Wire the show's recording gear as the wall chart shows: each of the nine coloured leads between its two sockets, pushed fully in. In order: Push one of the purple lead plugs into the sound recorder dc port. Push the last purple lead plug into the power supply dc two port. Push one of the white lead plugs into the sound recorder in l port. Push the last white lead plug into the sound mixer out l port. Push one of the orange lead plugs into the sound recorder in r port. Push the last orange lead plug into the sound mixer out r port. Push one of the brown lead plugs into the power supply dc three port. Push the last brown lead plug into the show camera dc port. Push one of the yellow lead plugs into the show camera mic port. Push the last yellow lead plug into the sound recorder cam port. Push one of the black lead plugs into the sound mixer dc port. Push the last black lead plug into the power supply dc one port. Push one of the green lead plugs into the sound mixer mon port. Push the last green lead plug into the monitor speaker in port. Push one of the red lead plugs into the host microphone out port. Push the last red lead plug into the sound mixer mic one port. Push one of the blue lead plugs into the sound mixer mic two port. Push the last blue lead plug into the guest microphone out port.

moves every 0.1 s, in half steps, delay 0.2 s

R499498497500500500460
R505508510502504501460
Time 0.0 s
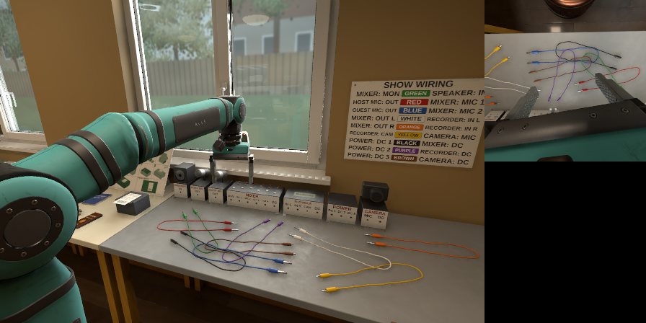C517 R491575435500600500401500514110

R516524528504508499460
R531548556507516498460
R543566576509522497466
R551580591514532496500
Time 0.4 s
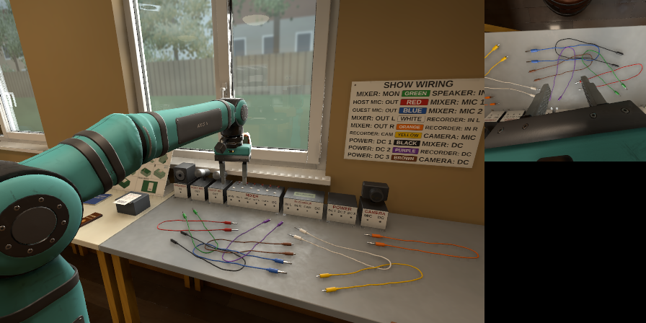C517 R493577438500600502402500518049

R557586600516538495500
R560590603519542493500
R561592605518544491500
R561594605518546489500
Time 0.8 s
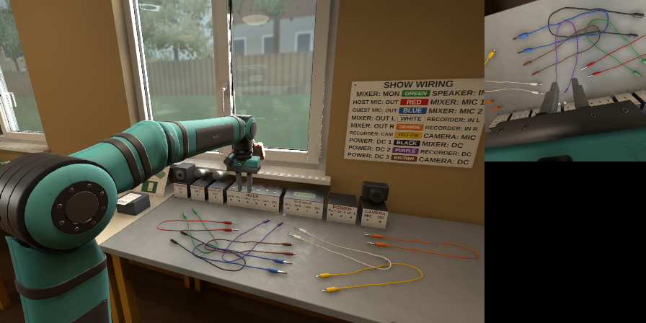C517 R502592455504600509407500537026

R561592607519546487500
R561592607519546487500
R559592606517544486500
R554590596512538487500
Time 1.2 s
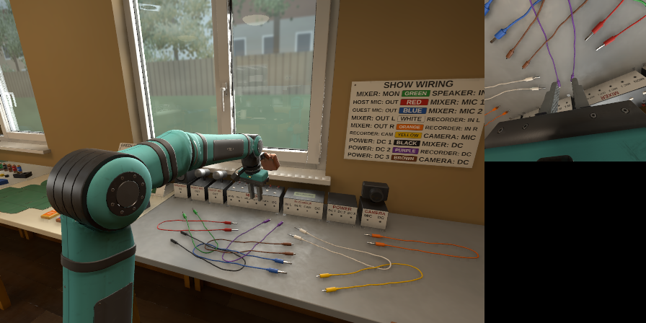C517 R514610474514598517422500562026

R547584586510530488500
R533574561509522490500
R518562535506516494500
R507542513
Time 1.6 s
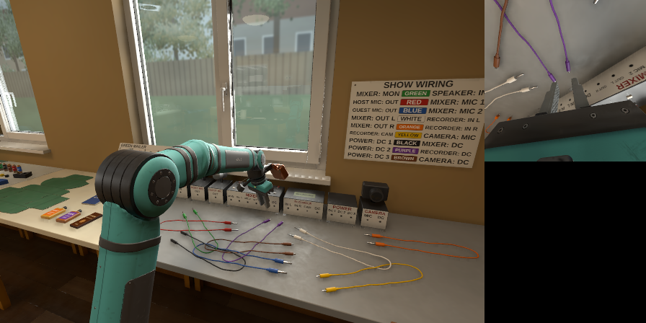C517 R524626492524595519438500578026

hold
hold
R498496499501500498500
hold
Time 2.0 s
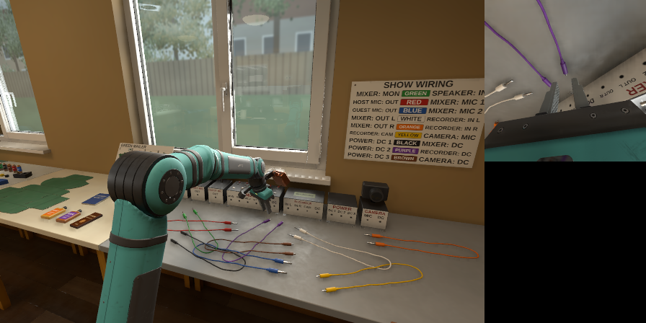C517 R526634495527594519442500582026

hold
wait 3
R497494497
hold
R497494497
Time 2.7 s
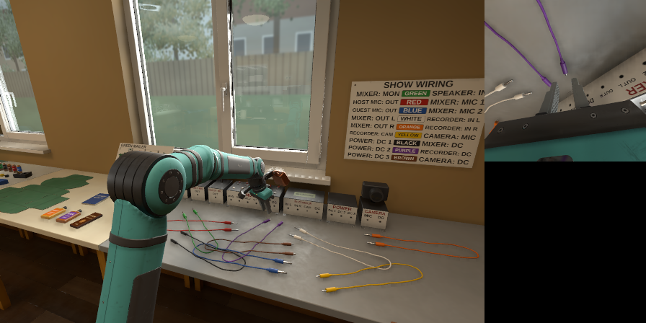C517 R526634495528594520442500582026

hold
hold
R498522499
R500544500
R499558502
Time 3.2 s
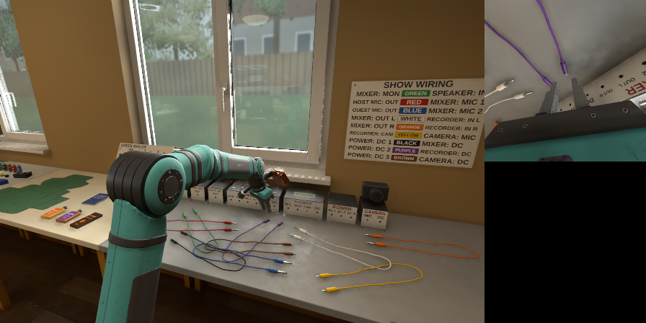C517 R525634495528594520442500582026

R499552502
R497538501
R498528499
R498516499
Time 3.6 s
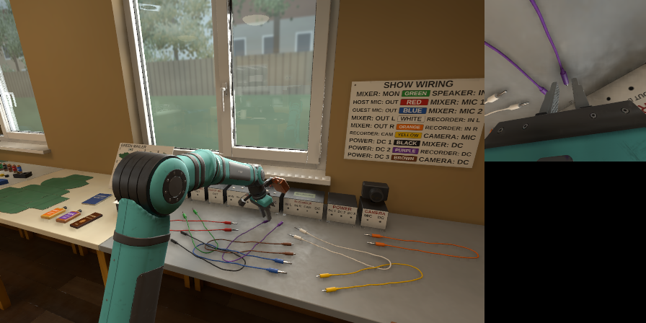C517 R526644495528594520442500582026

R499508497
hold
hold
hold
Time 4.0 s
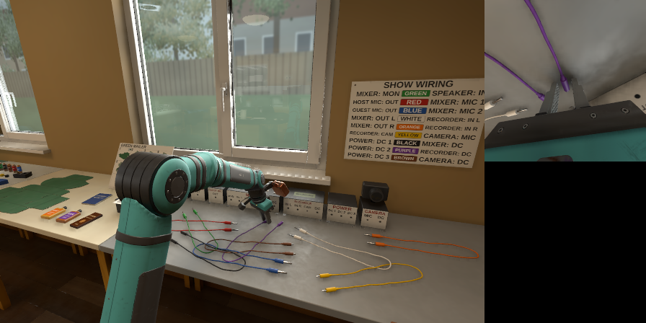C517 R526647495528594520442500582026

R498498499500500500475
hold
hold
hold
R498490499
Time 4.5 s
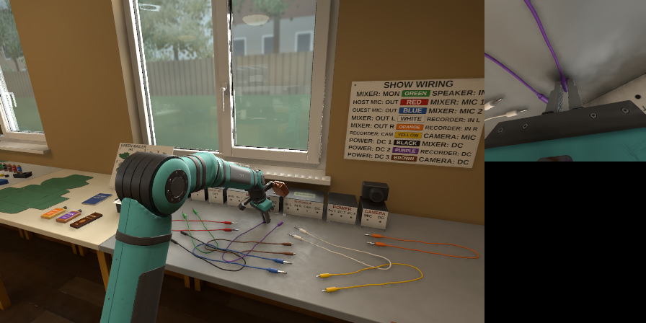C517 R526647495528594520442500582011

R498478499
R498462499
R499446497
R499438497
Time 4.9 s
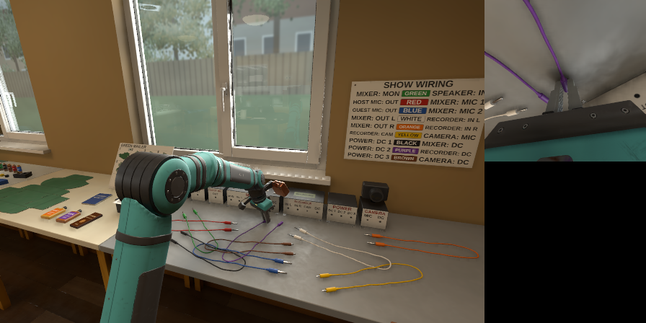C517 R526646495528594519442500582011

R499438497
R498452499
R498472499
hold
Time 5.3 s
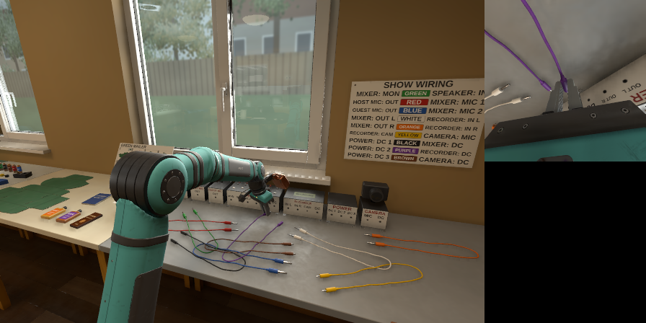C517 R526636495528594520442500582011

hold
hold
R490470491507500492500
R481440481511500485500
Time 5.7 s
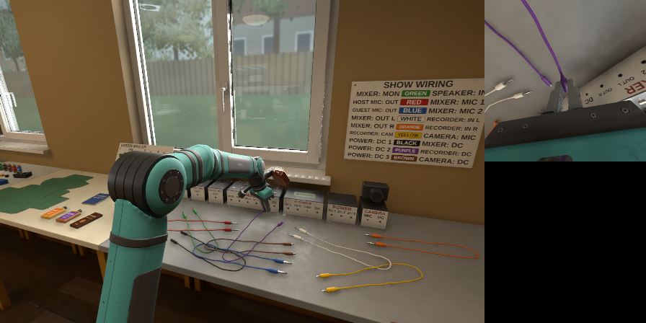C517 R526633495528594519442500582011

R470402470519500474500
R463380463522498469500
R459364458525498468500
R456354455524498470500
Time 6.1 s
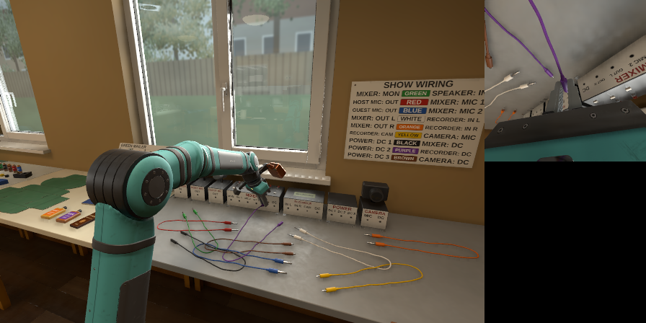C517 R522622492538589527442500582011

R456350455522496471500
R455348457519496472500
R457346457519494474500
R459346458517494478500
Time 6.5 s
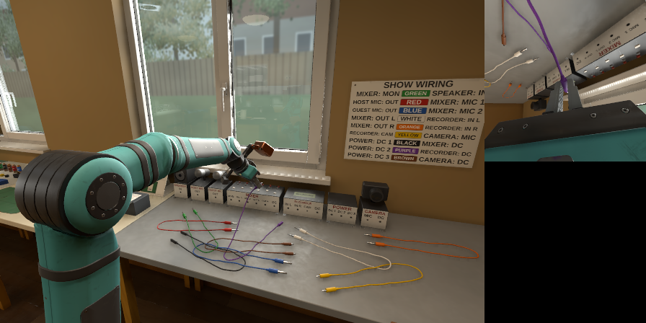C517 R515596484553575539440500580011

R462344461517492480500
R465344464514492481500
R468342469513492485500
R473340473512490487500
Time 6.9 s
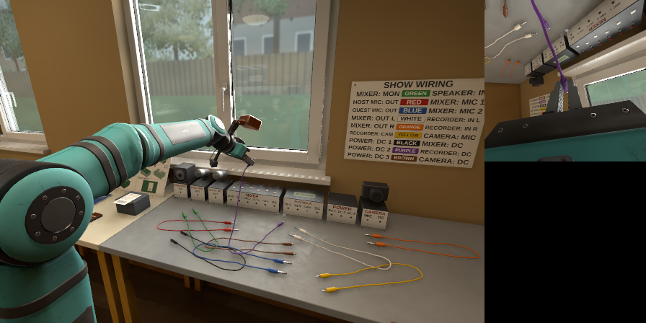C517 R507568477561562549437500578011

R478338476512490489500
R482338478509490490500
R483338482507488492500
R484338483506488494500
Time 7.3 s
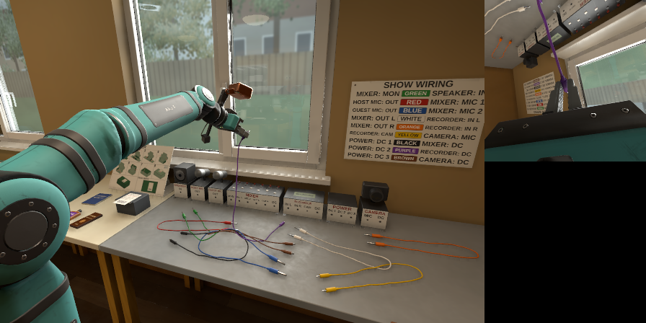C517 R502539472562554557433500574011

R486338485506486494500
R486338485506486495500
R488338486505486497500
R488338486505484497500
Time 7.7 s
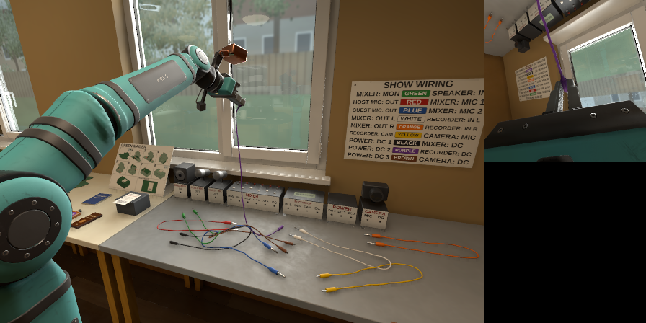C517 R500510470560549563427501568011

R488338486503484497500
R485342487503484499500
R488352490503484499500
R491366495503486499500
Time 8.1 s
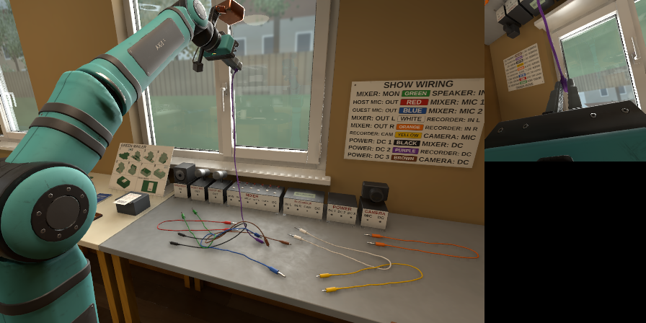C517 R497480467554547570421500561011

R498402506497482501500
R508462530490474505500
R529528542482470509500
R556586536477474512500
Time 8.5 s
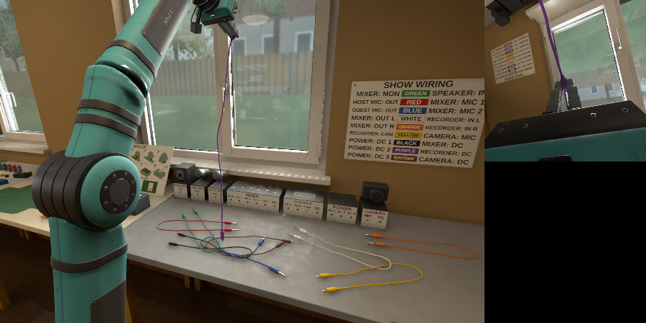C517 R496458467546548575415500552011

R580612512475482513500
R598620489476490511500
R606614475476496509500
R613608466478498510500
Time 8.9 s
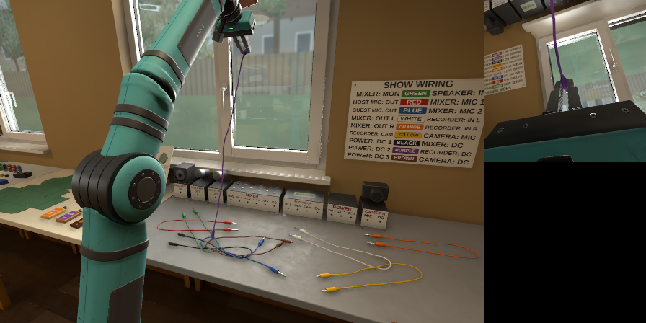C517 R507473473531561573408500538011

R613604462479500508500
R610608463479500508500
R599616470479500506500
R591626478479500506500
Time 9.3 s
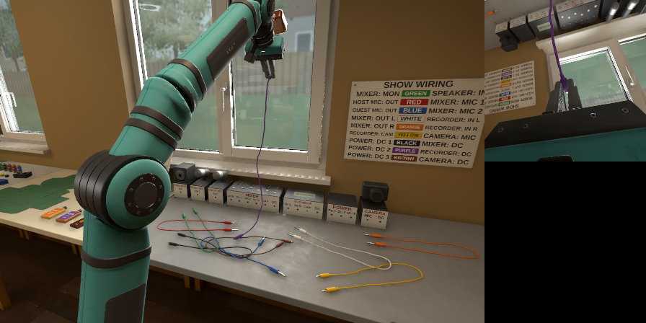C517 R528494467525572564407500537011

R579634487479500506500
R569640494479500506500
R558644503481498507500
R550648509483498507500
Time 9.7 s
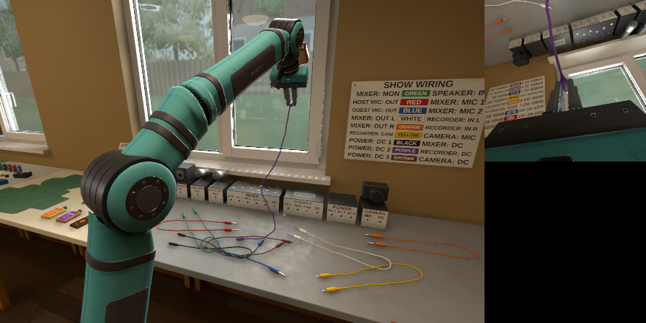C517 R544518464521581555407500536011

R544650514484500505500
R539650516484500505500
R536650518484500503500
R536648518486500504500
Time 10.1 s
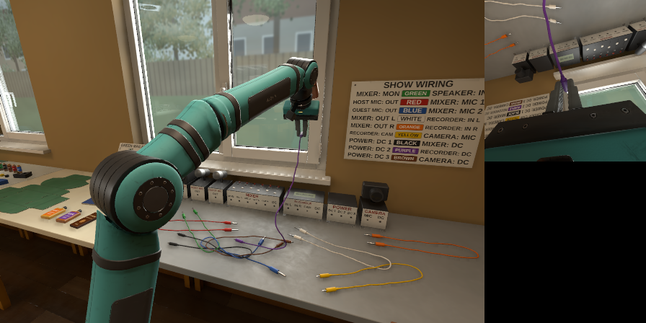C517 R554546466517587546407500536011

R536648518488500505500
R538648518488500505500
R538650520491500503500
R539648523491500503500
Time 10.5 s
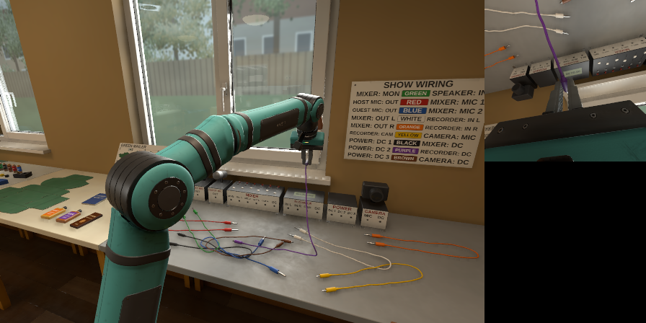C517 R561574470514591538407500536011

R538648525493500502500
R538648526493500502500
R539646531496500501500
R539644537496500501500
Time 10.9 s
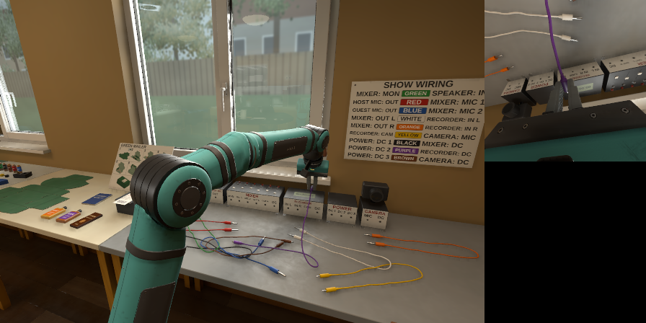C517 R569602474512594533406500535011

R538634545
R535614555
R530588558
R523560553
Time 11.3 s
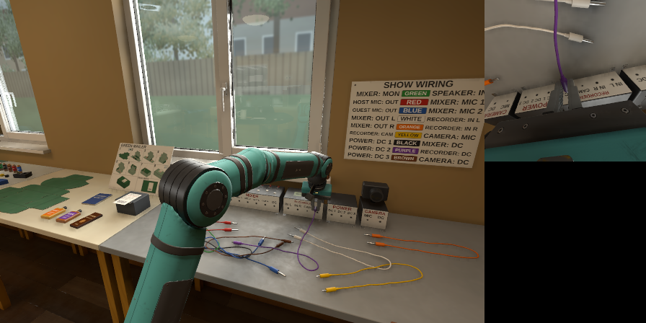C517 R576628482511595530406500535011

R515536540
R506514521
R502502507
hold
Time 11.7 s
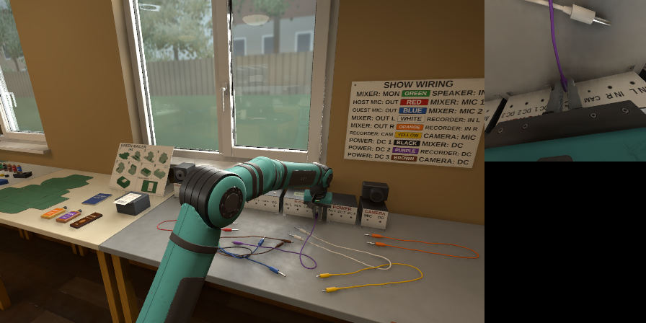C517 R581640491511595530406500535011

R498496499
hold
hold
R501496504
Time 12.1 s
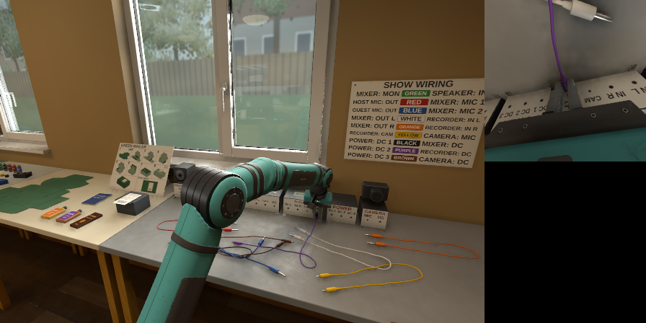C517 R581640491511595530406500535011

R503498511500498500500
R503498516
R503498516
R503496516
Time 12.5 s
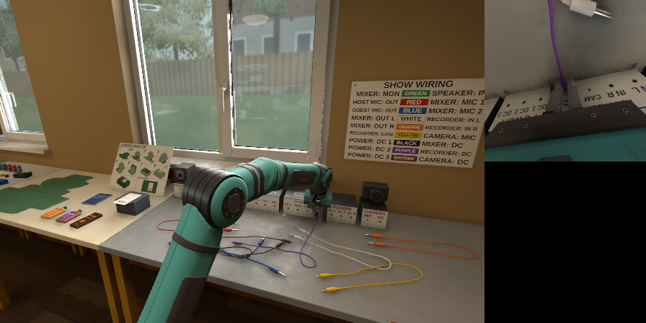C517 R582640493511595530406500535011

R505496518
R505496518
R505496516
hold
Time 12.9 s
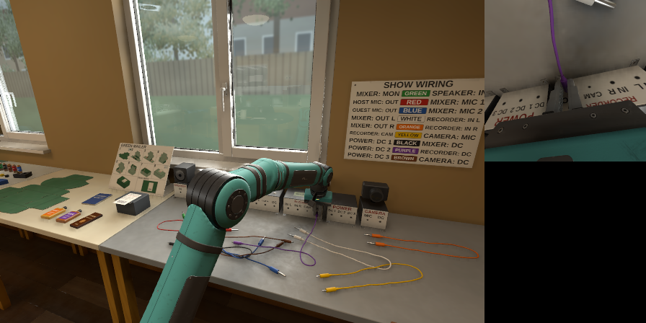C517 R582640495511595529406500535011

hold
hold
R499496504
R497496501503500499515
R498496499
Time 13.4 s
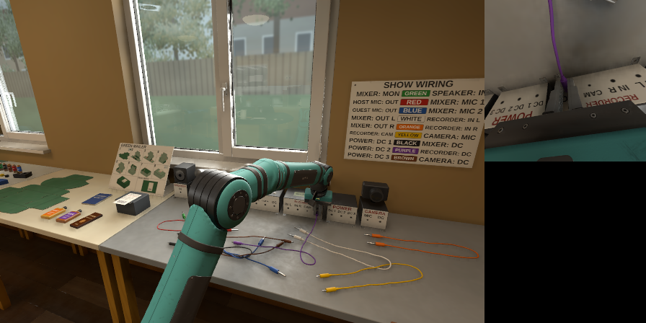C517 R583640496510595529406500535011

hold
hold
R497492495
R493472489
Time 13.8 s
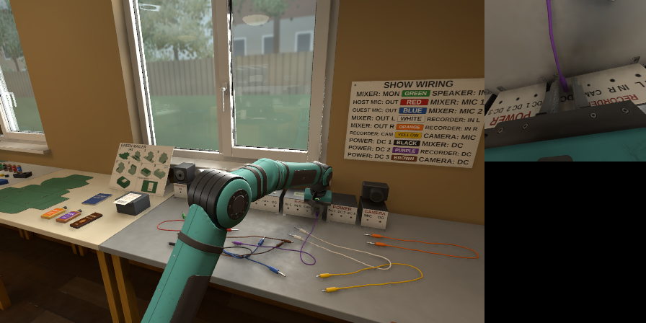C517 R583640497511595530406500534026

R481450479
R449440463501492498500
R413446450500482500500
R382462442500462500500
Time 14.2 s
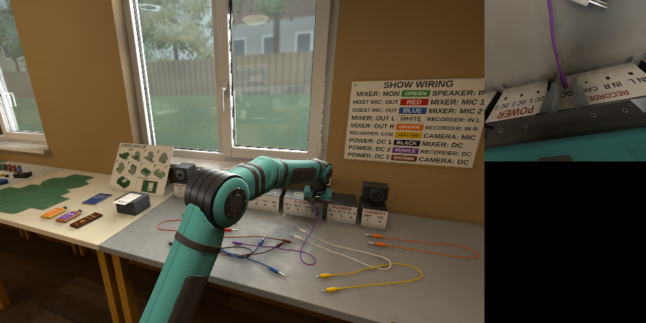C517 R581635494511595530406500534026

R366472439500444500500
R355484440502428501500
R353490439502420501500
R356494438501414503500
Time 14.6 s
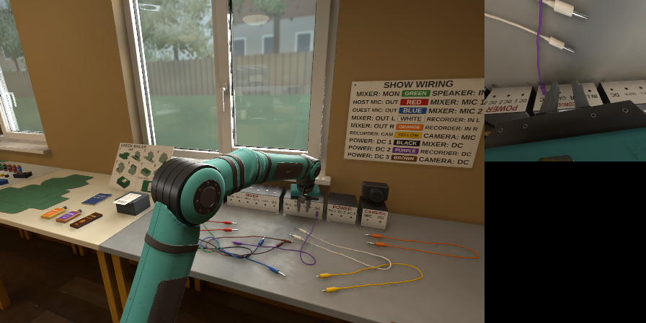C517 R560628484504595532400501509026

R358496437499412502500
R356498436499410502500
R356498436499410502500
R357500434499412504500
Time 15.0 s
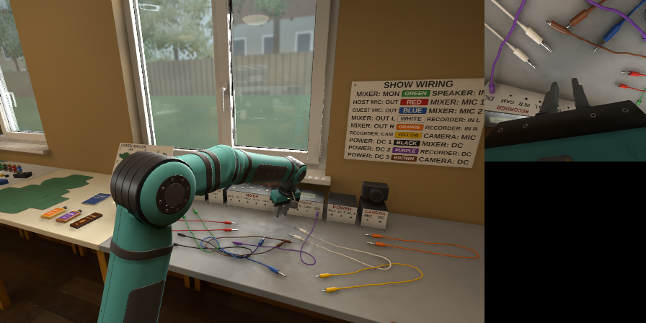C517 R534628473487594530410501457026

R359506435499416504500
R370516439499428504500
R389524446499442504500
R414530459499460504500
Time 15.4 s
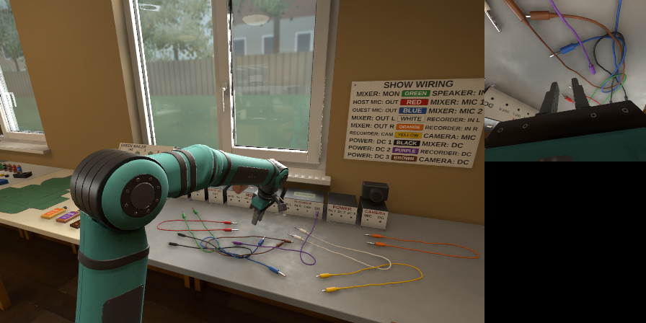C517 R508629462473594519445501416026

R437528472499474502500
R466518483499486502500
hold
hold
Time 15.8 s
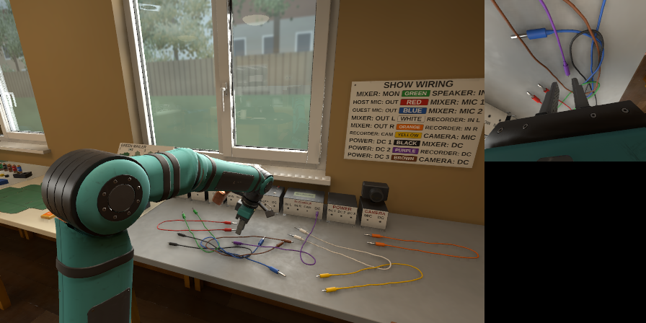C517 R494634455468594512467501406026

R498498499
hold
hold
hold
R496518499498502493494
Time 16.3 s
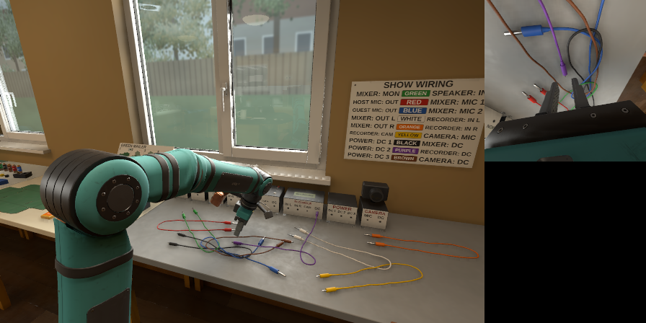C517 R493635455468594511468500405026

R496538501495502488500
R494550500494504486500
R494546498496504486500
R496534499497502489500
R496522499
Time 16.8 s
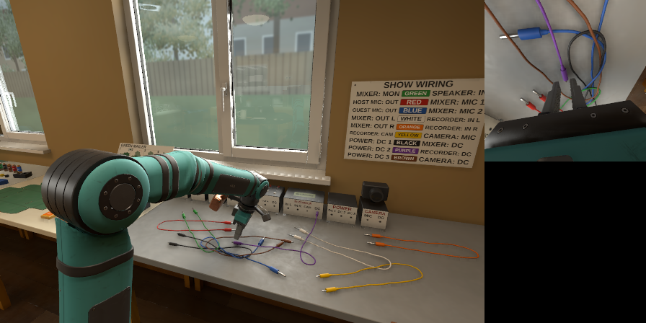C517 R492640455473596509467499406020

R498514499
R499508497
hold
hold
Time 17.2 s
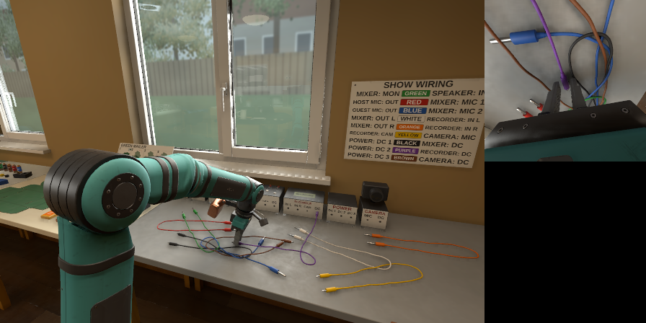C517 R492646455478597508466500406020

hold
R498498499500500500481
hold
hold
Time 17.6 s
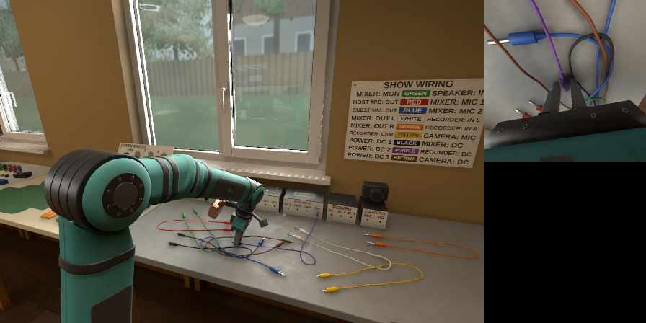C517 R492647455478597508466500406020

hold
R499490497
R499478497
R499462497
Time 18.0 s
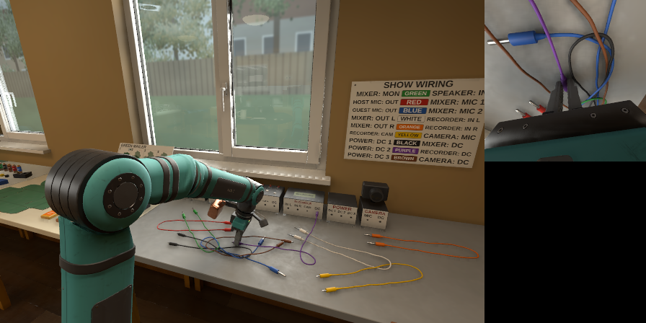C517 R492647455478597508466500406010

R498446499
R498438499
R498440499
R499454497
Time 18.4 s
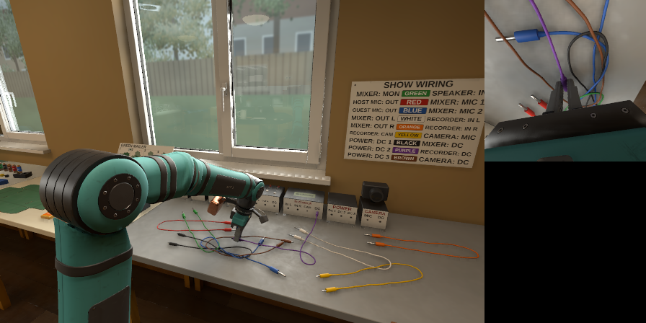C517 R492641455478597508466500406010

R499474497
hold
hold
hold
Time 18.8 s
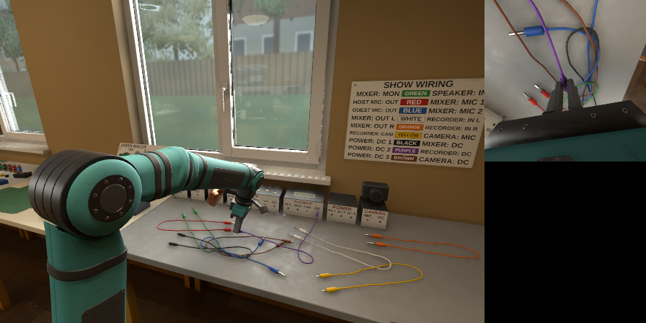C517 R492633455478597508466500406010

hold
R526496504500508500500
R556492509500516500500
R593490517502530501500
R617488522502540501500
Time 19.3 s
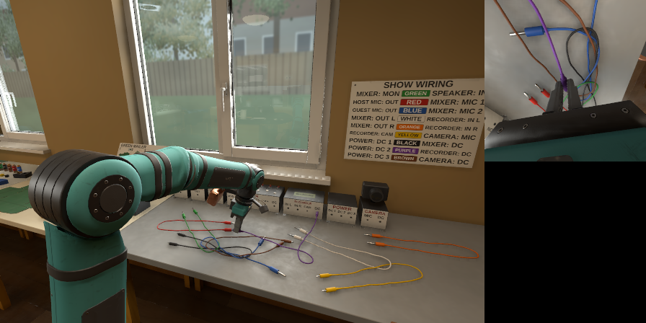C517 R493632455478597508465500406010

R637486524502552501500
R647488525500560500500
R653490527501566498500
R653492527501568498500
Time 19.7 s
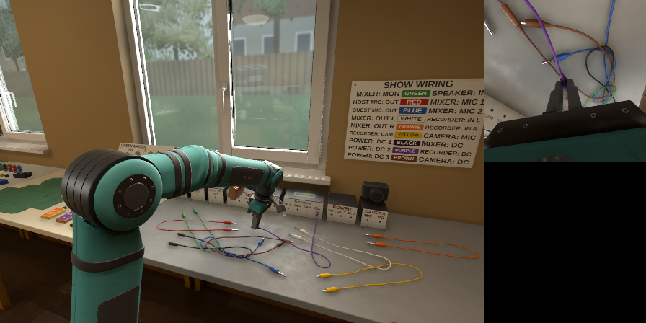C517 R513631459479597514444499417010

R653496527503572499500
R654498525503574499500
R655498526503574497500
R655498526501572496500
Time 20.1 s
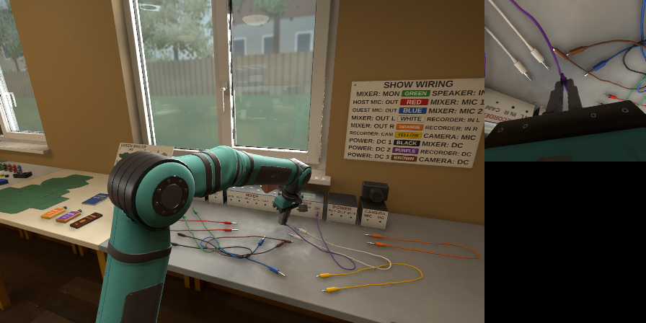C517 R541630463485597521415499447010

R655498526501570496500
R654500525501568498500
R653502527501564498500
R647508531501556496500
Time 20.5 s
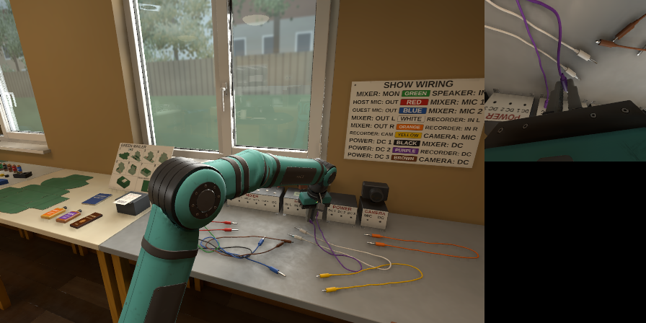C517 R570630468497597526400499491010

R625522543501546496500
R595534553501534496500
R559538554
R532534546501508498500
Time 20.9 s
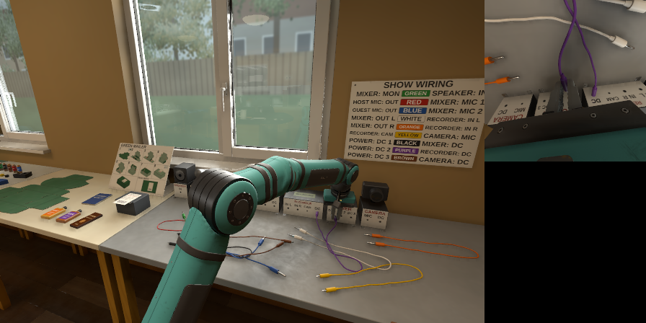C517 R597632474506597525404499527010

R512520529
hold
hold
hold
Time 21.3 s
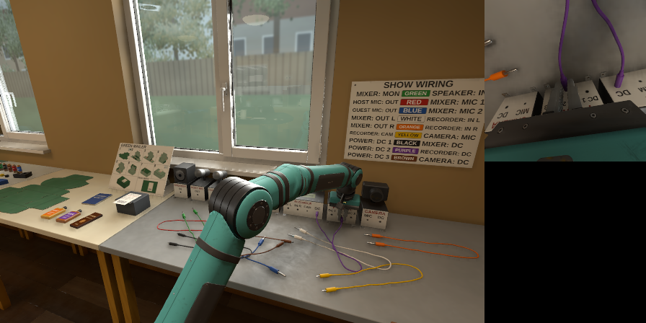C517 R605639482509597525406500535010

hold
R501498504
R501498511501498498500
R503498516
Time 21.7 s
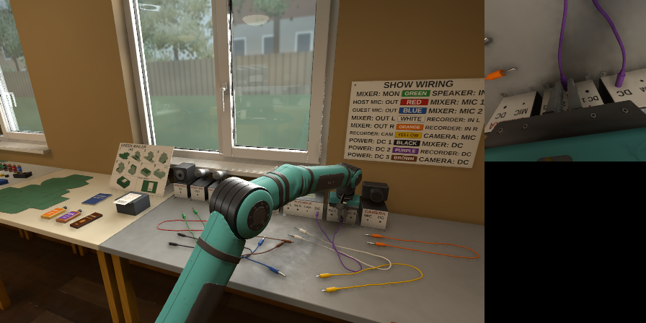C517 R605639482509596525406500535010

R503496516
R505496516502500501500
R505496518
R504496520
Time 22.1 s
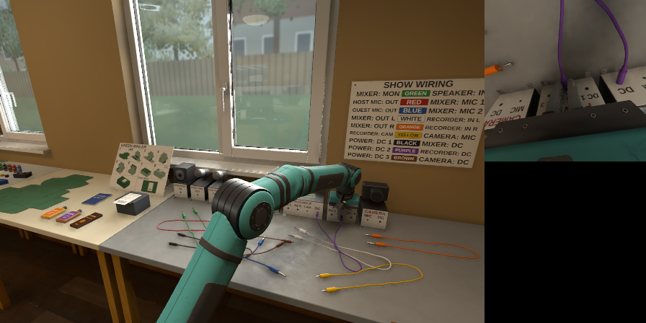C517 R606639485510596525406501535010

R505496518
hold
R501496509
hold
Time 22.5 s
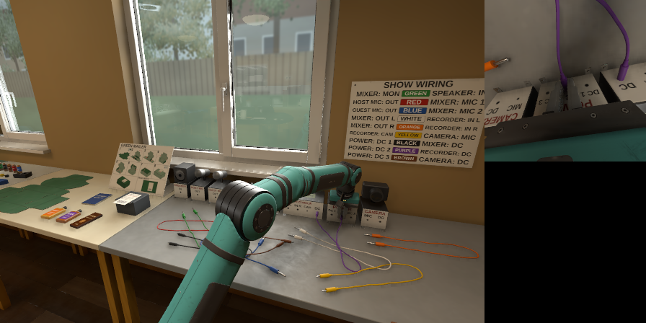C517 R607639487509597524406500535010

hold
R501496504
R499496502505500497516
hold
R497496501503500499500
hold
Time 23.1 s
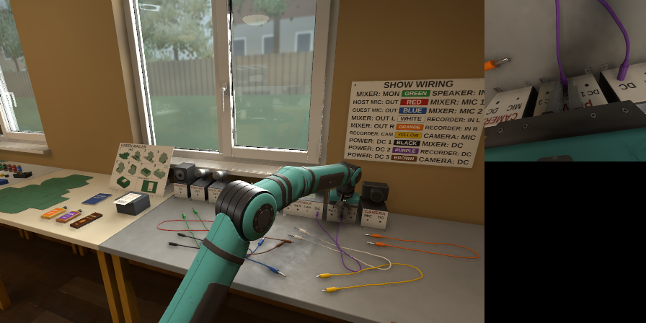C517 R607639488509596525406500535023

R498490493
R494472486
R488452471
R476440436
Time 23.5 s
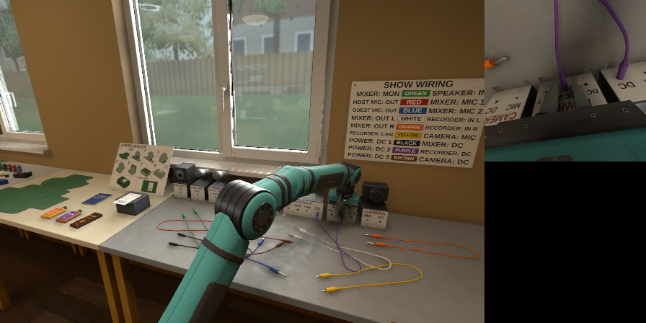C517 R607639488509596525406500535026

R463444403500496500500
R451456376503474499500
R439466368503446499500
R422474379504424499500
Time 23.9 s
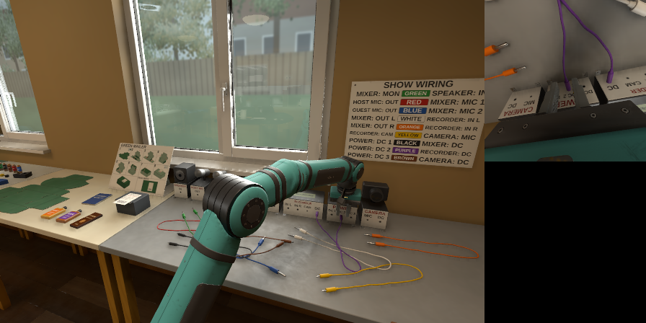C517 R602630475509596526406500533026

R404478405504414501500
R386484448503410503500
R377490485503408503500
R371496516503406503500
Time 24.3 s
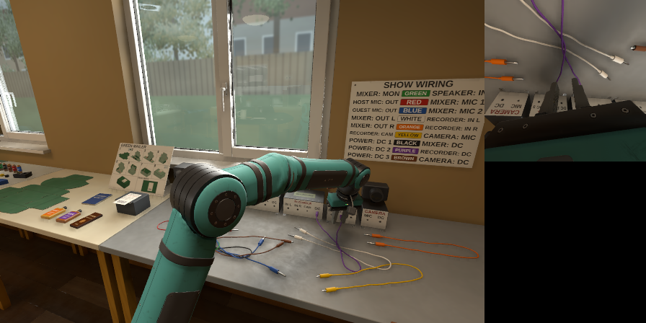C517 R588626455497595530401501487026

R372500533503408503500
R381514540503416505500
R396530537503430505500
R432544523501448504500
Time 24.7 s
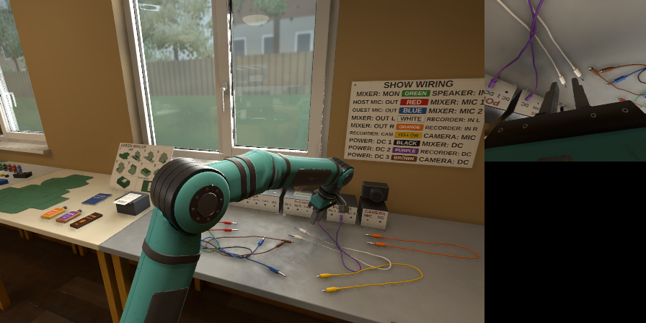C517 R565625458480595525424501435026

R465548510501466504500
R491536503
R497516501499494502500
hold
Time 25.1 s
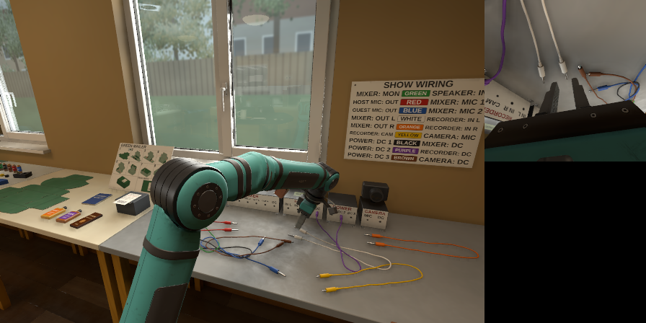C517 R554633461471594518448500415026

hold
hold
R498520499
R498542499
R498554499
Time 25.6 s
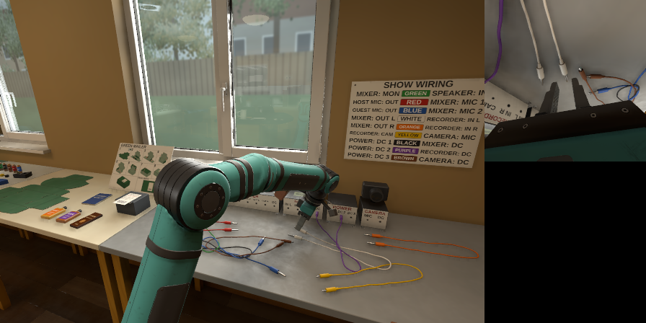C517 R554635462471594517449500414026

R498548499
R498534499
R498524499
R498514499
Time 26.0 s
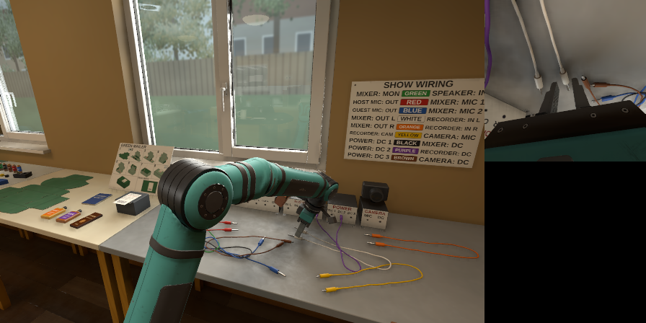C517 R554643462470594517449500414026

R499508497
hold
hold
R498496499
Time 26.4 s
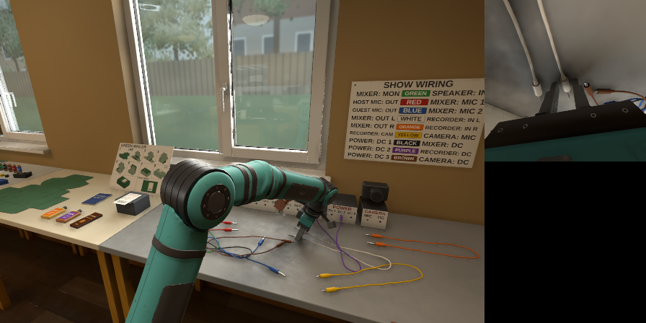C517 R554647462470594517449500414026

R498496499500500500474
hold
hold
hold
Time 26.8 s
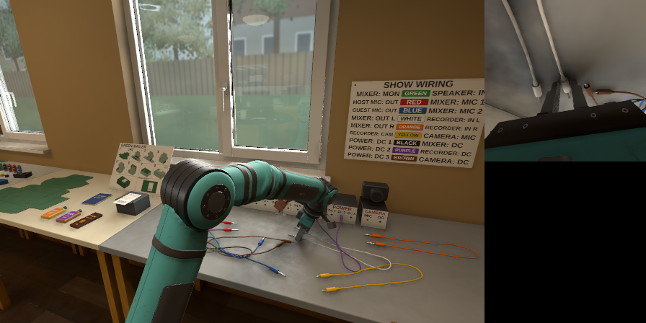C517 R554647462470594517449500414014

R498490499
R498480499
R496462499
R497446497
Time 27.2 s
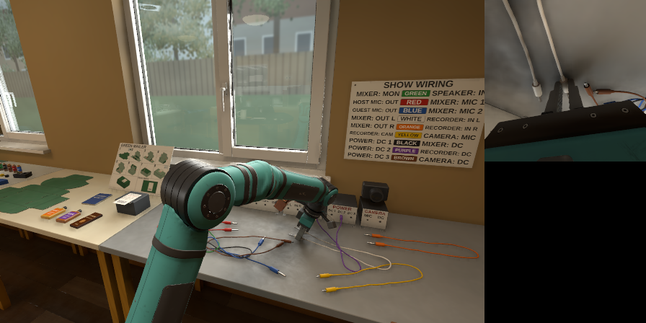C517 R554647462470594517449500414013

R497438497
R499440497
R500452500
R498472499
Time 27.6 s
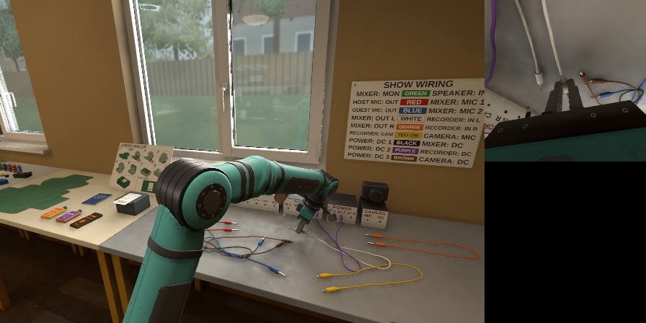C517 R554638462471594517449500414013

hold
hold
hold
R491490514500516500500
R484482531501534498500
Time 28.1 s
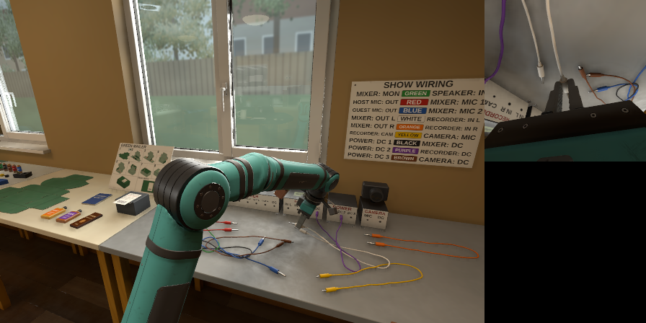C517 R554633462470594517449500414013

R477478547501554498500
R476480555501568498500
R475486559501578498500
R476492562501584498500
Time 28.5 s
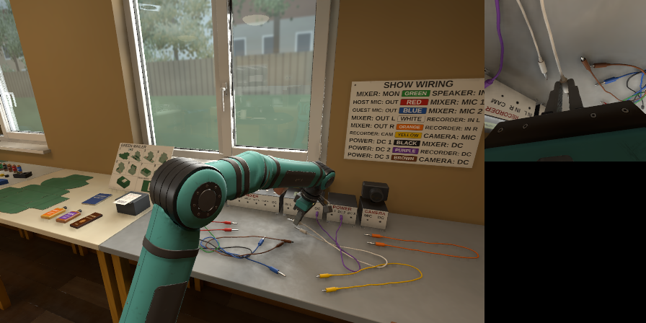C517 R552631467474594522434499425013

R477496560503588499500
R477500560503588499500
R481506561501588498500
R484514564501586498500
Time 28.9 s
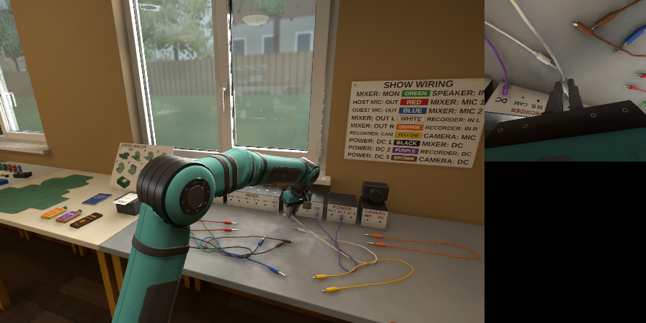C517 R548630478488594531406499467013

R494528565501574498500
R503538564501558498500
R512540554501536498500
R512536543
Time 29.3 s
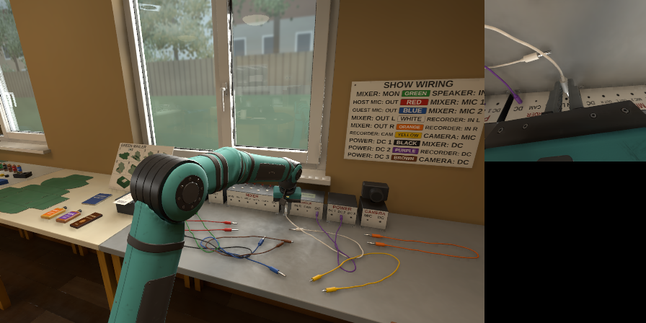C517 R545633490506595532402500520013

R509520524
R501508509500500500500
R497498501
hold
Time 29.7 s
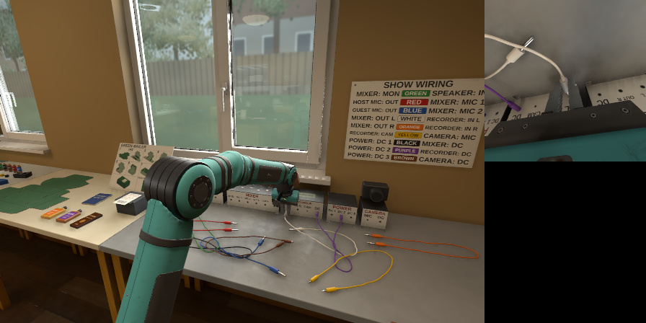C517 R548640498512594531406500535013

R498496499
R500496500
R501496504
R503496509500502500500
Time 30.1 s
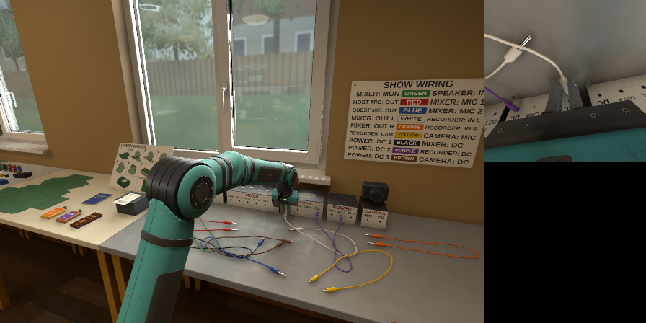C517 R548640498511595531406500535013

R504496514
R505496516
R506498521
R508498528
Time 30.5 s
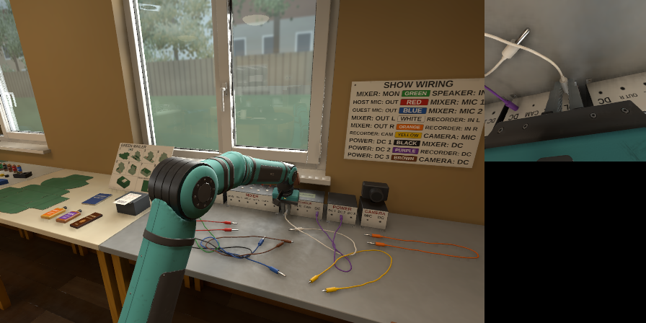C517 R549640500511595530407500536013

R512498535
R513496538
R511498533
R509498526
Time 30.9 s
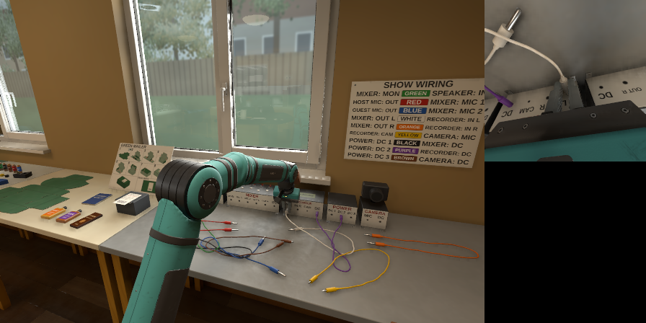C517 R551640505511595530406500535013

hold
hold
R501498504
R499498502503500499513
hold
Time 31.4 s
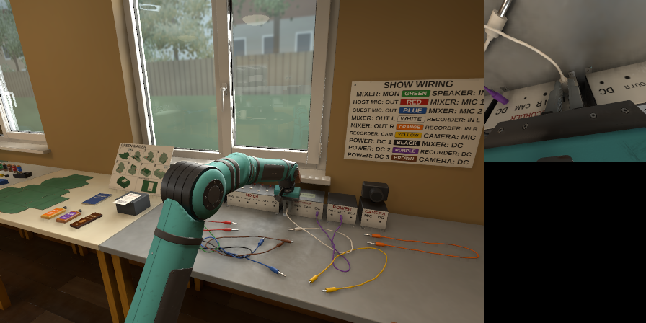C517 R551640508511595529406500535013

R500498500
hold
R498490493
R493472487
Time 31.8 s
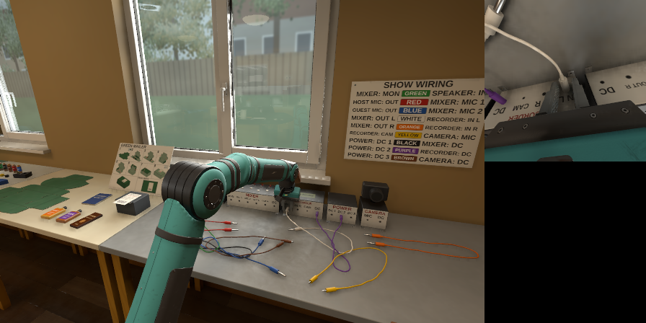C517 R552640509511595530406500535026

R489450476
R479430447
R469426417500498500500
R458428393500486500500
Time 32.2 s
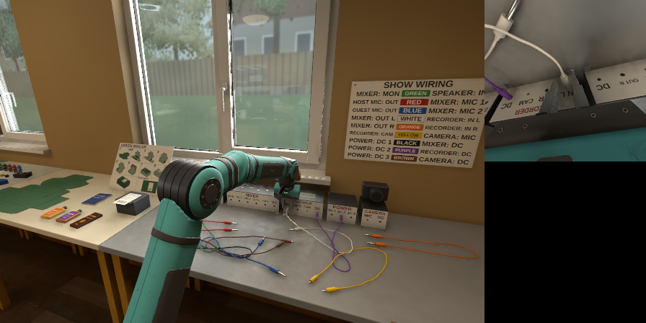C517 R551635506511595530406500535026

R453434383500468500500
R452442384500444500500
R454448391500426500500
R459454403500416500500
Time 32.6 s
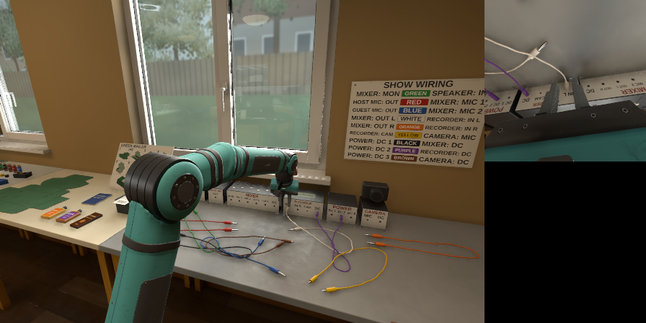C517 R543623487508594532403500523026

R467456410500414500500
R491456422499412502500
R515460438499412502500
R545472470499412502500
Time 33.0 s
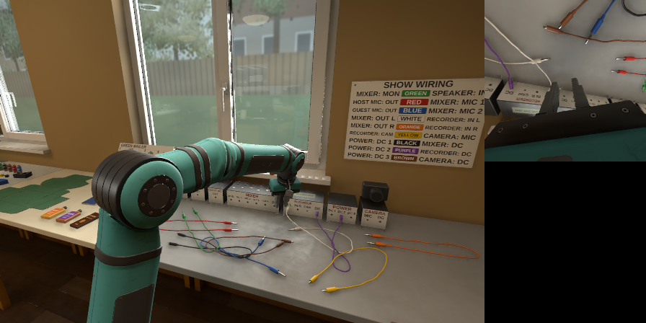C517 R536615469492594532404501472026

R562490503499412502500
R571512527499412502500
R568532536499412502500
R555554538497412501500
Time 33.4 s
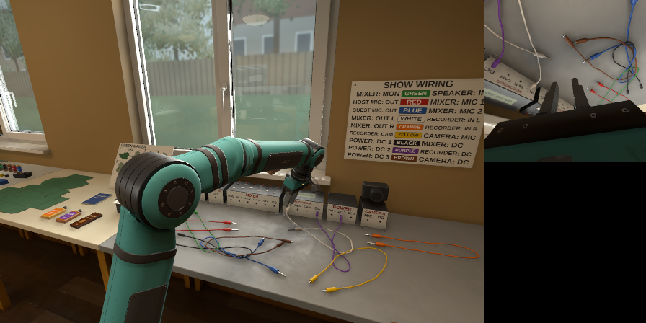C517 R544610465476594523433501426026

R541572538497414501500
R527584536497420501500
R519584533500430500500
R511570526500448500500
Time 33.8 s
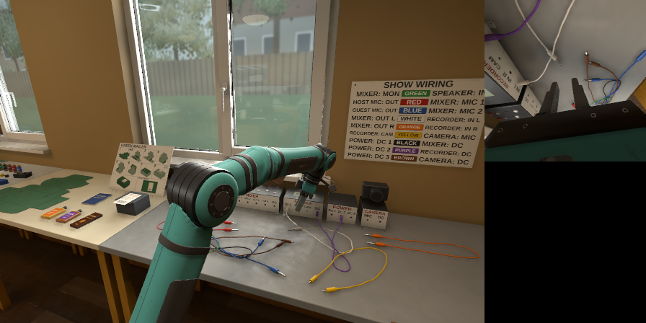C517 R554621472467594506482500402026

R506556521500466500500
R503530511500484500500
R501512504500494500500
hold
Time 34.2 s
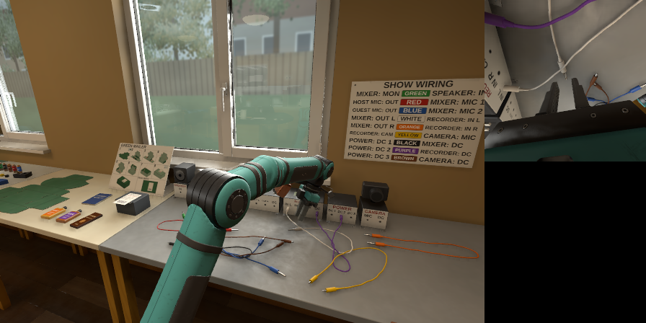C517 R557634477466594496514500401026

hold
R501520498500500500496
R501542498
R501554498
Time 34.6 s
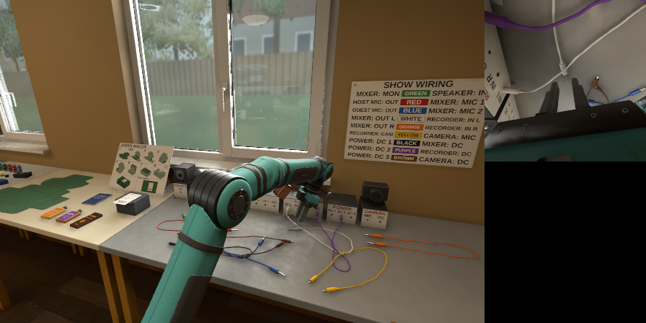C517 R557635477466594495515500401026

R498546499498502499500
R497534497
R498522499
R499516497
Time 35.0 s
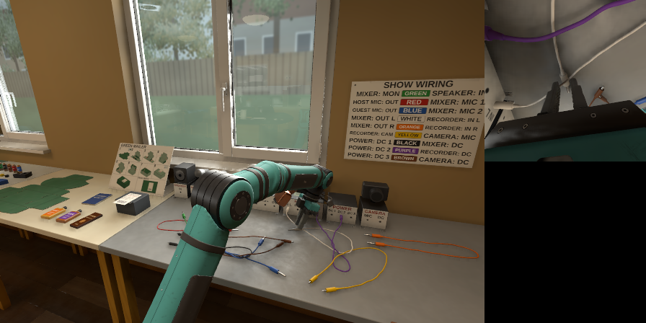C517 R557644477466594495515499401022

R498516499500500500490
R498514499500500500490
R498512499500500500491
R497510497501500498492
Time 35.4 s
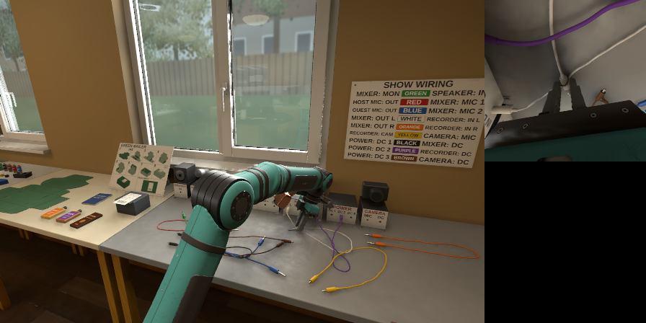C517 R557646477466594495514499401015

R496508499501500498493
R496498499500500500493
R496484499500498500493
R497464497500498500493
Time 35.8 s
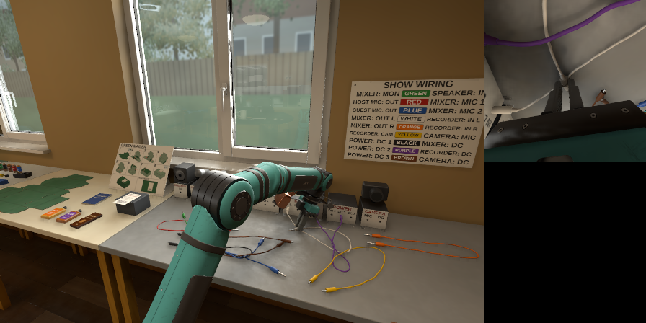C517 R557646477466594495514500401014

R497442497
R499438497
R499442497
R499460496
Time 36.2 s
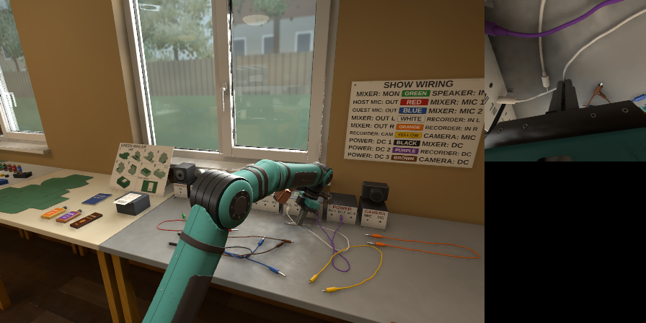C517 R557639477466594495515500401004

hold
hold
hold
R499514496
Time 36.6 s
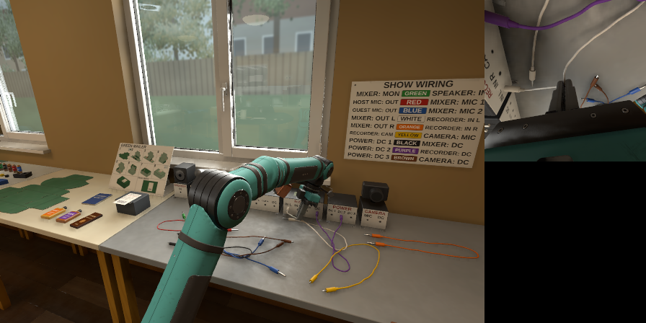C517 R557634477466594495515500401004

R499534496
R499550497
R499550497
R499542497
R499530497500500500524
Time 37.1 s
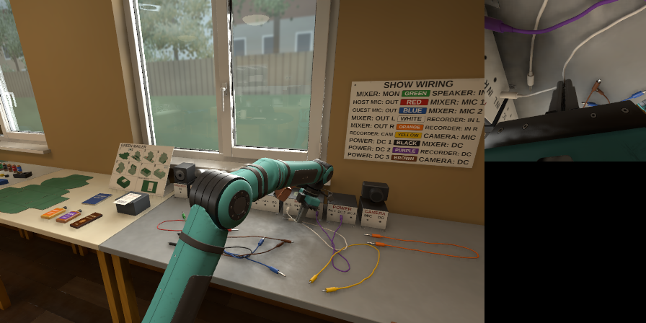C517 R557639477466594495515500401004

R499516497
hold
hold
R498494499
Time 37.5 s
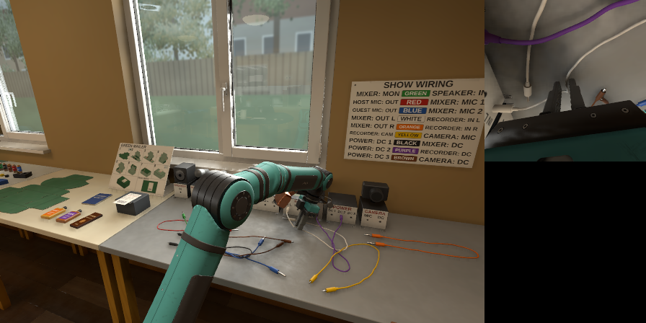C517 R557646477466594495515500401027

R498482499
R499468497
R497454497
R497448497
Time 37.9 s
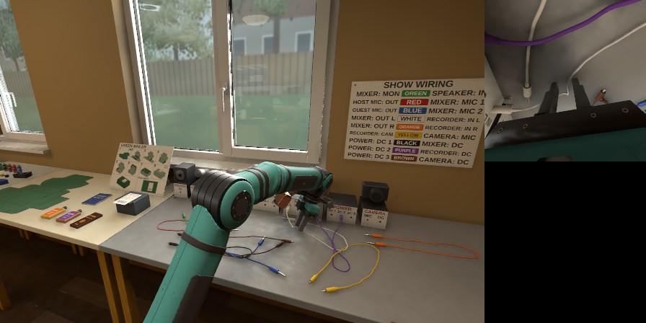C517 R557645477466594495515500401028

R498456499
R498466499
hold
hold
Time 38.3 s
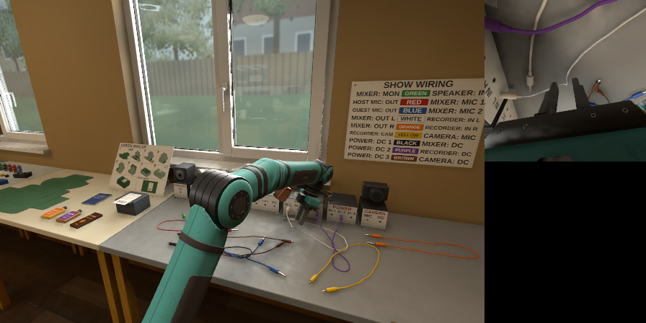C517 R557637477466594495515500401028

hold
hold
R495484509501514504506
R494470519499528510500
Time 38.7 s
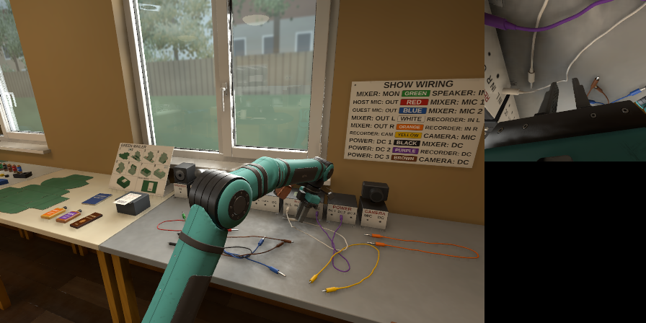C517 R557635477466594495515500401028

R494464534500546519500
R493466544502556526500
R490478551506566529500
R489488555508570530500
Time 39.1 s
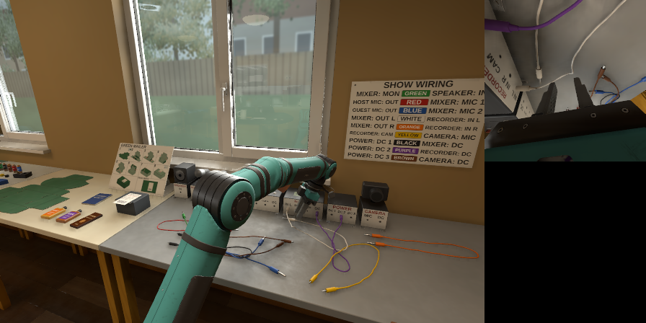C517 R557631481458591502495500400034

R490504553510568528500
R491516548514560523500
R492522537512546516500
R495522530509532511500
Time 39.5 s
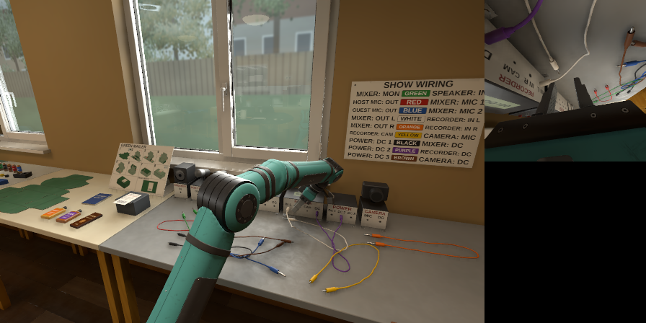C517 R555630491449582525454499411034

R497514518506518506500
hold
hold
R496496499
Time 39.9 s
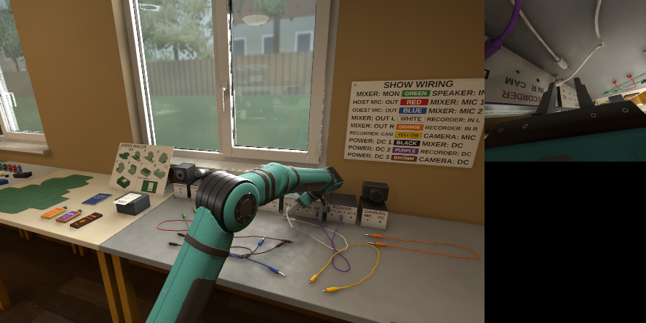C517 R555634496449577539438499421034

hold
hold
hold
R499518497
R499540497
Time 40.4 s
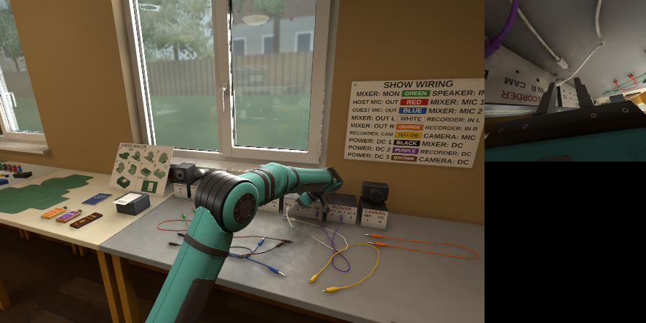C517 R555634497449576540438500421034

R498554499500498500500
R498548499
R498534499
R499524497501500498500
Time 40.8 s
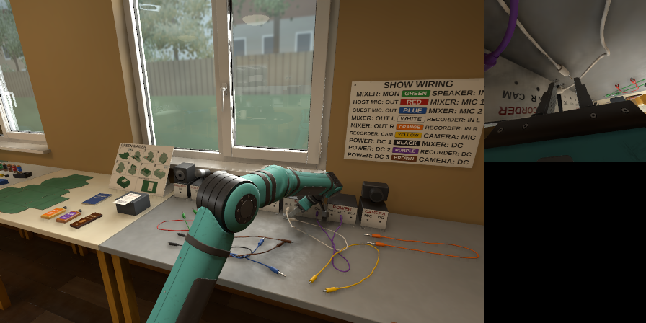C517 R555640496449576540438500421034

R499514497
R499506497
R498502499
hold
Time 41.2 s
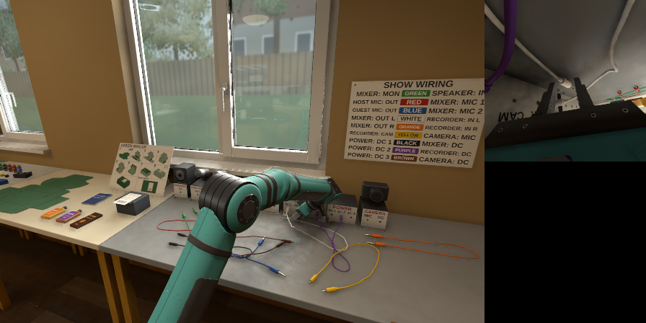C517 R555646496449577539439500421034

R498498499500500500466
hold
hold
hold
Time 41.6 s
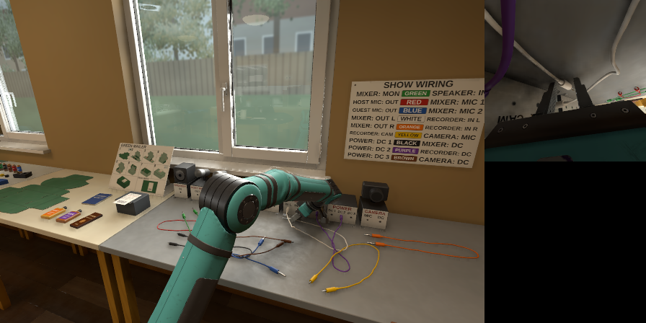C517 R555647497449577539439500421023

R499490497
R499478497
R497460497
R496444499
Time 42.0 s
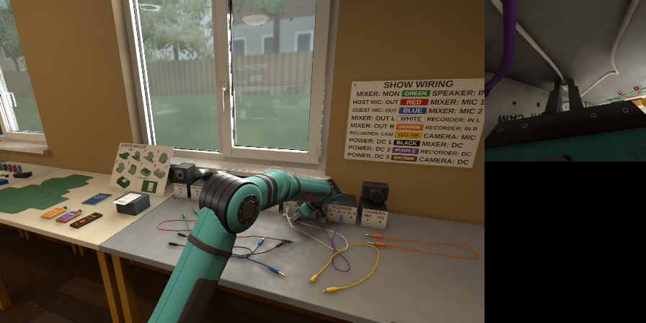C517 R555646497449577539439500421013

R496438499
R498440499
R498448499
R498466499
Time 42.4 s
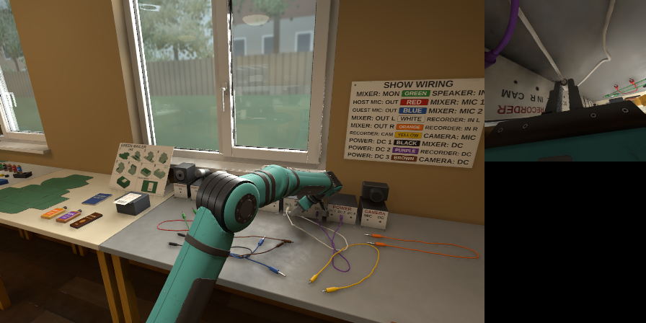C517 R554638496449577539439500421013

hold
hold
hold
hold
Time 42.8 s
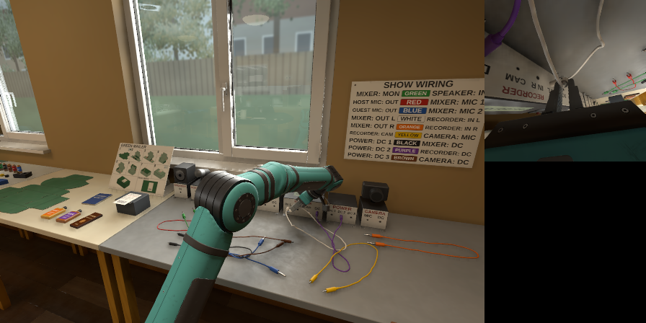C517 R555633496450577539439500421013

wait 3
R509482490
R519468479
R515446465502502501500
R494440458501506503500
R454454465503510503500
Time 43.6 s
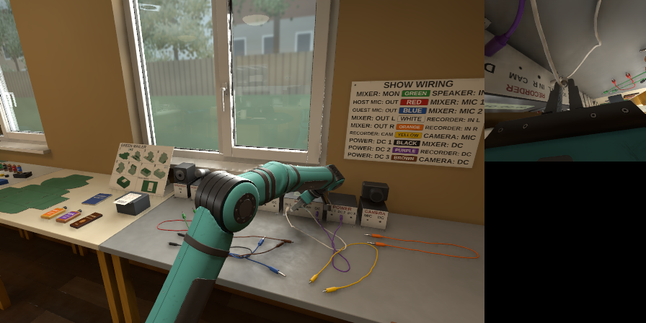C517 R556631495450577539439500421013

R419482477505514506500
R396510491505518506500
R397528495506520508500
R407548496506520506500
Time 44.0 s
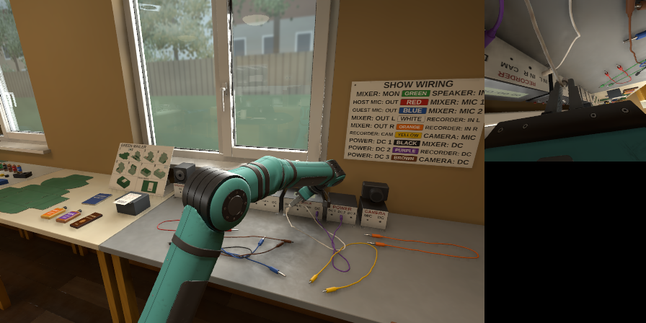C517 R550623489450575543435500424013

R423566493506518506500
R445576493505514504500
R466576494503508503500
R481558494502504501500
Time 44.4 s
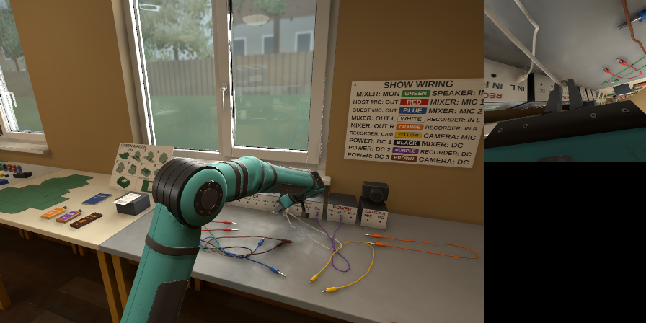C517 R533631489453571552426500433013

R489540495
R493522496
R494518498498500499521
R494510498
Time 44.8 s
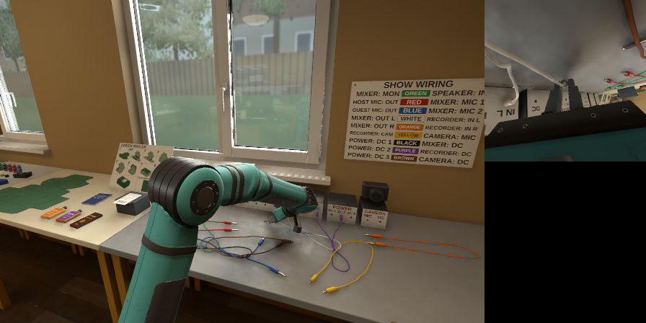C517 R529643488454569556423500436013

R496504499
hold
hold
hold
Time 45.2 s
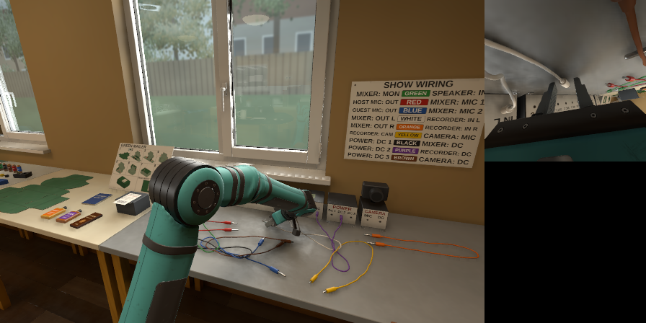C517 R528646488454570555423500436034

R499474497500500500493
R498454499499500497500
R496448499484494484500
R496460501467490471500
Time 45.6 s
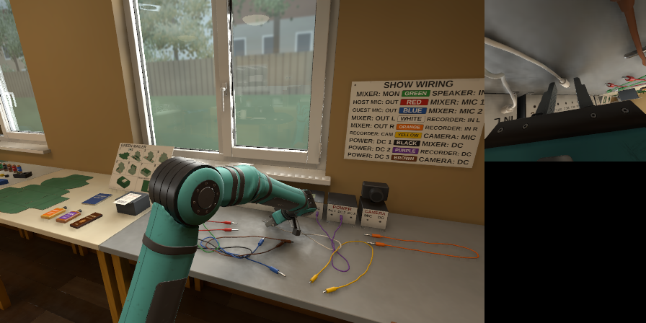C517 R528645488454570555423500436030

R495474503458486462500
R497480503459488462500
R499480502468490467500
R501482503478494476500
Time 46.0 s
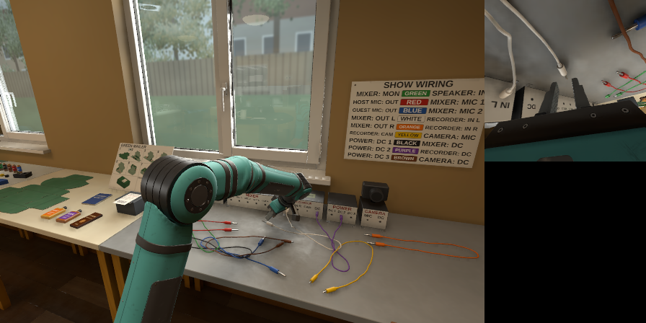C517 R528638488462583541426500432027

R501486503488496486500
hold
hold
hold
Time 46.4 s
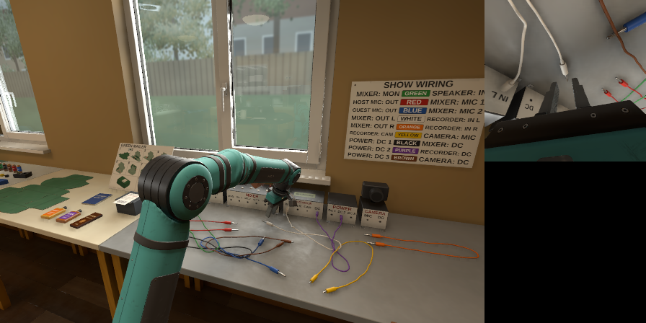C517 R528635489476594525430500429027

R497520497
R495540496499500502500
R495552494
R497546495
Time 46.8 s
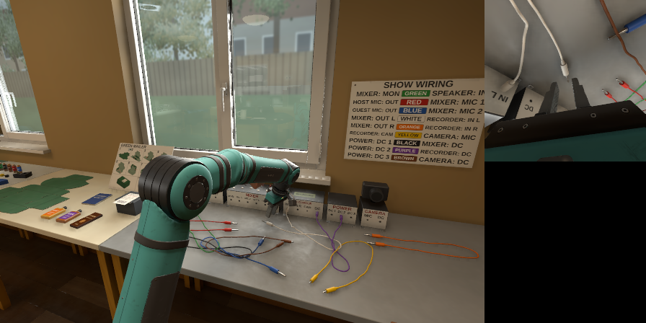C517 R528637489476594524430500428027

R497534495502502501500
R497524497
R498512499
R498508499
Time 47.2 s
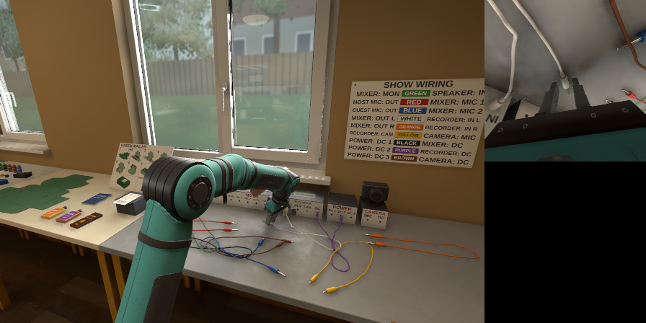C517 R528645488475594524430500429027

hold
hold
hold
R498496499500500500473
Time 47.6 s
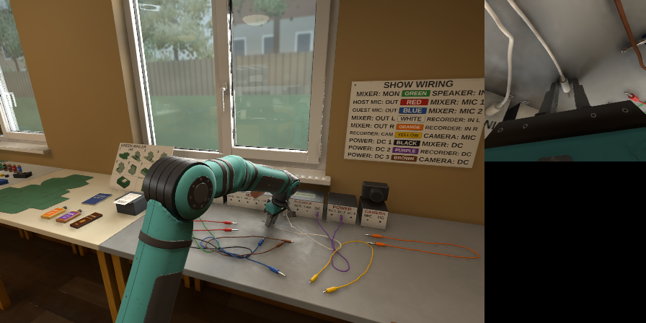C517 R528647488475594524430500429027

hold
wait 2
R499490497
R499480497
R499462497
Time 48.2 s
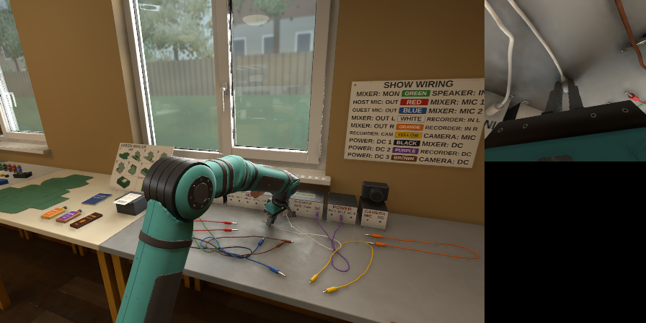C517 R528647488475594524430500429013

R497446497
R496436499
R498436499
R498452499
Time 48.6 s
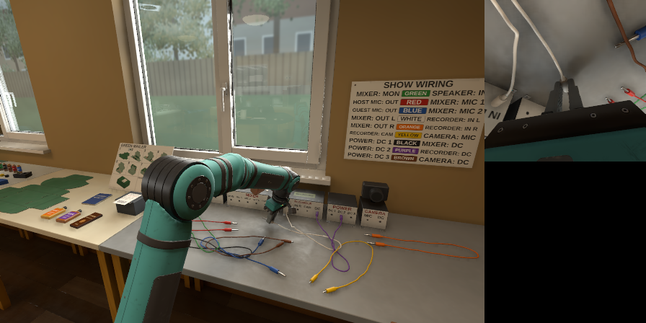C517 R528642488475594524430500429013

R498472499
hold
hold
hold
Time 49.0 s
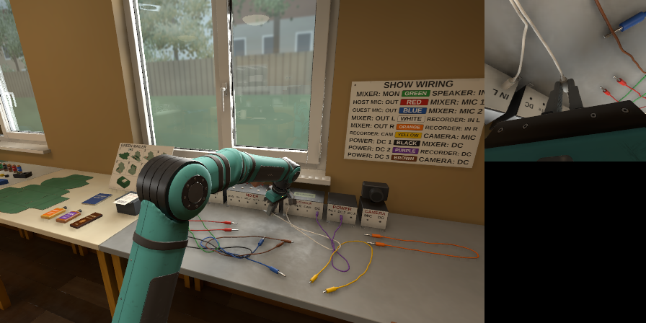C517 R528633488475594524430500429013

hold
hold
R483490507500516500500
R467482519500534500500
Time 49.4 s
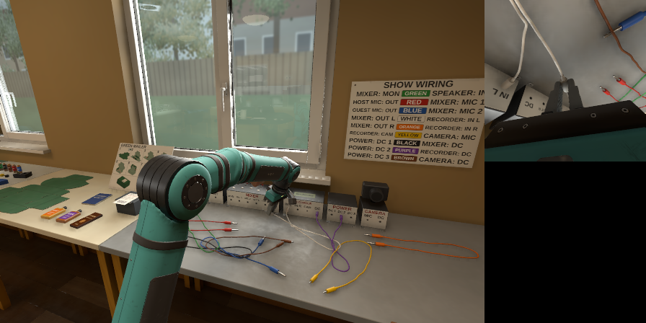C517 R528633488475594524430500429013

R451478529501556498500
R445482535501570498500
R442488536503582499500
R442494538503588499500
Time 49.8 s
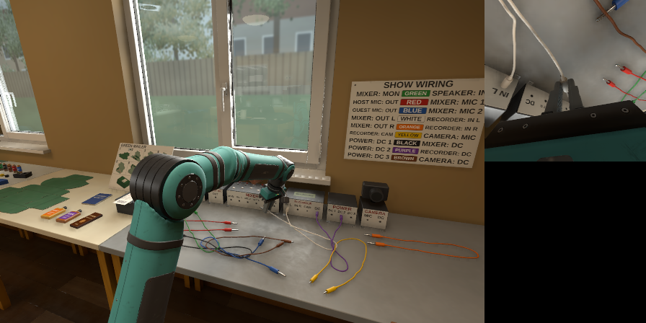C517 R523631491480594528418499443013

R444500539503588499500
R449508543503586499500
R465524552501576498500
R482536557501562498500
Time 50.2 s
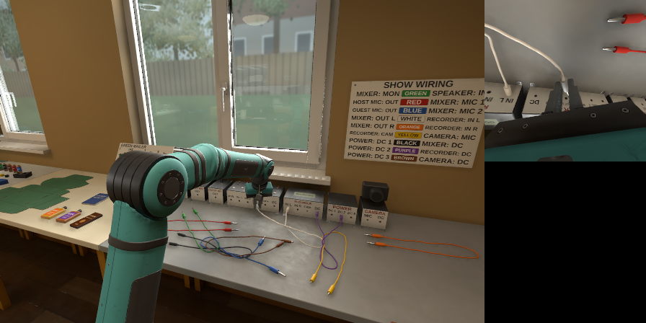C517 R513630499497594534400500493013

R497544556500538500500
R507538546502518501500
R508522528
hold
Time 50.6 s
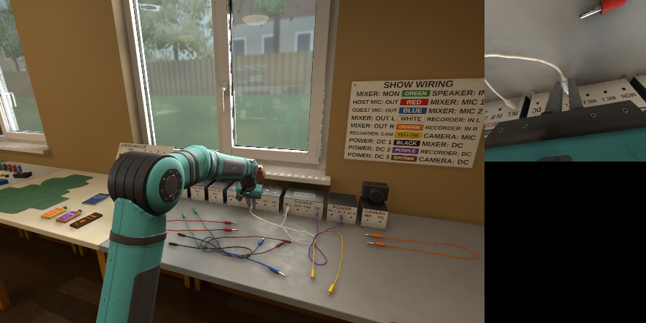C517 R509637509512594533406500533013

R500498500
hold
hold
R498498499
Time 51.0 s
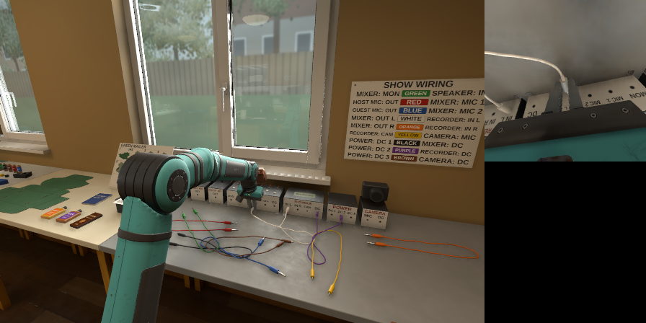C517 R510640512512594533406500535013

hold
R501498504498500499500
R503498509
R506498514
R505496516
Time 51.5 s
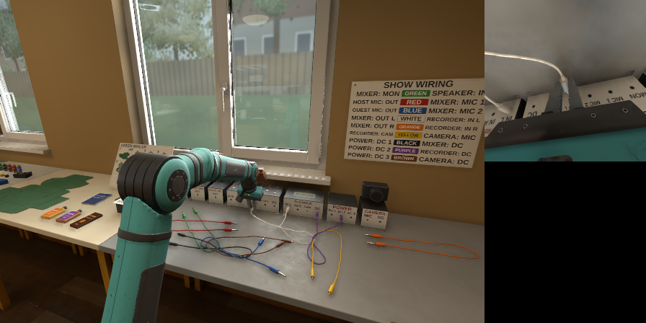C517 R510640512512594533406500535013

R506496521
R508496528
R511498537
R513500538
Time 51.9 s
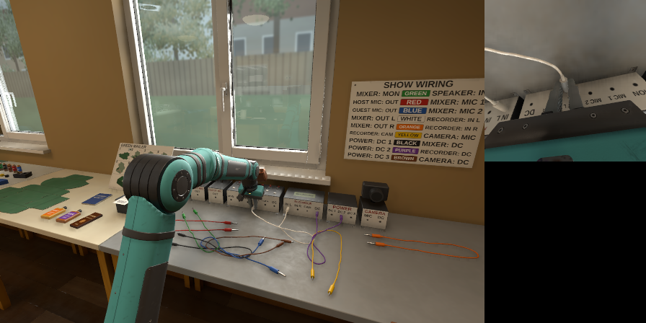C517 R512640515512594532406500535013

R511500533
R509498526
hold
hold
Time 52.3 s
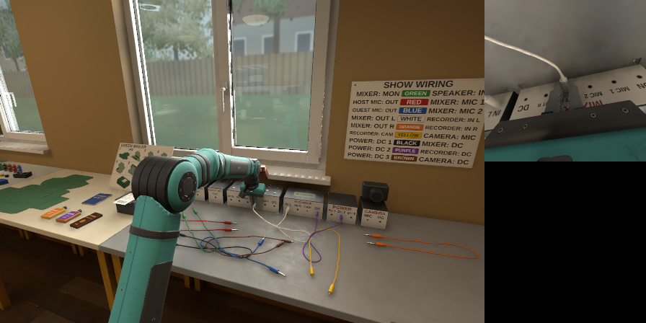C517 R514640521512594531406500535013

R501498504
R499498502503500499513
R500498500
hold
hold
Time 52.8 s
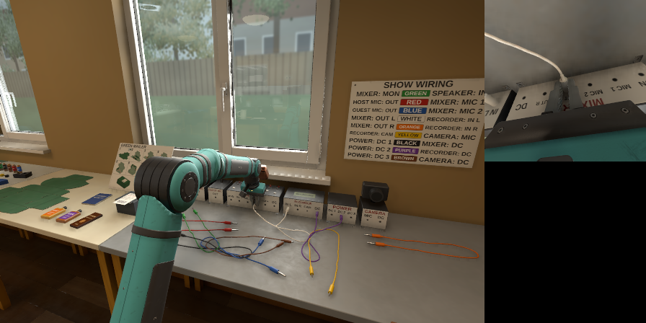C517 R514640522512594531406500535019

R497490495
R493472487
R487450473
R478432443
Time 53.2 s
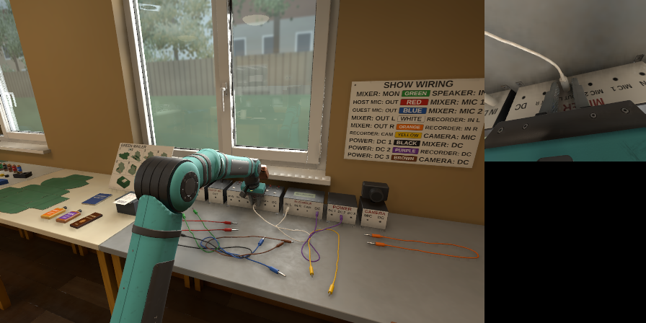C517 R514640522512594532406500535026

R468426415
R459426391500496500500
R453432376500490500500
R452436372500482500500
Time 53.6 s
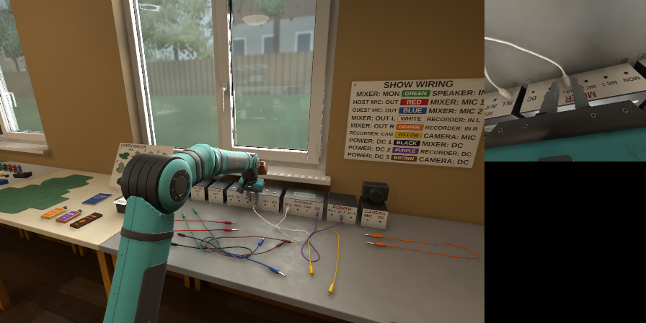C517 R511630514512594532406500535026

R455438371500474500500
R475440371500470500500
R504446373498468499500
R554458393497466501500
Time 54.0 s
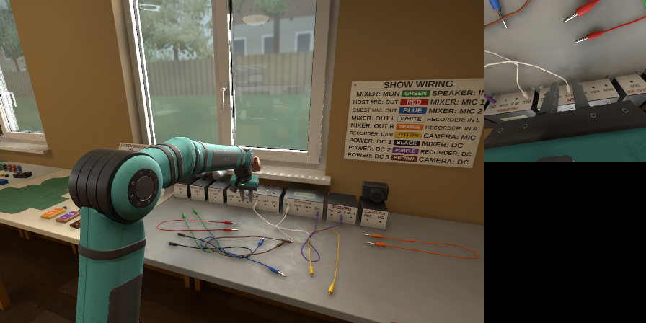C517 R503618491509594534403500526026

R595474419497462501500
R627488443499460502500
R639496458500460500500
R643496465500460500500
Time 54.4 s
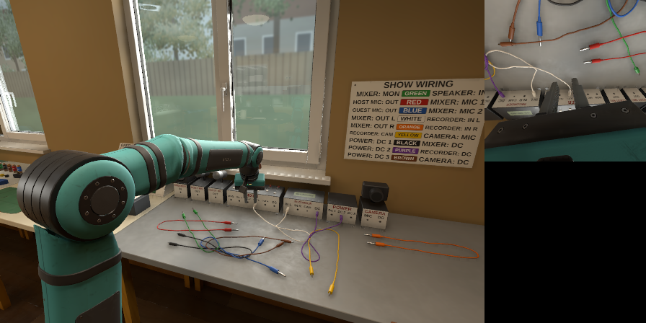C517 R509610471502594535400500505026

R643498465498458499500
R641498464498458499500
R641498464498456499500
R641498464500456500500
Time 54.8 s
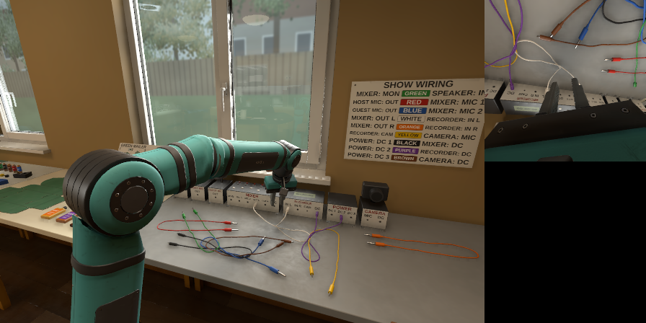C517 R535610464493594534402500478026

R641498464500456500500
R639498464501458498500
R639498464501458498500
R639498464498458499500
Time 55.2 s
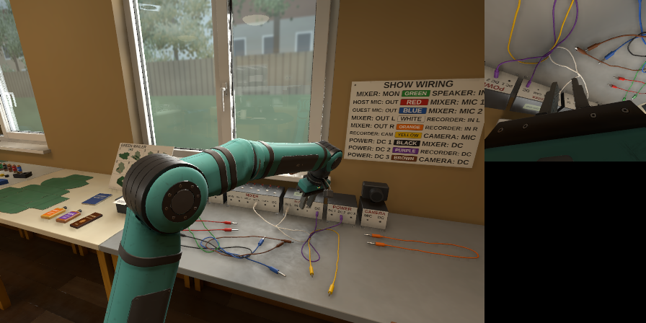C517 R561610457483594530412500452026

R641498464498458499500
R641498464498458499500
R641498464500460500500
R640504466500462500500
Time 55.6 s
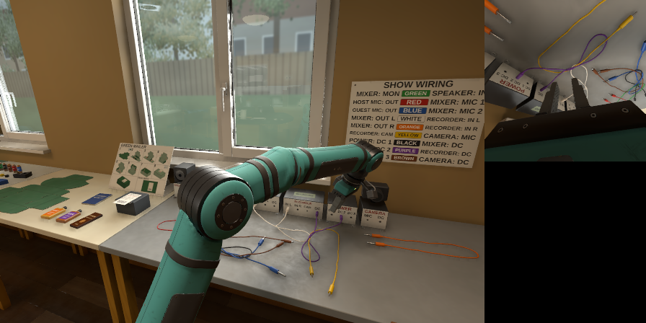C517 R587610451476594525428500430026

R639514470498464499500
R625542483498466499500
R604572501498470499500
R568594517500474500500
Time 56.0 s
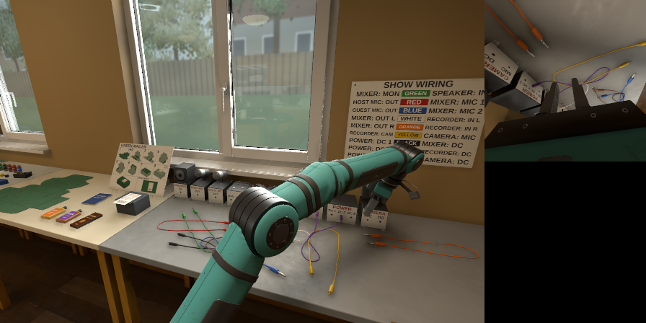C517 R613611444470594518448500415026

R537598528501478498500
R514582528501484498500
R505562523499490497500
R503534511
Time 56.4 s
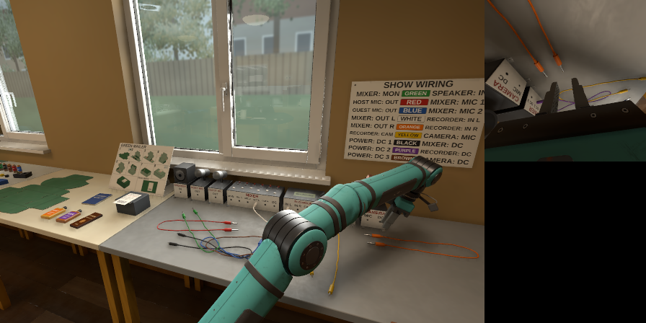C517 R629626446468594513464500407026

R501514504500498500500
hold
hold
hold
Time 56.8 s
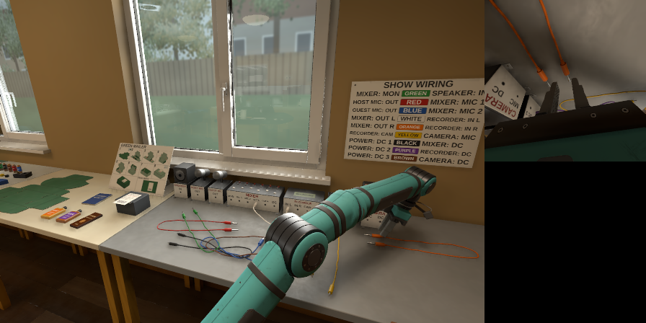C517 R630635449468594511468500405026

R495518496500496500500
R495538496500494500500
R493550496498492499500
R495546496498492499500
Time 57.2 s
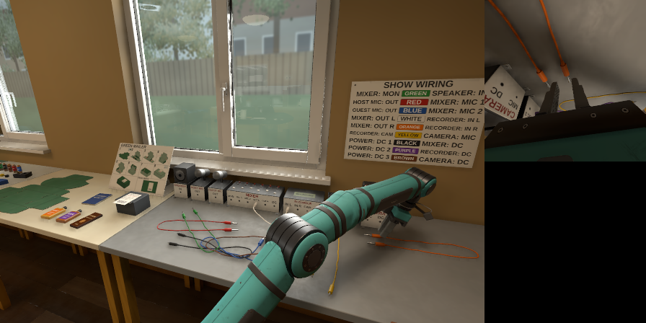C517 R630637449467594510470500405026

R495534496500494500500
R497524497
R499512497
R499506497
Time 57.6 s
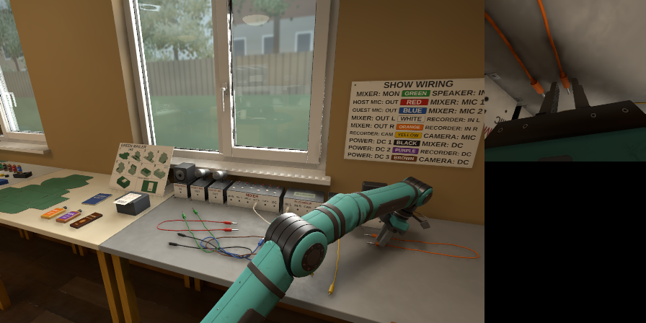C517 R629645449467594508474499403026

hold
hold
hold
R498496499501500498475
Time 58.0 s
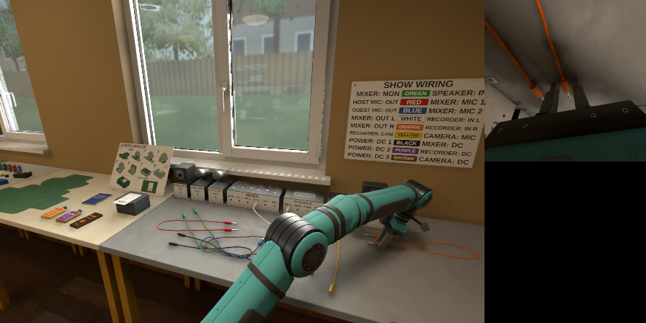C517 R629647449467594509474500403026

hold
hold
hold
R498490499
R496478499
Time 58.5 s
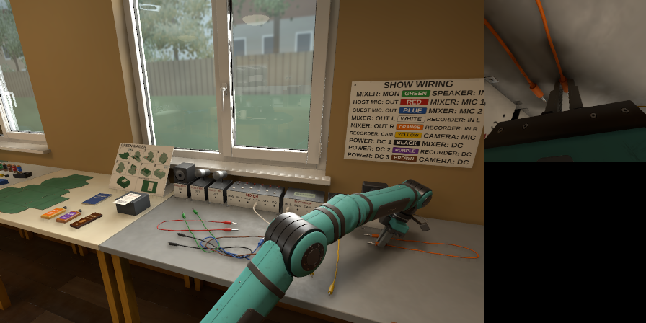C517 R629647449467594509474500403012

R496462499
R497446497
R499438497
R499438497
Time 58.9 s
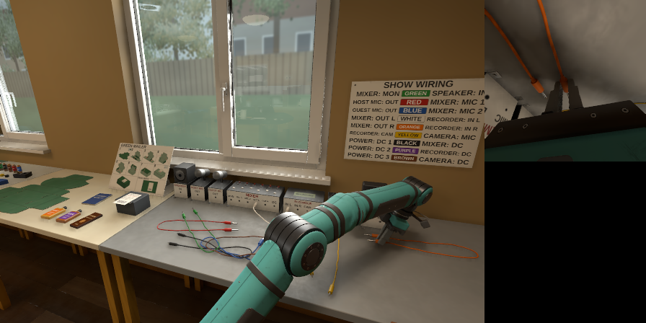C517 R629643449467594509474500403012

R498452499
R498472499
R498488499
hold
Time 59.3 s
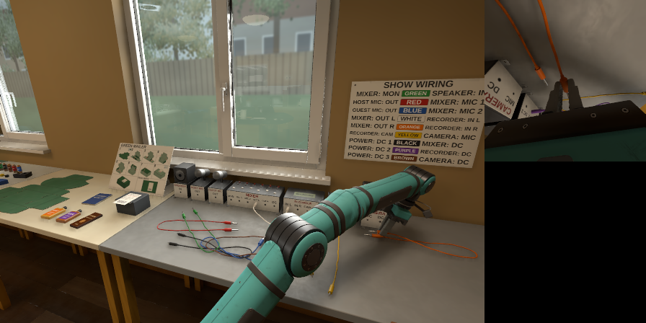C517 R629634449467594509474500403012

hold
R474492509500508500500
R450488520500520500500
R417482537500538500500
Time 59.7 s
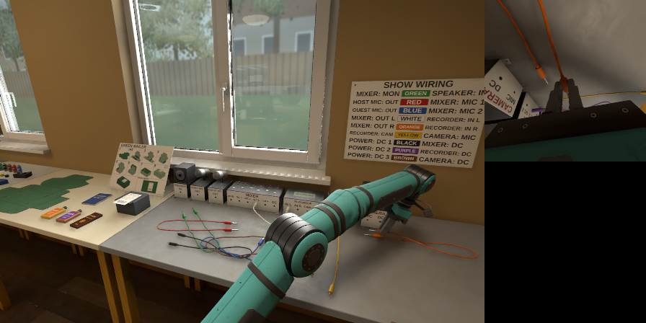C517 R629633449467594509474500403012

R398478546500552500500
R383480553500566500500
R378484556503576499500
R377490558503582499500
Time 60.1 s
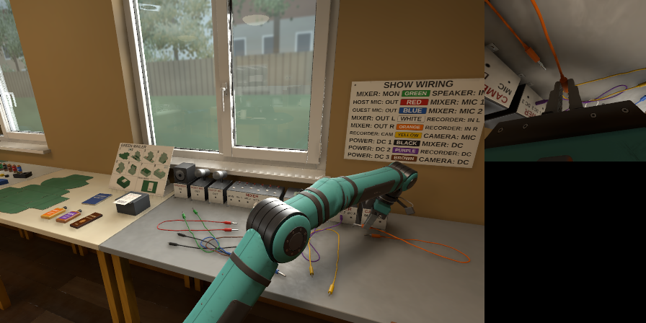C517 R614631456470594516451499413012

R380492557503584499500
R382496555503584499500
R383496553503584499500
R381498553501584498500
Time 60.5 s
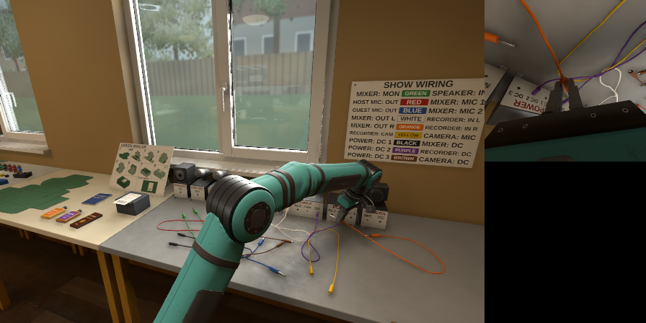C517 R593630467482594528414499449012

R380498555501584498500
R379502559501580498500
R386508563503572499500
R414524567502556501500
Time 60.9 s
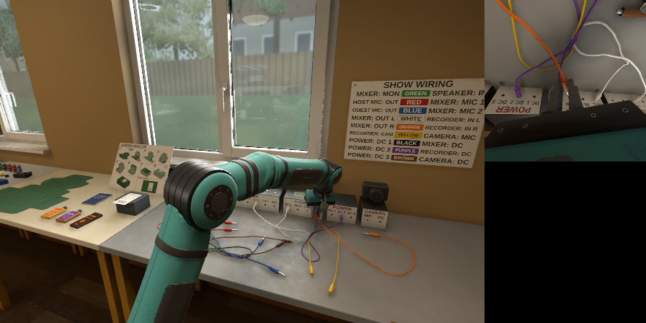C517 R571630477500594533400500500012

R449538570502540501500
R483544562500522500500
R500536546
R505520525
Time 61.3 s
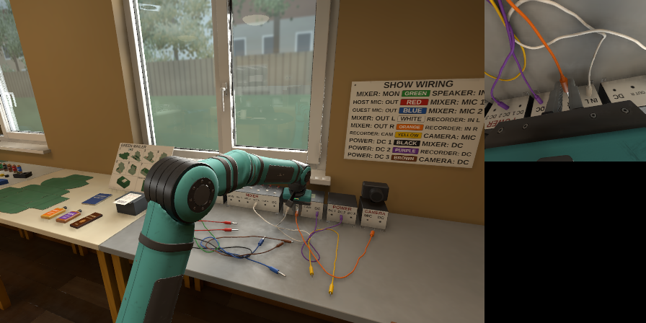C517 R558636490511594532406500533012

hold
hold
hold
hold
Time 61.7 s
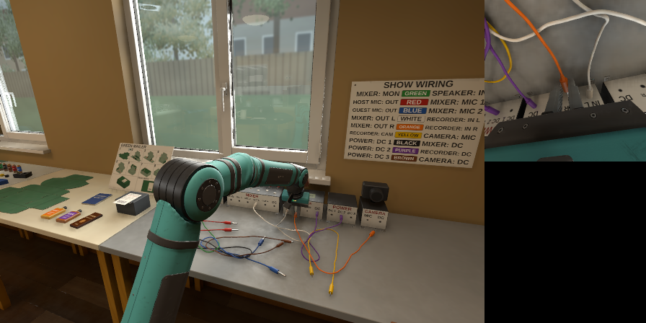C517 R558640494512594532406500535012

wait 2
R501498504
R503498509
R506498514497500501500
R506496514
R508496521500500500500
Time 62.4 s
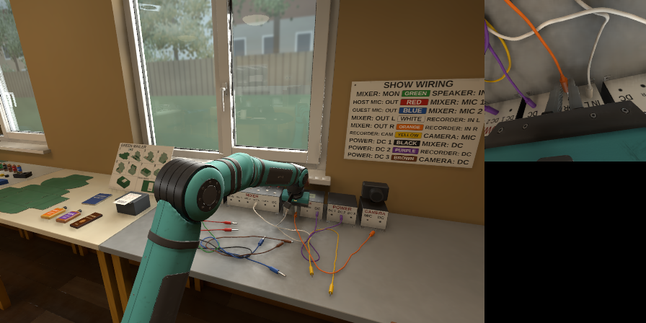C517 R559640495512594532406500535012

R508496528
R512496535
R511496537
R511496531
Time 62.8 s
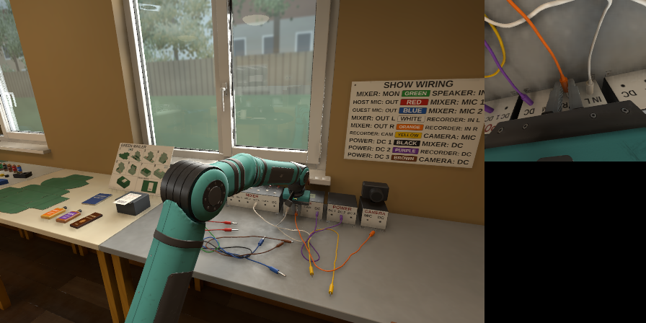C517 R560640499511594531406500535012

R507498523
hold
hold
R501496504
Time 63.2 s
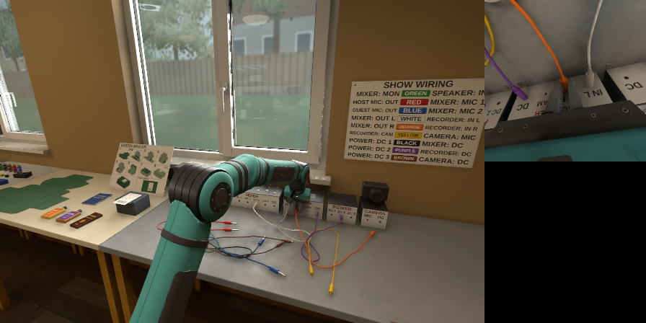C517 R562640504511595530406500535012

R499496502503500499514
hold
R499498497
hold
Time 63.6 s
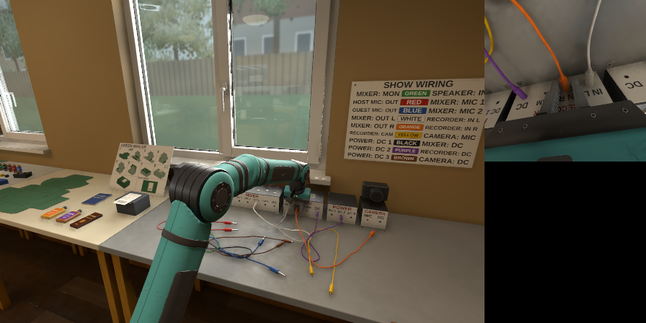C517 R562640505511595530406500535026

R498490493
R495474488
R491454476
R479442445503502499500
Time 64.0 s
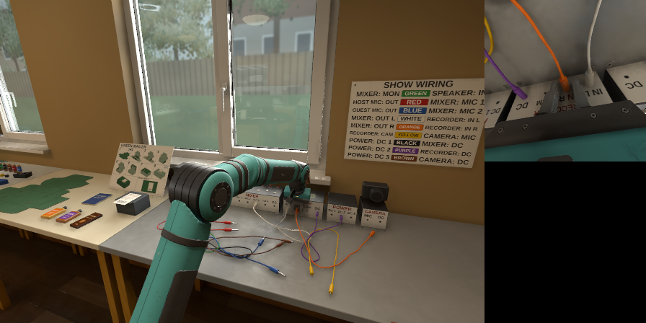C517 R562639504511594531406500535026

R471444413504504499500
R478454388508508496500
R498468380509512497500
R545480397512514495500
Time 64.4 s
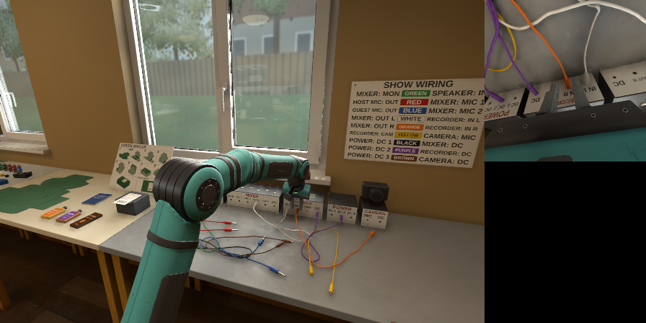C517 R559630493512594532407500536026

R590488419513516493500
R622494444513518492500
R635496456513520492500
R637494463516520490500
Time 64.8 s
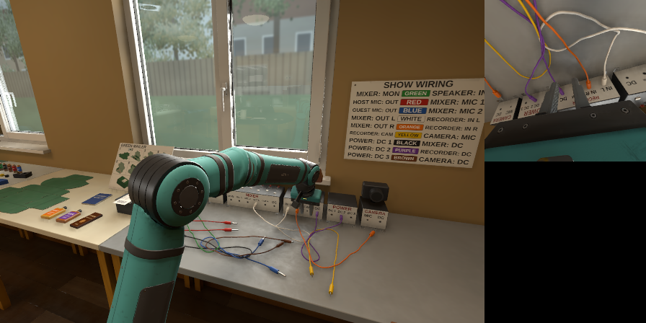C517 R568627476519591538411500545026

R640496466516520490500
R640494466514520488500
R640496466514520490500
R640496468514518490500
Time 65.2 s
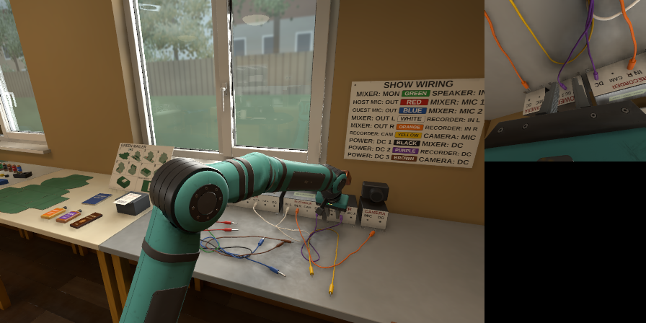C517 R594627469528586543417499555026

R637500472512518489500
R624510484510516488500
R602522501509512490500
R568530517506508494500
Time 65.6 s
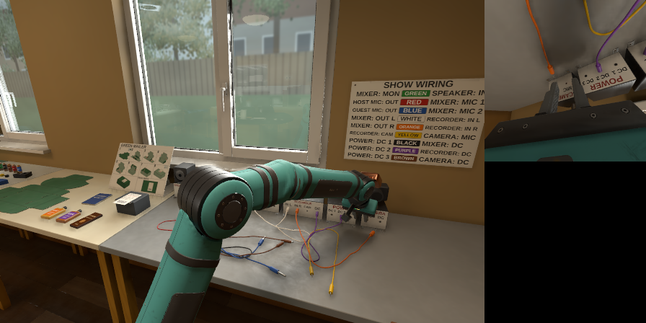C517 R619627463538580546424499565026

R536532526504506495500
R512520523
hold
hold
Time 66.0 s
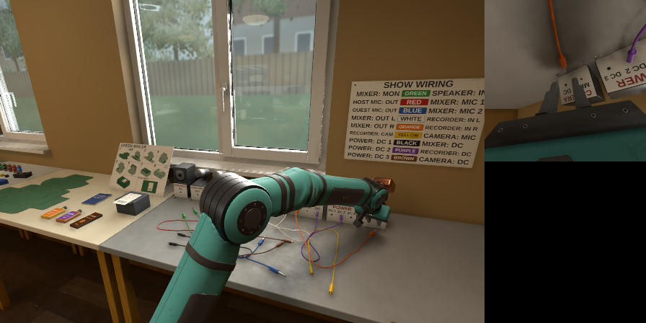C517 R631633466543577547427500568026

hold
R497520497
R497542497500502500500
R499554497500504500500
R499548497501504498500
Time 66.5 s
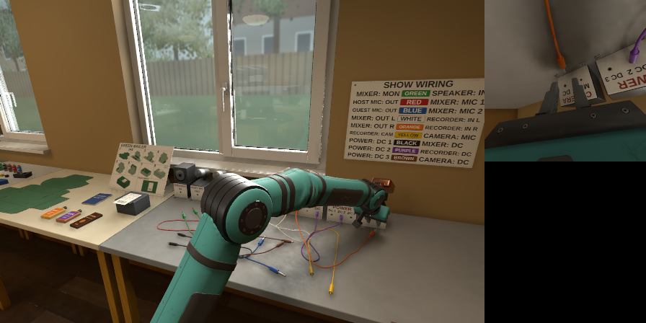C517 R631634466544577547427500569026

R497534497
R497524497
R499512497
R499508497
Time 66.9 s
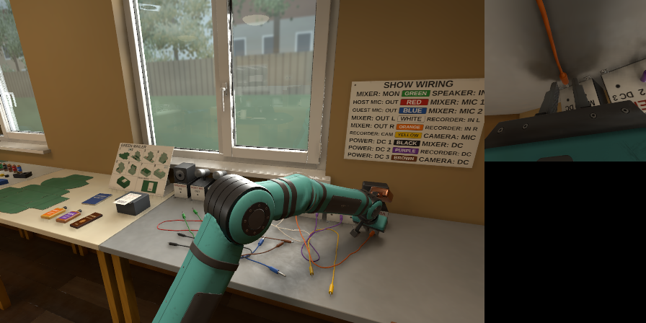C517 R631644466545576546429500570026

hold
hold
R498496499500500500474
hold
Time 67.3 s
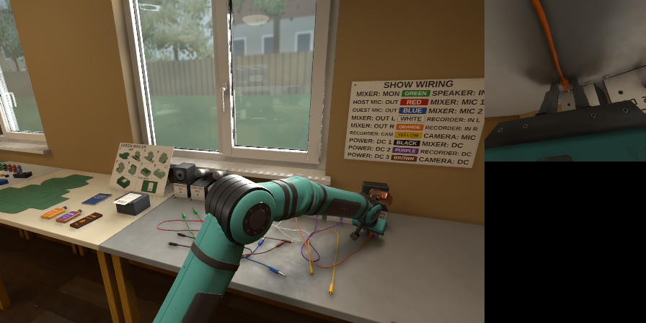C517 R631647466546576546429500570026

hold
hold
R498496499
R498486499
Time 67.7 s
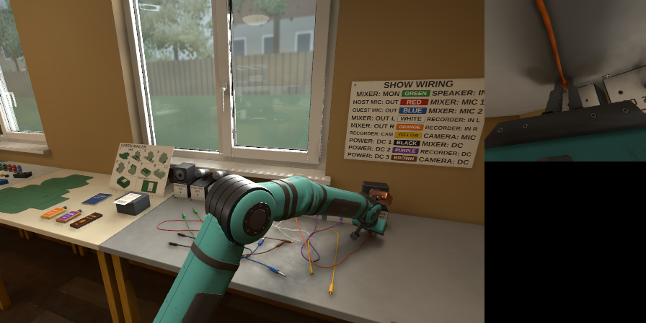C517 R631647466546576546429500570012

R498472499
R499452497
R499438497
R499434497
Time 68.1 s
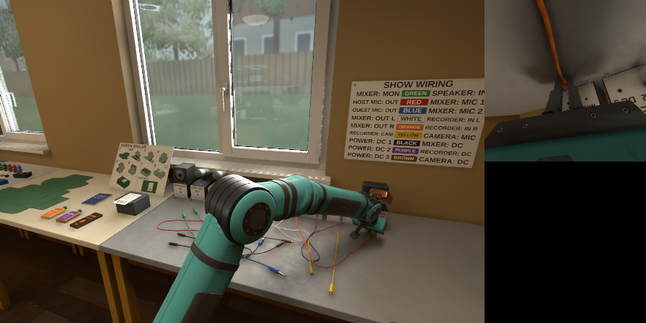C517 R631645466545577546429500570012

R496442499
R498462499
hold
hold
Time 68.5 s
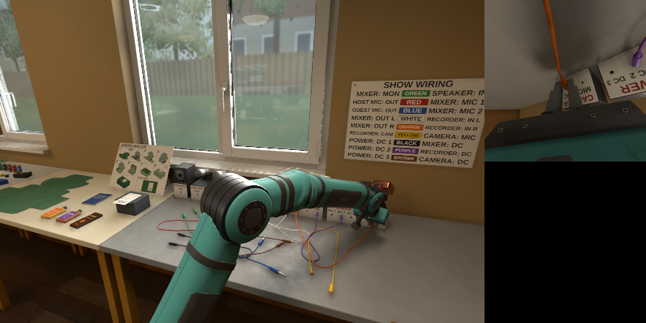C517 R631635466545576546429500570012

hold
hold
hold
R471494497
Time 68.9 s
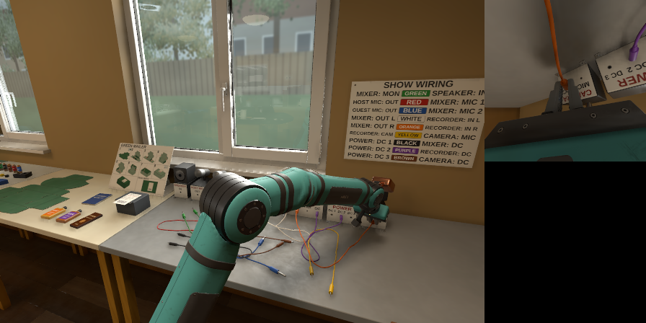C517 R631633466545576546429500570012

R442490499500496500500
R406484500500494500500
R382482503500490500500
R364486508502488501500
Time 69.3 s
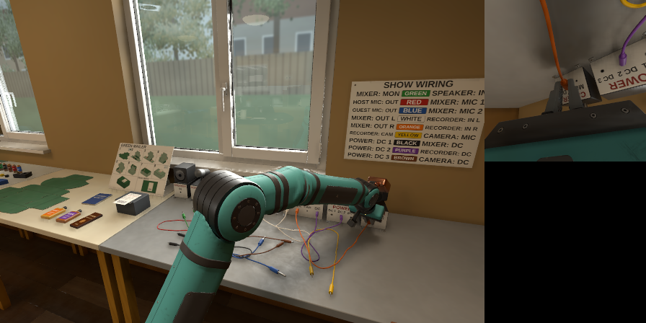C517 R625632466545576546428500569012

R355488513502486501500
R354490524502484501500
R356492532500484500500
R355496541500482500500
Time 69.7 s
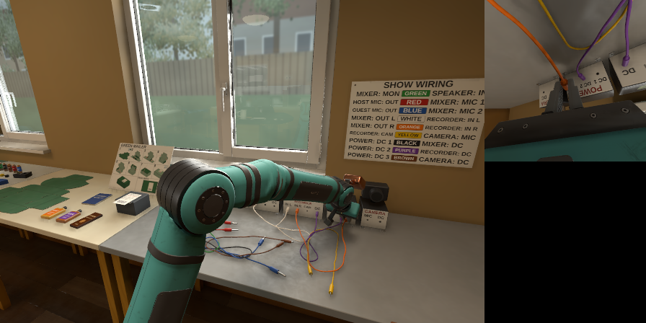C517 R601630468542576550423500564012

R356496545500482500500
R357496548502482501500
R357496549502482501500
R357496549502482501500
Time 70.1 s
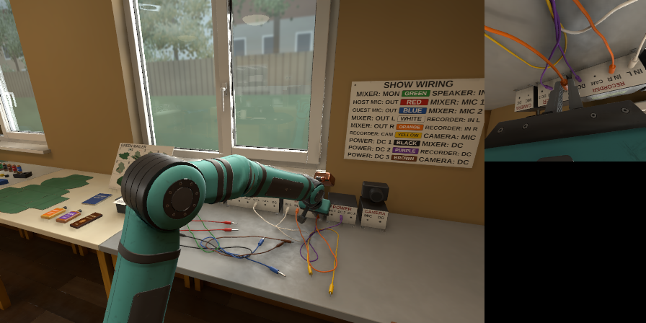C517 R575630476537575554417501555012

R359496550502482501500
R359496550501484503500
R359498550501484503500
R359500554502484501500
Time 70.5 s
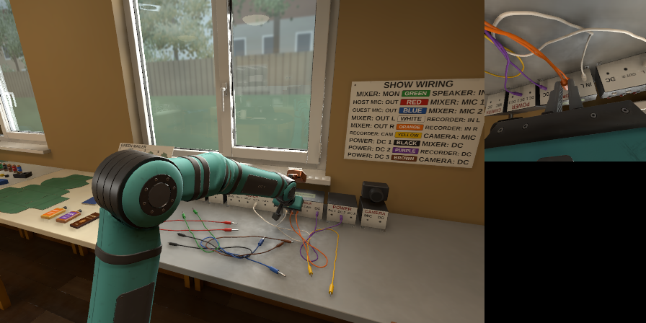C517 R549630486531575559411501546012

R369508557502486501500
R400524565502488501500
R436538570
R474544563
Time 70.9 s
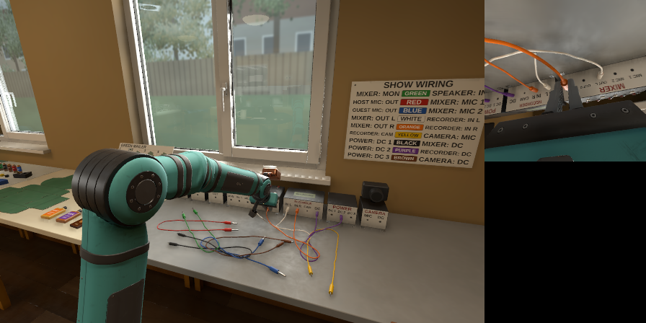C517 R525631496526574562407500538012

R497538549500498500500
R505522525
R503508509
hold
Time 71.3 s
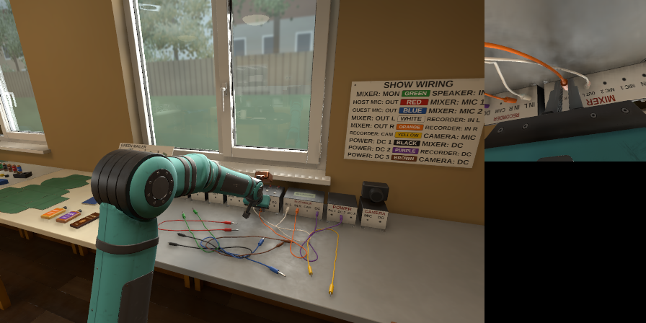C517 R520639507524575562406500535012

hold
hold
R500496506
R505496512
R505496516499500502500
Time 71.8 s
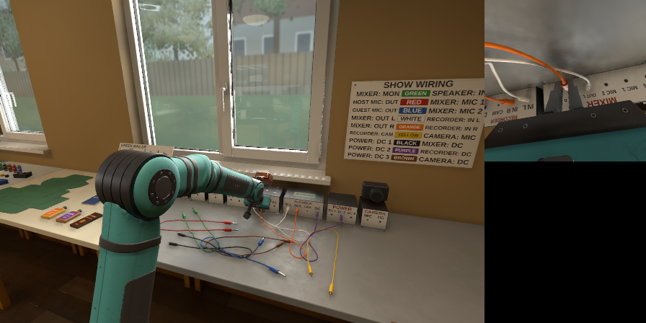C517 R521639507524575562406500535012

R505498516
R506496521
R508496528
R512496535
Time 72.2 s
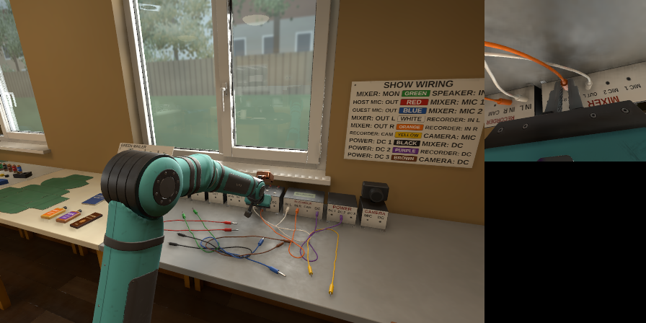C517 R522639510523575562406500535012

R513498538503500499500
R511498533
R509498526
hold
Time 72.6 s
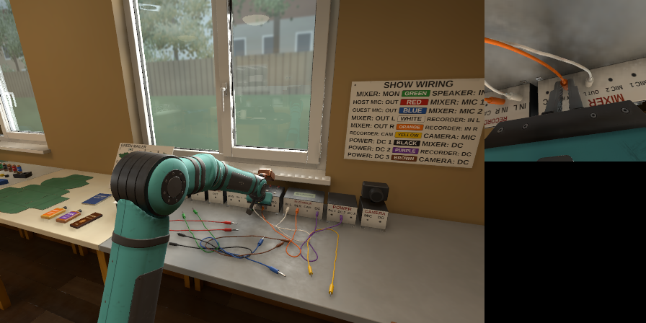C517 R524639515523575562406499535012

hold
hold
R501496504
R500496500503500499514
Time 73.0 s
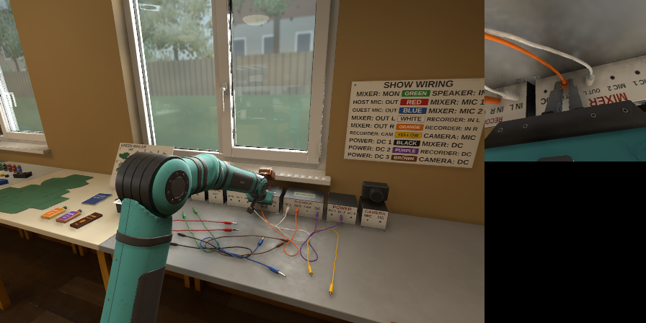C517 R525639517523575562406500535012

R498496499
hold
hold
R498492493
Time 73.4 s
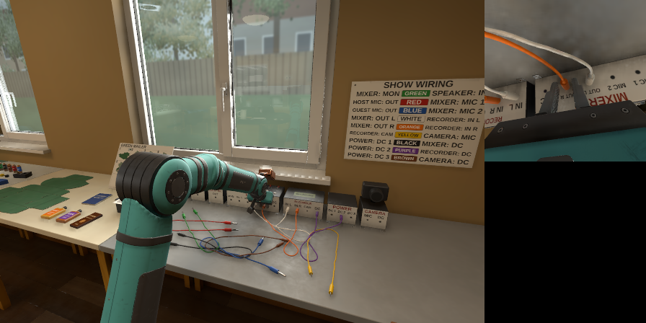C517 R525639518523575562406500535026

R493476481
R487456462500502500500
R473442431500506500500
R464442401500510500500
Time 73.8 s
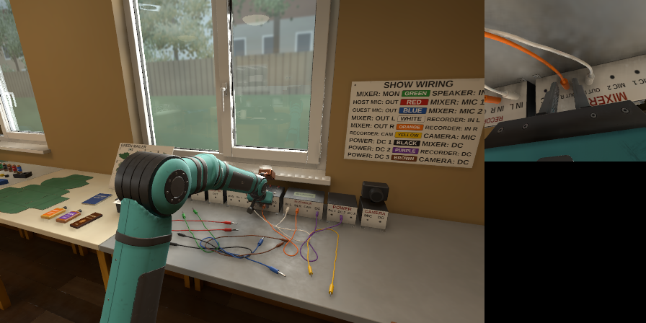C517 R524639517523575562406500535026

R470454373501518498500
R484466357500528500500
R511480351500534500500
R534490351498538499500
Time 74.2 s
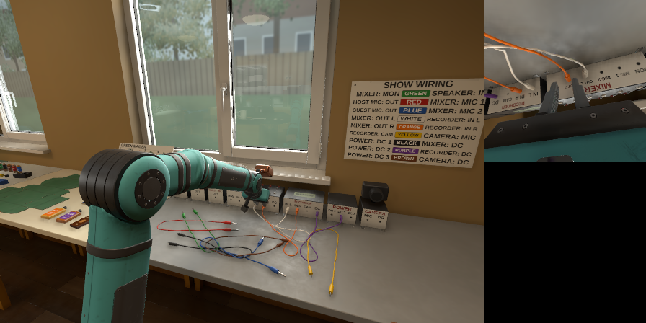C517 R519629501527574561409500540026

R555496352498540499500
R562500356498540499500
R561508366498536499500
R552516386498528499500
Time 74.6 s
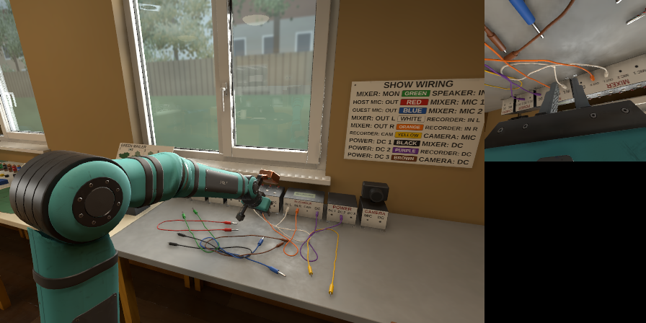C517 R524627474540574554420499560026

R536532425498520499500
R519540460498514499500
R506534487
hold
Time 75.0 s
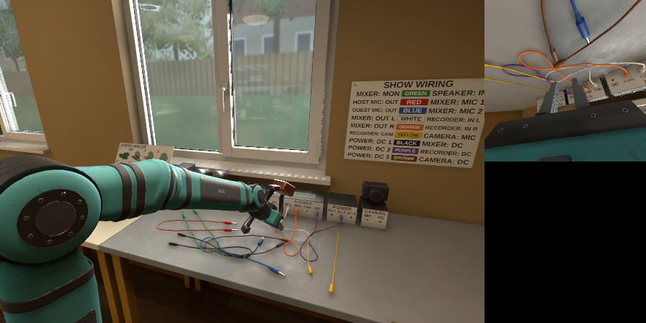C517 R533629453549574546432499573026

hold
hold
hold
R501518498501500498493
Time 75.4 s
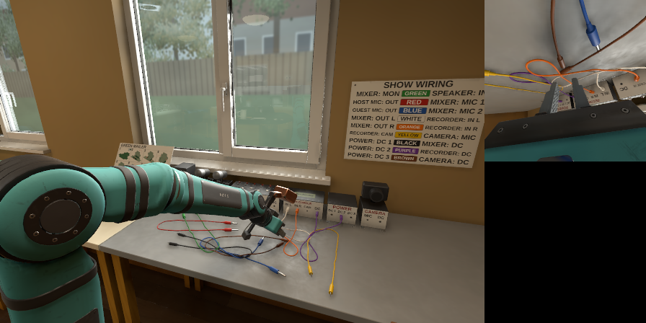C517 R534634451550575544435500576026

R501540498
R500552500
R500548500
R498536499
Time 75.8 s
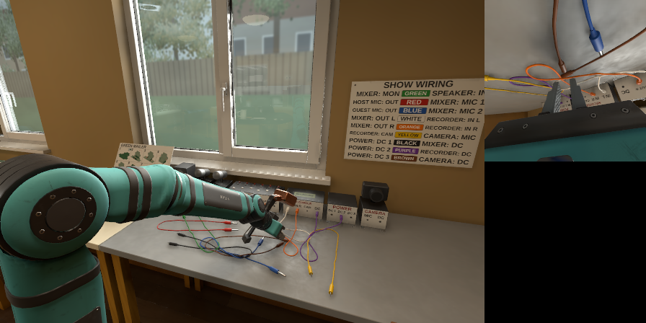C517 R534639451551574544435500576019

R499526497
R499514497
R499506497
hold
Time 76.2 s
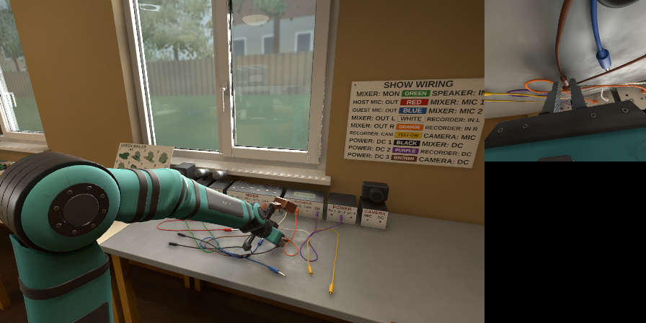C517 R534646451551574544435500576019

R498498499
R498498499
R498498499500500500481
hold
hold
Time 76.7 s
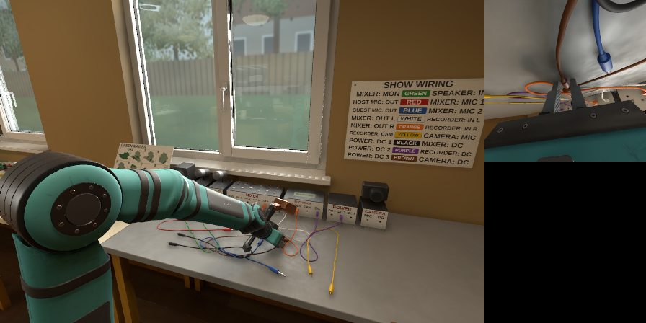C517 R534646451551574544435500576019

hold
R499490497
R498478499
R498462499
R498446499
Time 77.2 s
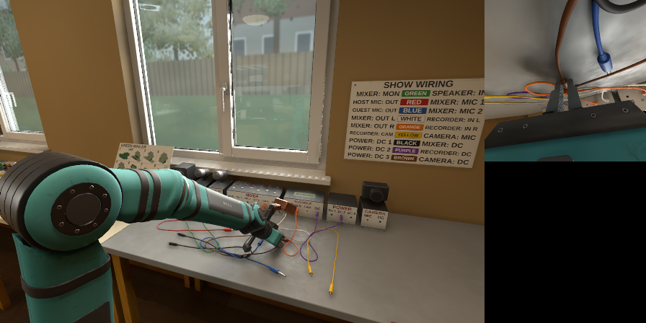C517 R534646451551574544435500576010

R499438497
R499438497
R498452499
hold
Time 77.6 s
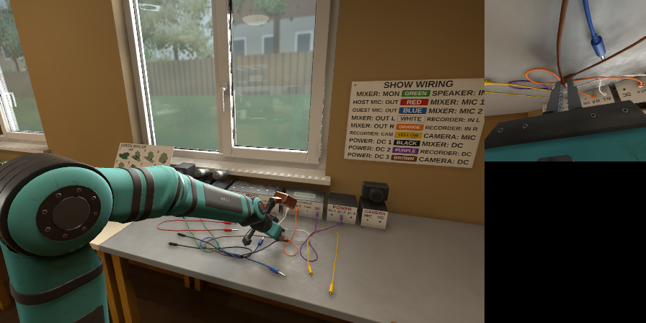C517 R534638451551574544435500576010

R498488499
hold
hold
R489470501504500495500
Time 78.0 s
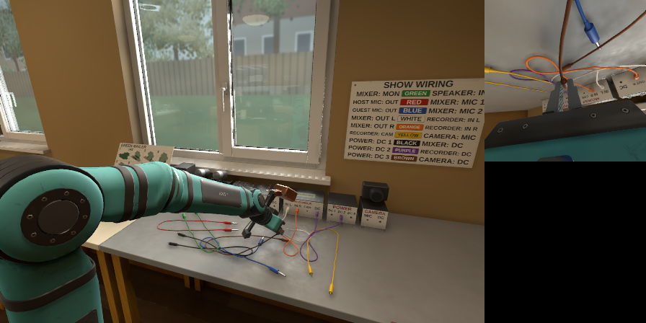C517 R534632452551574544435500576010

R480440504507500492500
R463400510510498488500
R454376513512498487500
R449358515513498485500
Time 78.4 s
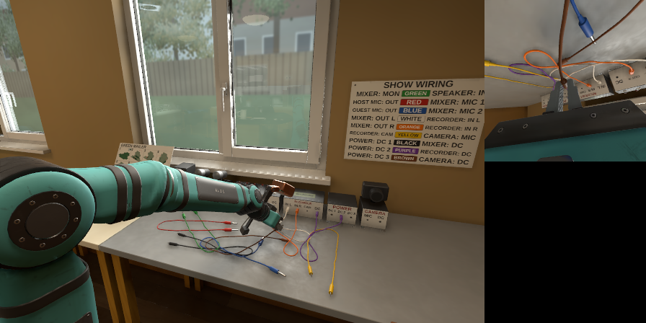C517 R532626452553571545435500576010

R447350517512498487500
R447346517512498487500
R447344517512496489500
R447344515512496489500
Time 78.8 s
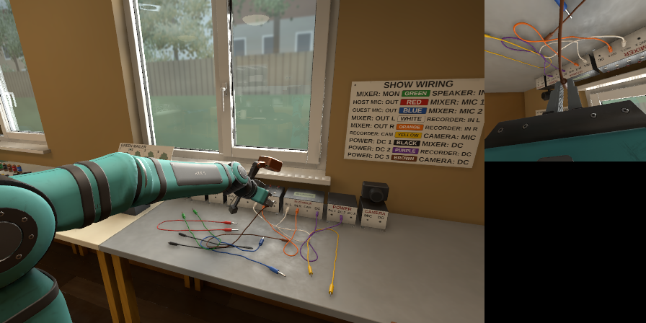C517 R523601455558563551434501575010

R450342514509494490500
R456342513509494490500
R460340513509494492500
R465340510508494494500
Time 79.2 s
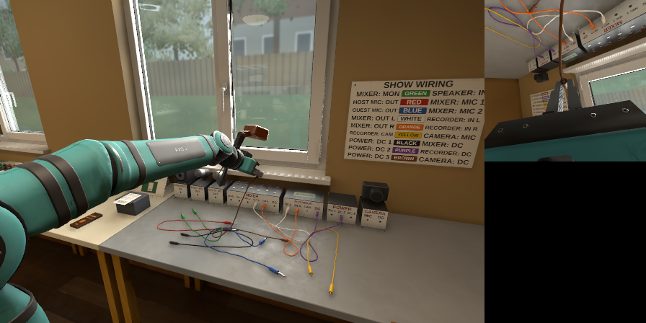C517 R514573458561556556432500573010

R468340509506492495500
R475338507506492495500
R477338505506490495500
R480338504506490495500
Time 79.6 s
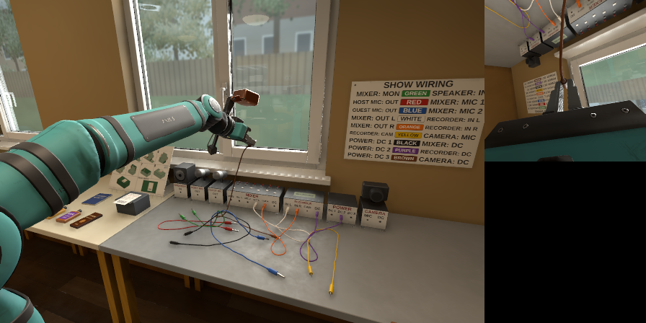C517 R508544461560551561429500570010

R482336503503490497500
R484336503503490497500
R484338503503490497500
R484338503503488497500
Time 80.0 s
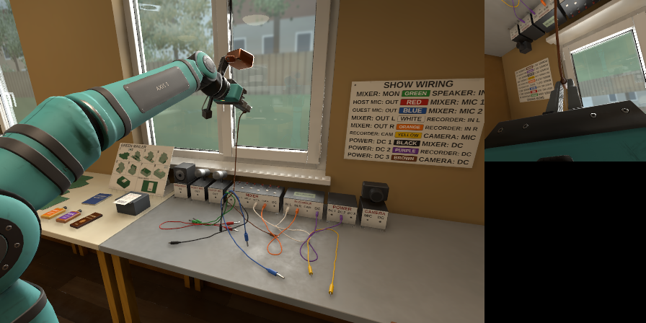C517 R504514462558549566425500566010

R484336503503488499500
R484336503503486499500
R484342505503486499500
R484362510503488499500
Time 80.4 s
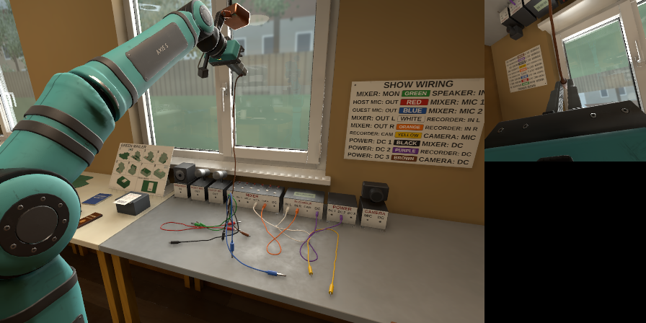C517 R501485463553548570420500560010

R484384516502490501500
R484404524502490501500
R481448547495482503500
R479502573487472507500
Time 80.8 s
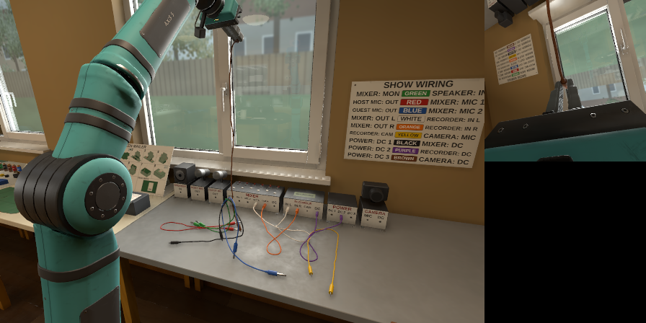C517 R498460465548547574416500554010

R498562581481468509500
R525606567480474510500
R558624529482482509500
R585624497487492507500
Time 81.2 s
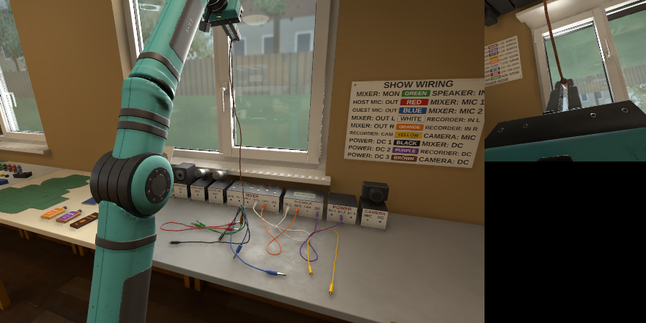C517 R497463478534555576408501540010

R603616478490498505500
R615610467491502503500
R619608462491502503500
R615608461491500501500
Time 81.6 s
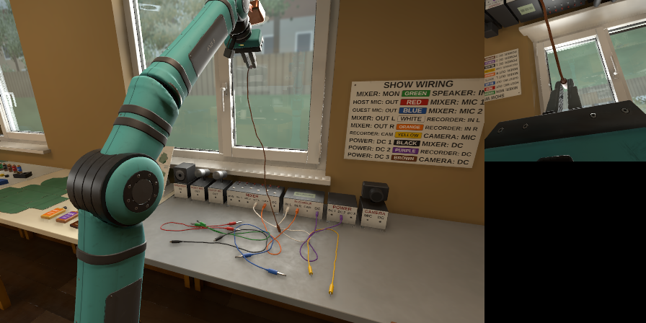C517 R512485478527562573406500534010

R610612463491500501500
R604616468493502502500
R601622473493502502500
R595626479493502502500
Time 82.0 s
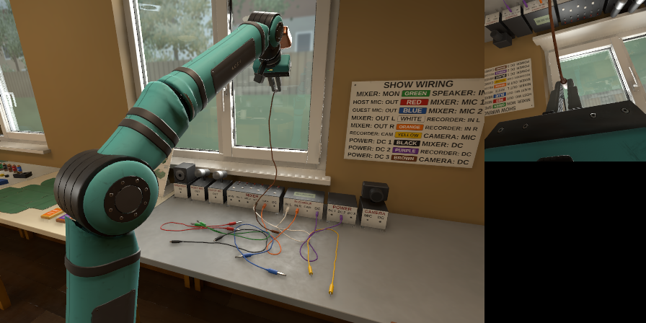C517 R533505472526566570406500534010

R589628482493500502500
R584632486493500502500
R581632488
R580634492496500501500
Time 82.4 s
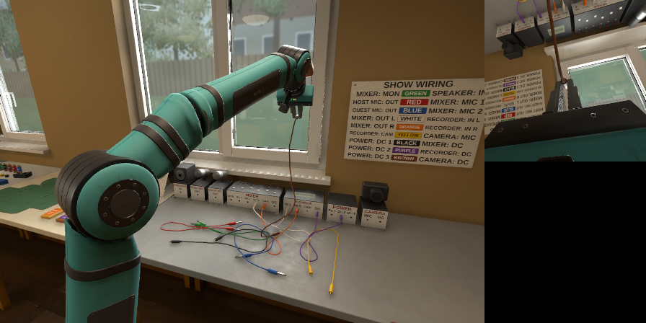C517 R551528468525569568406500534010

R578634491496500501500
R578636491496502501500
R578634491496502501500
R578634493
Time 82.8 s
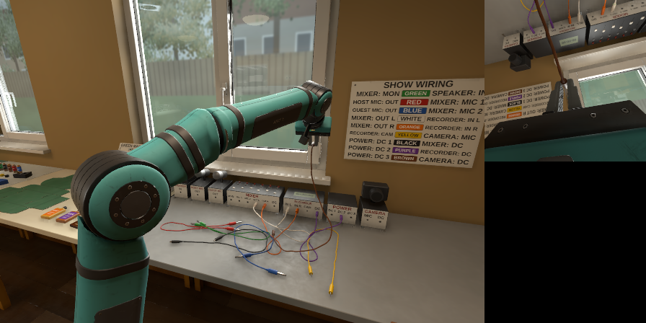C517 R566554467524572566406500534010

R579636495496500501500
R579636495
R578636497
R578634499498500499500
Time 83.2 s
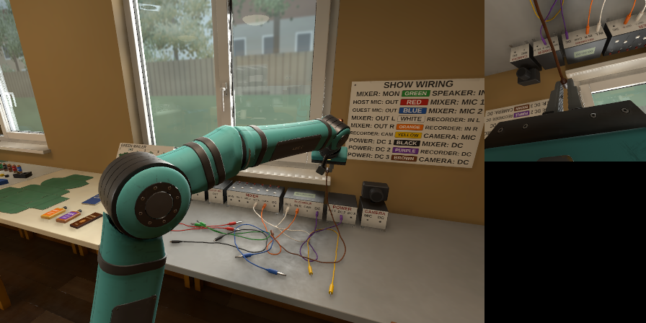C517 R581579466523573564406500535010

R577634503
R575634507
R576636511
R574634519
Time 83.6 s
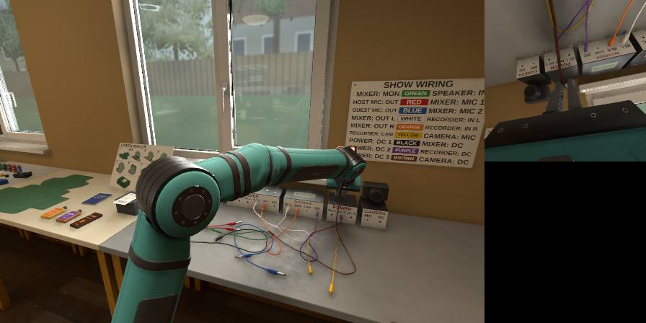C517 R596604466523574563406500534010

R568622532
R555604545
R538576552
R524552550
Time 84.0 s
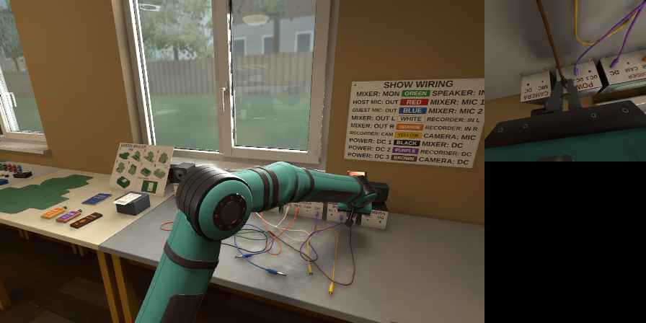C517 R609629471523574563406500534010

R512528535
R505510516
R501498504500500500500
hold
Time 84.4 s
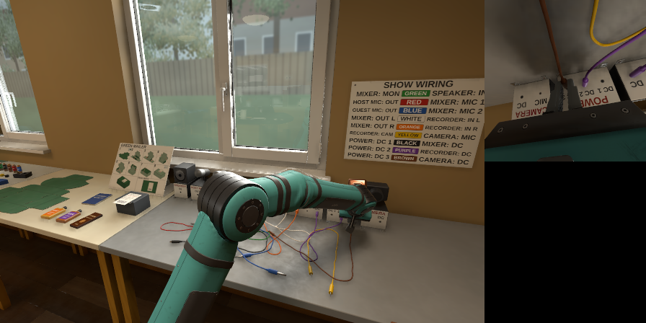C517 R614639479523574563406500534010

hold
R501498504500502500500
R501498509
R502500513498502499500
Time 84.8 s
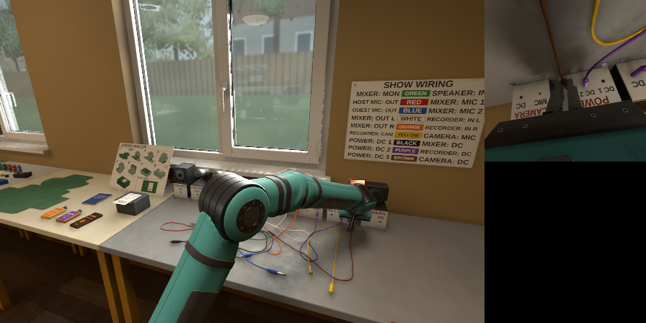C517 R615639479523574563406500534010

R504498514
R505496516
R507496519
R506496521
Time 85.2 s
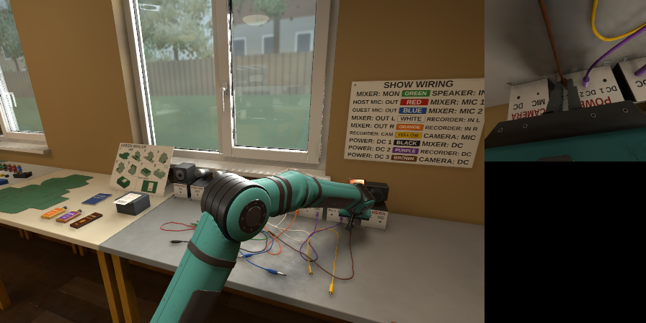C517 R615639482524575562407500536010

R507496519
hold
hold
hold
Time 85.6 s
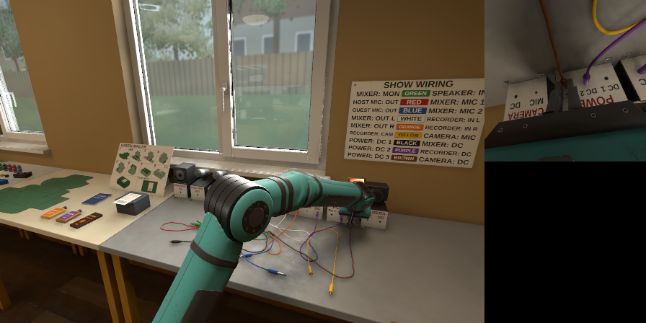C517 R616639483523576561406500535010

R502496507
R501496503504500499516
R499496502
hold
hold
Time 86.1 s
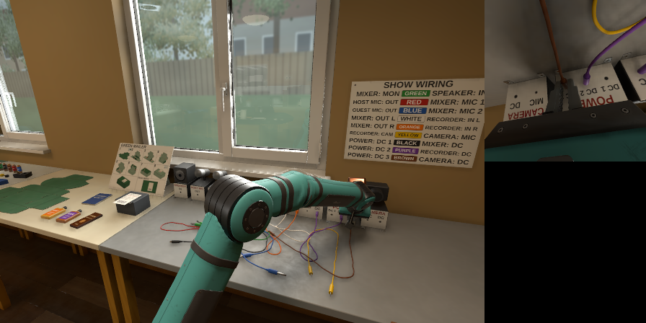C517 R616639484523576561406500535021

R496490492
R493476481
R486456464
R475434433
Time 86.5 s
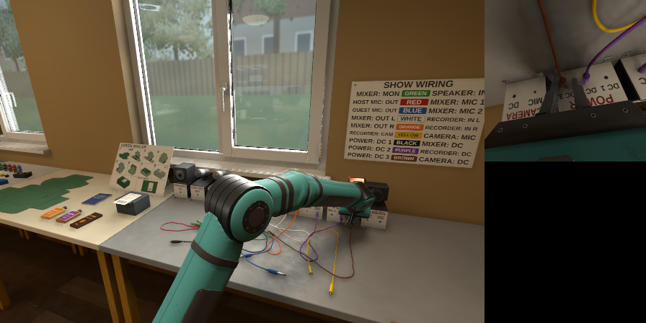C517 R616639484523575562406500535026

R464424407500500500494
R456424386498494499500
R453428376494488500500
R450432371489478503500
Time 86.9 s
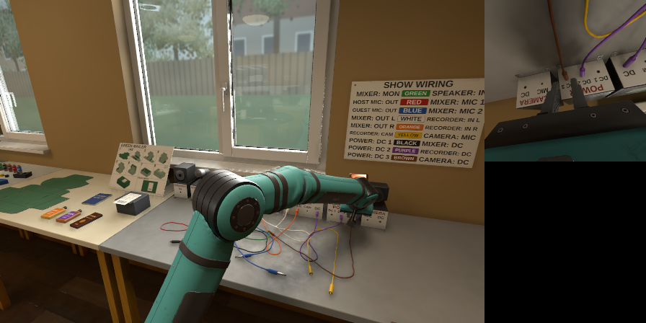C517 R613630474523575562406500535020

R442432371484468505500
R421438385480462504500
R395446408478458504500
R368462452476454503500
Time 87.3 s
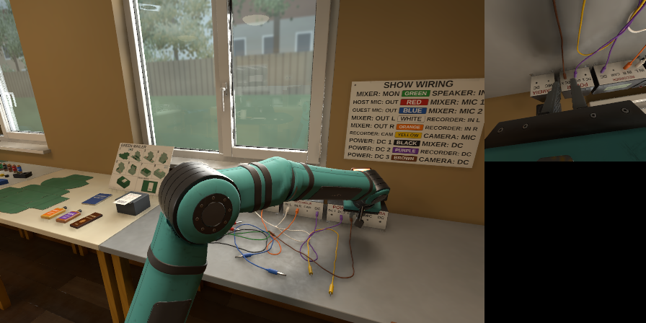C517 R603617451515578560403501524020

R354478492474452502500
R348492524475452500500
R346496536475452499500
R345502540476454497500
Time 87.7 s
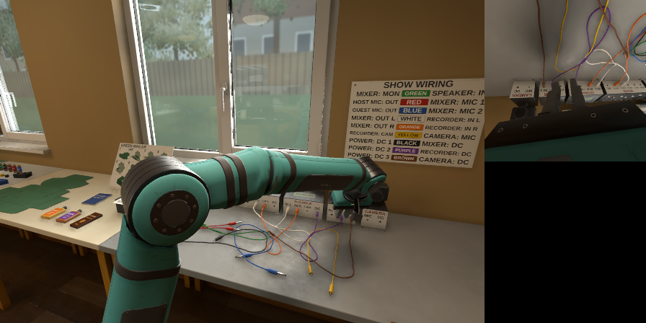C517 R582610440499586551400501496020

R350512539478456495500
R365542535479458493500
R390574529481460494500
R429598518485464493500
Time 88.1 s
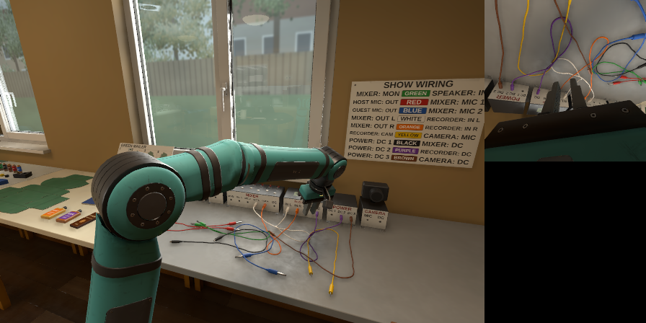C517 R555611447489593536405501468020

R464606508489472495500
R487592500493480496500
R494570500494488498500
R496538499
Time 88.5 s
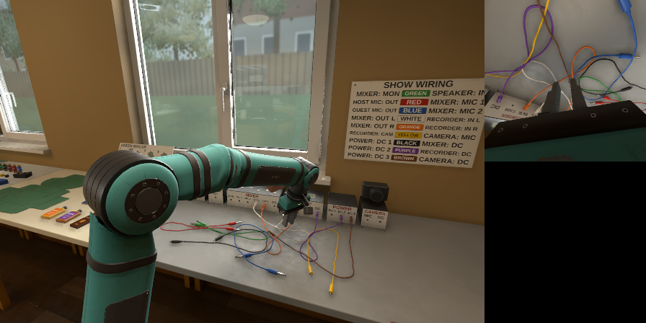C517 R540627451487596523415501448020

R498514499498498499500
hold
R499496497
hold
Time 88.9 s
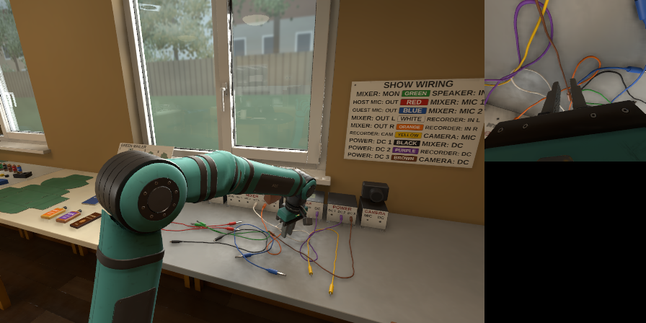C517 R540636452486597520418500443020

R499500497500500500496
R504520493
R509540490
R509548490
R504542495
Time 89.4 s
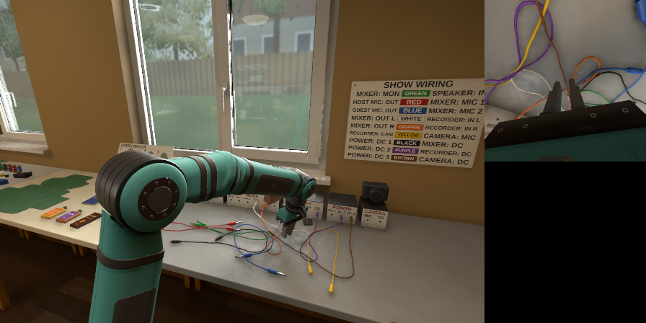C517 R540637451486597520418500443016

R501530498
R499520497503500499500
R499512497
hold
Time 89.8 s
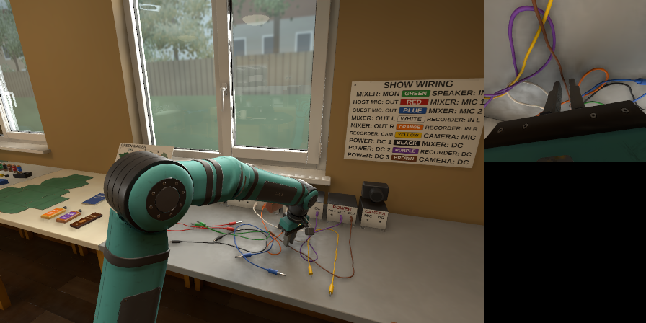C517 R541646450486597519418500443016

R498500499
hold
R498498499500500500484
hold
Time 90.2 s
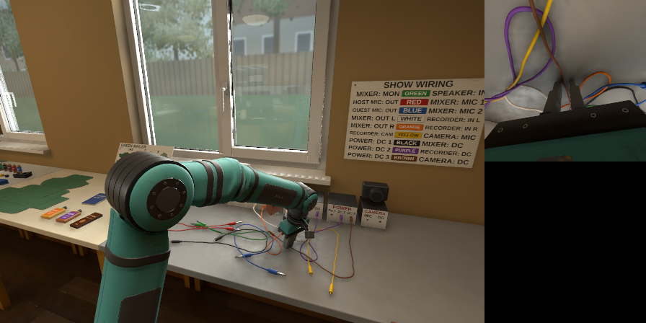C517 R541648450486597520418500443016

hold
hold
hold
hold
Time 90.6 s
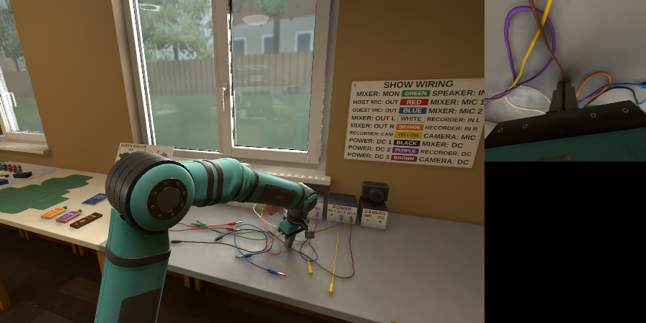C517 R541648450486597520418500443003

R506480487
R518460476
R532434466
R543420463500502500500
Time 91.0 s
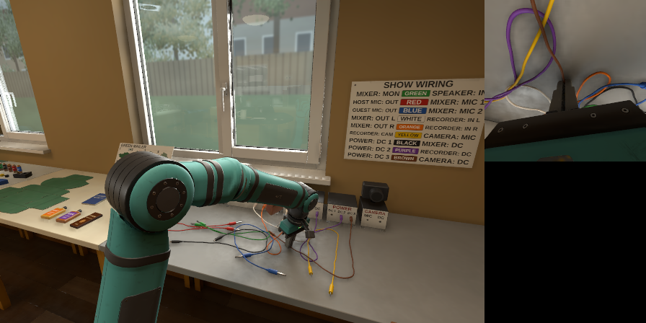C517 R542646449486597520418500443003

R556408467498508499500
R567404475498516499500
R582412486498522499500
R596426494500524500500
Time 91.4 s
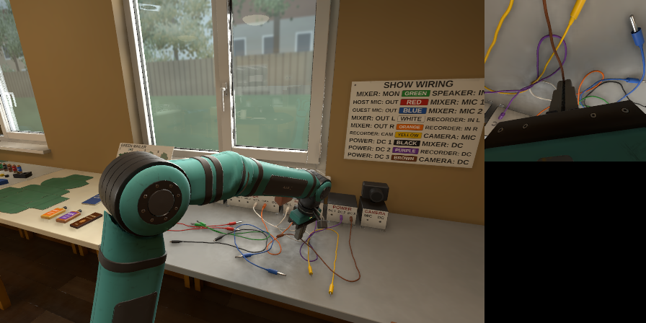C517 R551632443487597521416500445003

R610450503500526500500
R618470510500528500500
R621486515501528498500
R622494517501530498500
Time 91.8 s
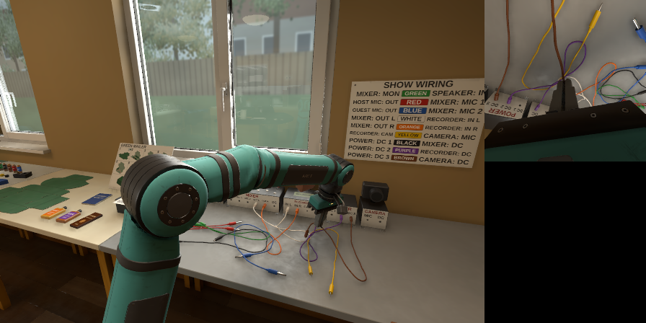C517 R569620442490597522409500459003

R622500517501530498500
R622506513501530498500
R620516506501528498500
R617528495501528498500
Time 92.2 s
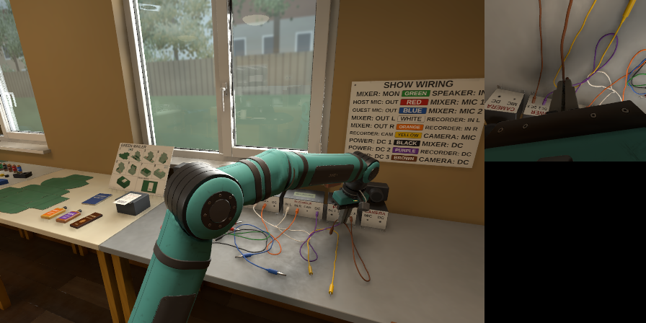C517 R592619445494597523403499477003

R604546476501526498500
R588564459501522498500
R567576441501516498500
R549580430501510498500
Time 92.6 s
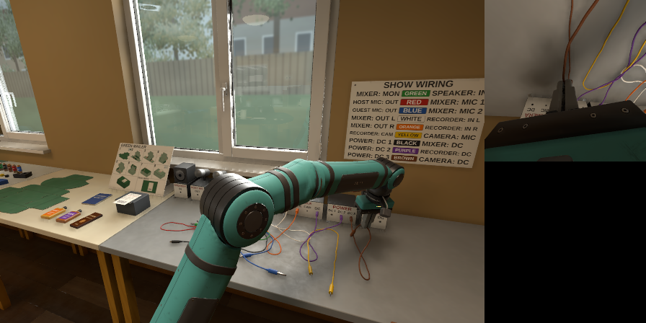C517 R613626443498597524400499494003

R532574424
R519562426498502499500
R509544438
R504532455500500500521
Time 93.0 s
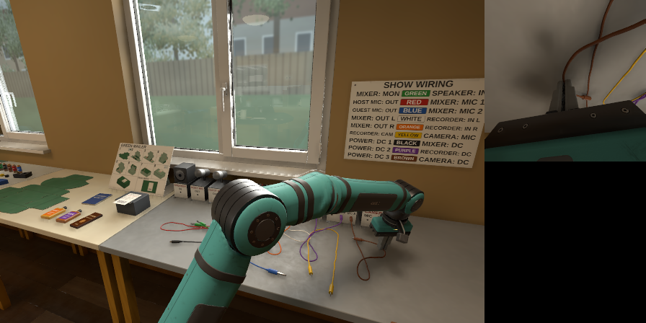C517 R622640431500597525400500500003

R500516473
R500506487
hold
hold
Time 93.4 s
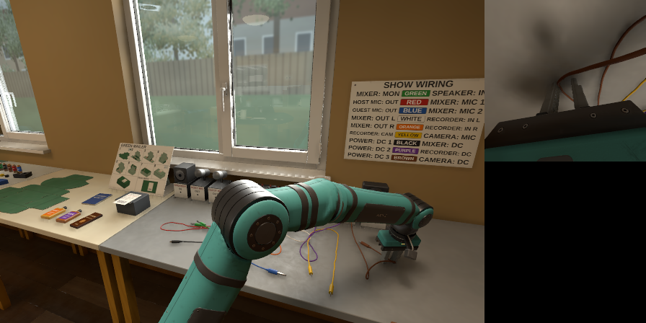C517 R623646423500597525400500500024

hold
hold
hold
hold
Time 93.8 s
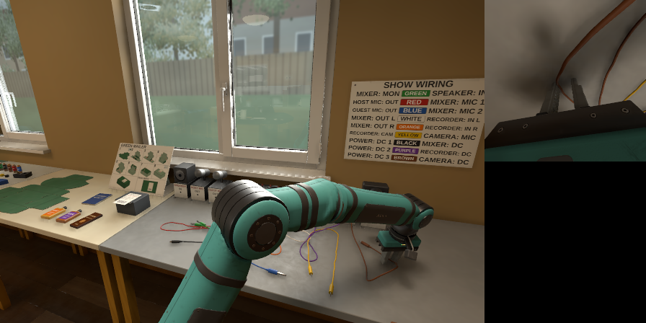C517 R623646423500597525400500500024

hold
hold
R499470497
R497442501504496499500
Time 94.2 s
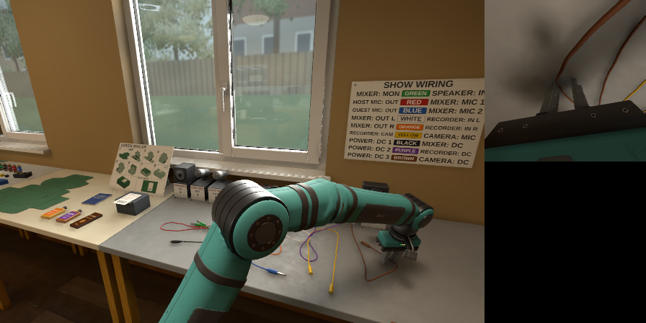C517 R623646423500597525400500500024

R492414518521482500500
R485408541541466504500
R480426565556454509500
R477454581563448513500
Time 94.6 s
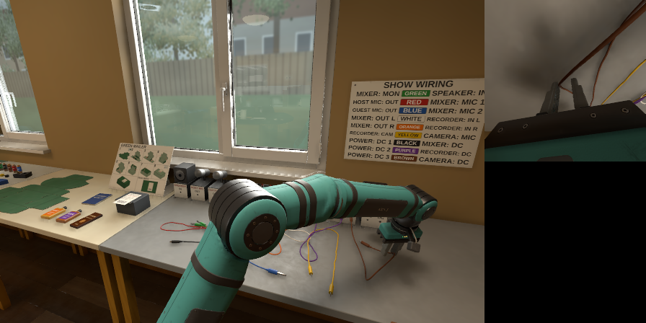C517 R622636426498595531400500494024

R477488587562448517500
R479510581555454519500
R481522567540466519500
R484524552527476515500
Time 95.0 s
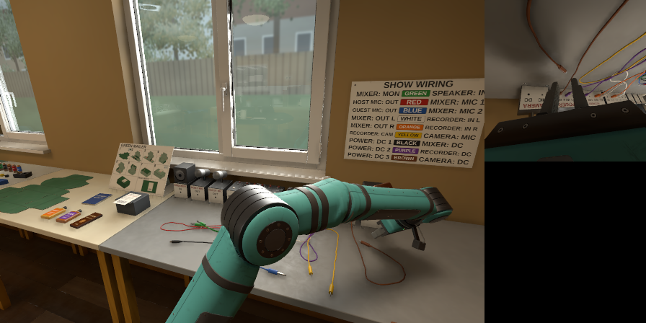C517 R618629440477577559407500463024

R489516530
R494506513507494504500
R497498501
hold
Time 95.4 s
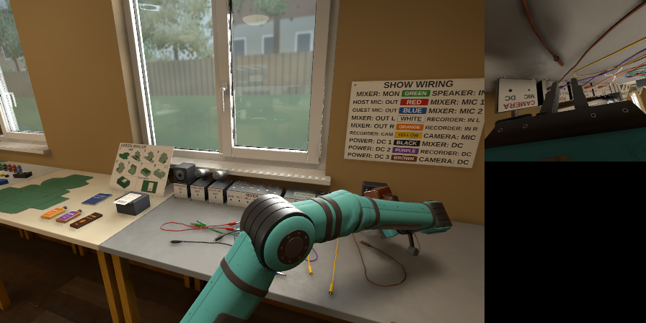C517 R616634449462565566413500451024

hold
R499520502500492500500
R501540504501484498500
R502554507500476500500
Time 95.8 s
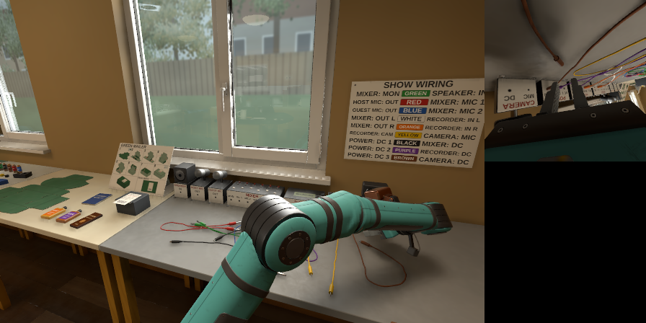C517 R616634449462564566413500450024

R501548504500476500500
R499534502500484500500
R498522499
R498512499500498500500
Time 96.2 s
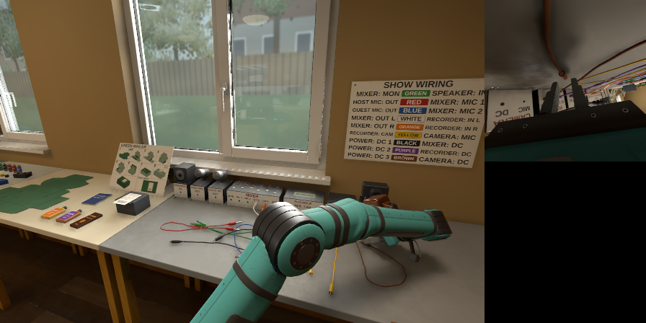C517 R617643450453564561421500439024

R498508499
hold
R499500497
R499496497500500500476
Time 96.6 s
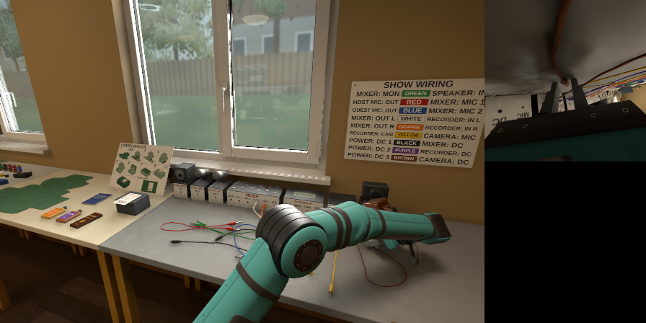C517 R617646450452564560422500437024

hold
hold
hold
R498490499
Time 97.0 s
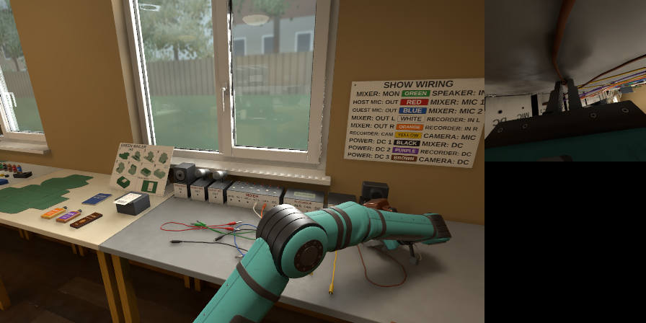C517 R617646450452564560422500437011

R498480499
R496462499
R497446497
R497436497
R499438497
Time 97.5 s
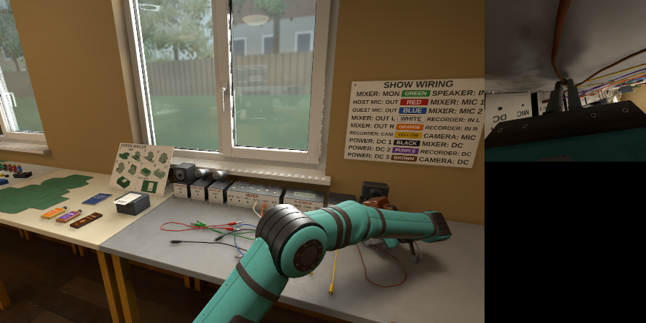C517 R617644450452564560422500437010

R498452499
R498472499
hold
hold
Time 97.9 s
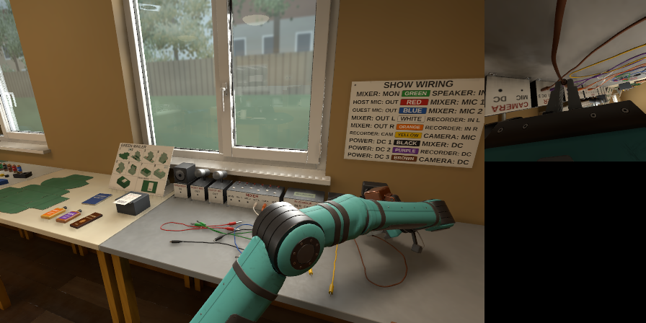C517 R617634450452564560422500437010

hold
hold
hold
R513494504501514498500
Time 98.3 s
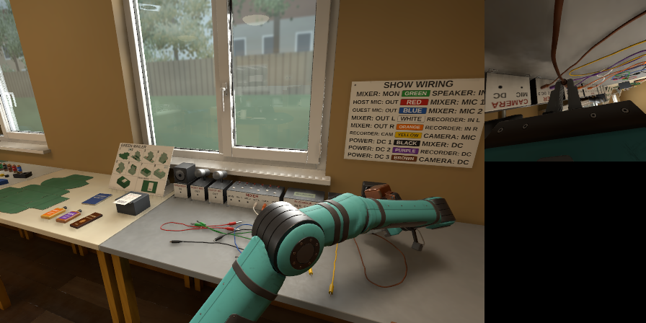C517 R617632450452564560422500437010

R530490511500532500500
R547488519500552500500
R554488523501566498500
R555490526501576498500
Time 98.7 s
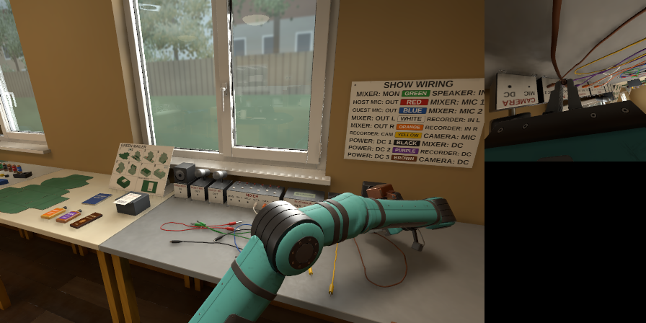C517 R620632452459564565415499447010

R555490526501582498500
R556496530501584498500
R554502534501582496500
R548518542501572496500
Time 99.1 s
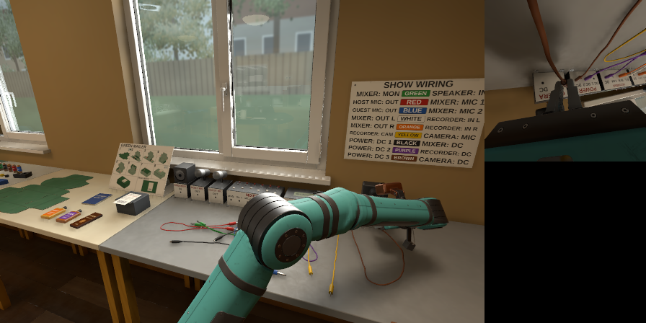C517 R630631456492564576400499491010

R538528547501556496500
R528536544501534498500
R517534539
R509520524
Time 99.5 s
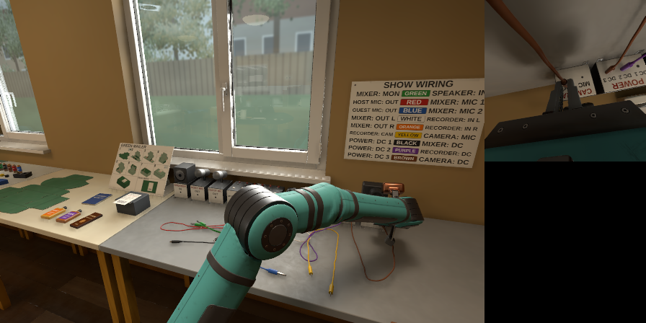C517 R639635464524564573405499531010

hold
hold
hold
hold
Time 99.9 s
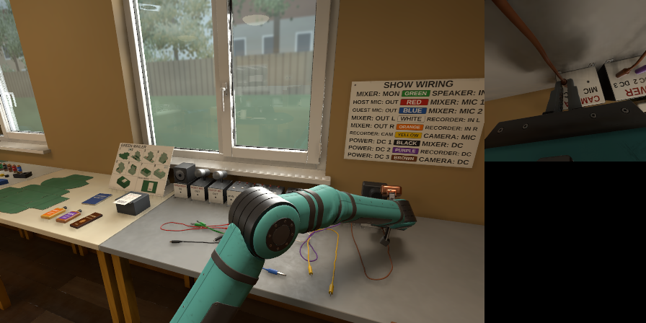C517 R641639468527564572406500535010

hold
hold
R501496504
R503496509
R504498514
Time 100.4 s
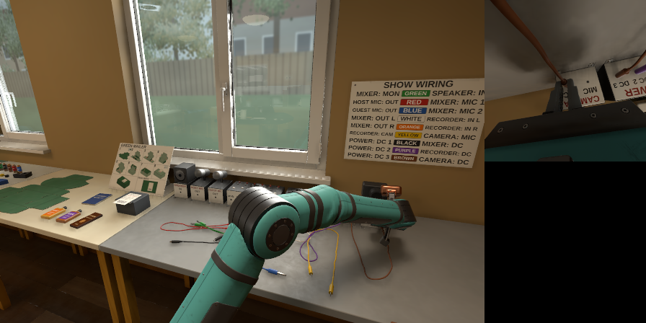C517 R641639468527564572406500535010

R504498514
R505496516
R505494518
R505494518
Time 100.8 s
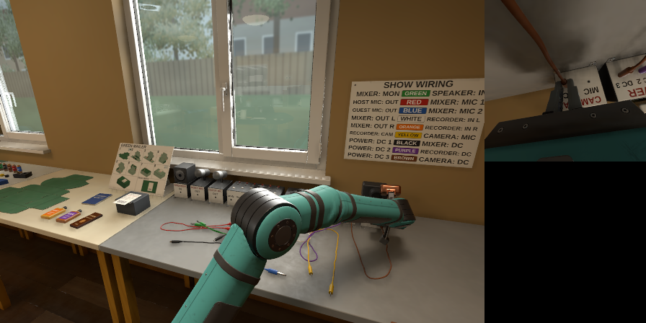C517 R642639471527564572406500535010

R505494516501502498500
hold
hold
hold
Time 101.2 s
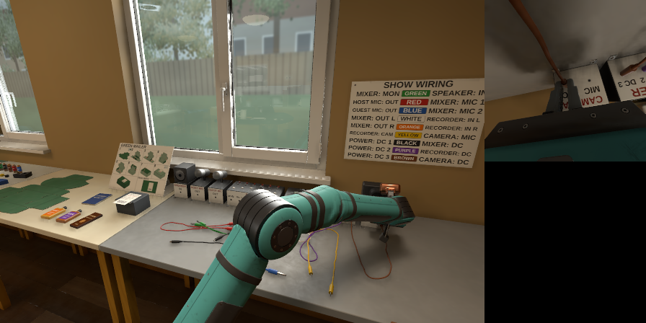C517 R643639473526565571406500535010

R501496504
R499496502503500499516
hold
R499496502
R499496497503500499500
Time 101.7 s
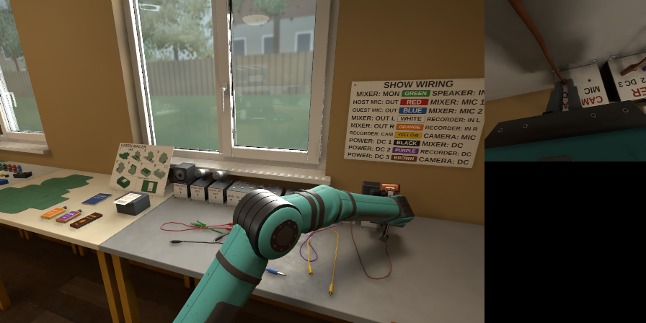C517 R643639473527565571406500535021

R498490493
R491472481
R485454462
R473442426500502500500
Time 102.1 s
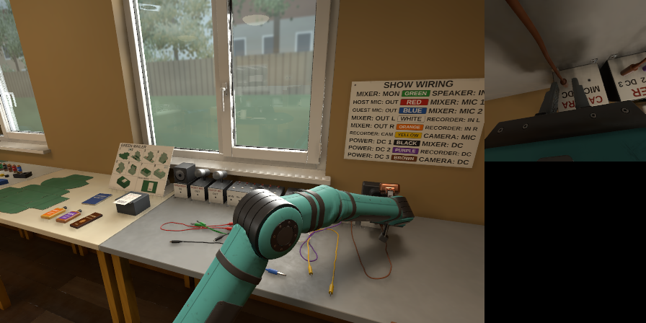C517 R643639473527564572406500535026

R463442396500508500500
R453452374500532500500
R451462369500556500500
R449474390500566500500
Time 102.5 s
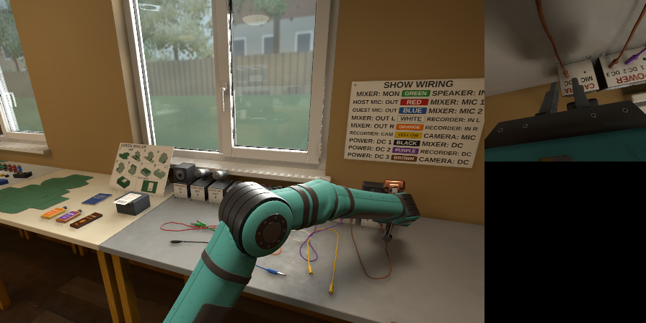C517 R638630459529564571408500538026

R453484414498564499500
R458490439498554499500
R464492455498546499500
R465492466498540499500
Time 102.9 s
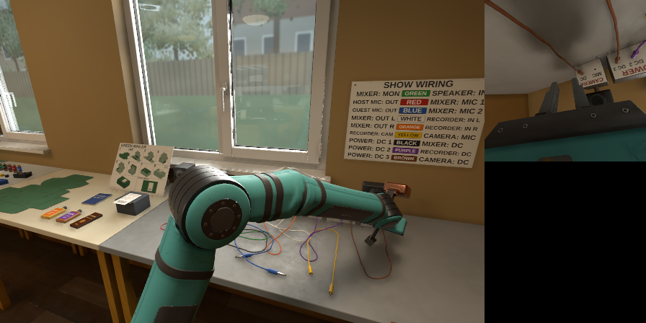C517 R629626440554564555429500570026

R467492473498536499500
R466494475500534500500
R465492479500534500500
R462496480500536500500
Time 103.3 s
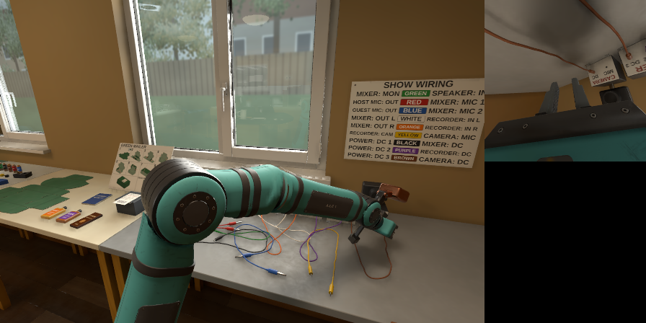C517 R623625434565564540448500586026

R460494481498542499500
R453494481498546499500
R445494481500554500500
R429494478501568498500
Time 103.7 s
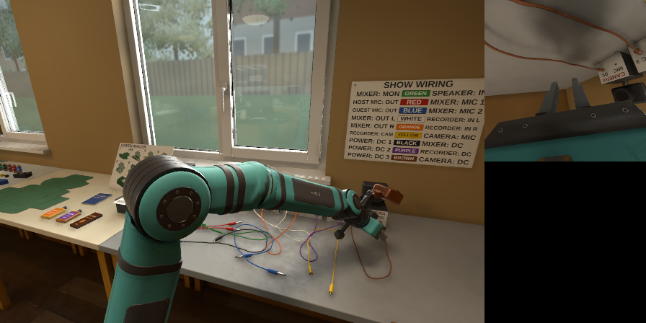C517 R616624431573565523470500595026

R415496476501580498500
R407496475498588499500
R401496473497592501500
R398498472497594501500
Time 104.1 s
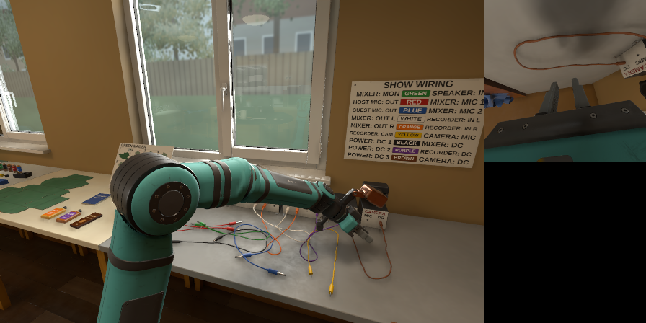C517 R603624427576564491512499599026

R393498473497596501500
R391500474499596502500
R386500475499596504500
R379502473499596504500
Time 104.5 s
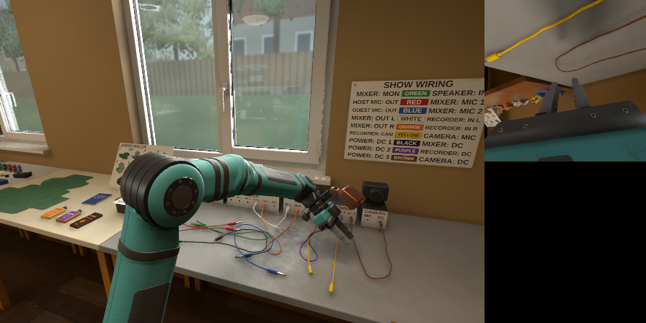C517 R585624422559564451565498576026

R378506474499594504500
R384520476499586504500
R405536481498572506500
R439548487498552506500
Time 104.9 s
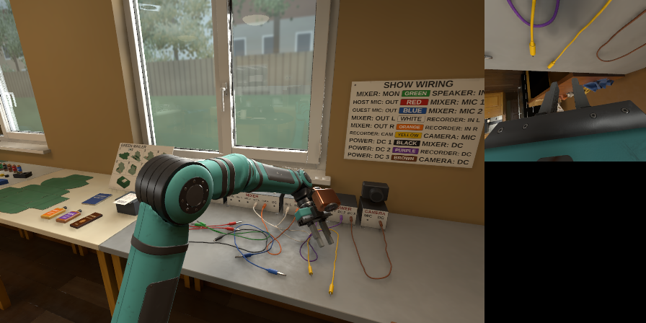C517 R564625418523564427596497528026

R472546495501534504500
R490530499501518504500
R496512499
hold
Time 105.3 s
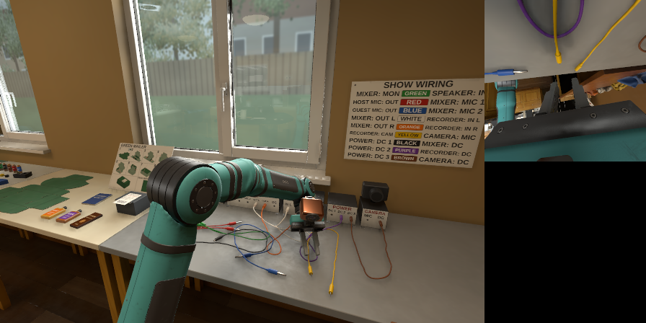C517 R555633416499564423600499498026

hold
hold
R496520499
R497540497
R495552496
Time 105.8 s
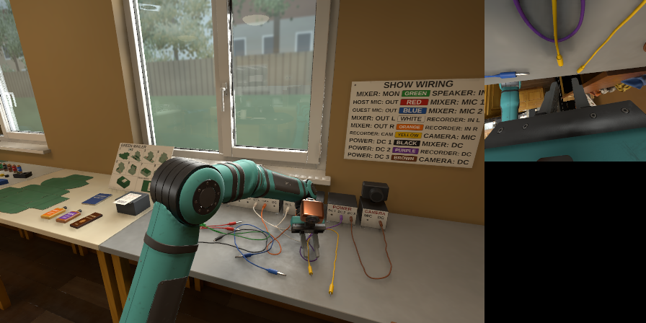C517 R554634416497564423600500496026

R497546497
R494534498
R496524499
R498514499
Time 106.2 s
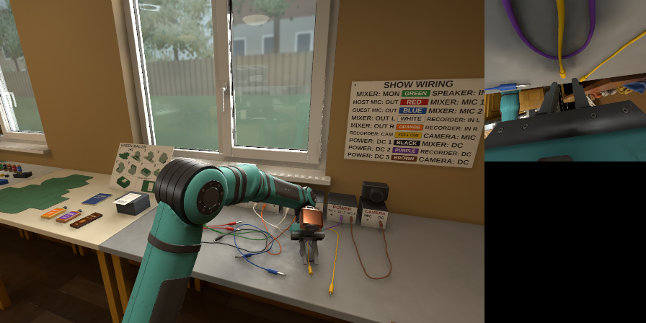C517 R554642416497564423600500496026

R499508497
hold
hold
hold
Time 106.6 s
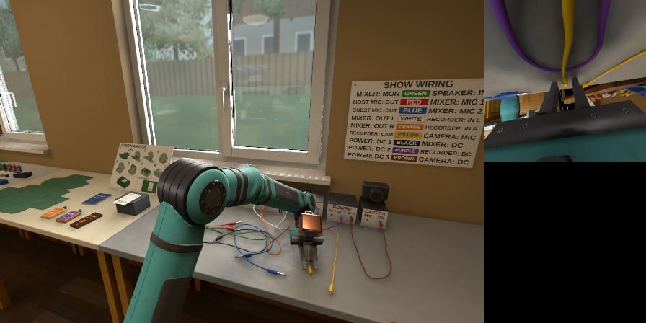C517 R554646416497564423600500496026

R498498499500500500474
hold
hold
hold
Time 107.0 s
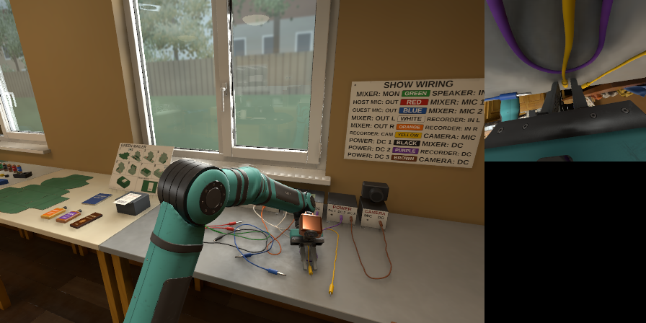C517 R554646416497564423600500496012

R498490499
R498480499
R498462499
R499446497
R499436497
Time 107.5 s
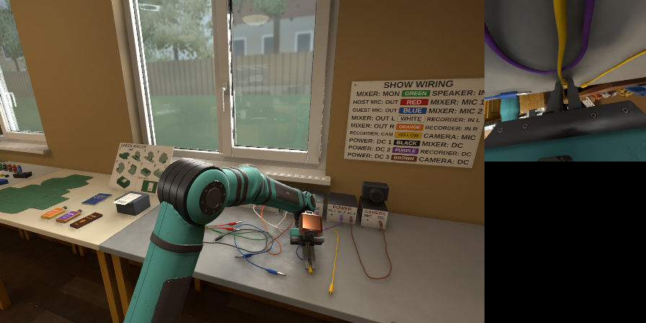C517 R554645416497564423600500496010

R499438497
R499452497
R498474499
hold
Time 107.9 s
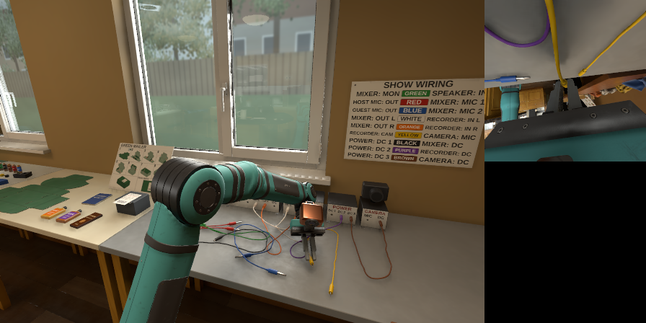C517 R554635416497564424600500496010

hold
hold
R520492510504484499500
R543488524508466500500
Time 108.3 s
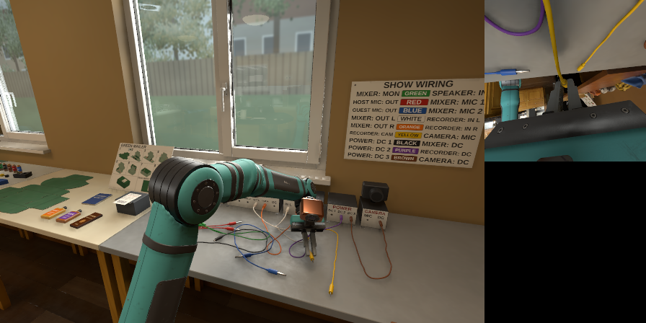C517 R554632416497564423600500496010

R566486537512446502500
R578486545514432502500
R585486550516422503500
R585486550516414503500
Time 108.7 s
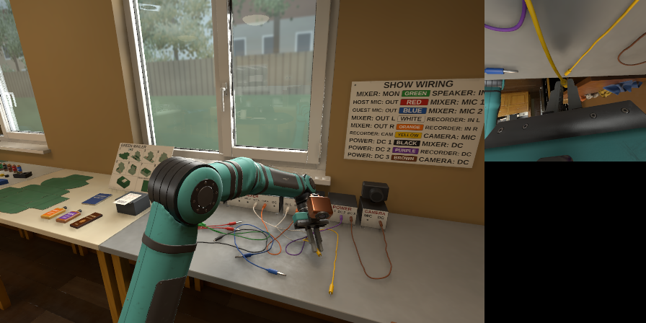C517 R562631421513568428598501519010

R581488548515412505500
R577490547513410506500
R577492549511410505500
R573494548507410504500
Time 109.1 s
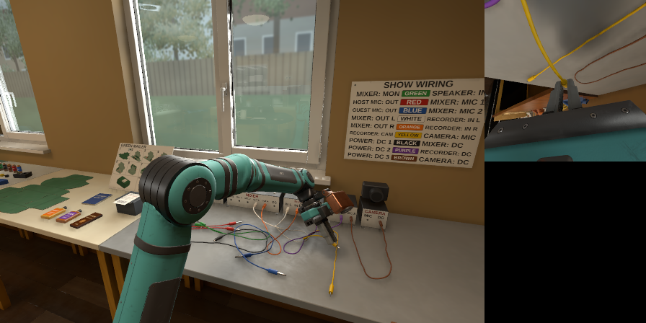C517 R578630430542575449576502565010

R571496547506410502500
R569498547504410499500
R569496549503410497500
R567494546504410495500
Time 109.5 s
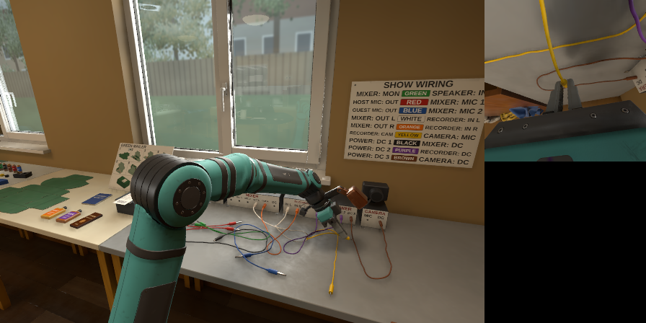C517 R592630438559578480529502596010

R563494545504416493500
R557496539505424491500
R552496535505432491500
R547496531507440492500
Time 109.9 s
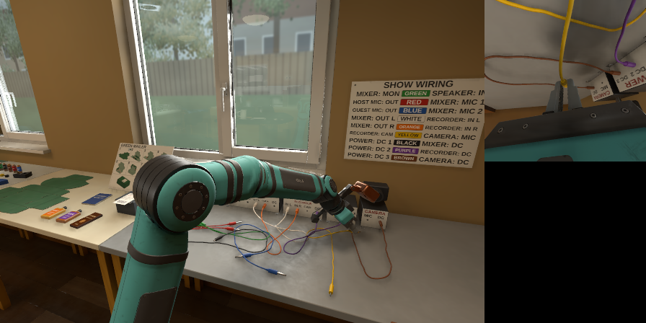C517 R604630447562577515476501597010

R544494528507446492500
R540494527509452490500
R538496526509452492500
R540498527509454492500
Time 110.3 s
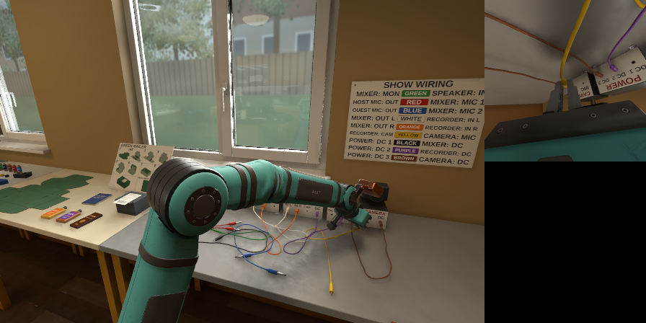C517 R612630453555574539442501581010

R544502533509452492500
R547506538511450493500
R548512547513448493500
R548524555514448494500
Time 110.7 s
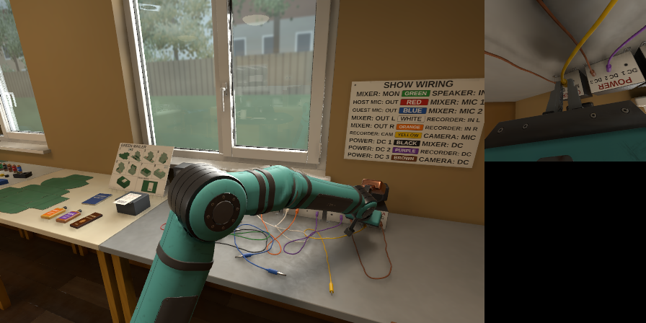C517 R620630459545569557421501561010

R538534558512460495500
R528538551507476498500
R514528536
R505514518
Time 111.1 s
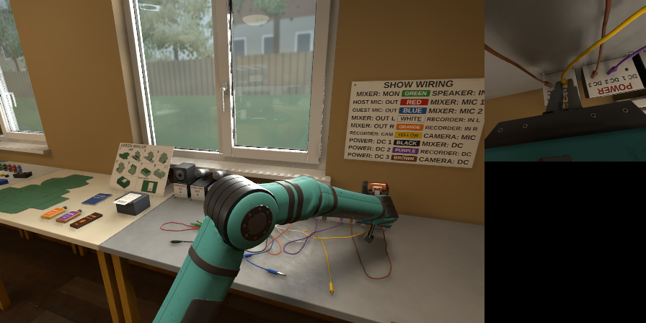C517 R628636468528564572407500536010

hold
hold
hold
hold
hold
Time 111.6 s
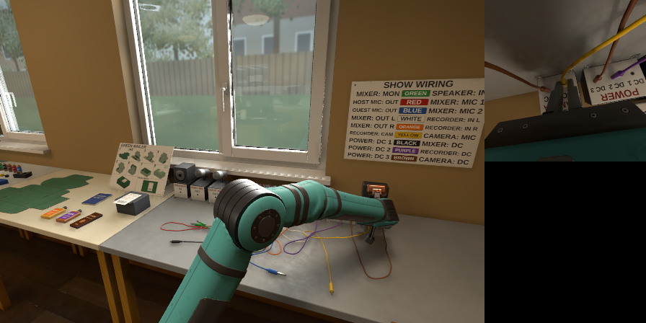C517 R630639472526563573406500534010

R501494504
R503494511503502499500
R504496514
R504496514
R506494521
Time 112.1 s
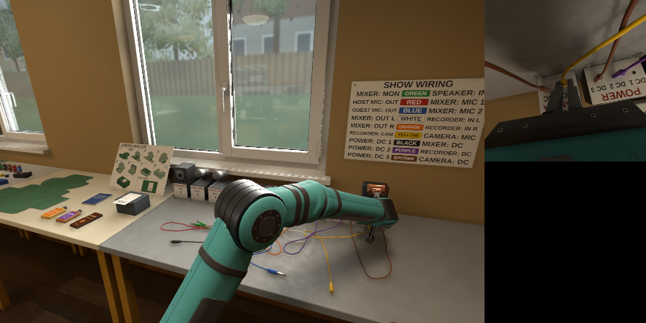C517 R630639473527563573406500535010

R508494528
R509496526
R507496519
hold
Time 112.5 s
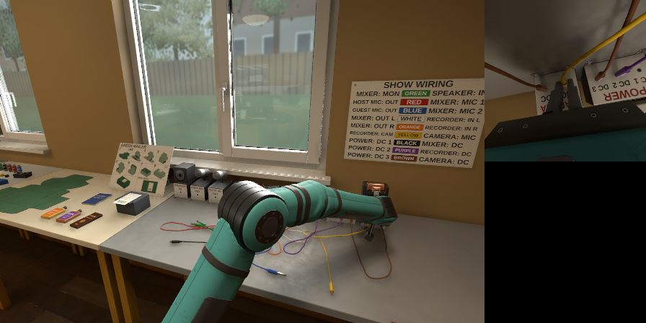C517 R631639477527563573406500535010

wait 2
R501496504
R499496502503500499516
hold
R498496499
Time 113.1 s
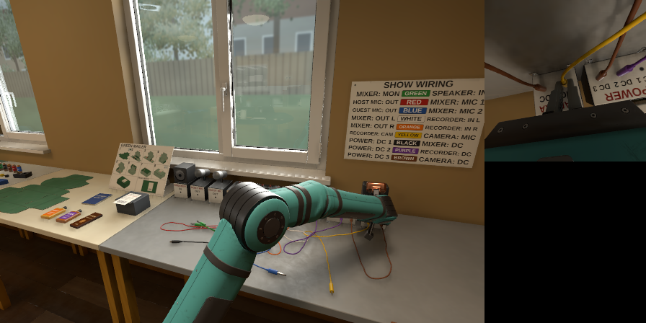C517 R632639478527563573406500535010

hold
R495490494
R493476483
R486456464
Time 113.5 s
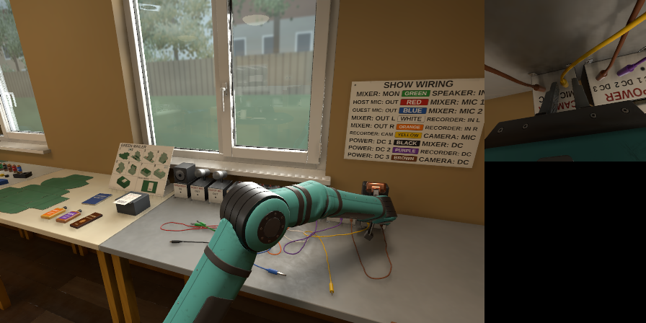C517 R632639478527563573406500534026

R476436436
R467428410500502500500
R461428391497516501500
R457432384493532502500
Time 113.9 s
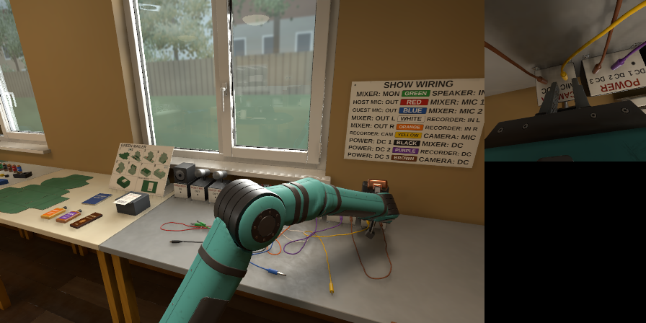C517 R630633473527562573406500535026

R460442393491548503500
R469454406490556505500
R475464425492558506500
R479468435492556506500
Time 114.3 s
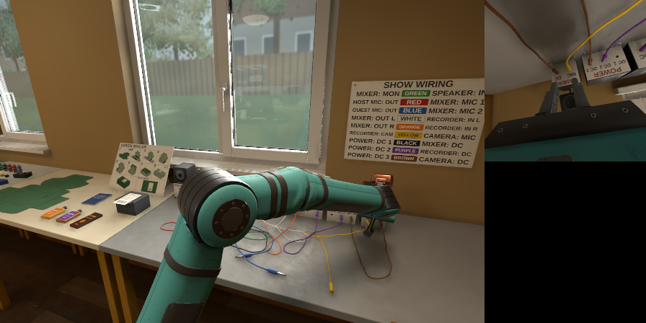C517 R623621453538565566413500549026

R477470440492554506500
R476472444492554506500
R472476443493556508500
R469476444493560508500
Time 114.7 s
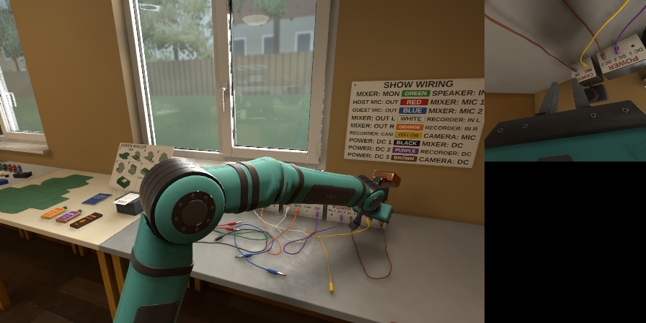C517 R618615440555569547435499576026

R460478441495568511500
R453480437495576511500
R443482436496582513500
R436488436498586514500
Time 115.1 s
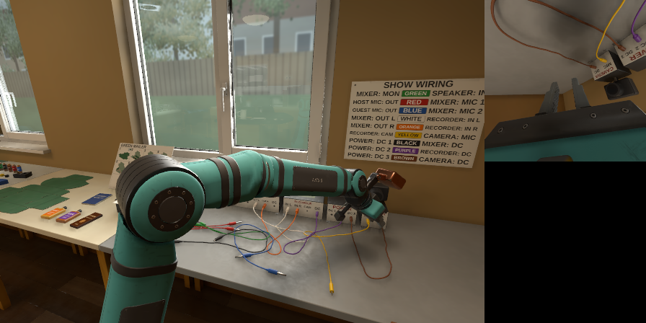C517 R613612430563574523467499594026

R430492442500588515500
R426494443502588515500
R422496446502588515500
R420496448504588514500
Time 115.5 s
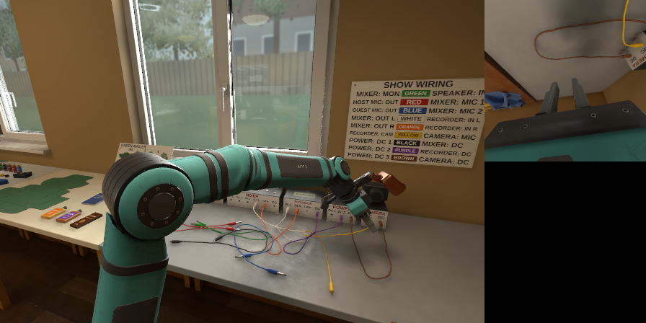C517 R602610419559580490519498598026

R417498449506588514500
R416500448508588513500
R414506448511590512500
R411512449512590510500
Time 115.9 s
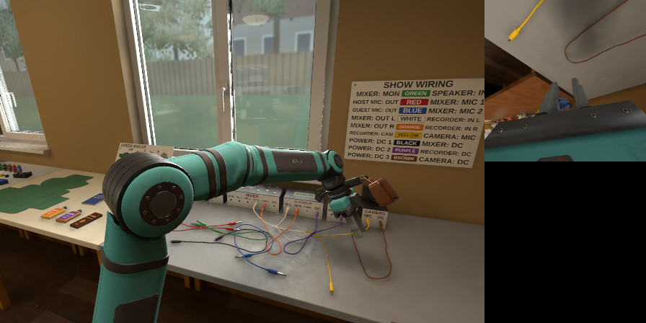C517 R588610410539585466567499574026

R416532453512588508500
R425558458513588506500
R448582471513584504500
R469594486514576502500
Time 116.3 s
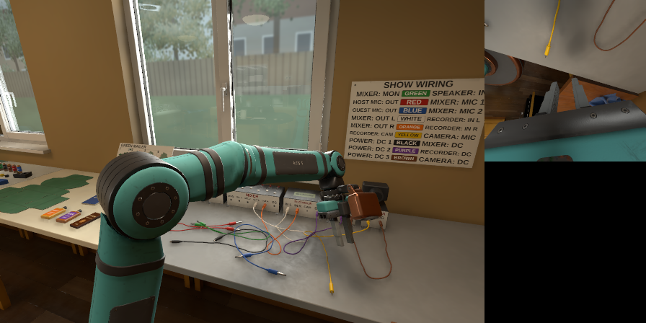C517 R572612401513590458596499527026

R485588495510560501500
R492574500508542500500
R496548501504526501500
R498522499502512501500
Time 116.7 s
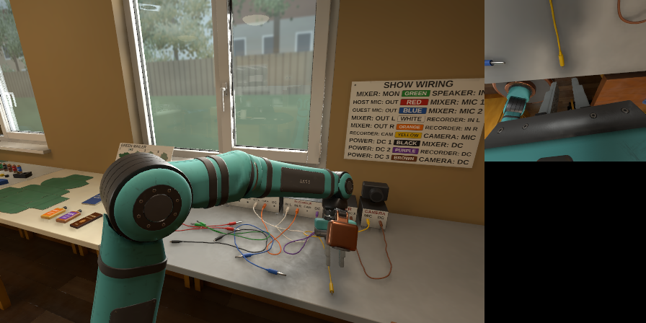C517 R565628397493593465598499479026

hold
hold
R499500497
R499520497500498500500
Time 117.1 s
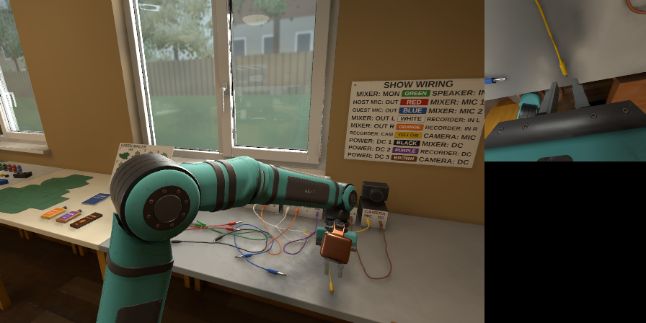C517 R565635397489594467595500468026

R497540497500494500500
R497550497500492500500
R497546497500492500500
R499534497
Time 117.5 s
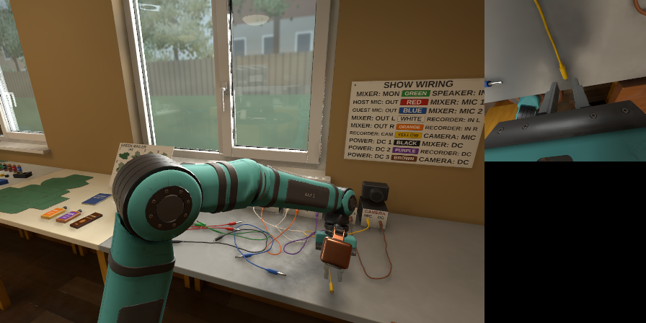C517 R565640397490594467596500470026

R498524499
R498514499
R498508499
hold
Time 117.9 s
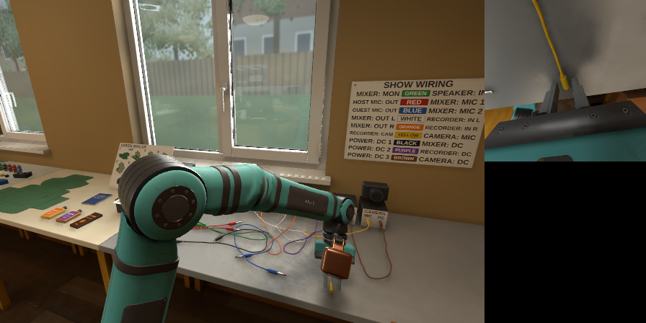C517 R565646397490594467596500473026

hold
R498498499501500498474
hold
hold
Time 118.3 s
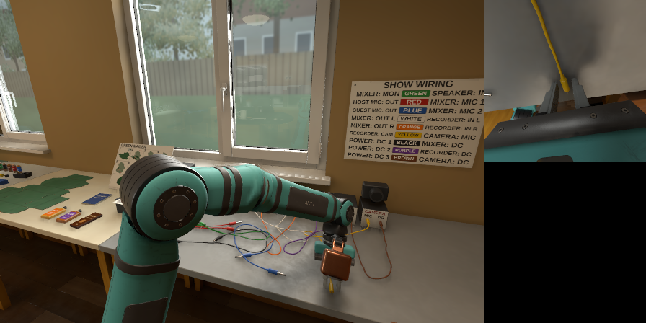C517 R565647397490594467596500473026

hold
R499494497
R499484497
R499472497
R496454499
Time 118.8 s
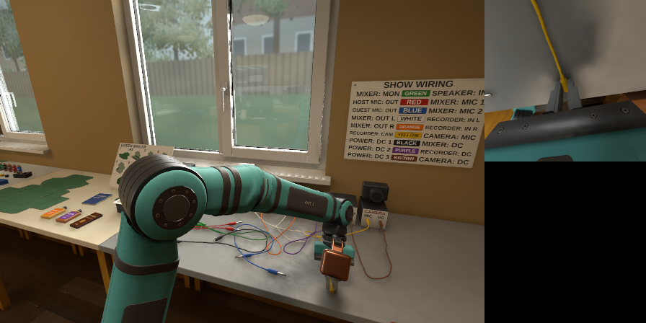C517 R565647397491594467596500473011

R496440499
R498436499
R499444497
R499464497
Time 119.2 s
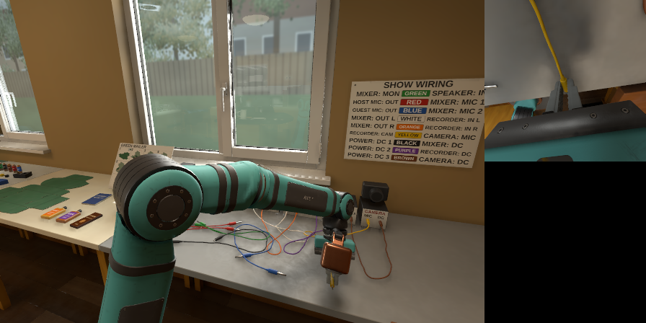C517 R565640397491594467596500473011

hold
hold
hold
R499494523500484500500
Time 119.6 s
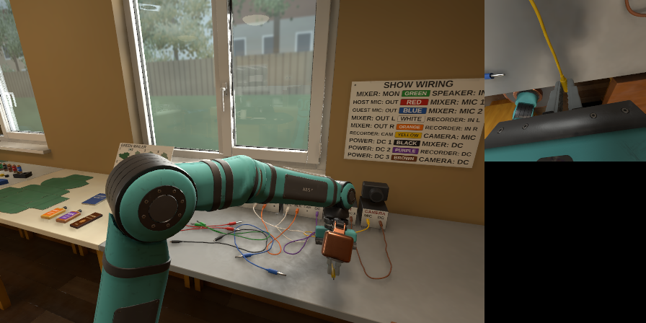C517 R565633397491594467596500473011

R500490546500468500500
R501486571500446500500
R503486583500432500500
R504486589502422501500
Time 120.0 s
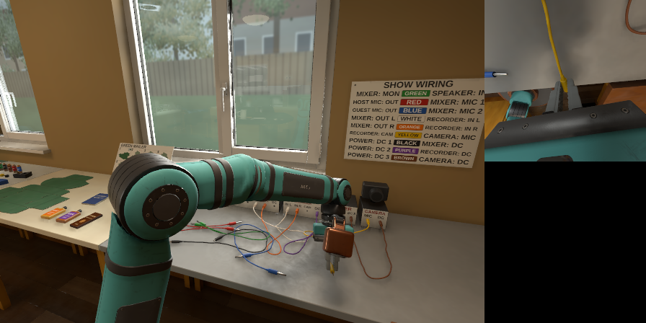C517 R565632402495594466599500485011

R504488589503416499500
R504488587503414499500
R503490585503412499500
R504492581503412499500
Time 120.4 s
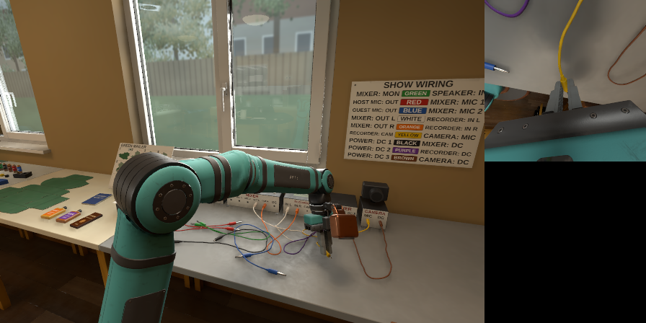C517 R566631418511594468594501534011

R502494580503412499500
R503496578503414499500
R501498578503414499500
R500498580503412499500
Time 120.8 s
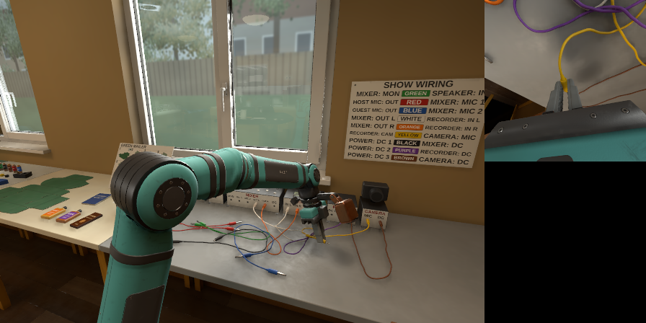C517 R567630434526594479561501579010

R498496579503412499500
R500496580503412499500
R498498581503414499500
R497498583502414501500
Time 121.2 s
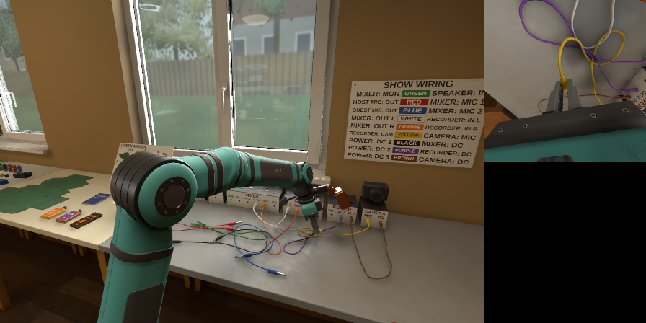C517 R568630448533594495510501599010

R495498584502412501500
R496498587504412501500
R495500591504412501500
R497506596504414501500
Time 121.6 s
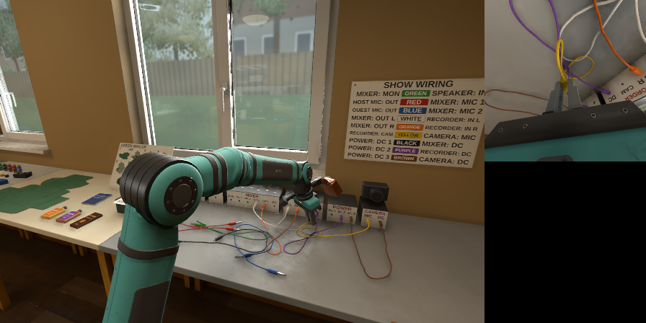C517 R568630464530594513456502590010

R499512598502416501500
R504524595502426501500
R509536587502442501500
R512540569502464501500
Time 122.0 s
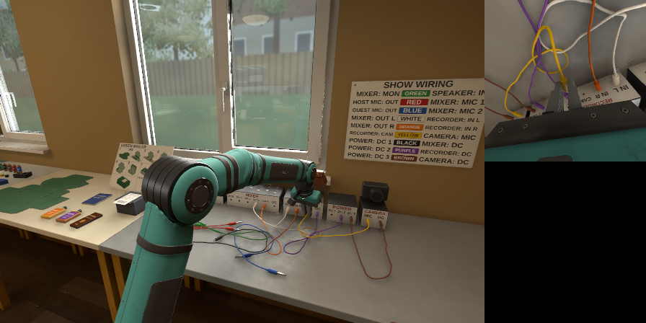C517 R567632482519594527416501554010

R512536548
R509520526
hold
hold
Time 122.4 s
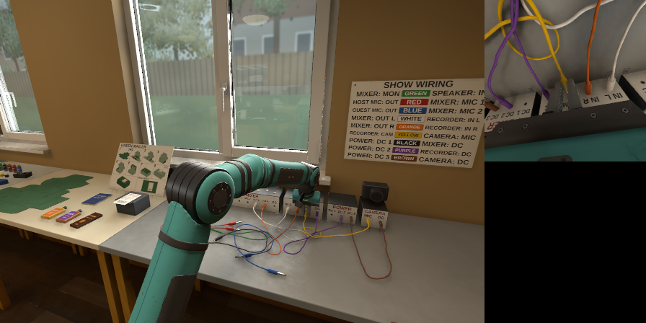C517 R570639494512594531406501535010

hold
hold
hold
hold
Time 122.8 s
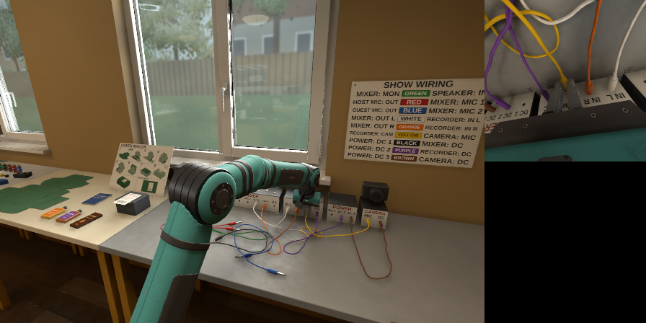C517 R570640494512594531406501535010

hold
hold
hold
hold
hold
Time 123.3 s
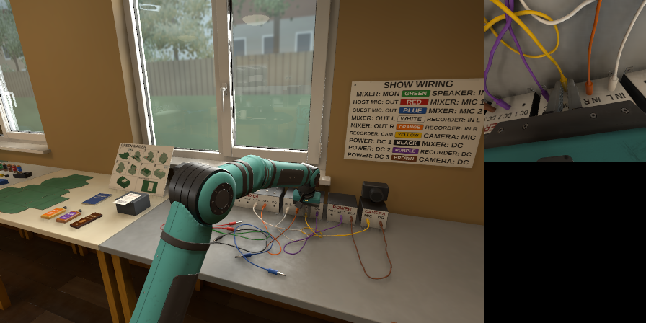C517 R570640494512594531406501535011

R498496499
R501496504502500501500
R501496511502498501500
R504496514
R503496516
R506498521
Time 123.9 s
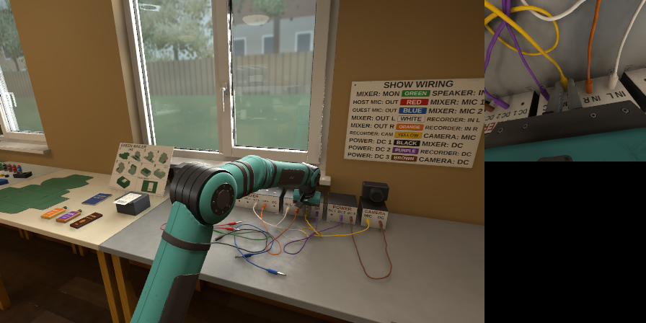C517 R571640496512594532406500535011

R508498528
R507496525
R505496518
hold
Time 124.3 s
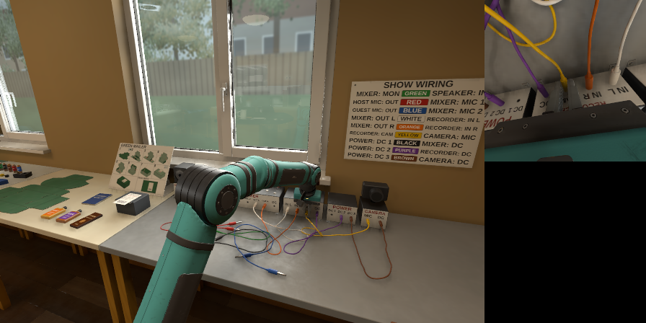C517 R572640499511594531406500534011

hold
R501496504
R499496502504500499515
hold
R498498499
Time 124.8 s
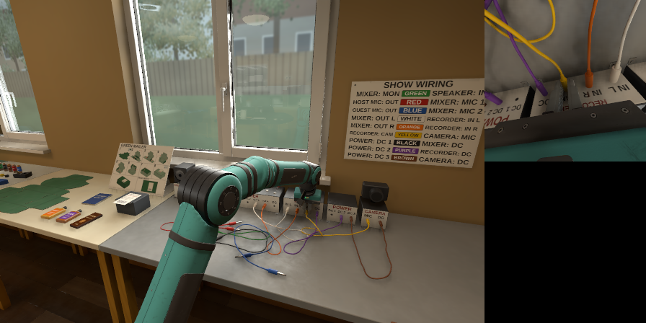C517 R572640500511595531406500534011

hold
R495492494
R493472487
R487450473
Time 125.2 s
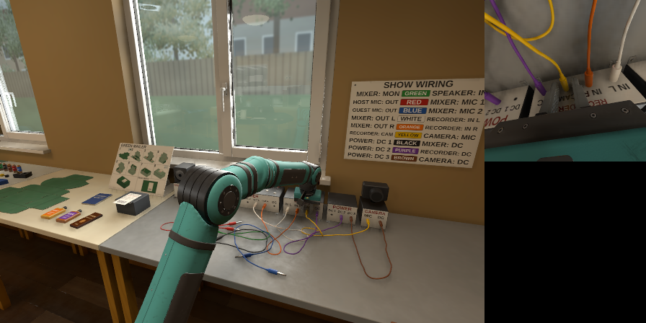C517 R572640501511594532406499534026

R478430443
R468424415
R459426391500494500500
R454432379498486499500
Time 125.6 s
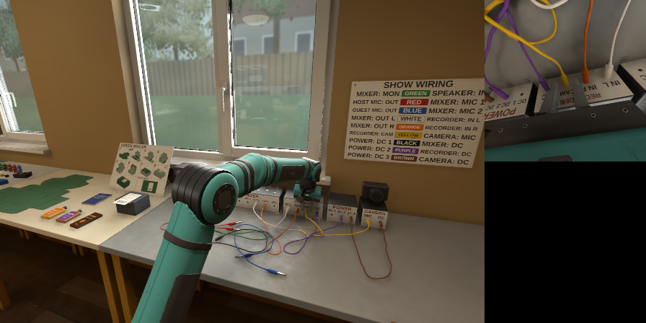C517 R571633496511594532406499534026

R450436373498476499500
R446440372500468500500
R433442379500462500500
R414448392499456502500
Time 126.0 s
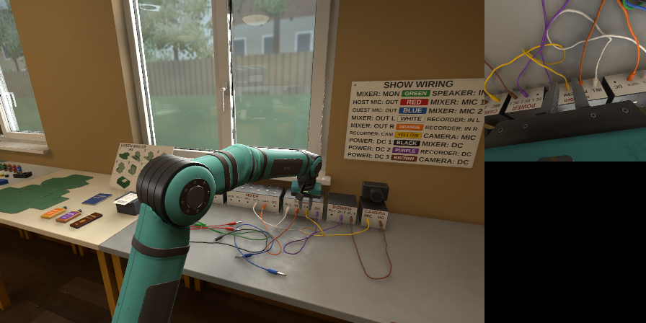C517 R563621475509594533404500527026

R388458421497452501500
R367472450497450501500
R352484479498448499500
R344492495499446502500
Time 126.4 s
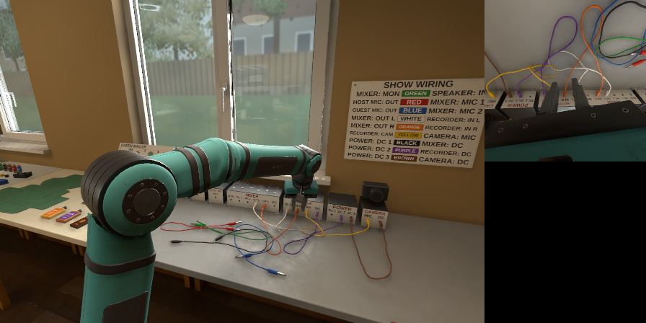C517 R548612456500594535400500501026

R343496505499444502500
R343498507499444502500
R342498509499442502500
R343498507499442502500
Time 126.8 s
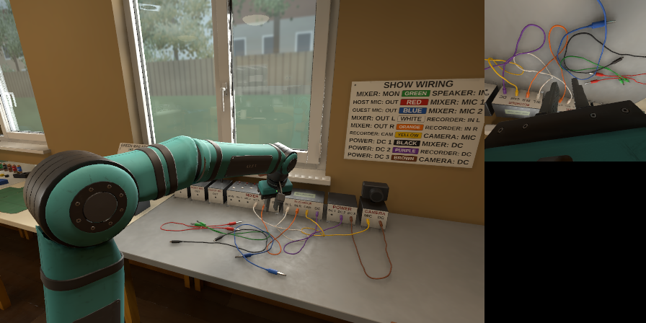C517 R521610454490594532405500468026

R345498508499440502500
R343498507499440502500
R343498507501442503500
R345498508501444503500
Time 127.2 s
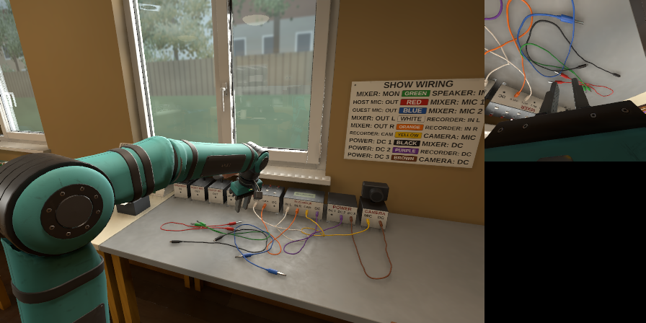C517 R493610455479594526422500437026

R345498506501444503500
R345498506499446502500
R347500507499448502500
R349508507499450502500
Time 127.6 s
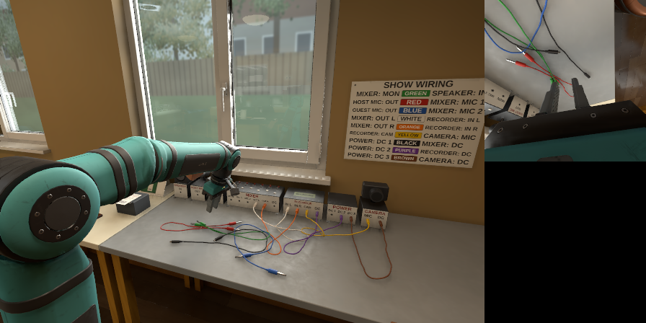C517 R465610457472594517450501414026

R364536508499452504500
R383568505499456504500
R424594501499464502500
R463602499499470502500
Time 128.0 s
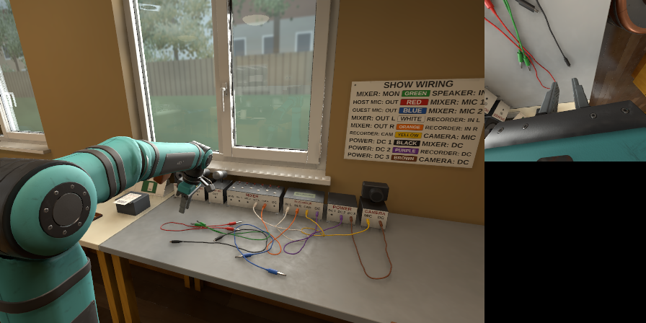C517 R439612458468594507480500402026

R488590498499478502500
R498568499499486502500
R499536497502492501500
R501514498
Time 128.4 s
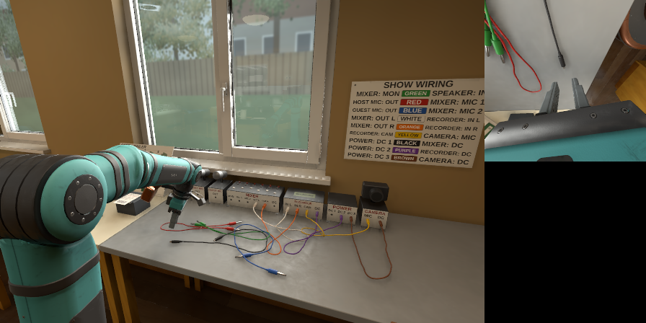C517 R429630459466594500500499400026

hold
hold
hold
R499498497
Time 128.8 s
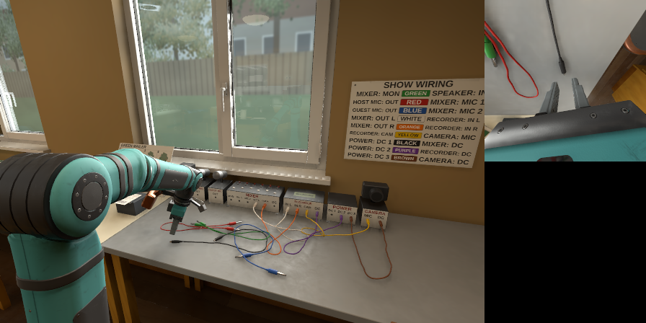C517 R429635459466594499503500400026

hold
hold
R501500498
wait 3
R503518499500502500500
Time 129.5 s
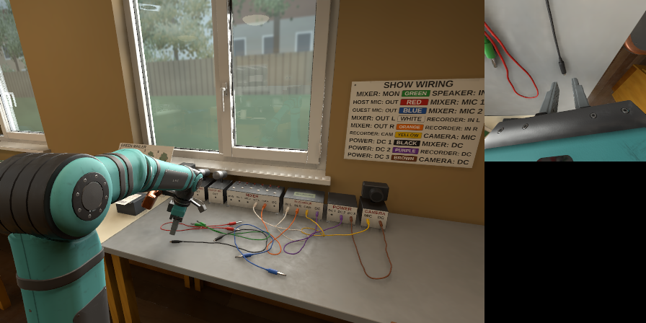C517 R429635459466594499503500400026

R504540499500504500500
R504552501
R504546501500504500500
R503534499
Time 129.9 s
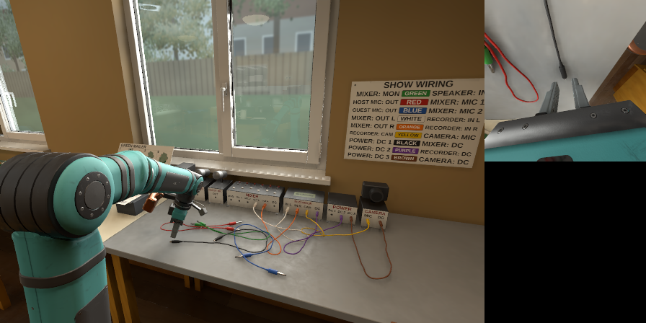C517 R430640459466594499502500400026

R501524498
R501514498
R499508497
hold
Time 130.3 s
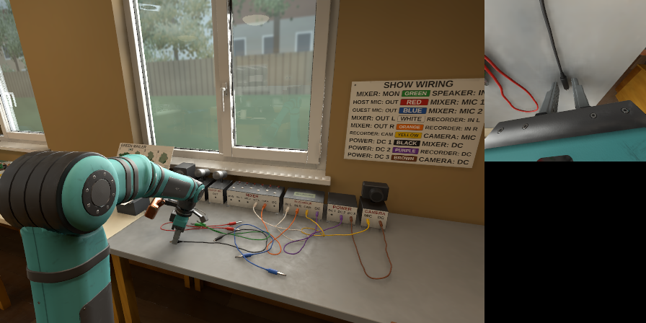C517 R430646459466594500500500400026

hold
R500498500
R500498500500500500474
hold
hold
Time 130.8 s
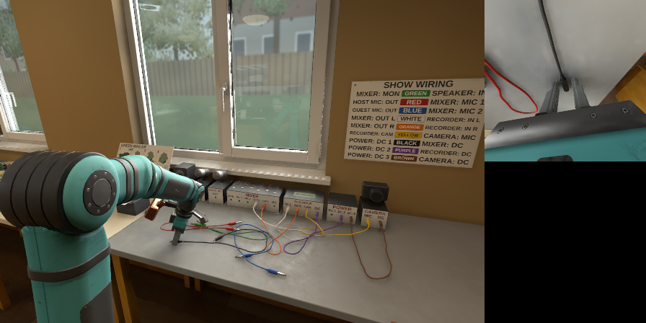C517 R430647459466594500500500400026

hold
R501492498
R501480498
R501462498
R499446497
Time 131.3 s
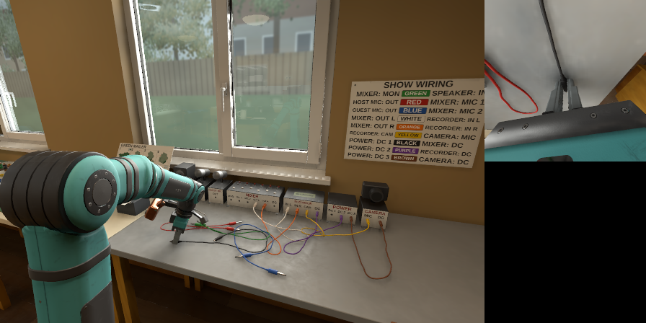C517 R430647459466594500500500400011

R499438497
R501440498
R501454498
R500474500
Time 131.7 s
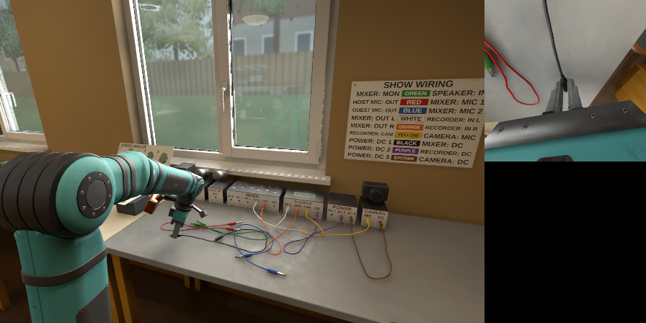C517 R430639459466594500500500400011

hold
hold
hold
hold
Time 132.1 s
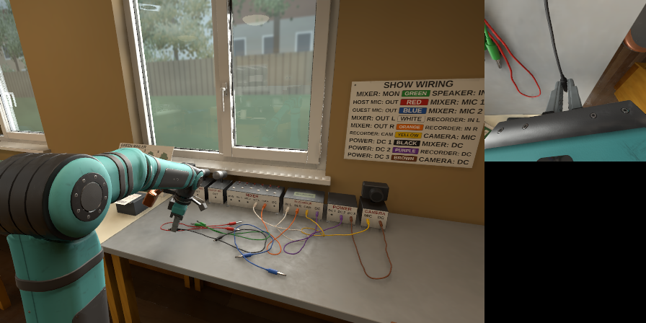C517 R430633459466594500500500400011

hold
R513472498500504506500
R525444500500510513500
R544406501502516521500
R554384502502520526500
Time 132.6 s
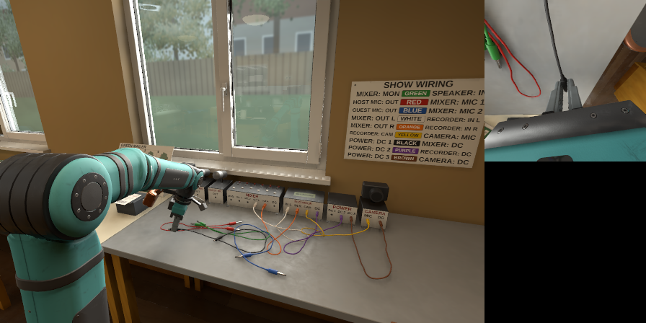C517 R430632459465594500500500400011

R564368503502524528500
R568360503504528528500
R570354503506530529500
R568352503506530527500
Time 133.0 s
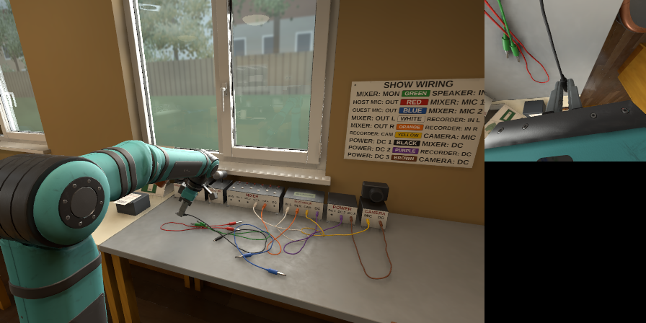C517 R439613460452587506488500401011

R566352502507530525500
R564350503507532523500
R560348502509532524500
R556344503510534522500
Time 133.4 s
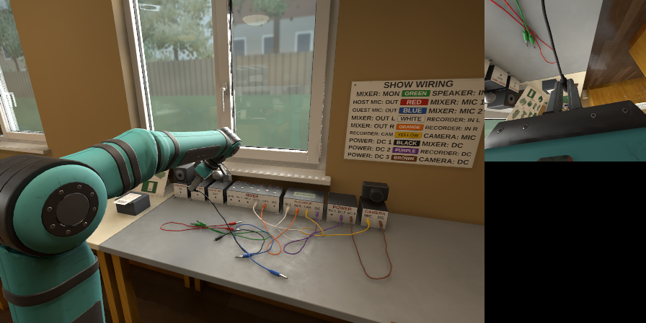C517 R452587460440578519469500405011

R550342501510534520500
R544340501512536516500
R537340501512538514500
R531338501512538514500
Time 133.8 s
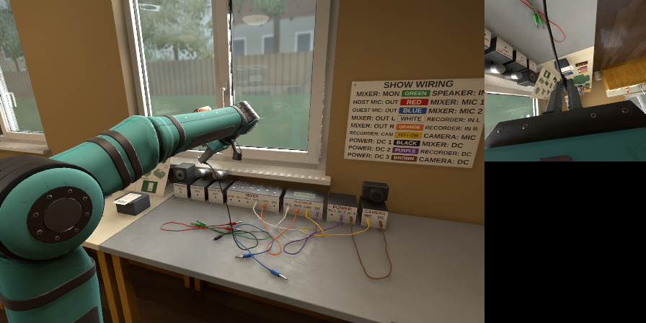C517 R463559461436567536450499413011

R525336501513538512500
R523336501513538511500
R521336500512540508500
R519336500510542507500
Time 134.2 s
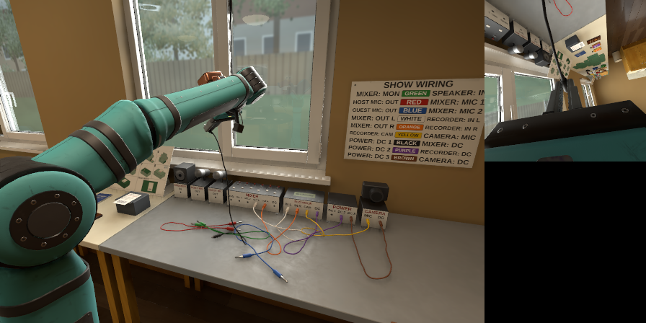C517 R470530461441559555432499427011

R519334500510542507500
R519334500511542505500
R521334500510542503500
R521336500508542502500
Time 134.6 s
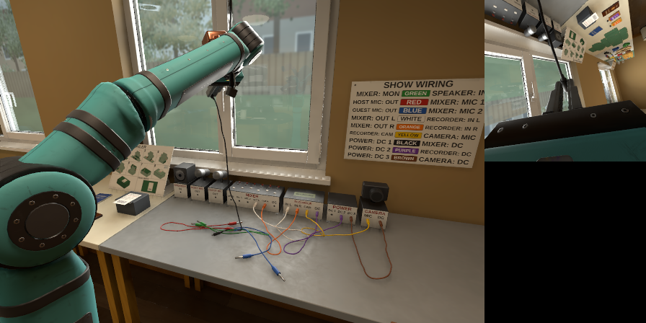C517 R474501462454553572416500446011

R528338496508542502500
R540346492506542502500
R562372482504540499500
R579400474504538499500
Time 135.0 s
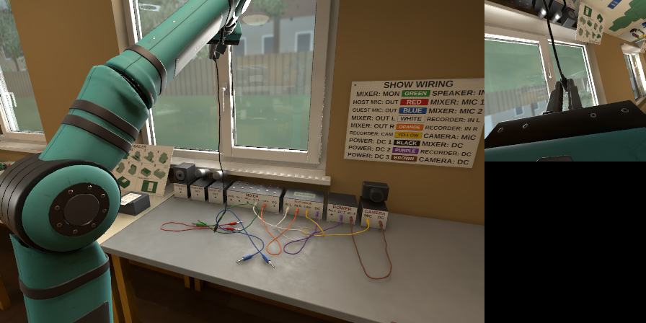C517 R479472461474549583405500470011

R597430465503540499500
R621460454500550500500
R643492444496560501500
R654518437494568500500
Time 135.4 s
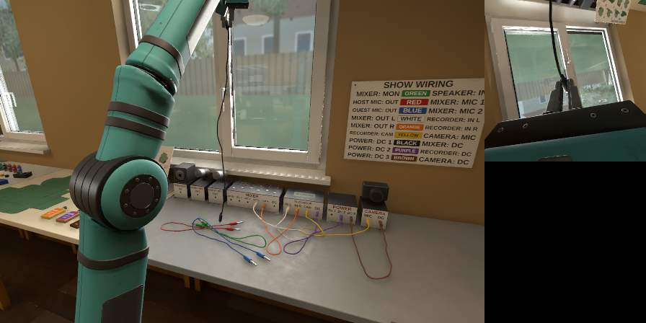C517 R492452457495547588400500494011

R655534433492570500500
R652544435491570501500
R654548435491566501500
R652550436491558503500
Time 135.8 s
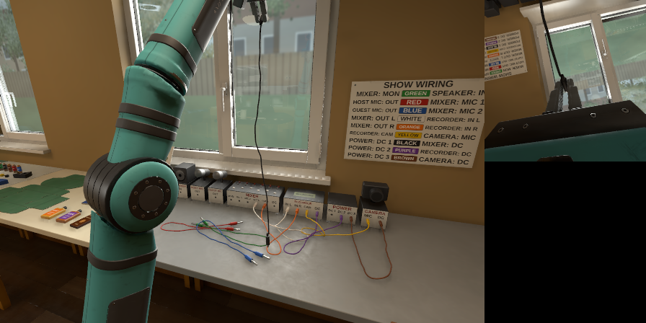C517 R519454447527550582405499532011

R640562441488546505500
R616584450490532505500
R573604466490520505500
R501616490492510506500
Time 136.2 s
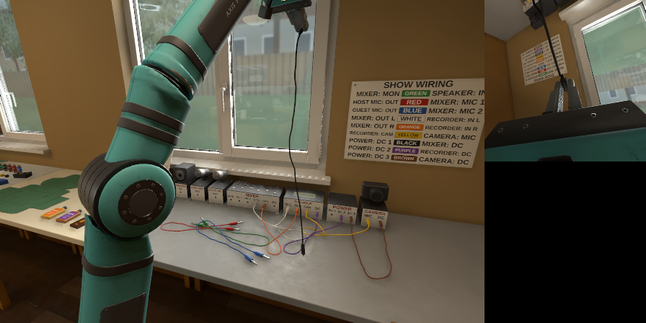C517 R546464436552556565423499563011

R440618517490504505500
R400616538489500507500
R395614547491498508500
R404618552491498510500
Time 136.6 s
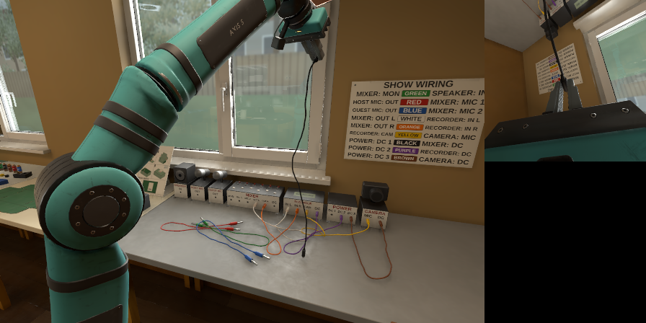C517 R552484433555561557428500570011

R418626554491498510500
R432632556491498510500
R450638558491496510500
R467642559490496512500
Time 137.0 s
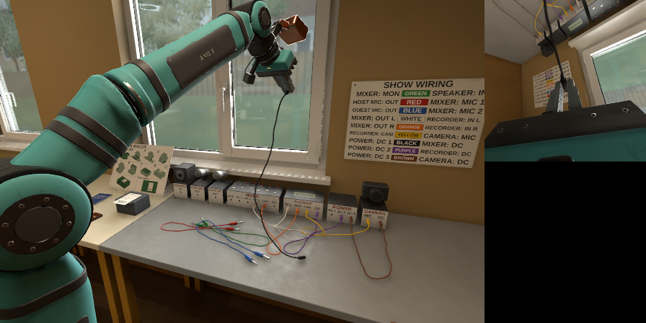C517 R535506443552567553428501569011

R481644561490494512500
R490644560488494511500
R497644558488492511500
R499646558488492511500
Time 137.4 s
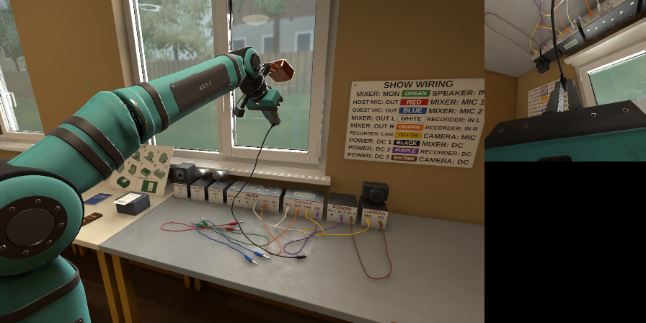C517 R528532454546573550426500568011

R499646558488490511500
R498646560489490509500
R500642561489488509500
R500642561486486510500
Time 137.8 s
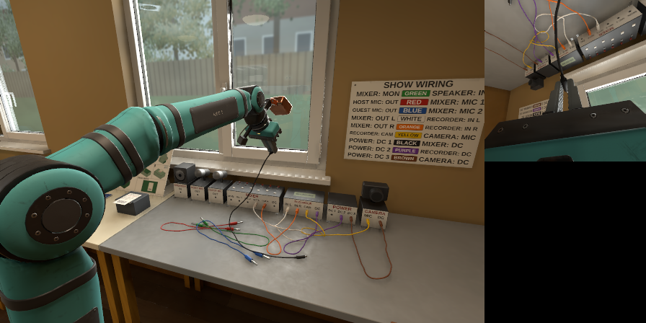C517 R528559465539580546423500564011

R502642561486486510500
R501644563486484510500
R501644563486482510500
R502642566484478510500
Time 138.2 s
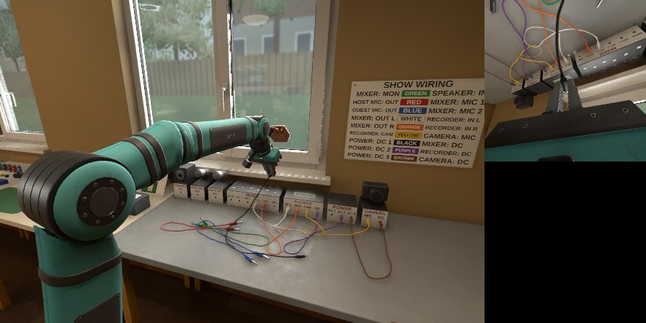C517 R528586477530586542418500557011

R504640568485476508500
R505636571485476508500
R508628574485478508500
R514610576488482505500
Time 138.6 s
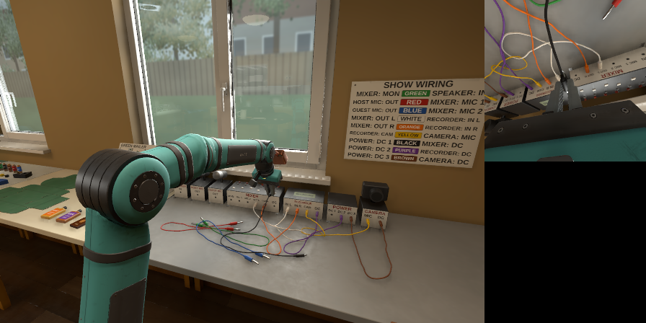C517 R529613489519591537411500546011

R518586571493488502500
R517560560
R513536544
R507516523502500501500
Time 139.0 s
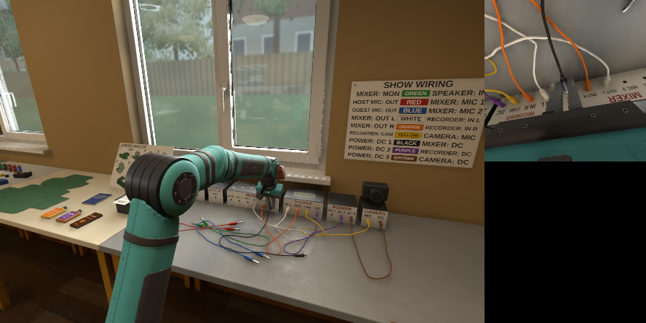C517 R532635503512594531406500535011

hold
hold
hold
R498498499
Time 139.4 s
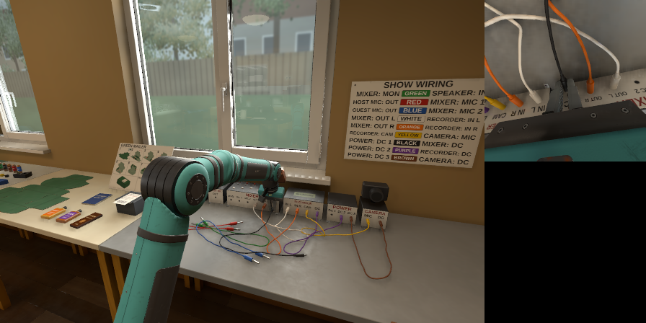C517 R534640509511594531406500535011

hold
hold
R498496499
hold
hold
R498496499
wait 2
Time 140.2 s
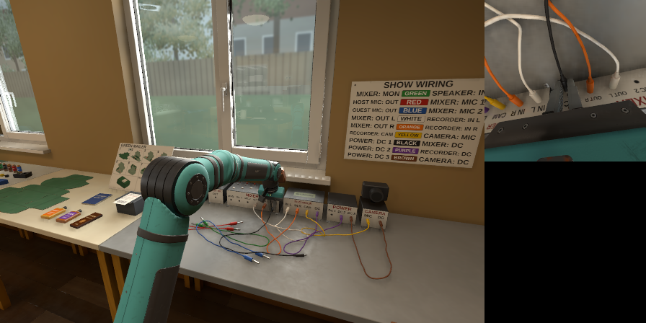C517 R534640509511594531406500535011

R499496504
R501496509501500498500
R503498511
R504498514
R505496516
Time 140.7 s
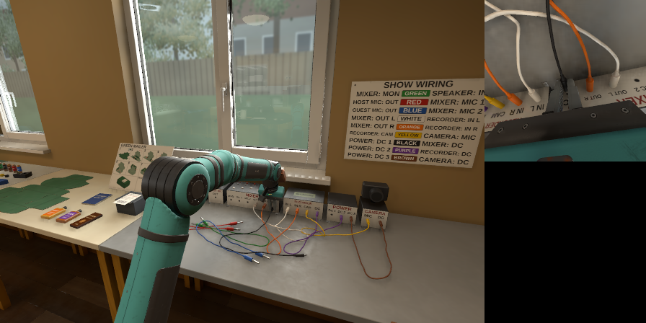C517 R534640510512594531406500535011

R506496521
R505496518
R503496516
R503496511
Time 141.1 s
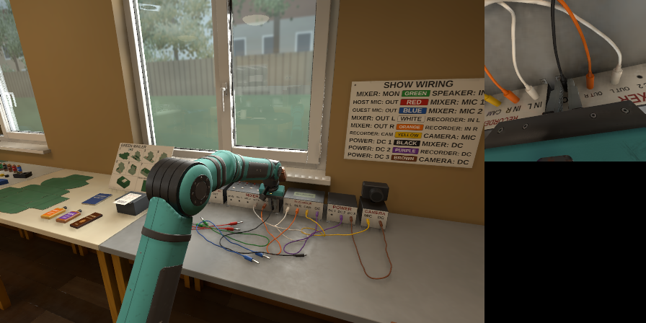C517 R535640513512595530406500535011

hold
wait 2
R500496506
R499496504504500499515
hold
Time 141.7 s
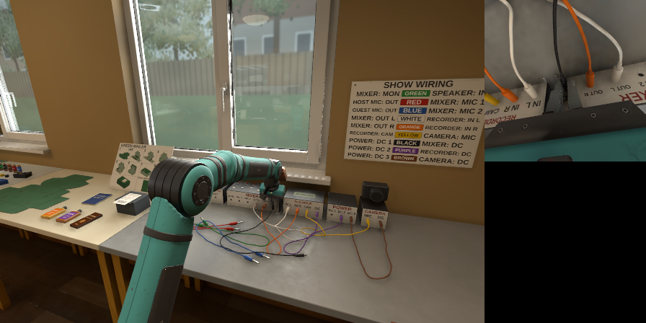C517 R536640514511595530406500535011

hold
hold
R497492495
R495474488
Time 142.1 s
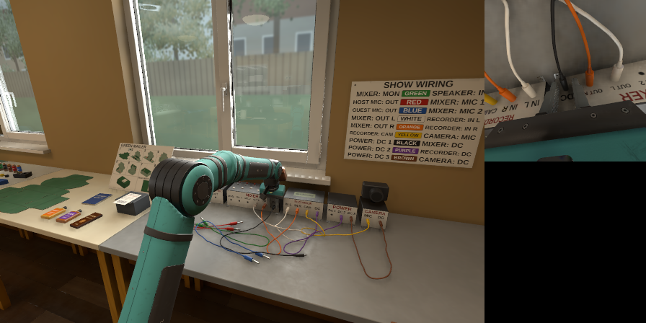C517 R536640515512594531406500535026

R489454474
R478442443
R467444412500502500500
R459456384500514500500
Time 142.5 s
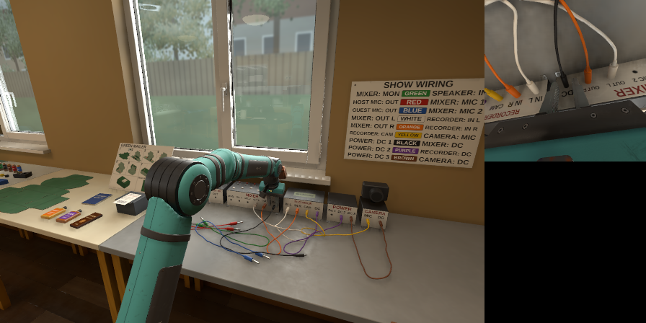C517 R535635512512594532406500535026

R458466372500530500500
R465474363500546500500
R480478362498558499500
R506482361498566499500
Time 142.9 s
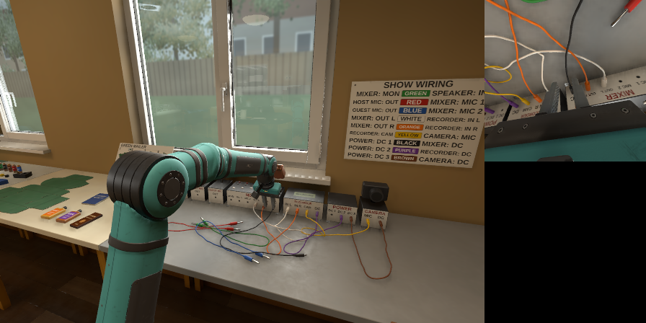C517 R528628491515594531411500545026

R530488363498570499500
R556492367498574499500
R574496372498574499500
R584498378498572499500
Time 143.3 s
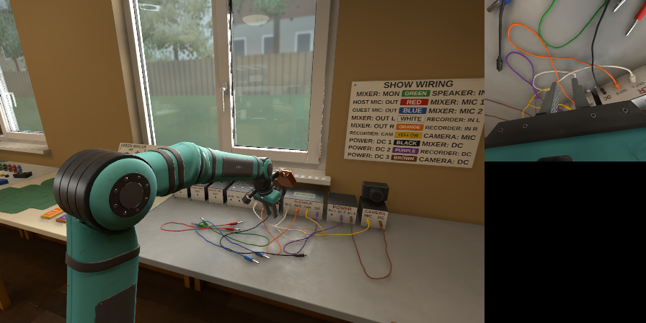C517 R529625466526594522437499577026

R587504383498568499500
R576516398499560497500
R562532417499548497500
R537544449498534499500
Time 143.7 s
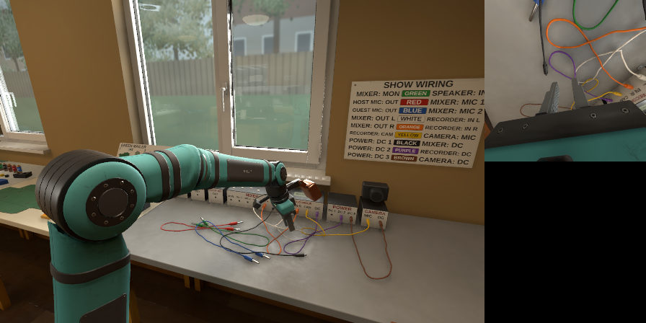C517 R544626444532594509476499597026

R518546476498520499500
R504534493496510499500
hold
hold
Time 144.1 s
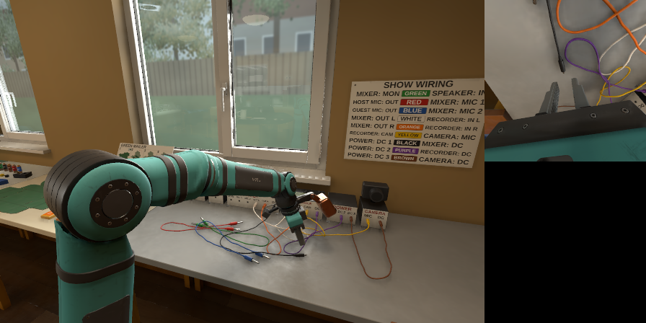C517 R550634436534594502496499600026

hold
R498518499500502506494
R496540499501502511500
R497550497502504515500
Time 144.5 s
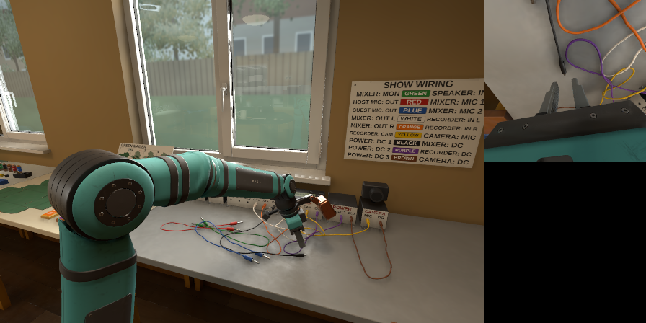C517 R551635436534594501497500600022

R495544496502502515500
R495534496501502511500
R497524497
R499514497
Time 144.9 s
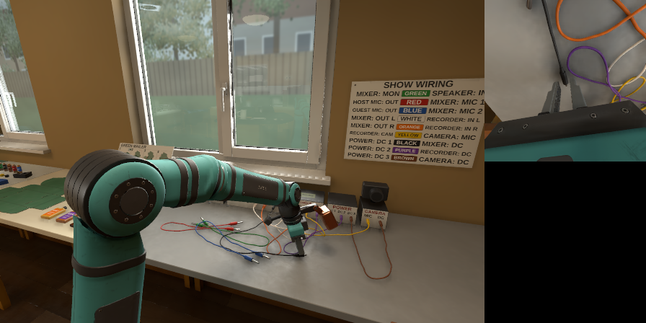C517 R550643435525597501499499600020

R498506499
R498502499
hold
R499498497500500500480
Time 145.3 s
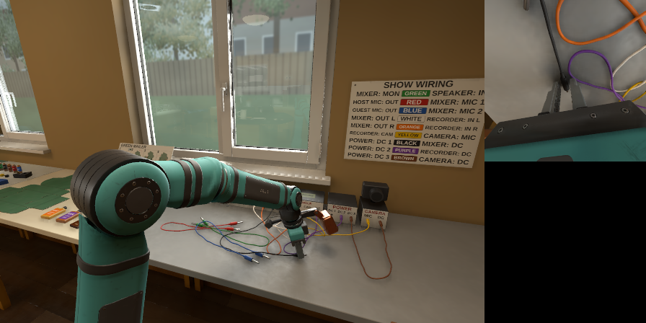C517 R550647435524597501499500600020

hold
R498496499
R498496499
R498494499
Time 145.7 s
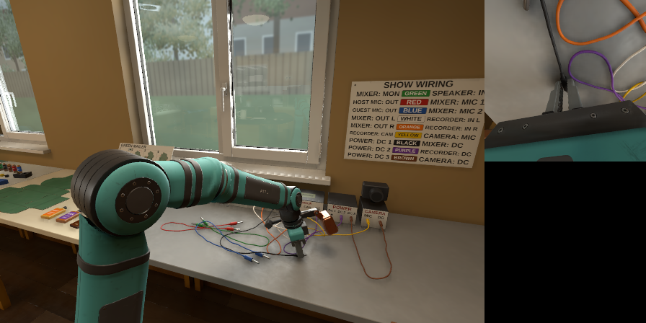C517 R550647435524597501499500600011

R499486497
R499472497
R498454499
R498440499
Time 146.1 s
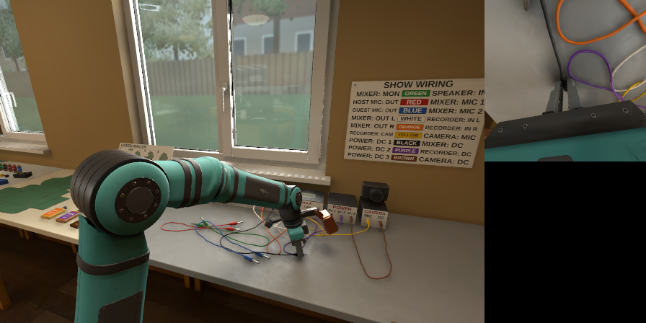C517 R550646435524597501499500600011

R498436499
R499442497
R499464497
R498482499
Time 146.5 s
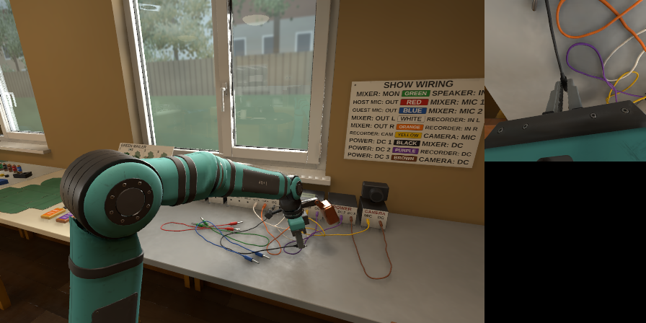C517 R550636435524597501499499600011

R498494499
hold
hold
R516494516500490500500
R537488535500478500500
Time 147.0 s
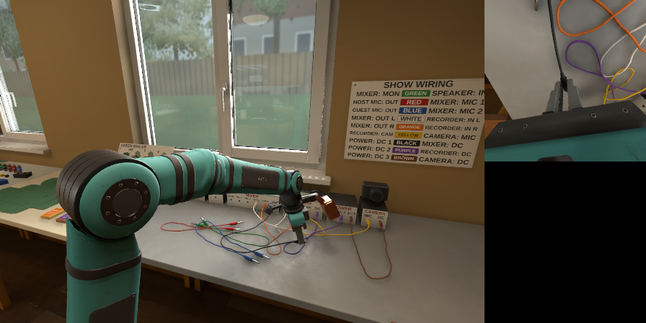C517 R550633435524597501499500600011

R564486562500460500500
R581484578500444500500
R591488589500428500500
R594492594503420499500
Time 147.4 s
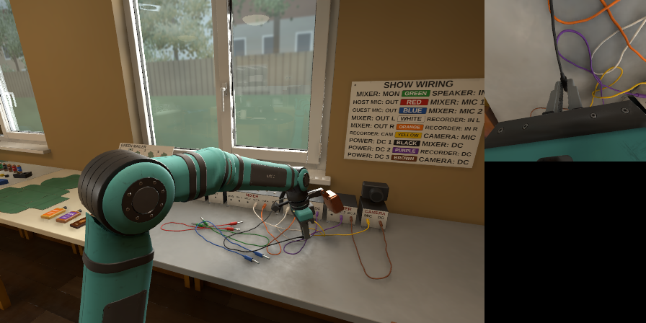C517 R558631443523597504482500598011

R596496595503416499500
R594498594503416499500
R593502598503416499500
R590510600502422501500
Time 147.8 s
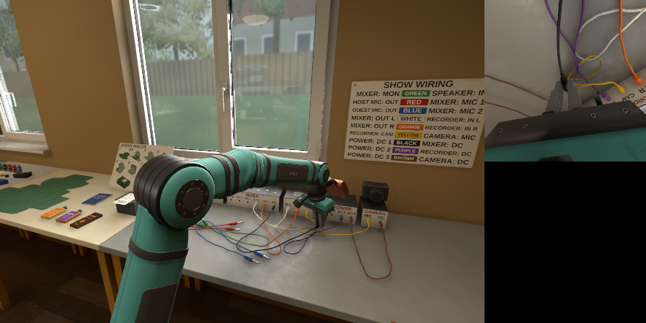C517 R576630460518597514437500578011

R577522595502438501500
R559534586502456501500
R535536568503476499500
R520530550
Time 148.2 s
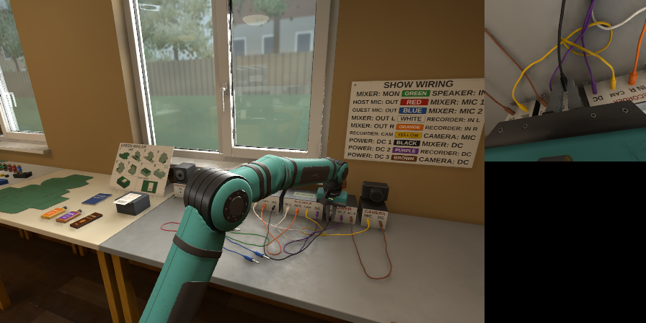C517 R592634477509597521409500542011

R508518528
hold
R500500500500500500500
hold
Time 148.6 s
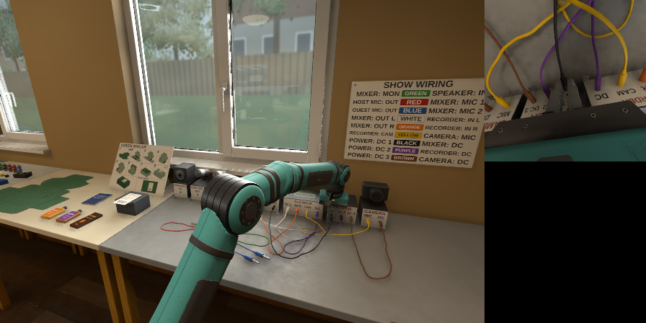C517 R596639486508597522406500535011

hold
hold
R501496504500498500500
R501496509
R504498514
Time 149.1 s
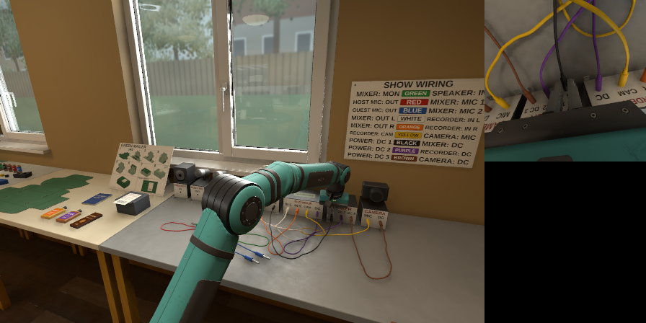C517 R596639486508597522406500535011

R504496514
R505496516
R504496520
R506496521501500498500
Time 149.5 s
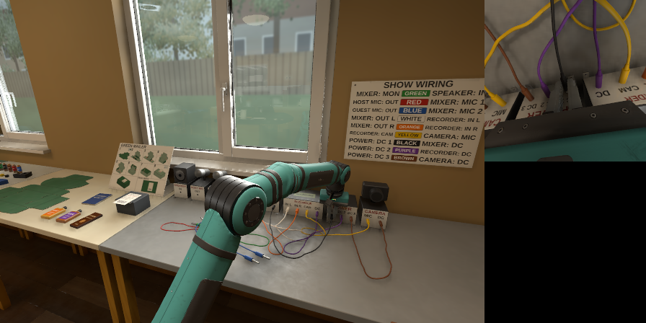C517 R597639489508597522406500534011

R505496518
hold
hold
R500496506
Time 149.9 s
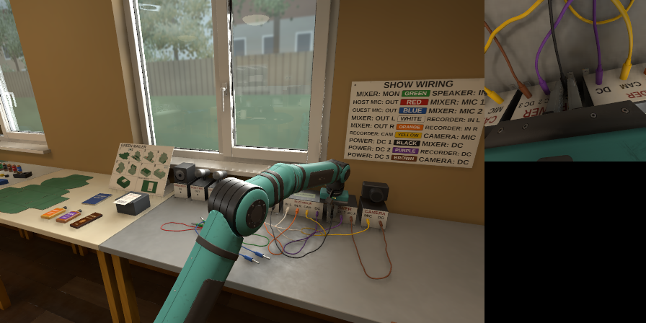C517 R598639491507598520406500534011

R499496502505500497515
hold
hold
hold
R497490495
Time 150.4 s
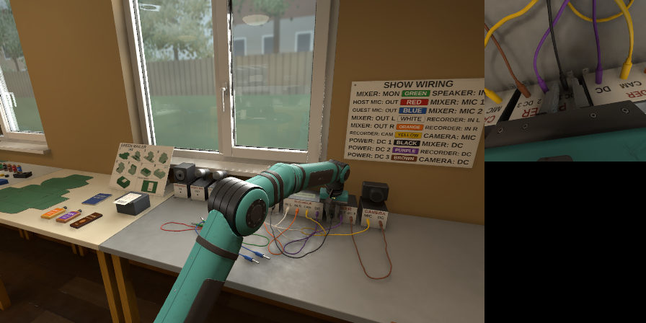C517 R598640492508597522406500534026

R493474487
R488450471
R477430440
R467424410
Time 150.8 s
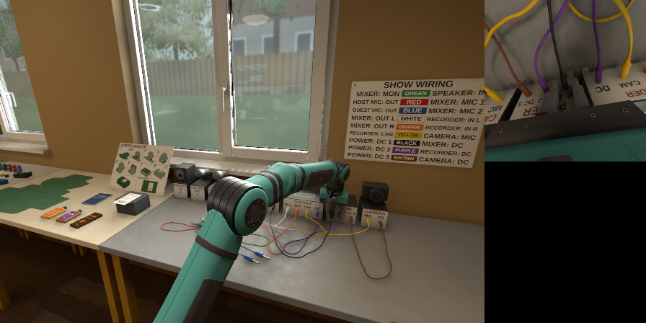C517 R598638491508597522406500534026

R458426386502496501500
R453432376504492499500
R448438371507488498500
R444438371509486497500
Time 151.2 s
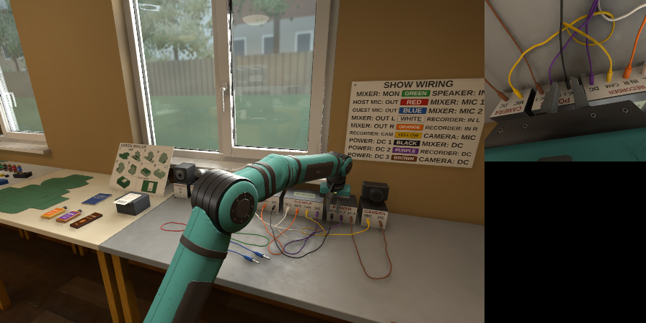C517 R593626477508597523406500534026

R425440384511484497500
R405446408511482497500
R378460455513480498500
R362476499513478498500
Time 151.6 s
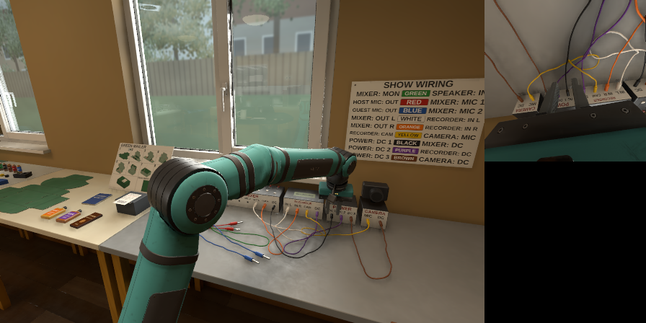C517 R582615454508595530403500526026

R353488534515476498500
R352494550517474499500
R352494557519474500500
R352494558518474502500
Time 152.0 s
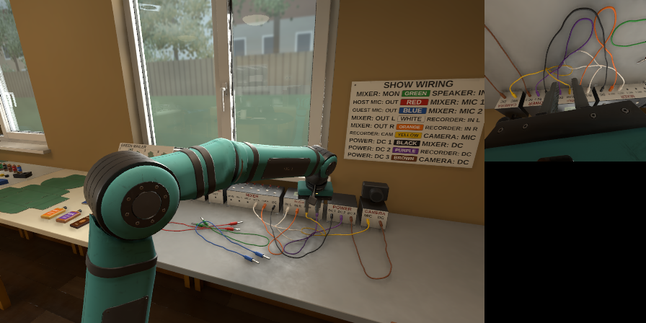C517 R559610451505592539401501512026

R351494560518474502500
R349496560520472504500
R349496560520472504500
R350496558520472504500
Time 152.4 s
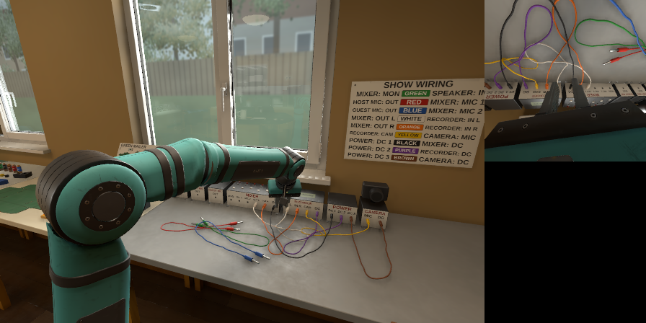C517 R532610462499587549400501496026

R349496560520474504500
R351494560519474506500
R349496560518474508500
R351496560518474508500
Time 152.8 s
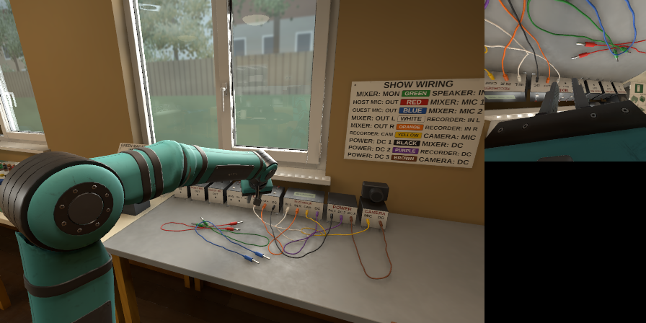C517 R505609473488581558402501479026

R350498558517474507500
R354504559517476507500
R366532552514478509500
R385564546514480509500
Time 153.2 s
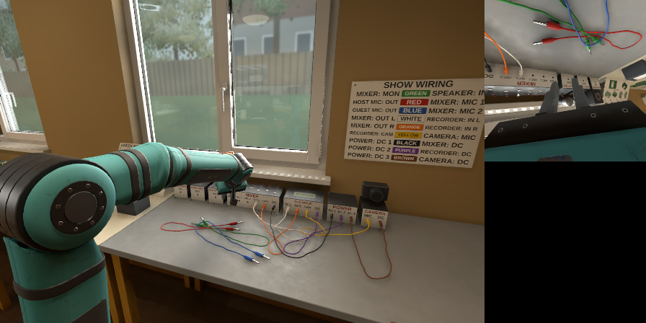C517 R478609484476574563407501464026

R426592529510482507500
R462602515508484507500
R488590505507490504500
R498570499505494504500
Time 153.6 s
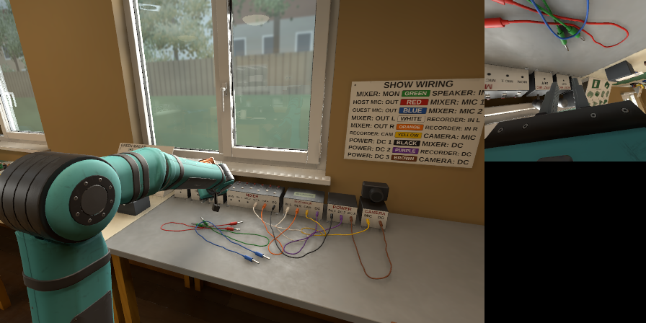C517 R457619492465567565412500452026

R499538497
hold
R498502499500498500500
hold
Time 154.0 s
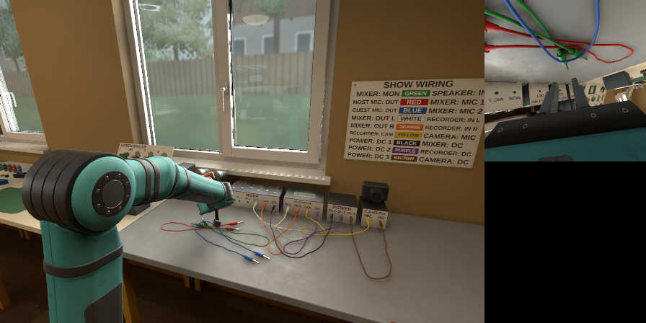C517 R456633493460564565415500448026

hold
R492502506488496492496
R484508512476492484500
R477518520465488477500
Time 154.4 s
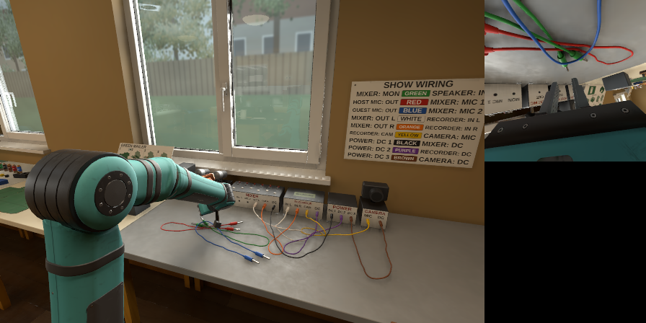C517 R456634493460564565415500447026

R477526520462488474500
R483536516466490475500
R489542509475492480500
R495540503487496489500
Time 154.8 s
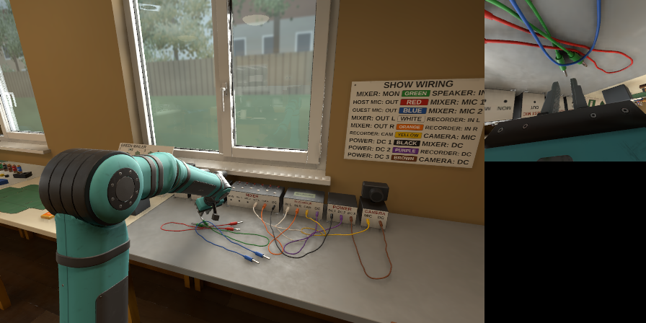C517 R453637496465580549419500442022

R497534501
R498524499
R501516498
R505508489
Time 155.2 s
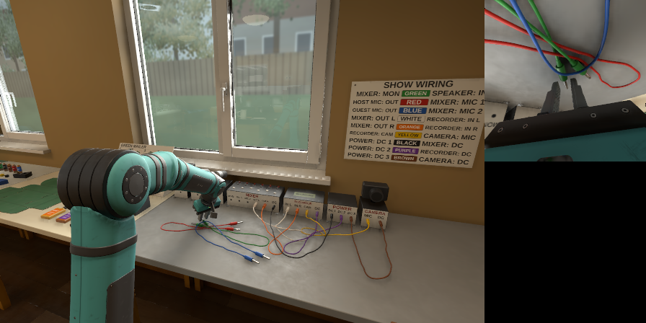C517 R451645498471588538421500439022

R512502481
R516498476
R515498478
R514498483
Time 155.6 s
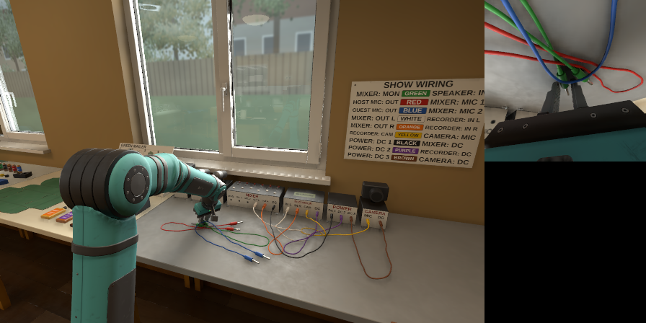C517 R452647497471587539420500439022

R511498487500500500478
hold
hold
R499498497
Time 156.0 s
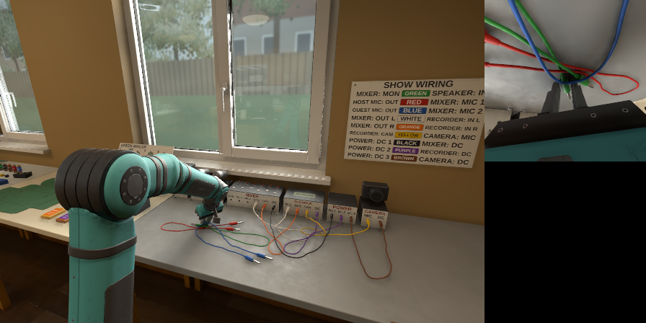C517 R455647493471587539420500439013

R498496499
R497486501
R495472503
R492452506
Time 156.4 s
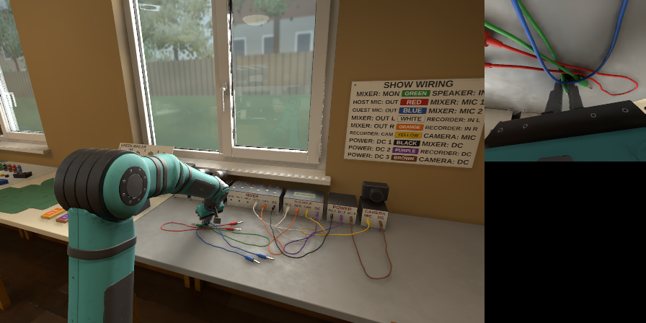C517 R455647493470587539420500439013

R491440510
R490436512
R491444510
R494462505
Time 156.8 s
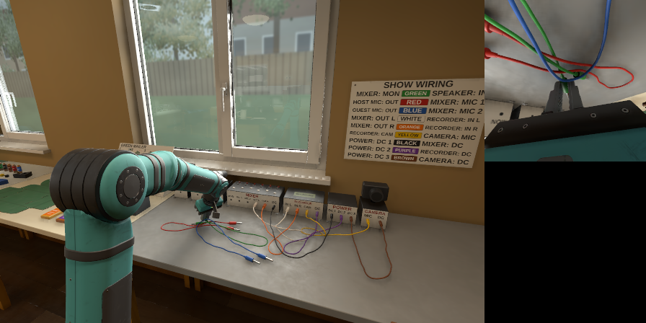C517 R454640494471587539420500439013

hold
hold
hold
hold
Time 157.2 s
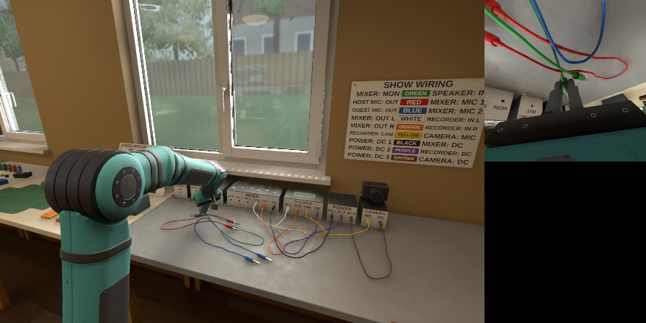C517 R453633496471587539420500439013

hold
hold
R501498498
hold
hold
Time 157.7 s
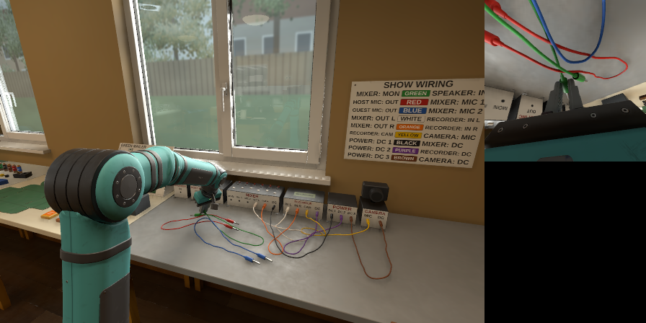C517 R453633496470587539420500439013

R499468502508502507500
R498434506517504512500
R498390508528508519500
R497364510535510523500
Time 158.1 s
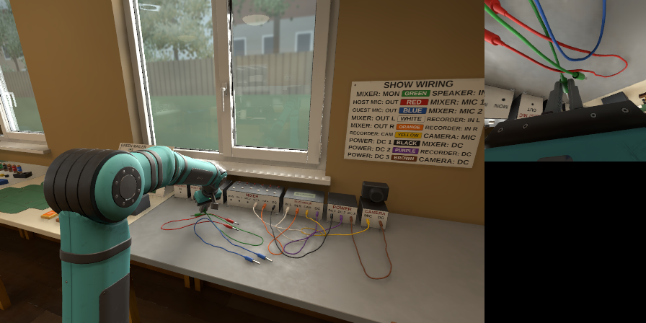C517 R453631496469586541420500440013

R496346513538512526500
R497336516540514527500
R497332516538514525500
R497330516537514522500
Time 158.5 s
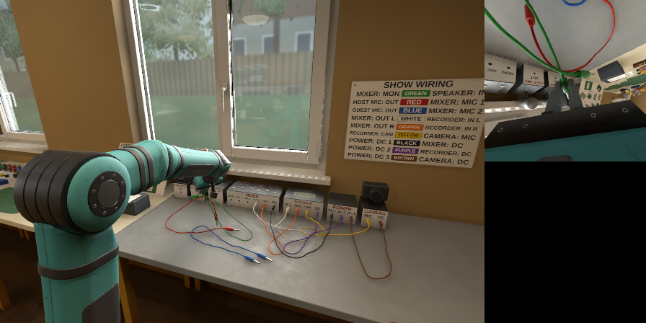C517 R453606498461570560416500445013

R495330515534514519500
R496330513531514516500
R496332511529514513500
R497332510527514513500
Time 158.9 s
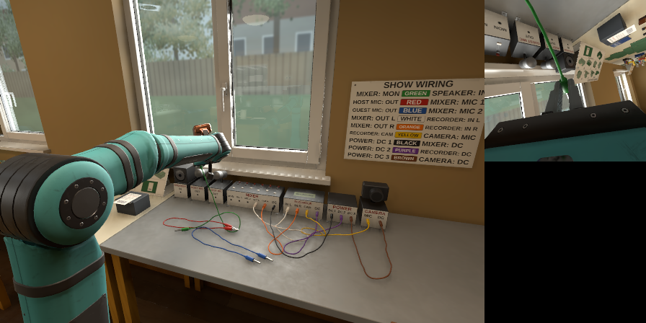C517 R452576501459550577412500453013

R497334510524514512500
R496332507522516509500
R496332505521516507500
R497332503519516506500
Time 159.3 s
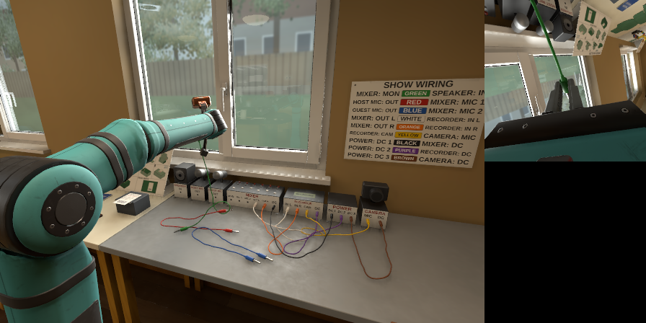C517 R452546504463534587408500461013

R497336503517514505500
R499336504515514505500
R499336502513514504500
R497336501511516504500
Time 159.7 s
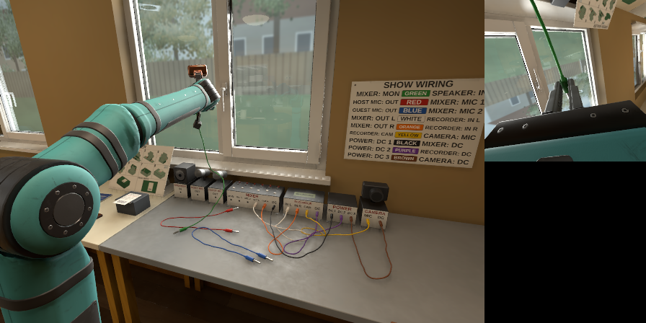C517 R452516505471523593405500470013

R497336501510516503500
R497338503508516500500
R497338503506514500500
R494338500506514500500
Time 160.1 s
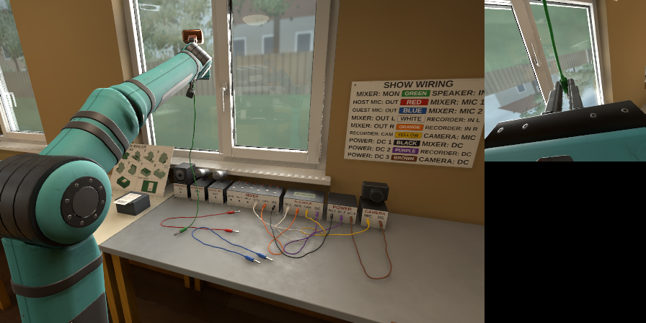C517 R451486505479517596402500479013

R481342494504514501500
R464354482504516501500
R430402463500516500500
R402458444496516499500
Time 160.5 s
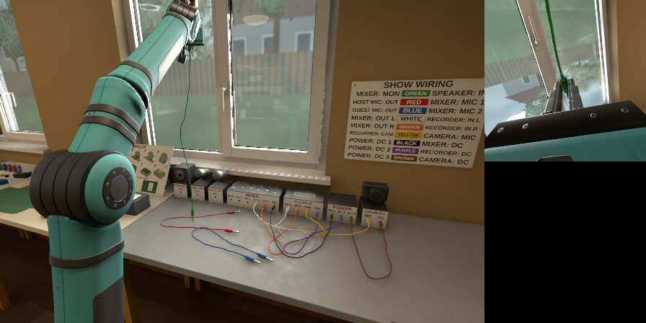C517 R450458505488515598401500488013

R390522428488516498500
R403568421482516498500
R444608424475514500500
R492626426475512500500
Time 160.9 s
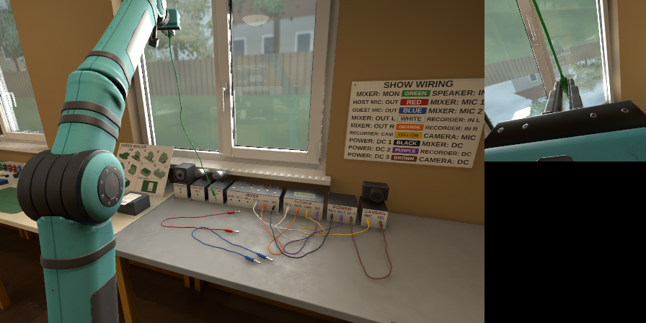C517 R433452496498519598400500498013

R545628430475512500500
R582620438475512500500
R605614451474512502500
R612614464476512503500
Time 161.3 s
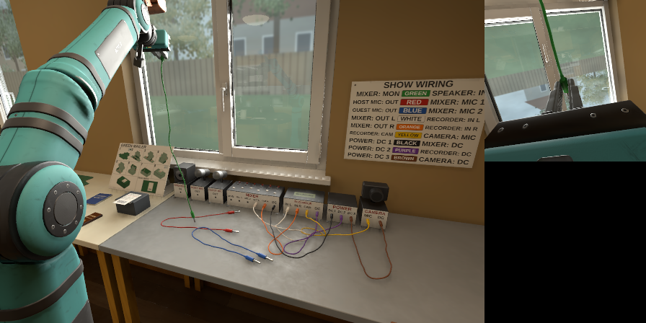C517 R432475483506532594400500506013

R606620477476512503500
R594628488477512501500
R579638504477512501500
R564644516476512503500
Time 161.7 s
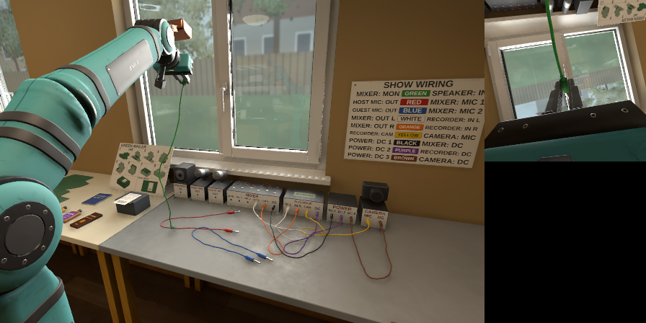C517 R452496477511546588401499513013

R546648527476510503500
R531650535476510503500
R523652541476510503500
R517650545477510505500
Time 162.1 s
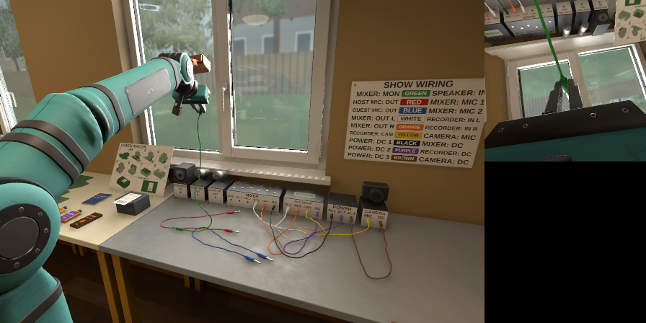C517 R463523480516559580402500519013

R515650545477508505500
R515650547477508505500
R515650547477508505500
R513648546477508507500
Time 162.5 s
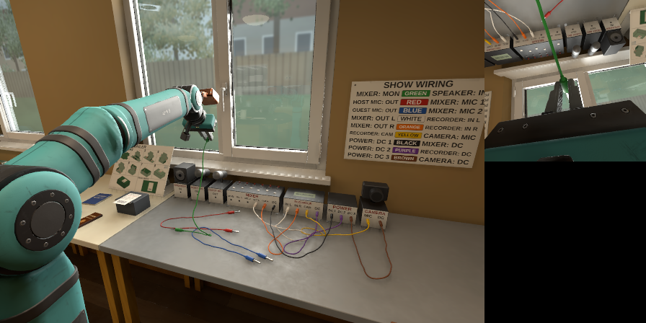C517 R466551489518570569403500525013

R513650544477506507500
R513648544477506507500
R514650542477506507500
R512650542477506507500
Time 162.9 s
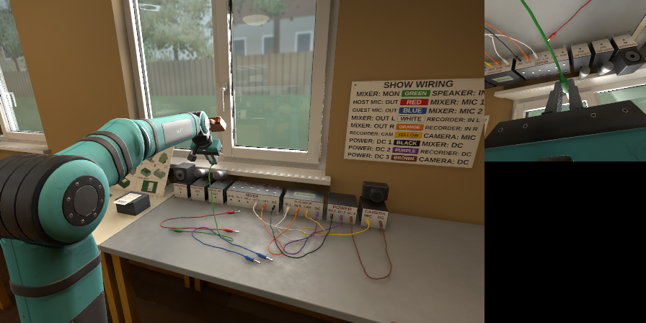C517 R469579498518580557404500530013

R513650540475504507500
R512650542475504507500
R515646547477504507500
R517640553479504508500
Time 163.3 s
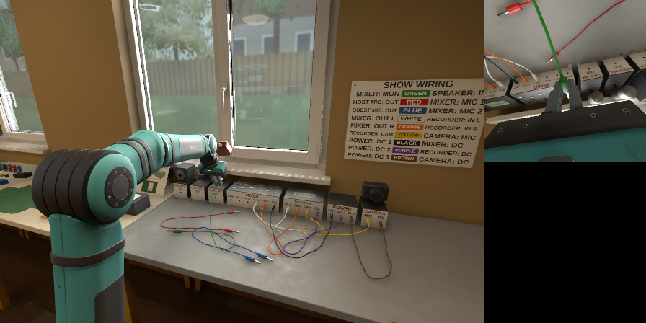C517 R472607506515589544406500533013

R521620561483502507500
R523598568488500505500
R523566562
R518544550
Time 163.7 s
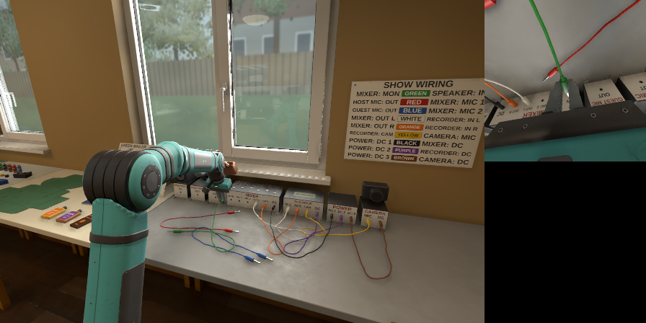C517 R475632516512594532406500535013

R510520528
hold
R499498502
hold
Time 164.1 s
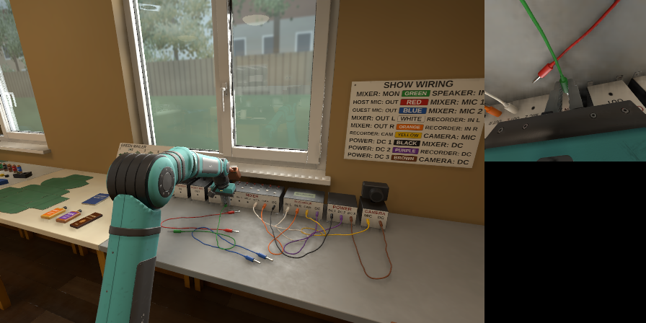C517 R478641525511595530406500534013

hold
R502496507498502499500
R505494512497504501500
R506496514
R506498514
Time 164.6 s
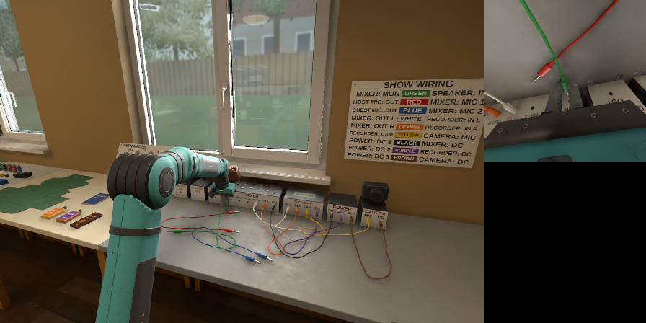C517 R478641525511595530406500535013

R506496521
R510496528
R514498536
R513498538
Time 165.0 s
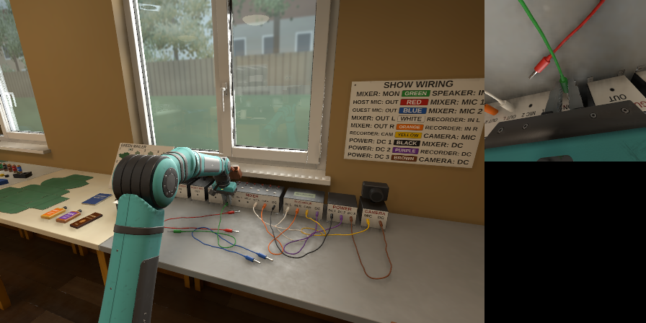C517 R479640528511595529407500536013

R511498531
R510498528
R507498519
hold
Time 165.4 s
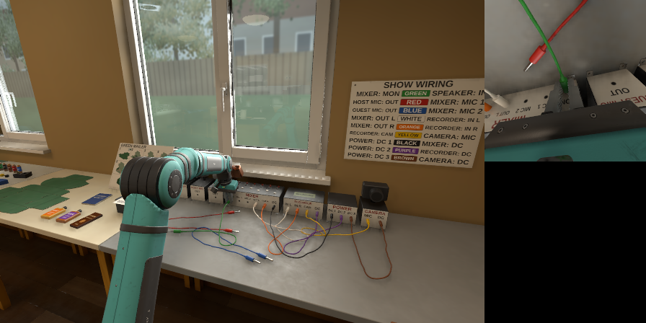C517 R481640533511595528407500536013

hold
R503498505
R501498503503500499513
hold
R500498500503500499500
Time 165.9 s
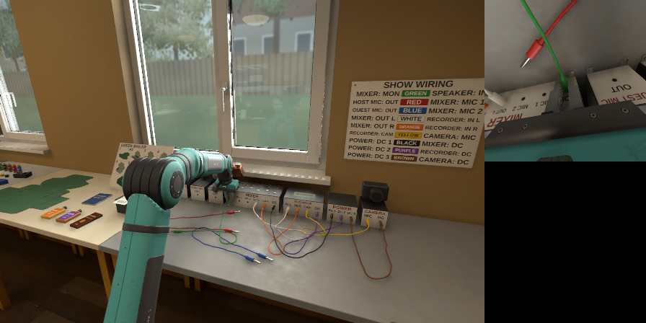C517 R482640534511595528407500536013

hold
R499494497
R497474489
R491452476
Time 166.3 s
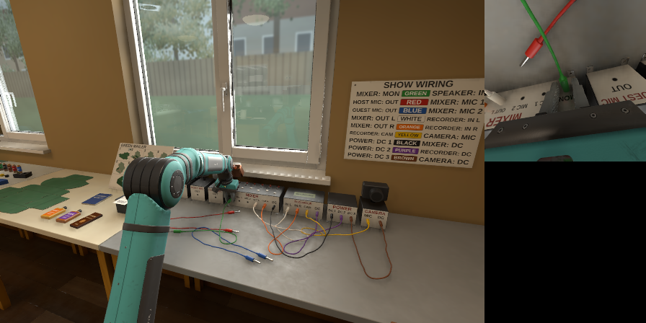C517 R482640535511595529407500536026

R481432446
R471428420
R463430398503492499500
R456436388507480498500
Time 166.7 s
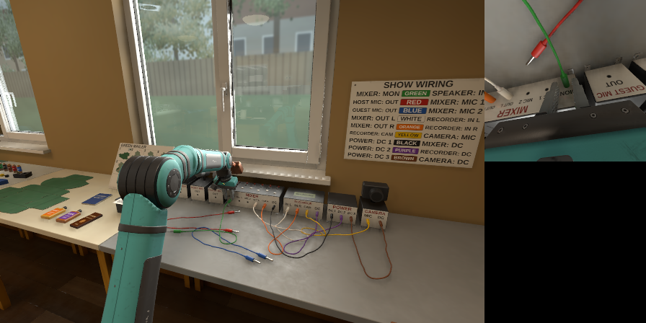C517 R481634531511595529407500536026

R453440383511460497500
R451442382518442497500
R450444386521430498500
R444448392523424501500
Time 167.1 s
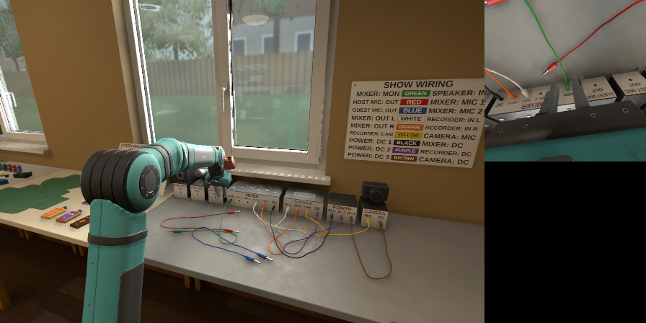C517 R473622512509594534403500525026

R434456404524420505500
R419464416523418507500
R408474433524418512500
R397482447521420515500
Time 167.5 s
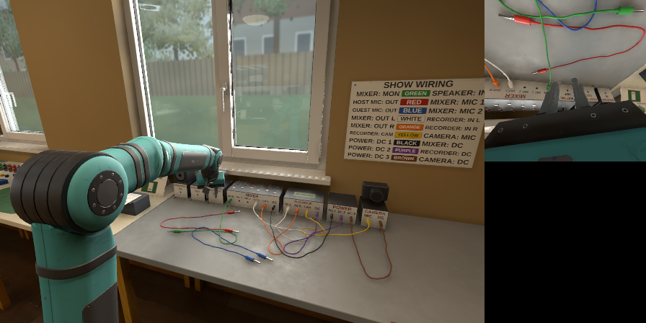C517 R462613492490588547402501479026

R390494462519420519500
R386510469517418520500
R396540476514418523500
R414570479511420524500
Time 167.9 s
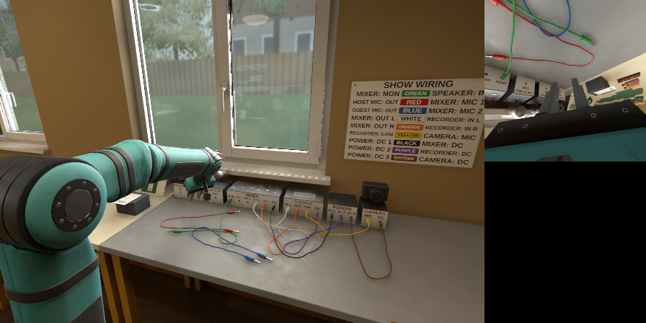C517 R445610481461580546425501434026

R448592486507430523500
R475596492504442520500
R495582496502458513500
R499564497501472511500
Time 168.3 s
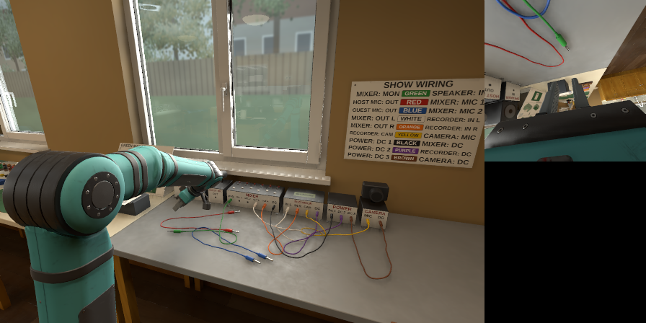C517 R429621478433570526465501406026

R501536498
hold
hold
hold
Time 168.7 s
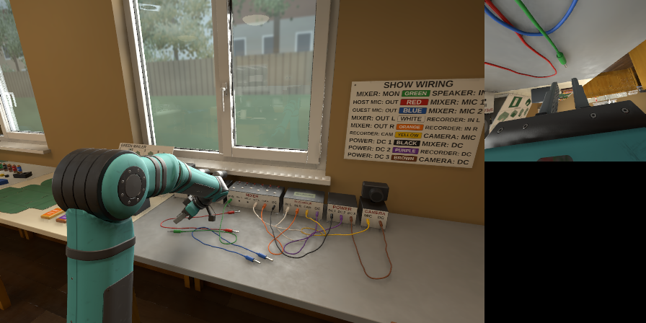C517 R428633477424564512485500401026

R499520497498496499500
R497542497499490497500
R497554497499488497500
R497548497500488500500
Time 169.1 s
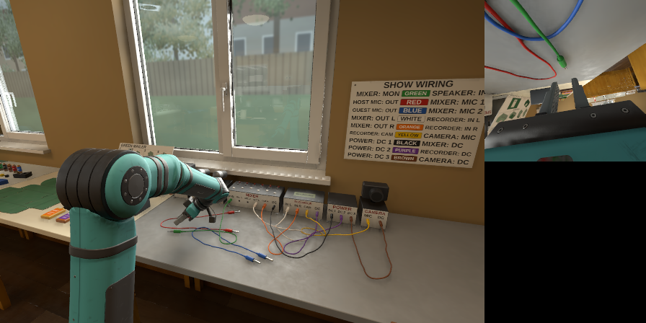C517 R428636477424564510487500401026

R497534497
R499524497
R499516497
R501508498
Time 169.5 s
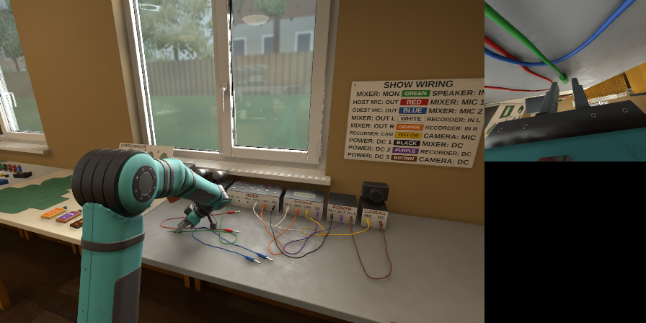C517 R427644477424564505493500400026

hold
hold
R499498497501500498475
hold
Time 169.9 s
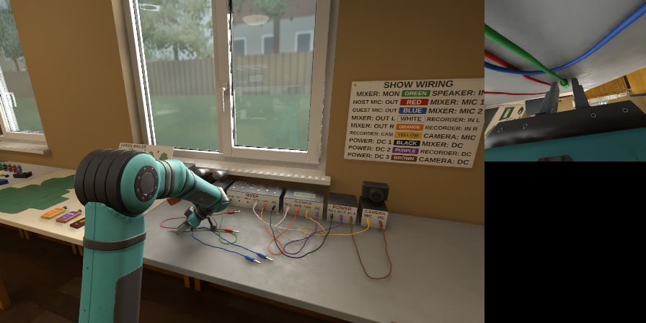C517 R427646477424564505493500400026

R498498499500500500500
R500498500
R500492500
R501480498
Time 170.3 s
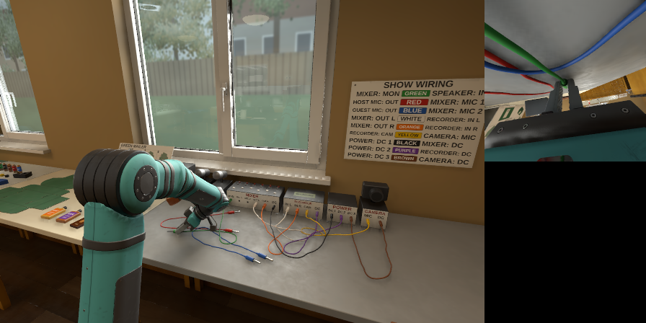C517 R427646477424565505493500400013

R499462497
R499446497
R499438497
R501440498
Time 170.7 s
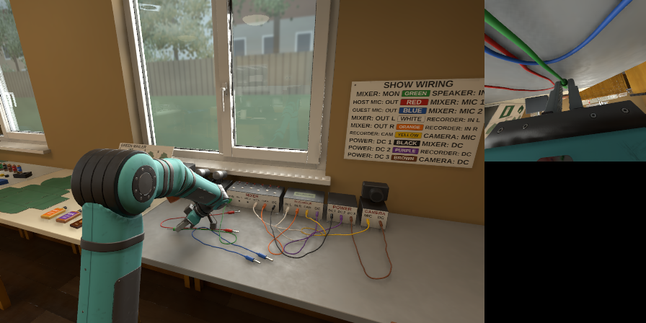C517 R427642477424565505493500400013

R501454498
R500472500
R498490499
hold
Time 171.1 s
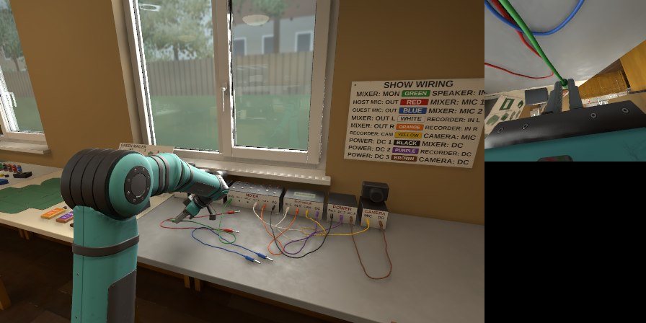C517 R427633477424565505493500400013

hold
hold
R491474508500514500500
R484446518500530500500
R471416531500552500500
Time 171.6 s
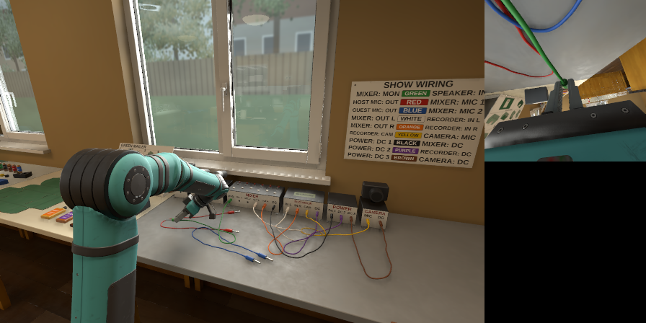C517 R427632477424564505492500400013

R464404541503568499500
R454408555503582499500
R446424565503588499500
R439448573502590501500
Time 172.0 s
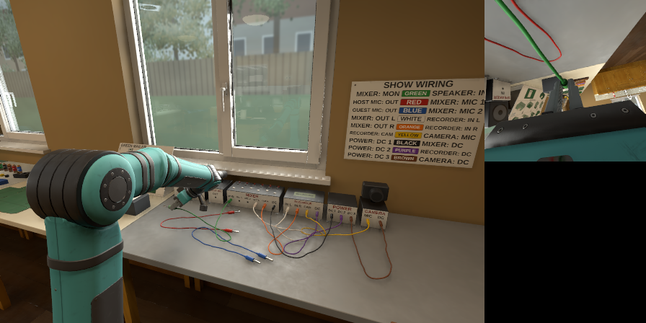C517 R422618483430565529461499408013

R439468575503588499500
R446480567504578499500
R454488555504566499500
R461492544504554499500
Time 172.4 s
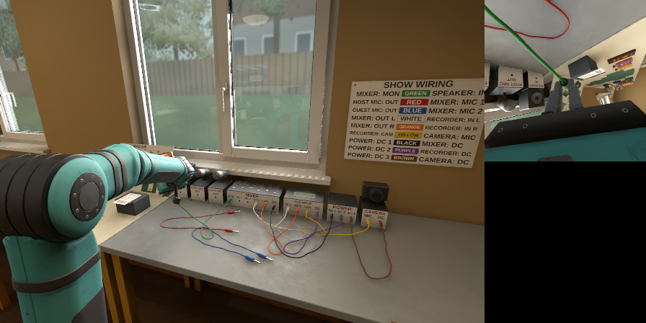C517 R412610497456566561418499442013

R467494540503546499500
R470494537503540499500
R472496535502538501500
R473500533502536501500
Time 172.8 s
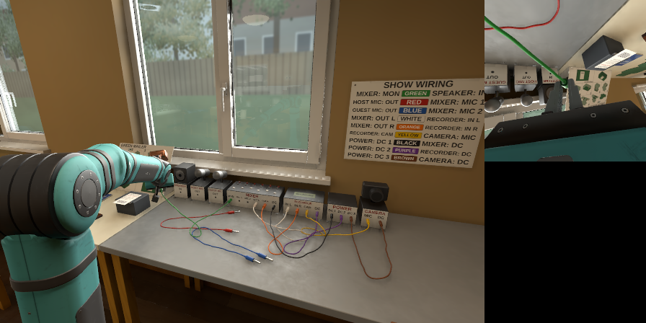C517 R405609505479565573404500473013

R475500534502536501500
R475504540501538498500
R479512548500540500500
R481520559502544501500
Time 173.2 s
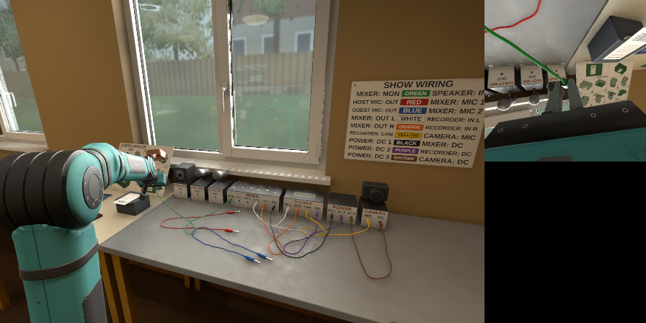C517 R400610512496565576400500495013

R490540579502550501500
R501560597503550499500
R517580606501536498500
R528588603
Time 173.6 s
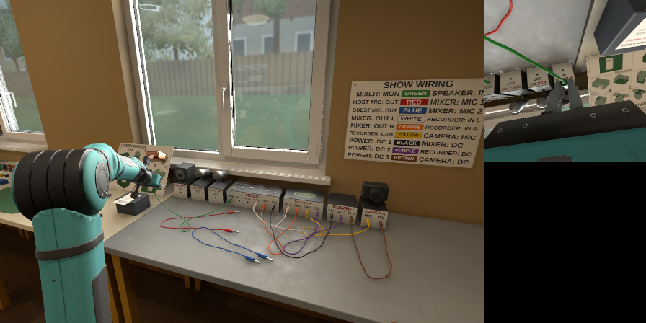C517 R397615524517565574403500523013

R536584591
R534574580
R526560563
R517542545
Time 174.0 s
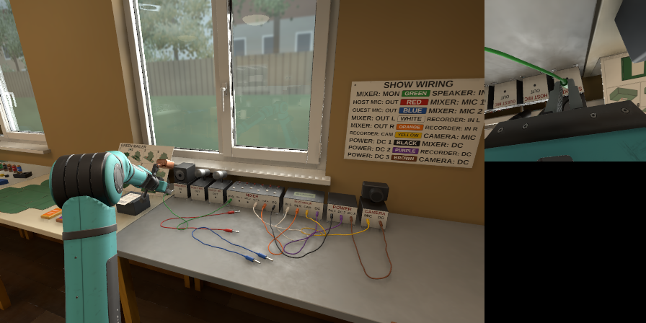C517 R402631543527565571406501535013

R511522524
hold
R503498499
hold
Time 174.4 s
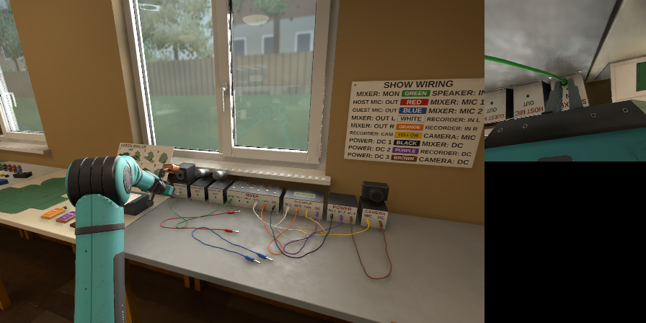C517 R405639551526565571406500534013

hold
hold
hold
R503496499
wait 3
R505496504502502501500
R508494509
R508494513
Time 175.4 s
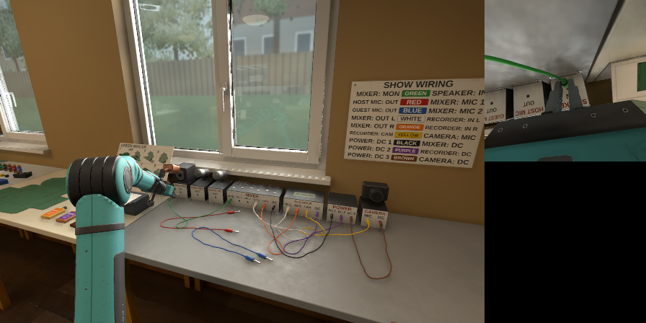C517 R405639551526565571406500534013

R508496513
R510496520
R513496527
R514496536
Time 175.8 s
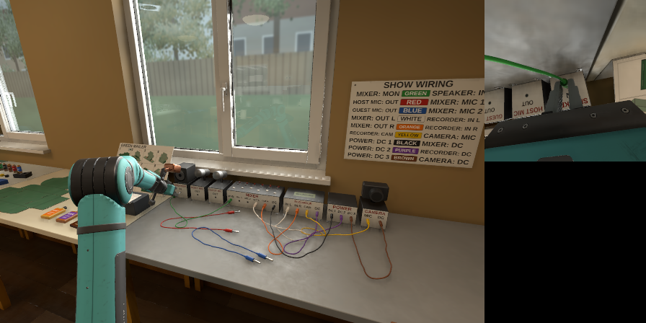C517 R406639553527564572406500535013

R516498536
R513498531
R512496523
R508496515
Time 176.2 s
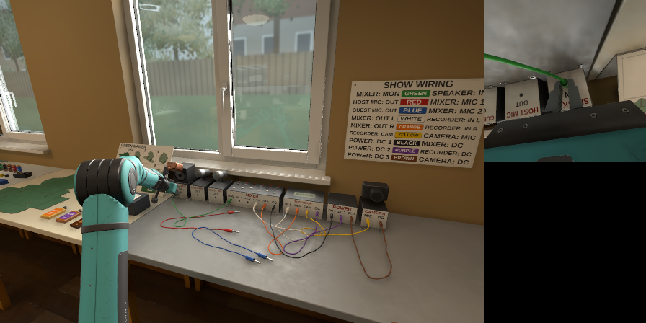C517 R408639558527565571406500535013

hold
hold
R504496501
R504496499503500499514
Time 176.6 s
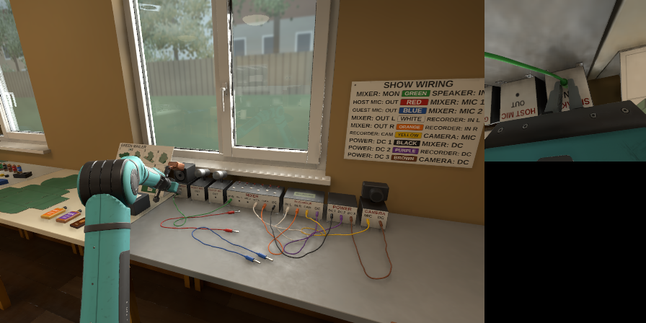C517 R409639561526565571406500535013

hold
R503498499
hold
R500492494
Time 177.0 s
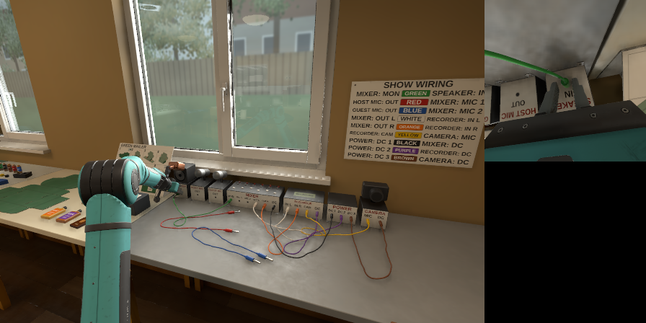C517 R410639561527565571406500535027

R497476482
R498458466500504500500
R518446436500516500500
R546448414499528502500
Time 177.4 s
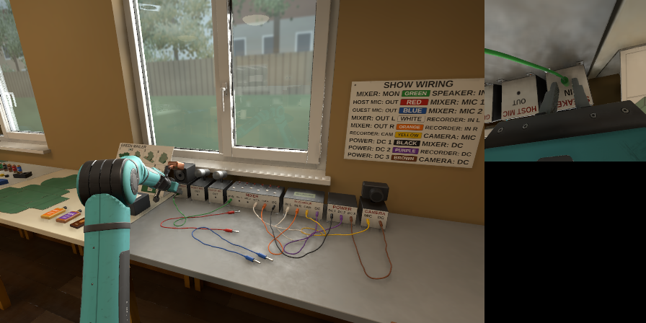C517 R409637559527564572406500535027

R578464399499542502500
R599476393497552501500
R610488390497560501500
R614490389496566501500
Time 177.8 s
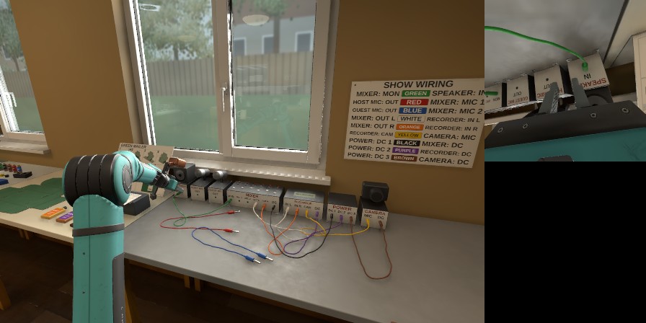C517 R418629544539565565415499552027

R615494387496570501500
R613496387496574501500
R614498385497576501500
R613498387497576501500
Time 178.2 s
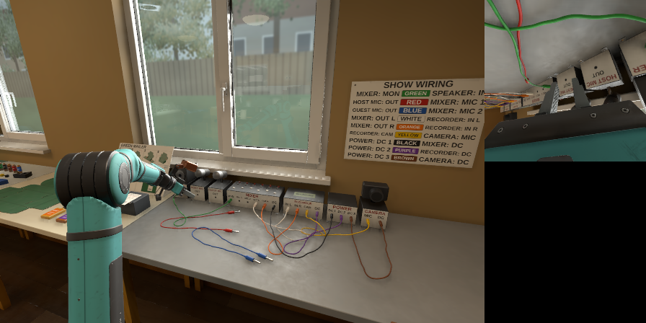C517 R438628524561566544442499581027

R611498386497572503500
R609498387497570503500
R609500387497566503500
R606504391497562501500
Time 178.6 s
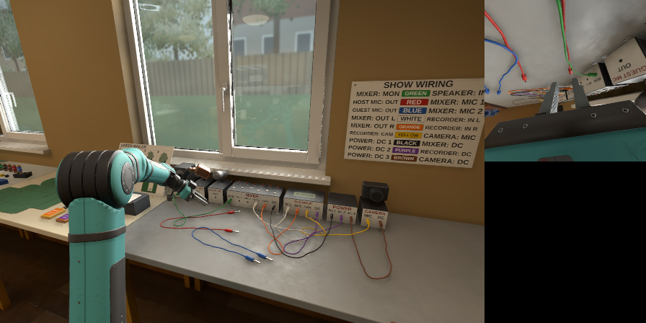C517 R457628504572568513484499599027

R596514400497552501500
R581522414497542501500
R563526434497530501500
R547522452500520500500
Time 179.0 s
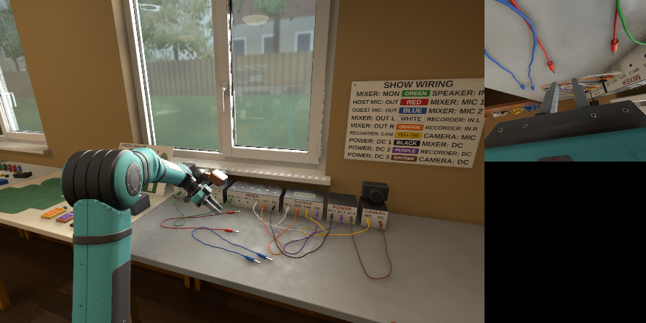C517 R476630485571569486520499598027

R525514472
R511506487
R501500496498502499500
hold
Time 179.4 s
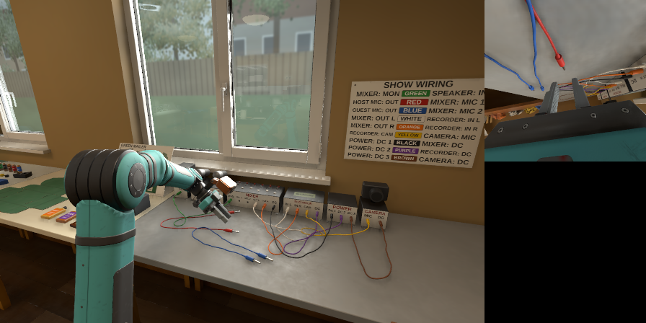C517 R483633477568570478531499595027

hold
R501520498500498500500
R501542498500494500500
R499554497500494500500
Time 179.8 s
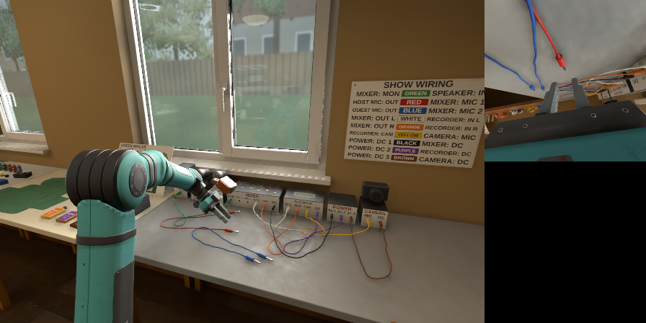C517 R483634477568569477532500595027

R498548499500494500500
R499536497
R499526497
R501514498502498501500
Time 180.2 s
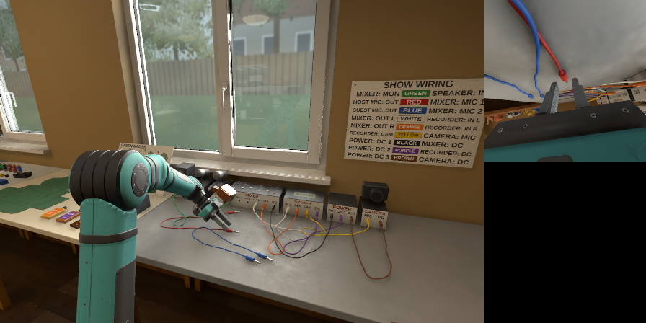C517 R483643477569569479528500596027

R501508498
hold
hold
hold
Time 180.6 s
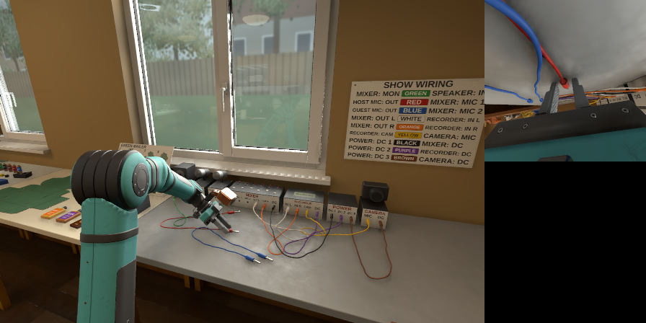C517 R483646477569569481527500596027

R499498497500500500474
hold
hold
hold
R500492500
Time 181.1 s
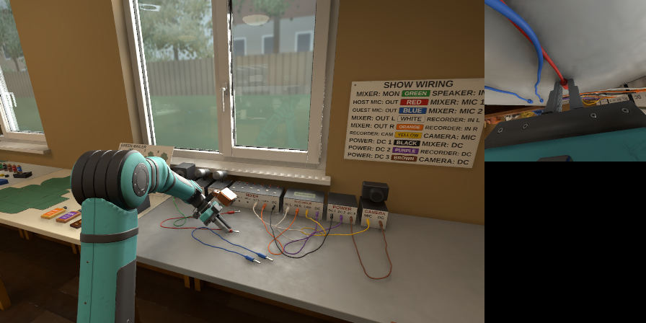C517 R483646476569569481527500596013

R500480500
R501462498
R501446498
R501438498
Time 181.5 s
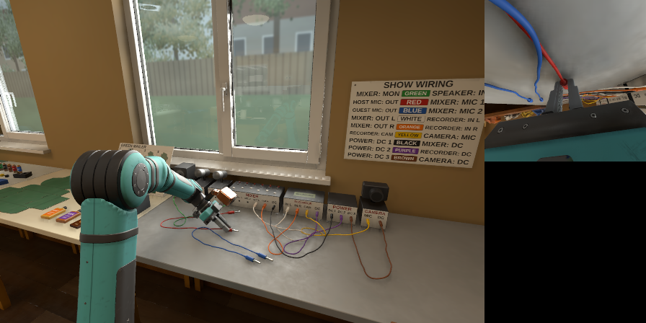C517 R483645477569569481527500596012

R501438498
R501454498
R501472498
hold
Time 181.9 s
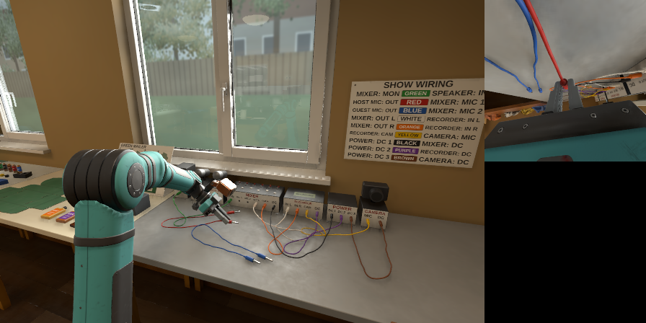C517 R483634477569570481527500596012

hold
hold
R482494517500490500500
R461488538500478500500
R432484565500460500500
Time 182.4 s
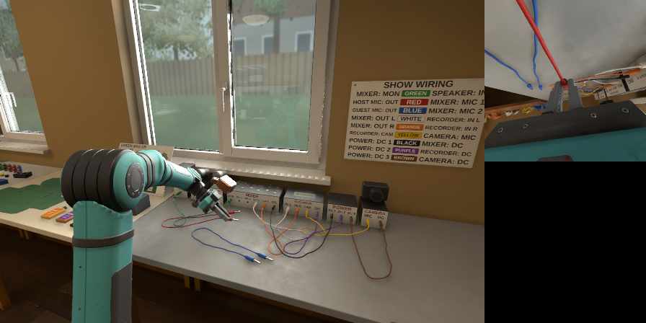C517 R483632477569569481527500596012

R414482582500444500500
R401484595502428501500
R397486602502418501500
R395490601501414503500
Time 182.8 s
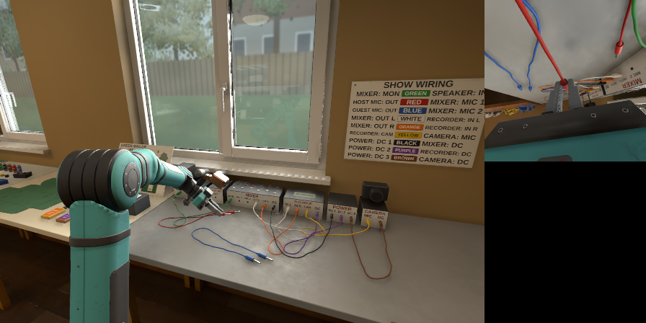C517 R473630487572569495506501600012

R395494601501412503500
R395498601503410503500
R394500603503410503500
R395504608503414503500
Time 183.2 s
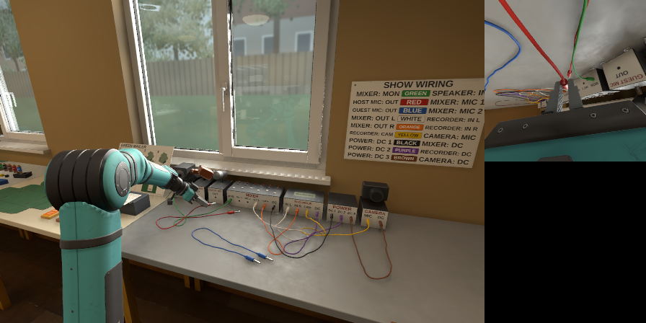C517 R454629506565570530456502590012

R398510611504420501500
R425526606504434501500
R458540594501452503500
R490544572501472503500
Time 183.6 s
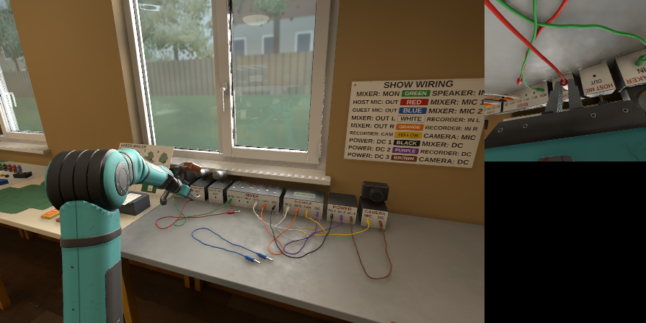C517 R435630525540570559416501555012

R505538550
R509522526
hold
hold
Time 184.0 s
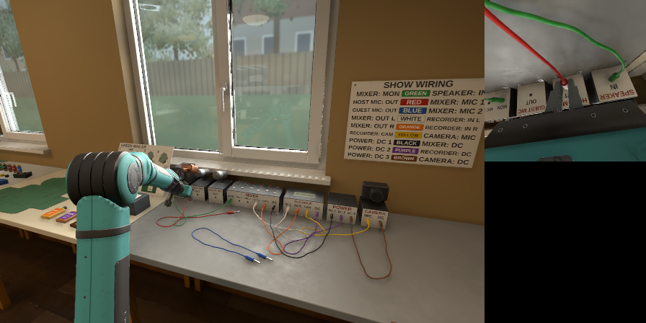C517 R430638540525570567406501535012

hold
R505498506500502500500
R507496513
R508496515499502502500
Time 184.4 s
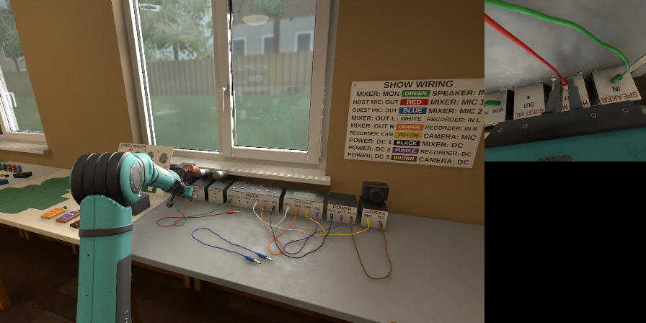C517 R431639541525570567406500535012

R508496515
R509496519
R513496527
R515498534
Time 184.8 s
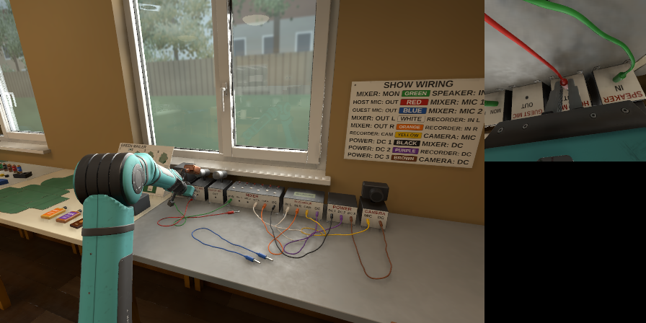C517 R432639544525570566407500536012

R515498538
R513498531
R511498524
hold
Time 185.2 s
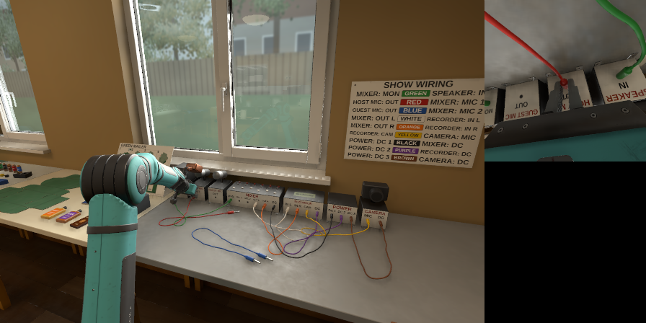C517 R434639549525571566407500536012

hold
hold
R503496503
R502496501503500499514
hold
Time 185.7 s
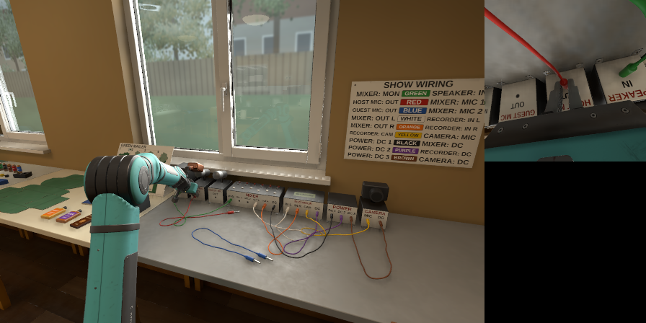C517 R435639551525571566407500536012

hold
hold
R500494494
R495478482
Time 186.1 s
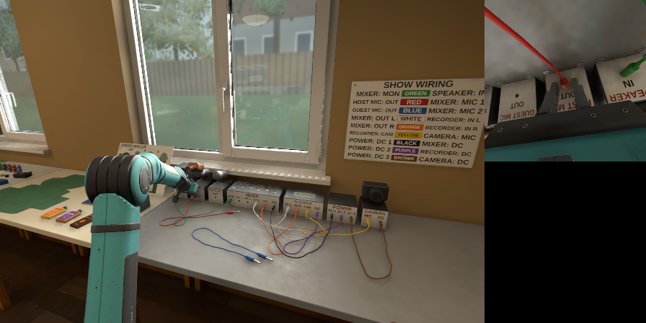C517 R435639552526570566407500536026

R488458465
R478436437
R471428413
R464428392497504501500
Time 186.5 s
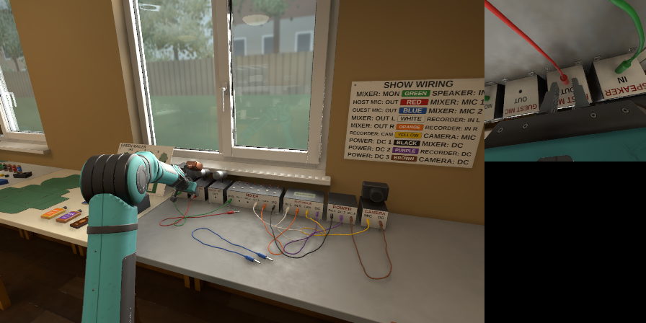C517 R434635548526570567407500536026

R459432382495510503500
R457436376492518504500
R462436373490526505500
R483436373486534506500
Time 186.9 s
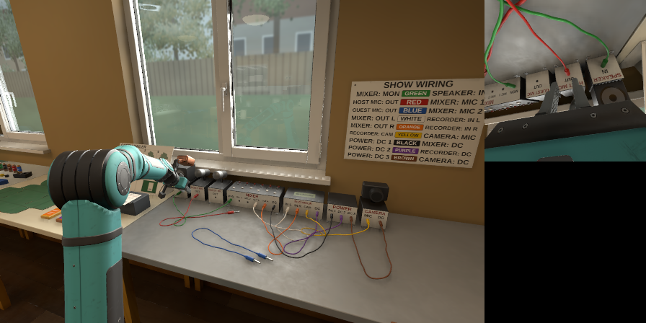C517 R427622529528571565408500539026

R513440378484538510500
R563456405484540512500
R606472435484542512500
R637490465484544512500
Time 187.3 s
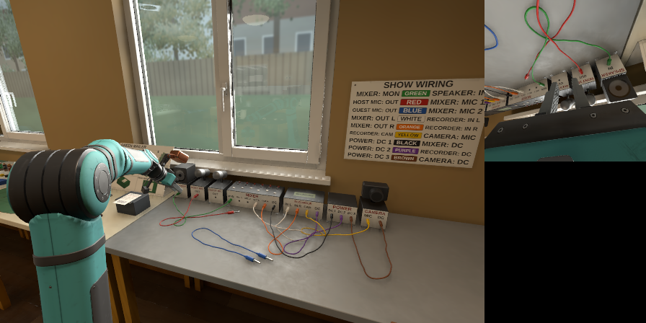C517 R425612507536577553418499557026

R646496483483544514500
R648498488485544514500
R647502492487544515500
R644516501489544513500
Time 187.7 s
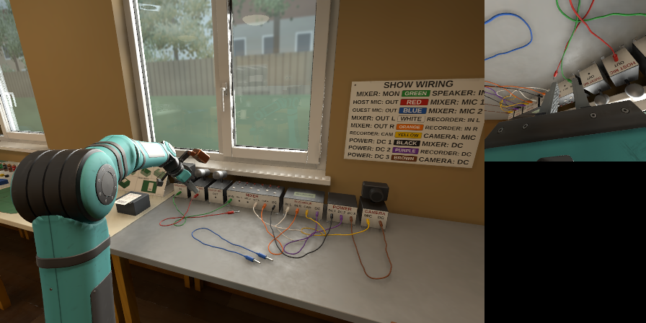C517 R448610500541585535436499577026

R635532517491542514500
R613560540491538514500
R586582558494536513500
R557592566495530511500
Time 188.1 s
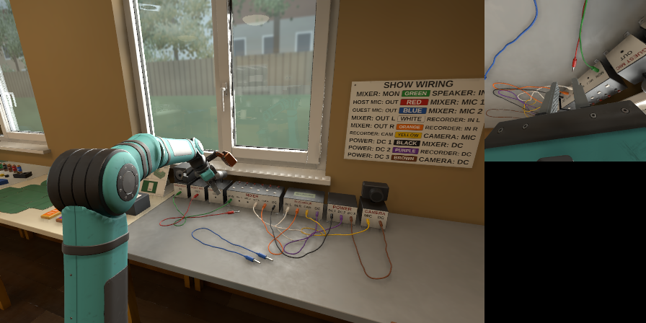C517 R473613501539590519459499591026

R537586564495524509500
R522568549498518506500
R516550536499512504500
R509526519
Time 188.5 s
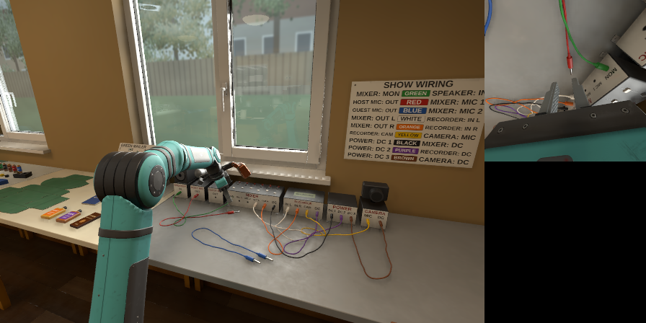C517 R483630512534594508476500597026

hold
hold
hold
R500498500
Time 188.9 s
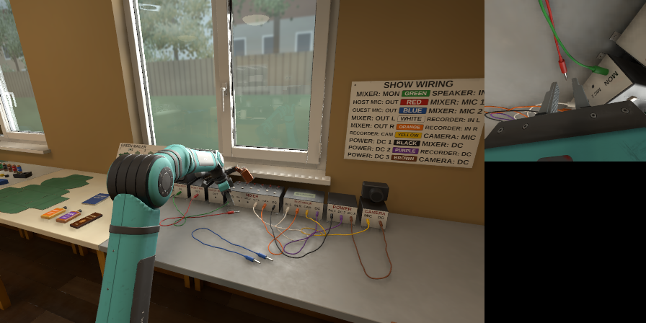C517 R485635516534594507480500598026

hold
R497500501
hold
R498498499
hold
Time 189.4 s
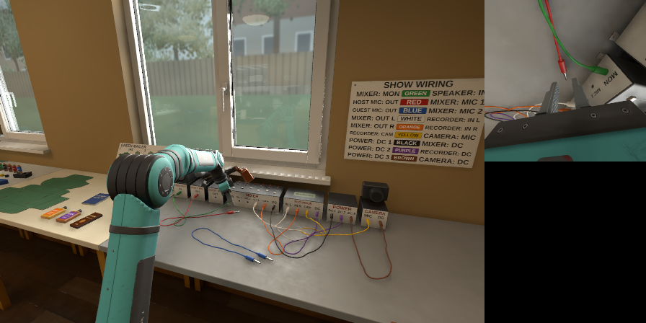C517 R485635516534594507480500598026

hold
R497518497500500500495
R493540496500502500500
R491552495
R494546494502502501500
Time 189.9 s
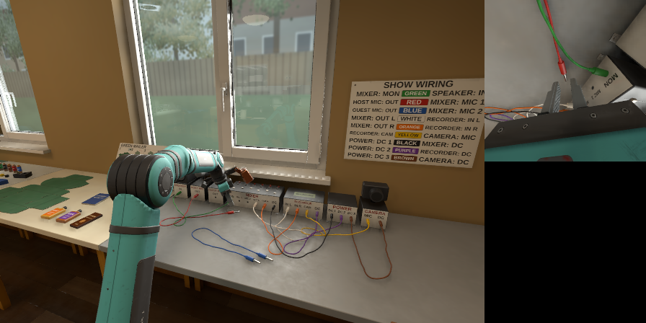C517 R485637516534594507480500598021

R495534494
R497524497
R499516497
R501508498
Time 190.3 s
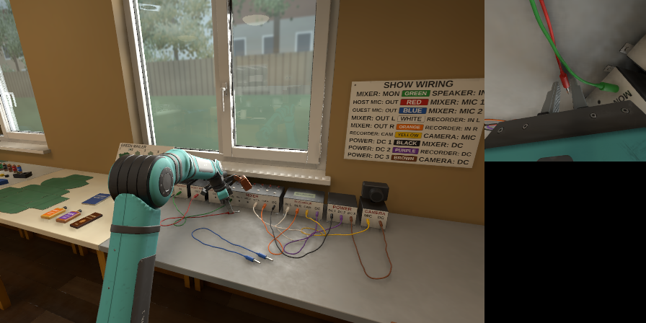C517 R483645516534594507481500598021

R501502498
hold
R498498499500500500479
hold
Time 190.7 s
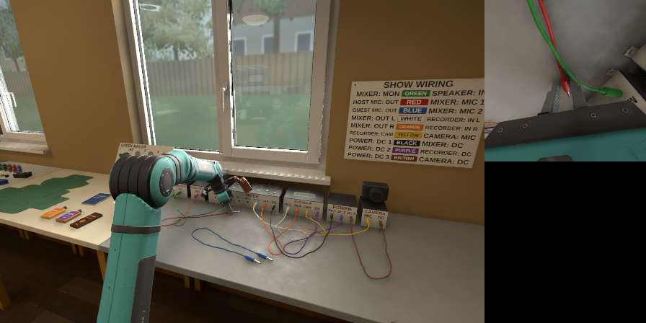C517 R483647516534594507481500598021

hold
hold
R501494498
R501484498
R501472498
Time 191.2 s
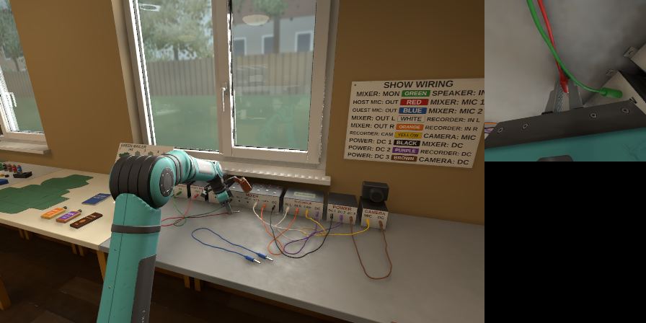C517 R483647516534594507481500598012

R501454498
R499440497
R499436497
R499442497
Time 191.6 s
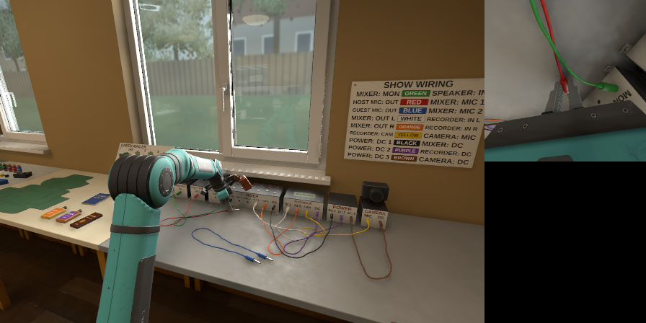C517 R483643516533594507481500598012

R501464498
hold
R500496500
hold
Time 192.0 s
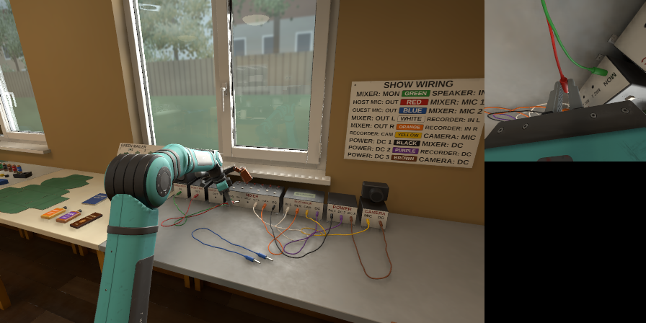C517 R483633516534594507481500598012

hold
R499496497
hold
hold
R499496496
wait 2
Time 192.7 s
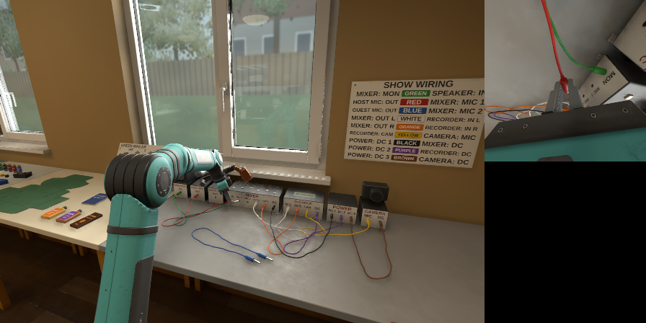C517 R483633516534594507481500598012

hold
hold
R502494494500486500500
R505492489500470500500
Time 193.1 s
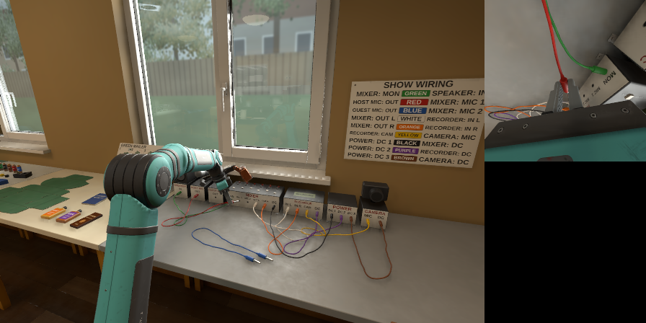C517 R483633515534594507481500598012

R507488483500450500500
R507490483500436500500
R509490484502426501500
R510498488502422501500
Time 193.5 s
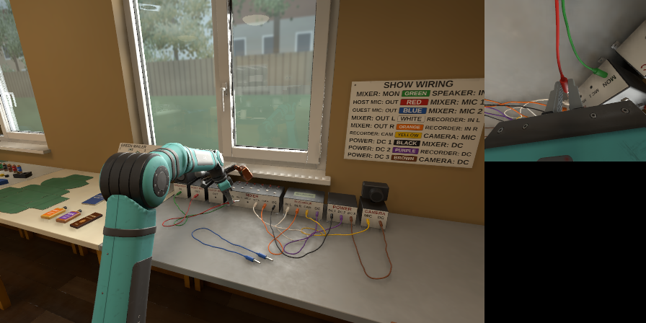C517 R484632514531594513460500592012

R511502497502420501500
R508512509500422500500
R510520522500432500500
R509526530500448500500
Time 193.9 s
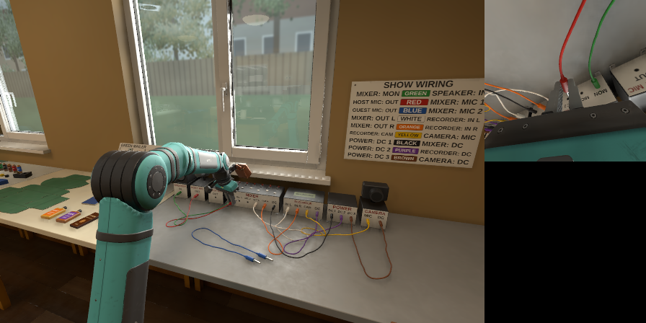C517 R486632513521594527421500562012

R511530533502470501500
R511530531502486501500
R506520521
R501506509500500500500
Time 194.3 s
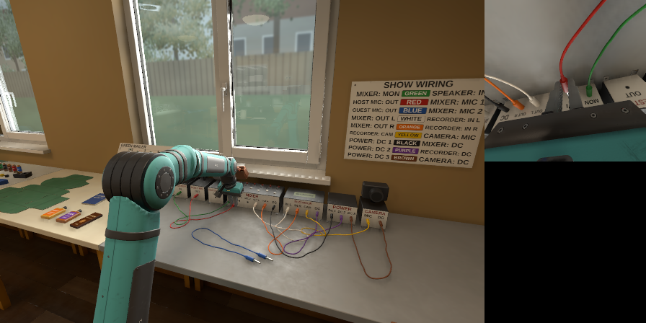C517 R488638518512594531407500536012

R499498502
hold
hold
R499498497
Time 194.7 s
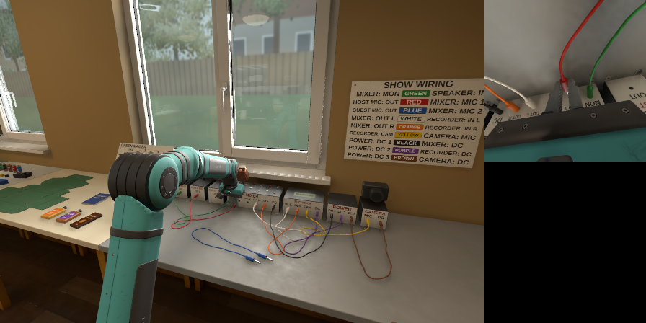C517 R489640520512594532406500535012

hold
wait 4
R500498506
R503498511
R505500516
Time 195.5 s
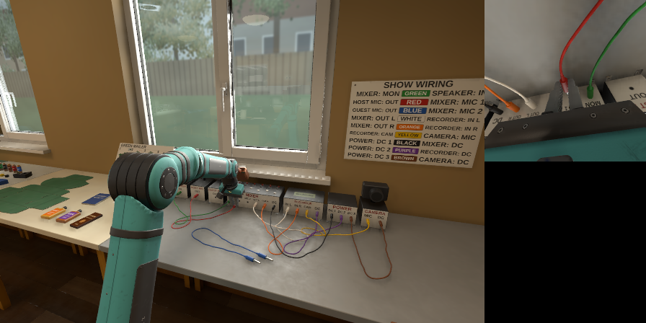C517 R489640520512594532406500535012

R506498514
R508496521
R510496528
R512498535
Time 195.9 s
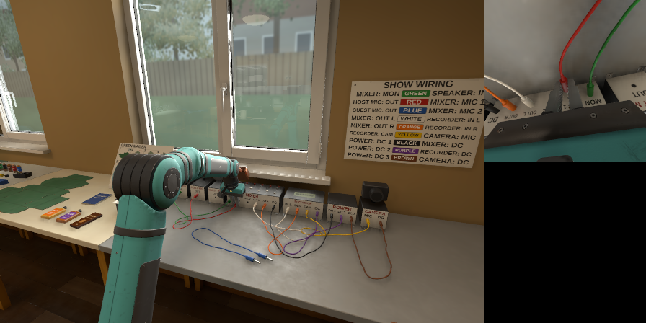C517 R490640523512594532406500535012

R513498538
R511498531
R509498526
R504496514
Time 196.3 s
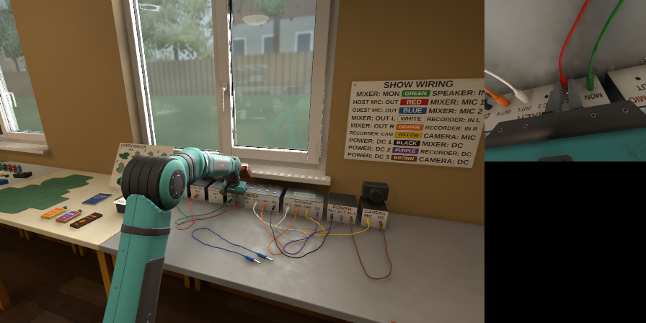C517 R492640528511595530406500535012

hold
hold
R501496504
R500496500504498499514
hold
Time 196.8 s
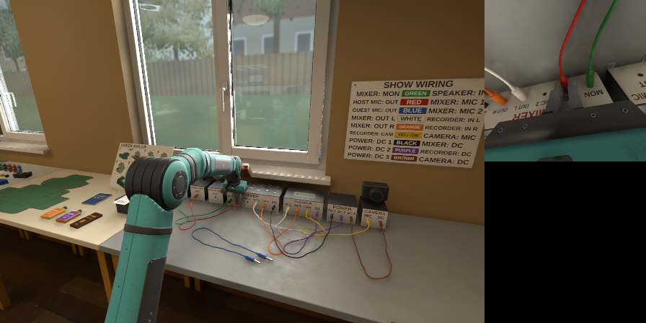C517 R492640530511595530406500535012

hold
R499496497
R497492495
R493474487
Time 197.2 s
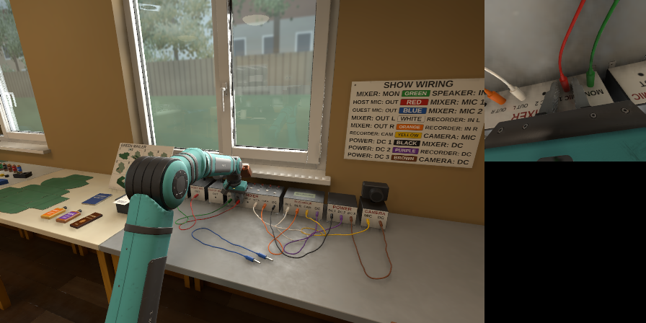C517 R493640531511594531406500535026

R489452474500502500500
R479440441500510500500
R470446409500520500500
R471458380501540498500
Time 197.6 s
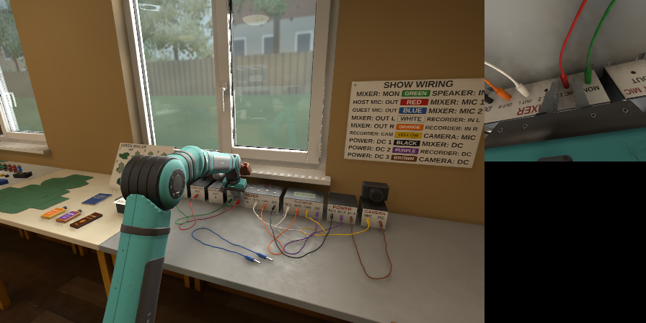C517 R492635528512594532406500535026

R480470364501558498500
R502482358500574500500
R526488357500582500500
R547494364498586499500
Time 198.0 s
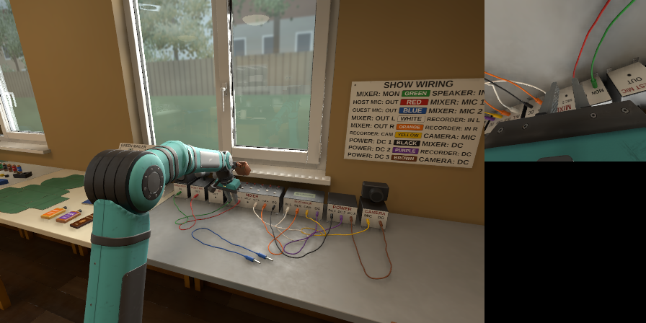C517 R487628506520594528419500559026

R556496369498586499500
R558498374498586499500
R560498376498588499500
R560498374498588499500
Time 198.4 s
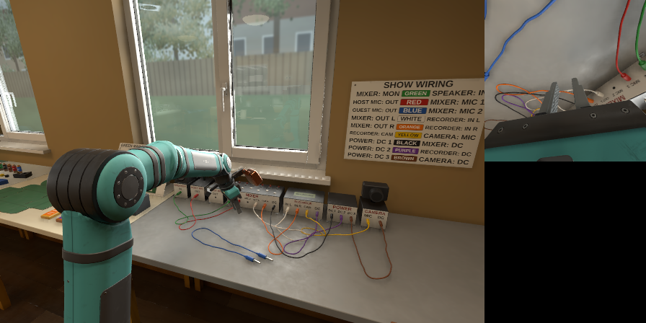C517 R495627482531594515461499592026

R561500372496588499500
R560498368496586499500
R561500366496582499500
R555506377498572499500
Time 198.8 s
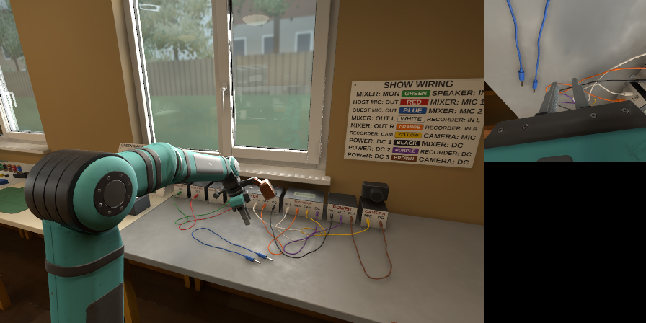C517 R505627459534594496515499599026

R548516393498558499500
R530532430497542501500
R516540463497526501500
R506530487498514499500
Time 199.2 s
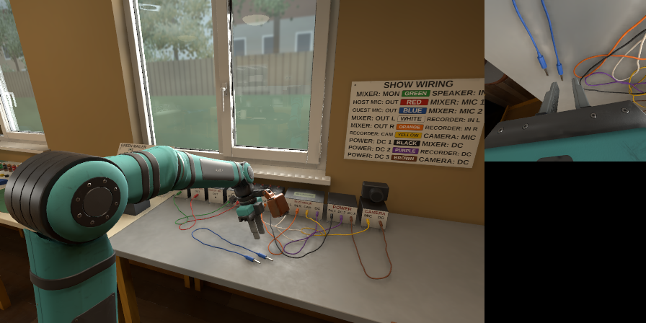C517 R514629437529594482555499584026

R501514496
hold
hold
hold
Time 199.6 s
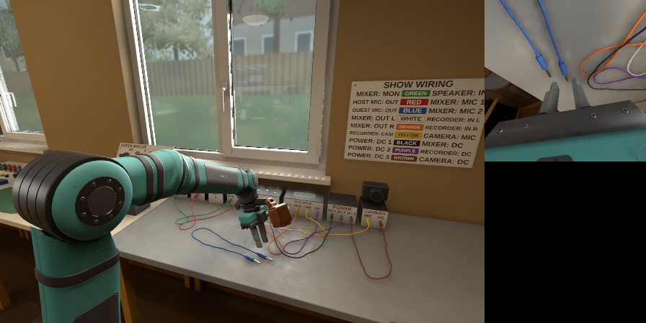C517 R516635435527594479562500578026

hold
R498498499
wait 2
R498520499500498500500
R498542499500496500500
R498556499
R499548497500496500500
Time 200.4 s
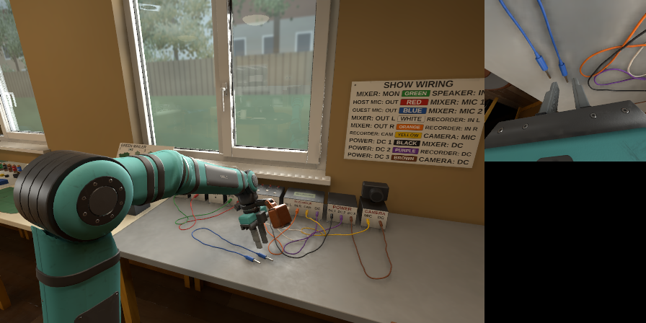C517 R516637435527594479561500579026

R499536497
R499524497500498500500
R498516499
R498508499
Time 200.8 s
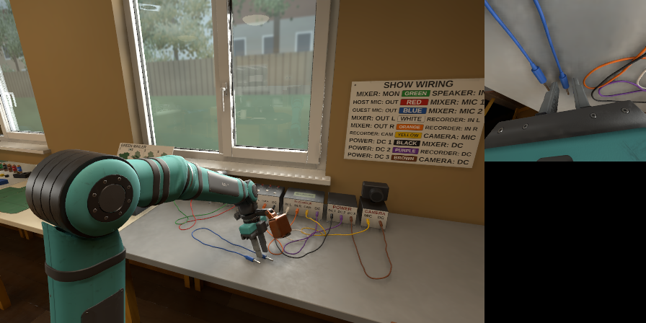C517 R516645435527594479560500580026

hold
hold
R499498497500500500474
hold
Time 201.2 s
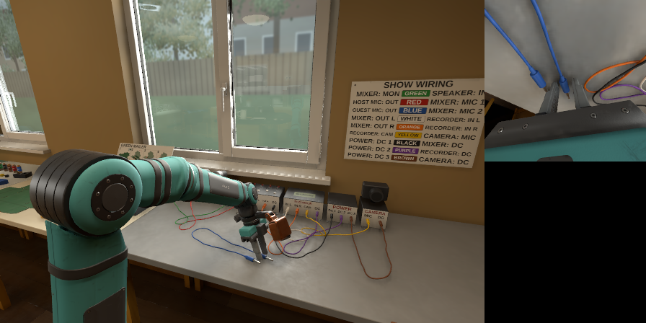C517 R516647435527594479560500580026

hold
R498498499
R498492499
R498480499
R498462499
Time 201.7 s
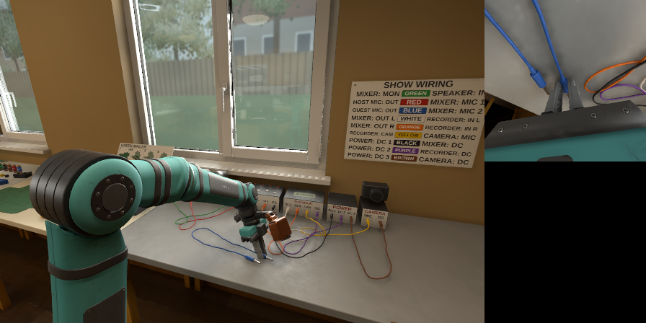C517 R516647435527594479560500580013

R497446497
R499438497
R499438497
R498452499
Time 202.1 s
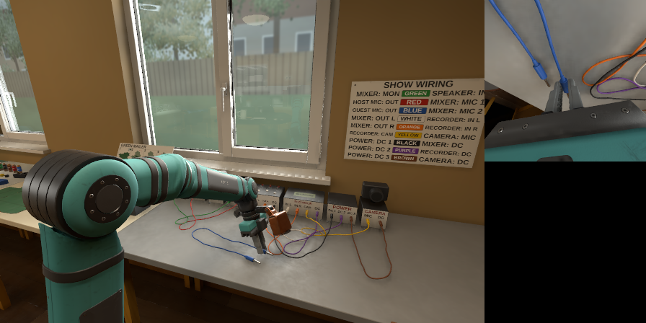C517 R516641435527594479560500580013

R498474499
hold
hold
R493492523500488500500
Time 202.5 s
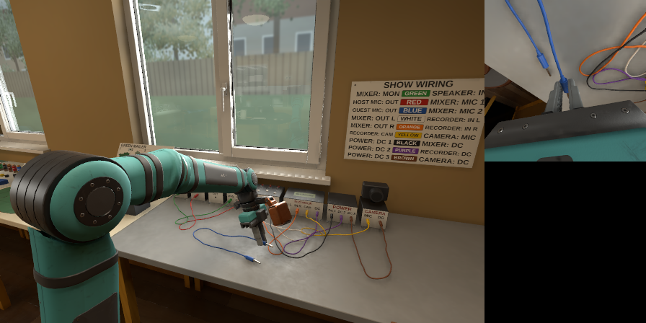C517 R516633435527594479560500580013

R486488550500472500500
R478484585500452500500
R472482604502436501500
R469482614502424501500
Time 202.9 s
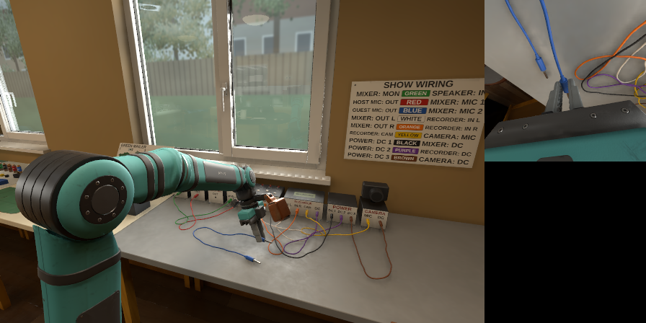C517 R514632441529594482551501586013

R469486614504418501500
R470492610502414501500
R468494607504414501500
R469496606504414501500
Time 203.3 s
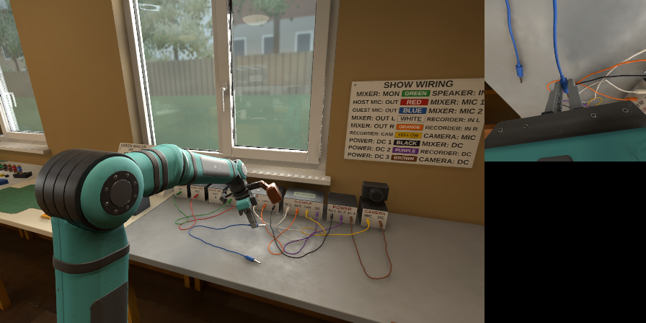C517 R509630461534594497505501600013

R467498607504414501500
R467500607502414501500
R465500611501414503500
R467506618501414503500
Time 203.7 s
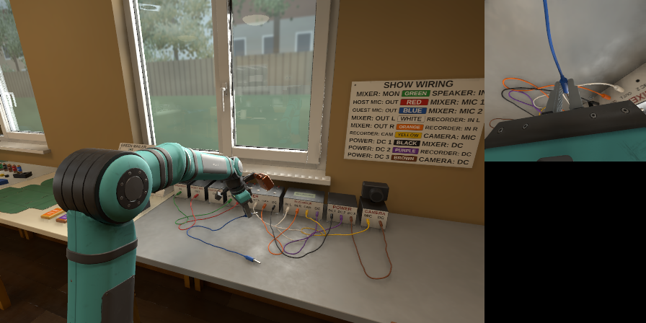C517 R504630481530594515453501588013

R470512623501416503500
R481526615502430501500
R494538599504448501500
R505542573504472501500
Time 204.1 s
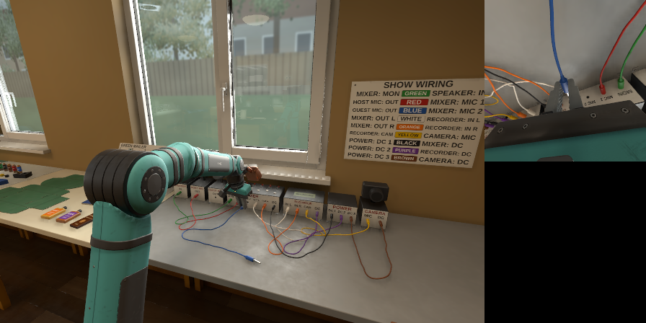C517 R498632503517595526414501551013

R512536550
R509522526
R503506511500498500500
R499498502
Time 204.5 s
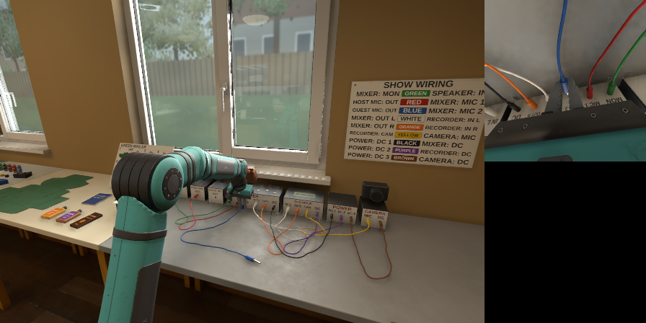C517 R499640516512595530407500536013

R498496499500500500500
hold
R499498497
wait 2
R501496503500498500500
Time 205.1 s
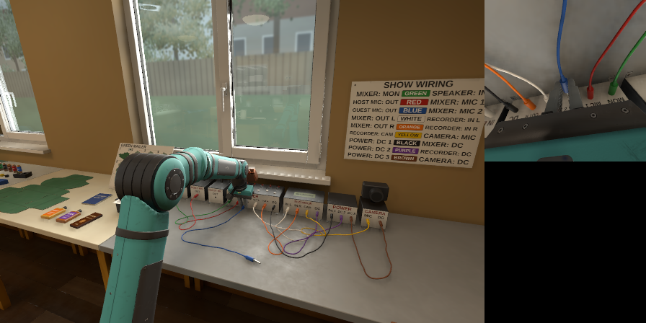C517 R500640516512595530407500536013

R503496509
R505498512
R504498514
R506496521
R510496528
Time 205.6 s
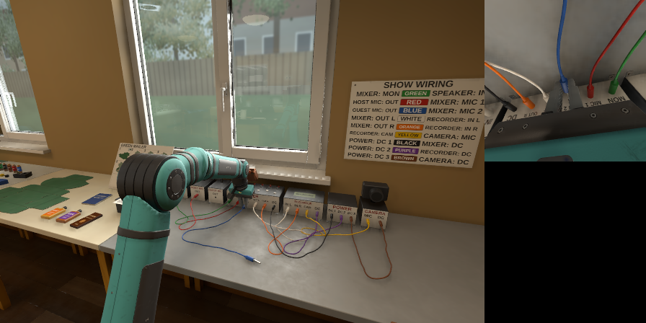C517 R500640518511595530406500535013

R512498535
R513498538
R511498531
R509498526
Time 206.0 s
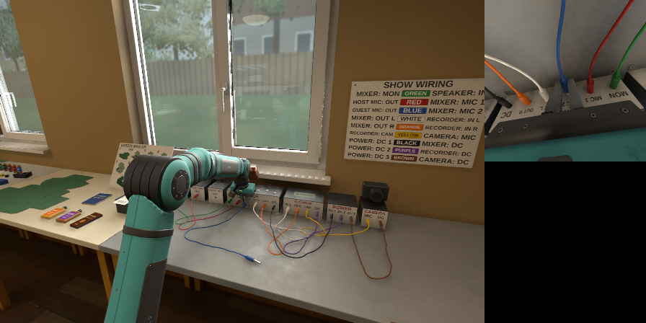C517 R502640522511595530406500535013

hold
R502498507
hold
hold
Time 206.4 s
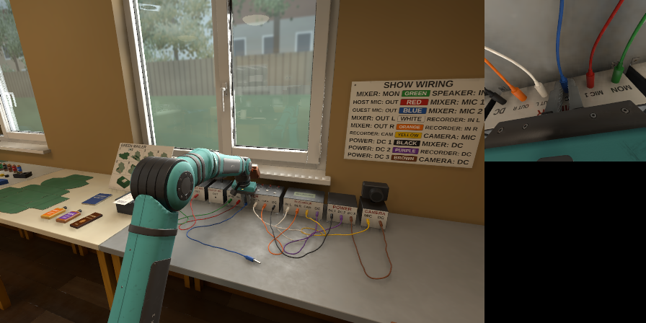C517 R503640526511595529406500535013

R501498504
R499498502504500499513
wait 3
R497490495
R494472486
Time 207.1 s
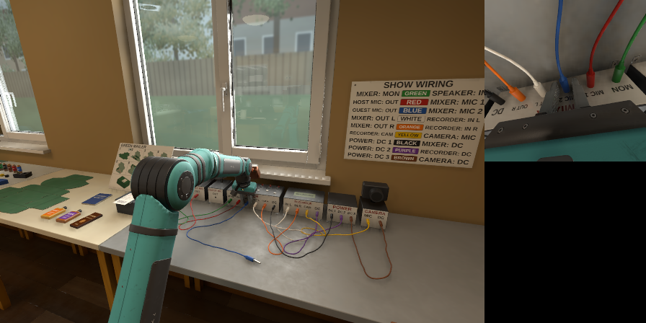C517 R504641527511595530406500535026

R488452471
R476440436
R465446403501504498500
R457454377505524497500
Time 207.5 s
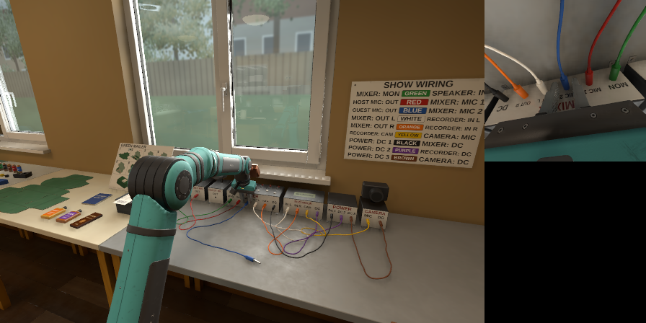C517 R503637524511594531406500535026

R456464365510548495500
R464472361513570492500
R474478362514580488500
R487482366514586483500
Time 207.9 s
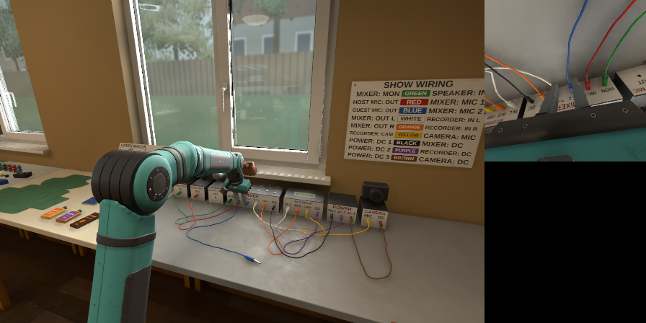C517 R496628505517593532412500547026

R501486370512588481500
R516490375508588480500
R526494378507590479500
R532496378503590478500
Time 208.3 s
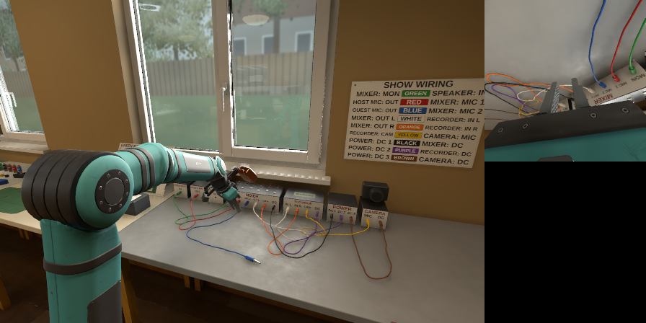C517 R492625480540588526447499585026

R534496377499590477500
R536496373495590475500
R536500371493588477500
R534514379491582481500
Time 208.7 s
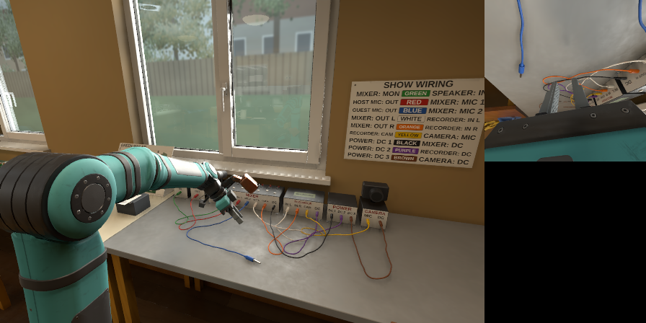C517 R497625458559581500500499600026

R529530394490570484500
R517544432491552489500
R506548466492534491500
R501534490
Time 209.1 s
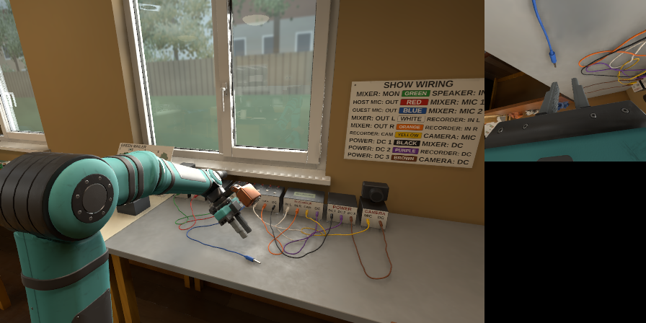C517 R503627436560573467549499587026

R501516498
hold
hold
R498520499499498502500
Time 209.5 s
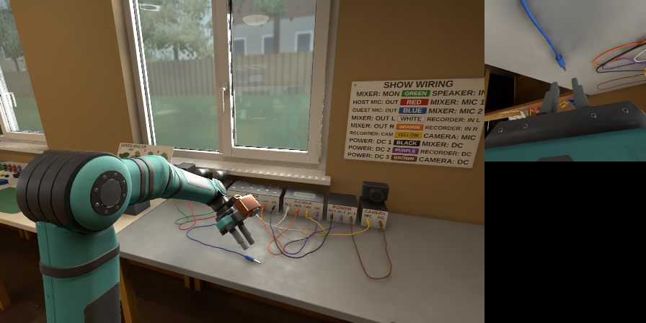C517 R504634432557569456562499579026

R498542499497496501500
R499554497497492501500
R499548497498492499500
R499534497500494500500
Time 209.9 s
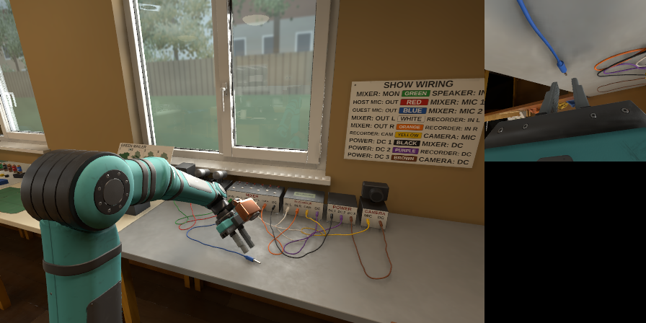C517 R504639432557569456560501580026

R499524497
R500514500
R500508500
hold
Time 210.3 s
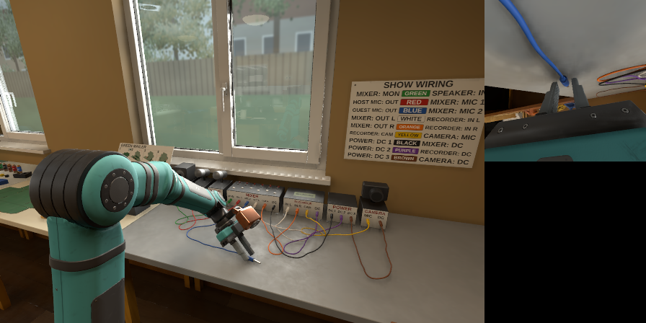C517 R504645432559569458558501582026

R499500497
R499498497502500501475
hold
hold
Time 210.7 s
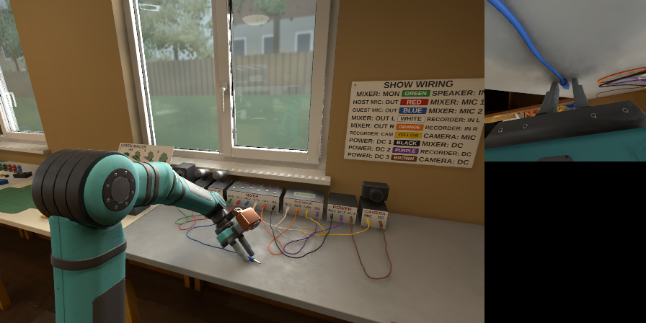C517 R504646432559569458558501582026

hold
hold
R499486497
R499472497
R499452497
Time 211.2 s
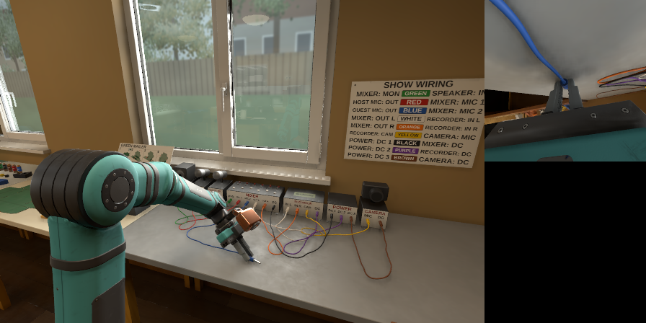C517 R504646432558570458558501582013

R498440499
R500438500
R500446500
R500464500
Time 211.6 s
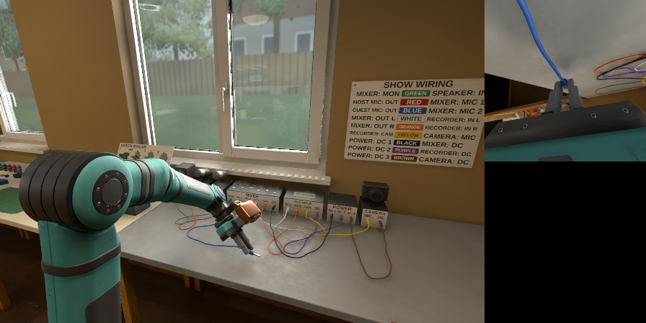C517 R504638432558570458558500582013

R499482497
hold
hold
hold
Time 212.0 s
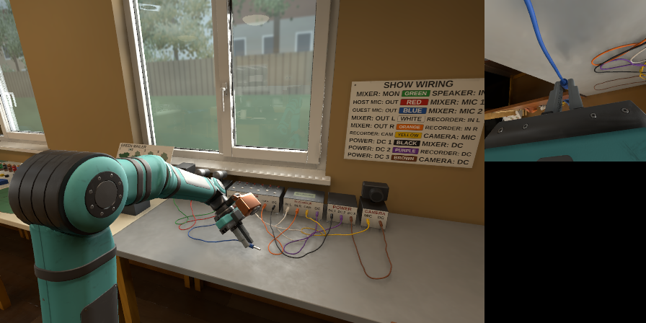C517 R504632432558570458558501582013

R487494521500492500500
R473492546500482500500
R455488578500466500500
R444484598500454500500
R434482616501440498500
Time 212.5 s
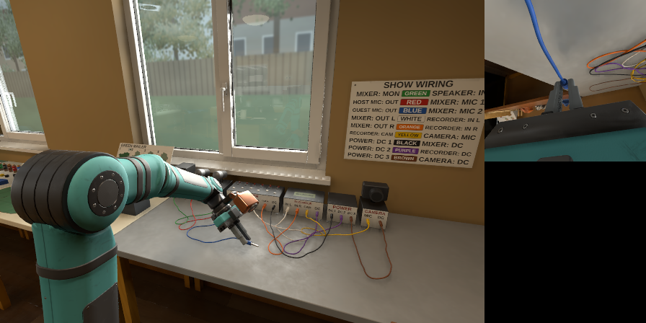C517 R501632437561570462552501586013

R430486625502430501500
R426490630502422501500
R425492632504416501500
R426496630504414501500
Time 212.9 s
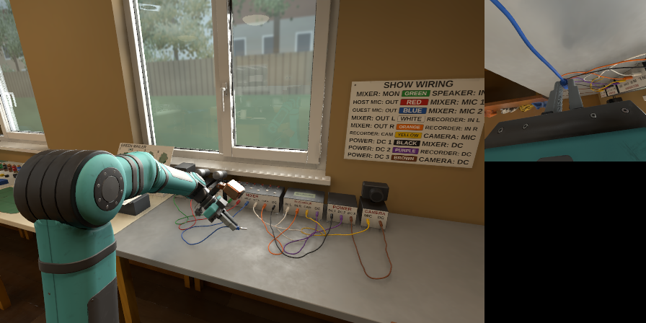C517 R490629458571569487517502599013

R426498630504414501500
R426500628502414501500
R424500629502414501500
R421500630504416501500
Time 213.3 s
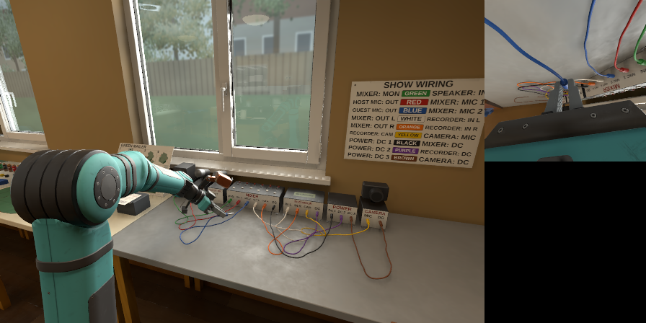C517 R477629482568570524465502594013

R421500632503418503500
R427504634503424503500
R436510631503430503500
R459526617503446503500
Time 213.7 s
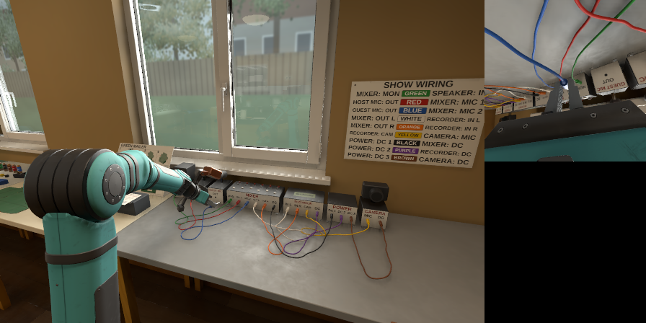C517 R462630506547570554423502564013

R482538599504462501500
R502542574504478501500
R510536549
R509520526
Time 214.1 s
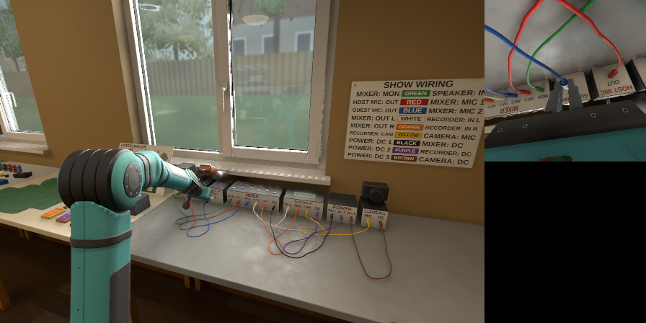C517 R455635527527570566407501537013

hold
R502500501
hold
hold
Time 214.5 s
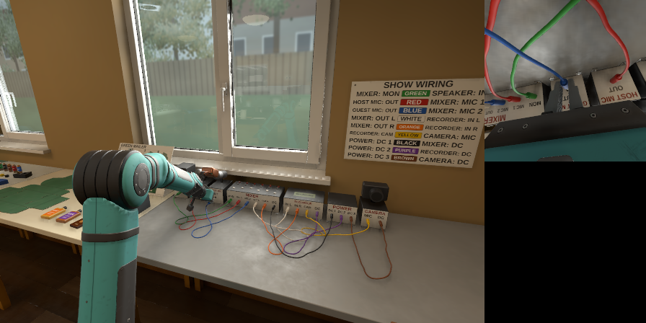C517 R457639532525569568406500534013

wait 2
R503496503
R506496508
R507496513
R506496514
R508494521
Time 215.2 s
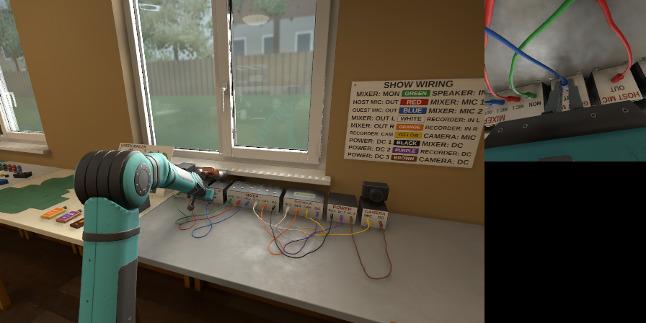C517 R457639533525570567406500534013

R510496528
R514498536
R514498536
R513498531
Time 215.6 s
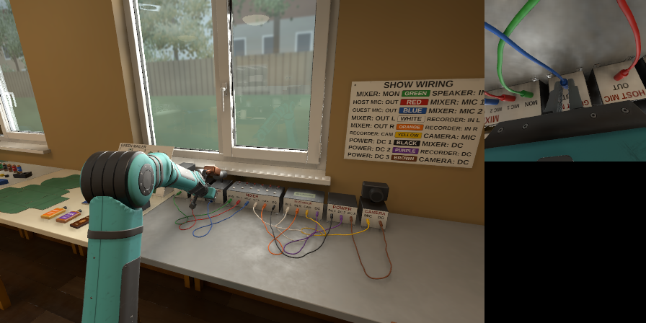C517 R459639538525570567406500534013

R509498524
R506498514503500499500
hold
hold
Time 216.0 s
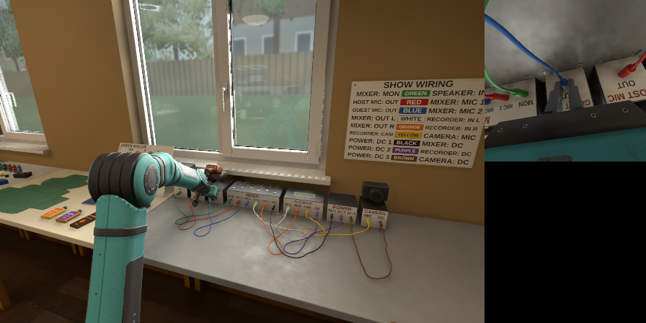C517 R460639542525570567406500534013

R503498505
R501498503503500499514
hold
R502498501
hold
R498492493
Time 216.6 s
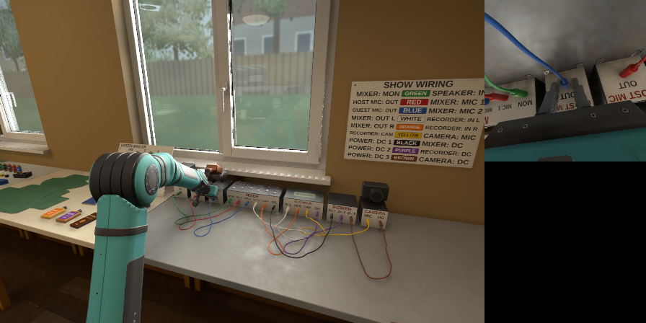C517 R461640542525570567406500534027

R495478482
R494458467
R508438442497500501500
R529428421495500503540
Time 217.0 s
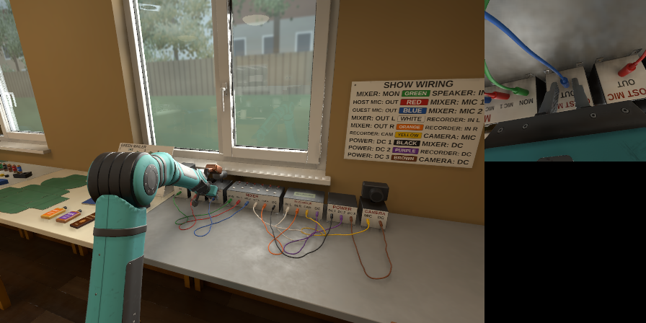C517 R460638541525570567406500535027

R554430408492500504540
R571434401491500503540
R579438401486500504540
R582440400484500505537
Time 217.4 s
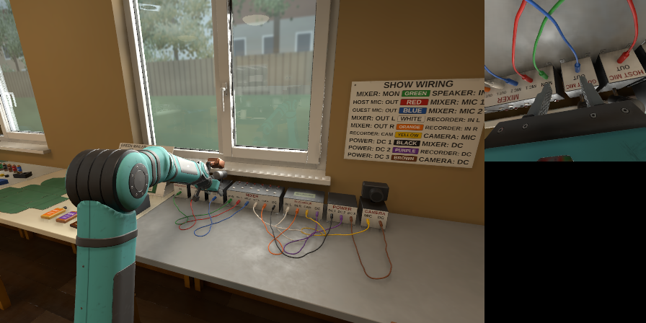C517 R466626526524572565406500534065

R582442400481500507500
R582442398481500507500
R582440398481500507500
R582440398482500505500
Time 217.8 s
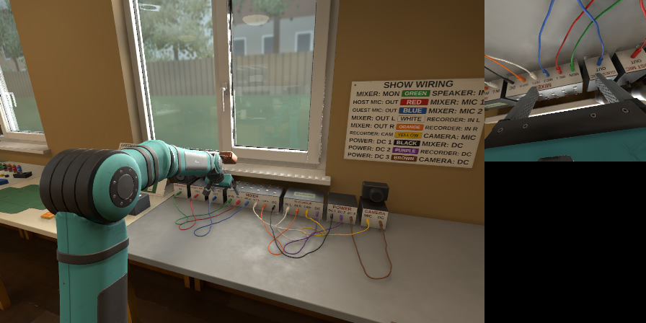C517 R481615508521579558406500534110

R584440400482502505500
R584442400482502505500
R584440398481502507500
R582440398481500507500
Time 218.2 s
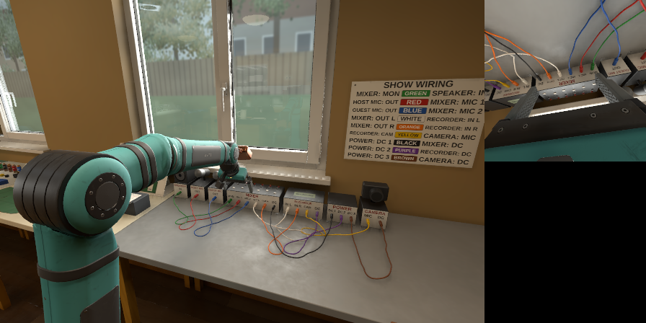C517 R496605490518585549406500534110

R582440398482500505500
R582442400484500503500
R577446407484502503500
R568452417487502502500
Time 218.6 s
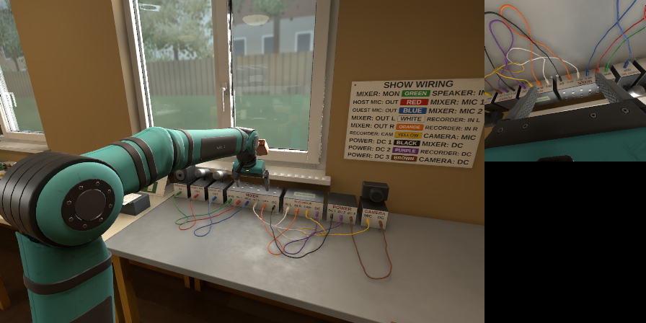C517 R511594471514591539406499534110

R552462435491500501500
R538470451494500500500
R522482471
hold
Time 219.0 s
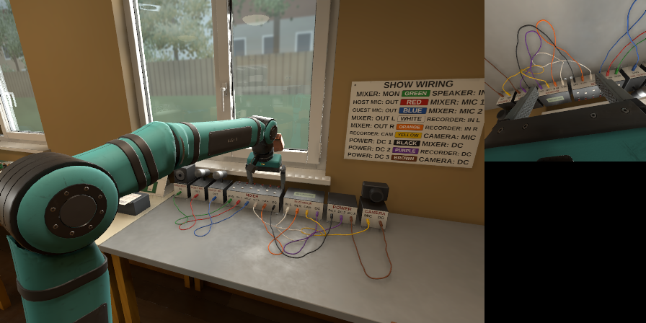C517 R522586457512593534406500534110

hold
hold
hold
hold
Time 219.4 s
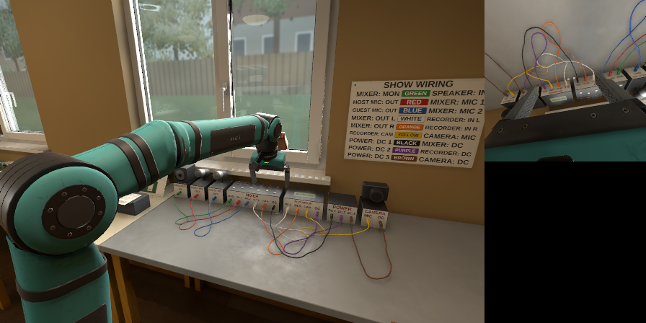C517 R524585455512594532406500534110

hold
hold
hold
hold
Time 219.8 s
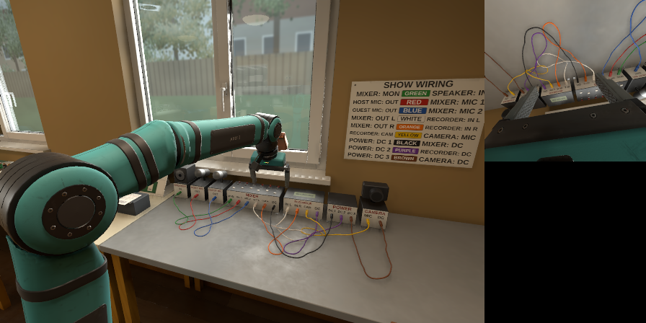C517 R524585455512594532406500534110

hold
hold
hold
hold
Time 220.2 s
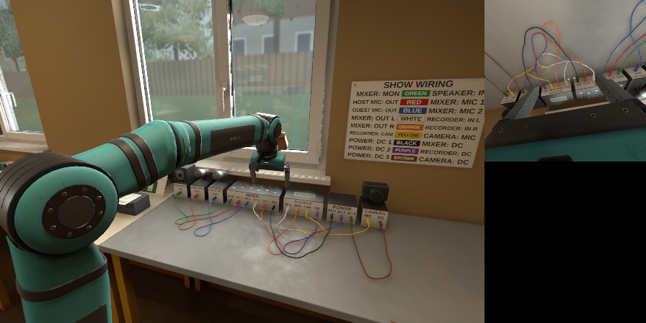C517 R524585455512594532406500534110

done
